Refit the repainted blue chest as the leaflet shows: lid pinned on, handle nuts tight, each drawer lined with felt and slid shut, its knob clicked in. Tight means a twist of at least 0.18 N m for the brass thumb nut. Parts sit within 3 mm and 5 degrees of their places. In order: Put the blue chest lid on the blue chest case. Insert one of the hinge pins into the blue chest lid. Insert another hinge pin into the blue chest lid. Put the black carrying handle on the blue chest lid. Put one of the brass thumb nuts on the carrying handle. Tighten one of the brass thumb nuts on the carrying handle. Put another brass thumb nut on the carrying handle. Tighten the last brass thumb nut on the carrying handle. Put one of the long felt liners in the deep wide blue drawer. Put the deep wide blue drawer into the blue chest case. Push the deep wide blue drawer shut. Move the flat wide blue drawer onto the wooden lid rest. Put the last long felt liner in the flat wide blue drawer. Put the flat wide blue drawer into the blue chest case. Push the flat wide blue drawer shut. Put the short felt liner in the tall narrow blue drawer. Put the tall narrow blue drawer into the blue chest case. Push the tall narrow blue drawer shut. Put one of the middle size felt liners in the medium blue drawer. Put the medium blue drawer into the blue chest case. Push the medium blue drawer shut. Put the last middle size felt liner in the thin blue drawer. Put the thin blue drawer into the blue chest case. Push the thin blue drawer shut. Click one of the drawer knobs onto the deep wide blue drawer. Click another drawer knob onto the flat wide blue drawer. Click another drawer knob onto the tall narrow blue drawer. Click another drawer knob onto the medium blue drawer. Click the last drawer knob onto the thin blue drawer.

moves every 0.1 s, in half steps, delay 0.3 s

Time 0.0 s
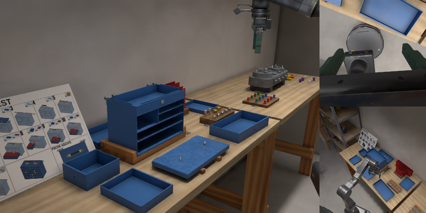C517 R598543579500600500519500598110e673501529

hold
R501494498
R501484498e500484500
R501470498e500468500
R502456501e500458500
R502446501e497458501
R501448498e497458501
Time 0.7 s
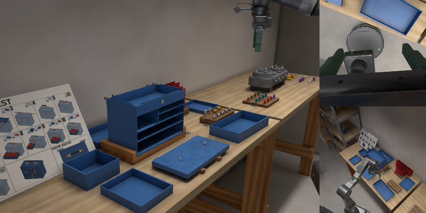C517 R598541579500600500519500598110e673500529

R501456498e500458500
R501460498e500458500
R503458499e500458500
R503460499e500458500
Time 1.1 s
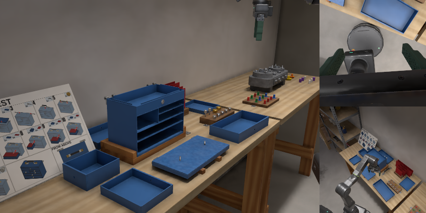C517 R598530579500600500519500598110e673491529

R502458501e500458500
R500458500e500458500
R501460498e500458500
R501470498e503458499
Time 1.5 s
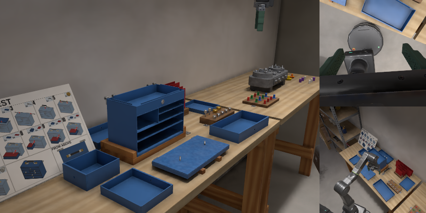C517 R598523579500600500519500598110e673482529

R501482498e503472499
hold
hold
hold
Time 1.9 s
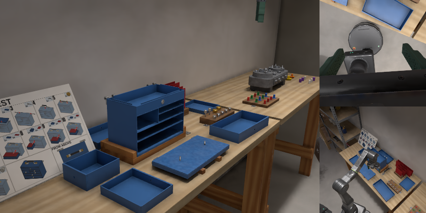C517 R598514579500600500519500598110e673473529

hold
hold
B503500496
B511500484
R500500500 B522499468
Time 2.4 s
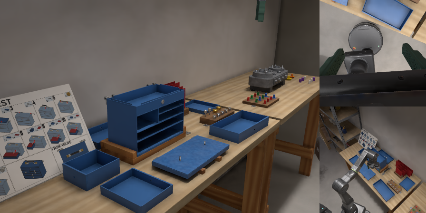C517 R598514579500600500519500598110e673472529

B532497454
B540496443
B546496434
B549496429
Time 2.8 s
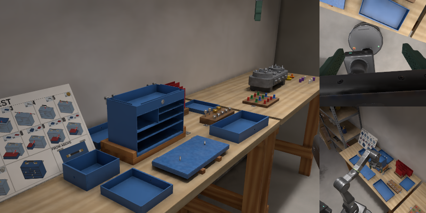C517 R596514587500600500525500597110e669472531

B549496429
B546495433
B541496440
B534497450
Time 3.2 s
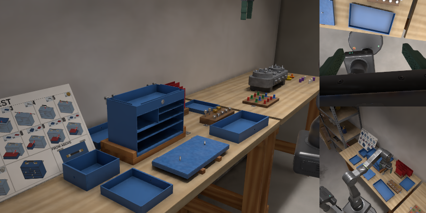C517 R592514612500600500544500590110e654472542

B525499463
B514499479
hold
hold
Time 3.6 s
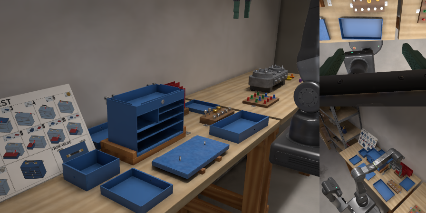C517 R592514634500600500558500581110e641472556

hold
hold
hold
hold
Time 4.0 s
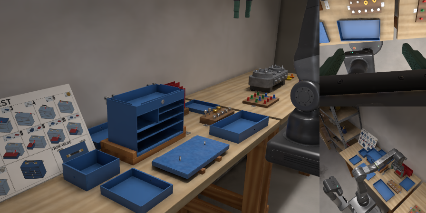C517 R594514637500600500560500580110e639472558

hold
R497518476506492502460
R492538453510484501460
R492556428516476501460
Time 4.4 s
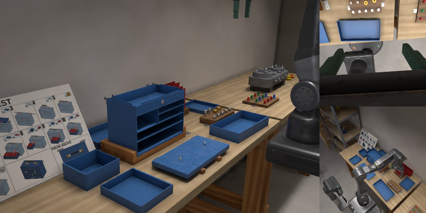C517 R593514637500600500560500580110e639472558

R488570416520472503500
R487576407520468504500
R487576407520468504467
R486576409520468504500
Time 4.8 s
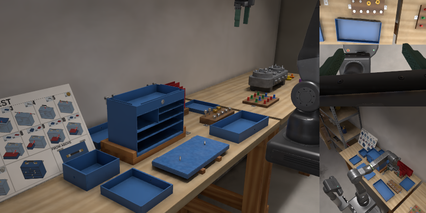C517 R591523626499600509549493587104e646471550

R484576408520468504500
R484578408520468504500
R484578408520468503500
R482576408520468503500
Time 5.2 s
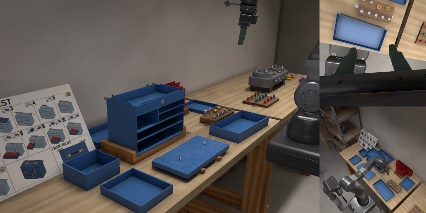C517 R588540606492597523527479594060e665473540

R482576410520468504500
R482576408518466504500
R480578407518466504500
R480578407518468504500
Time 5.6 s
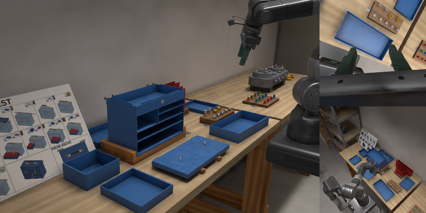C517 R585555589485593535508466594060e680476548

R481578405520468503500
R479576405520468503500
R479576405518468502500
R480576403518468502500
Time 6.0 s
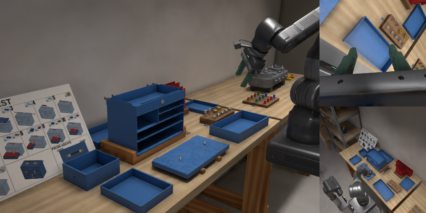C517 R581573567471585544484450585060e674475562

R480576403518468504500
R480578403518468504500
R482578403520468503500
R480576403520468503500
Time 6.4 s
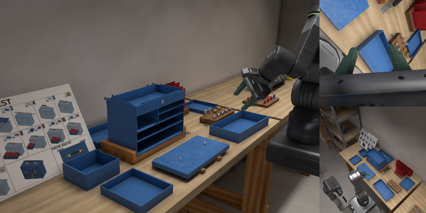C517 R577590546459577549467437570060e648471552

R479574405518468502500
R484564421515474501500
R488548441510480501500
R491526470506488502500
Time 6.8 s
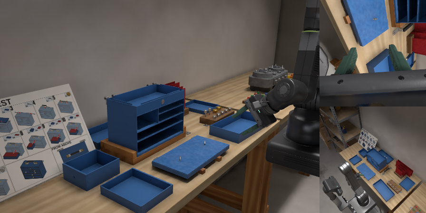C517 R573606525445568549453427550060e626478519

R495510490
hold
hold
hold
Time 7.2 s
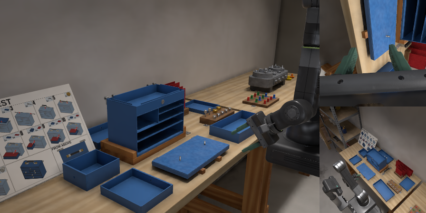C517 R572614515439564546449423538060e619488500

hold
R499498504
hold
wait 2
R489512496507500511467
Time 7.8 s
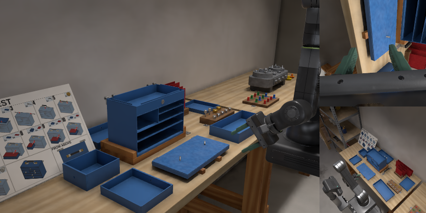C517 R571614515439564546449423539060e618488499

R477526492515500520500
R471534486519500525500
R469534485520500528500
R469536485522500530500
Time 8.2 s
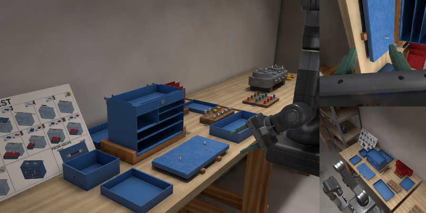C517 R570615515437562547451421537060e617490497

R468536487522500530500
R468536487522500528500
R465534491520500528500
R460528506514500522500
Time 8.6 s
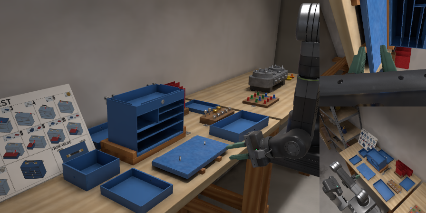C517 R563624511426537556471407522027e608509477

R455520521509498511500
R456512530
R461508529501500503500
R465506528
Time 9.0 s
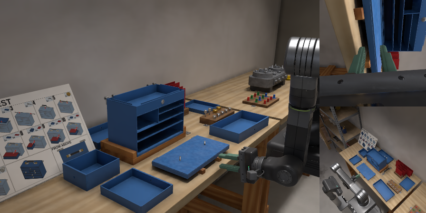C517 R555630510421516560488401510027e599530466

R471504524
R482502515
hold
hold
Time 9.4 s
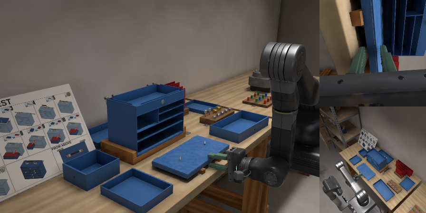C517 R546632516421514560489401508027e586535471

R501500503500500500473
hold
hold
hold
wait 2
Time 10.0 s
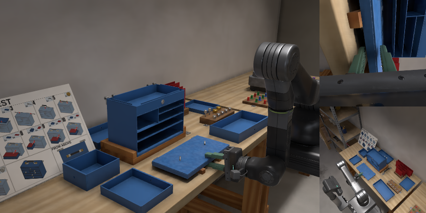C517 R545633517421513560489401508027e583535474

hold
hold
R499482504494500492500
R496464505488500485500
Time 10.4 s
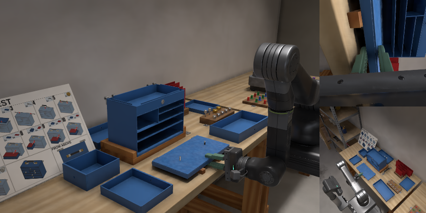C517 R545633517421513560490401508019e583536474

R491448509482500477500
R487446513478500472500
R482448515475500468500
R482454515473500466500
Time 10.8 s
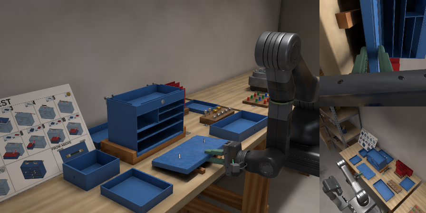C517 R544629517422518559485402511019e584528477

R480458516475500468500
R479462518475502468500
R477462520475502468500
R476466522477500469500
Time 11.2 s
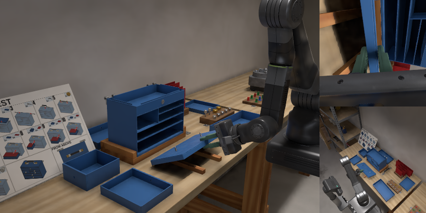C517 R541617520430549552461413529018e591502499

R473468523477500469500
R471470524477502469500
R470474526477502469500
R470476528477500469500
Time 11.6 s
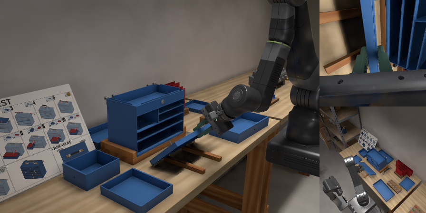C517 R535609524445573542442431543018e600487518

R467478529477500469500
R467480529476502471500
R468480527478502472500
R470474526480500472500
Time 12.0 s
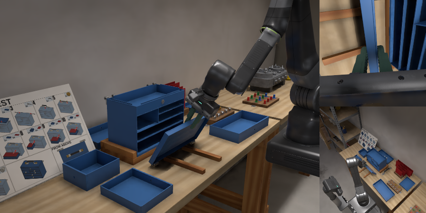C517 R528604529466590526428457554018e605482528

R477452518485498480500
R488432511492498491500
R499410504
R502396501500500500500
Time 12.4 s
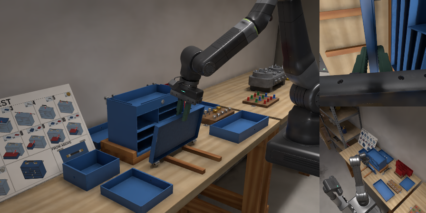C517 R521600535487599510422483560017e600483534

R503390499
R502390501
R502388501
R501388503
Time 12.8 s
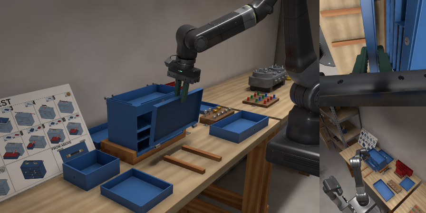C517 R520583536490599508421487560017e606479538

R499390502
R494394506
R477414520
R457436534
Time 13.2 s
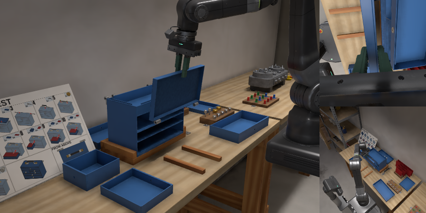C517 R520557536490599508421487560017e614476540

R435466550
R423488561
R417500565
R417502565
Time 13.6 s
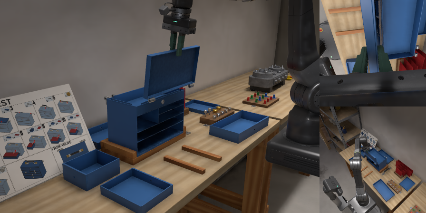C517 R513541540490599508421487560017e613477541

R417502565
R419500566
R422500563
R429500556
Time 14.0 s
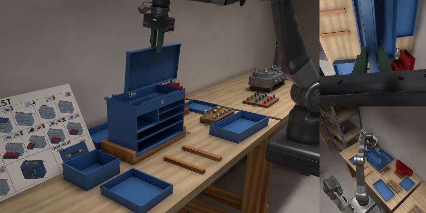C517 R495542554490599508421487560017e596484543

R443500544
R462498532
R484494518
hold
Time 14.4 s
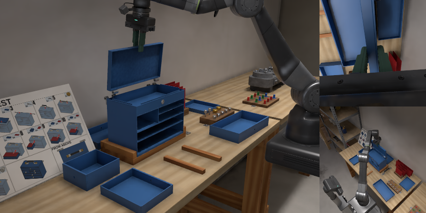C517 R478543567490599508421487560017e577497548

hold
hold
hold
hold
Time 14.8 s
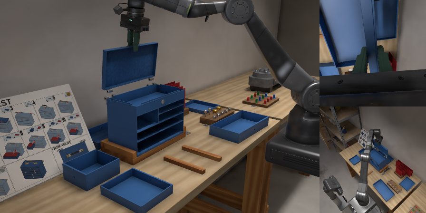C517 R474543570490599508421487560017e570503550

R504494499
R507494498
hold
hold
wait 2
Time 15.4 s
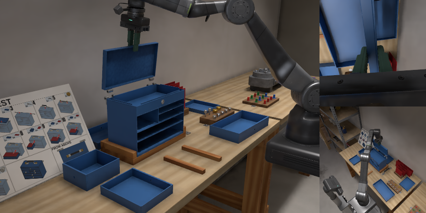C517 R474543570490599508421487560018e570502549

R506502500501500503500
R506510500
R506512500499500502500
R504510501
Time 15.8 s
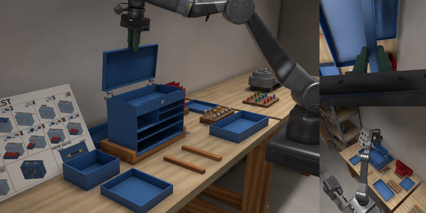C517 R474543570490599508421487560017e570502549

hold
hold
R504494499
hold
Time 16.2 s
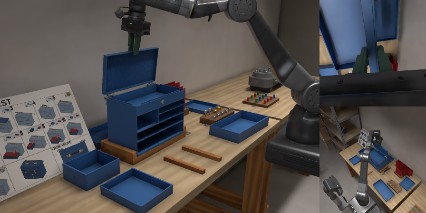C517 R475546570489599508421486560017e572501550

R506496500501500503500
R509502497504500506500
R518508489509500511500
R530508480515500520500
R540508473519500525500
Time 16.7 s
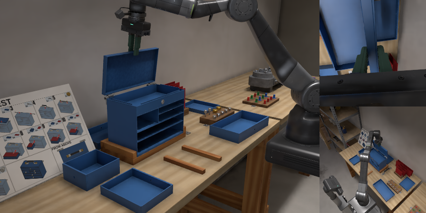C517 R475547570488599509421485560017e572500549

R546512471520500528500
R544514470520500528500
R543518472520500528500
R540522473520502528500
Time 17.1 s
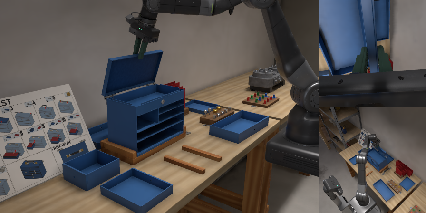C517 R480549566471593521426464556018e587489546

R540524475520502528500
R537528477522502528500
R537530478522500528500
R534534480520500528500
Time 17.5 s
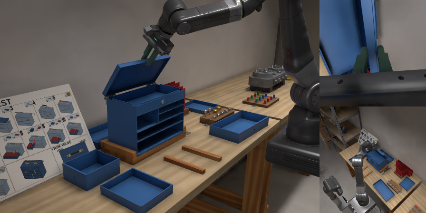C517 R488553560451579537437439548018e603480542

R532536481521502526500
R529540482521502526500
R526544485520500528500
R523544489520500528500
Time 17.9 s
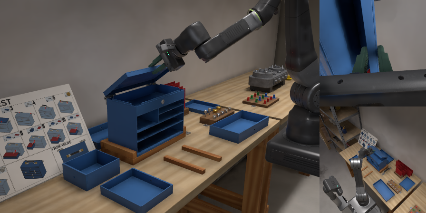C517 R494560555435558548454419535018e609478541

R518542491519500525500
R512538496515500520514
R507524498507500511500
R501510503
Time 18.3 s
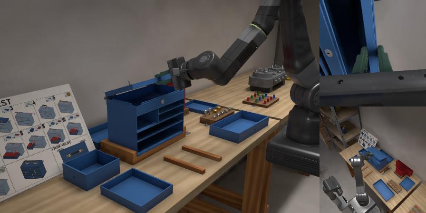C517 R499569551424533556474405520018e602481539

hold
R501498504
R504504501493500489500
R506508500485500480500
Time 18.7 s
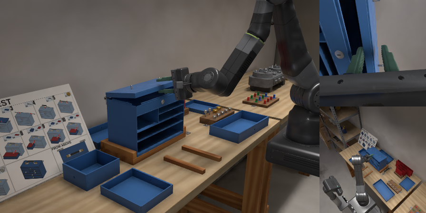C517 R500573551422523558482403514032e594485537

R507510498481500475500
R508512496481500475500
R510516495482500477500
R513518494487500483500
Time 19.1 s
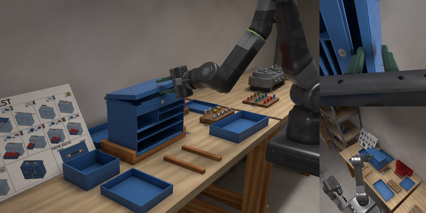C517 R501575551425535556472406521032e597484537

R513512492492500491500
R516504489
R523492487
R531484483
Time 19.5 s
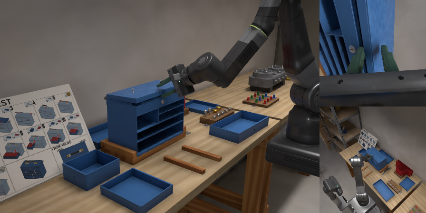C517 R502579549431552551459415531032e601482538

R535476476
R537472472
R527480484
R512492496
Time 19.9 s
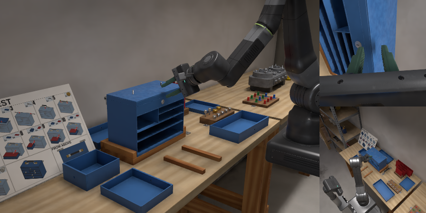C517 R507577546431552551458415532032e605480536

hold
hold
hold
hold
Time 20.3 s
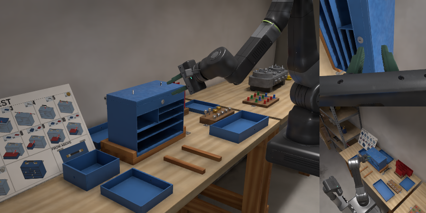C517 R512573542431552550458415532032e611478536

R501498503
R499498504
hold
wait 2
R522504524494512494500
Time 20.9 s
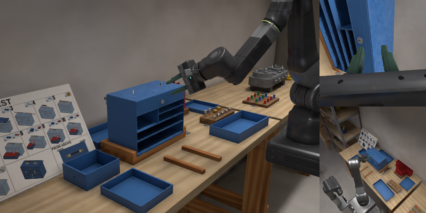C517 R511573543432552551458415532032e610478536

R540506551486524485500
R556508573481534481500
R565510583478542478500
R570512587475544475500
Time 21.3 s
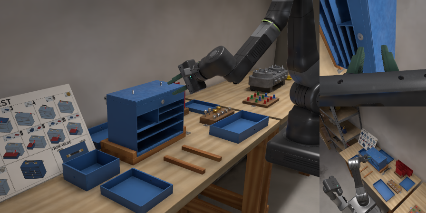C517 R514574546436556553457417537032e611478536

R572512587475544475500
R573512585475544475500
R571510583475546473500
R571510583475546473500
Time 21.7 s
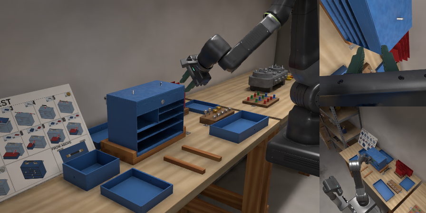C517 R527577563463574556460433562032e617475541

R572508581477544475500
R572508581477544475500
R570506580475544473500
R566510579475544473500
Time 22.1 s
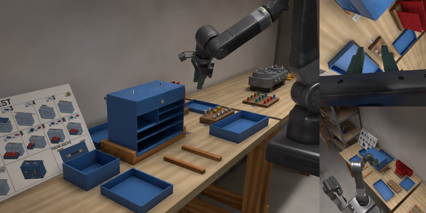C517 R542579581496588547473453584032e619475546

R559514577477544473500
R542528571477544473500
R520544566475544475500
R501560561475544475500
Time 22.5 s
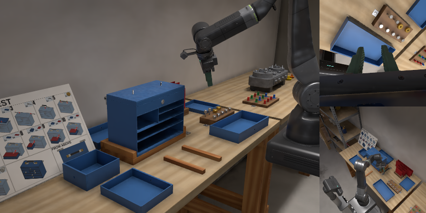C517 R556581597525593527495473596032e615476554

R489570558477544473500
R484572556477544473500
R482572555477544475500
R482572555476542477500
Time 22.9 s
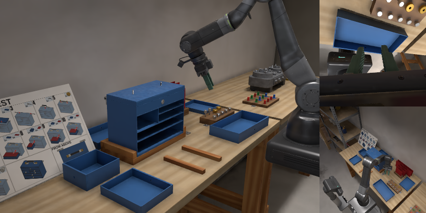C517 R559592611547588498524490597032e598484568

R482572555480538478500
R484564549486526485500
R487550540492514493500
R492528523
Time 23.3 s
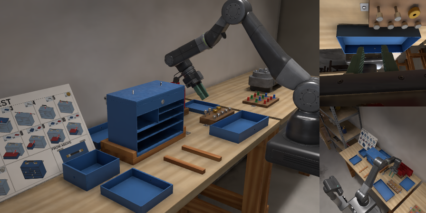C517 R555608623556575466552499585032e578505589

hold
hold
hold
hold
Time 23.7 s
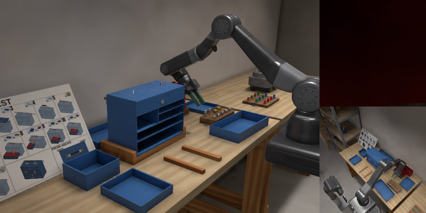C517 R552617631557570457560501580032e571521601

hold
hold
R501498496
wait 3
R516516489
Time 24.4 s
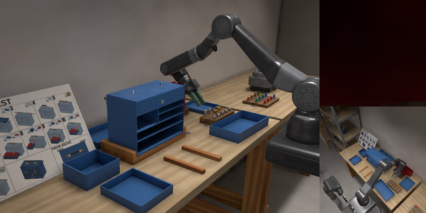C517 R552617630556571457560500580032e571521601

R528530478
R531532477
R525526481
R514514490
R506504496
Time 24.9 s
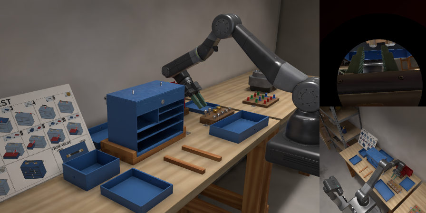C517 R555620628557570457560500580032e571520600

hold
R503498499502502501468
hold
R500498500500500500500
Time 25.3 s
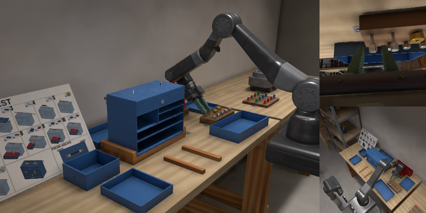C517 R558624626556571457560500580032e571520600

hold
hold
hold
hold
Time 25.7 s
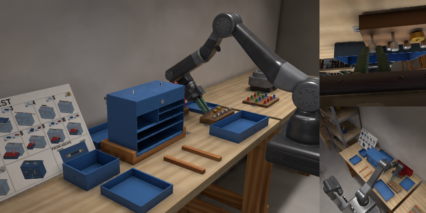C517 R558624626556571457561500580012e571519600

hold
R503472499
R501446498
R496432499500496506500
R488438498497490514500
R475454498496480526500
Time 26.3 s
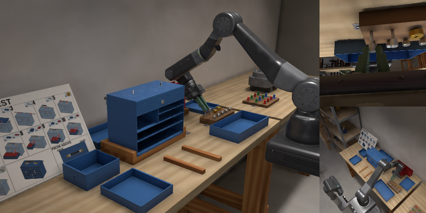C517 R558620626556571457560500580012e572518600

R465472497494472538500
R457480496494468544500
R455480496493468546500
R455480496493468546500
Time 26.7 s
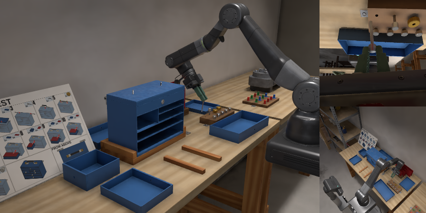C517 R555610626552576460554507584012e577510595

R457480496494470544500
R457480496496470545500
R455478496495468547500
R454476493493468546500
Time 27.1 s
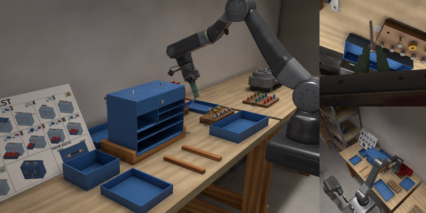C517 R544605625530589467523527594012e582503591

R454476493493468546500
R456478494493468546500
R456476494493468546500
R456474492493468546500
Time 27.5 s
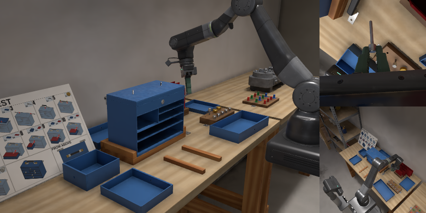C517 R534601624507594467490534594012e587497588

R454474491493468546500
R456474492493468546500
R457474490493468546500
R457472490493468546500
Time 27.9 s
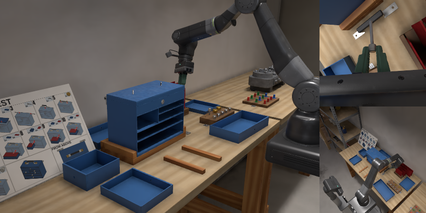C517 R524596622484591461457529585012e590495588

R459472491494468544500
R467476491493472540500
R473480493496478532500
R485486495498488518500
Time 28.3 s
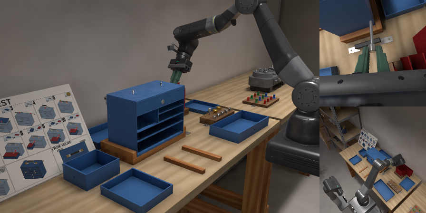C517 R514590621465580451430513570012e591495591

hold
hold
hold
hold
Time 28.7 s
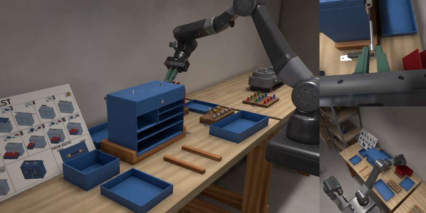C517 R509587620458571444420500560012e590498594

hold
R491496484498500499500
R478494470497500501500
R477494467
R484494473
R487496481
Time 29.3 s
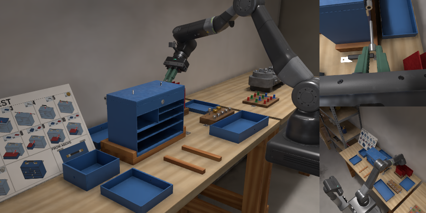C517 R508587619458571443420501560012e590498593

R491498484
R495498490
hold
hold
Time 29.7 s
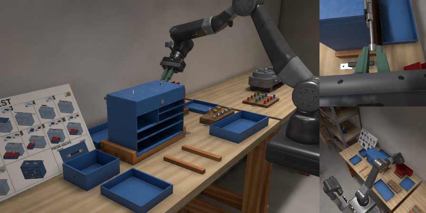C517 R504586613458571443420501560012e589497591

R504498501
R509498509
R509500509
hold
hold
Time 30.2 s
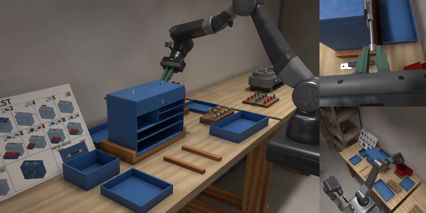C517 R504586613458571443420501560012e589497591

R503498499
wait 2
R503498499
R504498499
hold
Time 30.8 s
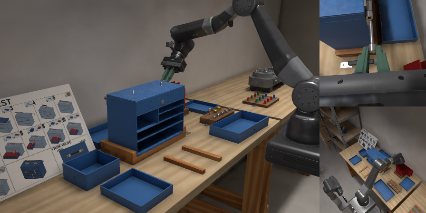C517 R505586614458570443420501560012e589497591

hold
hold
R497498495503500499500
R495498490505500497500
R494498487505500497500
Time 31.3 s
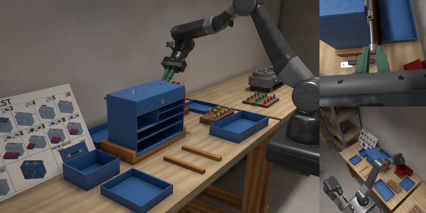C517 R505586614458570443420501560012e589497591

R494498487
R494498492
R496498492
hold
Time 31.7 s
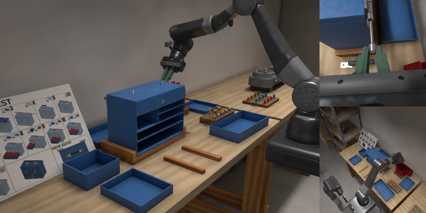C517 R504586613459573445420501560012e589497590

hold
R504498501
R509498509
R511498510
hold
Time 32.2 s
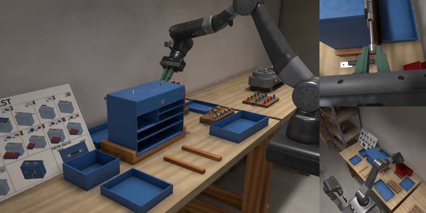C517 R504586613459573445420501560012e589497589

R502498501
hold
R501498498
R498496493497500501500
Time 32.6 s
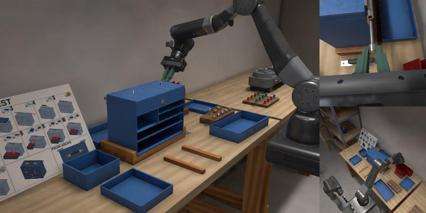C517 R505586614459573445420501560012e589497590

R495494490495500503500
R494496487
R494498487
R497498491499500502500
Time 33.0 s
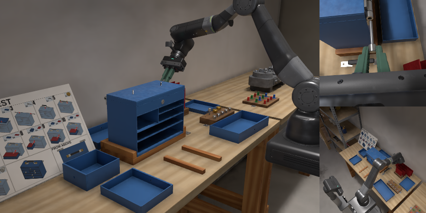C517 R505585614459572444420501560012e589497590

hold
hold
hold
R494498492
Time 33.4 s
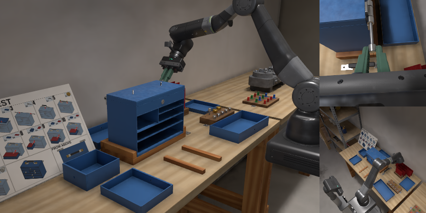C517 R504585612458571443420501560012e589497590

R489498484
R484498478
R483498475
R480498472
R480498472
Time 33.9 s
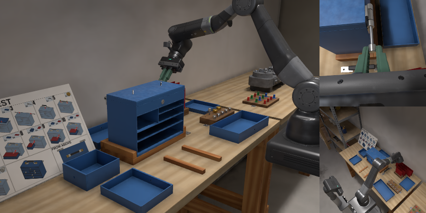C517 R502585610458571443420501560012e588497589

R484496478
R489496484
R494496492
hold
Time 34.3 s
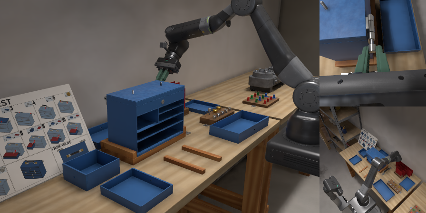C517 R498585604458571443420501560012e586497587

hold
R500496500500502500513
hold
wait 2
R501498498
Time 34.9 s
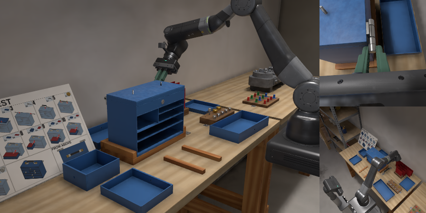C517 R497585603458571443420501560012e586497585

hold
R507492504
R514482515
R518474521
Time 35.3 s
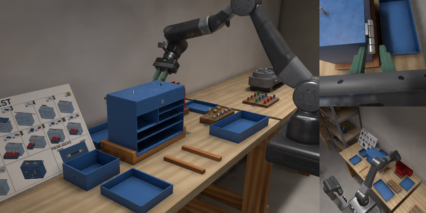C517 R496585603458571443420501560025e586497585

R520472523
R515478518
R508488507
hold
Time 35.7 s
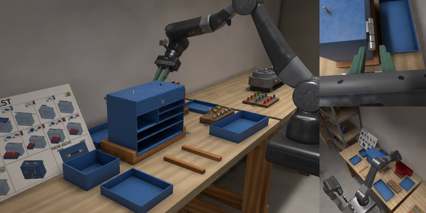C517 R498583605458571443420501561025e588496586

hold
hold
R521504507501508490505
R543510516504516476500
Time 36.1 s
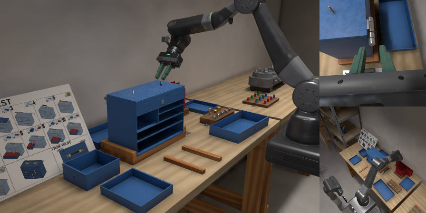C517 R500579608458571443420501561025e589495586

R559512524505524466500
R569516527507530460500
R575518529506532456500
R577516528506530456500
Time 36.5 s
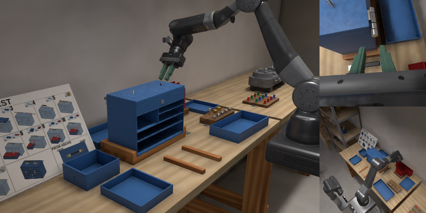C517 R506581610462576448426509567025e591494586

R577516530506530456500
R577514528507530454500
R577514528507530454500
R578516526507532454500
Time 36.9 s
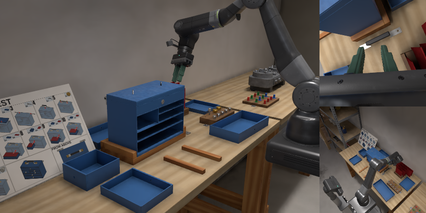C517 R522585616477588458449526582030e595490584

R580514527506532456500
R578514526506530456500
R573518527507530454500
R565524526507530454500
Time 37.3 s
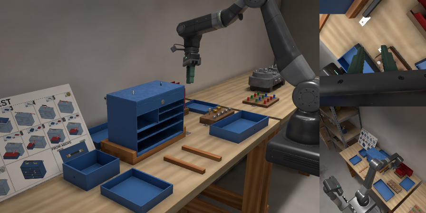C517 R538588622499594465480534592030e597489584

R549538525507530454500
R532552525506530456500
R519560525506532456500
R515562524506532456500
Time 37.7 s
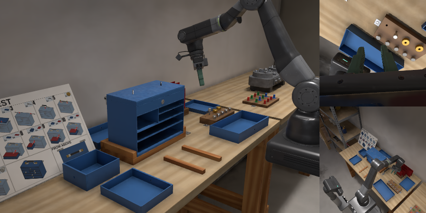C517 R552593628522592467512531594030e595492587

R513564523506530456500
R513562523506528458500
R510554520506526462500
R508540515506520470500
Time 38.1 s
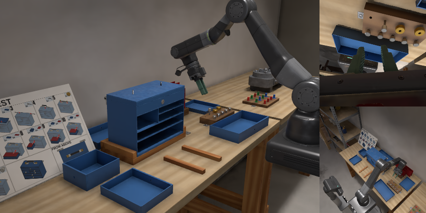C517 R556606634543582463542517589030e584504596

R506522506503512484500
hold
hold
hold
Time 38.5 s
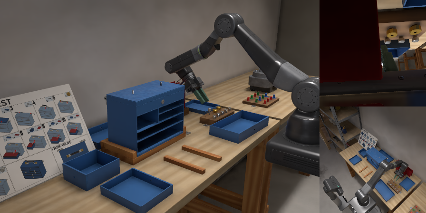C517 R558616638556572458559502581030e574520605

hold
hold
R499500497
hold
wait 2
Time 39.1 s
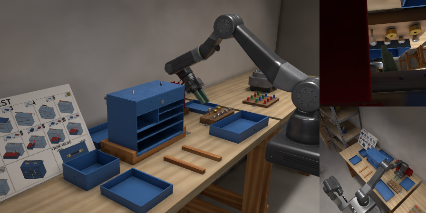C517 R558617638556571457560500580030e574521605

R516512489
R530528478
R533532477
R525526483
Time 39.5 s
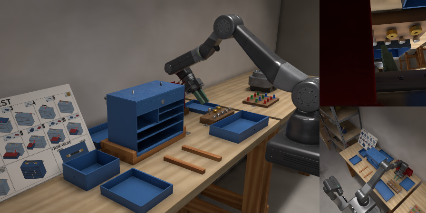C517 R558617638556571458560500580030e574521605

R514514490
hold
hold
R501498498500500500470
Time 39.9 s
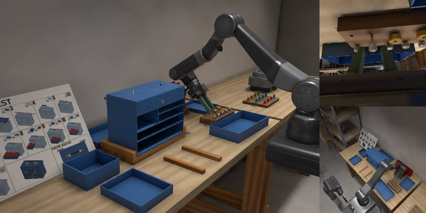C517 R564623634556571457560500580030e574520605

hold
hold
hold
hold
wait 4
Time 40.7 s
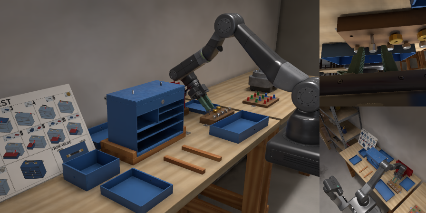C517 R564624634556571457560500580030e574520605

hold
R503472499
R501446498
R495430490506504500500
R487432481513510500500
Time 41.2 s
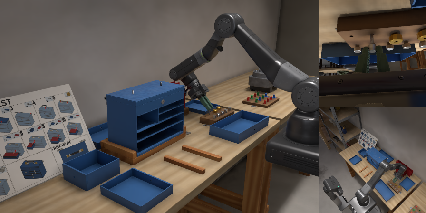C517 R564623634556571457560500580012e574520605

R472440463526518504500
R458450448538528506500
R453456440544532506500
R450458441544532506500
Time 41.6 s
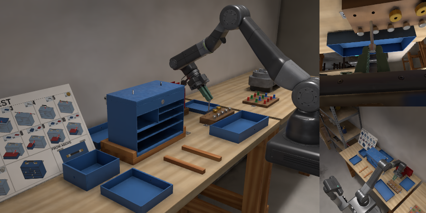C517 R562609631554574460564495577012e579511600

R452458442544532506500
R452456442546532507500
R452456442546532509500
R454456442546532509500
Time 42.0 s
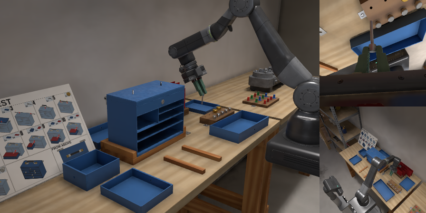C517 R551600619543587475580476555012e584498585

R455454445544534506500
R453454444544534506500
R454454442546532507500
R456454443546532507500
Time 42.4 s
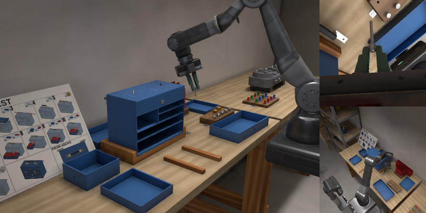C517 R542592608535594495590468529012e589489570

R458452444544532508500
R457452446544532508500
R460450444546532507500
R460450444546534507500
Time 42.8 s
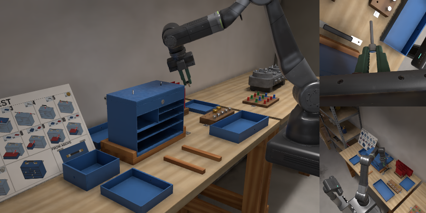C517 R530581594532592521595469490012e591487558

R460450442546534507500
R460452444544532506500
R466458451539526504500
R477466463530522504500
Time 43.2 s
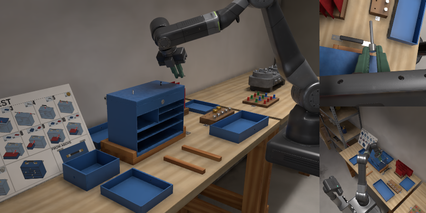C517 R521570582535583543590483459012e587489548

R489480482518514502500
R499492496
R504498501500500500500
R504498501
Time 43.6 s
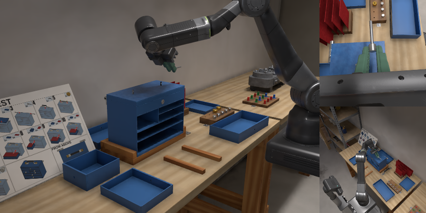C517 R514563573541572556581498442012e578496540

hold
B500506500
B501515500
B502526500
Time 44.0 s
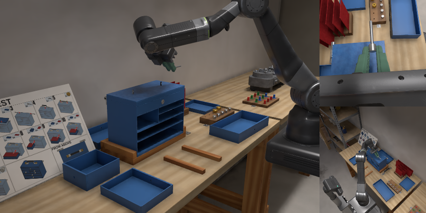C517 R513562572542571557580500440012e577497539

B503537500
B504547499
B505554499
B505560500
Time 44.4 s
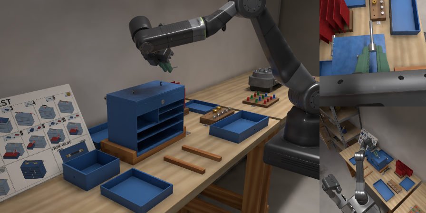C517 R509562567542571557580500440012e573497535

B505564500
B505567499
B505567499
B505566500
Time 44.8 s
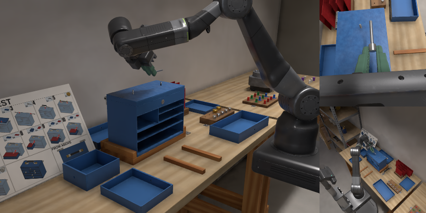C517 R492562549542571557580500440012e558497518

B505564500
B505559500
B504552500
B504544500
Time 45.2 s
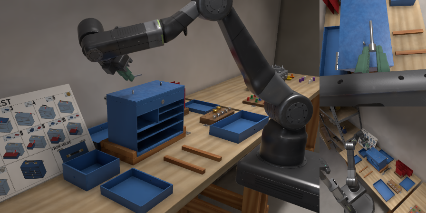C517 R473562527542571557580500440012e539497496

B503535499
B502525500
B501514500
hold
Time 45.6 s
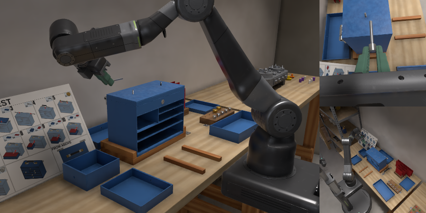C517 R459562511542571557580500440012e524497479

hold
hold
hold
hold
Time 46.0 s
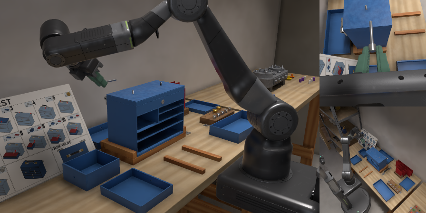C517 R456562507543571557580500440012e520496474

hold
hold
R490516511
R474534521
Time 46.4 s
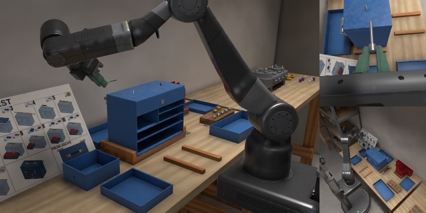C517 R456562508543571557580500440012e519497474

R457556534
R449568540
R443574544
R446570543
R456558536
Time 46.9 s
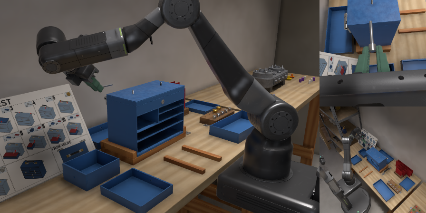C517 R450569512543571556580500440012e513502475

R468542527
R485522514
hold
hold
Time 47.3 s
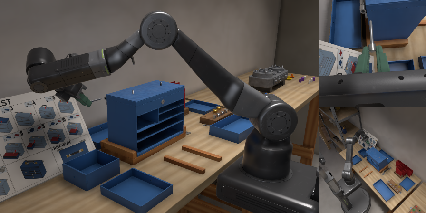C517 R438584520543571556580499440012e501516479

hold
R502498501
hold
R509496509
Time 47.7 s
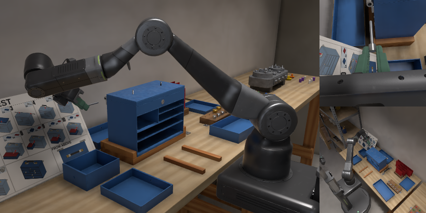C517 R436587522543571557580500440012e499519480

R520490523
R526486530
R525490527
R520494522
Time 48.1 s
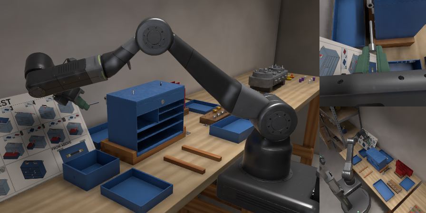C517 R436587523543571557580500440012e499519480

R515496518
R511496512
hold
hold
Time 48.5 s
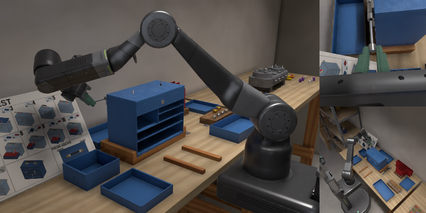C517 R441585529543571556580500440012e502514483

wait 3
R504498501
hold
R504496501
hold
hold
R509498509
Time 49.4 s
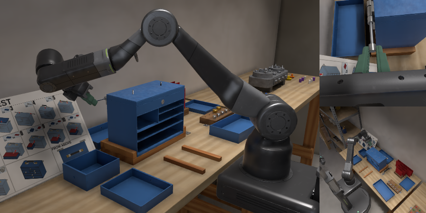C517 R442585530543571556580500440012e503513484

R515498518
R520498523
R521498526
R523498527
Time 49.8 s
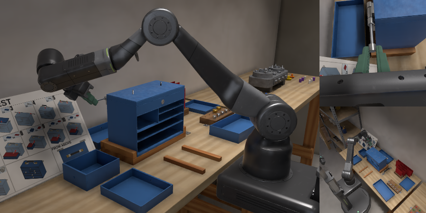C517 R442585531543571556580500440012e503513484

R523498527
R520496523
R515496518
R509496509
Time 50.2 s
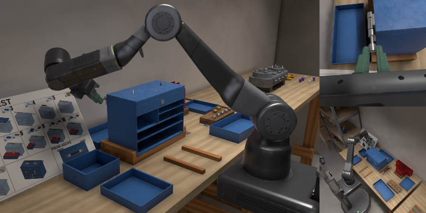C517 R447585536542571556580500440012e505510487

hold
hold
R504496501500500500513
hold
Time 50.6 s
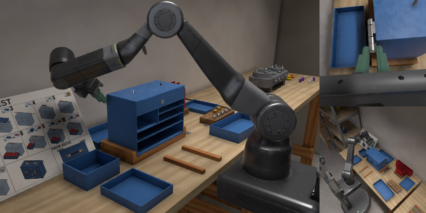C517 R449585539542571556580500440012e507508489

hold
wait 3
R497494495
R492482485
R488474479
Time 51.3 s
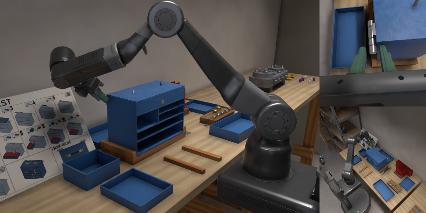C517 R449585540542571556580500440025e507508489

R487472477
R489478484
hold
R503498499
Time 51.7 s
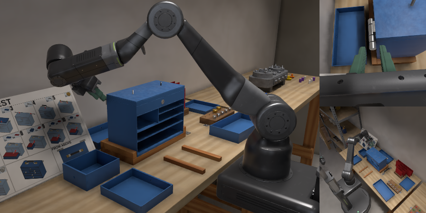C517 R447582537542571556580500440025e507509488

hold
hold
R517480518500500500540
R533462540500500500540
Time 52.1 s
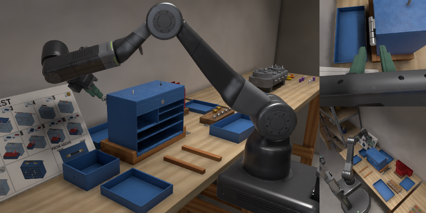C517 R445579535543571556580500440025e506509486

R551444563497502503540
R561438577497502503540
R569440584494500506540
R573450585489500509540
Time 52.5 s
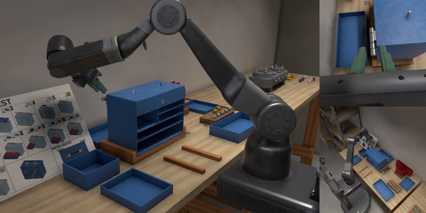C517 R450574540542571556580499440025e509506488

R577462585485500512540
R581476586481500513540
R583488587478500516540
R583498585475500519540
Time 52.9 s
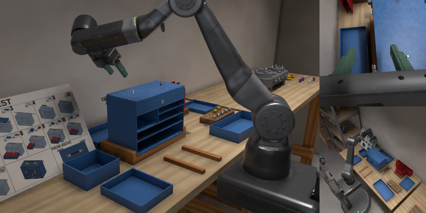C517 R462564556540576552580500440065e522495497

R584502583474500521540
R582504582473500523540
R582514582472500522540
R579524579470500522519
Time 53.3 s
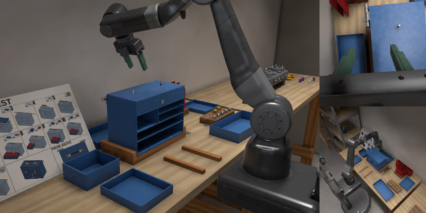C517 R481561577528589536580499440065e537486505

R573544573469500523500
R566564562469500523500
R555584550469500523500
R544598540469500523500
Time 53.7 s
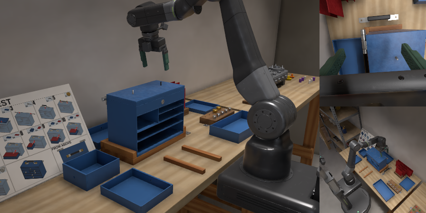C517 R498566594512598516580499440110e548484515

R534608530472500522500
R530610525472500520500
R527612520472500520500
R525608519474502521500
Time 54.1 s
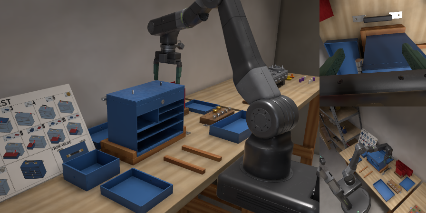C517 R509585605495600492580499440109e551489531

R522590518479502518500
R517568512483500513500
R509536505
hold
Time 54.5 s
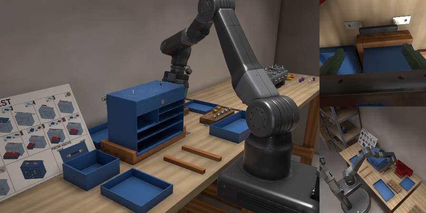C517 R514606609482595475580499440109e551501549

hold
hold
hold
hold
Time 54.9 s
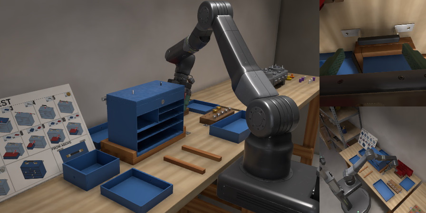C517 R516616611476592467580499440109e551508557

R499498496
hold
R499498496
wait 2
R498522487499500502500
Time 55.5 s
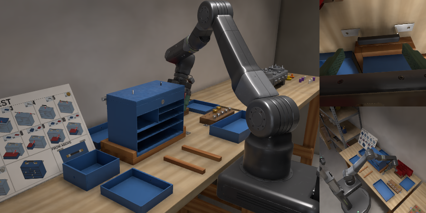C517 R516616611476592468580499440109e551508557

R497546476
R495556471
R492550474
R491546476
R491540482
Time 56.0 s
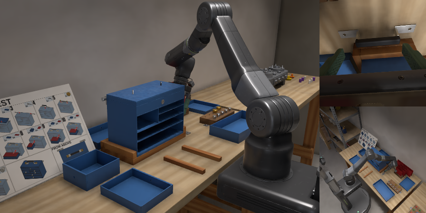C517 R516621609476591467580500440109e550509557

R493540483499500502460
R493540483503502505460
R492538485504504508460
R487536489507504511460
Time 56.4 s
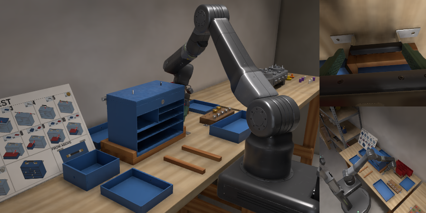C517 R515627606477591467580499440109e547511559

R487536489507504511460
R487536489507504511460
hold
hold
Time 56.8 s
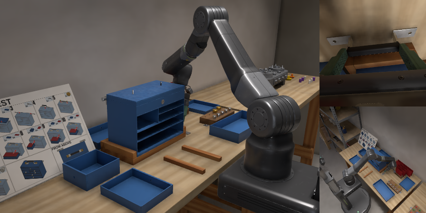C517 R515627605480591465581495441099e547512559

hold
hold
hold
hold
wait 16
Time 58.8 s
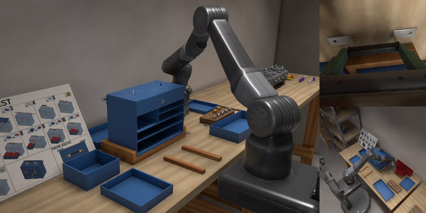C517 R515627605480592465581495441097e547512559

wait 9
R492518493504504512510
R498502499504504512513
R509486503
R516472503
R512474502
hold
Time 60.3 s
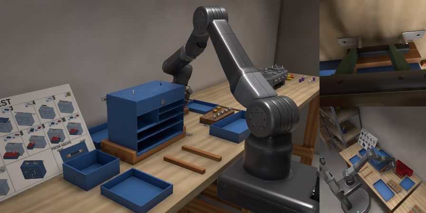C517 R515628605478591465580496441060e547512559

R501498498502500501500
hold
hold
hold
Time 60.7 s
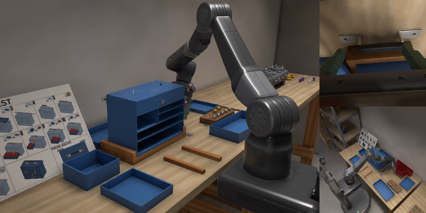C517 R517624606475591467580500440110e550509557

R506504481502502501500
R512508464
R509514467500502500500
R499524478
R492536485
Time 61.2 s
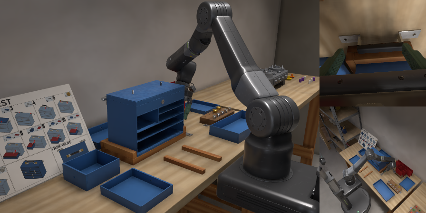C517 R517624606475591467580500440110e551508557

R491536484
R495522490
hold
hold
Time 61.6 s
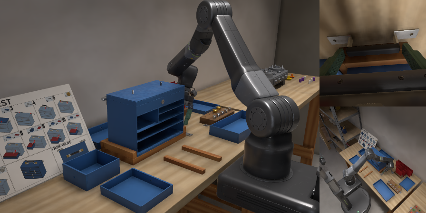C517 R518629600475591468579500439110e550508556

R501500498500500500460
R499500497500500500460
R499500497500500500460
R501498498
R501498498502500501460
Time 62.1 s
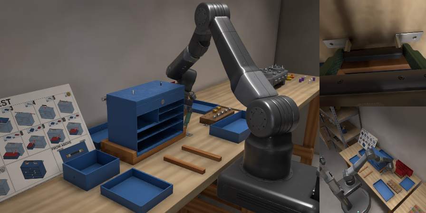C517 R517632599475591468579500439110e549509557

R501498498503500499490
R501498496500500500490
R501498496500500500490
R501498498
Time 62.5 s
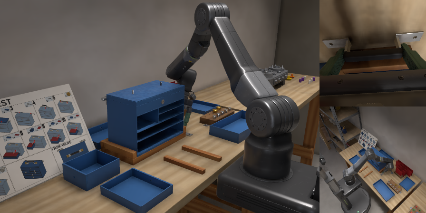C517 R517632599475591468579500439103e549509557

hold
hold
hold
hold
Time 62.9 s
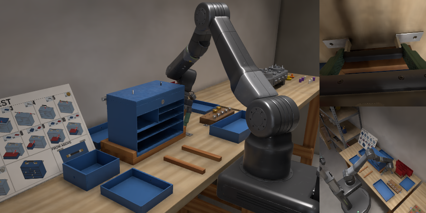C517 R517632599475591468579500439103e548509557

R501470498
R501440498
R503416499
R504408501
R506394506
R509382509
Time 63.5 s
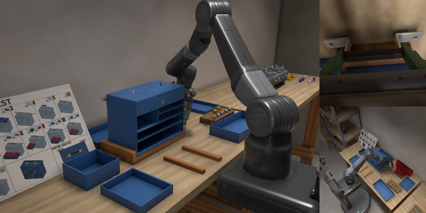C517 R517626599475592468579500439103e550506554

R513376511500498500500
R515376513500494500500
R515380511498478499500
R515386507498460499500
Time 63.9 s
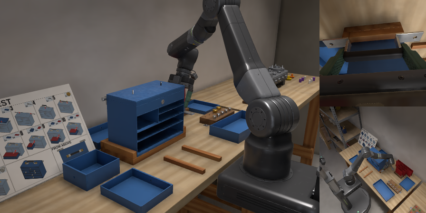C517 R518604600475592468579500439103e555496546

R506404494500450500500
R493426477499446502500
R477448454500444500500
R464462437500444500500
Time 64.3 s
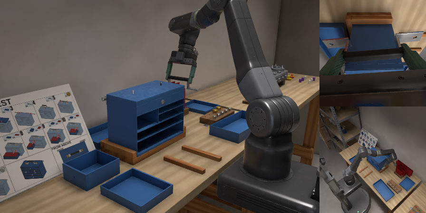C517 R521579603481592465588500452103e559491541

R456470424500444500500
R454476422498444499500
R452480423498444499500
R454482423500444500500
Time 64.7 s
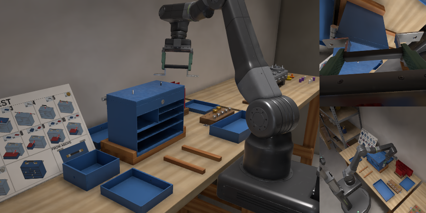C517 R517566595496592460600501491103e555490535

R454486423500444500500
R452490423500446500500
R451496425500446500500
R453498427500446500500
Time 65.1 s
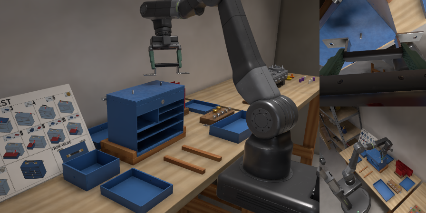C517 R507562579513591462594500533103e549487526

R458500435499454502500
R466502449497464501500
R484502472498480499500
R497500491500492500500
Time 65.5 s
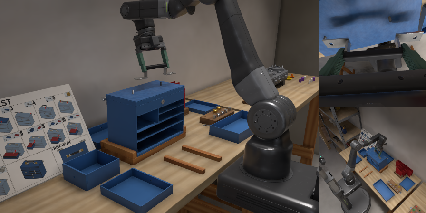C517 R496561563528591470573500568103e544486516

hold
hold
hold
hold
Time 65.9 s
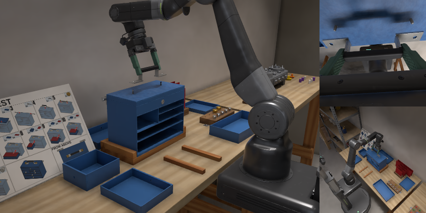C517 R492562556533591475560500580103e541486512

hold
R502498501
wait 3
R497518503
R493534508
R495536509
R499524504
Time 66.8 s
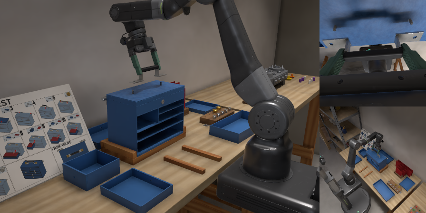C517 R492561556532591475560500580103e541486512

R503518499
R503514499
R503508499
hold
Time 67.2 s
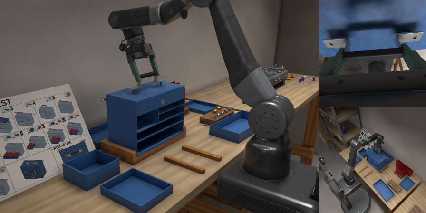C517 R490568558532591475560500580103e538488514

hold
hold
R503506499
R503514499
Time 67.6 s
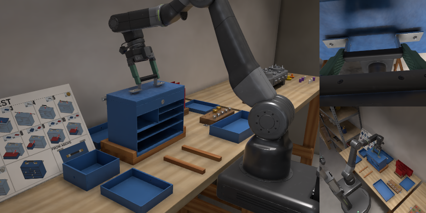C517 R490571558532591475560500580103e538488514

R500510500
hold
R503500499
hold
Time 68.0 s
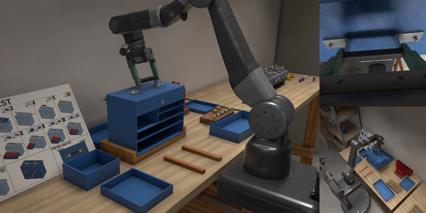C517 R490572558532591475560500580103e538489515

R503500499500500500510
hold
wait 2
R500494500
R492472506
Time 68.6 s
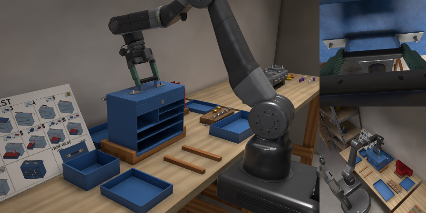C517 R490573558532591475560500580110e537489515

R484448511
R480436515
R482440515
R491462509
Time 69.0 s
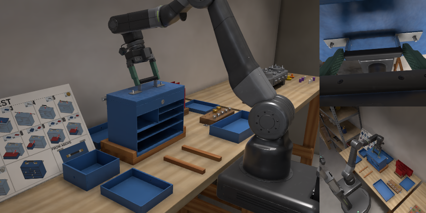C517 R489571559532591475560500580110e537489515

hold
hold
hold
B500499500
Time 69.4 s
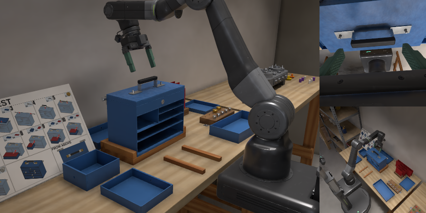C517 R486560561532591475560500580110e536490516

B500493500
B500482500
B500468500
B500456501
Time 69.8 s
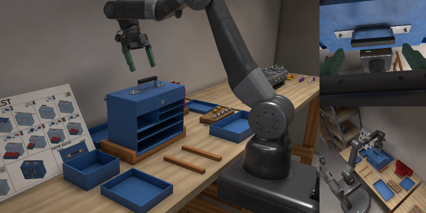C517 R486559562532591475560500580110e536490516

B500446501
R502498501 B500440501
B500437501
B500438501
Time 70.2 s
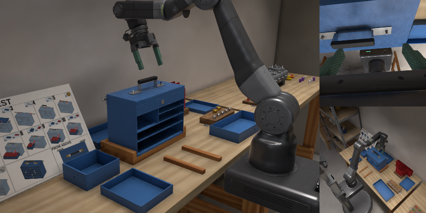C517 R495559573533591475560500580110e543490526

B500441500
B500446500
B500455500
B500466501
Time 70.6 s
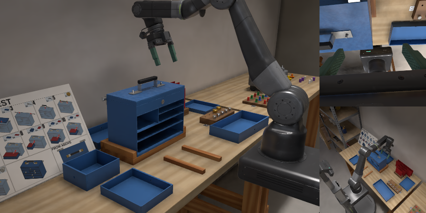C517 R510559595533591475560500580110e559490547

B500479500
hold
hold
R503502497500498500460 B500500500
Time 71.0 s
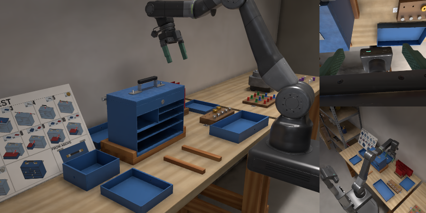C517 R521559609532591475560500580110e571490563

R519516513501492504460
R539534530501482509460
R557552544503472511500
R567566552502466513460
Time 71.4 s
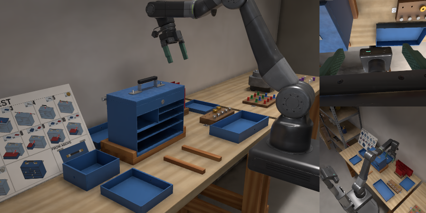C517 R522560610533591476559500581110e572490564

R574572556503462516466
R573574558503460518500
R574572556503460518500
R573572558505462516500
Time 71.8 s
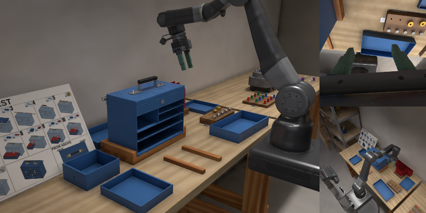C517 R534572620528594483540505591059e578488566

R574572556505462516500
R572574556503462516500
R571574558503460518500
R572572556503460518500
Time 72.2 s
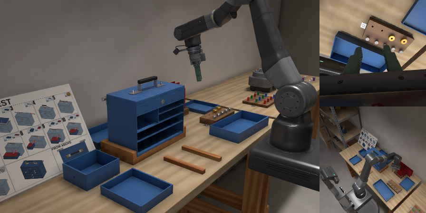C517 R550588633520598492511506599040e584486570

R573570554503462516500
R569568552503464516500
R557558544504470514500
R544544532503476509500
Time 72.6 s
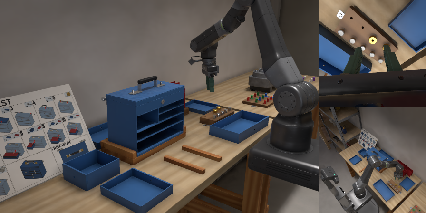C517 R565604645509600497481505598040e589488579

R525522515503486505500
hold
hold
hold
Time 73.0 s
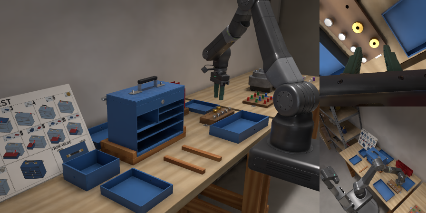C517 R577616654500600499461501592040e593492589

hold
hold
R499498497
hold
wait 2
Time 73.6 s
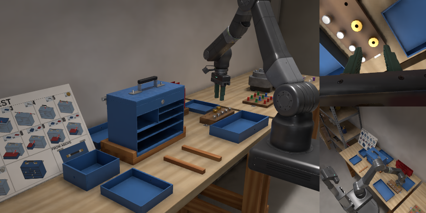C517 R577616654500600500461500592040e594493590

R501518498
R503538499
R503546499
R503542499
R503538499
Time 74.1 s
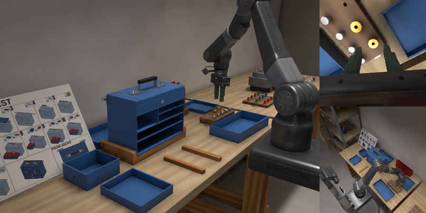C517 R577619654500600500461500592040e593493591

R501532498
R501518498
hold
R501498496
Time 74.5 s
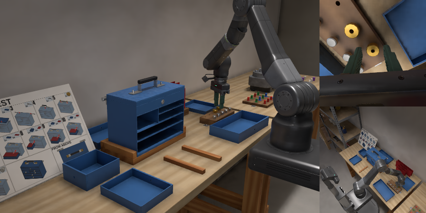C517 R577627654500600500461500592040e591498596

R501498496500500500460
hold
hold
hold
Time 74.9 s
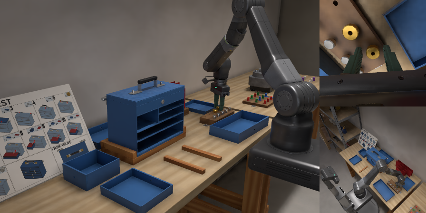C517 R577630654500600500461500592040e590499597

hold
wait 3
R501470498
R497440495502498501500
R488418485502490501500
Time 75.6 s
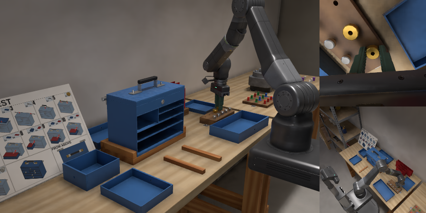C517 R577630654500600500461500592024e590499597

R478412472500478500500
R460408457500462500500
R448406442500450500500
R443406437498446499500
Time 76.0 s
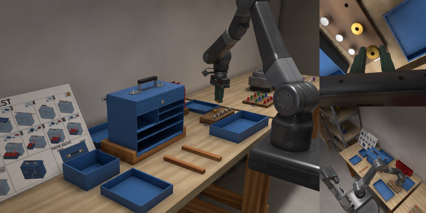C517 R575617653500600500456499590024e593494591

R443406437498444499500
R441408436500444500500
R442408434500444500500
R443406437500444500500
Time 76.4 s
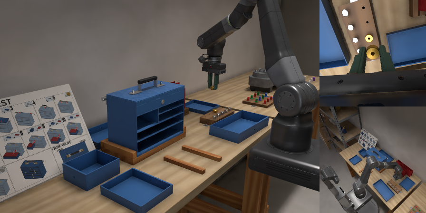C517 R564597641500600500427500568024e595484575

R443406437498444499500
R443408437497444501500
R441412436497444501500
R436430432500444500500
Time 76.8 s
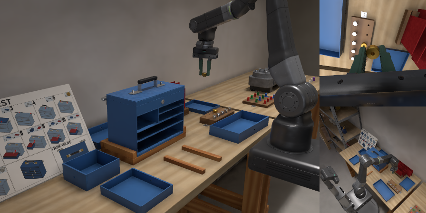C517 R552577628500600501405500532024e598478560

R430454426500446500500
R424484418500446500500
R420506412497444501500
R417518409497444501500
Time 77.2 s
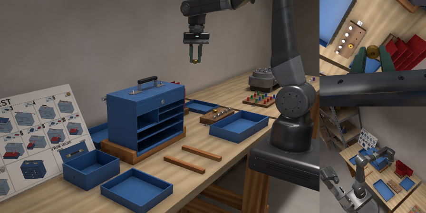C517 R540562615500600500400500496024e601475551

R415518408499444502500
R417516409499446502500
R420516412499448502500
R432514427500454500500
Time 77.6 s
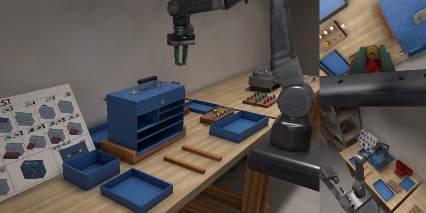C517 R523561597501600500410501456024e596476546

R449510445500466500500
R474506470497482501500
hold
R502498501
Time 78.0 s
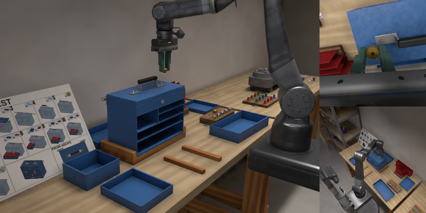C517 R506565579501600501433501425024e586479542

hold
R503502499
R504518501
R506534502502498501500
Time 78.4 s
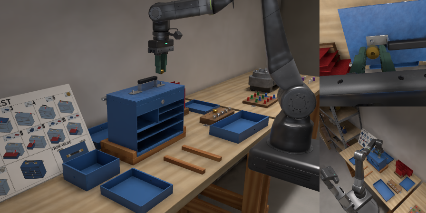C517 R502566575500600500439500420024e584480542

R505536504
R504528501500500500500
R504520501
R502514501
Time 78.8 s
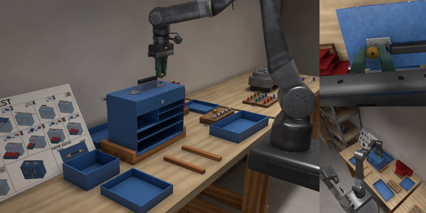C517 R502570575500600500440500420024e583480542

R503506499
R503502499
hold
hold
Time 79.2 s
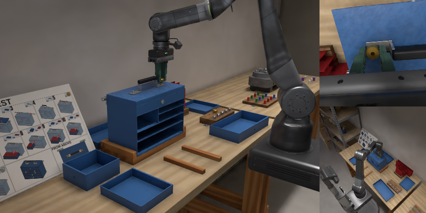C517 R502575576500600500440500420024e581481542

hold
hold
R504498501
R506498502
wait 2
R506502502
R506506502500508500500
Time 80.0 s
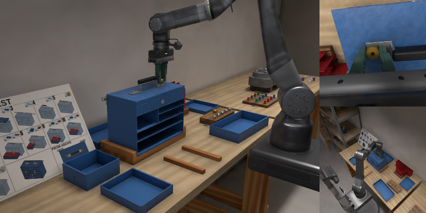C517 R502575576500600500440500420024e581481542

R504504501500544500500
R504502501500584500500
R504502501502604501500
R503502503502610501500
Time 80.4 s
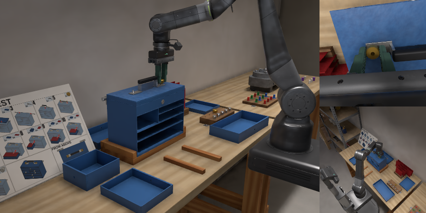C517 R503576575500600500438500421024e581481542

R505502504500610500500
R505502504500610500500
R505502504500610500500
R506502502500610500500
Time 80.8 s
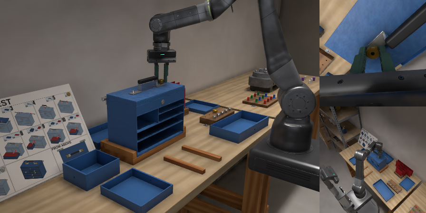C517 R502576575500600500401500489024e581481542

R506502502500610500500
R506502502500610500500
R506502502501610498500
R506502502501610498500
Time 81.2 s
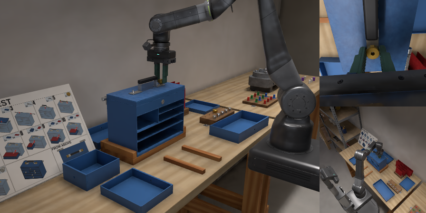C517 R502576575500600500423500564024e581481542

R506502502500610500500
R506502502500610500500
R506502502500610500500
R506502502500610500500
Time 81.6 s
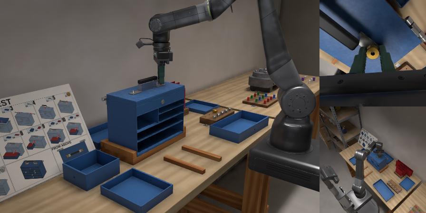C517 R502576576500600500493500600024e581481543

R506502502500610500500
R506502502500610500500
R506502502500610500500
R506502502500610500500
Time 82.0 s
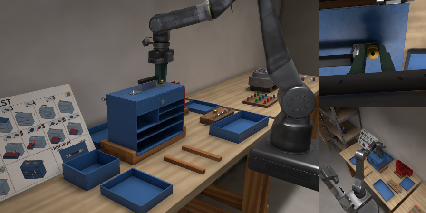C517 R502576576500600500567500574024e581481543

R506502502500610500500
R506502502500610500500
R506502502500610500500
R504502501500610500500
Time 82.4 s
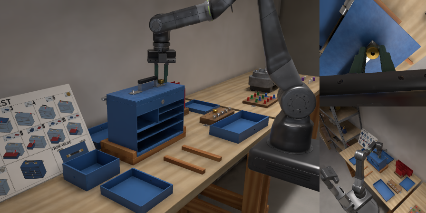C517 R502576576500600500600500503024e581481543

R504502501500610500500
R504502501500608500500
R504502501500608500500
R504502501500602500500
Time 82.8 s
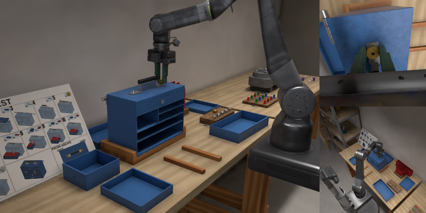C517 R502576576500600500571500430024e581481543

R504502501500566500500
R504502501500526500500
hold
hold
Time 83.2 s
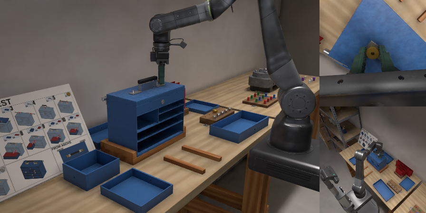C517 R503576576500600500505500400024e581481543

R504502501500500500510
R504502501500500500506
hold
hold
R502500501500494500500
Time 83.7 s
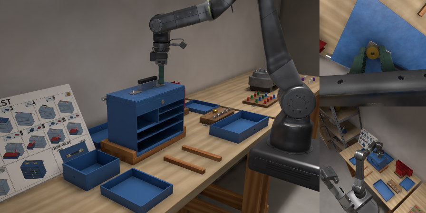C517 R503576576500600500500500400024e581481542

R502498501500456500500
R502498501500418500500
R503498499500400500500
R503498499500396500500
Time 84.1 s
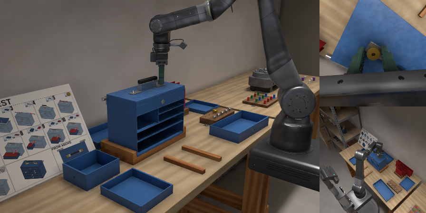C517 R503577576500600500506500400030e581481543

R504498499500394500500
R504498499500394500500
R502500501500394500500
R502500501500396500500
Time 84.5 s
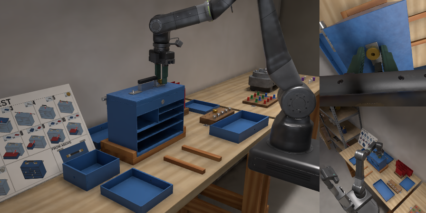C517 R503576576500600500572500430030e581481543

R502498501500396500500
R503498499498394499500
R503498499498394499500
R503500499500396500500
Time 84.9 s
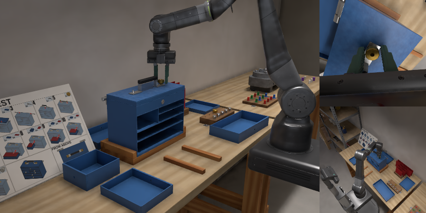C517 R503577576500600500600500491030e581481543

R504498499500396500500
R504498499500394500500
R502498501500394500500
R502498501500396500500
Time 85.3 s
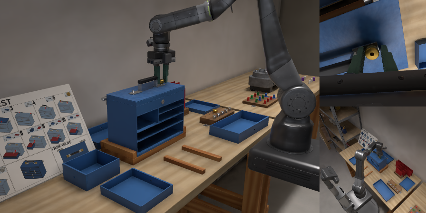C517 R503577576500600500570500571030e581481543

R502498501500396500500
R503498499500396500500
R503500499500394500500
R503500499500394500500
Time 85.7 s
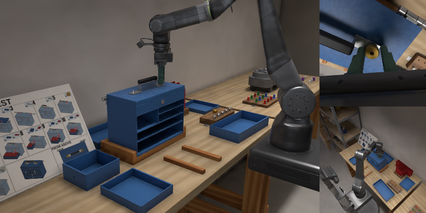C517 R503576576501600500509500600030e581481543

R502498501500396500500
R502498501500396500500
R504498501500394500500
R504498499500394500500
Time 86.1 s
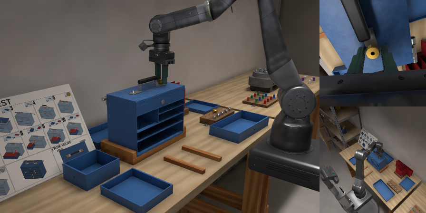C517 R503577576500600500429500571030e581481543

R503498499500396500500
R503498499500396500500
R502500501500396500500
R502498501500394500500
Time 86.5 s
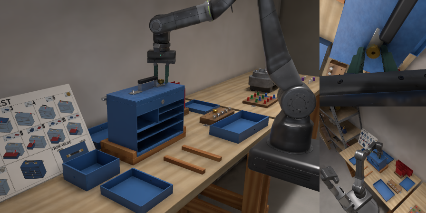C517 R503576576500600500400500500030e581481543

R502498501498394499500
R503498499498402499500
R504500499500440500500
R504500499500478500500
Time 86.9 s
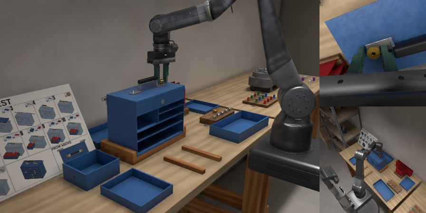C517 R503576576500600501429501430030e581481543

hold
R502498501
R502498501499500502470
R503498499
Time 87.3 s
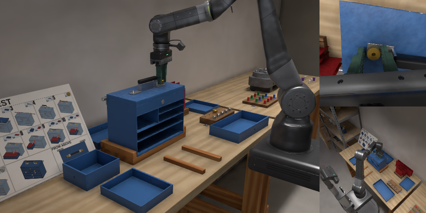C517 R503577576501600500460500409030e581481543

hold
hold
hold
hold
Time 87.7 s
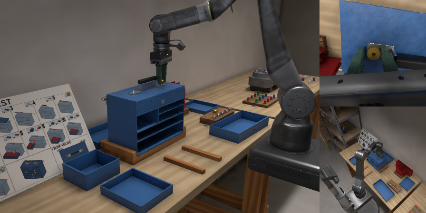C517 R503577576500600500460500409029e581481543

R503498503502508501500
R503498503502544501500
R503498503500582500500
R503498503501602498500
R503498503503606499500
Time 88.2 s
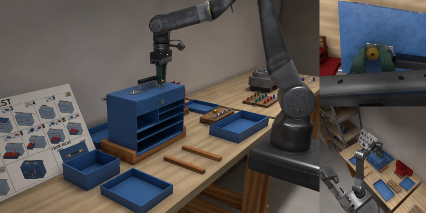C517 R503577575500600500458500409024e581481543

R503498503502608501500
R505498504502608501500
R505498504501606498500
R505498504501606498500
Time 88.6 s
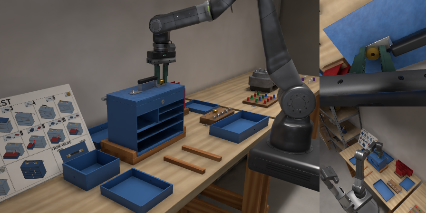C517 R502577575500600500410500456024e581481543

R505498504503606499500
R507498504503606499500
R507498504500606500500
R508498503500608500500
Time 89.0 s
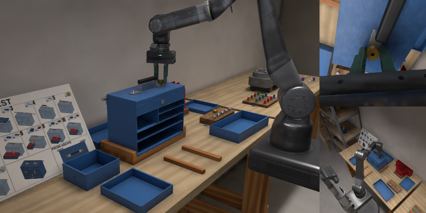C517 R502577575500600500405500532024e581481543

R508498503501608498500
R508498503501606498500
R508498503501606498500
R508498503501606498500
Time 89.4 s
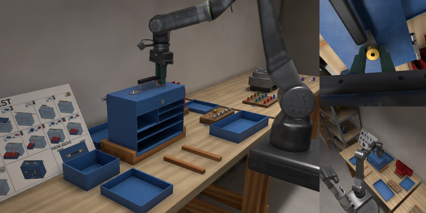C517 R502577575500600500455500589024e581481543

R508498503501608498500
R508498503501608498500
R508498501500606500500
R506498500500606500500
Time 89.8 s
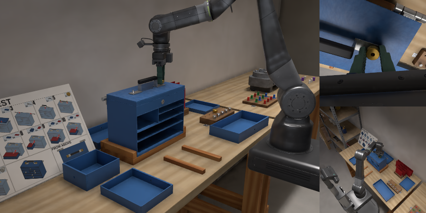C517 R502577576500600500531500595024e581481543

R506498500501606498500
R506498500500606500500
R506498500500606500500
R506498500500608500500
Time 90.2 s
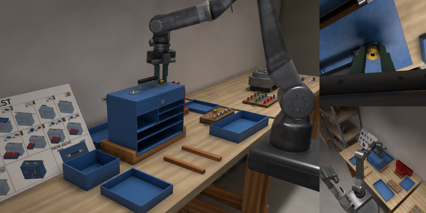C517 R502577576500600500589500545024e581481543

R504498499500608500500
R504498499500606500500
R504498499500606500500
R504498501500606500500
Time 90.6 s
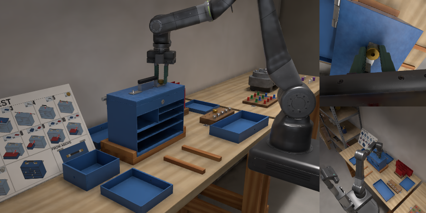C517 R502577576500600500595500469024e581481543

R504498501500604500500
R504498501500598500500
R502498501500562500500
R502498501500522500500
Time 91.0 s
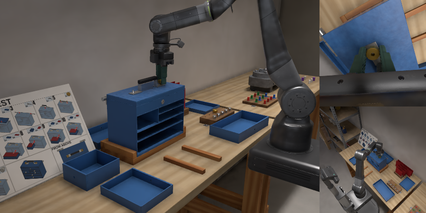C517 R503577576500600500545500411024e581481543

hold
hold
R504498501500500500510
R504498501500500500506
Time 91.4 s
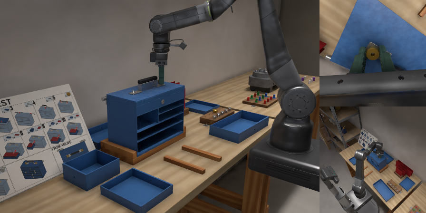C517 R503577576500600500500500400024e581481543

hold
hold
R502498501500476500500
R503498499500436500500
R503500499500406500500
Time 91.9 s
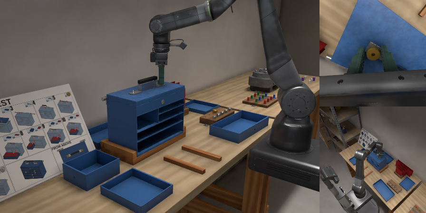C517 R503577576500600500500500400030e581481543

R503500499500396500500
R502498501500394500500
R502498501498394499500
R503498499498396499500
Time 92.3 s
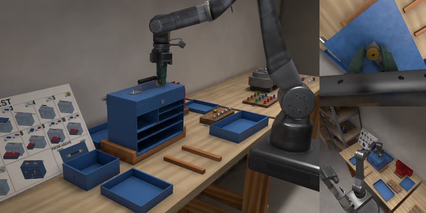C517 R503577576500600500548500412030e581481543

R503498499500396500500
R504498499499394502500
R504498501500394500500
R502498501500396500500
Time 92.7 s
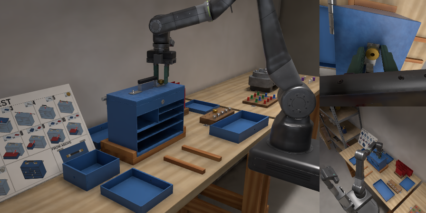C517 R503577576501600500596499472030e581481543

R503498499500396500500
R503498499500394500500
R503498499500394500500
R502500501500396500500
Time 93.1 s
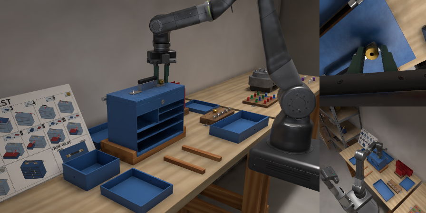C517 R503577576500600500588500548030e581481543

R502500501500396500500
R504498499501394498500
R504498499501394498500
R503498499500396500500
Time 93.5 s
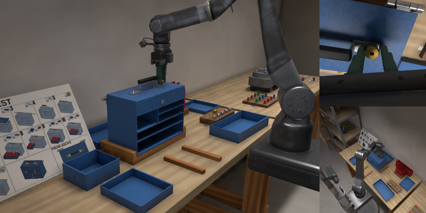C517 R503577576500600500529500596030e581481543

R502498501500396500500
R502498501500394500500
R502498501498394499500
R503500499498396499500
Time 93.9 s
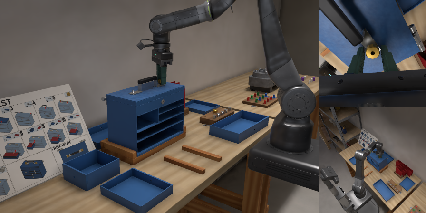C517 R503577576500600500453500588030e581481543

R503500499500396500500
R503498499500394500500
R504498501499394502500
R504498501499396502500
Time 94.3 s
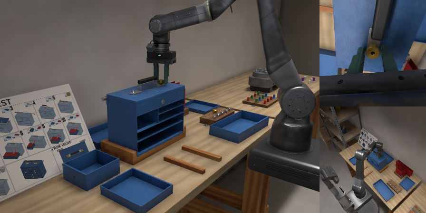C517 R503577576501600500404501529030e581481543

R503498499500396500500
R503498499500394500500
R502500501500394500500
R502498501500418500500
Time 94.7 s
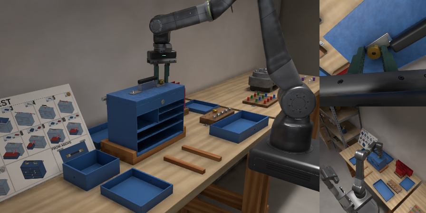C517 R503577576500600500411500453030e581481543

R503498499500460500500
hold
hold
hold
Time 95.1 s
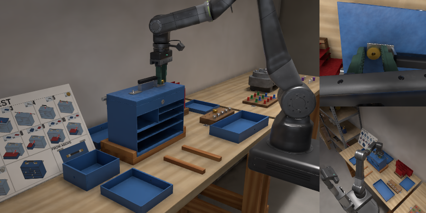C517 R503577576501600500459501409030e581481543

R502498501500500500470
hold
hold
hold
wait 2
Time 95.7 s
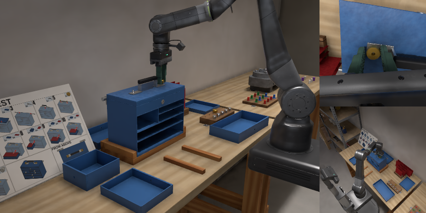C517 R502577576501600500460500408025e581481543

R504498501500524500500
R504498501500566500500
R504498501500596500500
R504498501502604501500
R506498502502606501500
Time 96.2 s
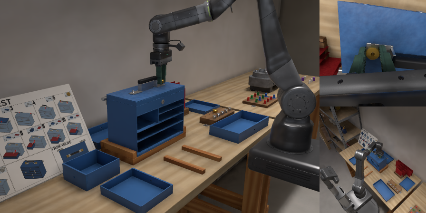C517 R502577576501600500454500411024e581481543

R506498502502606501500
R506498502500606500500
R506498502500606500500
R506498502500606500500
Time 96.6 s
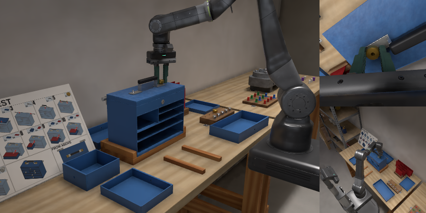C517 R502577575500600500406500465024e581481543

R506498502500606500500
R506498502500606500500
R506498502500606500500
R506498502500608500500
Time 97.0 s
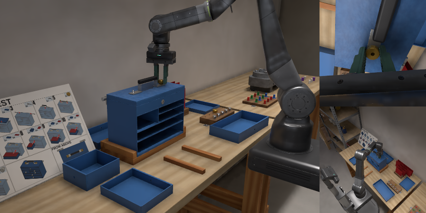C517 R502577575500600500405500532024e581481543

R506498502501608498500
R506498502501606498500
R506498502500606500500
R506498502500606500500
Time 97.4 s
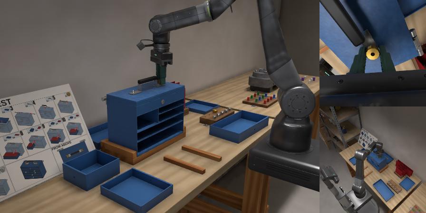C517 R502577576500600500464500593024e581481543

R506498502501606498500
R506498502501606498500
R506498502500606500500
R506498500502606501500
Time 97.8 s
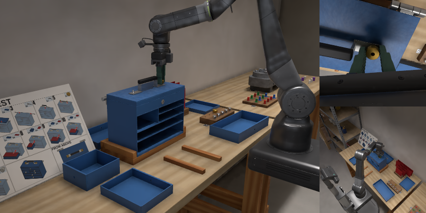C517 R502577576500600500532500595024e581481543

R506498500502606501500
R506498502500606500500
R506498502500606500500
R504498501500606500500
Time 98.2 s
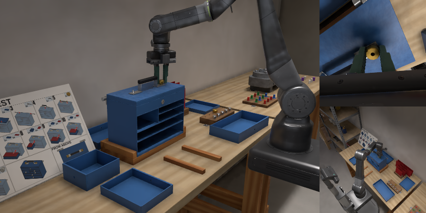C517 R502577576500600500589500545024e581481543

R504498501500606500500
R504498501500606500500
R504498501500606500500
R504498501500606500500
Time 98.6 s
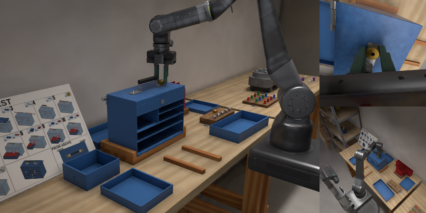C517 R502577576500600500592500460024e581481543

R504498501500606500500
R504498501500582500500
R504498501500540500500
hold
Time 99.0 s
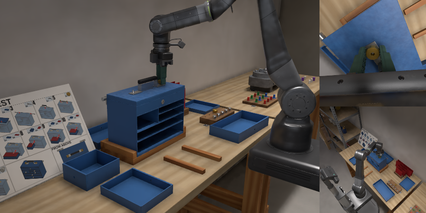C517 R503577576500600500537500407024e581481543

hold
R504498501500500500510
R504498501500500500506
hold
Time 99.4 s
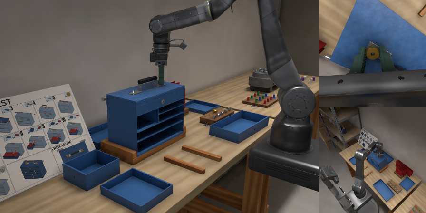C517 R503577576500600500500500400024e581481543

hold
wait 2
R503498499500492500500
R502500501500456500500
R502500501500418500500
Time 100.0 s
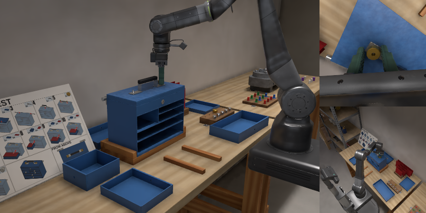C517 R503577576500600500500500400030e581481543

R503498499500400500500
R503498499500396500500
R504498499500394500500
R504498501500394500500
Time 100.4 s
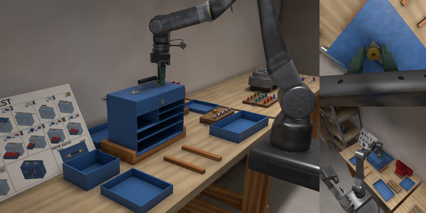C517 R503577576500600500531500405030e581481543

R502498501500394500500
R503498499498396499500
R503498499498396499500
R502498501500394500500
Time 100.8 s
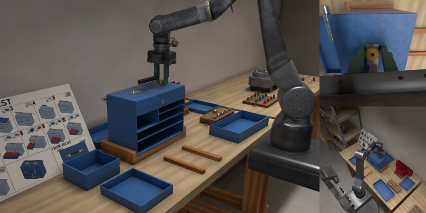C517 R503577576500600500589500454030e581481543

R502500501500394500500
R503500499500396500500
R503498499500396500500
R504498499500394500500
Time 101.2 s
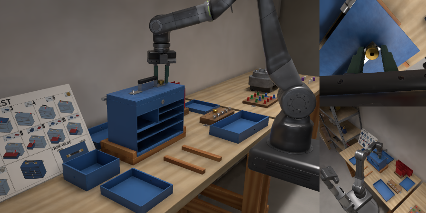C517 R503577576500600500598500520030e581481543

R504498499500394500500
R502498501500396500500
R502498501500396500500
R502500501500394500500
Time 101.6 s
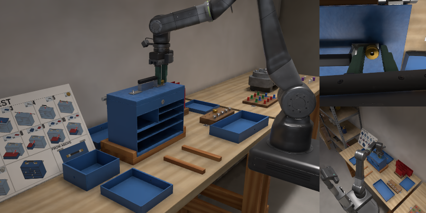C517 R503577576500600500546500589030e581481543

R503498499500394500500
R503498499500396500500
R503498499500396500500
R504498501500394500500
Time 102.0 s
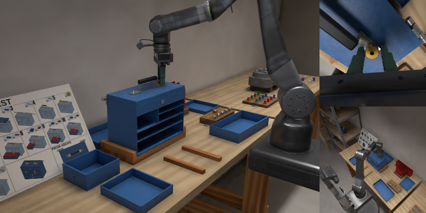C517 R503577576500600500480500598030e581481543

R504498501500394500500
R503498499500396500500
R503500499500396500500
R503500499500394500500
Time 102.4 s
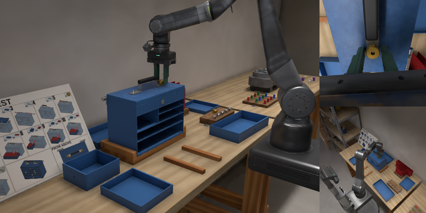C517 R503577576500600500412500547030e581481543

R502498501500394500500
R502498501500396500500
R502498501500396500500
R504498499500402500500
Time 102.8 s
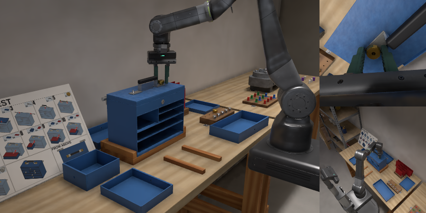C517 R503577576500600500404501471030e581481543

R504498499500438500500
hold
hold
R502498501500500500500
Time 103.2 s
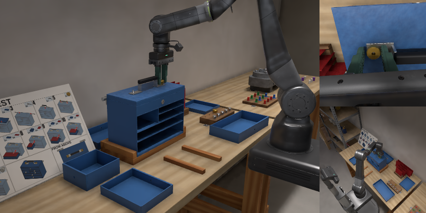C517 R503577576500600501451501413030e581481543

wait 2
R503500499500500500469
hold
R503498499
hold
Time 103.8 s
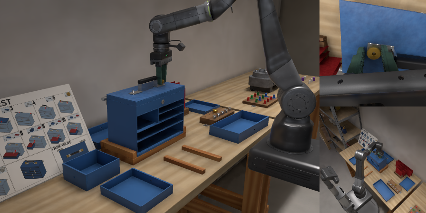C517 R503577576501600501460501409030e581481543

R504498501499508502500
R504498501499544502500
R504498501500582500500
R504498501500602500500
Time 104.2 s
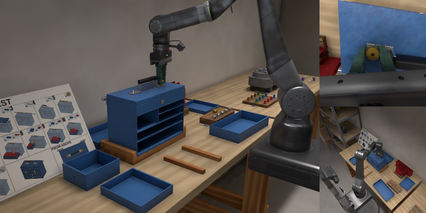C517 R503577576501600500459501409025e581481542

R504498501500606500500
R503498503500606500500
R505498504500606500500
R505498504500606500500
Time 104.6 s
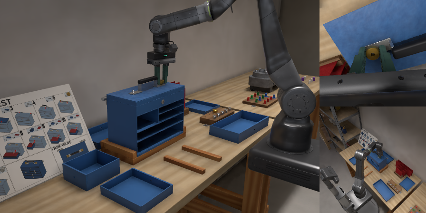C517 R502577575500600500415500447025e581481542

R505498504500606500500
R505498504500608500500
R506498502500608500500
R506498502502606501500
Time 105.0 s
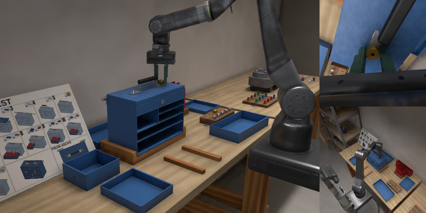C517 R502577575500600500401500512025e581481543

R508498503500606500500
R508498503500606500500
R508498503501606498500
R508498503501606498500
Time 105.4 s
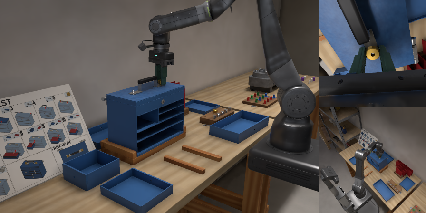C517 R502577575500600500446500584025e581481543

R508498503501606498500
R506498502501608498500
R506498502501608498500
R506498502500606500500
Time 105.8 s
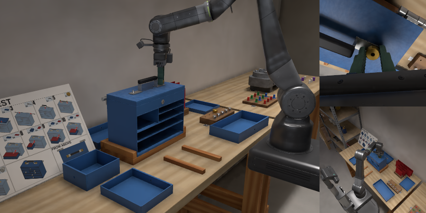C517 R502577576500600500521500598025e581481543

R506498500500606500500
R506498500500606500500
R506498500500606500500
R506498500500606500500
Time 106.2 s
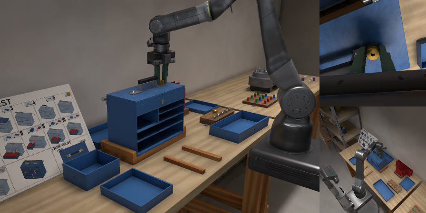C517 R502577576500600500584500554025e581481543

R504498499500606500500
R504498499500606500500
R504498501500606500500
R504498501500606500500
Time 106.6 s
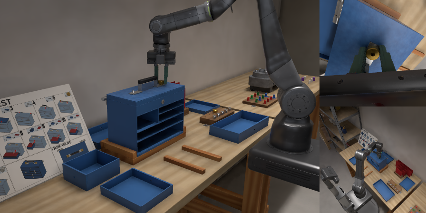C517 R502577576500600500598500479025e581481543

R504498501500606500500
R504498501500606500500
R504498501500598500500
R504498501500562500500
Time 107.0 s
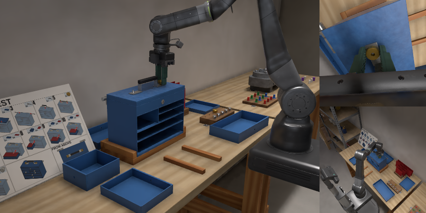C517 R503577576500600500562500422025e581481543

hold
hold
hold
R504498501500500500510
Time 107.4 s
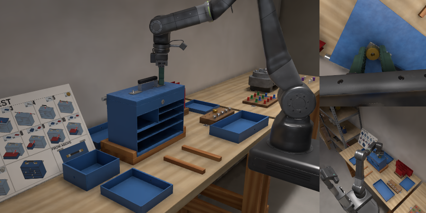C517 R503577576500600500500500400025e581481543

R504498501500500500506
hold
hold
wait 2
R502498501500476500500
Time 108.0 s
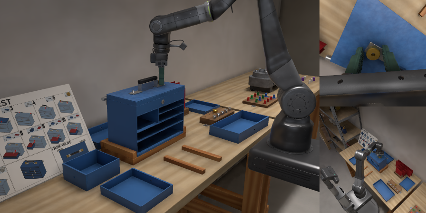C517 R503577576500600500500500400035e581481543

R502498501500434500500
R503498499500406500500
R503498499500396500500
R503498499500394500500
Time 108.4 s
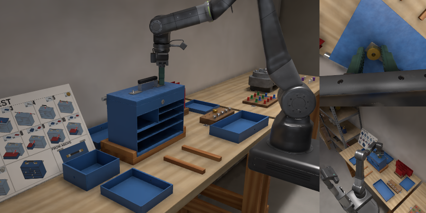C517 R503577576500600500507500400031e581481543

R502498501500394500500
R503498499500396500500
R503498499500396500500
R503500499500394500500
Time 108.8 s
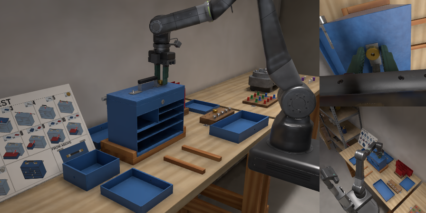C517 R503577576500600500579500438031e581481543

R504500501498394499500
R504498501498396499500
R502498501500396500500
R503498499500396500500
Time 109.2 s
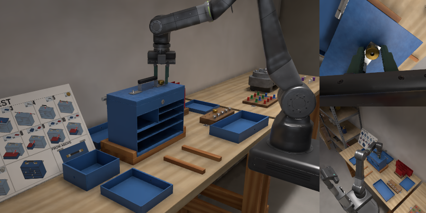C517 R503577576500600500599500512031e581481543

R503498499500394500500
R502498501500394500500
R502498501500396500500
R503500499500396500500
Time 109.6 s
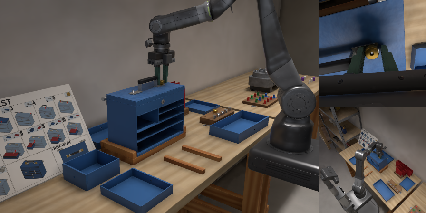C517 R503577576501600500563500578031e581481543

R503500499500394500500
R504498499500394500500
R504498501500396500500
R502498501500396500500
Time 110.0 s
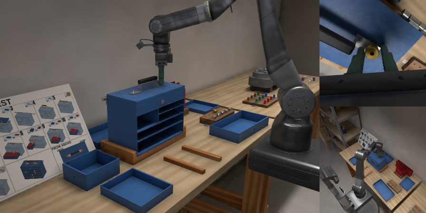C517 R503577576501600500490500599031e580481543

R503498499500396500500
R503498499500394500500
R503498499500394500500
R502498501500396500500
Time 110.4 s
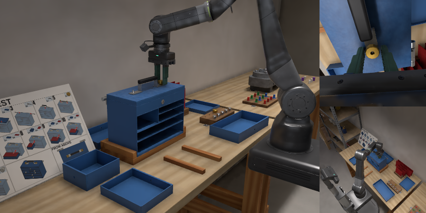C517 R503577576501600500423500563031e580481543

R502498501500396500500
R504498501500394500500
R504500499500394500500
R503498499498396499500
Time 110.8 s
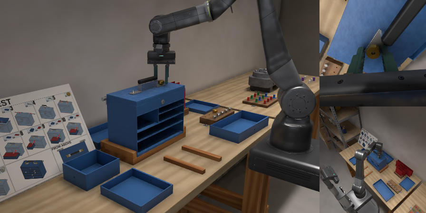C517 R503577576501600501400501491031e581481543

R503498499498396499500
R502498501500418500500
R502498501499460502500
R503498499
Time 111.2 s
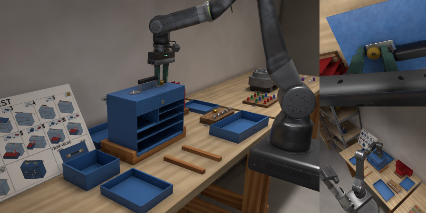C517 R503577576501600500436501423031e581481543

R504500499500500500500
hold
R502498501500500500469
hold
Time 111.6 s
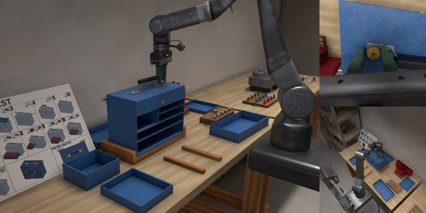C517 R503577576500600500460500409031e581481543

hold
hold
hold
hold
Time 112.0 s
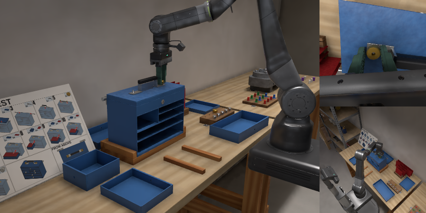C517 R502577576500600500460500408025e581481543

R504498501500522500500
R504500501500562500500
R504500501500590500500
R504500501502600501500
R504500501502602501500
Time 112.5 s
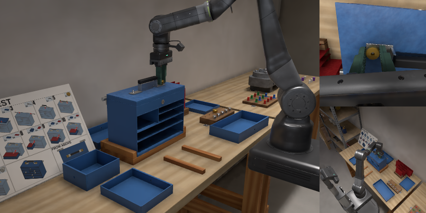C517 R502577576500600500449500414025e581481543

R506500502500600500500
R506500502500600500500
R506500502500600500500
R506500502500602500500
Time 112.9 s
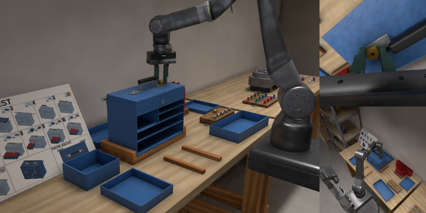C517 R502577576500600500405500470025e581481543

R506500502500602500500
R506500502500600500500
R506500502500600500500
R506500502500602500500
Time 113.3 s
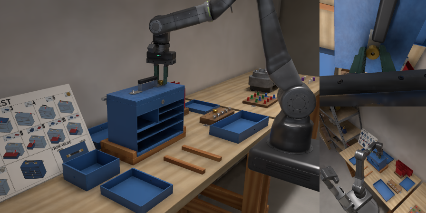C517 R502577576500600500409500542025e581481543

R506500502500602500500
R506500502500602500500
R506500502500602500500
R502498501500580500500
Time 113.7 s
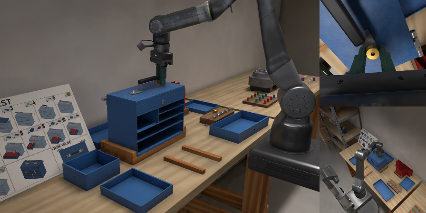C517 R502577576500600500453500588025e581481543

R502498501500540500500
hold
hold
R501498503500504500510
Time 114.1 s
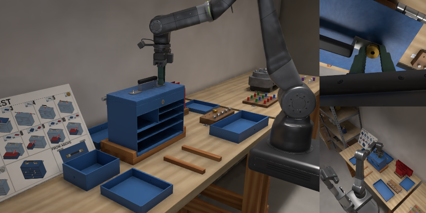C517 R503577576500600500521500598025e581481543

R501498503500504500506
hold
hold
R503496499
R504476499
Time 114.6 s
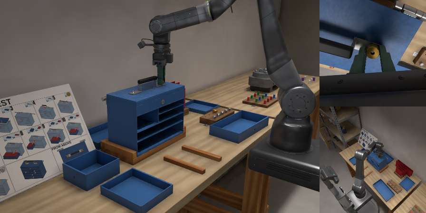C517 R503577576500600500523500597024e581481543

R504454499
R504444499
R503446499
R502466501
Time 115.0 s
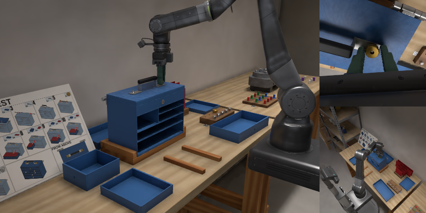C517 R503577576500600500524500597030e581481543

hold
hold
R503498499
R506498502500498500509
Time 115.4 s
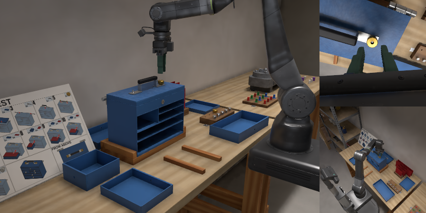C517 R503565576500600500524500597030e585479542

R523494518
R544490540
R565484564500498500500
R580482577
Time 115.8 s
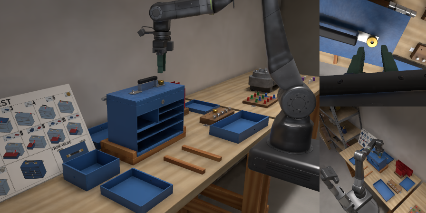C517 R503565576500600500524500597030e585479542

R588482584500496500500
R590486585
R588500584502496501500
R586518583503496499500
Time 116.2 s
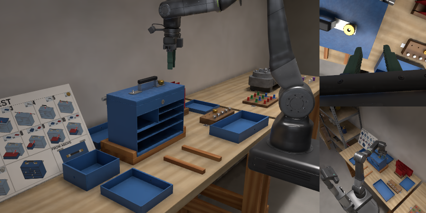C517 R515563588500600500522500597039e592477545

R581540580501496498500
R575558573501496498500
R568574567502496501500
R563586559502496501500
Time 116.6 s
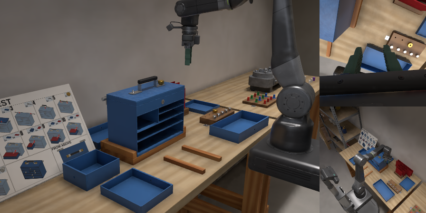C517 R531562604500600500520500598039e600475548

R558592555
R556594554503496499500
R556594554
R556594552500496500500
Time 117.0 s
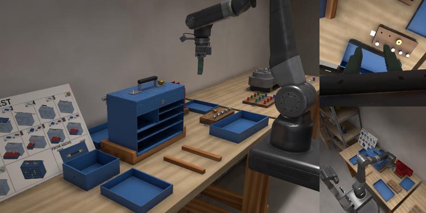C517 R549578621500600499517501599039e599477556

R554594552
R553590549502496501500
R545574542
R536554531503498499500
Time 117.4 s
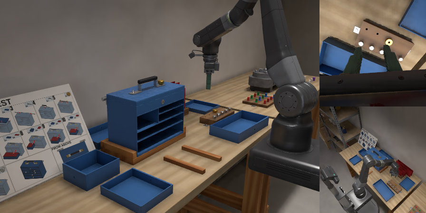C517 R560598633500600499514501599039e594482569

R520530515
hold
hold
hold
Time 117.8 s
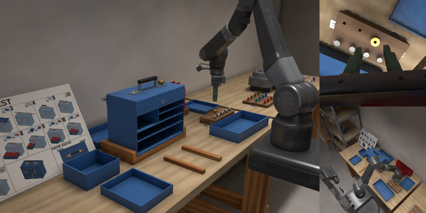C517 R570615642500600500512500599039e592489582

hold
hold
R499498497
hold
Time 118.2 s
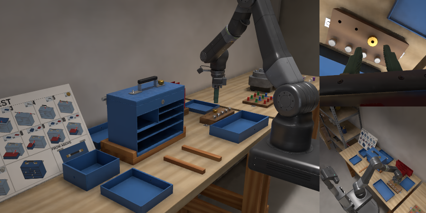C517 R571616643500600500512500599039e591489583

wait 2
R501518498
R501538498
R501548498
R503544497499502502500
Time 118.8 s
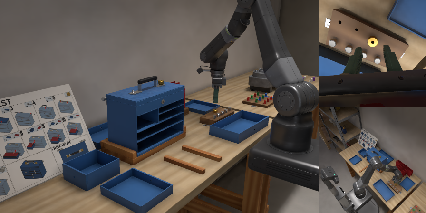C517 R570616643500600500512500599039e591490583

R503538497
R501532496500500500500
R501518498
hold
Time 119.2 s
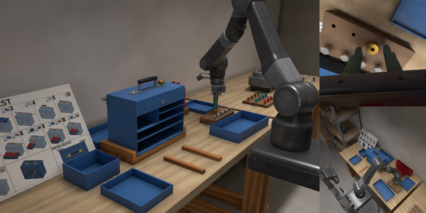C517 R571626643500600500513500599039e588494588

R501498498
R501498498500500500460
hold
R501498498
hold
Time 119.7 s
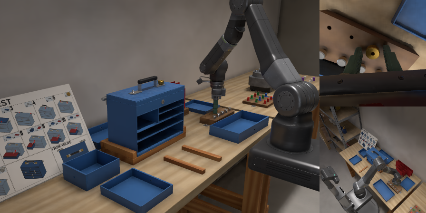C517 R571630643500600500512500599039e586496591

hold
hold
R501470498
R499438496500498500500
R492416487500490500500
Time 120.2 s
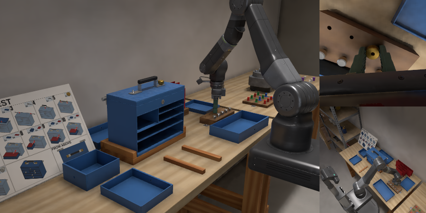C517 R571630643500600500512500599025e586496591

R480408477500480500500
R466402463500464500500
R456398449500452500500
R451396444500448500500
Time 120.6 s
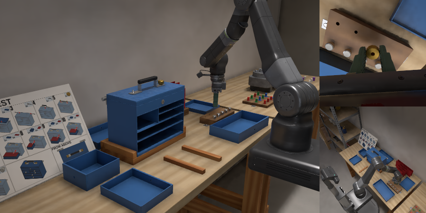C517 R570619642500600500509500600025e590491584

R451396444500448500500
R451396446498448499500
R451396446498448499500
R451396446499446502500
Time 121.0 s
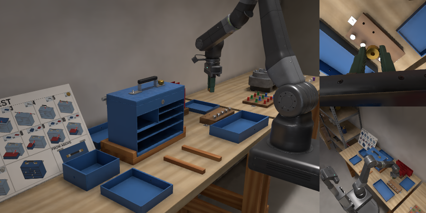C517 R561598633500600500478500597024e595481568

R451398444499446502500
R446406440498446499500
R437422435498446499500
R424452424500446500500
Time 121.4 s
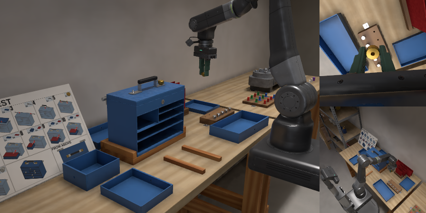C517 R550575621500600500442500581024e601476555

R414478417500446500500
R408494415498446499500
R406500414497448501500
R407502412499448502500
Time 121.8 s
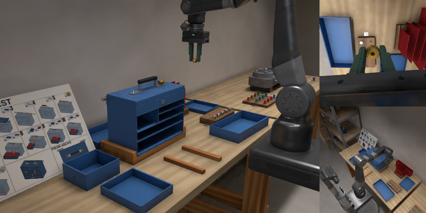C517 R537559607501600500414500552024e602474547

R409502413499448502500
R408500415499448502500
R406500414499448502500
R409500413499446502500
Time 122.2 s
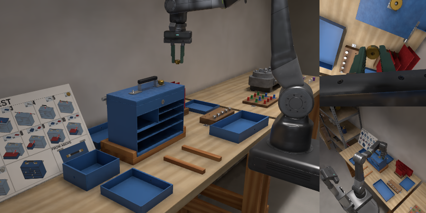C517 R517558589501600500401501514024e594476544

R409502413498446499500
R408500415498448499500
R410502415499448502500
R425508416499446502500
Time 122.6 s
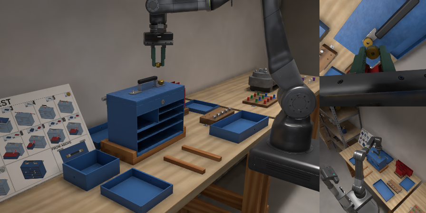C517 R497558570501600501403501475024e582480540

R446518421499448502500
R481532437499454502500
R512538458499464502500
R520524479497480501500
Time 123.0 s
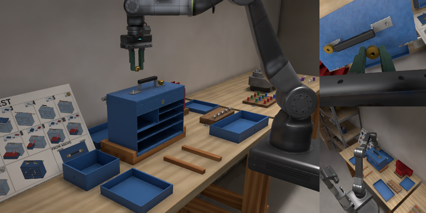C517 R478559552501600501421501439024e568488534

hold
R504500501500500500500
hold
R502502501
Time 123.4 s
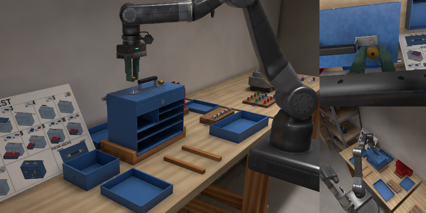C517 R477566541500600500440500420024e567488530

R504516501
R503534503
R503534503
R503526503
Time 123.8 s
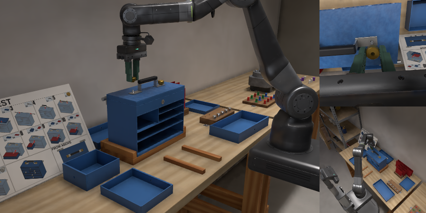C517 R477567541500600500440500420024e567488530

R504518501
R504516501
hold
hold
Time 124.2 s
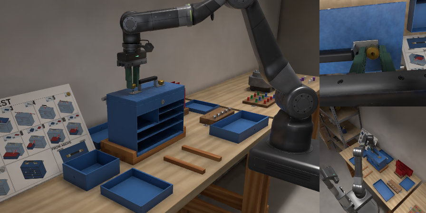C517 R477573542500600500440500420024e565489530

hold
hold
hold
R504498501
R505498504
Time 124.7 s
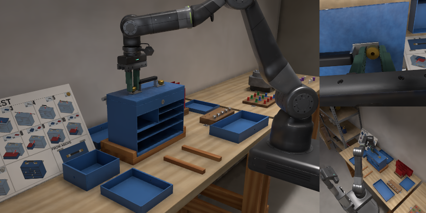C517 R477576542500600500440500420024e564490530

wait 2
R503500503
R503504503500508500500
R503504503500546500500
R503502503502586501500
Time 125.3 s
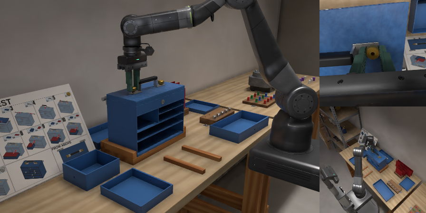C517 R477576542500600500440500420024e565490530

R503502503502608501500
R505502504500612500500
R505502504500612500500
R505502504500612500500
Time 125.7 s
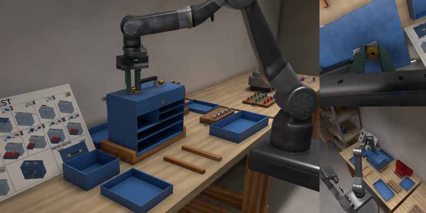C517 R477576542500600500412500452024e565490530

R505502504500614500500
R505502504500614500500
R505502504500612500500
R505502504500612500500
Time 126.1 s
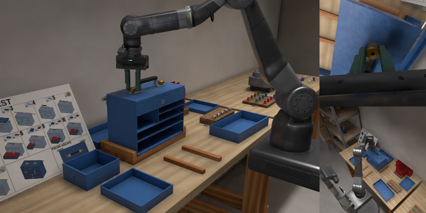C517 R477576542500600500405500532024e565490530

R505502504500614500500
R505502504501614498500
R505502504501612498500
R505502504500612500500
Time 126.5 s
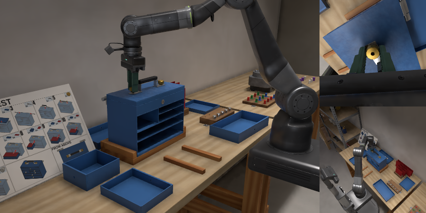C517 R477576542500600500459500591024e565490530

R505502504500614500500
R505502504500614500500
R505502504500612500500
R505502504500612500500
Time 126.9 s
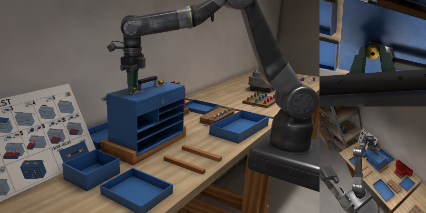C517 R477576542499600500540500592024e565490530

R505502504500612500500
R505502504500612500500
R505502504500614500500
R505502504500614500500
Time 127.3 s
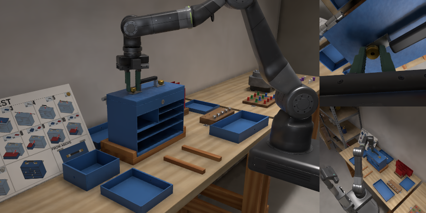C517 R477576542500600500594500533024e565490530

R505502504500612500500
R505502504500612500500
R505502504502614501500
R505502504502606501500
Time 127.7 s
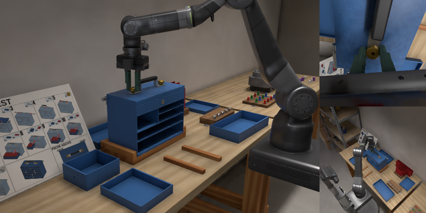C517 R477576542500600500592500462024e565490530

R503502503500566500500
R503502503500526500500
hold
hold
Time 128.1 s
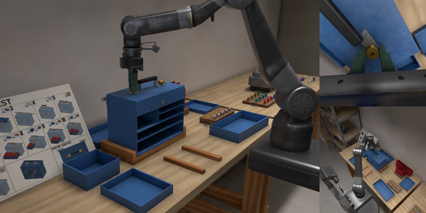C517 R477576542500600500531500405024e565490530

R503502503502500501510
R503502503502500501506
hold
hold
hold
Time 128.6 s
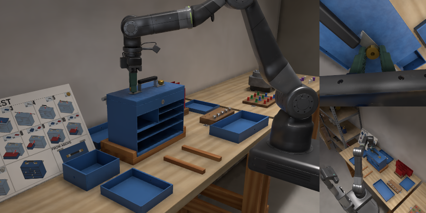C517 R477576542500600500526500403024e565490530

hold
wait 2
R504500499500492500500
R504500499500456500500
R504498501500418500500
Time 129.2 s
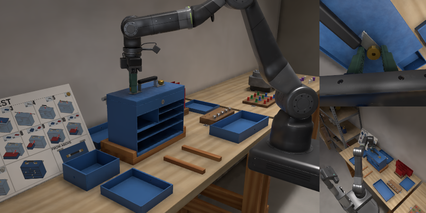C517 R477577542500600501526501403030e565490530

R502496501500400500500
R502498501500396500500
R503500499500396500500
R504498499500394500500
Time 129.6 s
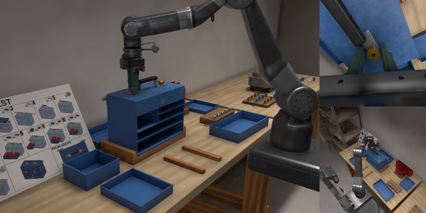C517 R477577542500600501554501416030e565490530

R504498501500394500500
R504498501500396500500
R502498501501396498500
R503498499501394498500
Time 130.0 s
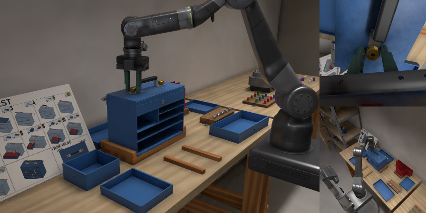C517 R477577542499600500598501479030e565490530

R503498499500394500500
R504498501500396500500
R504498501500396500500
R504498501500396500500
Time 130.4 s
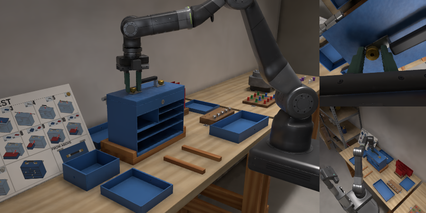C517 R477577542500600500589500545030e564490530

R504498501500394500500
R504498501500394500500
R503498499500396500500
R503498499500396500500
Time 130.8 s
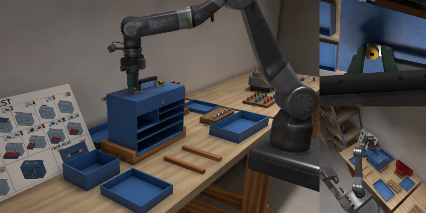C517 R477577542500600500532500595030e565490530

R504498501500394500500
R504498501500394500500
R504498501500396500500
R502498501500396500500
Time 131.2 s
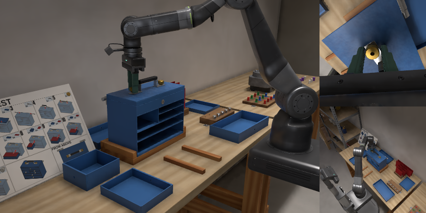C517 R477577542500600500447500585030e565490530

R502498501500396500500
R502498501500394500500
R504498499500394500500
R504498499500396500500
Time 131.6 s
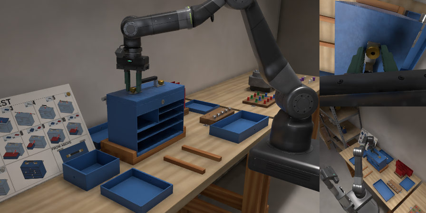C517 R477577542500600500403500523030e564490530

R504498501500396500500
R502498501500394500500
R502498501500394500500
R504498501500402500500
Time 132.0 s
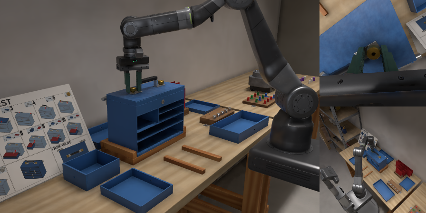C517 R477577542501600500415501448030e564490530

R504498501500440500500
R504498501499478502500
hold
hold
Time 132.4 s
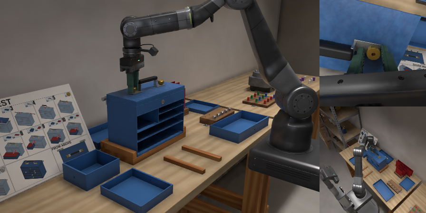C517 R477577542501600501467501406030e564490530

R502498501500502500470
hold
R504498499500500500500
R504498499
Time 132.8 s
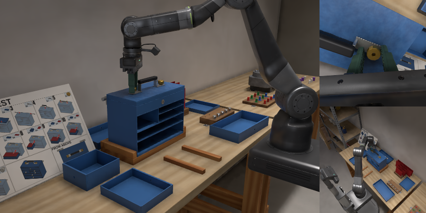C517 R477577542500600501484500401030e565490530

hold
hold
R503498503500508500500
R503498503500544500500
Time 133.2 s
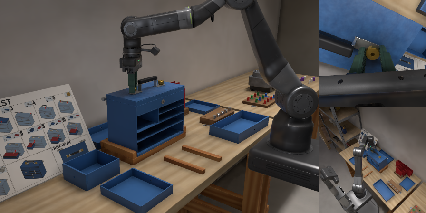C517 R477577542500600500484500401025e565490530

R503498503502582501500
R505498504502602501500
R505498504500606500500
R505498504500606500500
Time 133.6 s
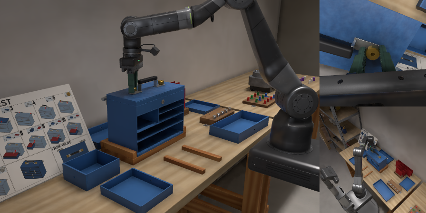C517 R477577542500600500471500404025e564490530

R505498504500606500500
R505498504500606500500
R505498504500608500500
R505498504500608500500
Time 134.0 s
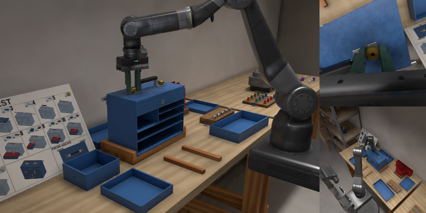C517 R477577542500600500413500450025e564490530

R505498504500606500500
R505498504500606500500
R505498504500606500500
R505498504500608500500
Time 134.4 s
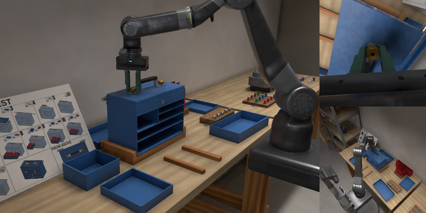C517 R477577542500600500403500526025e564490530

R505498504500608500500
R505498504500606500500
R505498504500606500500
R505498504500606500500
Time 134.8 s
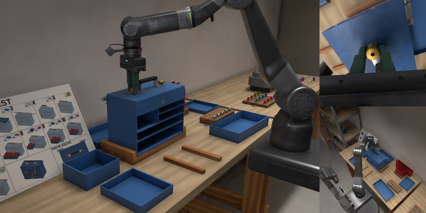C517 R477577542500600500450500587025e565490530

R505498504500606500500
R505498504500608500500
R505498504500608500500
R505498504500606500500
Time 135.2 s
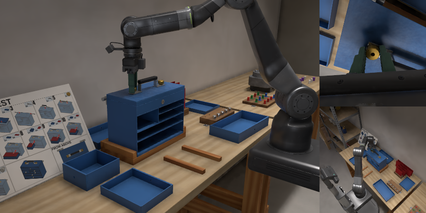C517 R477577542500600500525500597025e565490530

R505498504500606500500
R505498504500606500500
R505498504500608500500
R505498504500608500500
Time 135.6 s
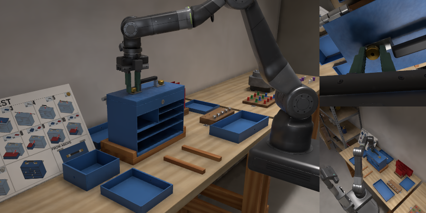C517 R477577542500600500586500551025e565490530

R505498504500606500500
R505498504502606501500
R505498504502606501500
R505498504500606500500
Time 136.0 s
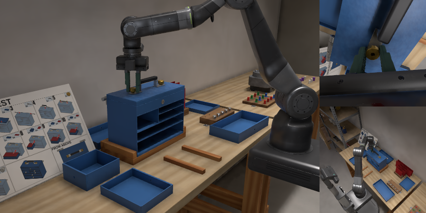C517 R477577542500600500597500475025e565490530

R505498504502600501500
R505498504502564501500
hold
R505498504502506501500
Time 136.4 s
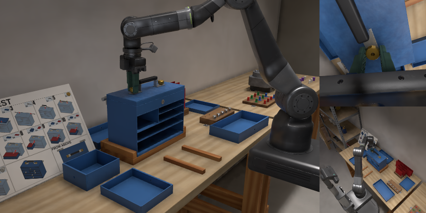C517 R477577542500600500560500420025e564490530

hold
hold
R505498504500500500510
R505498504500500500506
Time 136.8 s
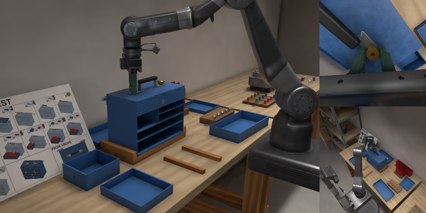C517 R477577542500600500526500403025e564490530

hold
hold
R502498501502492501500
R503498499502456501500
R503498499500418500500
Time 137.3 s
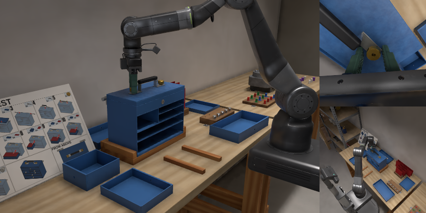C517 R477577542500600500525500403035e565490530

R502498501500400500500
R502498501500396500500
R504498499500394500500
R504498499500394500500
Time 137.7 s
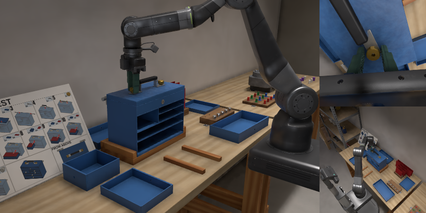C517 R477577542500600501562501421031e565490530

R504498501500394500500
R502498501500396500500
R502498501501396498500
R504498501501394498500
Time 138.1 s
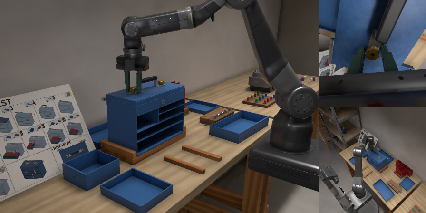C517 R477577542499600500599501488031e565490530

R504498501500394500500
R504498501500396500500
R504498499500396500500
R503498499500394500500
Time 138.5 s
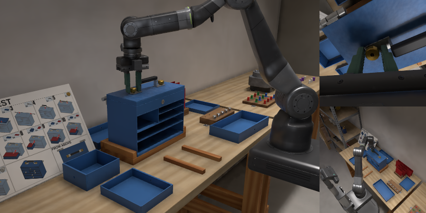C517 R477577542500600500579500562031e564490530

R502498501500394500500
R504498501500396500500
R504498501500396500500
R504498501500394500500
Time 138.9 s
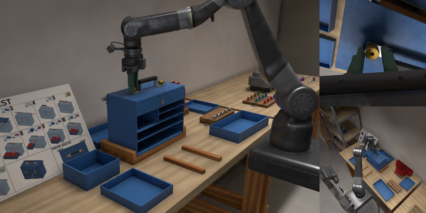C517 R477577542500600500513500599031e565490530

R502498501501394498500
R503498499500396500500
R503498499500396500500
R504496501500394500500
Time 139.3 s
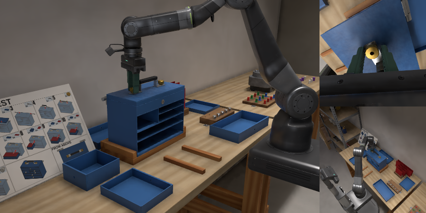C517 R477577542500600500439500579031e565490530

R504498501500394500500
R504498501500396500500
R502498501500396500500
R502498501500394500500
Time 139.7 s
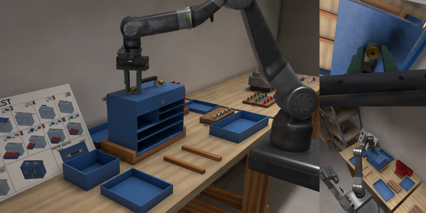C517 R477577542501600500401501513031e564490530

R504498501500394500500
R504498501500396500500
R504498501500396500500
R503498499500402500500
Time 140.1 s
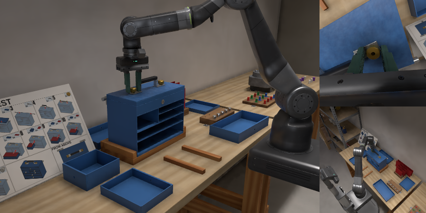C517 R477577542501600501420501439031e564490530

R502498501500438500500
R504498501500476500500
hold
hold
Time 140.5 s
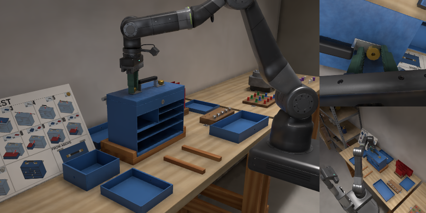C517 R477577542500600501480501402031e564490530

R502498501499502502469
hold
hold
hold
hold
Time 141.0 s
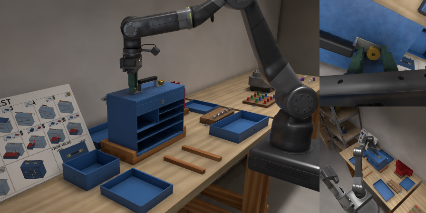C517 R477577542500600501485501401031e564490530

hold
R505498504501506498500
R505498504500544500500
R505498504500584500500
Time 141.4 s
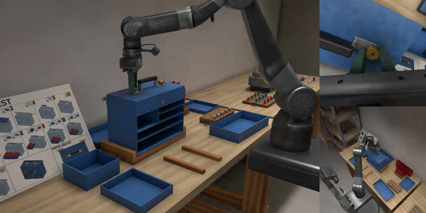C517 R477577542500600501484500401025e565490530

R505498504500602500500
R505498504500606500500
R505498504500606500500
R505498504500606500500
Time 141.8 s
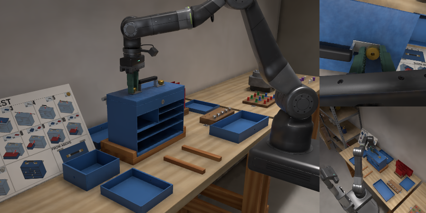C517 R477577542500600500455500411025e564490530

R505498504500606500500
R505498504500608500500
R505498504500608500500
R505498504500606500500
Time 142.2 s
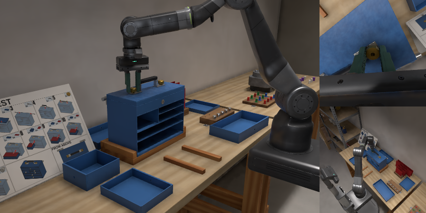C517 R477577542500600500405500468025e564490530

R505498504500606500500
R505498504500606500500
R505498504500606500500
R505498504500608500500
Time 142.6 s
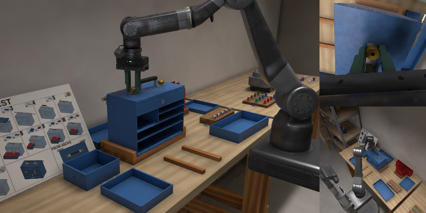C517 R477577542500600500410500544025e564490530

R505498504500608500500
R505498504500606500500
R505498504500606500500
R505498504500606500500
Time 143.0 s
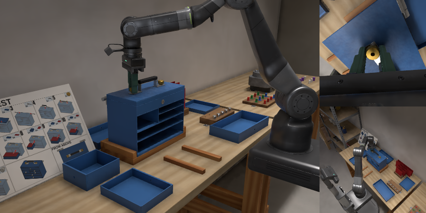C517 R477577542500600500458500591025e564490530

R505498504500608500500
R505498504500608500500
R505498504500606500500
R505498504500606500500
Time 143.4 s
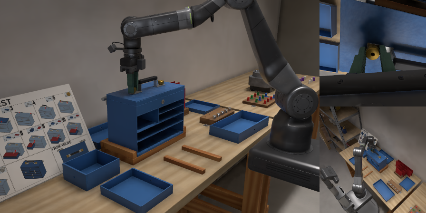C517 R477577542500600500543500590025e564490530

R505498504500606500500
R505498504500606500500
R505498504500608500500
R505498504500608500500
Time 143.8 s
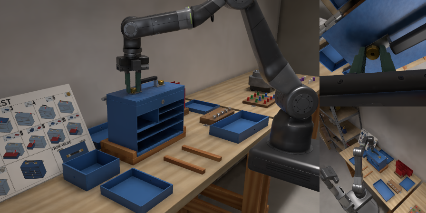C517 R477577542500600500594500533025e565490530

R505498504500606500500
R505498504502606501500
R505498504502606501500
R505498504500600500500
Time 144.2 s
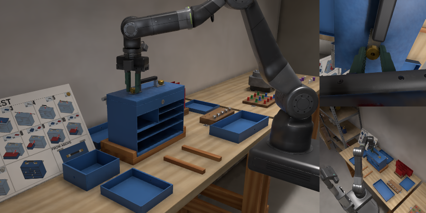C517 R477577542500600500594500466025e565490530

R505498504500564500500
hold
hold
hold
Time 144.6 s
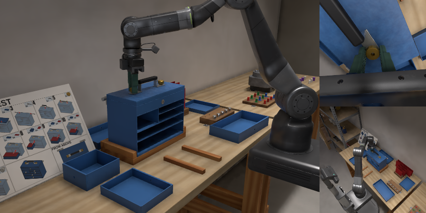C517 R477577542500600500536500407025e565490530

R505498504501502498510
R505498504501502498506
hold
hold
hold
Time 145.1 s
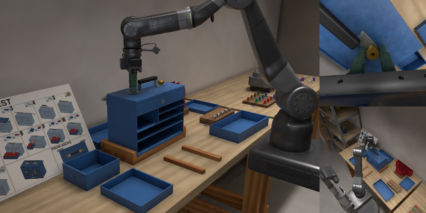C517 R477577542500600500526500403025e564490530

hold
R503498499499476502500
R503498499499434502500
R502498501500406500500
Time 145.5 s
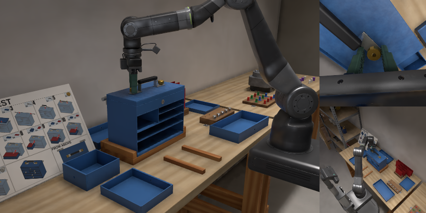C517 R477577542501600500525500403031e564490530

R502498501500398500500
R504498501500396500500
R504498501500394500500
R504498501500394500500
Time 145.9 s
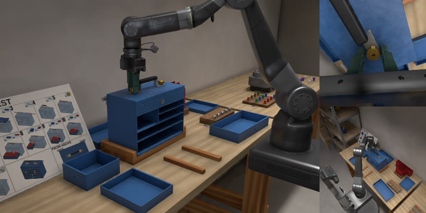C517 R477577542500600500554500416031e564490530

R503498499500396500500
R504498499500396500500
R504498501500394500500
R504498501500394500500
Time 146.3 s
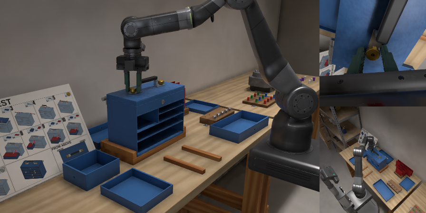C517 R477577542500600500599500488031e564490530

R502498501500396500500
R502498501500396500500
R504498501500394500500
R504498499500394500500
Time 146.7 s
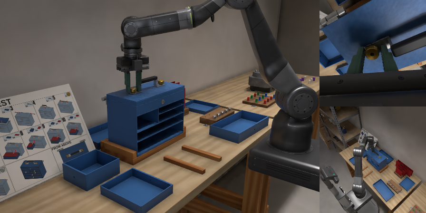C517 R477577542500600500579500561031e565490530

R504498501500396500500
R502498501500396500500
R502498501500396500500
R504498499500394500500
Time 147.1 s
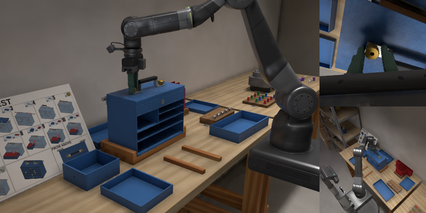C517 R477577542500600500513500599031e565490530

R504498501500394500500
R504498501500396500500
R502498501500396500500
R503498499500394500500
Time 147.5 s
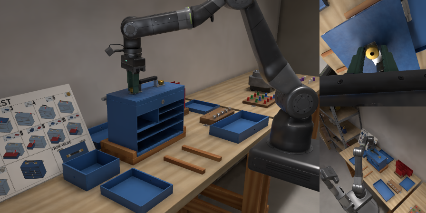C517 R477577542500600500440500580031e564490530

R503498499500394500500
R504498501500396500500
R504498501500396500500
R504498501500396500500
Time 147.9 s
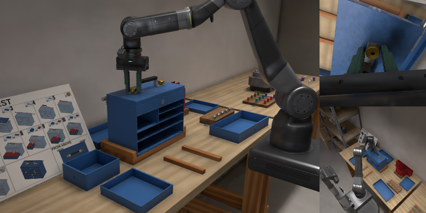C517 R477577542501600500401501514031e564490530

R502498501499394502500
R502498501499394502500
R504498501500396500500
R504498501500420500500
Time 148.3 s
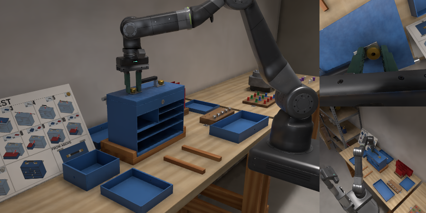C517 R477577542501600501420501440031e564490530

R504498501500460500500
hold
hold
R502498501500500500469
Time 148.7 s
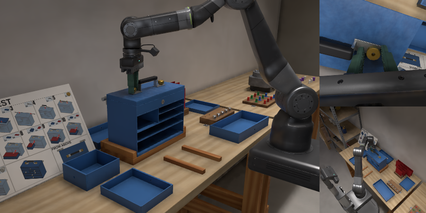C517 R477577542500600501479501402031e564490530

hold
hold
hold
R503498503500508500500
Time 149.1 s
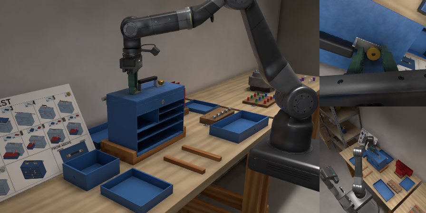C517 R477577542500600501484501401031e564490530

R503498503500544500500
R503498503500582500500
R503498503501602503500
R503498503502606501500
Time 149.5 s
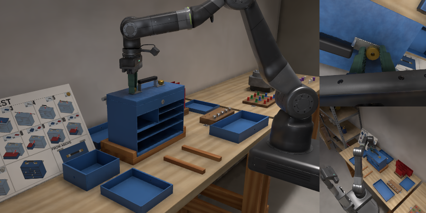C517 R477577542501600500478501402024e564490530

R503498503500608500500
R505498504500608500500
R505498504500606500500
R505498504500606500500
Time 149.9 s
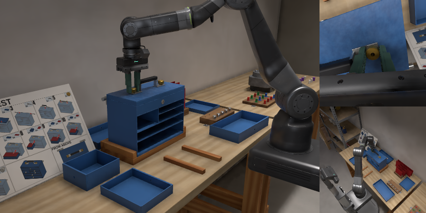C517 R477577542500600500418501442024e564490530

R505498504502606501500
R505498504502606501500
R505498504500608500500
R505498504500608500500
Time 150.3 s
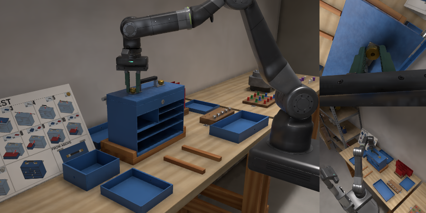C517 R477577542500600500401501517024e564490530

R505498504502606501500
R505498504502606501500
R505498504500606500500
R505498504500606500500
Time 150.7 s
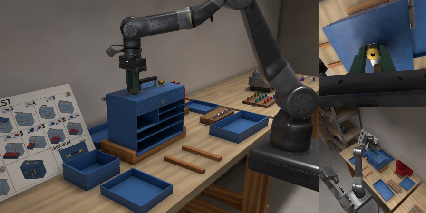C517 R477577542500600500434500575024e564490530

R505498504500608500500
R505498504500608500500
R505498504500606500500
R505498504500606500500
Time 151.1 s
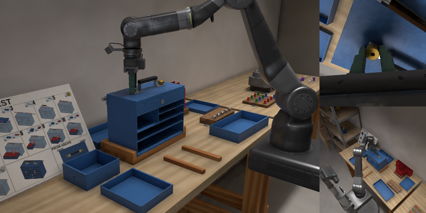C517 R477577542500600500515500599024e564490530

R505498504500606500500
R505498504500606500500
R505498504500608500500
R505498504500608500500
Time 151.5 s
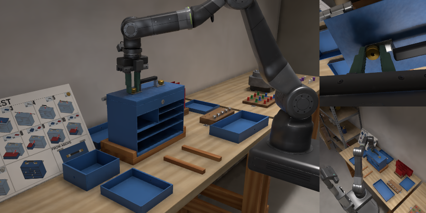C517 R477577542500600500581500559024e564490530

R505498504500606500500
R505498504500606500500
R505498504500606500500
R505498504500608500500
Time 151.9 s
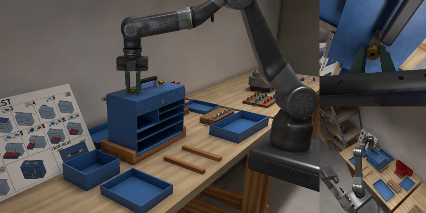C517 R477577542500600500599500485024e564490530

R505498504500608500500
R505498504500600500500
R503498503500562500500
R503498503501524498500
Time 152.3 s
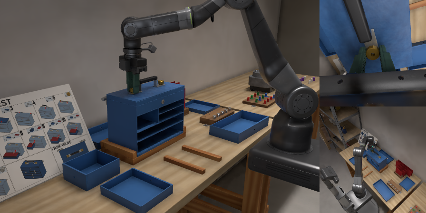C517 R477577542500600500567500426024e564490530

hold
hold
R503498503502500501510
R503498503502500501506
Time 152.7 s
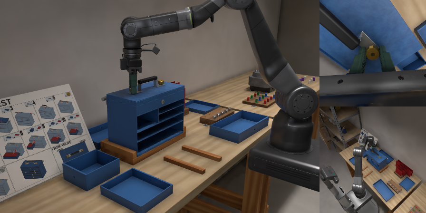C517 R477577542500600500526500403024e564490530

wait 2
R504498501500494500500
R504498499500458500500
R504498499500418500500
R503498499500398500500
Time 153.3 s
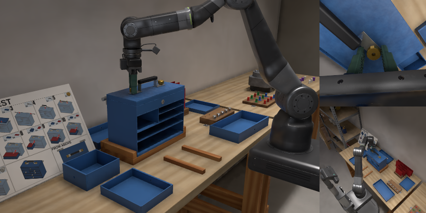C517 R477577542500600501526501403030e564490530

R502498501500396500500
R502498501500396500500
R504498501500394500500
R504498501500394500500
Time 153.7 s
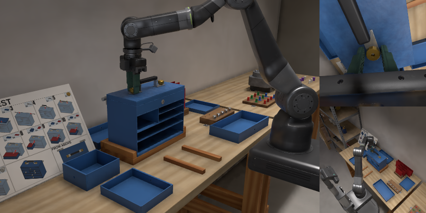C517 R477577542500600501562501422030e564490530

R504498501498396499500
R504498501498396499500
R503498499500394500500
R503498499500394500500
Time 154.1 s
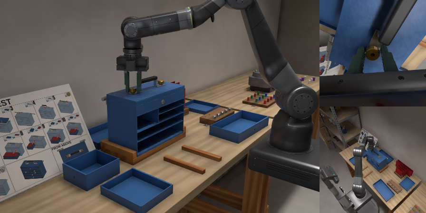C517 R477577542500600501599501488030e565490530

R504498501500396500500
R504498501500396500500
R504498499500394500500
R502498501500394500500
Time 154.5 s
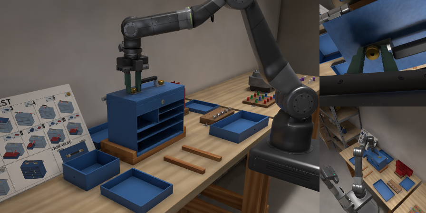C517 R477577542500600500572500569030e564490530

R502498501500396500500
R504498501500396500500
R504498499500394500500
R504498501500394500500
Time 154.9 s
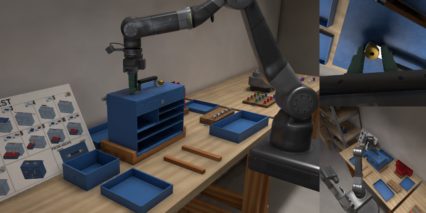C517 R477577542500600500503500600030e564490530

R502498501500396500500
R502498501500396500500
R503498499500394500500
R504498499500394500500
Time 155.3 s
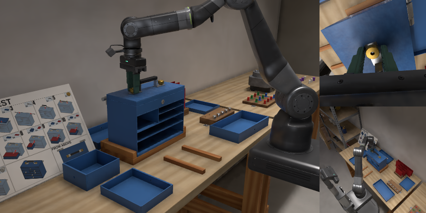C517 R477577542501600500432501573030e564490530

R504498501500396500500
R504498501499396502500
R502498501499396502500
R502498501500396500500
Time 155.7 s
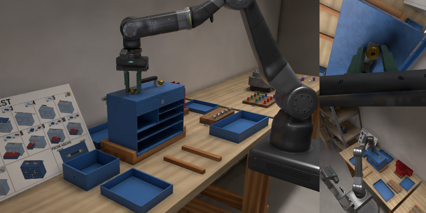C517 R477578542501600500400501503030e564490530

R504498501500394500500
R504498501500394500500
R504498501500402500500
R502498501500438500500
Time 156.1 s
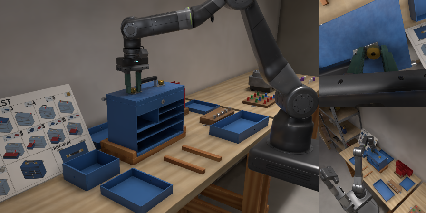C517 R477577542500600501426501433030e564490530

hold
hold
hold
R504498499500500500469
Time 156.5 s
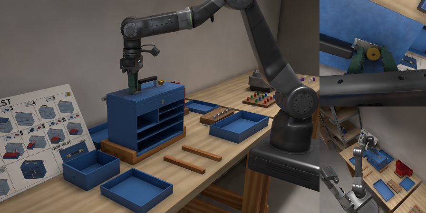C517 R477578542500600501480501402030e564490530

hold
hold
hold
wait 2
R503498503500524500500
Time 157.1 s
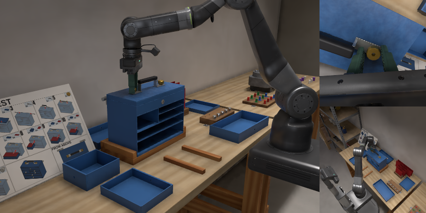C517 R477577542500600501484501401027e564490530

R503498503500568500500
R503498503500598500500
R503498503500608500500
R503498503502610501500
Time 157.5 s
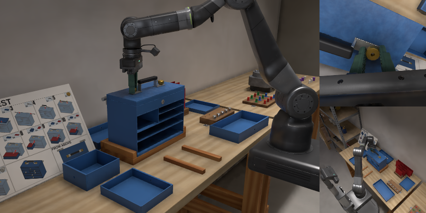C517 R477577542500600500478500402024e564490530

R503498503502610501500
R503498503502610501500
R505498504502610501500
R505498504502610501500
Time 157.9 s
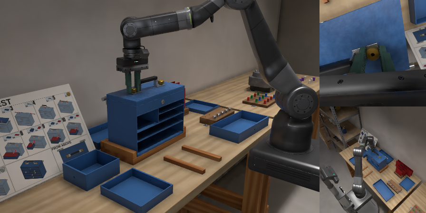C517 R477577542501600500417501444024e564490530

R505498504500610500500
R505498504500610500500
R505498504502612501500
R505498504502612501500
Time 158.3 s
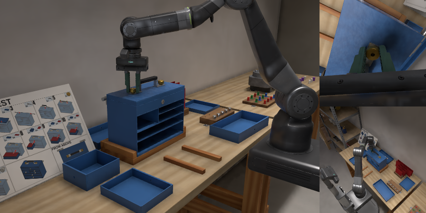C517 R477577542500600500402500521024e564490530

R505498504500610500500
R505498504500610500500
R505498504500612500500
R503498503500590500500
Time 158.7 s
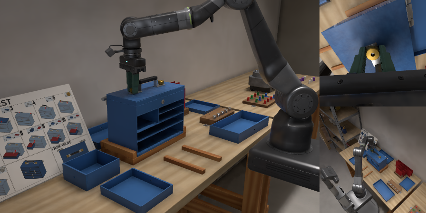C517 R476578542500600500448500586024e564490530

R503498503500546500500
hold
hold
R503498503502502501510
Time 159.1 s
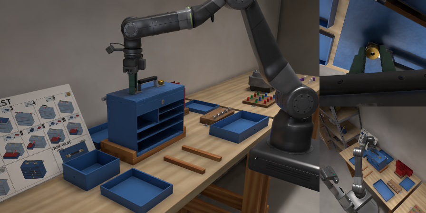C517 R477577542500600500519500598025e564490530

R503498503502502501507
hold
hold
hold
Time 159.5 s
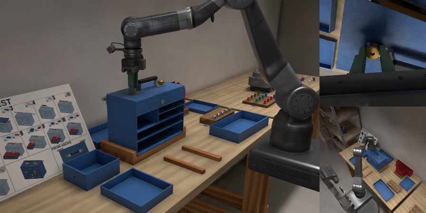C517 R477577542500600500525500597024e564490530

hold
R504496501
R504476501
R504452501
R504440501
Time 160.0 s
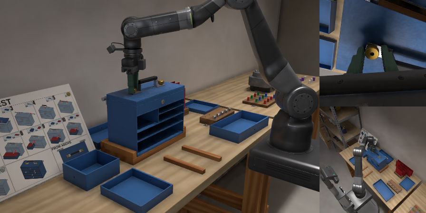C517 R477577542500600500525500597031e564490530

R502444501
R502466501
hold
hold
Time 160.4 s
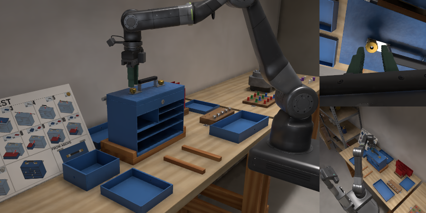C517 R477570542500600500525500597031e566488530

hold
R492478512500490500489
R482460530500480500500
R480466559498472499500
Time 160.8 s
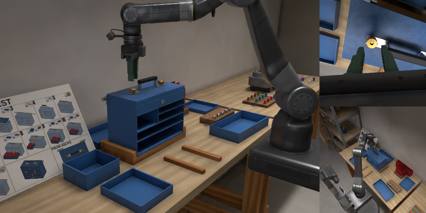C517 R477566542500600500525500597031e567488530

R491486585498466499500
R504514601500464500500
R518534605502464501500
R524544605500466500500
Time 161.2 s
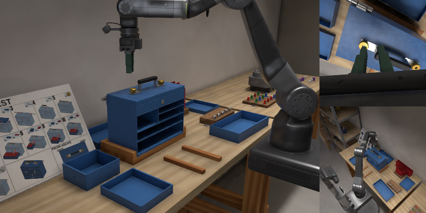C517 R473560551500600500509500600020e564490533

R524544605500468500500
R523544607502466501500
R523544607502466501500
R524544605500466500500
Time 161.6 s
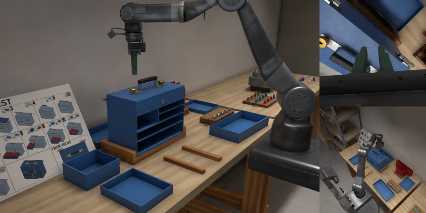C517 R476567574501600499483501599020e562492542

R524546605500466500500
R523544607502466501500
R523544607502468501500
R522544604500468500500
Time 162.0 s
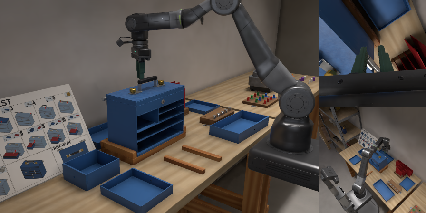C517 R481577596501600499459501591020e560495553

R522544604500466500500
R522544604502466501500
R523542601502468501500
R519534582500474500500
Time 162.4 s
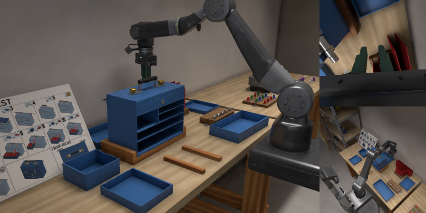C517 R485587619501600499438501578020e557502565

R513526561500480500500
R508514532502488501500
hold
hold
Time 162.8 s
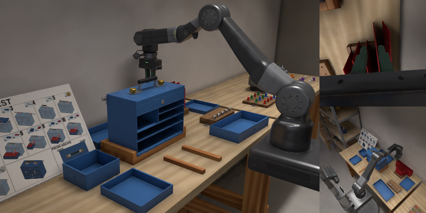C517 R489596639501600499422501563020e554511578

R501498498
R503500503
R518502521
R536504544
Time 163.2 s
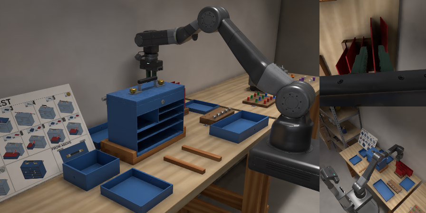C517 R490597642501600500420501560020e554513580

R551508563499502502500
R556510571
R554516566
R544524552
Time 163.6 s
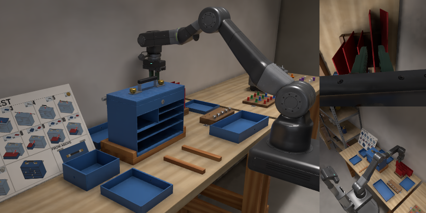C517 R494598648501600500420501560020e555513583

R528536530
R513542511
R504528501
hold
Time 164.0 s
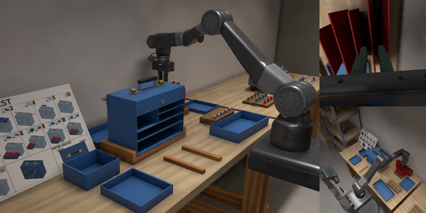C517 R504603662500600500420500561020e559516591

hold
R501498496500500500480
R501498498
hold
hold
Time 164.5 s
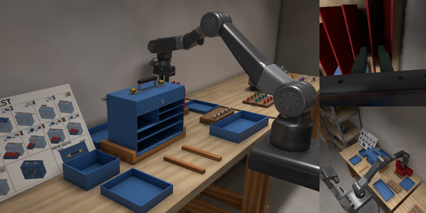C517 R505608662500600500420500561020e559518593

hold
hold
hold
R500498500501500503500
hold
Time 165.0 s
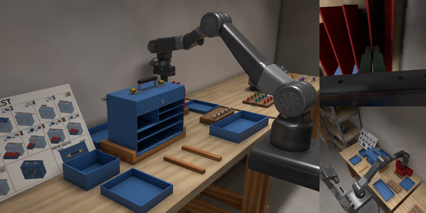C517 R505608662501600499420501560002e558518593

hold
R500472500
R500440500
R500408500
R501392498
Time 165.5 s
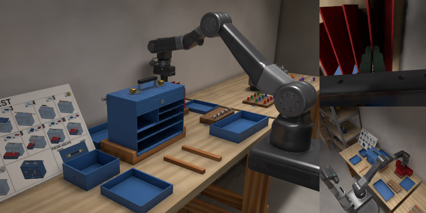C517 R505608662501600499420501560002e558518593

R501380496
R504382493
R525398481
R550414464
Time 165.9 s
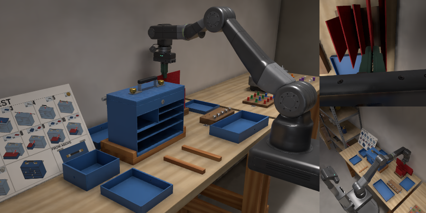C517 R505588662499600500420500560002e561513590

R570430448
R577442441
R566456448
R551468460
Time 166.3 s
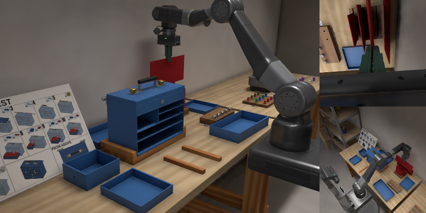C517 R512567657499600500420499560002e568504585

R528484478
hold
hold
hold
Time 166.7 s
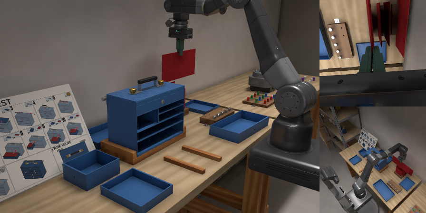C517 R524559648499600500420499560002e580490575

hold
hold
R501498496
R500498494
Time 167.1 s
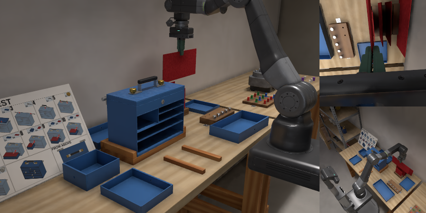C517 R525559647500600500420500560002e581489574

hold
hold
hold
B497500500
B487500500
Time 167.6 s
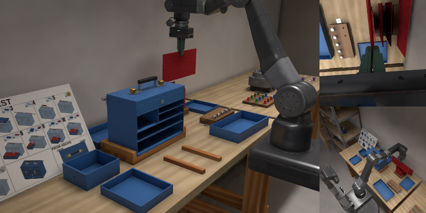C517 R525559647500600500420500560002e581489574

B474500500
B460499500
B450499500
B442499500
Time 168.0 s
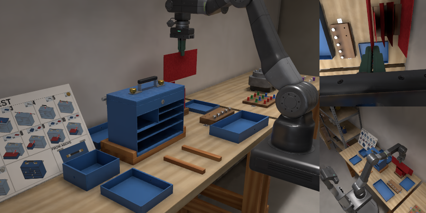C517 R527559645500600499420500560002e583489572

B438499500
B437499500
B441499500
R500500500 B447499500
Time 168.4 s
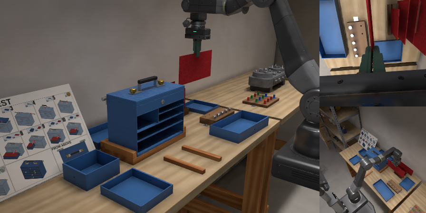C517 R546559632500600500420500560002e600489560

B456499501
B467500500
B481500500
hold
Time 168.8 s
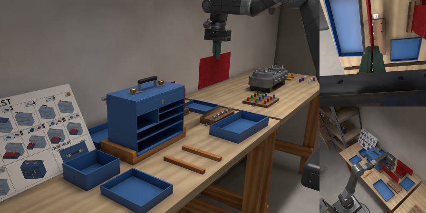C517 R566559617500600500420500560002e620489546

hold
hold
hold
hold
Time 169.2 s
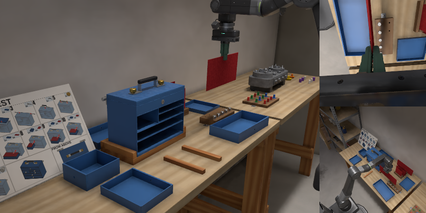C517 R572559613500600500420500560002e627489540

hold
hold
R515516492500498500500
R530536485500494500500
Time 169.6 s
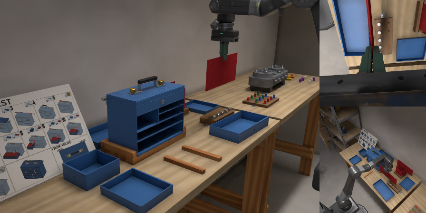C517 R571559613500600500420500560002e627489540

R546554477500492500500
R555568474500490500500
R562578472500488500500
R563578470500488500500
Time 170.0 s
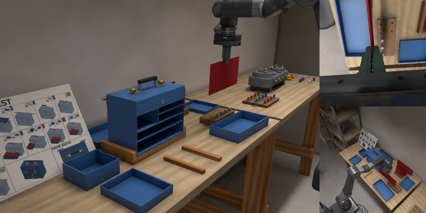C517 R574563612500600500419500559002e629488539

R563578470500488500500
R559574473501488498500
R549560478501490498500
R535544482502494501500
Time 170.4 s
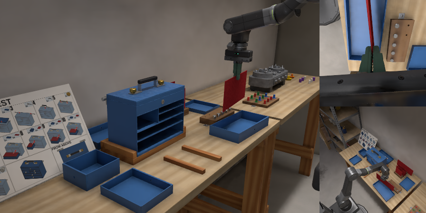C517 R588581606499600499414500551002e635484536

R521522488
R508506494500498500500
hold
hold
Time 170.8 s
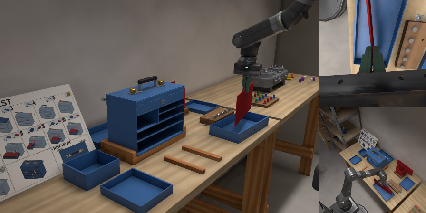C517 R597594602500600500411500545002e637483536

hold
hold
R503520497500502500500
R504544495
R504556495500502500500
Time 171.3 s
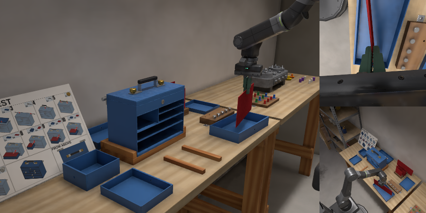C517 R597594602500600500411500545002e637483536

R504554495501504498500
R508540494494512492500
R511524493490522486500
R511512491487526481500
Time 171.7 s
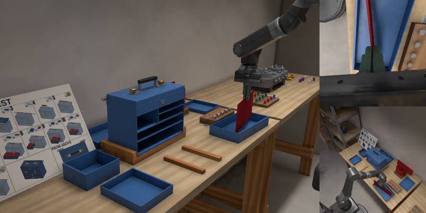C517 R598602601500600500411500546002e634485539

R509508491485526476500
R501508498482520473500
R492510506478510472500
R489512509477504473500
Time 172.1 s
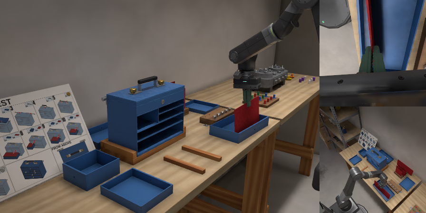C517 R600608600511599491420514559002e630489543

R486512510482502477540
R480518516496500494540
R474528521509500511540
R472540522520500522540
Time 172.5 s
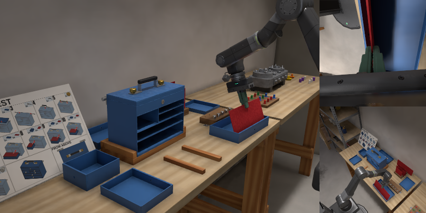C517 R598611601529592475430539560002e621499552

R474544521523500525530
R477538520521500526500
R479534518521500526500
R479528518522500524500
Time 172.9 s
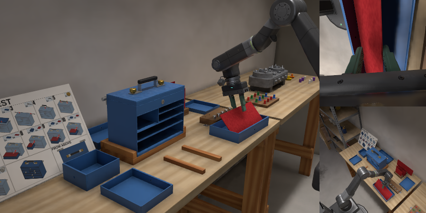C517 R593617605525594479429533562035e617504555

R475520519520500523500
R474508521514500515500
R476498522508500509500
R484496511
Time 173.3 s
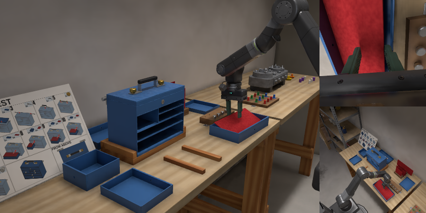C517 R587625610506600495425508565043e618503555

hold
R501498498
hold
hold
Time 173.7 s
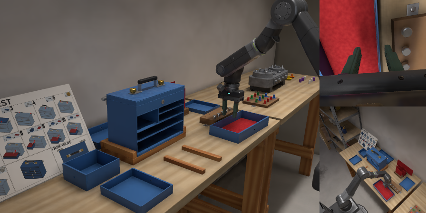C517 R583625614500600500425500566043e618503555

hold
R521498482500500500486
R541498465
R556498451
R565500444
R568500441
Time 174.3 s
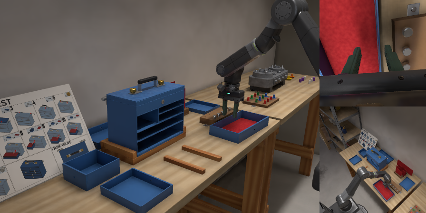C517 R585626613500600500424500566043e618503555

R568502442
R559506450
R547512461
R527526475
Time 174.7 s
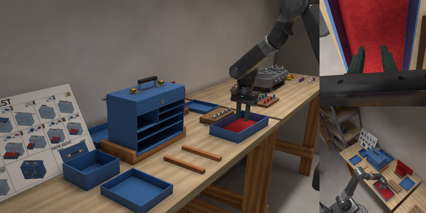C517 R598626602500600500424500566029e625495549

R512536489
R504542495
R503538497
R501524496
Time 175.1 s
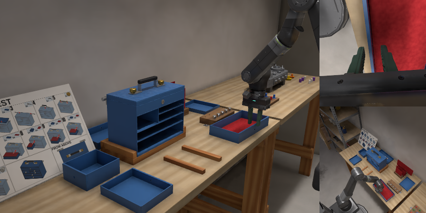C517 R607629593500600500425500566029e628492547

hold
R501498498
R500498500502500501470
R500498500
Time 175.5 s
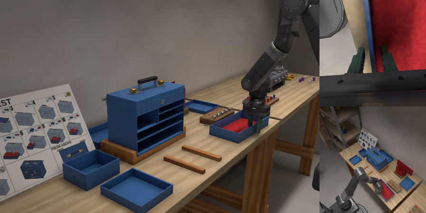C517 R608637593500600499425500566029e624497551

hold
hold
hold
hold
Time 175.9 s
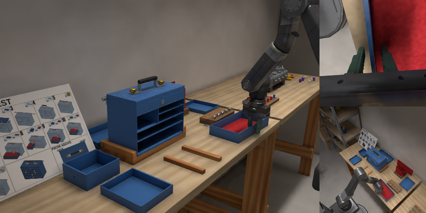C517 R608637593500600500424500566029e624497551

R501498498500500500500
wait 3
R497476495
R491452489
R473440468499498497500
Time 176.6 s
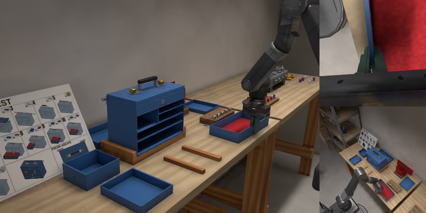C517 R608637593500600500424500565006e624497551

R454442442497496497500
R437448424497496495500
R429452415496496494500
R425454410496496494500
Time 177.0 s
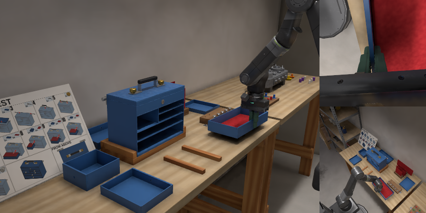C517 R604628588503600498424503565006e626492546

R423458409495496496500
R421464408495496496500
R422472406494496494500
R422482406494498494500
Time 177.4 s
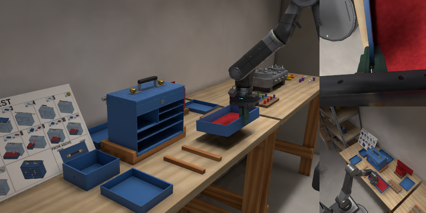C517 R589618570509600495423510563006e623488532

R422490406493498496500
R422500406493496496500
R420506406496496494500
R420512406496496494500
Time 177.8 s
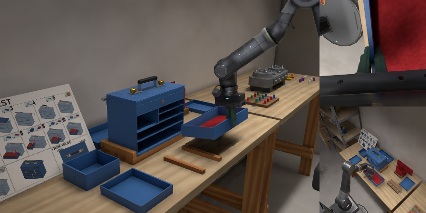C517 R572614550515598490422518560006e617488521

R421514408495496496500
R426514425495498496500
R432510446495498496500
R439504482
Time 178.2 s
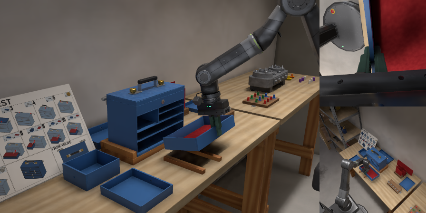C517 R557616532520597487422524557006e606494512

R449500513
R472498520
R492496510
hold
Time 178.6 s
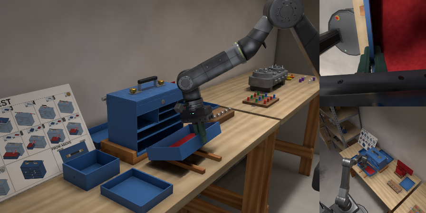C517 R540619521524596484422529555006e595503507

hold
hold
R502496501501500503500
R496496505
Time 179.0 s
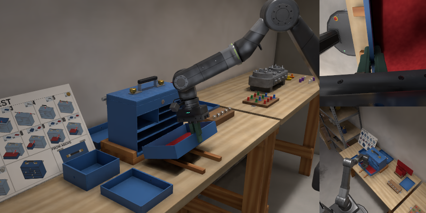C517 R538619523524596484422529555006e593505509

R487496513503500505500
R484496518
R489494513
R495494509
R500496506
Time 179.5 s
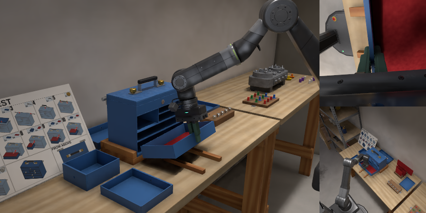C517 R536619524523596484421528555006e593506509

R502496507
R504496506
R501494504501502503500
R495496503501504503500
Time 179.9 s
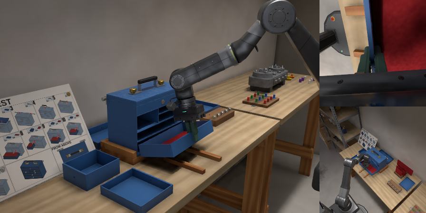C517 R535619526522596484421527555006e592507510

R491496501501506503500
R493494502501506503500
R496492501
R498488499
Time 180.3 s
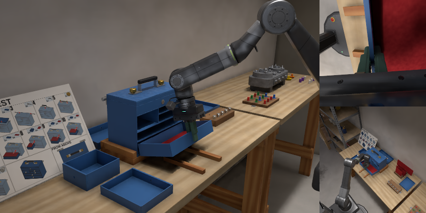C517 R534619527522596484422527556006e591507510

R501490498504500506500
R500502500509500511500
R499514502513500519500
R499520502516500522500
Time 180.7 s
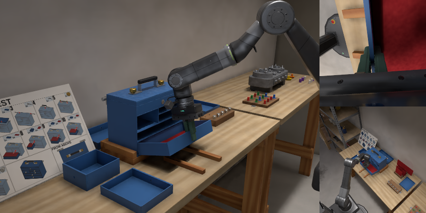C517 R532618527521596484423527558006e591507511

R497524503519500525500
R496528505521500526500
R496520505516500520500
R499506504
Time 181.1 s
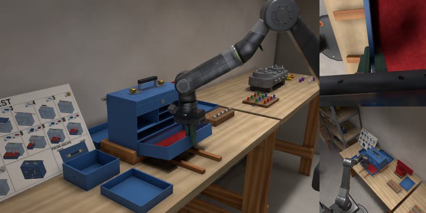C517 R532623527510599492421513560006e593505508

hold
hold
R504494499503498503500
hold
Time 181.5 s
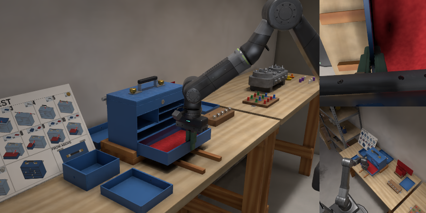C517 R531628527500600500420500561006e594504506

R502494501
R494494506
R482496515
R470496526
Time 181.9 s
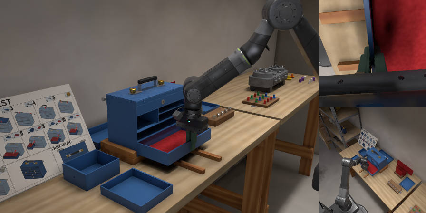C517 R531628527500600500420500560006e594504506

R460496533
R456496536
R459496535
R471498524499500502522
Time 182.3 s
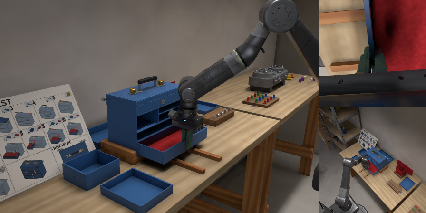C517 R526628531500600501420499560006e592506507

R488498511
hold
hold
hold
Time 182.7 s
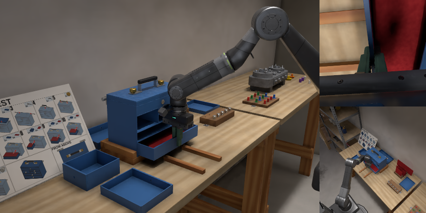C517 R519628537500600500420500560006e587512511

hold
R504484501
R504458499
R511444493501500503540
R522450486504500506540
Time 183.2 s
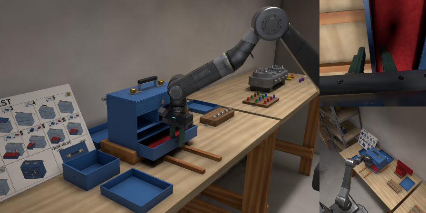C517 R518628537499600500420499560028e587512511

R535472476511500512540
R552496463516502520540
R559514456519500525540
R555524461519500525540
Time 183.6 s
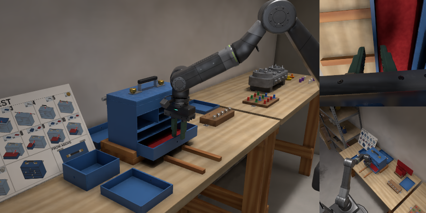C517 R520619535497600502420497560028e593505509

R538536475513500517540
R513548492506500508527
R487544513
R465524530
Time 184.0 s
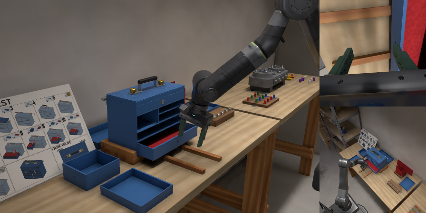C517 R531621527481597515423476558083e602496501

R451504539
R445502545
R451500539
R465498528
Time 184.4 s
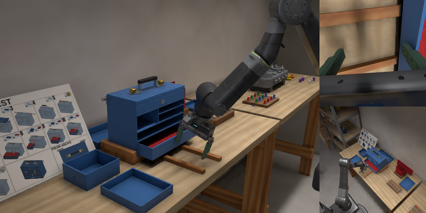C517 R529629529477596517424471558109e597500502

R477498520
R482498515
R488498511
hold
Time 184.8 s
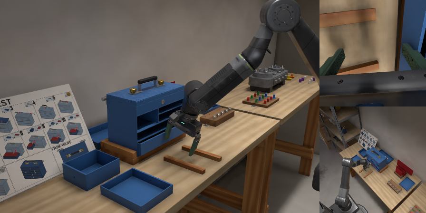C517 R519630536477596517423472558109e592506506

R499498504
hold
hold
R513490494
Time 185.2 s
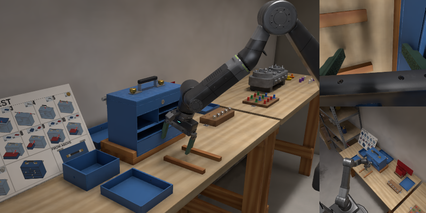C517 R517630538478596517423472558109e591507507

R527484482
R538480475
R536480474
R524488485
R510496495
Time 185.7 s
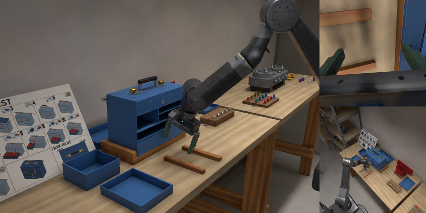C517 R520628536477596517423472558110e593505506

hold
hold
hold
hold
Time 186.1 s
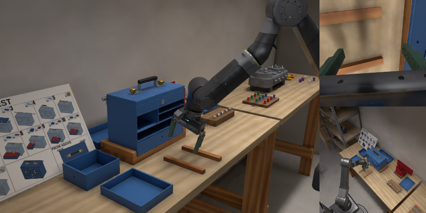C517 R523626533477596517424471558110e596502504

R504498501
hold
R503498503
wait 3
R503494499
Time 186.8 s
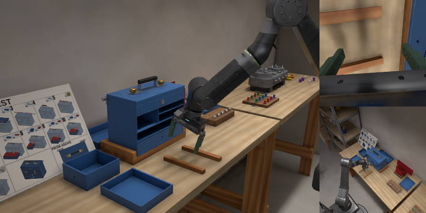C517 R524626533477596517423472558110e596501504

R503484499e501486498
R502476501e500478500
R502480501e498480499
hold
hold
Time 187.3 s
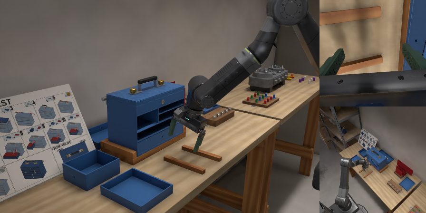C517 R524625533477596517423472558110e596500504

hold
hold
R506472515498512499460
R506444527496524499460
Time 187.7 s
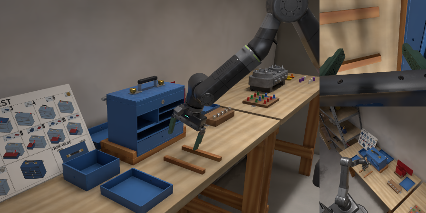C517 R524622533477596517423472558110e596498504

R508416540492536497460
R509400549491546495460
R508390553491550495460
R508390553491552495460
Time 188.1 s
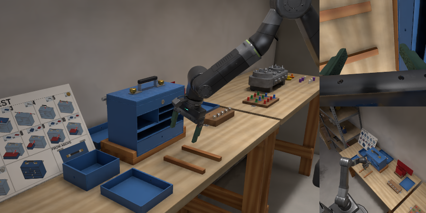C517 R524615537480596518431473567088e599496505

R509388554491552495460
R509390554489550494460
R509392556489550494472
R508398558491552495500
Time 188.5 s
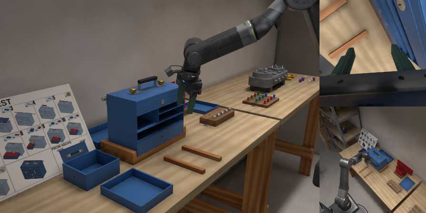C517 R525592548490598516460481590057e606490510

R508412564491554495500
R509428575489554494500
R509450585489552494500
R509472594490552492500
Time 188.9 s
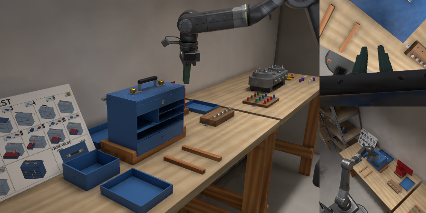C517 R527572559498599512491488599018e609488515

R510494602490552492500
R509510606491550495500
R509516594492542497500
R508514570494532498500
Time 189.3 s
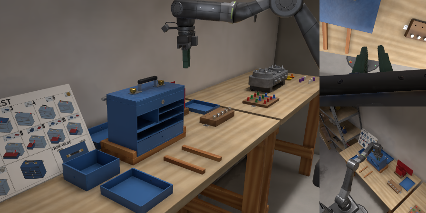C517 R528560579507600502534496594018e604495526

R507508536
R503502509500504500500
hold
hold
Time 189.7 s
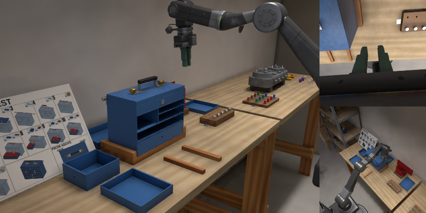C517 R530563597508599494559500581018e597508541

R500500500500500500500
hold
R503498499 B503501500
B511505500
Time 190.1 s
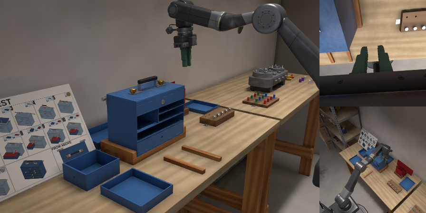C517 R530563597508599494560500580018e597510542

B523510500
B535515499
B545519499
B552523499
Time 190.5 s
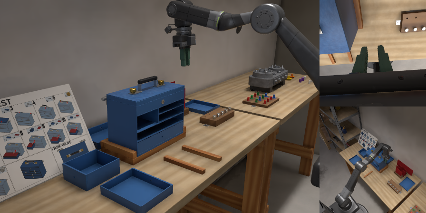C517 R527563598508600494560500580018e594510542

B556525500
B558525500
B558525499
B555523499
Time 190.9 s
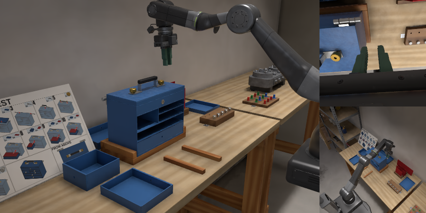C517 R506563604508599494560500580018e575510547

B548521499
B539517500
B529513499
B518508500
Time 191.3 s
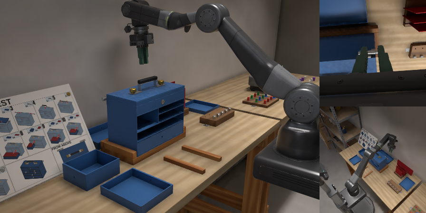C517 R480563610509599494560499580018e550510554

hold
hold
hold
hold
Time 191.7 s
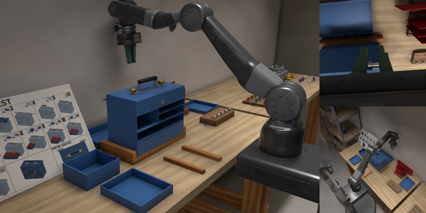C517 R468563613509599494560499580018e536509557

hold
hold
hold
R503530499
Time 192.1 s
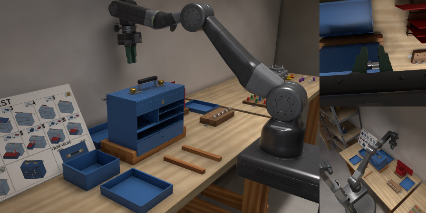C517 R469563613508599494560500580018e535510557

R503564499
R503598497
R505614497
R505626497
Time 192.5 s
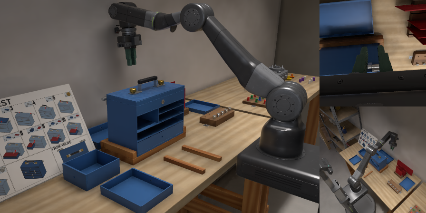C517 R469568613508599494560500580018e535510557

R505626497
R503626497
R503622497
R503604499
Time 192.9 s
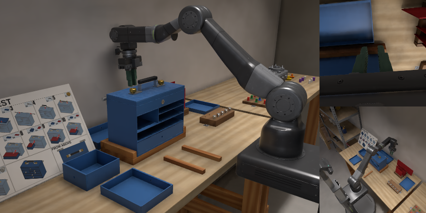C517 R469593613509599494560500580018e534512558

R503578499
R504540499
hold
hold
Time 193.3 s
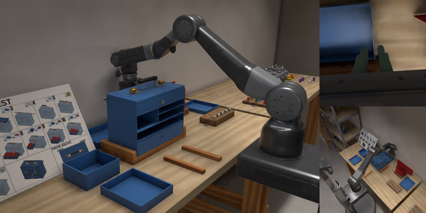C517 R469617612509599494560500580018e529520560

R501498498
hold
hold
hold
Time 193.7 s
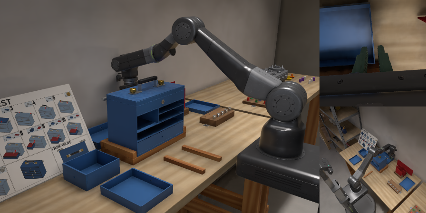C517 R470621612508599494560500580018e528522561

R501498498
hold
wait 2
R502522501497502501500
R503546503
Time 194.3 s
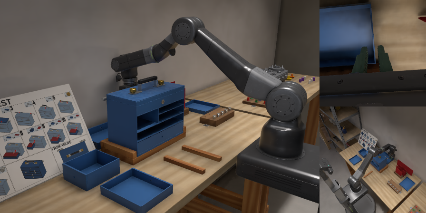C517 R469621612508599494560500580018e528522561

R503556503
R502550501
R503548499
R503544499
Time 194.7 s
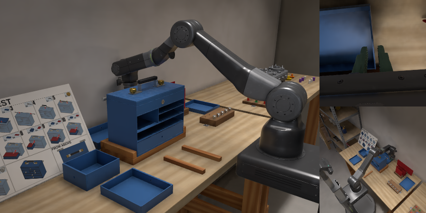C517 R470627613508599493561501579018e527525562

R503526499
hold
R501500498500500500482
hold
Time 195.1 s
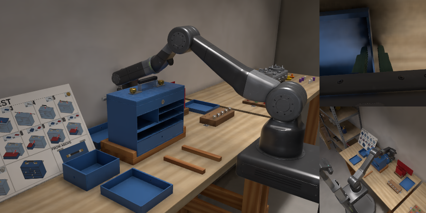C517 R470637613508599493561501579018e525531564

hold
hold
hold
hold
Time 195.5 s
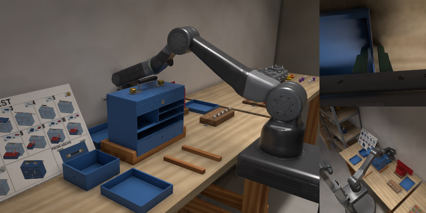C517 R470638612508599493561501579018e524531564

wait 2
R499472497508500494500
R497442495517500487500
R495422490523502482500
R494416487525502483500
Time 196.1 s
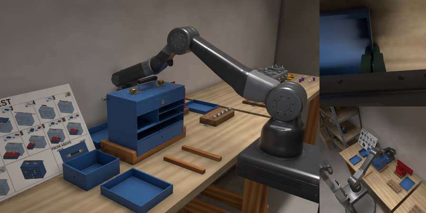C517 R470638612508599493561500579003e524531563

R489414484525500481500
R485416480525500481500
R485420476525500483500
R483422475525500481500
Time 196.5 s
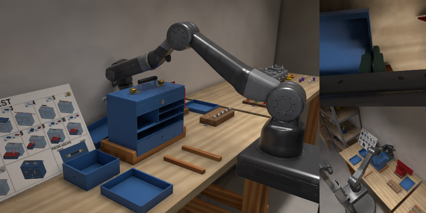C517 R469626611518598506560484578003e523526556

R478424470525500481500
R475428466525500483500
R476428465523500482500
R479428468520500485500
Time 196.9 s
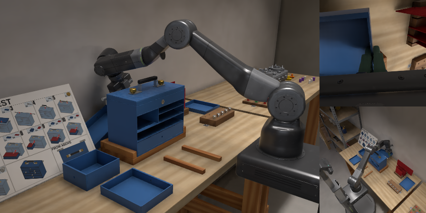C517 R465607606535590527555457572003e520524547

R487422481513500492500
R499416496
R513416511
R525420525
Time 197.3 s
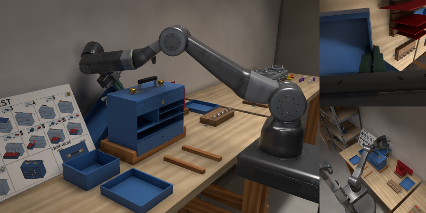C517 R460593600545579541548439563003e515529539

R539426540
R550432552
R556434559
R556434559
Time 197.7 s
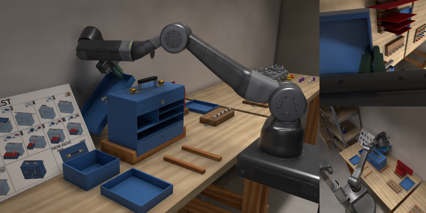C517 R461574601547576545546435561003e517525539

R554434558
R552434558
R554434558
R554434558
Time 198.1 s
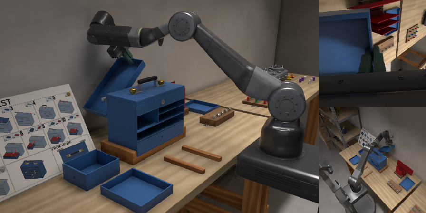C517 R472561613548576545546435561003e525516544

R554434558
R555434556
R558434555
R558434553
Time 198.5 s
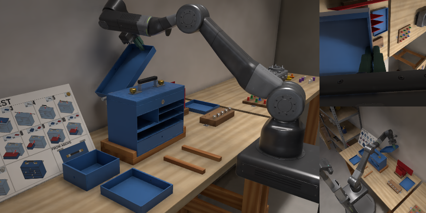C517 R483547626547576544546436561003e532510551

R566436543
R575440527
R585448499
R588460477
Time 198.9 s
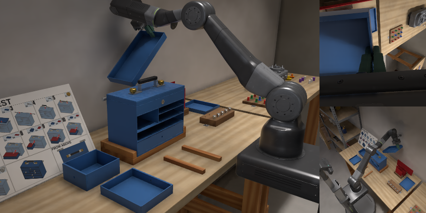C517 R495533638547576544547436561003e537508557

R585472453
R579482440
R574490430
R573494427
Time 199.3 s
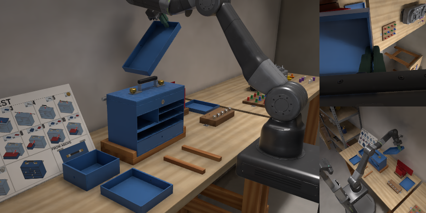C517 R512523640548575545546435560003e551494554

R575494428
R571494433
R544496458
R514498484
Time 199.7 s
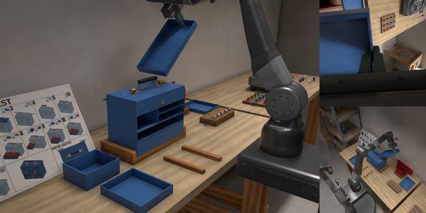C517 R528521627547575545546435560003e570479540

R498498499497500501500
R498498499
R501496496497500503500
hold
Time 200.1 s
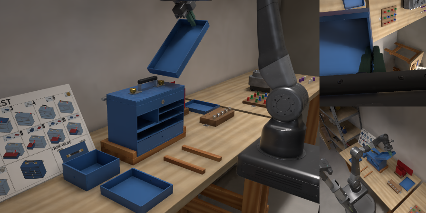C517 R538521617547576545547435560003e580473533

hold
R531496470
R562496441
R578492423
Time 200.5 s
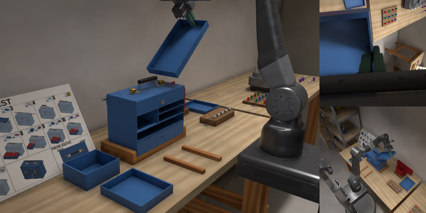C517 R538521618547576544547436561003e580473533

R575494426
R566502427
R561512423
R546528418
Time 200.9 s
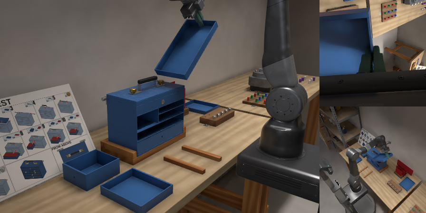C517 R548520608547576545546435561003e592470525

R530544417
R507558422
R490568429
R480574434
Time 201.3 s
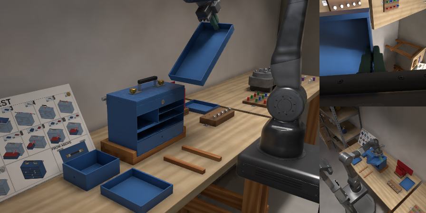C517 R561523592547576545547435560003e609468515

R477576435
R475574435
R475574435
R475576435
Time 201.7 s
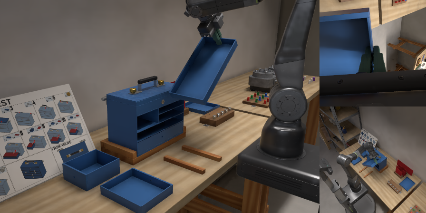C517 R561535578547576545547435560003e613468514

R477576435
R475576435
R475574435
R475574435
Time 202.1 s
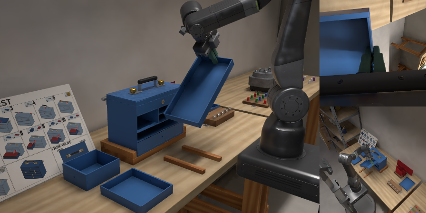C517 R556554563547576545547435560003e607468515

R477576437495500503500
R478576440
R480574445495500503500
R491574470492500504500
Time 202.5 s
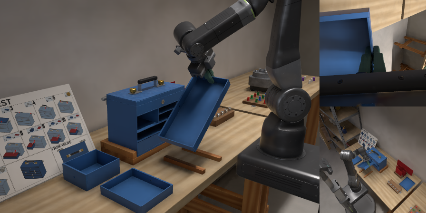C517 R551570549547576545547435560003e594469513

R503572497489500507500
R513568517483500513500
R519564525478500516500
R524560529475500519500
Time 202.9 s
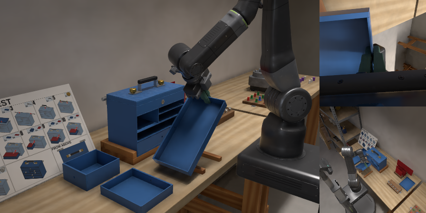C517 R547586539546577544547437561003e580472509

R524558529477500520500
R521560526477500520500
R518562523475498519500
R516564522475498519500
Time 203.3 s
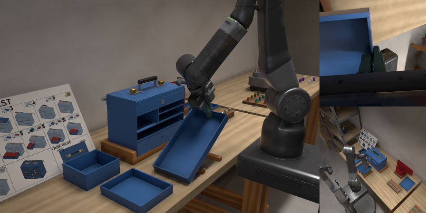C517 R551601544539586532553451569003e576473512

R515562520477500520500
R512554515479500518500
R509546509480500515500
R504540506480500515500
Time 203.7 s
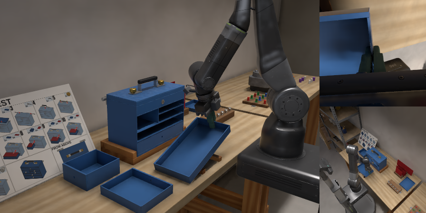C517 R555613548528594519557468576003e570475520

R503538505482500515500
R505536504482500515500
R505532504483500513500
R503520503
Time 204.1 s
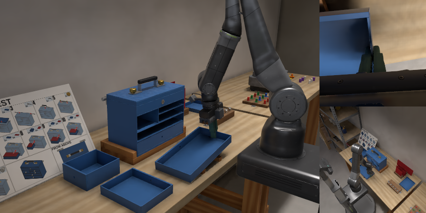C517 R557627552516599503560488579003e562480529

hold
R501498498499502502500
hold
hold
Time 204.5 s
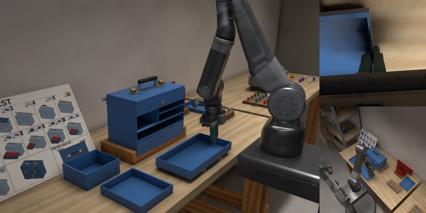C517 R557634553508599493560500580003e556485537

hold
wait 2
R503500499497500501500
hold
hold
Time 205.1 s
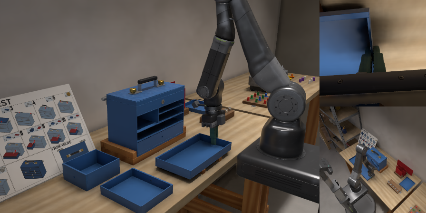C517 R557634553508599493561500579003e556485537

R503500499500500500521
hold
hold
hold
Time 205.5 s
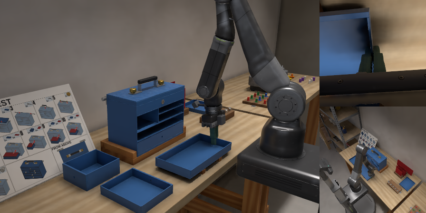C517 R557634553508599493561501579003e556485538

hold
hold
R501498498
R501478498
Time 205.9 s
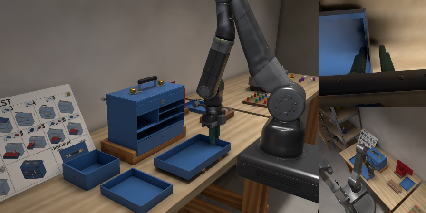C517 R558634552508599493561501579024e556485537

R501456498501498498500
R503444499
R503448499
R501468498
R500488500
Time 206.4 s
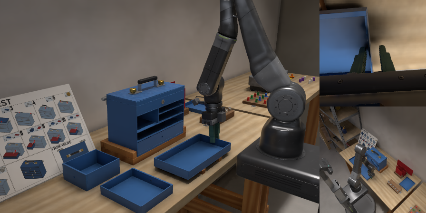C517 R557629552508599493560500580024e562481535

R500498500
hold
R503496499500500500496
R500476500
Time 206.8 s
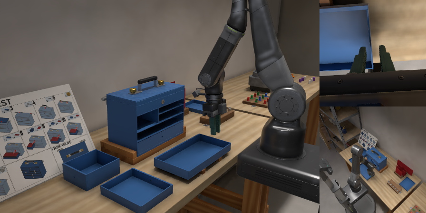C517 R558622552509599493560500580024e571476531

R500454500
R503442499
R503446499
R500466500
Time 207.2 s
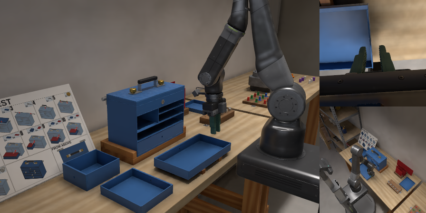C517 R558620552509599493560500580024e573475530

hold
hold
hold
B500499500
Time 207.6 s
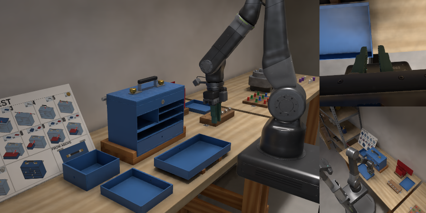C517 R558609552509599493560500580020e586471524

B500493500
B500482500
B500469500
B499457500
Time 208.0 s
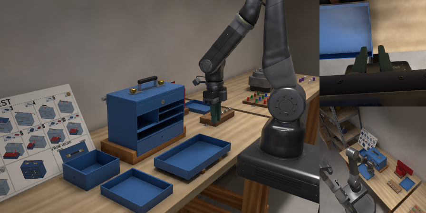C517 R558609552509599493560500580020e586471525

B499447501
B499440501
B500437501
B500437500
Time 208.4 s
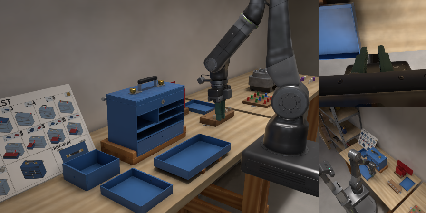C517 R565609561509599493560500580020e593471534

B500439500
B499444500
B499452501
B499462501
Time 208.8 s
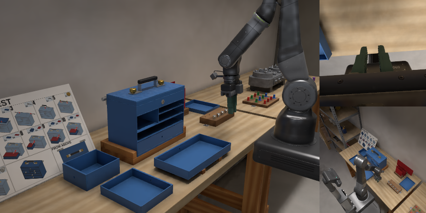C517 R581609583509599493560500580020e609471555

B500474500
B500487500
hold
hold
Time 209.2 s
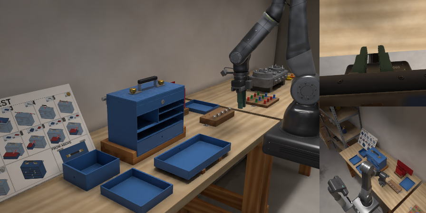C517 R594609599509599493560500580020e622471572

hold
hold
R482494522500510500500
R460490544502522501500
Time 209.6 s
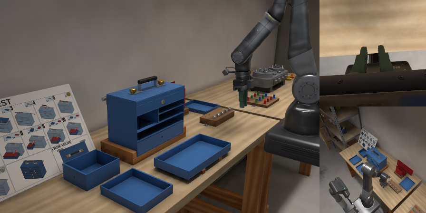C517 R596609601509599493560500580020e624471574

R440486566504536501500
R427482579504544501500
R422482588504548501500
R420482589504548499500
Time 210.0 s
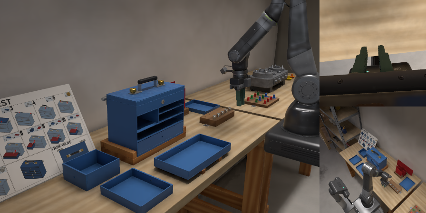C517 R592608606508599493566500575020e622471576

R420480587504550499500
R420480587504550501500
R422480588506548502500
R422480588506548502500
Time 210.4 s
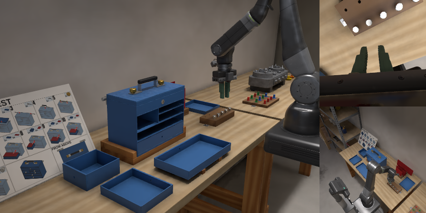C517 R575605624506600493587498549020e613475585

R420482587504550501500
R418484587504550501500
R418488587506548502500
R419490585506548502500
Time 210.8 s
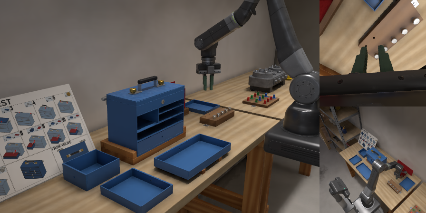C517 R558600643503600495599497514020e604482594

R419494585506550502500
R417496586506550502500
R415498583504546501500
R418498580504540501500
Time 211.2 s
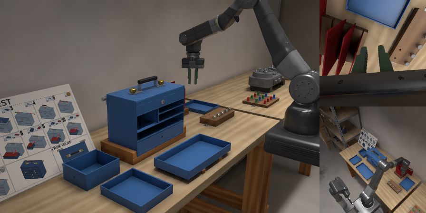C517 R542598660502600496598498481020e593492605

R434500566504528501500
R450498549504514501500
R473498525501504503500
R491498508
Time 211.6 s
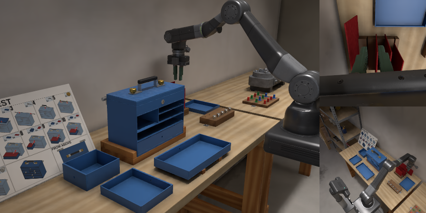C517 R522597681501600499583499445020e581509616

hold
hold
R503498499
hold
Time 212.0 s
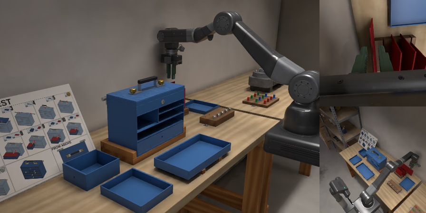C517 R515598688500600500580500440020e576518620

R492500487
R473502461
R455506439
R447508425
R447512425
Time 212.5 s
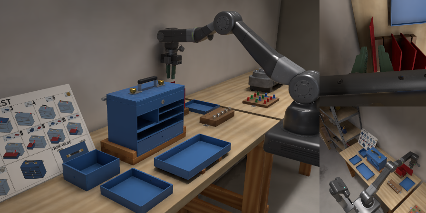C517 R514598686500600500580500440020e575518620

R451518433
R463530452
R483540475500500500500
R497536491
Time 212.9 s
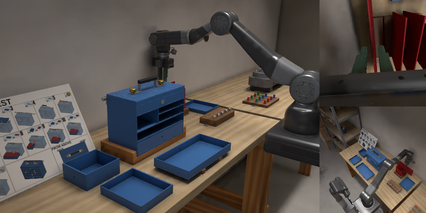C517 R502600671500600500580500440020e570518612

R501518496
R503502499
hold
R502498501500500500480
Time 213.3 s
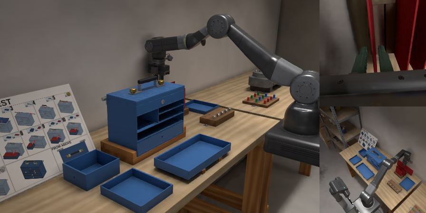C517 R498608666500600500580500440020e567521610

hold
R503498499
hold
hold
hold
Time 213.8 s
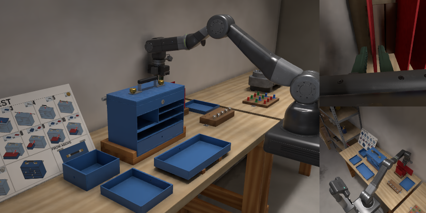C517 R498608666500600500580500440020e566521610

hold
hold
R500468500
R503436499
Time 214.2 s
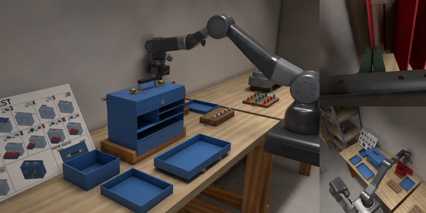C517 R498608666501600500580499440002e566521610

R511404491
R522388484
R533378477
R537382472
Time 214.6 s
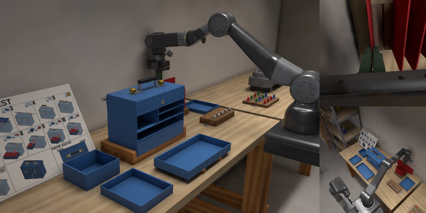C517 R499599666501600500580499440002e568519609

R532394454
R528404435500498500500
R525412420500496500500
R525414411500494500500
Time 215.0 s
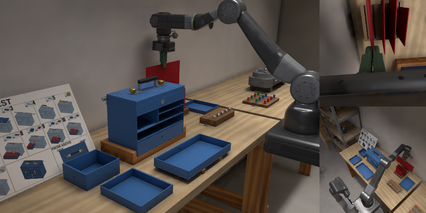C517 R505574661500600500580500440002e576506604

R523418406500494500500
R523420404499492497500
R527428401499492497500
R528438396500492500500
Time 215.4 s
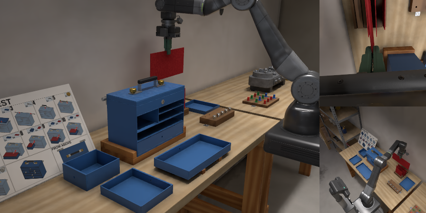C517 R510556643499600501582501443002e586492593

R531454388500492500500
R532470384498492499500
R533488382498494499500
R534502380500494500500
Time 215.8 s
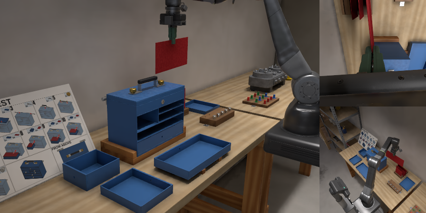C517 R515541621500600501585501447002e597482581

R534510380500492500500
R535514381498492499500
R535514381498494499500
R535516383497494501500
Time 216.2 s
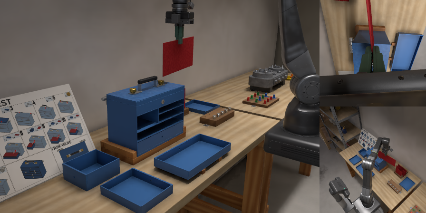C517 R521540599500600501587500451002e609475570

R534530387497492501500
R531546394500492500500
R526566403
R521580412498498499500
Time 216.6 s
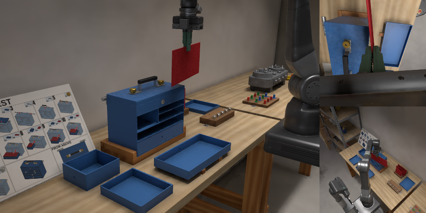C517 R528544570500600501590500457002e619472562

R519588418
R519588418
R521588418
R521588418
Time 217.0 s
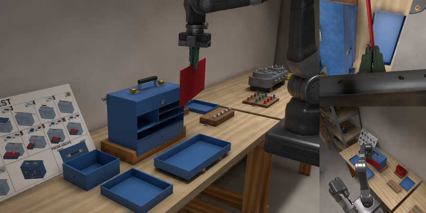C517 R533559550500600501591500460002e621471557

R521588418
R520586420
R518572434
R515554450
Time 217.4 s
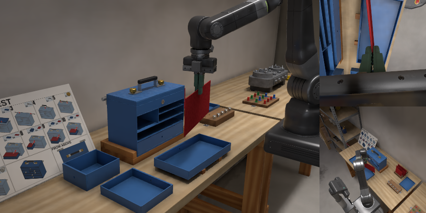C517 R537578531500600501591500460002e616473550

R509528473
hold
hold
hold
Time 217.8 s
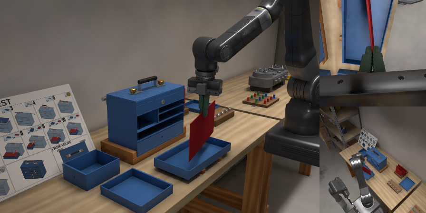C517 R541593518500600501591500460002e610477542

hold
hold
R501498503
R501498504
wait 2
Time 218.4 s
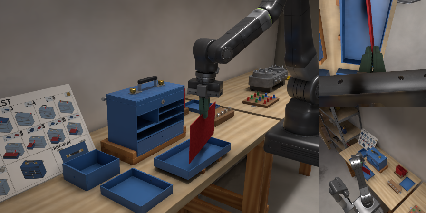C517 R541593518500600500591500460002e610477541

hold
R494516506
R488534511499502502500
R491546508498506499500
R501546503497508497500
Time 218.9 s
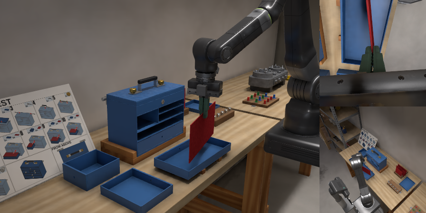C517 R540593518500600500591500460002e610477541

R508534496495514490500
R510516495491522484500
R510508495486526478500
R509506499485524476500
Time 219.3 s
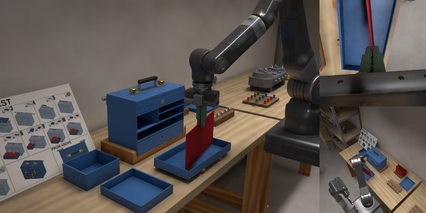C517 R539603519502600498589498455002e604480539

R503508503484518473500
R493510508482510471500
R487510513480504472500
R485512514482500477540
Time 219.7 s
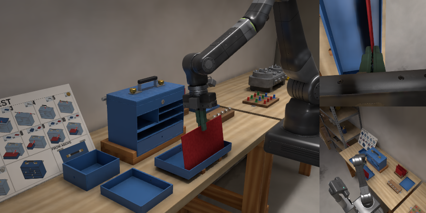C517 R540605518514598489580482443002e598483540

R481518519496500494540
R476526522509500511540
R473536523516500522540
R474544521519500525538
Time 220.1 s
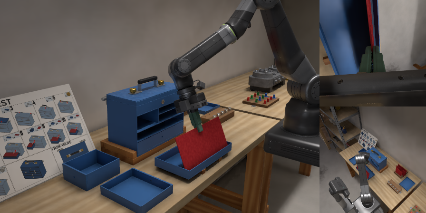C517 R537608520533591474571458444002e587489543

R479538518519500525500
R484534518519500525500
R484532516518500523500
R483530513515498520500
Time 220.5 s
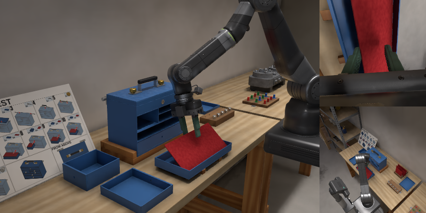C517 R532615525521596484576474440043e584492542

R483530513513500517500
R485526514512500515500
R482512517507500511500
R479500518
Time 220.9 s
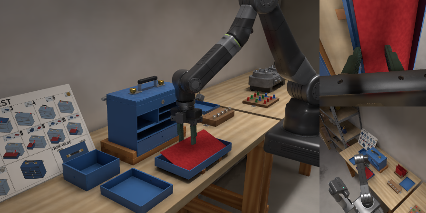C517 R528622528507600494578490438043e584493538

R487496515501500503500
hold
hold
hold
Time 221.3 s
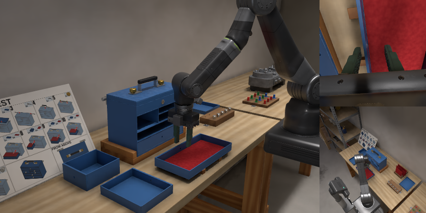C517 R523625531500600500578500438043e582494538

R494512506500500500487
R487526513
R488534511
R496534507
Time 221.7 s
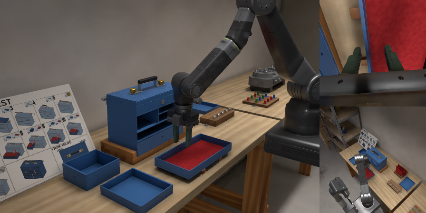C517 R523625532500600500579500438043e582494538

R501522503
hold
hold
R502498501500500500469
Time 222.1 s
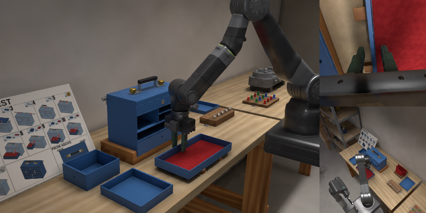C517 R521632534500600500579500438030e577499537

hold
hold
hold
hold
hold
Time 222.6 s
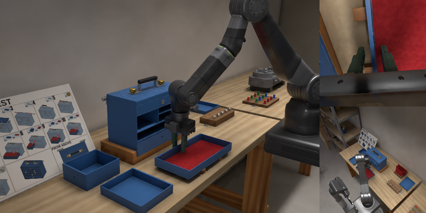C517 R521633534500600500579500438020e576500537

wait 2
R505474497500494500500
R510452495502486501500
R518450489504472501500
R526464485504458499500
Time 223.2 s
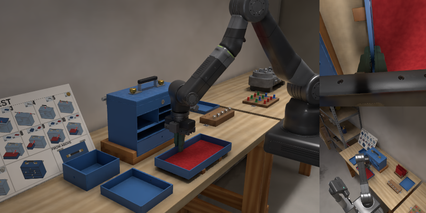C517 R521633534500600500578500438006e576500537

R532476481506450500500
R534484480506446500500
R535486478506446500500
R533486477507446498500
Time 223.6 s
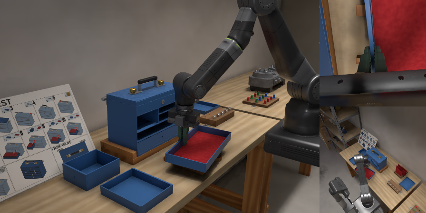C517 R525624531498600504592503460006e583494537

R534486480507446498500
R534486480507446498500
R532486479507446498500
R533488477509446499500
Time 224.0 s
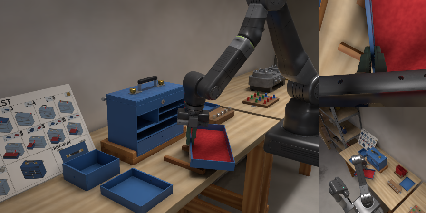C517 R531622526495600508600505501006e589491533

R533488477509446499500
R533488477509446499500
R534486480509446499500
R534486480509446499500
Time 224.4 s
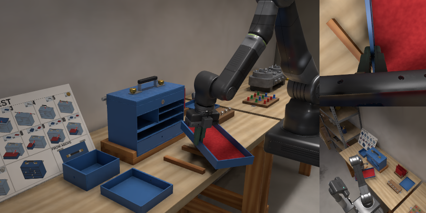C517 R538620521490599511591504542006e595488530

R532486479511446499500
R532488479511446497500
R532488479514446496500
R532488481516446497500
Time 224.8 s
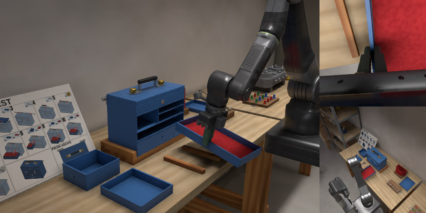C517 R544618517486598512570502572006e602485528

R526492485516446497500
R518496491516446497500
R509502499518448496500
R498508506520448496500
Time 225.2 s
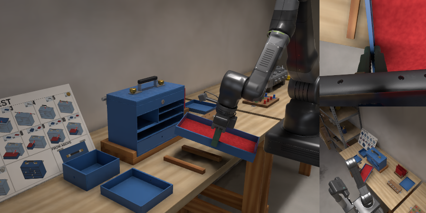C517 R551616512481597514529492595006e608483526

R489516515520448496500
R480520521520450496500
R478522522521450494500
R476522522521448494500
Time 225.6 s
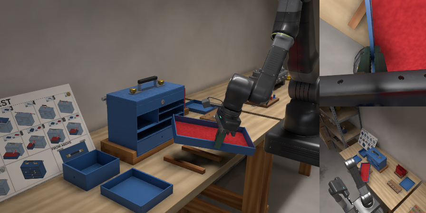C517 R552618511477596518488479597006e608484524

R478522522520448496500
R477520524520450496500
R472518527520454498500
R467516529518458497500
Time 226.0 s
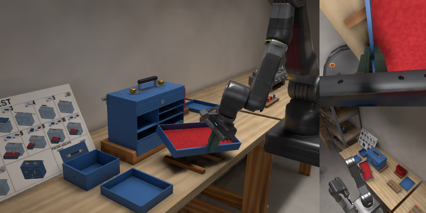C517 R547623516473594521451468581006e602487522

R461510534511474499500
R457500534504490501500
R473496523
R491494508
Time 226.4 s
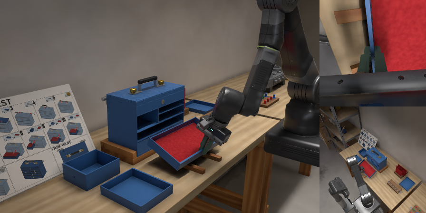C517 R540628521469592523426461555006e595491523

R500494500503500503500
hold
R499496502501500504500
R491494508500498506500
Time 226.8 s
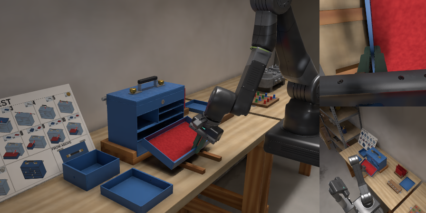C517 R535629525469592523425461553006e591493526

R485494514
R485494514501498504500
R491494509
R496494507
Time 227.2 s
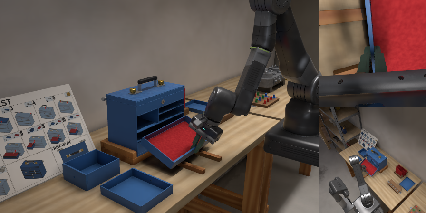C517 R534629526467591523425460552006e590493526

R500494506
R503494505
R503496505
R499496504499504502500
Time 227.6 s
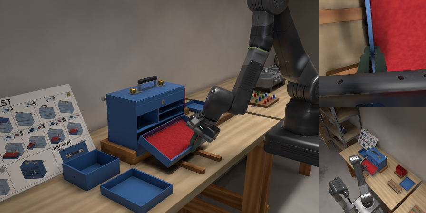C517 R532628528466591523425459552006e589493528

R493496502
R490496499499504502500
R490496499499504502500
R494500498
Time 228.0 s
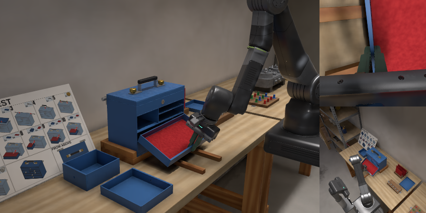C517 R532628529466591523426459553006e589493528

R498504499
R503494499494498492500
R505478497485498480500
R508466496480498472500
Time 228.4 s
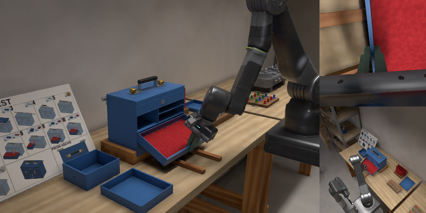C517 R530628529466591524428458555006e588494528

R508460496477498469500
R505454497473498466500
R503452499473498466500
R501468498480498477500
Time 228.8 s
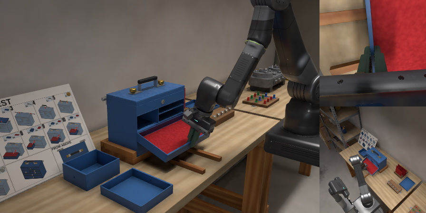C517 R531623528479597515423474558006e591490530

R501488498
hold
hold
R489498509
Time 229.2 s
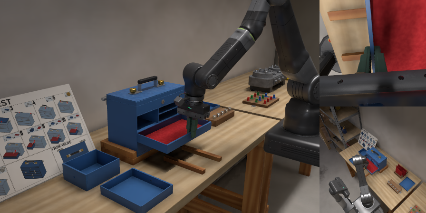C517 R531615528497600501420497560006e593487538

R475496519
R461498529
R454500535
R453500535
R458504530499498497522
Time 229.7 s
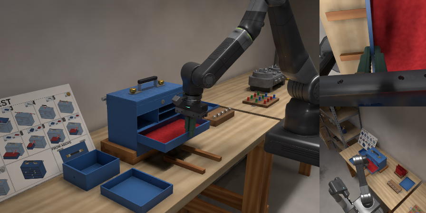C517 R529615529497600500420498561006e591487539

R473504518
hold
hold
R504494501
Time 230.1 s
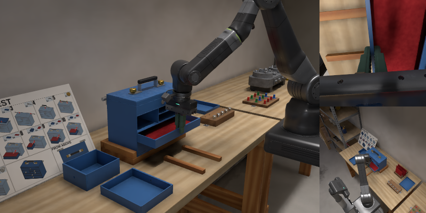C517 R521615535498600500420498560006e586490542

R506472500
R512452496499500502540
R530462480505500510540
R547488467515500518540
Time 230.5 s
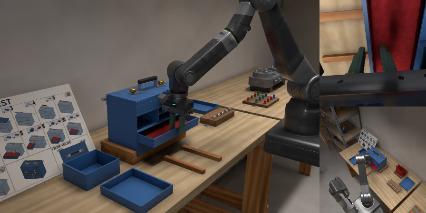C517 R518615537498600500420499560028e585491542

R561506457520500523540
R561518455521500526521
R546534469514500522500
R519546487508500513500
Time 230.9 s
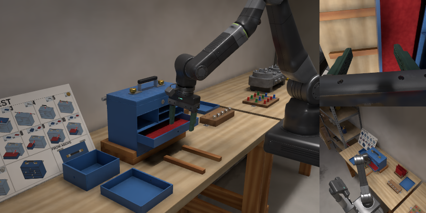C517 R524609533492600505420490560088e594485541

R485538512
R460520531
R445508545
R442504548
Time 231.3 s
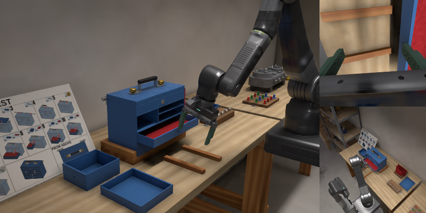C517 R533615526477596516423472557109e598485532

R453500539
R467500529
R477498520
R482498515
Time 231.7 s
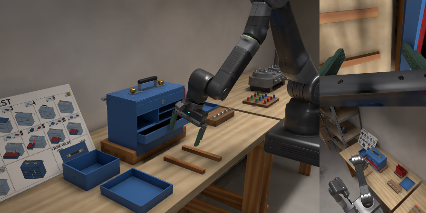C517 R523618533477596517423471557109e591489535

R491498509
hold
hold
R513492494
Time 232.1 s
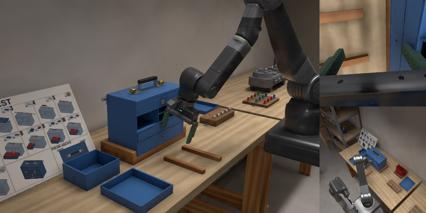C517 R517618538477596516423472557109e587490538

R527484482
R536478474501498503500
R534480475
R522488486
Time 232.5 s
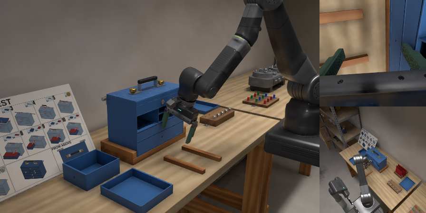C517 R517618538477596516423472557109e588490537

R509496497
hold
hold
R515488524498500499460
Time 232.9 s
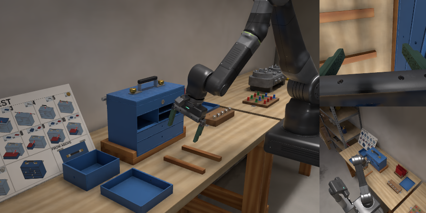C517 R523614533475595517423470556109e594487536

R532476551497500497460
R547464579496500494460
R556458592496502494500
R557456601496502494500
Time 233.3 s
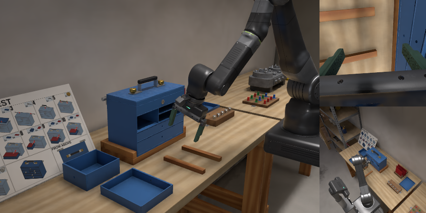C517 R525614535476596516423471556109e595486537

R553456606496500492460
R543462611495500490460
R528468617495502490460
R510476621496502492460
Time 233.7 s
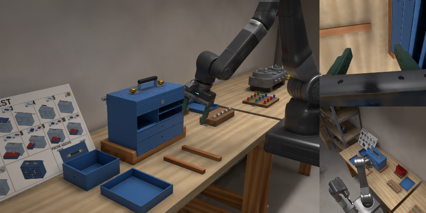C517 R535605553479597513422476558070e606477550

R495482623496500492460
R478490623496500492476
R468498622496500492500
R462500620497502491500
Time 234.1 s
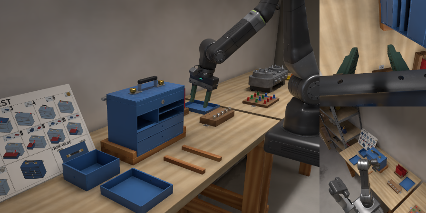C517 R542598578485599509421483559044e613474561

R460500620496502492500
R460500620496500492500
R462500620496500492500
R463500618498500493500
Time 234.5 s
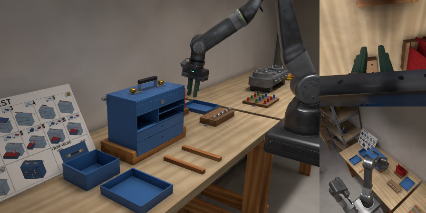C517 R536597603491600505420490560020e604477572

R465498613497500495500
R471498594497502495500
R479498571
R489498539501500498500
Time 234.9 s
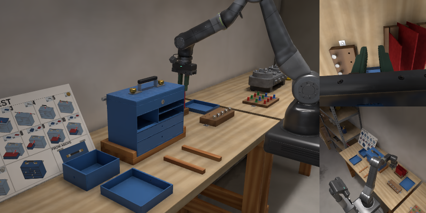C517 R528597626496600501420496560020e592486586

R498498512500500500500
hold
hold
hold
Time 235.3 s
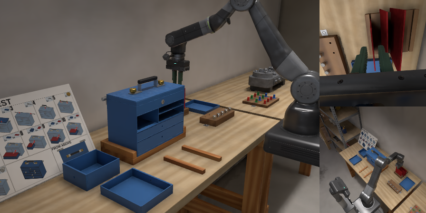C517 R522597645500600499420500561020e586493595

hold
hold
R501498496
hold
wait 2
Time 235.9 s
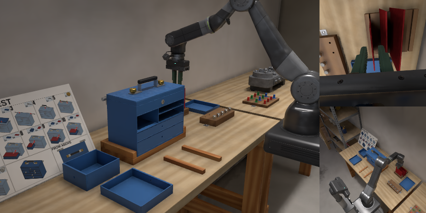C517 R522597645500600499421500561020e586493595

R509510509
R518522516500498500500
R518530516
R513532511
R509534505
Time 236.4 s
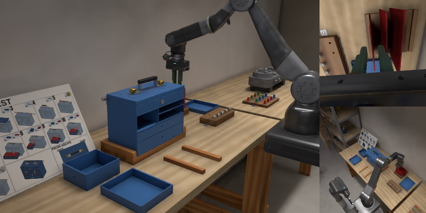C517 R522598645500600499420500561020e586493596

R504532501
R503518499
hold
hold
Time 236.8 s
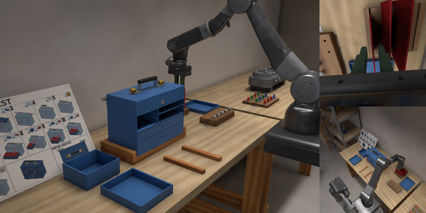C517 R525605648500600499420500560020e584496598

R500498500502500501480
R500500500
hold
hold
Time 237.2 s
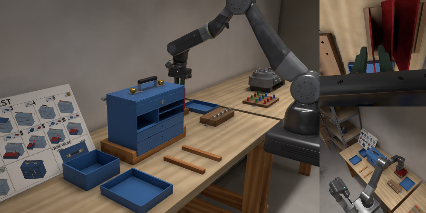C517 R525608648500600499420500560020e583496599

R502498501500500500500
hold
hold
R500498500
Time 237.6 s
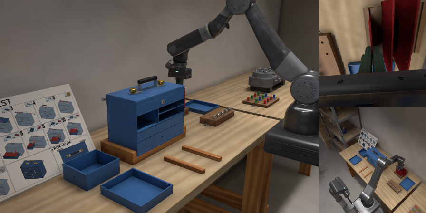C517 R525608648500600500420500560002e583496599

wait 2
R500470500
R500440500
R502408501
R502390501
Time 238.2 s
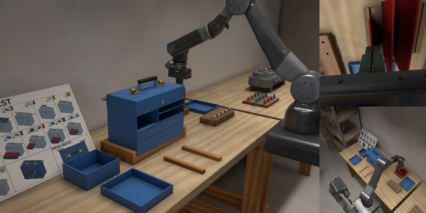C517 R525608648501600499420501560002e583497599

R503382499
R504388493
R508414471
R515444444
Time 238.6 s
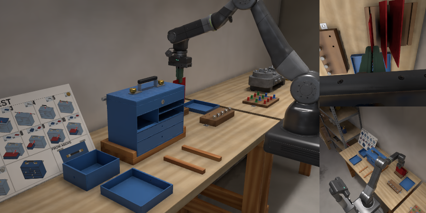C517 R525590648500600500420499560002e589490595

R522472415
R527488393
R530494384
R530496384
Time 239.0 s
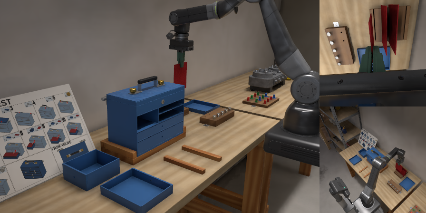C517 R526572642500600500420500560002e597484589

R530496386
R530496386
R530494384
R530494384
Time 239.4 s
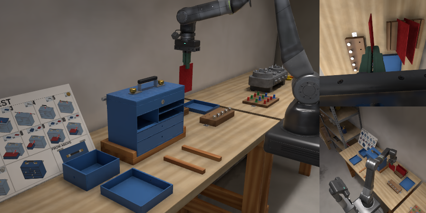C517 R532570618500600501420499560002e607476577

R530494384
R530494384
R530496386
R528496391
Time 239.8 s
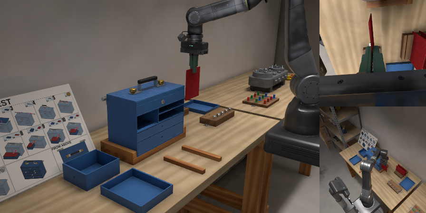C517 R538570593500600501420499560002e618472568

R522496408
R517496430
R510498463
R504498489
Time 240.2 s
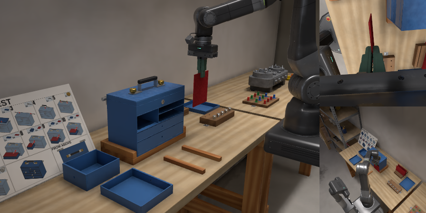C517 R544569569500600501420499560002e627470562

hold
hold
hold
hold
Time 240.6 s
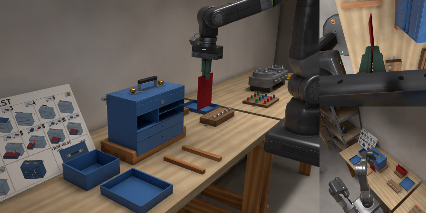C517 R546568559500600500420500560002e629469560

R501500503
hold
R501500503
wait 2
B500504500
B500514500
B500527500
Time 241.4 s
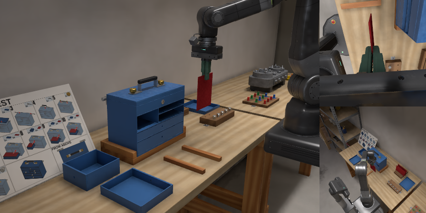C517 R546569560500600500420500560002e629469560

B500541500
B500552499
B500558499
B500560499
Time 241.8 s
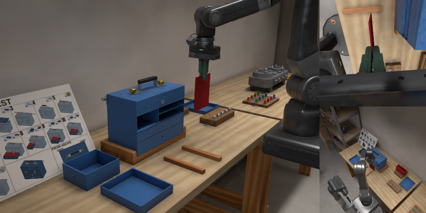C517 R541568554500600500420500560002e626469556

B500558500
B500553500
R503498503 B500544500
B500531499
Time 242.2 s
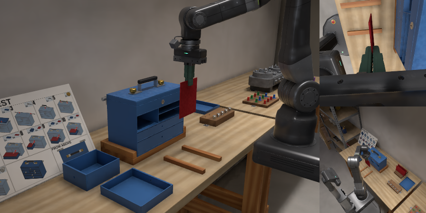C517 R526569534500600500420500560002e611469537

B500517500
hold
hold
hold
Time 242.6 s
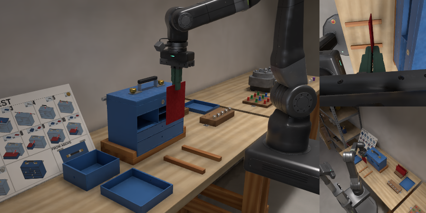C517 R516569520500600500420500560002e600469521

hold
hold
hold
hold
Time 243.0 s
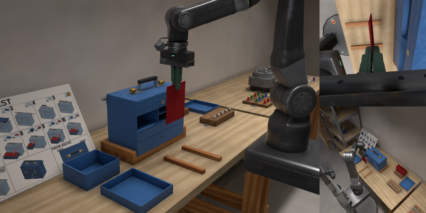C517 R516568520500600500420500560002e599469520

R479506493500512500500
R451516484500526500500
R424526475500538500500
R409530470500546500500
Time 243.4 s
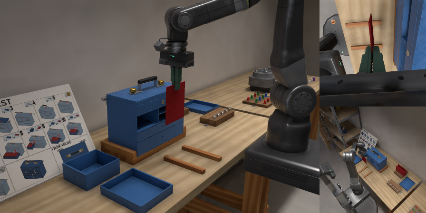C517 R515569520500600500421500561002e599469520

R401532467499550502500
R399534466499552502500
R399532466499552502500
R399532466499552502500
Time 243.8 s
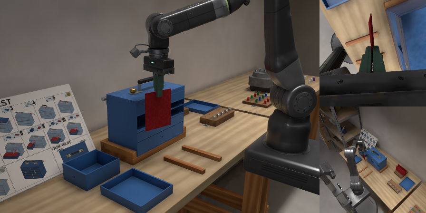C517 R498574514501600500442500582002e583474517

R401532467499552502500
R401532467499550502500
R401532467499550502500
R405530468499550502500
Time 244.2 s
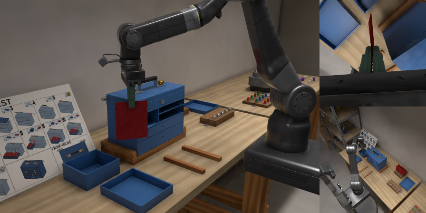C517 R476582506501600500478500597002e563484511

R420526473499542502500
R441518480499532502500
R470508490499518502500
R492500497
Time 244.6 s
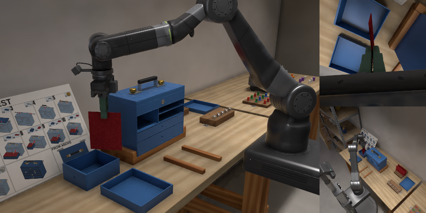C517 R455589499501600500514500599002e545499506

hold
hold
hold
hold
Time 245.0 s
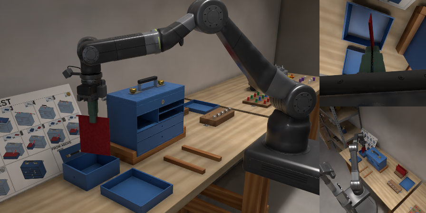C517 R449591498500600500525500597002e538506504

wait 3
R504518499
R504538499
R504550499500502500500
R504550501
R506550502502506501500
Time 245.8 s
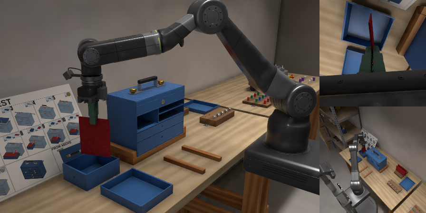C517 R449594497500600500525500597002e538507504

R505546504503510499500
R507530504508516496500
R506512506513524494500
R508502507515530494500
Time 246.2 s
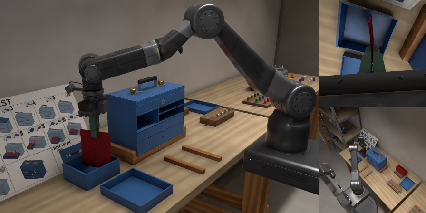C517 R449605498500600501529499596002e535510503

R508502507517530493500
R506502506518530491500
R505504504518526489500
R501506498522518486500
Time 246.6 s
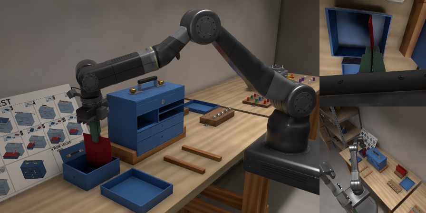C517 R450608499506599509545489588002e533514501

R495510490527508484500
R492512485527502482500
R492510485522500484540
R488516479505500497540
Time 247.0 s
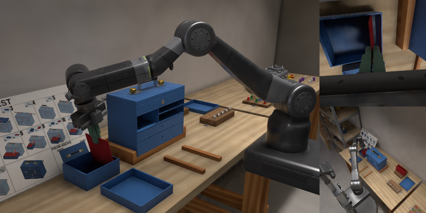C517 R450610499517596522557472577002e528522497

R484524473489500509540
R482534473478500516538
R481536475477500518500
R484532473475500519500
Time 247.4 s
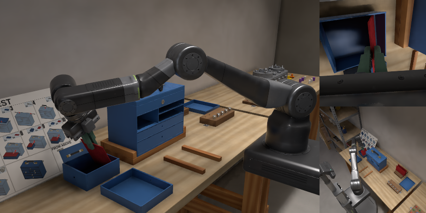C517 R447613495523592532555461573017e522538491

R484526473472500520500
R481516475472500522500
R482510473475500519500
R482500471483500513500
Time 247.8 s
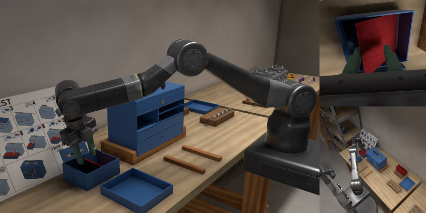C517 R443620490514597518559478578042e523536492

R485494476
R491492484
hold
hold
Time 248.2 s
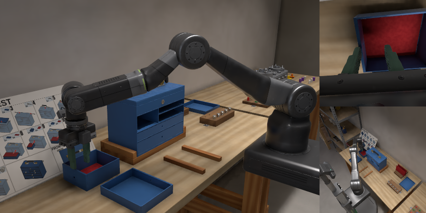C517 R438623483500600500560500580044e525531494

R504498501
R503500499499500502486
R496510494
R491520489
R493530489
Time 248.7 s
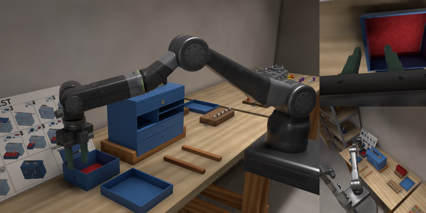C517 R437622482500600500560500580044e524532493

R498534493
R501536498
R501534498
R503520499
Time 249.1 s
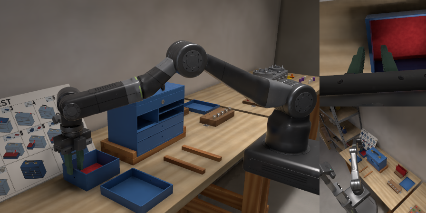C517 R435628480500600500560500580030e523537492

R502504501
hold
R502498501500500500470
hold
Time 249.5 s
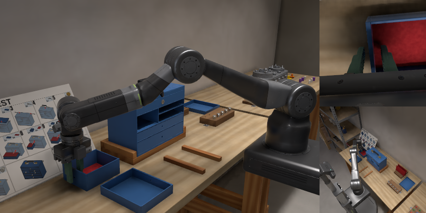C517 R435634479500600500560500580030e521541491

hold
hold
hold
hold
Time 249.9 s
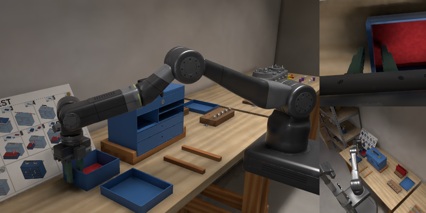C517 R435634479500600500560500580030e521541491

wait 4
R508474501
R517448499500494500500
R543430497502482501500
R573432495506470500500
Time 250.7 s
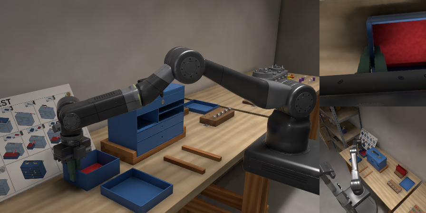C517 R435634479500600500560500580006e521541491

R597432494508460501500
R609434494508452501500
R616436492508450501500
R616436492511452499500
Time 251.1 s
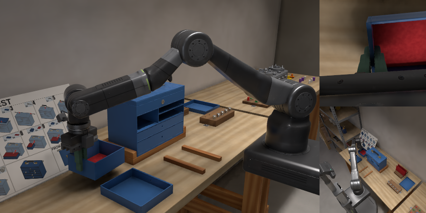C517 R443622479499600501550500587006e528525492

R614436494511452499500
R614436494509450499500
R614440498508448501500
R616448505510448501500
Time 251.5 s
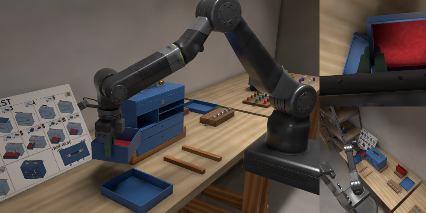C517 R467609477496600506516495599006e546502491

R616466520510448501500
R611486533510446501500
R605508552510446501500
R598526566510446501500
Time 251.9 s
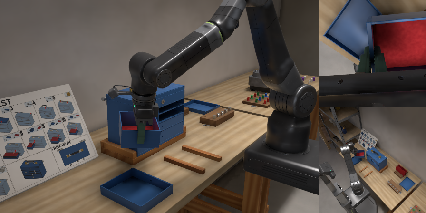C517 R488599476492599509482490598006e568485495

R591540575508448501500
R582546578508452501500
R567544577508458501500
R548538571508466501500
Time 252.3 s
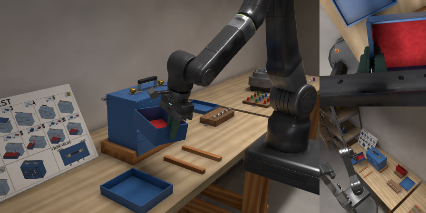C517 R514599487486598511441483579006e584476502

R510522558506480502500
R478508546504492501500
R477500526502498501500
R491496509
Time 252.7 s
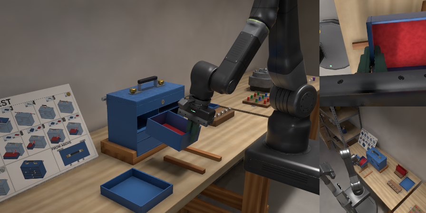C517 R528609502482598511419479555006e587474506

hold
hold
R491498508501500504500
R480498515
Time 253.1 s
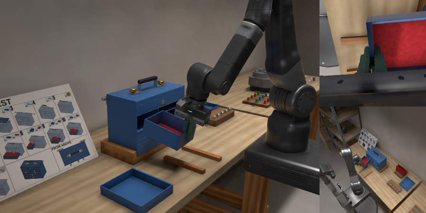C517 R525610508482598511417479551006e583475508

R482498515
R490496511501500503500
R497496508
R502496507
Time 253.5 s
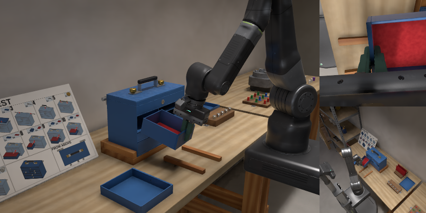C517 R523610510481598511417478551006e582475508

R503496505501502503500
R501496504501504503500
R496496501502508501500
R491496497502512501500
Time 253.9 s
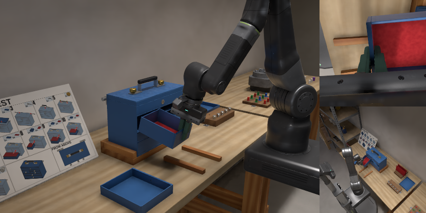C517 R521610511480597511417477551006e582475509

R487496496499514502500
R487498496499512502500
R492502497
R498504499
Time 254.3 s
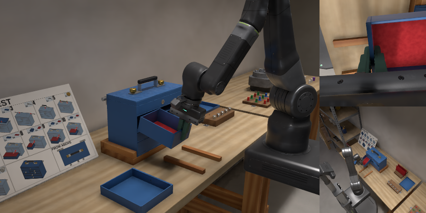C517 R520610511481597513419477555006e581476508

R502496501497500497500
R502486501494500492500
R501478503490502486500
R499474502489500484500
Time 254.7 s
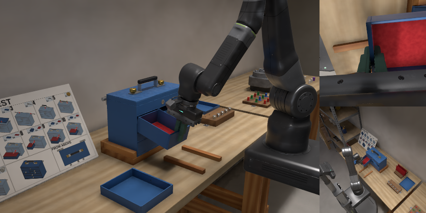C517 R518611510481597513423477559006e579477507

R499472504487500483500
R499472504487500483500
R499480502
hold
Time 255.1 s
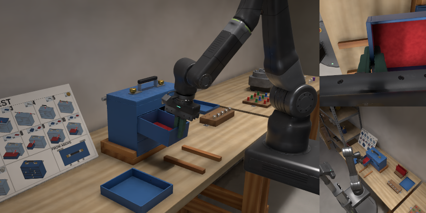C517 R518607510491599507421489560006e580476510

R502496501499500502500
hold
R501498503
hold
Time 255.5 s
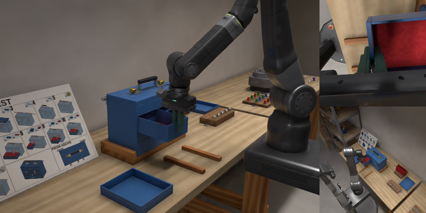C517 R518604510499600500420499560006e580475512

hold
R501498503500500500500
hold
hold
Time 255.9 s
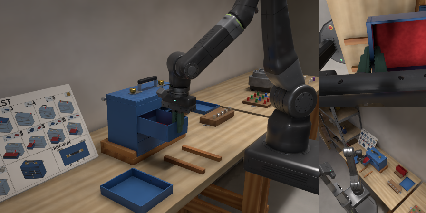C517 R518604510499600500420499560006e580475512

hold
R488496511
R474496521
R463496530
R457496534
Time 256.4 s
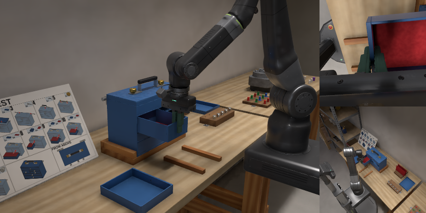C517 R517604510499600500420499560006e580475512

R457498534
R464500532500500500522
R478500520
hold
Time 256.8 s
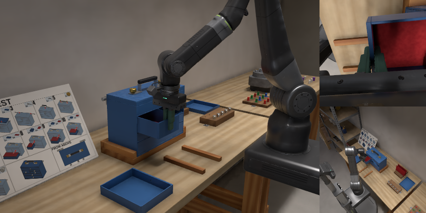C517 R509603517499600500420500560006e574477514

hold
hold
hold
R504494501
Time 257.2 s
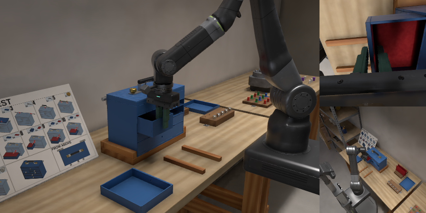C517 R505603520499600500420500560026e570479515

R504470499
R508448496501500503540
R516446489504500506540
R529460482508500509540
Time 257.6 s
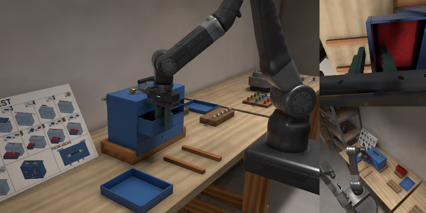C517 R505603520500600500420500560028e571479516

R544484468513500517540
R560508459517500525540
R560524459517500525540
R547534467514500522527
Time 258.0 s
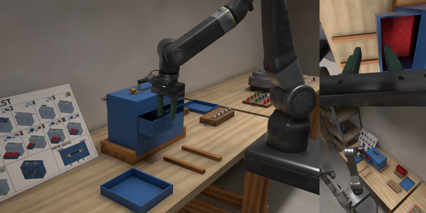C517 R509593517494600504421493560053e581475516

R522548484509500511500
R501554503503500503500
R474540521
R456518536
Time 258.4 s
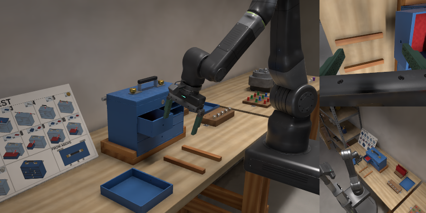C517 R520599509478596516423472558110e591472511

R446504543
R445500545
R456498536
R470500526
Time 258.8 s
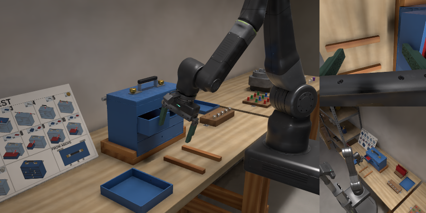C517 R513606514478596517423472558109e581475509

R479500518
R482500515
R491498509
hold
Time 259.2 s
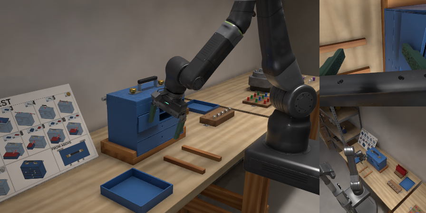C517 R505606520478596517423472558109e575477511

hold
R508492494
R525486483
R537482477
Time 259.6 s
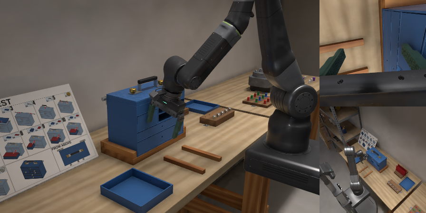C517 R504606521478596517423473558108e574478512

R538482475
R524488485
hold
hold
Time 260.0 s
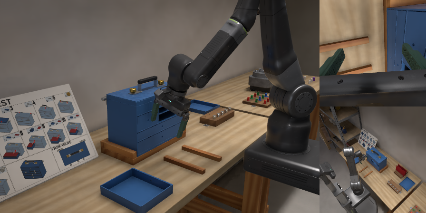C517 R509603517478596517424472558110e578476511

hold
R504478520500500500460
R503452543500500500460
R501428566498500499460
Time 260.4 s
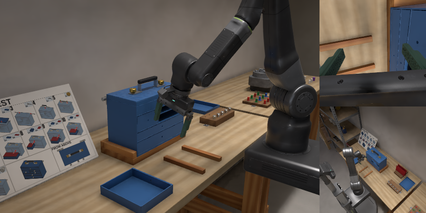C517 R510602516478596517424472558110e581475511

R501414578
R501408585497500495460
R501410587497500495460
R500418595496500494460
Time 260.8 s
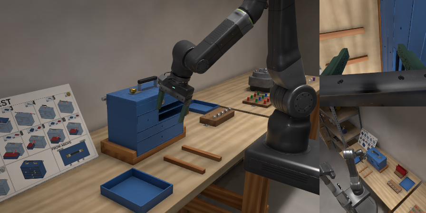C517 R510591526478596516423473558082e588472516

R500428601496502492460
R497450611496502492460
R496472619496500492469
R496496625498500493500
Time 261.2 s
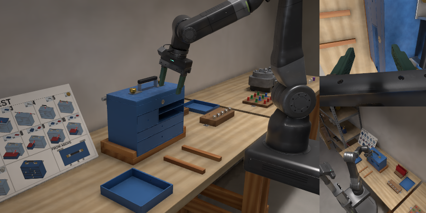C517 R511573545481597512422478559061e599469523

R496510625498500493500
R496518625497500495500
R496520625496500494500
R497524623498500493500
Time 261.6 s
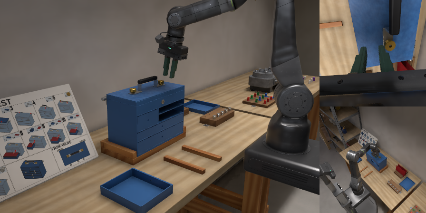C517 R510568571486599509421483559020e595470529

R497528621498500493500
R501534618497500495500
R503542617496502494500
R506550614496502494500
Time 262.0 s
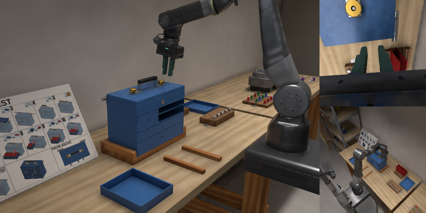C517 R509572594490599506421489560020e582475541

R508558610497500495500
R512562603497500495500
R514564597497500495500
R513556582499500496500
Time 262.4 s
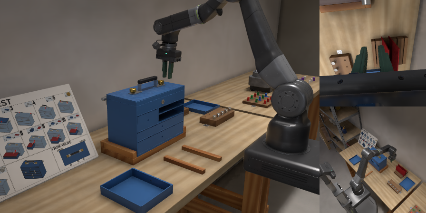C517 R509583622495600502421495560020e571484557

R509542562499500496500
R504520533
hold
hold
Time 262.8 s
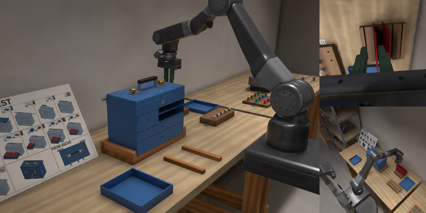C517 R511596642499600500420500560020e563497573

R501498496
hold
hold
R501498496
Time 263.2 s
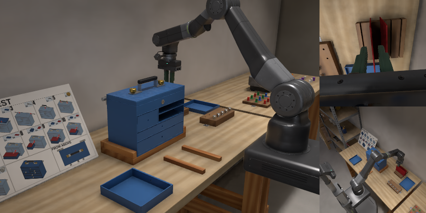C517 R512597645500600500420500560020e562500577

R499496496
R499496496
hold
hold
hold
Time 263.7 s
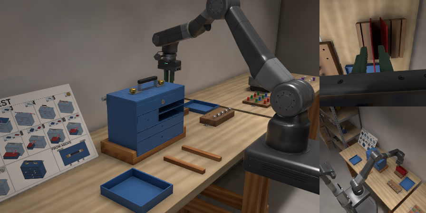C517 R511597645500600500420500560020e562500577

R516506516
R531514534
R534524539
R527532532
R517540518
R508538507
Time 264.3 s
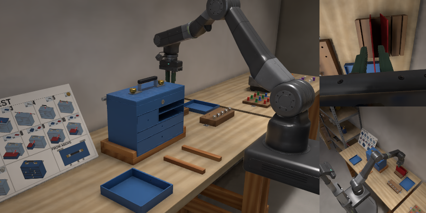C517 R514599648500600500420500560020e562501579

R503524499
hold
hold
R501498498500500500480
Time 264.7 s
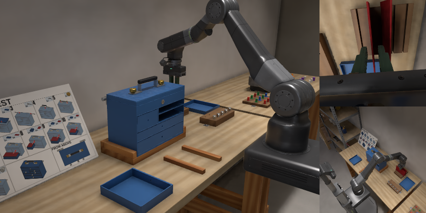C517 R518607653500600500420500560020e562505583

R501498498
hold
hold
hold
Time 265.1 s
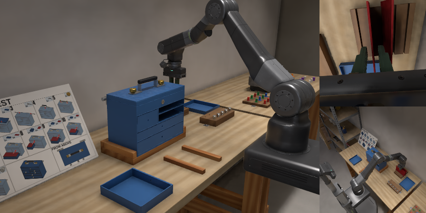C517 R518608653500600500420500560020e562505584

hold
hold
hold
R500468500
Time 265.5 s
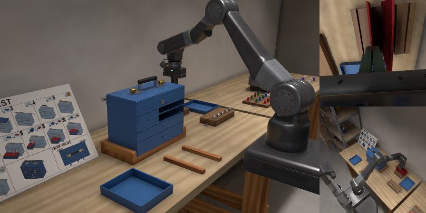C517 R518608653500600499420501560002e562505584

R500432500
R501398498
R501380498
R500370494
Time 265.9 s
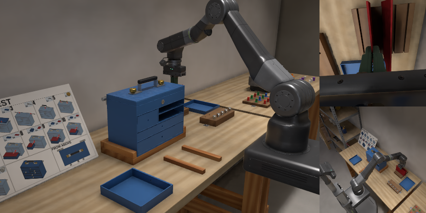C517 R518604653501600499420502560002e562505583

R499372483
R497386453
R494400422
R492410404
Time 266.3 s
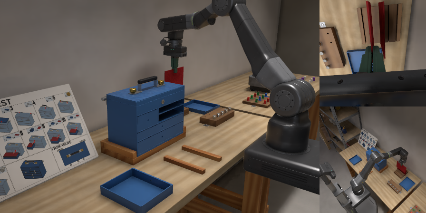C517 R518578652500600500420500560002e567497578

R491416400
R492420398500498500500
R492422396500496500500
R492428390498490499500
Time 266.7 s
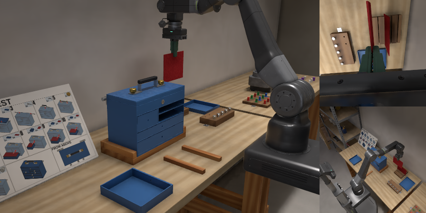C517 R517559639500600500420500560002e573487566

R494440384498484499500
R497456377498474499500
R500470374500466500500
R503486370500458500500
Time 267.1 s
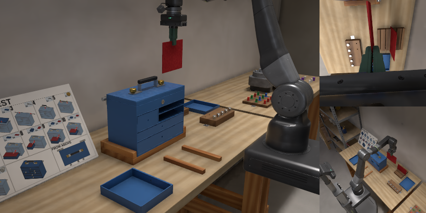C517 R515541613500600500417500556002e580478551

R506496369497450501500
R507502372497446501500
R507506372498446499500
R506508369498446499500
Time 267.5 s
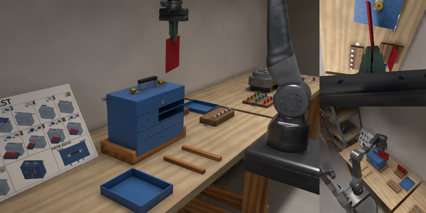C517 R514536586500600501405500532002e590472537

R506508369500446500500
R505506371500446500500
R505506371498446499500
R503508370497446501500
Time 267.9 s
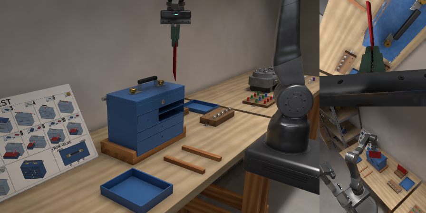C517 R515538558500600500400500492002e601469528

R503514372497446501500
R492526377498444499500
R481542386498442499500
R465562398498444499500
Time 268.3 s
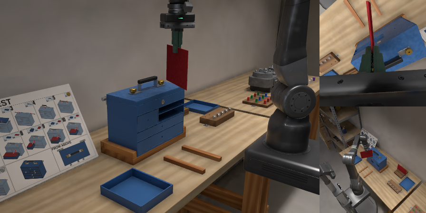C517 R516539531500600501411500453002e607468524

R454576409498446499500
R448586417497450501500
R446588421497456501500
R446590421497468501500
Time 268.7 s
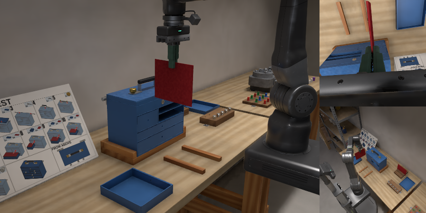C517 R511550507501600501438501422002e602469519

R446590421499478502500
R446590423499486502500
R446588423
R448588423
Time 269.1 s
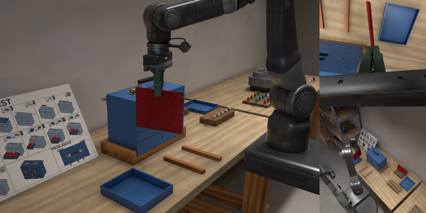C517 R500569489501600500463500407002e585474510

R449586424
R456574437
R465558453
R481532475
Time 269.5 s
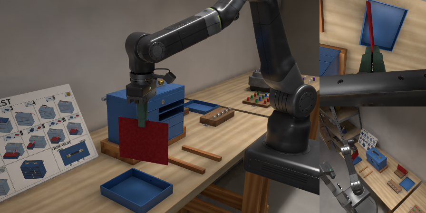C517 R489587473501600500467501406002e569483498

hold
hold
hold
hold
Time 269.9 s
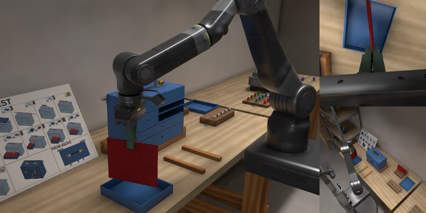C517 R483597464500600500467500406002e559492490

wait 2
R501500503
hold
R503498503
R503498503500498500500
hold
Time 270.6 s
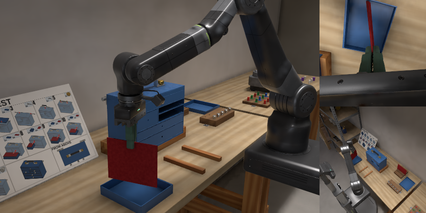C517 R483598464500600500467500406002e559492490

R502510501500500500500
R503532499
R501546496497504501500
R499544496495510503500
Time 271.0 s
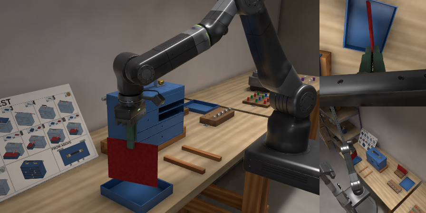C517 R483598464500600500468500405002e559492490

R497532497490518505500
R497516495485526508500
R497506495482530511500
R496502494481530513500
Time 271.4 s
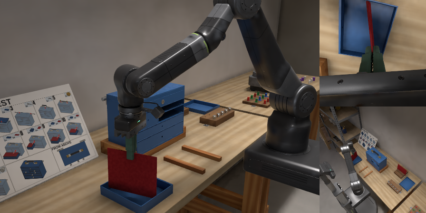C517 R482607463499600497463497407002e556495488

R499506497477524513500
R507508504473514516500
R513510513472508520500
R513510517472502520500
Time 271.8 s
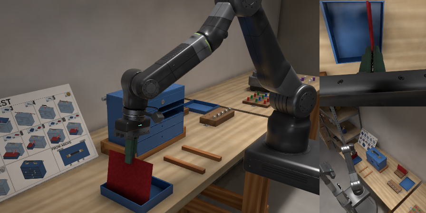C517 R481609462489598485445482419002e557493490

R514514522485500512540
R518520527505500497540
R524532529517500487540
R527544532525500481540
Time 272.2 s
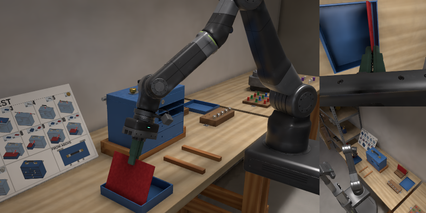C517 R483612465475591467445459427002e560489496

R524552529528500478539
R518542523528500480500
R518534521523500482500
R516530520520500485500
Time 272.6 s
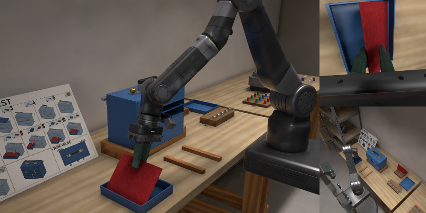C517 R488618470483596477442471424033e558490496

R515530520517500487500
R515528518516500491500
R516520520511500493500
R520506523506500496500
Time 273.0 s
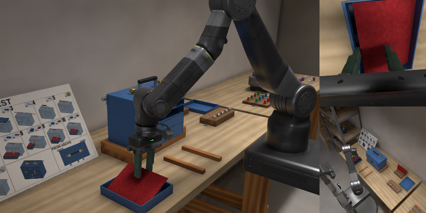C517 R491626475495600493439491421044e553496491

R518498521503500497500
hold
R503498503
hold
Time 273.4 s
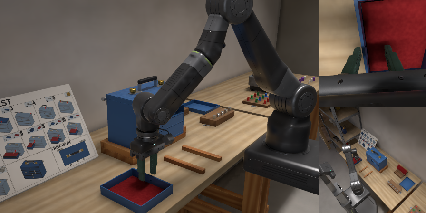C517 R494629479500600499439500421044e551498490

hold
R506510508499500502486
R510524514
R510534514
R506534508
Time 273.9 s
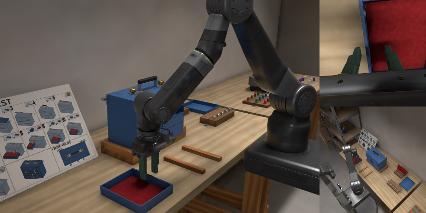C517 R495629480500600500439500421044e551498490

R503522503
hold
hold
R502498501500498500470
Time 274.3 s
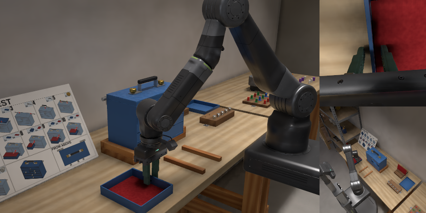C517 R496636482500600500439500421030e548501490

hold
hold
hold
hold
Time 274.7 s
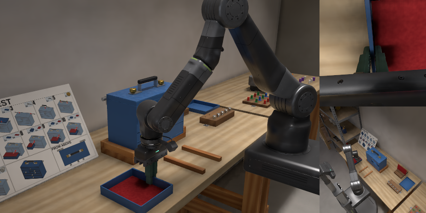C517 R496637482500600500440500420008e548501490

hold
R506474502500502500500
R516448503501506498500
R540430507499518496500
R568426510501532492500
R590422513502542488500
R604422516503548486500
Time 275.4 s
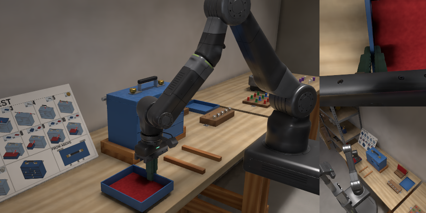C517 R497632482501600500438501421006e551498491

R610422518501550485500
R612422518501552484500
R608424523502552482500
R601430532501554484500
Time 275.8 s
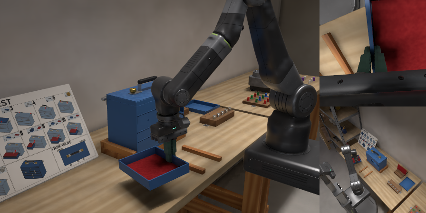C517 R515616485509600501419508443006e566485497

R587440550501554484500
R572450568504554482500
R553464587504554482500
R539476604503556484500
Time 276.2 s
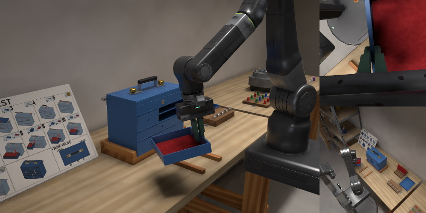C517 R538601490520598496404519478006e586474507

R525486620503554484500
R513494625503550484500
R502498614503544486500
R492498599503536491500
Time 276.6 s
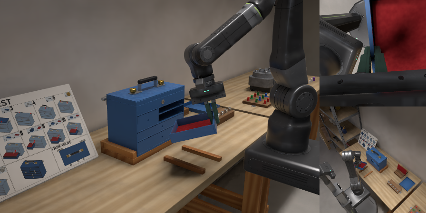C517 R550593507529595488407531518006e597470518

R477498575504520495500
R466498552503508499500
R474500527
R491500509
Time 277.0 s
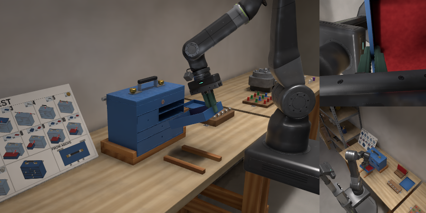C517 R551592531533592478421540547006e593471525

hold
hold
hold
R491498508500500500500
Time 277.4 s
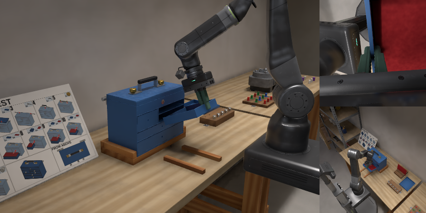C517 R546592538534591478424541550006e587472528

R485498514
R485498514
R489498509
R496498505
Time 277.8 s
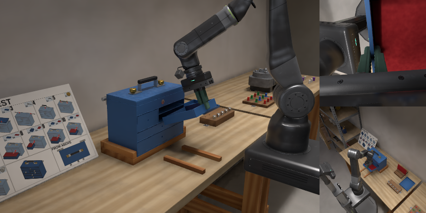C517 R545592539534591478424541550006e586472528

R503498505
R504498506
R501498504502502501500
R496498501502506501500
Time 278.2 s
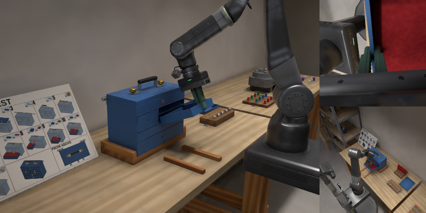C517 R543592540534591477424541550006e584473529

R492498497500508500500
R491498497499510502500
R491496497501508503500
R494492498
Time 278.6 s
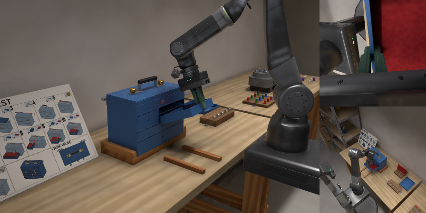C517 R542592541534591477425541552006e584473529

hold
R503504497507500511500
R506520496515500520500
R508532496520500528500
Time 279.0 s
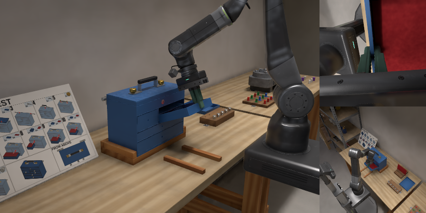C517 R540592540532591476427540555006e583473529

R504540499525500534500
R501546503526500536500
R499544504525500534500
R499526502516500522500
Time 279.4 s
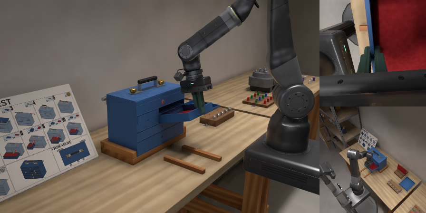C517 R541598539519597486422523559006e588472527

R500506500
hold
hold
hold
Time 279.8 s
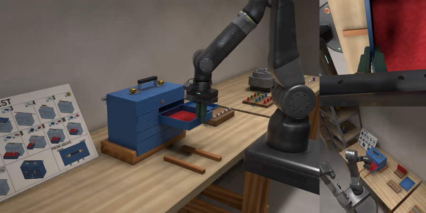C517 R541605540500600500420500560006e591471524

R488498511
R474500521
R463500530
R457500534
R457498534
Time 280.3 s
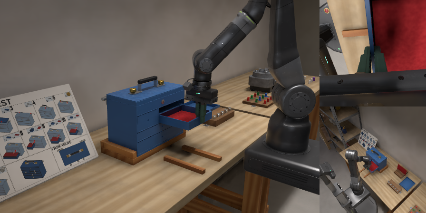C517 R540605540500600499420501560006e590471524

R463500530502500501522
R477500518
R494498506
R502498501500500500500
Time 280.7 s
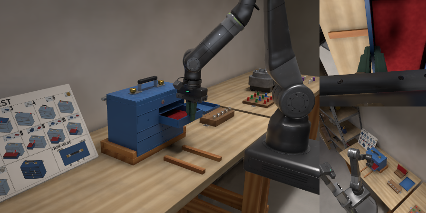C517 R531606547500600500420500560006e583473527

hold
hold
R503494499
R505472497
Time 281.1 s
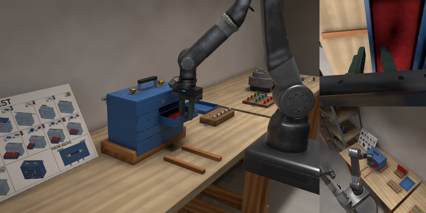C517 R528606549500600500420500560028e581474528

R511454493501500503540
R530466480507500511540
R547490465515500518540
R559508456520500523540
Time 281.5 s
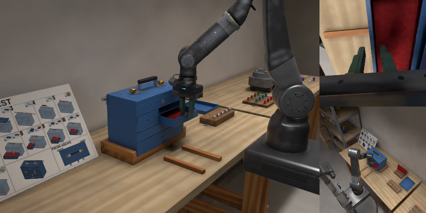C517 R528602549500600500420500560028e583474528

R561518455521500526540
R542534468514500522540
R517546487506500513534
R484540511
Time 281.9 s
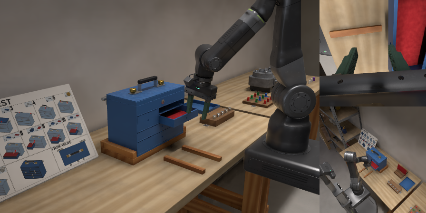C517 R538601542486598512422482559068e598469523

R458522530
R444506542
R445502545
R454500537
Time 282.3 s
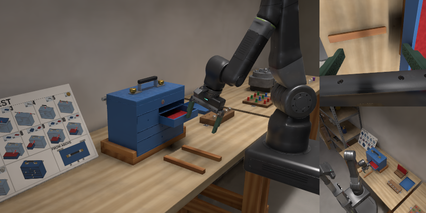C517 R541608539478596517423473558110e594470521

R466498527
R477498520
R482498515
hold
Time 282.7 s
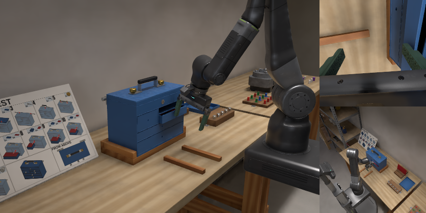C517 R529609548479596516423473558110e585473524

hold
hold
R511492493
R525484481
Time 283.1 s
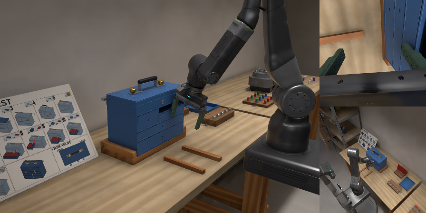C517 R526609550479596516423473558109e582474525

R538480475
R537482477
R522490484
R508496494
hold
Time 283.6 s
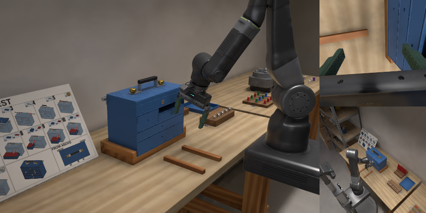C517 R530606547478596517423473558110e589472524

hold
R508488526499500497460
R515474551497500495460
R523460577496500494460
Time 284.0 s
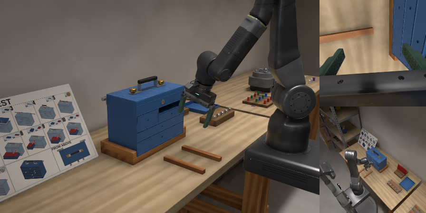C517 R533605545478596517423473558110e592471523

R525452595496500494500
R522450606496500494460
R514456610496500492460
R500466614496500492460
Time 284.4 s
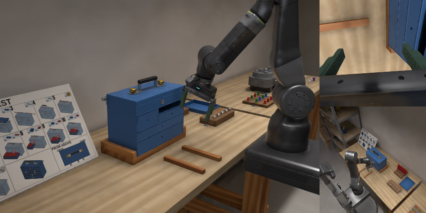C517 R536600555481597515422476558106e598469526

R486476618496502492473
R472490617496502492500
R460500613497500491500
R451508608496500492500
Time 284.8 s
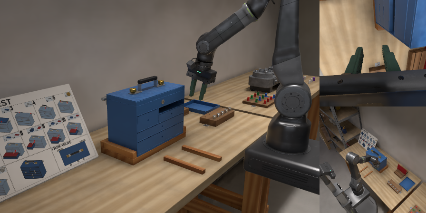C517 R538591578485598510421482559028e600469532

R446514606498500493500
R446516604498500493500
R446514604496500494500
R444514604496500494500
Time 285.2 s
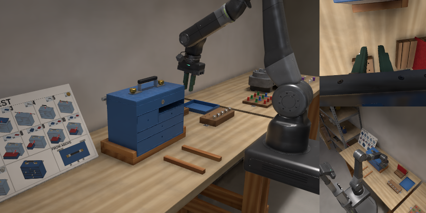C517 R530590602491599506421489560019e586475546

R445514602497500495500
R446514600497500495500
R449512597496500494500
R458510583
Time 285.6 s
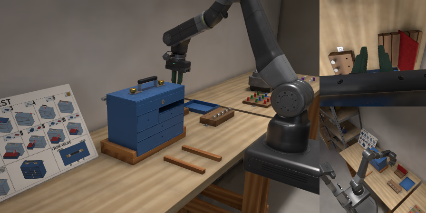C517 R518594625496600503420495560019e571486562

R467508561499500497500
R484502530
R495500509
hold
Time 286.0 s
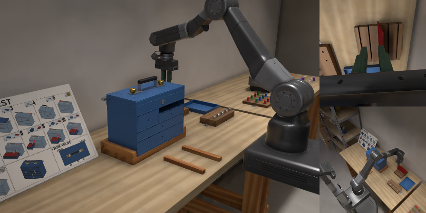C517 R507597645500600500420500560019e559502577

hold
hold
hold
R501498496
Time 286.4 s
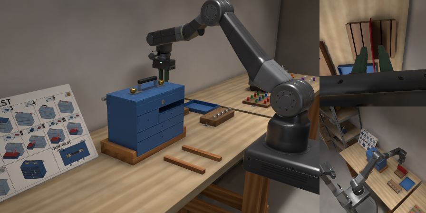C517 R505597650501600499420501560019e557506580

hold
R501498496
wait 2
R501498498
R508500507
R523506525
R532518536500502500500
R532528536
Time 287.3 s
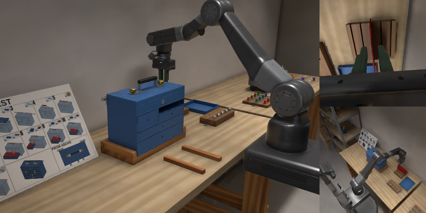C517 R505597649501600500420501560019e557506580

R523536525
R513540511
R506532502
hold
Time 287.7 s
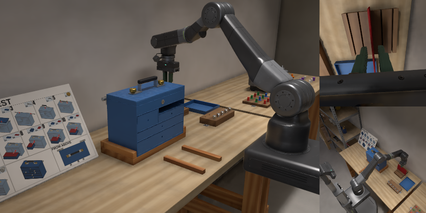C517 R510601656501600499420501560019e558509584

R501500498
hold
R501498498500500500480
hold
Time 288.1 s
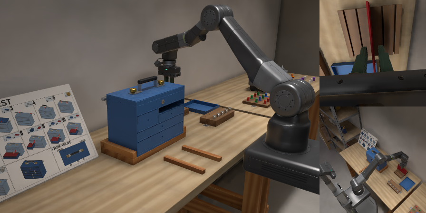C517 R512608658501600500420501561019e558511587

hold
hold
hold
R501500498501500503500
hold
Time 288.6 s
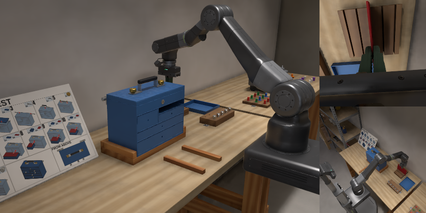C517 R512608658501600499420501561002e558511587

hold
hold
R498470499
R498440499
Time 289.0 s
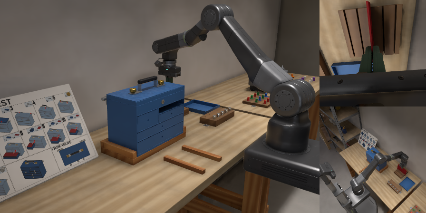C517 R512608658500600500420501560002e558511587

R501406498
R501388498
R503380499
R504394499500502500500
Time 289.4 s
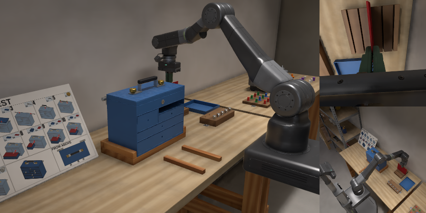C517 R512600658501600499420501560002e559509586

R515428505500514500500
R530466512500526500500
R546502520498538499500
R557528525498548499500
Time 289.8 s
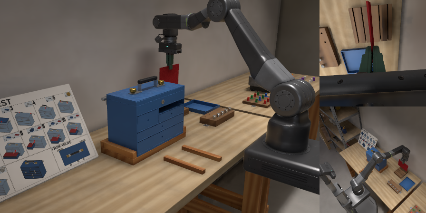C517 R512577658499600500421499562002e563503582

R561542527501552498500
R563542527503554499500
R561540527500554500500
R563540527500554500500
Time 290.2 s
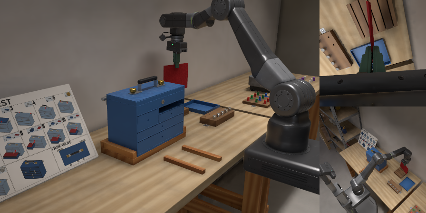C517 R522579663500600499444501583002e567501584

R563540527500552500500
R561540527500552500500
R561540527500554500500
R559540524501552498500
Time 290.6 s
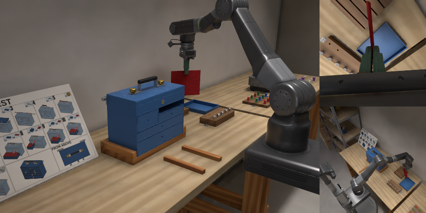C517 R536588669500600500481500598002e572502588

R552532522503544499500
R541526516502536501500
R523514508500520500500
R506502500500506500500
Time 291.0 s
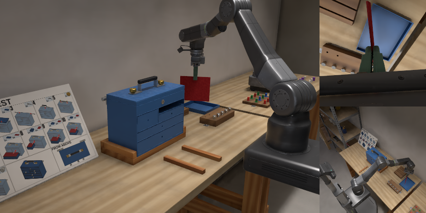C517 R548597675500600499519501598002e577504593

hold
hold
R501498498
hold
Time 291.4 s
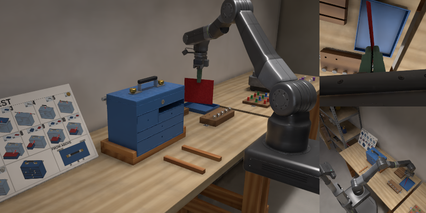C517 R552600677500600500532500595002e579505596

R501508498
R501528498500502500500
R499540496497508501500
R496536492492514504500
R497522491489522507500
R495510490485526508500
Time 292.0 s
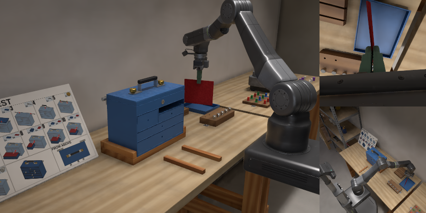C517 R552602677500600500532500595002e578506597

R495504490482528509500
R495504490480528510500
R499504496478522514500
R507508504475512517500
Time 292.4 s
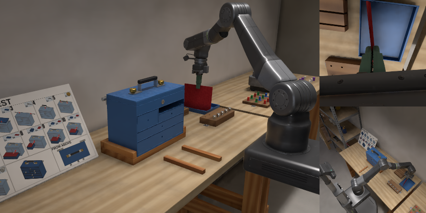C517 R551608676495600492546509589002e578510600

R509510509473506518500
R511510512475502519500
R514516515486500510540
R520524523506500496540
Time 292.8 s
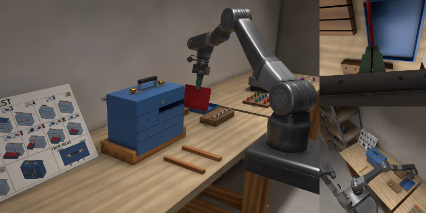C517 R551610676483596478557528577002e581515606

R524536529520500485540
R524548529526500479540
R519548525528500480500
R516536520528500480500
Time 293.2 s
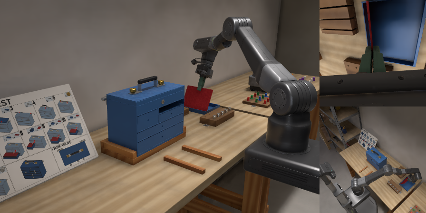C517 R554612679475591467555541573002e584524613

R516534516525500483500
R512534515522500486500
R513532513516500489500
R511530512514500490500
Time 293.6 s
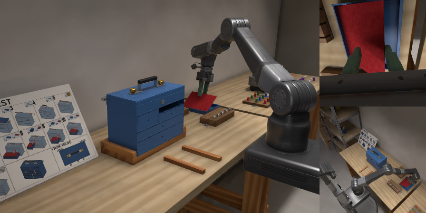C517 R559622686489598485559519578043e582524612

R514524515511498493500
R516510520506498494500
R515500518503500497500
R508498507
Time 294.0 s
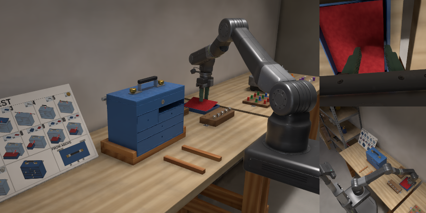C517 R561630689498600497560504580043e580525612

hold
hold
hold
R506504506502500501487
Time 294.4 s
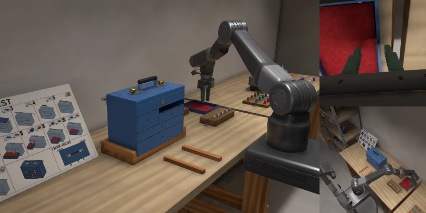C517 R564632693500600499560500580043e580528614

R511512512
R509520509
R505524504
R503516499
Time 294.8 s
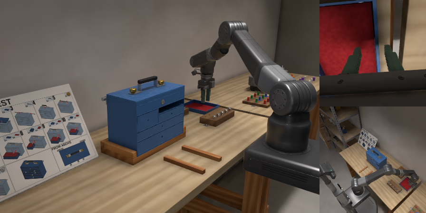C517 R565633694500600500560500580043e580528614

hold
hold
R499496497500500500470
hold
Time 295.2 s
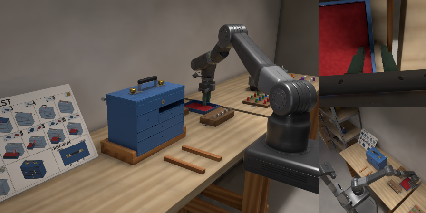C517 R566637695500600500560500580030e581532616

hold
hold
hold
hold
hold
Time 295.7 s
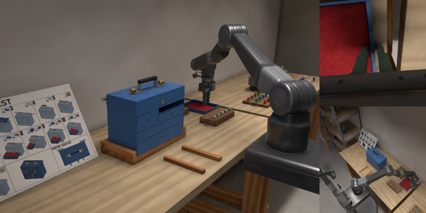C517 R566636695500600500560500580007e581532616

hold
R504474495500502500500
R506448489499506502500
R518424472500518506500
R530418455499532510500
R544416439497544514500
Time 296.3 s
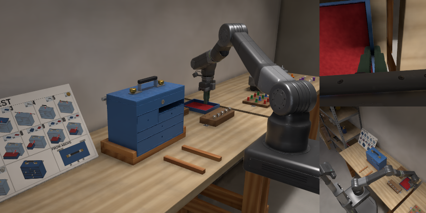C517 R566634695500600500561500579006e581531615

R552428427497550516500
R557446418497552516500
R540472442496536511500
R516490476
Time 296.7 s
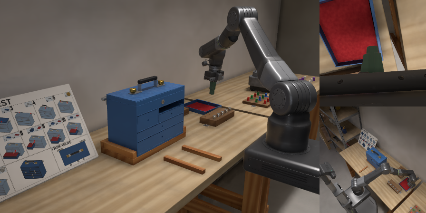C517 R573617685492600501579506561000e588513607

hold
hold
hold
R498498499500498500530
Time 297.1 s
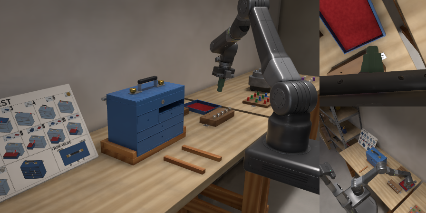C517 R580612676485599502589512543000e595500598

R489506515501488496500
R478514535501476490500
R467522554501466485500
R460526563501460484500
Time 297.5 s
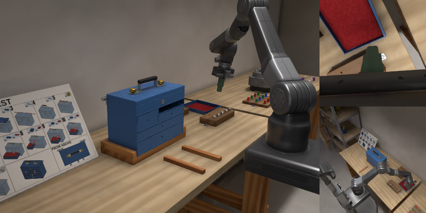C517 R579612676486599501589512545000e595501599

R464524558503462486500
R472518546503470491500
R484508522502484494500
hold
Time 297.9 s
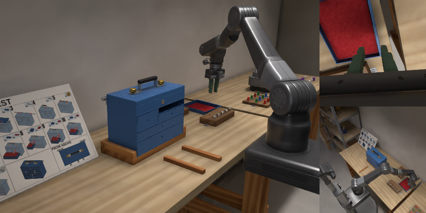C517 R572617688496600499575503566030e588512607

R501498498
hold
R501502498
R501514498
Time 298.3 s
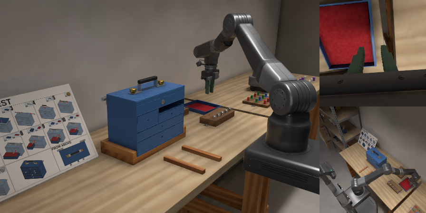C517 R569619693500600500568500574030e584520611

R501530498
R501538498
R498538499
R499538497
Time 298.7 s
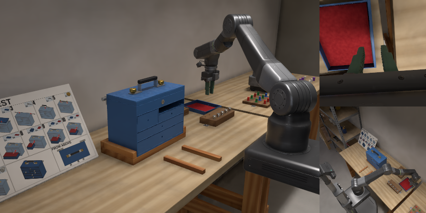C517 R569622693500600500568500573030e584521611

R501540498502498501500
R501538498
R501536498
R499520497
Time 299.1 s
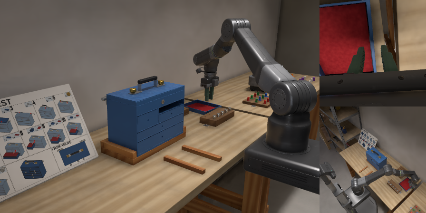C517 R569630694500600500568500574030e583525613

hold
R501498498
R501498498500500500470
hold
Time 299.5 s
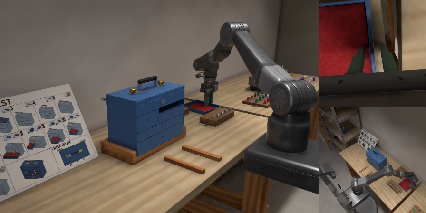C517 R569637694500600500567500574030e582529615

hold
hold
hold
hold
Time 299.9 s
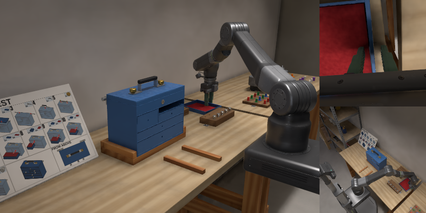C517 R569637694500600500567500574022e582529615

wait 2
R502474494500502500500
R506448489499506502500
R515428475500516506500
R528422459499528510500
R540418442497540514500
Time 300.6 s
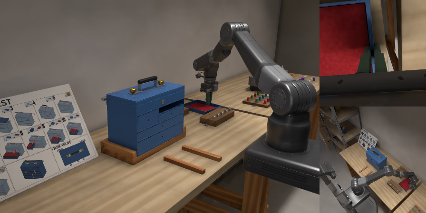C517 R569636694500600500568500574006e583528615

R547422429497546516500
R555440417496550518500
R559460410496550518500
R565478406496550518500
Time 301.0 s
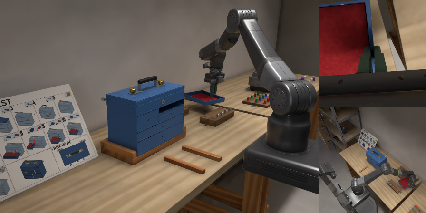C517 R575620686494600501581505559006e589512607

R568488404496550518500
R568494403496550518500
R569496401496550518500
R571496401497550516500
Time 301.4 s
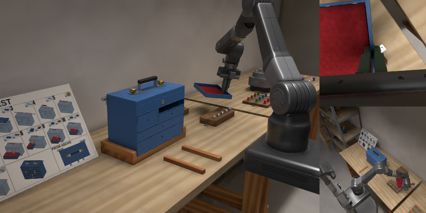C517 R587611668482598504595517525006e600494593

R570496403497550516500
R570496403496550518500
R569496407499548516500
R558496422497540514500
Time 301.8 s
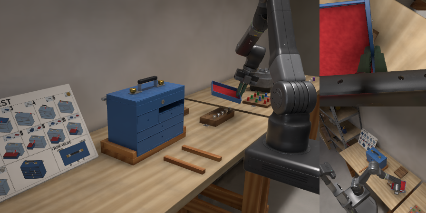C517 R602611647473595512595529487006e611483580

R541496440499530510500
R522498467498516506500
hold
hold
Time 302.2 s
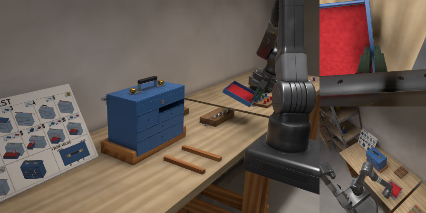C517 R615611630468592520583538458006e620477568

hold
hold
hold
B500502500
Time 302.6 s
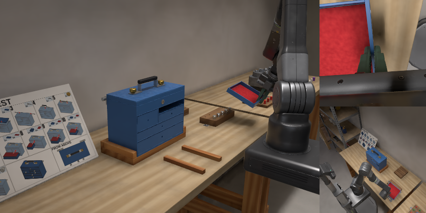C517 R619611624467592522576540449006e622476566

B500508500
B500517500
B500527500
R497496495504500501500 B500536500
R499496497 B500544500
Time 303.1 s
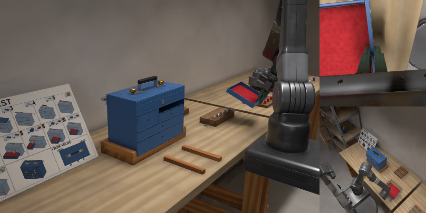C517 R619611624467592522577540450006e621476565

B500551500
B500556500
B500561500
B500566499
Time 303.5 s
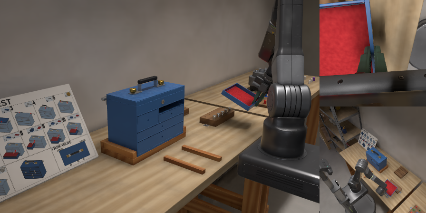C517 R611611614467591523576541450006e612476553

B500569499
B500570500
B500571500
R500498500499500502500 B500570500
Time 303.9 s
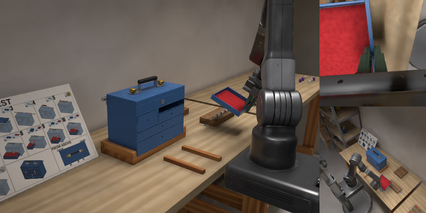C517 R594610591467591523576541450006e597476532

B501568500
B501564500
B500559499
B500553499
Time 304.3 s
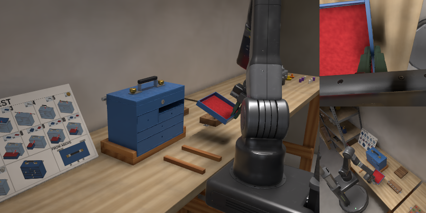C517 R576610567466591523576541450006e579476508

B500547500
B500540500
B500532500
B500523500
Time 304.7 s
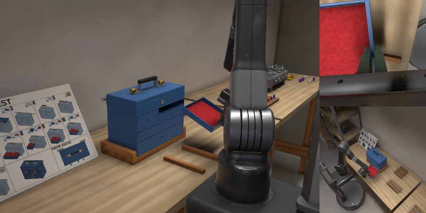C517 R560610546466591523576541450006e563476488

B500513500
hold
hold
hold
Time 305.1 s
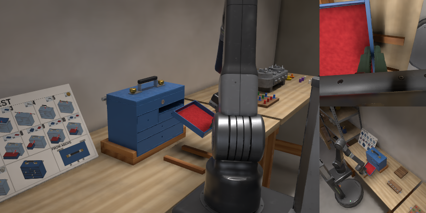C517 R552610534466591523576541450006e554476477

hold
hold
R486496504
R473496512
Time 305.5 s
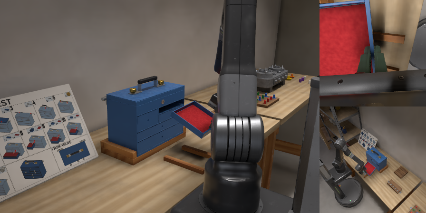C517 R551611534466591523576541450006e554476476

R466498518
R468498519
R482496511
R493496502
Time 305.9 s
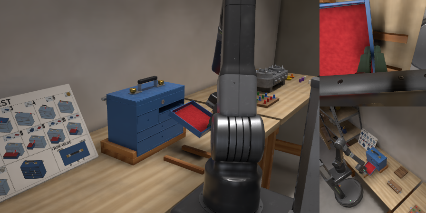C517 R549610535466591523576541449006e552476476

hold
hold
R492496506
R483496513
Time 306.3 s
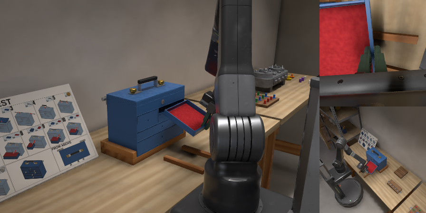C517 R544610538466591523576541450006e550477478

R484496511
R488496504
R495496503
R501496504
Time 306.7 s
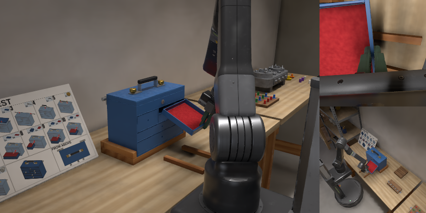C517 R542610540466591523576540449006e550477479

hold
R499498502
R494498498501504503500
R491496495501508503500
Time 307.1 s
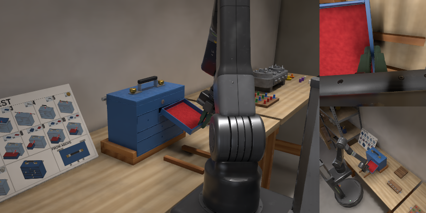C517 R542610542466591523576541450006e549477479

R487496494500510500500
R487498494500508500500
R493502496
R499504496500500500500
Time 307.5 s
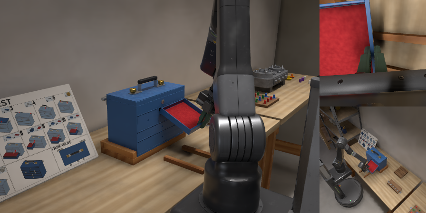C517 R541610541467591524574541447006e549477479

R502492494494500492500
R505476491487500483500
R505462491479498474500
R504454493477498469500
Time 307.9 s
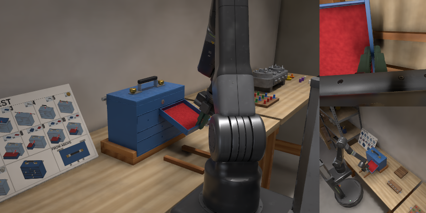C517 R539611541468592524573540445006e547477479

R501448496475500466500
R501448498477500467500
R501466498486500478500
hold
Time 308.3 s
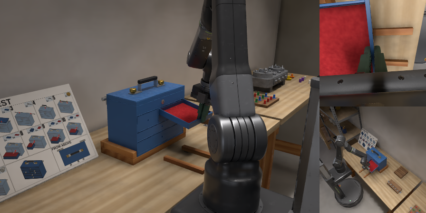C517 R541603539487599509579516441006e544475474

hold
hold
R487496508
R470494520
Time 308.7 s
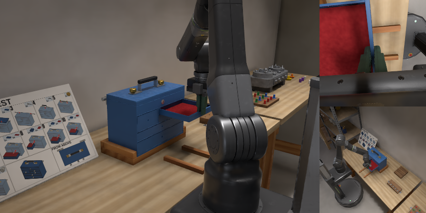C517 R541597539500600500580500440006e541475472

R459496528
R454496531
R456496532
R459498528500500500522
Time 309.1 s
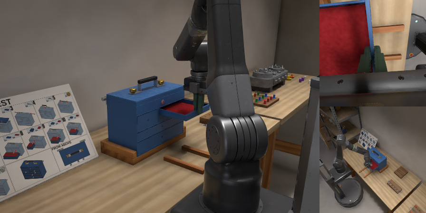C517 R538597542500600500580500440006e539476474

R475500517
hold
hold
hold
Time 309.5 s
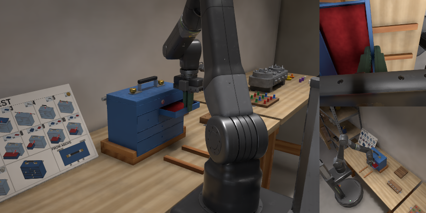C517 R528597549500600499580499440006e535478479

hold
R499494496502500501540
R504478493502500501540
R515464486503500503540
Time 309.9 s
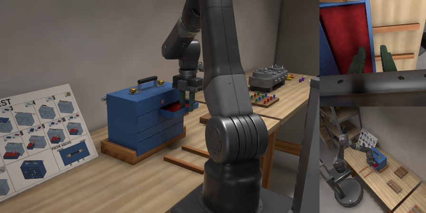C517 R528597549500600500580500440028e535479479

R532476473508500513540
R549498460516500522540
R558512454519500525532
R555518455520500523500
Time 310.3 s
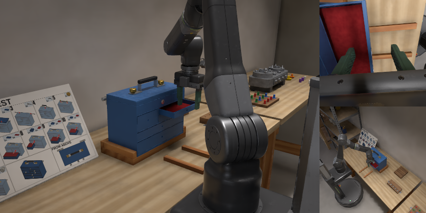C517 R530593548498600502580503440068e536477475

R535530472513500517500
R509540492506500508500
R476532515501500503500
R454514531
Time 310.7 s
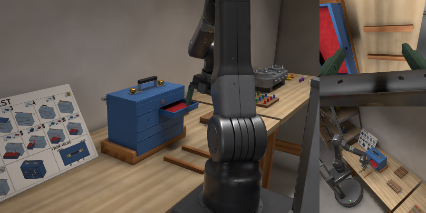C517 R541596539480597515577525442110e545472466

R442502540
R444500540
R456498532
R468498521
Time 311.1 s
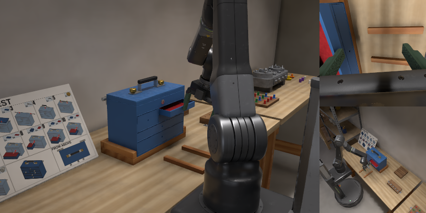C517 R536601543478596516577528442110e544474471

R477500513
R482500509
R490498505
R495498503
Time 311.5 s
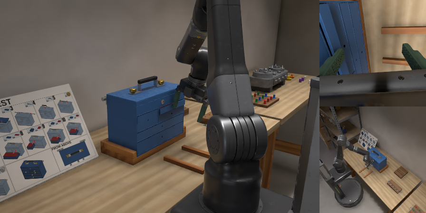C517 R528601549478596516577527442110e540476476

hold
hold
R509490491
R525484481
R535480472500500500500
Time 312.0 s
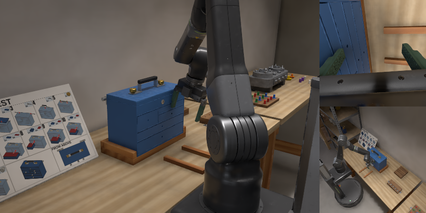C517 R526601550478596516577527442109e539477477

R533482471
R521488482
hold
hold
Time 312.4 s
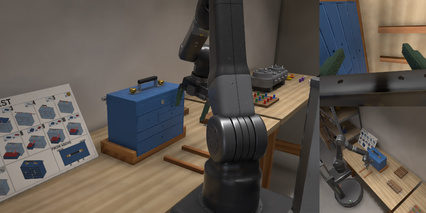C517 R530599547478596516577527442110e541475473

hold
R511506523501496496460
R523514550505490491460
R537524580506484487460
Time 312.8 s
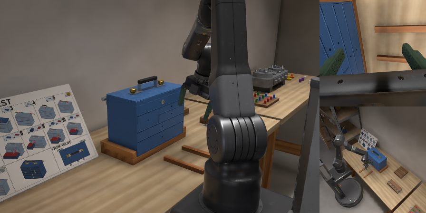C517 R533597545478596516577527442110e543474471

R546530597507482485500
R549534605509480484460
R549532607510480482460
R549530607510480482500
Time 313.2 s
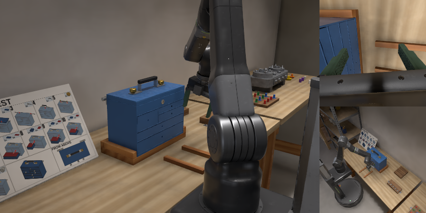C517 R537600555482597517582524448095e543478479

R551532608509480484500
R551532608509478484500
R551530608512478483500
R549530605512480483500
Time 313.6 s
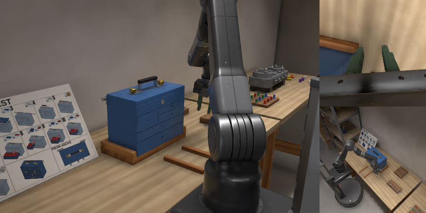C517 R549608581492597521592515464034e544488498

R548528602509482484500
R540524587509484486500
R529516565508486490500
R516506533506492494500
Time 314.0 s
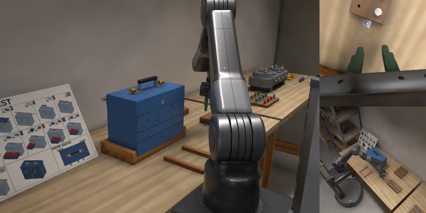C517 R560616605500596527598506480034e546502513

R507500511503498497500
hold
hold
R501522504
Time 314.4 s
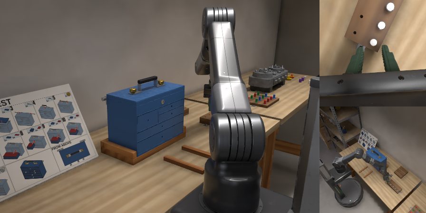C517 R566619616504595530599500488034e548513522

R504544512
R506552515
R503538511
R501520504
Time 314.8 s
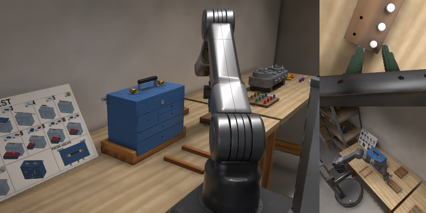C517 R566622618504595530599500488034e548514523

R500504500502500501500
R501498498
R501498498500500500466
hold
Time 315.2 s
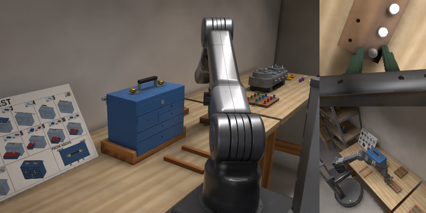C517 R566630620504595530599500488034e549521527

hold
hold
hold
hold
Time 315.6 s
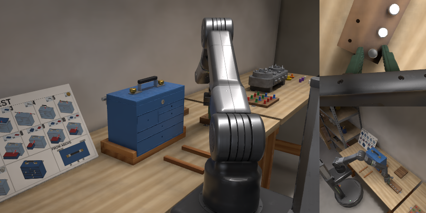C517 R567630620504595530599500488034e549521527

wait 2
R496476488498504506500
R489458477496510511500
R475460456491520520500
R465476442488528530500
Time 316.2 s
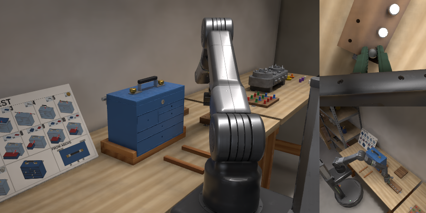C517 R566630620504595530599500487016e549521527

R458484435484534537500
R458486431483536539500
R456486430483536539500
R456484430483534539500
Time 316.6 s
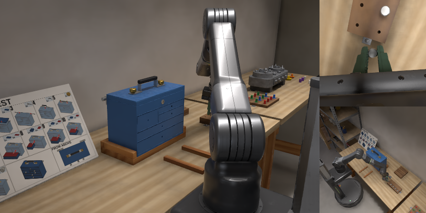C517 R561623611492597525594516471016e549513522

R456486430482534540500
R456486430482536540500
R456488430483536539500
R458490431483536539500
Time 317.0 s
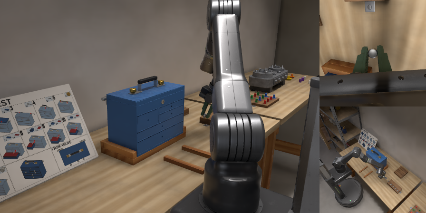C517 R552620598473595518579533448016e551506517

R457494433485536539500
R456496435485536539500
R458500435483536539500
R460502436482536540500
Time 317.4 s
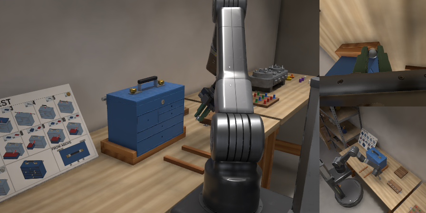C517 R543618584452586517551543426016e554500511

R460504436484534541500
R460508438485534539500
R460510438483536539500
R460512436483536539500
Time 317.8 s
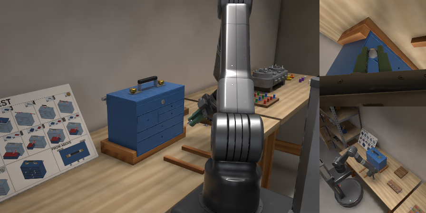C517 R533618571435572524516543411016e558497507

R462514437485536539500
R463514439485536539500
R465514440483534539500
R465514442483534539500
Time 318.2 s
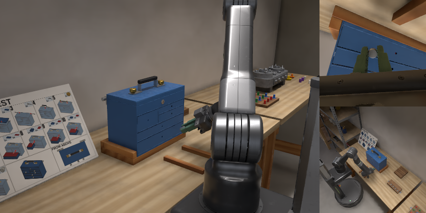C517 R524621556423553537476530408016e562498508

R462512456487530534500
R463510473491524527500
R462506494495514515500
R465502511
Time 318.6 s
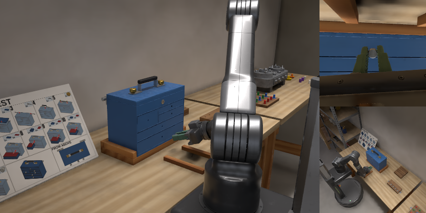C517 R516624544423537552447508415016e566506515

R477498511499500502500
hold
R501498498
hold
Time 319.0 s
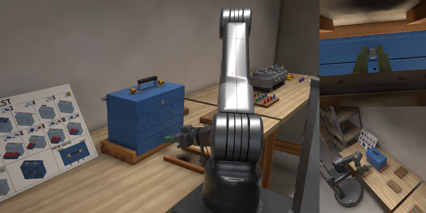C517 R508625544424531557440500420016e562513521

hold
R496500501
R492500504
R492500506503500499500
R492500506
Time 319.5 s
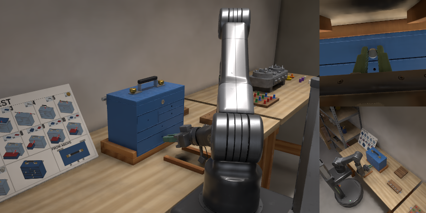C517 R508625545424531557440499420016e561513522

R492498506
R492498504
hold
hold
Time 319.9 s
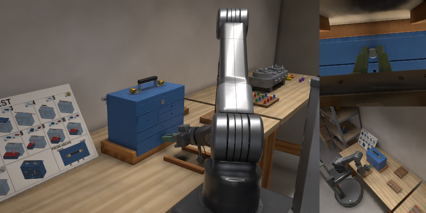C517 R506625546424531557440500420016e560514522

R495498503
R492498504
R492498504
hold
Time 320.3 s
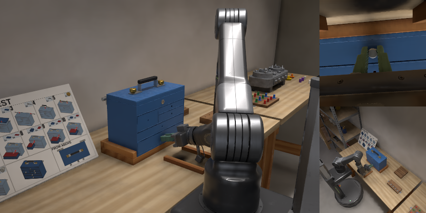C517 R505625547424531557440500420016e559513522

R501498498
R507498492
R508498490
hold
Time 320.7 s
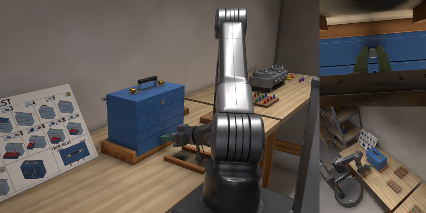C517 R505625547424531557440500420016e558513522

hold
hold
R496498501
R492498506500500500516
R492498506
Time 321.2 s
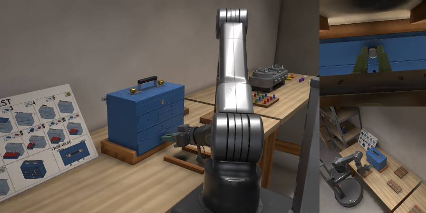C517 R506625546424531557440500420016e559513522

hold
hold
hold
hold
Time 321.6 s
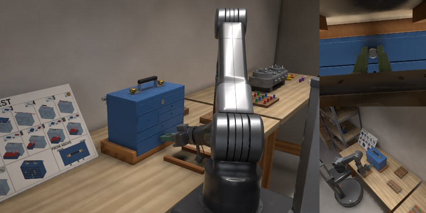C517 R505625547424531557440500420016e558513522

hold
hold
R501498496
R513494487
R524490478
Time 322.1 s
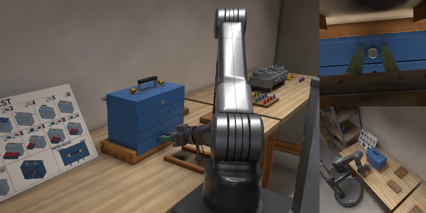C517 R505625547424531557440500420032e558513522

R532486475
R529486476
R518492485
hold
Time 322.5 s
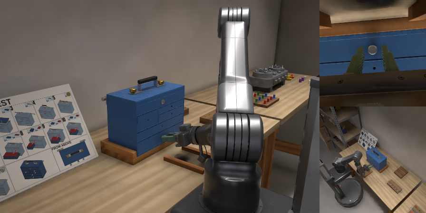C517 R509624544424531557440500420032e561512521

hold
hold
R522496509502492488500
R548494520504484476500
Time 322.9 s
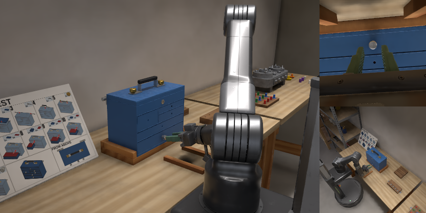C517 R512622542424531557440500420032e565511519

R571492532505476466500
R584494539505470460500
R591492543506468456500
R593492544507470454500
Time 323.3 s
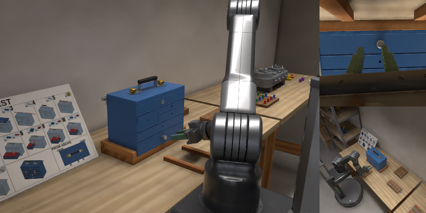C517 R518622545424539552447508416032e567506515

R592492546507470454500
R592492547507470454500
R583494553507468454500
R575494559505468453500
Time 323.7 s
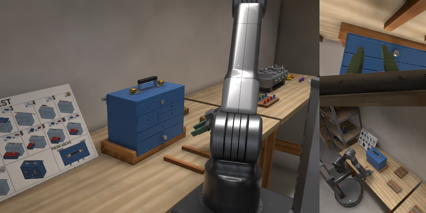C517 R538620554429560537473525407032e568496505

R565496566505470453500
R554498571507470454500
R543500580507468454500
R534500587507468454500
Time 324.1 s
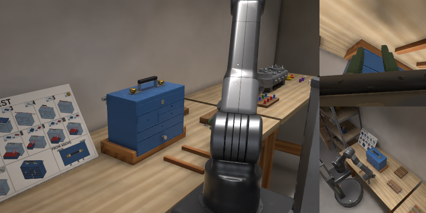C517 R554619564442578526501533406032e566494503

R523502596507468454500
R515502600507468454500
R510502602507468454500
R509502604507470454500
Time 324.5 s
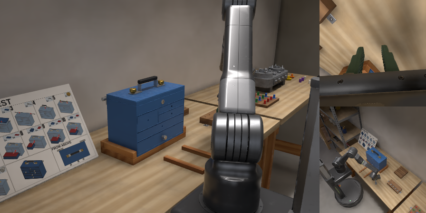C517 R565619584469593519538530413032e561498508

R509500606509470454500
R509500604508468456500
R508500589506472462500
R506500570506480470500
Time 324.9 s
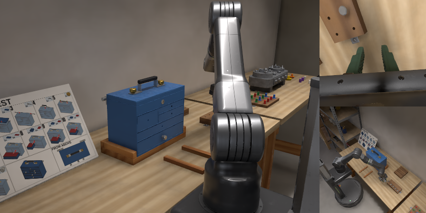C517 R568619607497598519565517426032e553508519

R502498539504488482500
hold
hold
hold
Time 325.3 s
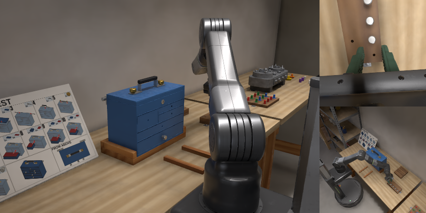C517 R570619625517596524579501439032e547521527

hold
hold
R508524503501500498500
R514548509
R515554511
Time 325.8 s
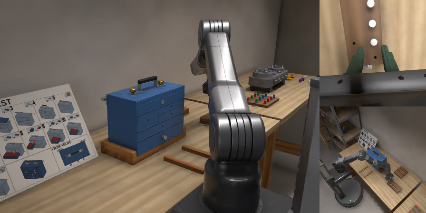C517 R570619625518595525580501440032e547523528

R509538509
R506520502
hold
hold
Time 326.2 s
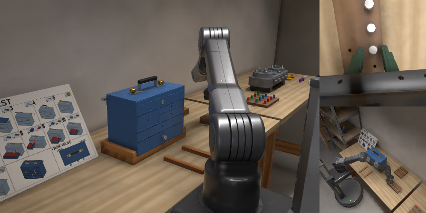C517 R572628628519595525580500440032e547529531

R501498498500500500468
hold
hold
hold
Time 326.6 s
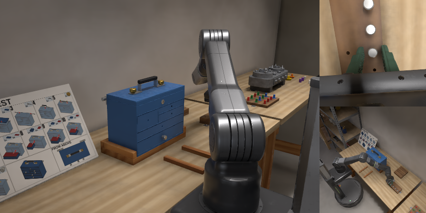C517 R573630628519595525580500440032e548531532

hold
hold
hold
hold
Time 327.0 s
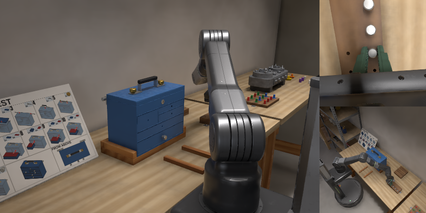C517 R573630628519595525580500440017e548531533

R496476488499502504500
R487456477499508510500
R466452449496518524500
R453464427494526538500
R446472417494530544500
R442474413493532546500
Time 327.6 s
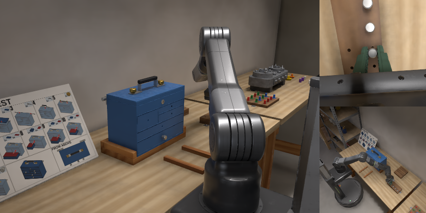C517 R572626626516596524578502438016e548527531

R441474411492532548500
R441472413492534548500
R441474413492534548500
R441476413492532548500
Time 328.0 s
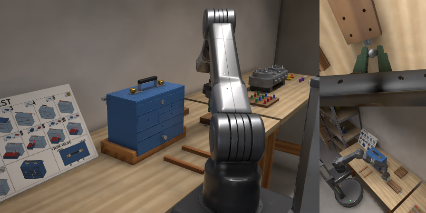C517 R562620612496598520563518425016e549512521

R442480413492532548500
R442484415492532548500
R444490416492532548500
R444492416492532548500
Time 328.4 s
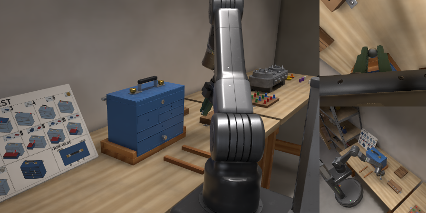C517 R548615592464591520530532410016e552500511

R444496416492532548500
R444500416492532548500
R446504417492532548500
R446506417492534548500
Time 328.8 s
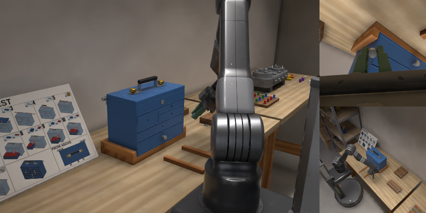C517 R536612574441575528496532405016e556492503

R448506417493534546500
R449504420495532547500
R450504435495528540500
R454504455496522532500
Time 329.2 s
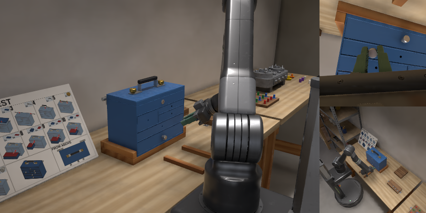C517 R524613557427554541463519409016e560492502

R455502483497512520500
R461502508
R475500511
hold
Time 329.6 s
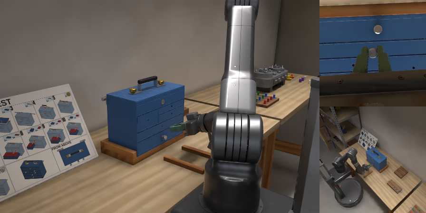C517 R513614543424534555442502419016e563499510

hold
hold
R496498501502502501500
R492498506
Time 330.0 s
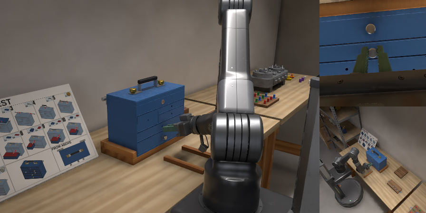C517 R508614545424532556440500420016e559501512

R490498505
R490498505
R492498506
R492500504
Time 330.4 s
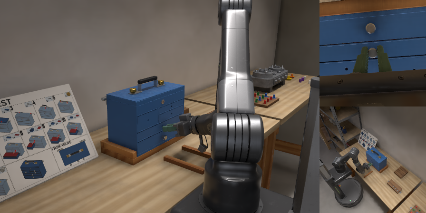C517 R507614545424531557440500420016e559502512

R496500501
hold
hold
hold
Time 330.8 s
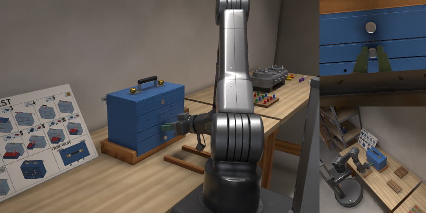C517 R505614547424531557440500420016e557502513

R495500503
R492500504
R490500505
R492500504
R501500498
R507500492
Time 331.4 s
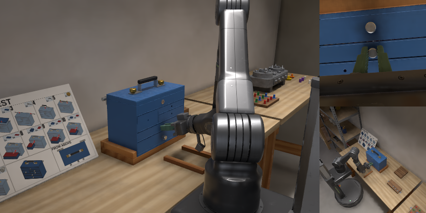C517 R505614547424531557440500420016e557502513

R507500492
R504500493
hold
hold
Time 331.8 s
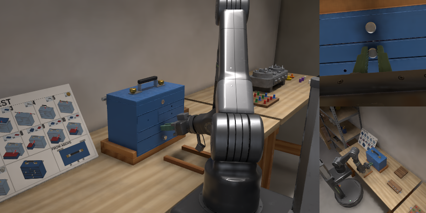C517 R505614547424531557440500420016e557502513

R496500501
R492500504500500500516
R492500504
hold
hold
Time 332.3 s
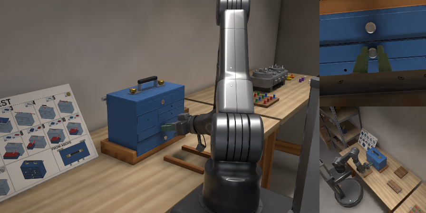C517 R506614546424531557440500420016e557502513

hold
hold
R501498498
R512494489
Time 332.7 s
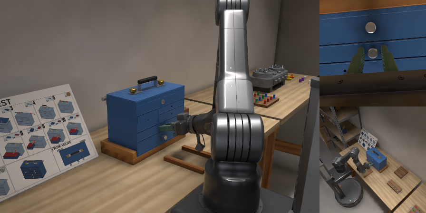C517 R505614547424531557440500420032e557502513

R524488478
R530486474
R528486478
R518492485
hold
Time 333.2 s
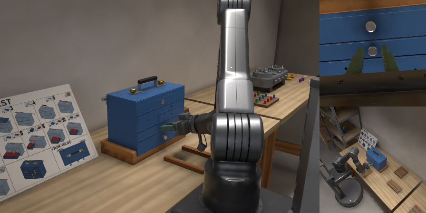C517 R507613545424531557440500420032e559501511

hold
hold
R523500512501492490500
R551502525504484476500
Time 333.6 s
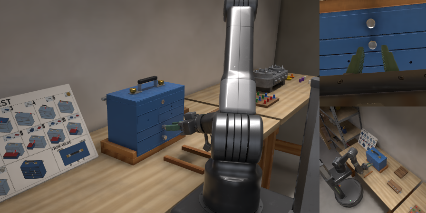C517 R512611542424531557440500420032e562499509

R576504538505476466500
R589506544506472458500
R597508551507470454500
R599508552507468454500
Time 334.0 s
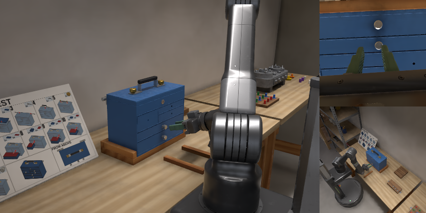C517 R517612545424536553445506417032e564496506

R600508554505468453500
R597506556505470453500
R592506558507470454500
R584508564507470454500
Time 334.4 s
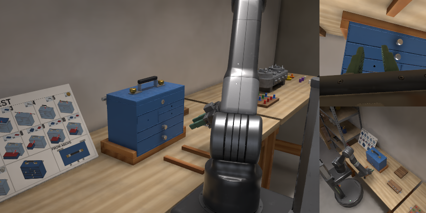C517 R537613555428557539469524408032e567492500

R573508573507468454500
R562506580507468454500
R549508588507468454500
R537508597508468452500
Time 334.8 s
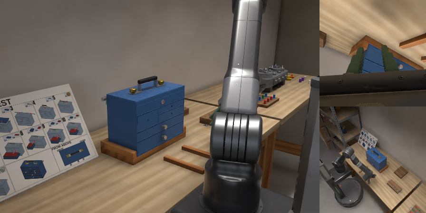C517 R555615566440575528497532405032e567493502

R527508604508470452500
R520506610507470454500
R518506611507468454500
R515506613507468454500
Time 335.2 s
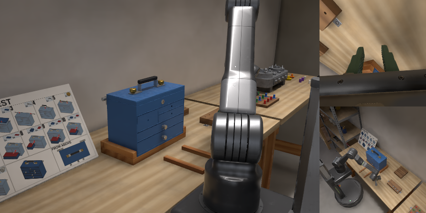C517 R569617587466592520534531411032e563500510

R515506614509468454500
R514504610508470456500
R513502595506474462500
R509502573506478470500
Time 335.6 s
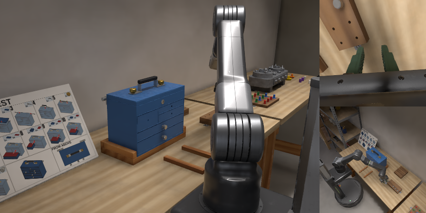C517 R573618608490598519559521422032e556513522

R504500539504488482500
R500500513503496492500
R500498500
hold
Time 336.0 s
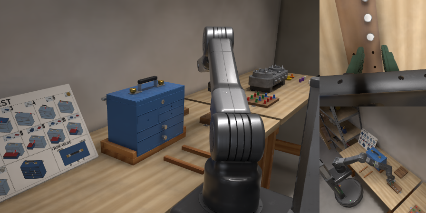C517 R576619630514596523577504437032e550530532

R501502498
R506522502
R513544506
R514552509
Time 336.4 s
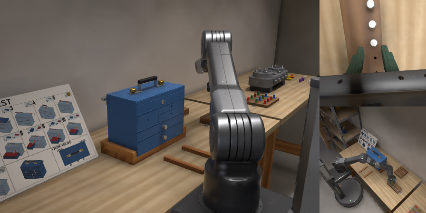C517 R576619633519595525580500440032e550532533

R510540508
R506520502
R503504499
hold
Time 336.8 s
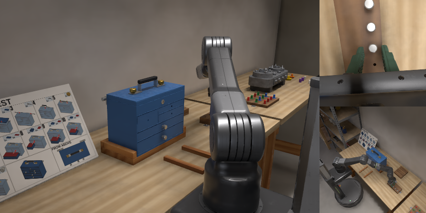C517 R578627635518595525580500440032e551538535

R499498497500500500468
hold
hold
R501498496
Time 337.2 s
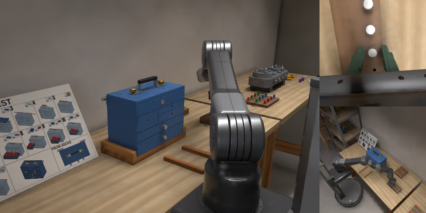C517 R579630636519595525580500440032e551541536

hold
hold
hold
hold
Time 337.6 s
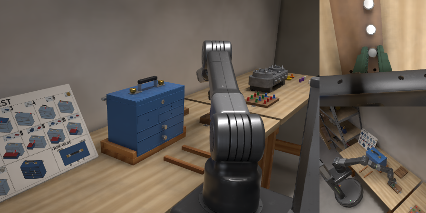C517 R579630636519595525580500440016e551541536

R495478490499502502500
R487460477499504508500
R465458446497514520500
R449470420496522532500
R435478405493528540500
R431482397492530542500
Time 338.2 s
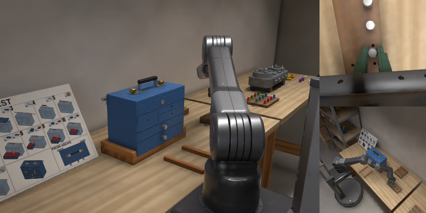C517 R578626634517596524579502438016e551536535

R428482394492530544500
R426480393493530546500
R428480394493532546500
R427480396492532544500
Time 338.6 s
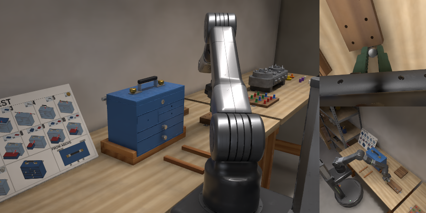C517 R563621613492598520560520423016e551517525

R427478396492530544500
R427478398493530546500
R429476398493530546500
R430476399494530544500
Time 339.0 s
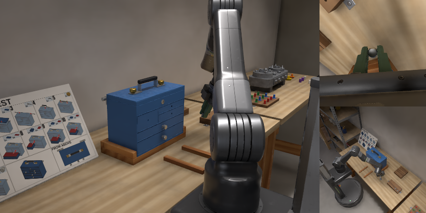C517 R547617591466592520532531411016e551502513

R430476399494530544500
R430476399493530546500
R430476399493530546500
R430476399494530544500
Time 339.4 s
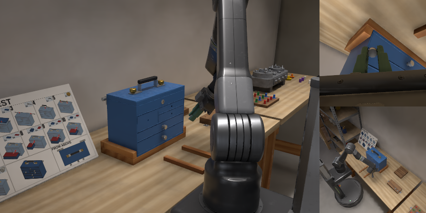C517 R532613569444578527500533406016e553491501

R432474399494530544500
R434474402493530546500
R435476403495530547500
R436478407496528543500
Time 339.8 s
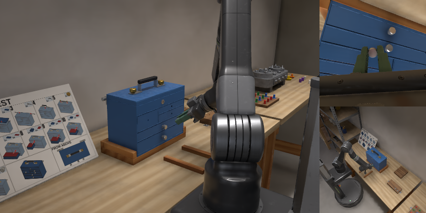C517 R517608548429559539469523408016e554485493

R443480430497524535500
R449484458497516527500
R456492487499508515500
R461498508
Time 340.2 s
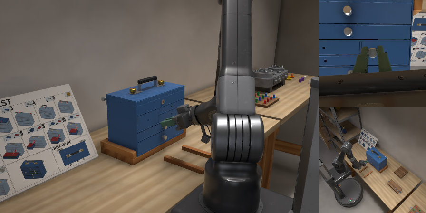C517 R504603528424538553445506417016e555486494

R477498511499500502500
R492498504
hold
hold
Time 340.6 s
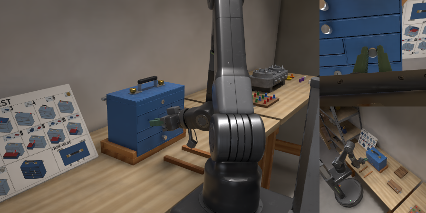C517 R495602527424531557440500420016e549490499

R496498501
R492498504
R489498507502502501500
R492498506
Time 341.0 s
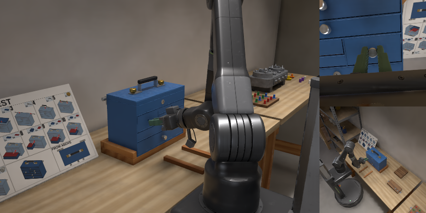C517 R495601527424531557440499420016e548489499

R492500504
R492500504
hold
hold
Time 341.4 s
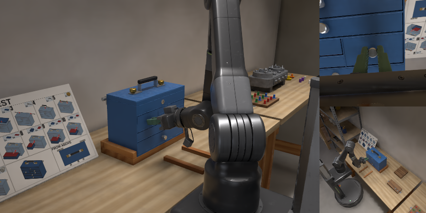C517 R493601529424531558439500421016e547490499

hold
R495498503
R492498504
R492498506
R492498504
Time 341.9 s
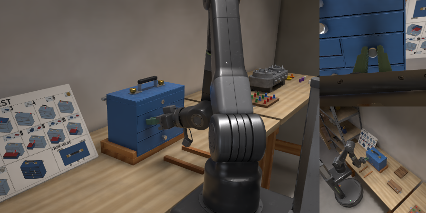C517 R492601530424531558439500421016e546490500

R501498498
R506498494
R507498492
R504498493
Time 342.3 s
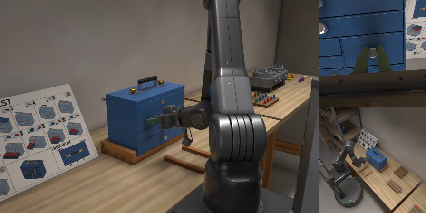C517 R492601529425531558439500421016e546490499

hold
hold
R495498503
R490498505500500500516
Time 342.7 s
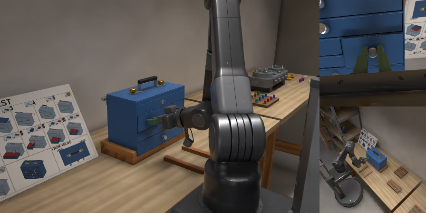C517 R493601529425531558439500421016e547490499

R492498504
hold
R496500499
R501500496
R512494489
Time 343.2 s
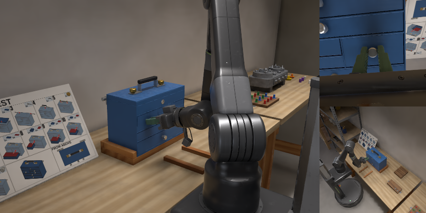C517 R492601530425531558439500421029e546489499

R523490480
R530486474
R529486476
R518492485
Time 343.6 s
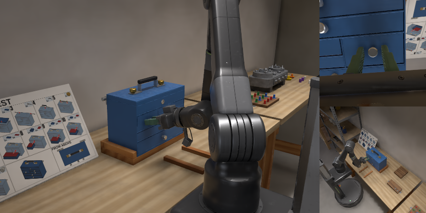C517 R493601529424531558439500421032e547489499

hold
hold
hold
R523500512502492488500
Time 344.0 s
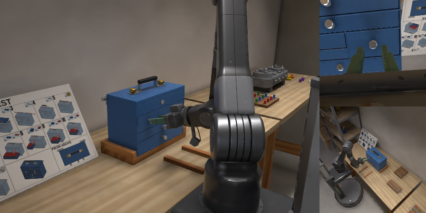C517 R499599525425531558439500421032e552487495

R553502530503482478500
R582506546504476468500
R599510558505472460500
R609508566507470454500
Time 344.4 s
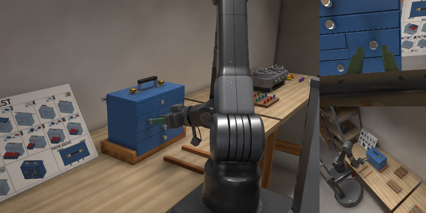C517 R500599526424533556441502419032e552485494

R612508569508468452500
R612508569508468452500
R612510569505470453500
R606510573506470451500
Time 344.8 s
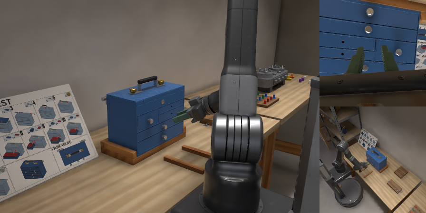C517 R520600538425551543461519410032e558480484

R600512580508468452500
R589516589508466452500
R577522597506466451500
R559524608506468451500
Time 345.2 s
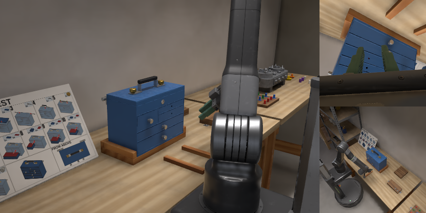C517 R544602553438573529492531405032e561482486

R546526616508468452500
R535528621509468453500
R528530623507468454500
R524530624507468454500
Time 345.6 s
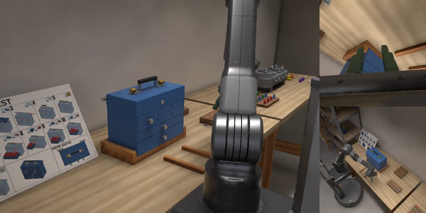C517 R561606574460590520527532409032e560489498

R526530625509468454500
R526528625509468454500
R525526622508470456500
R518522603506474462500
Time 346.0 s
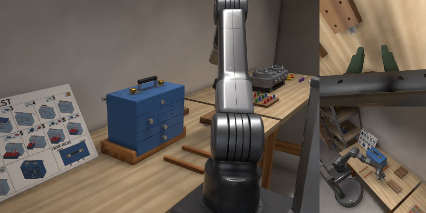C517 R568612600488598518557522421032e555504514

R515516577505480472500
R509508541503488484500
hold
hold
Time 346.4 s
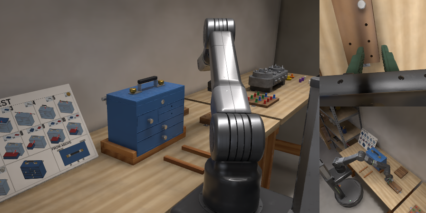C517 R574618626513597522577504436032e550524529

hold
hold
hold
R499498497 B500496500
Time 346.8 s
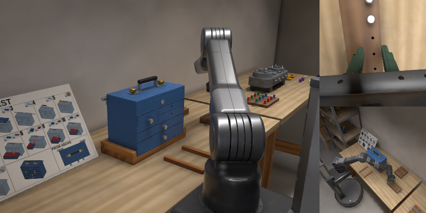C517 R575619631518595524580500440032e549529532

B500485500
B499472499
B499468499
B499475499
hold
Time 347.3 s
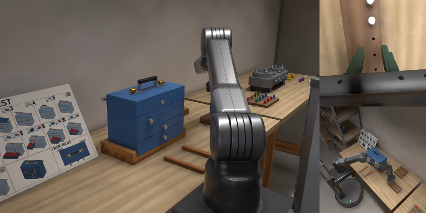C517 R576618633519595525580500440032e550530534

R494490492503500499500
R496494492
hold
hold
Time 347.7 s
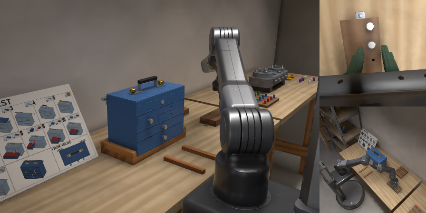C517 R584620642518595524580500440032e557529542

hold
hold
R496496499
R496496501
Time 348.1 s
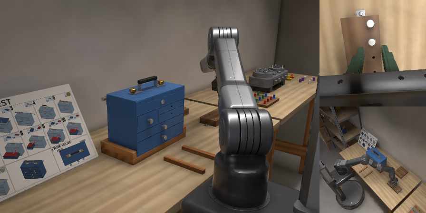C517 R583619641519595525580500440032e557529541

hold
R499498497
hold
hold
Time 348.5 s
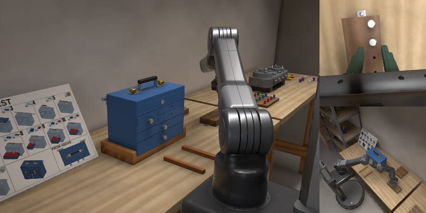C517 R582619641519595525580500440032e556530541

hold
hold
hold
R501496496
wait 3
R504514501
R509530505
R512538508
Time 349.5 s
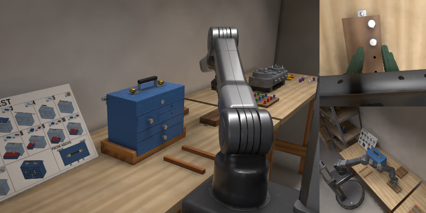C517 R582619641519595525580500440032e556529541

R510534508
R506530506
R505524504
R504512501
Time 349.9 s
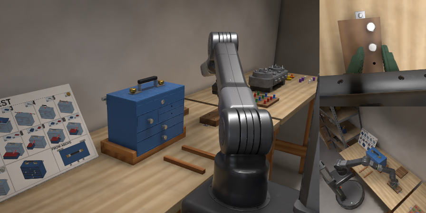C517 R584625643519595525580500440032e557534543

hold
hold
R501498496500500500468
hold
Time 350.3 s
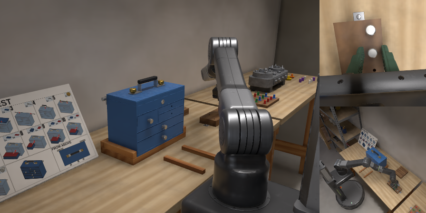C517 R585630644519595525580500440032e558539545

hold
hold
hold
hold
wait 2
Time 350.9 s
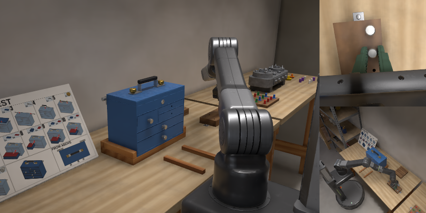C517 R585630644519595525580500440017e558539545

R494476487498504506500
R485458474498508512500
R465458446496518524500
R449474424496526537500
R441482411494530544500
R440482408492532548500
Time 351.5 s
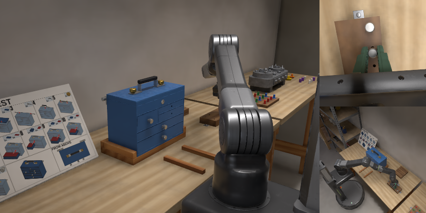C517 R584627643517596524579502438016e558534543

R440482408492534548500
R438482408492534548500
R437482410492532548500
R437480410492532548500
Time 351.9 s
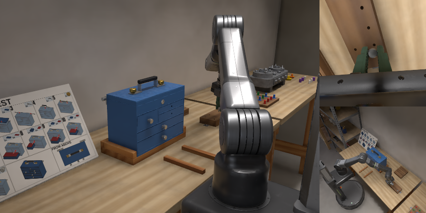C517 R572622625491598519560521422016e559517534

R439480410492532548500
R439478410492532548500
R441478413492532548500
R442478413492532548500
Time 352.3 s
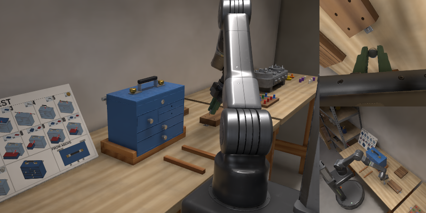C517 R559618606463591521529532410016e562504524

R442478413492532548500
R442476413493532546500
R442476413493532546500
R444478414492532548500
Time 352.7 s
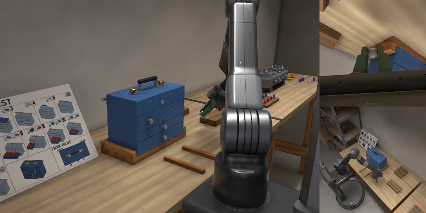C517 R546614587440575528495532405016e565495515

R444478414494532549500
R448478417495532547500
R451480433495528540500
R452484454496522532500
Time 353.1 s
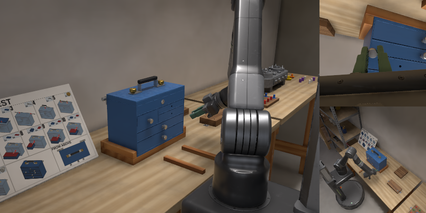C517 R534609569427554541463519409016e568490509

R453490484497512520500
R460496508
R475498511501500503500
hold
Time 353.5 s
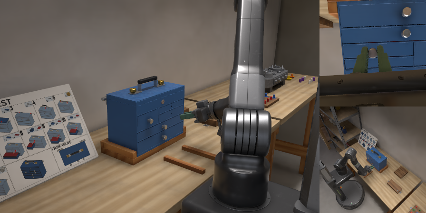C517 R523605555424534556441502419016e570492510

hold
R501500498
R498500499
R495498503
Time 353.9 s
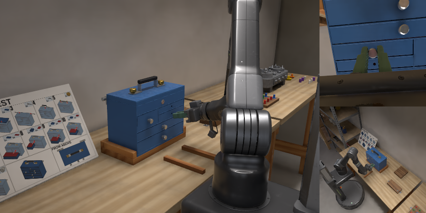C517 R517605557424531557440500420016e566493512

R492498504
R492500506500502500500
R492500506
R492498506
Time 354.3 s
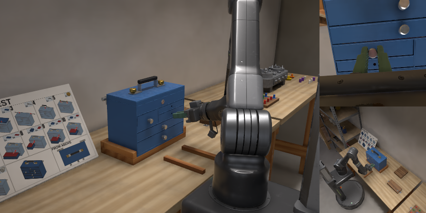C517 R517605557424531557440500420016e566493513

R492498504
R495498503
hold
hold
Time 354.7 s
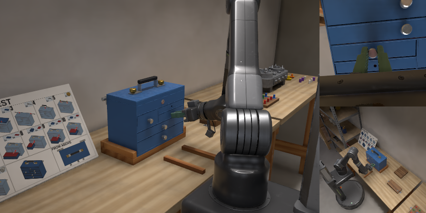C517 R515605559424531558439500420016e565493513

R493498502
R490498505
hold
hold
R501498498
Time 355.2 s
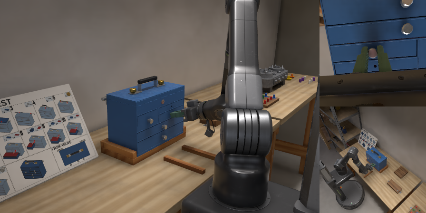C517 R515605559424531558439500420016e564493513

R507498492
R509500492
hold
R501498496
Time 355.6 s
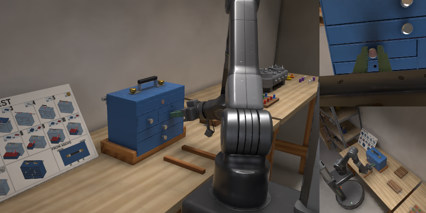C517 R515605559424531558439500420016e564493513

hold
R499498497
R495498503
R490500505500500500516
R492500506
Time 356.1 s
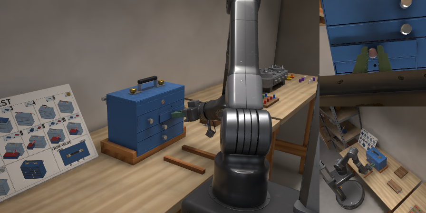C517 R516605558424531558439500420016e565493513

R496498501
hold
hold
hold
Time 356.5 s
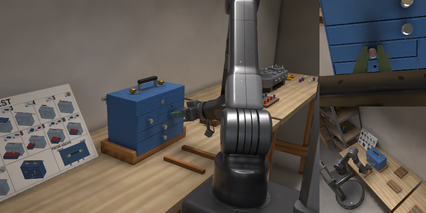C517 R515605559424531557439500420016e564493513

R501498496
R512494489
R526490479
R532486475
R529488476
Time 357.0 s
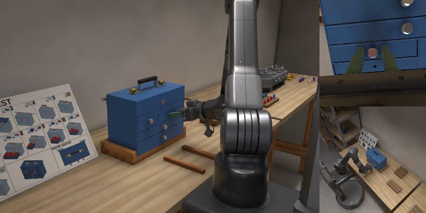C517 R515605559424531558439500420032e564493513

R516492484
R504496493
hold
hold
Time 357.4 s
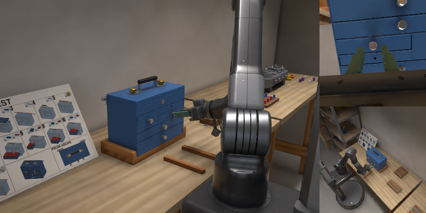C517 R521602555424531558439500421032e568491510

hold
hold
R498500499
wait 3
R523502512504490489500
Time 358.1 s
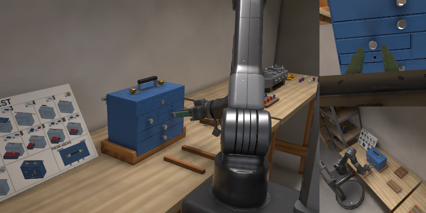C517 R521602555424531558439500420032e569490509

R549504525510478476500
R572504537515470467500
R585504543516466463500
R590504545516464459500
R592506547516462459500
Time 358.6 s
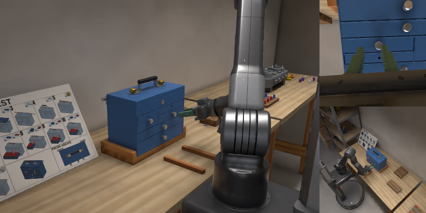C517 R524603556423534554444505417032e570489507

R592506547518462460500
R594508548518464460500
R589508549518464458500
R585508554516462457500
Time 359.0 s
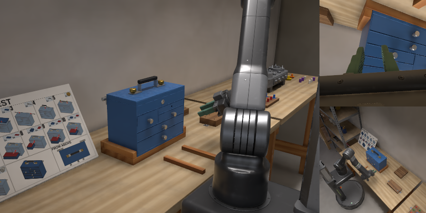C517 R545604567423552537475529408032e575489506

R577508561516462457500
R568512567518462460500
R558514574518462460500
R549518582518462460500
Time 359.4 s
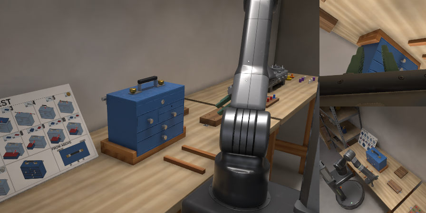C517 R565606578433570524512543411032e577492509

R535518590518462458500
R527520595518464458500
R521520602518464460500
R518522605518462460500
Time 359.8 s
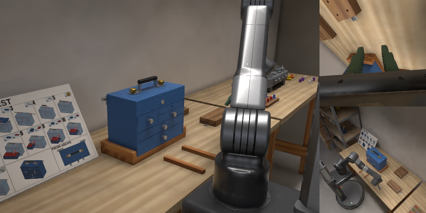C517 R577608591447583518545545423032e577499518

R517522607520462460500
R515520606520462460500
R515518606518462458500
R516518604518462460500
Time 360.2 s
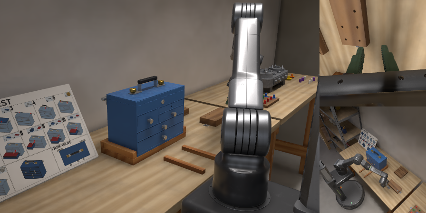C517 R584613615472594517579533448032e572511529

R511516592518468466500
R509514573513474473500
R504506539509484484500
R500502513504494493500
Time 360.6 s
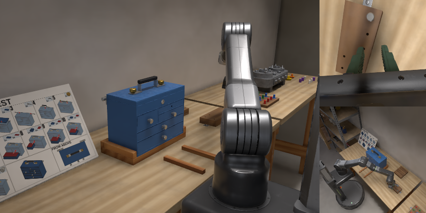C517 R588617638495597525596512476032e567528540

hold
R499498497
R501502498
R503522505
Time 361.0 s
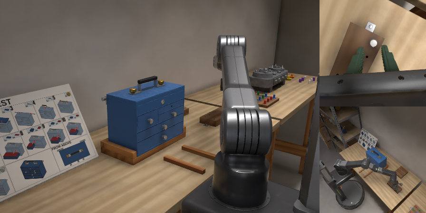C517 R590619649504595531599500488032e565537544

R504544512500502500500
R504552514
R503540511
R501520504502500501500
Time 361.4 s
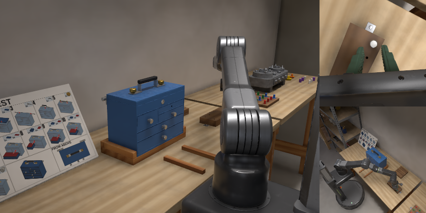C517 R590621649504595531599500488032e565539545

R501504498
hold
R501498496500500500468
hold
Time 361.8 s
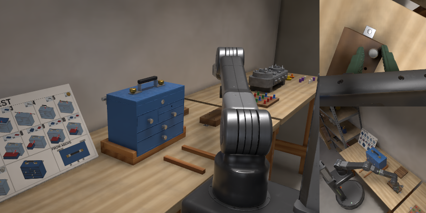C517 R590630652504595530599500487032e565548548

hold
hold
hold
hold
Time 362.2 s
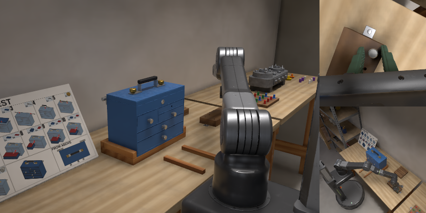C517 R591630652504595531599500487020e565548548

hold
hold
R501496496
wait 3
R496476488499504504500
R487456477497508509500
R468454451491518520500
R456470430487528532500
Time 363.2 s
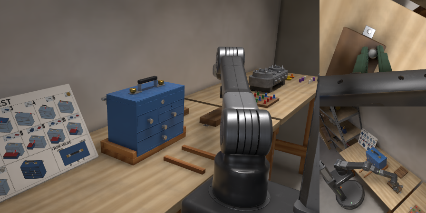C517 R591630652504595531599500488016e565548548

R448478417484534537500
R446478415483536539500
R444478414483536539500
R444478414482536540500
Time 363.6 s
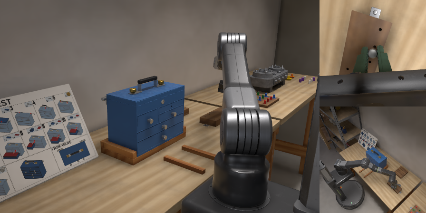C517 R583622641492597525595515471016e565534543

R442478413482536540500
R444478416482536540500
R443478418483536539500
R445476418483536539500
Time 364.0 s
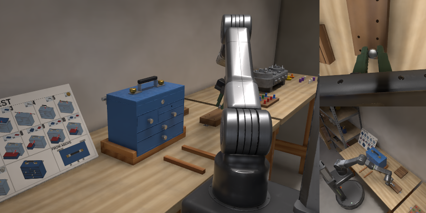C517 R572618623470594518576535445016e566519535

R446476417482534540500
R445476418482534540500
R444476420483536539500
R444474420483536539500
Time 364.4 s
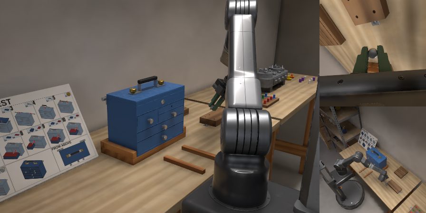C517 R560613606450585518546544423016e567506526

R447474419484536541500
R448474422484536541500
R448474422483536539500
R448476422483536539500
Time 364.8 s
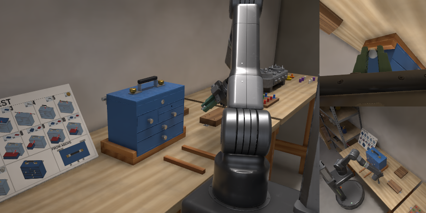C517 R548608589433570525511542410016e568497517

R450476422485536539500
R450476422485534539500
R450474422482534540500
R451476427483534539500
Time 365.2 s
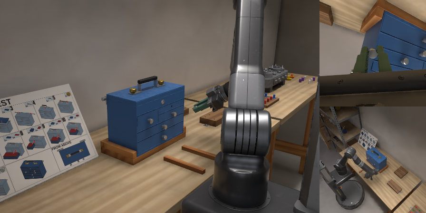C517 R537603573424553537475529408016e569490508

R454480442487530532500
R456484462491524527500
R457490490494512517500
R461496510498504506500
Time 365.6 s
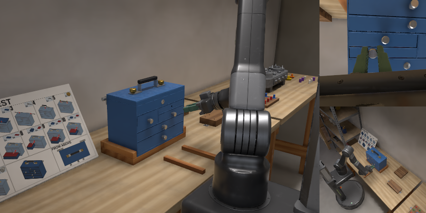C517 R526598558423537552447508416016e569486502

R475500511
R491500501500500500500
hold
hold
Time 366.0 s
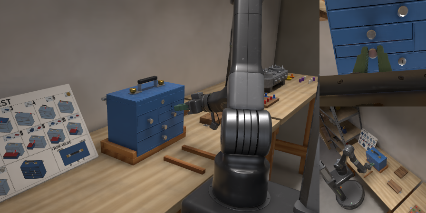C517 R518597557424531557440499420016e565486503

hold
hold
R500500500
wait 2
R499500497
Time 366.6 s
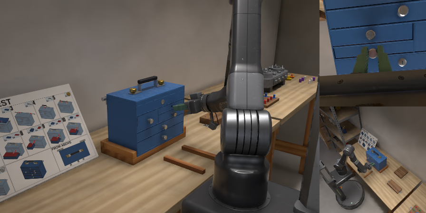C517 R517597557424531557440499420016e565486503

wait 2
R494498500
R491498503
R488498504
R490498505
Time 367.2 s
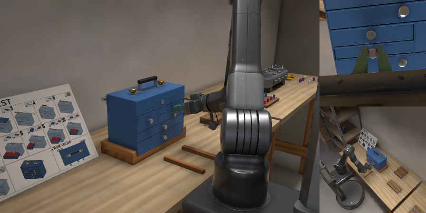C517 R517597557424531557440499420016e565486504

R491498503
R493498502
R496498501
hold
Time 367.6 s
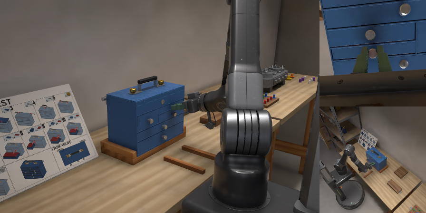C517 R515597558424531557440499420016e563486504

R498498499
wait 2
R493498502
R491498503
R491500503
R493500502502500501500
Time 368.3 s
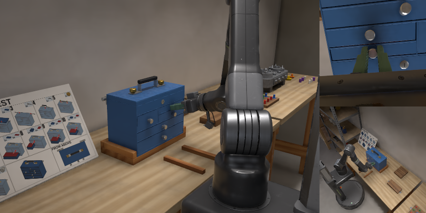C517 R514597559424532557440499420016e563486504

R501500498
R507498492
R508498490
hold
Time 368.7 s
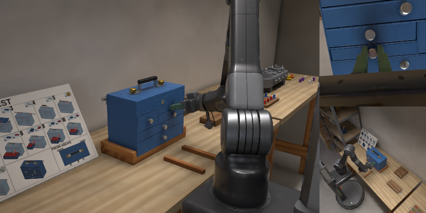C517 R514597559424531557440499420016e563487504

hold
hold
R494498500
R490498505500500500516
R491500503
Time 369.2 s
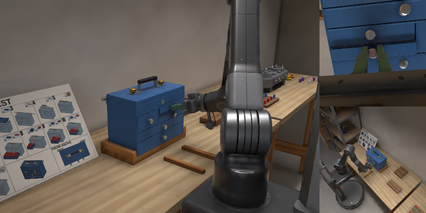C517 R515597558424531557439500420016e563486504

hold
hold
R503498497
R517492487
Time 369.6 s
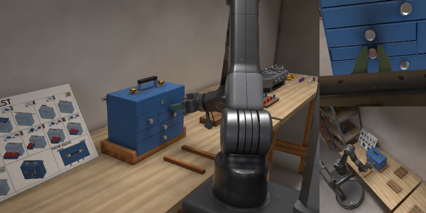C517 R514597559424531557439499420027e563486504

R532484475500500500540
R544474464500500500540
R549464460500500500540
R552458458500500500538
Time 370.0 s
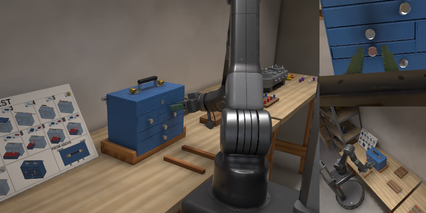C517 R516596557424531557439499420043e563486504

R551454460
R544458464
R534466473
R518480485
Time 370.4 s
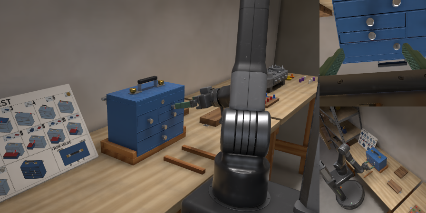C517 R527588549424531557439499420110e568480492

hold
hold
R498500499
hold
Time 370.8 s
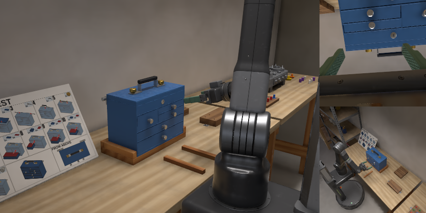C517 R533582544424531557439499420110e570475481

hold
hold
hold
hold
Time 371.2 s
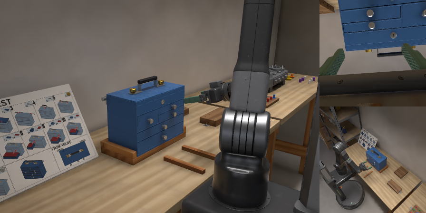C517 R533582544424531557439499420110e570475481

hold
hold
hold
hold
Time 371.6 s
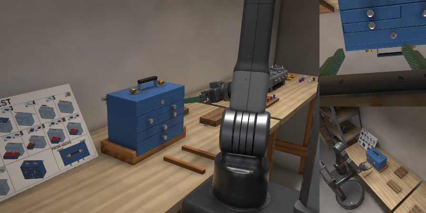C517 R533582544424531557439499420110e570475481

done
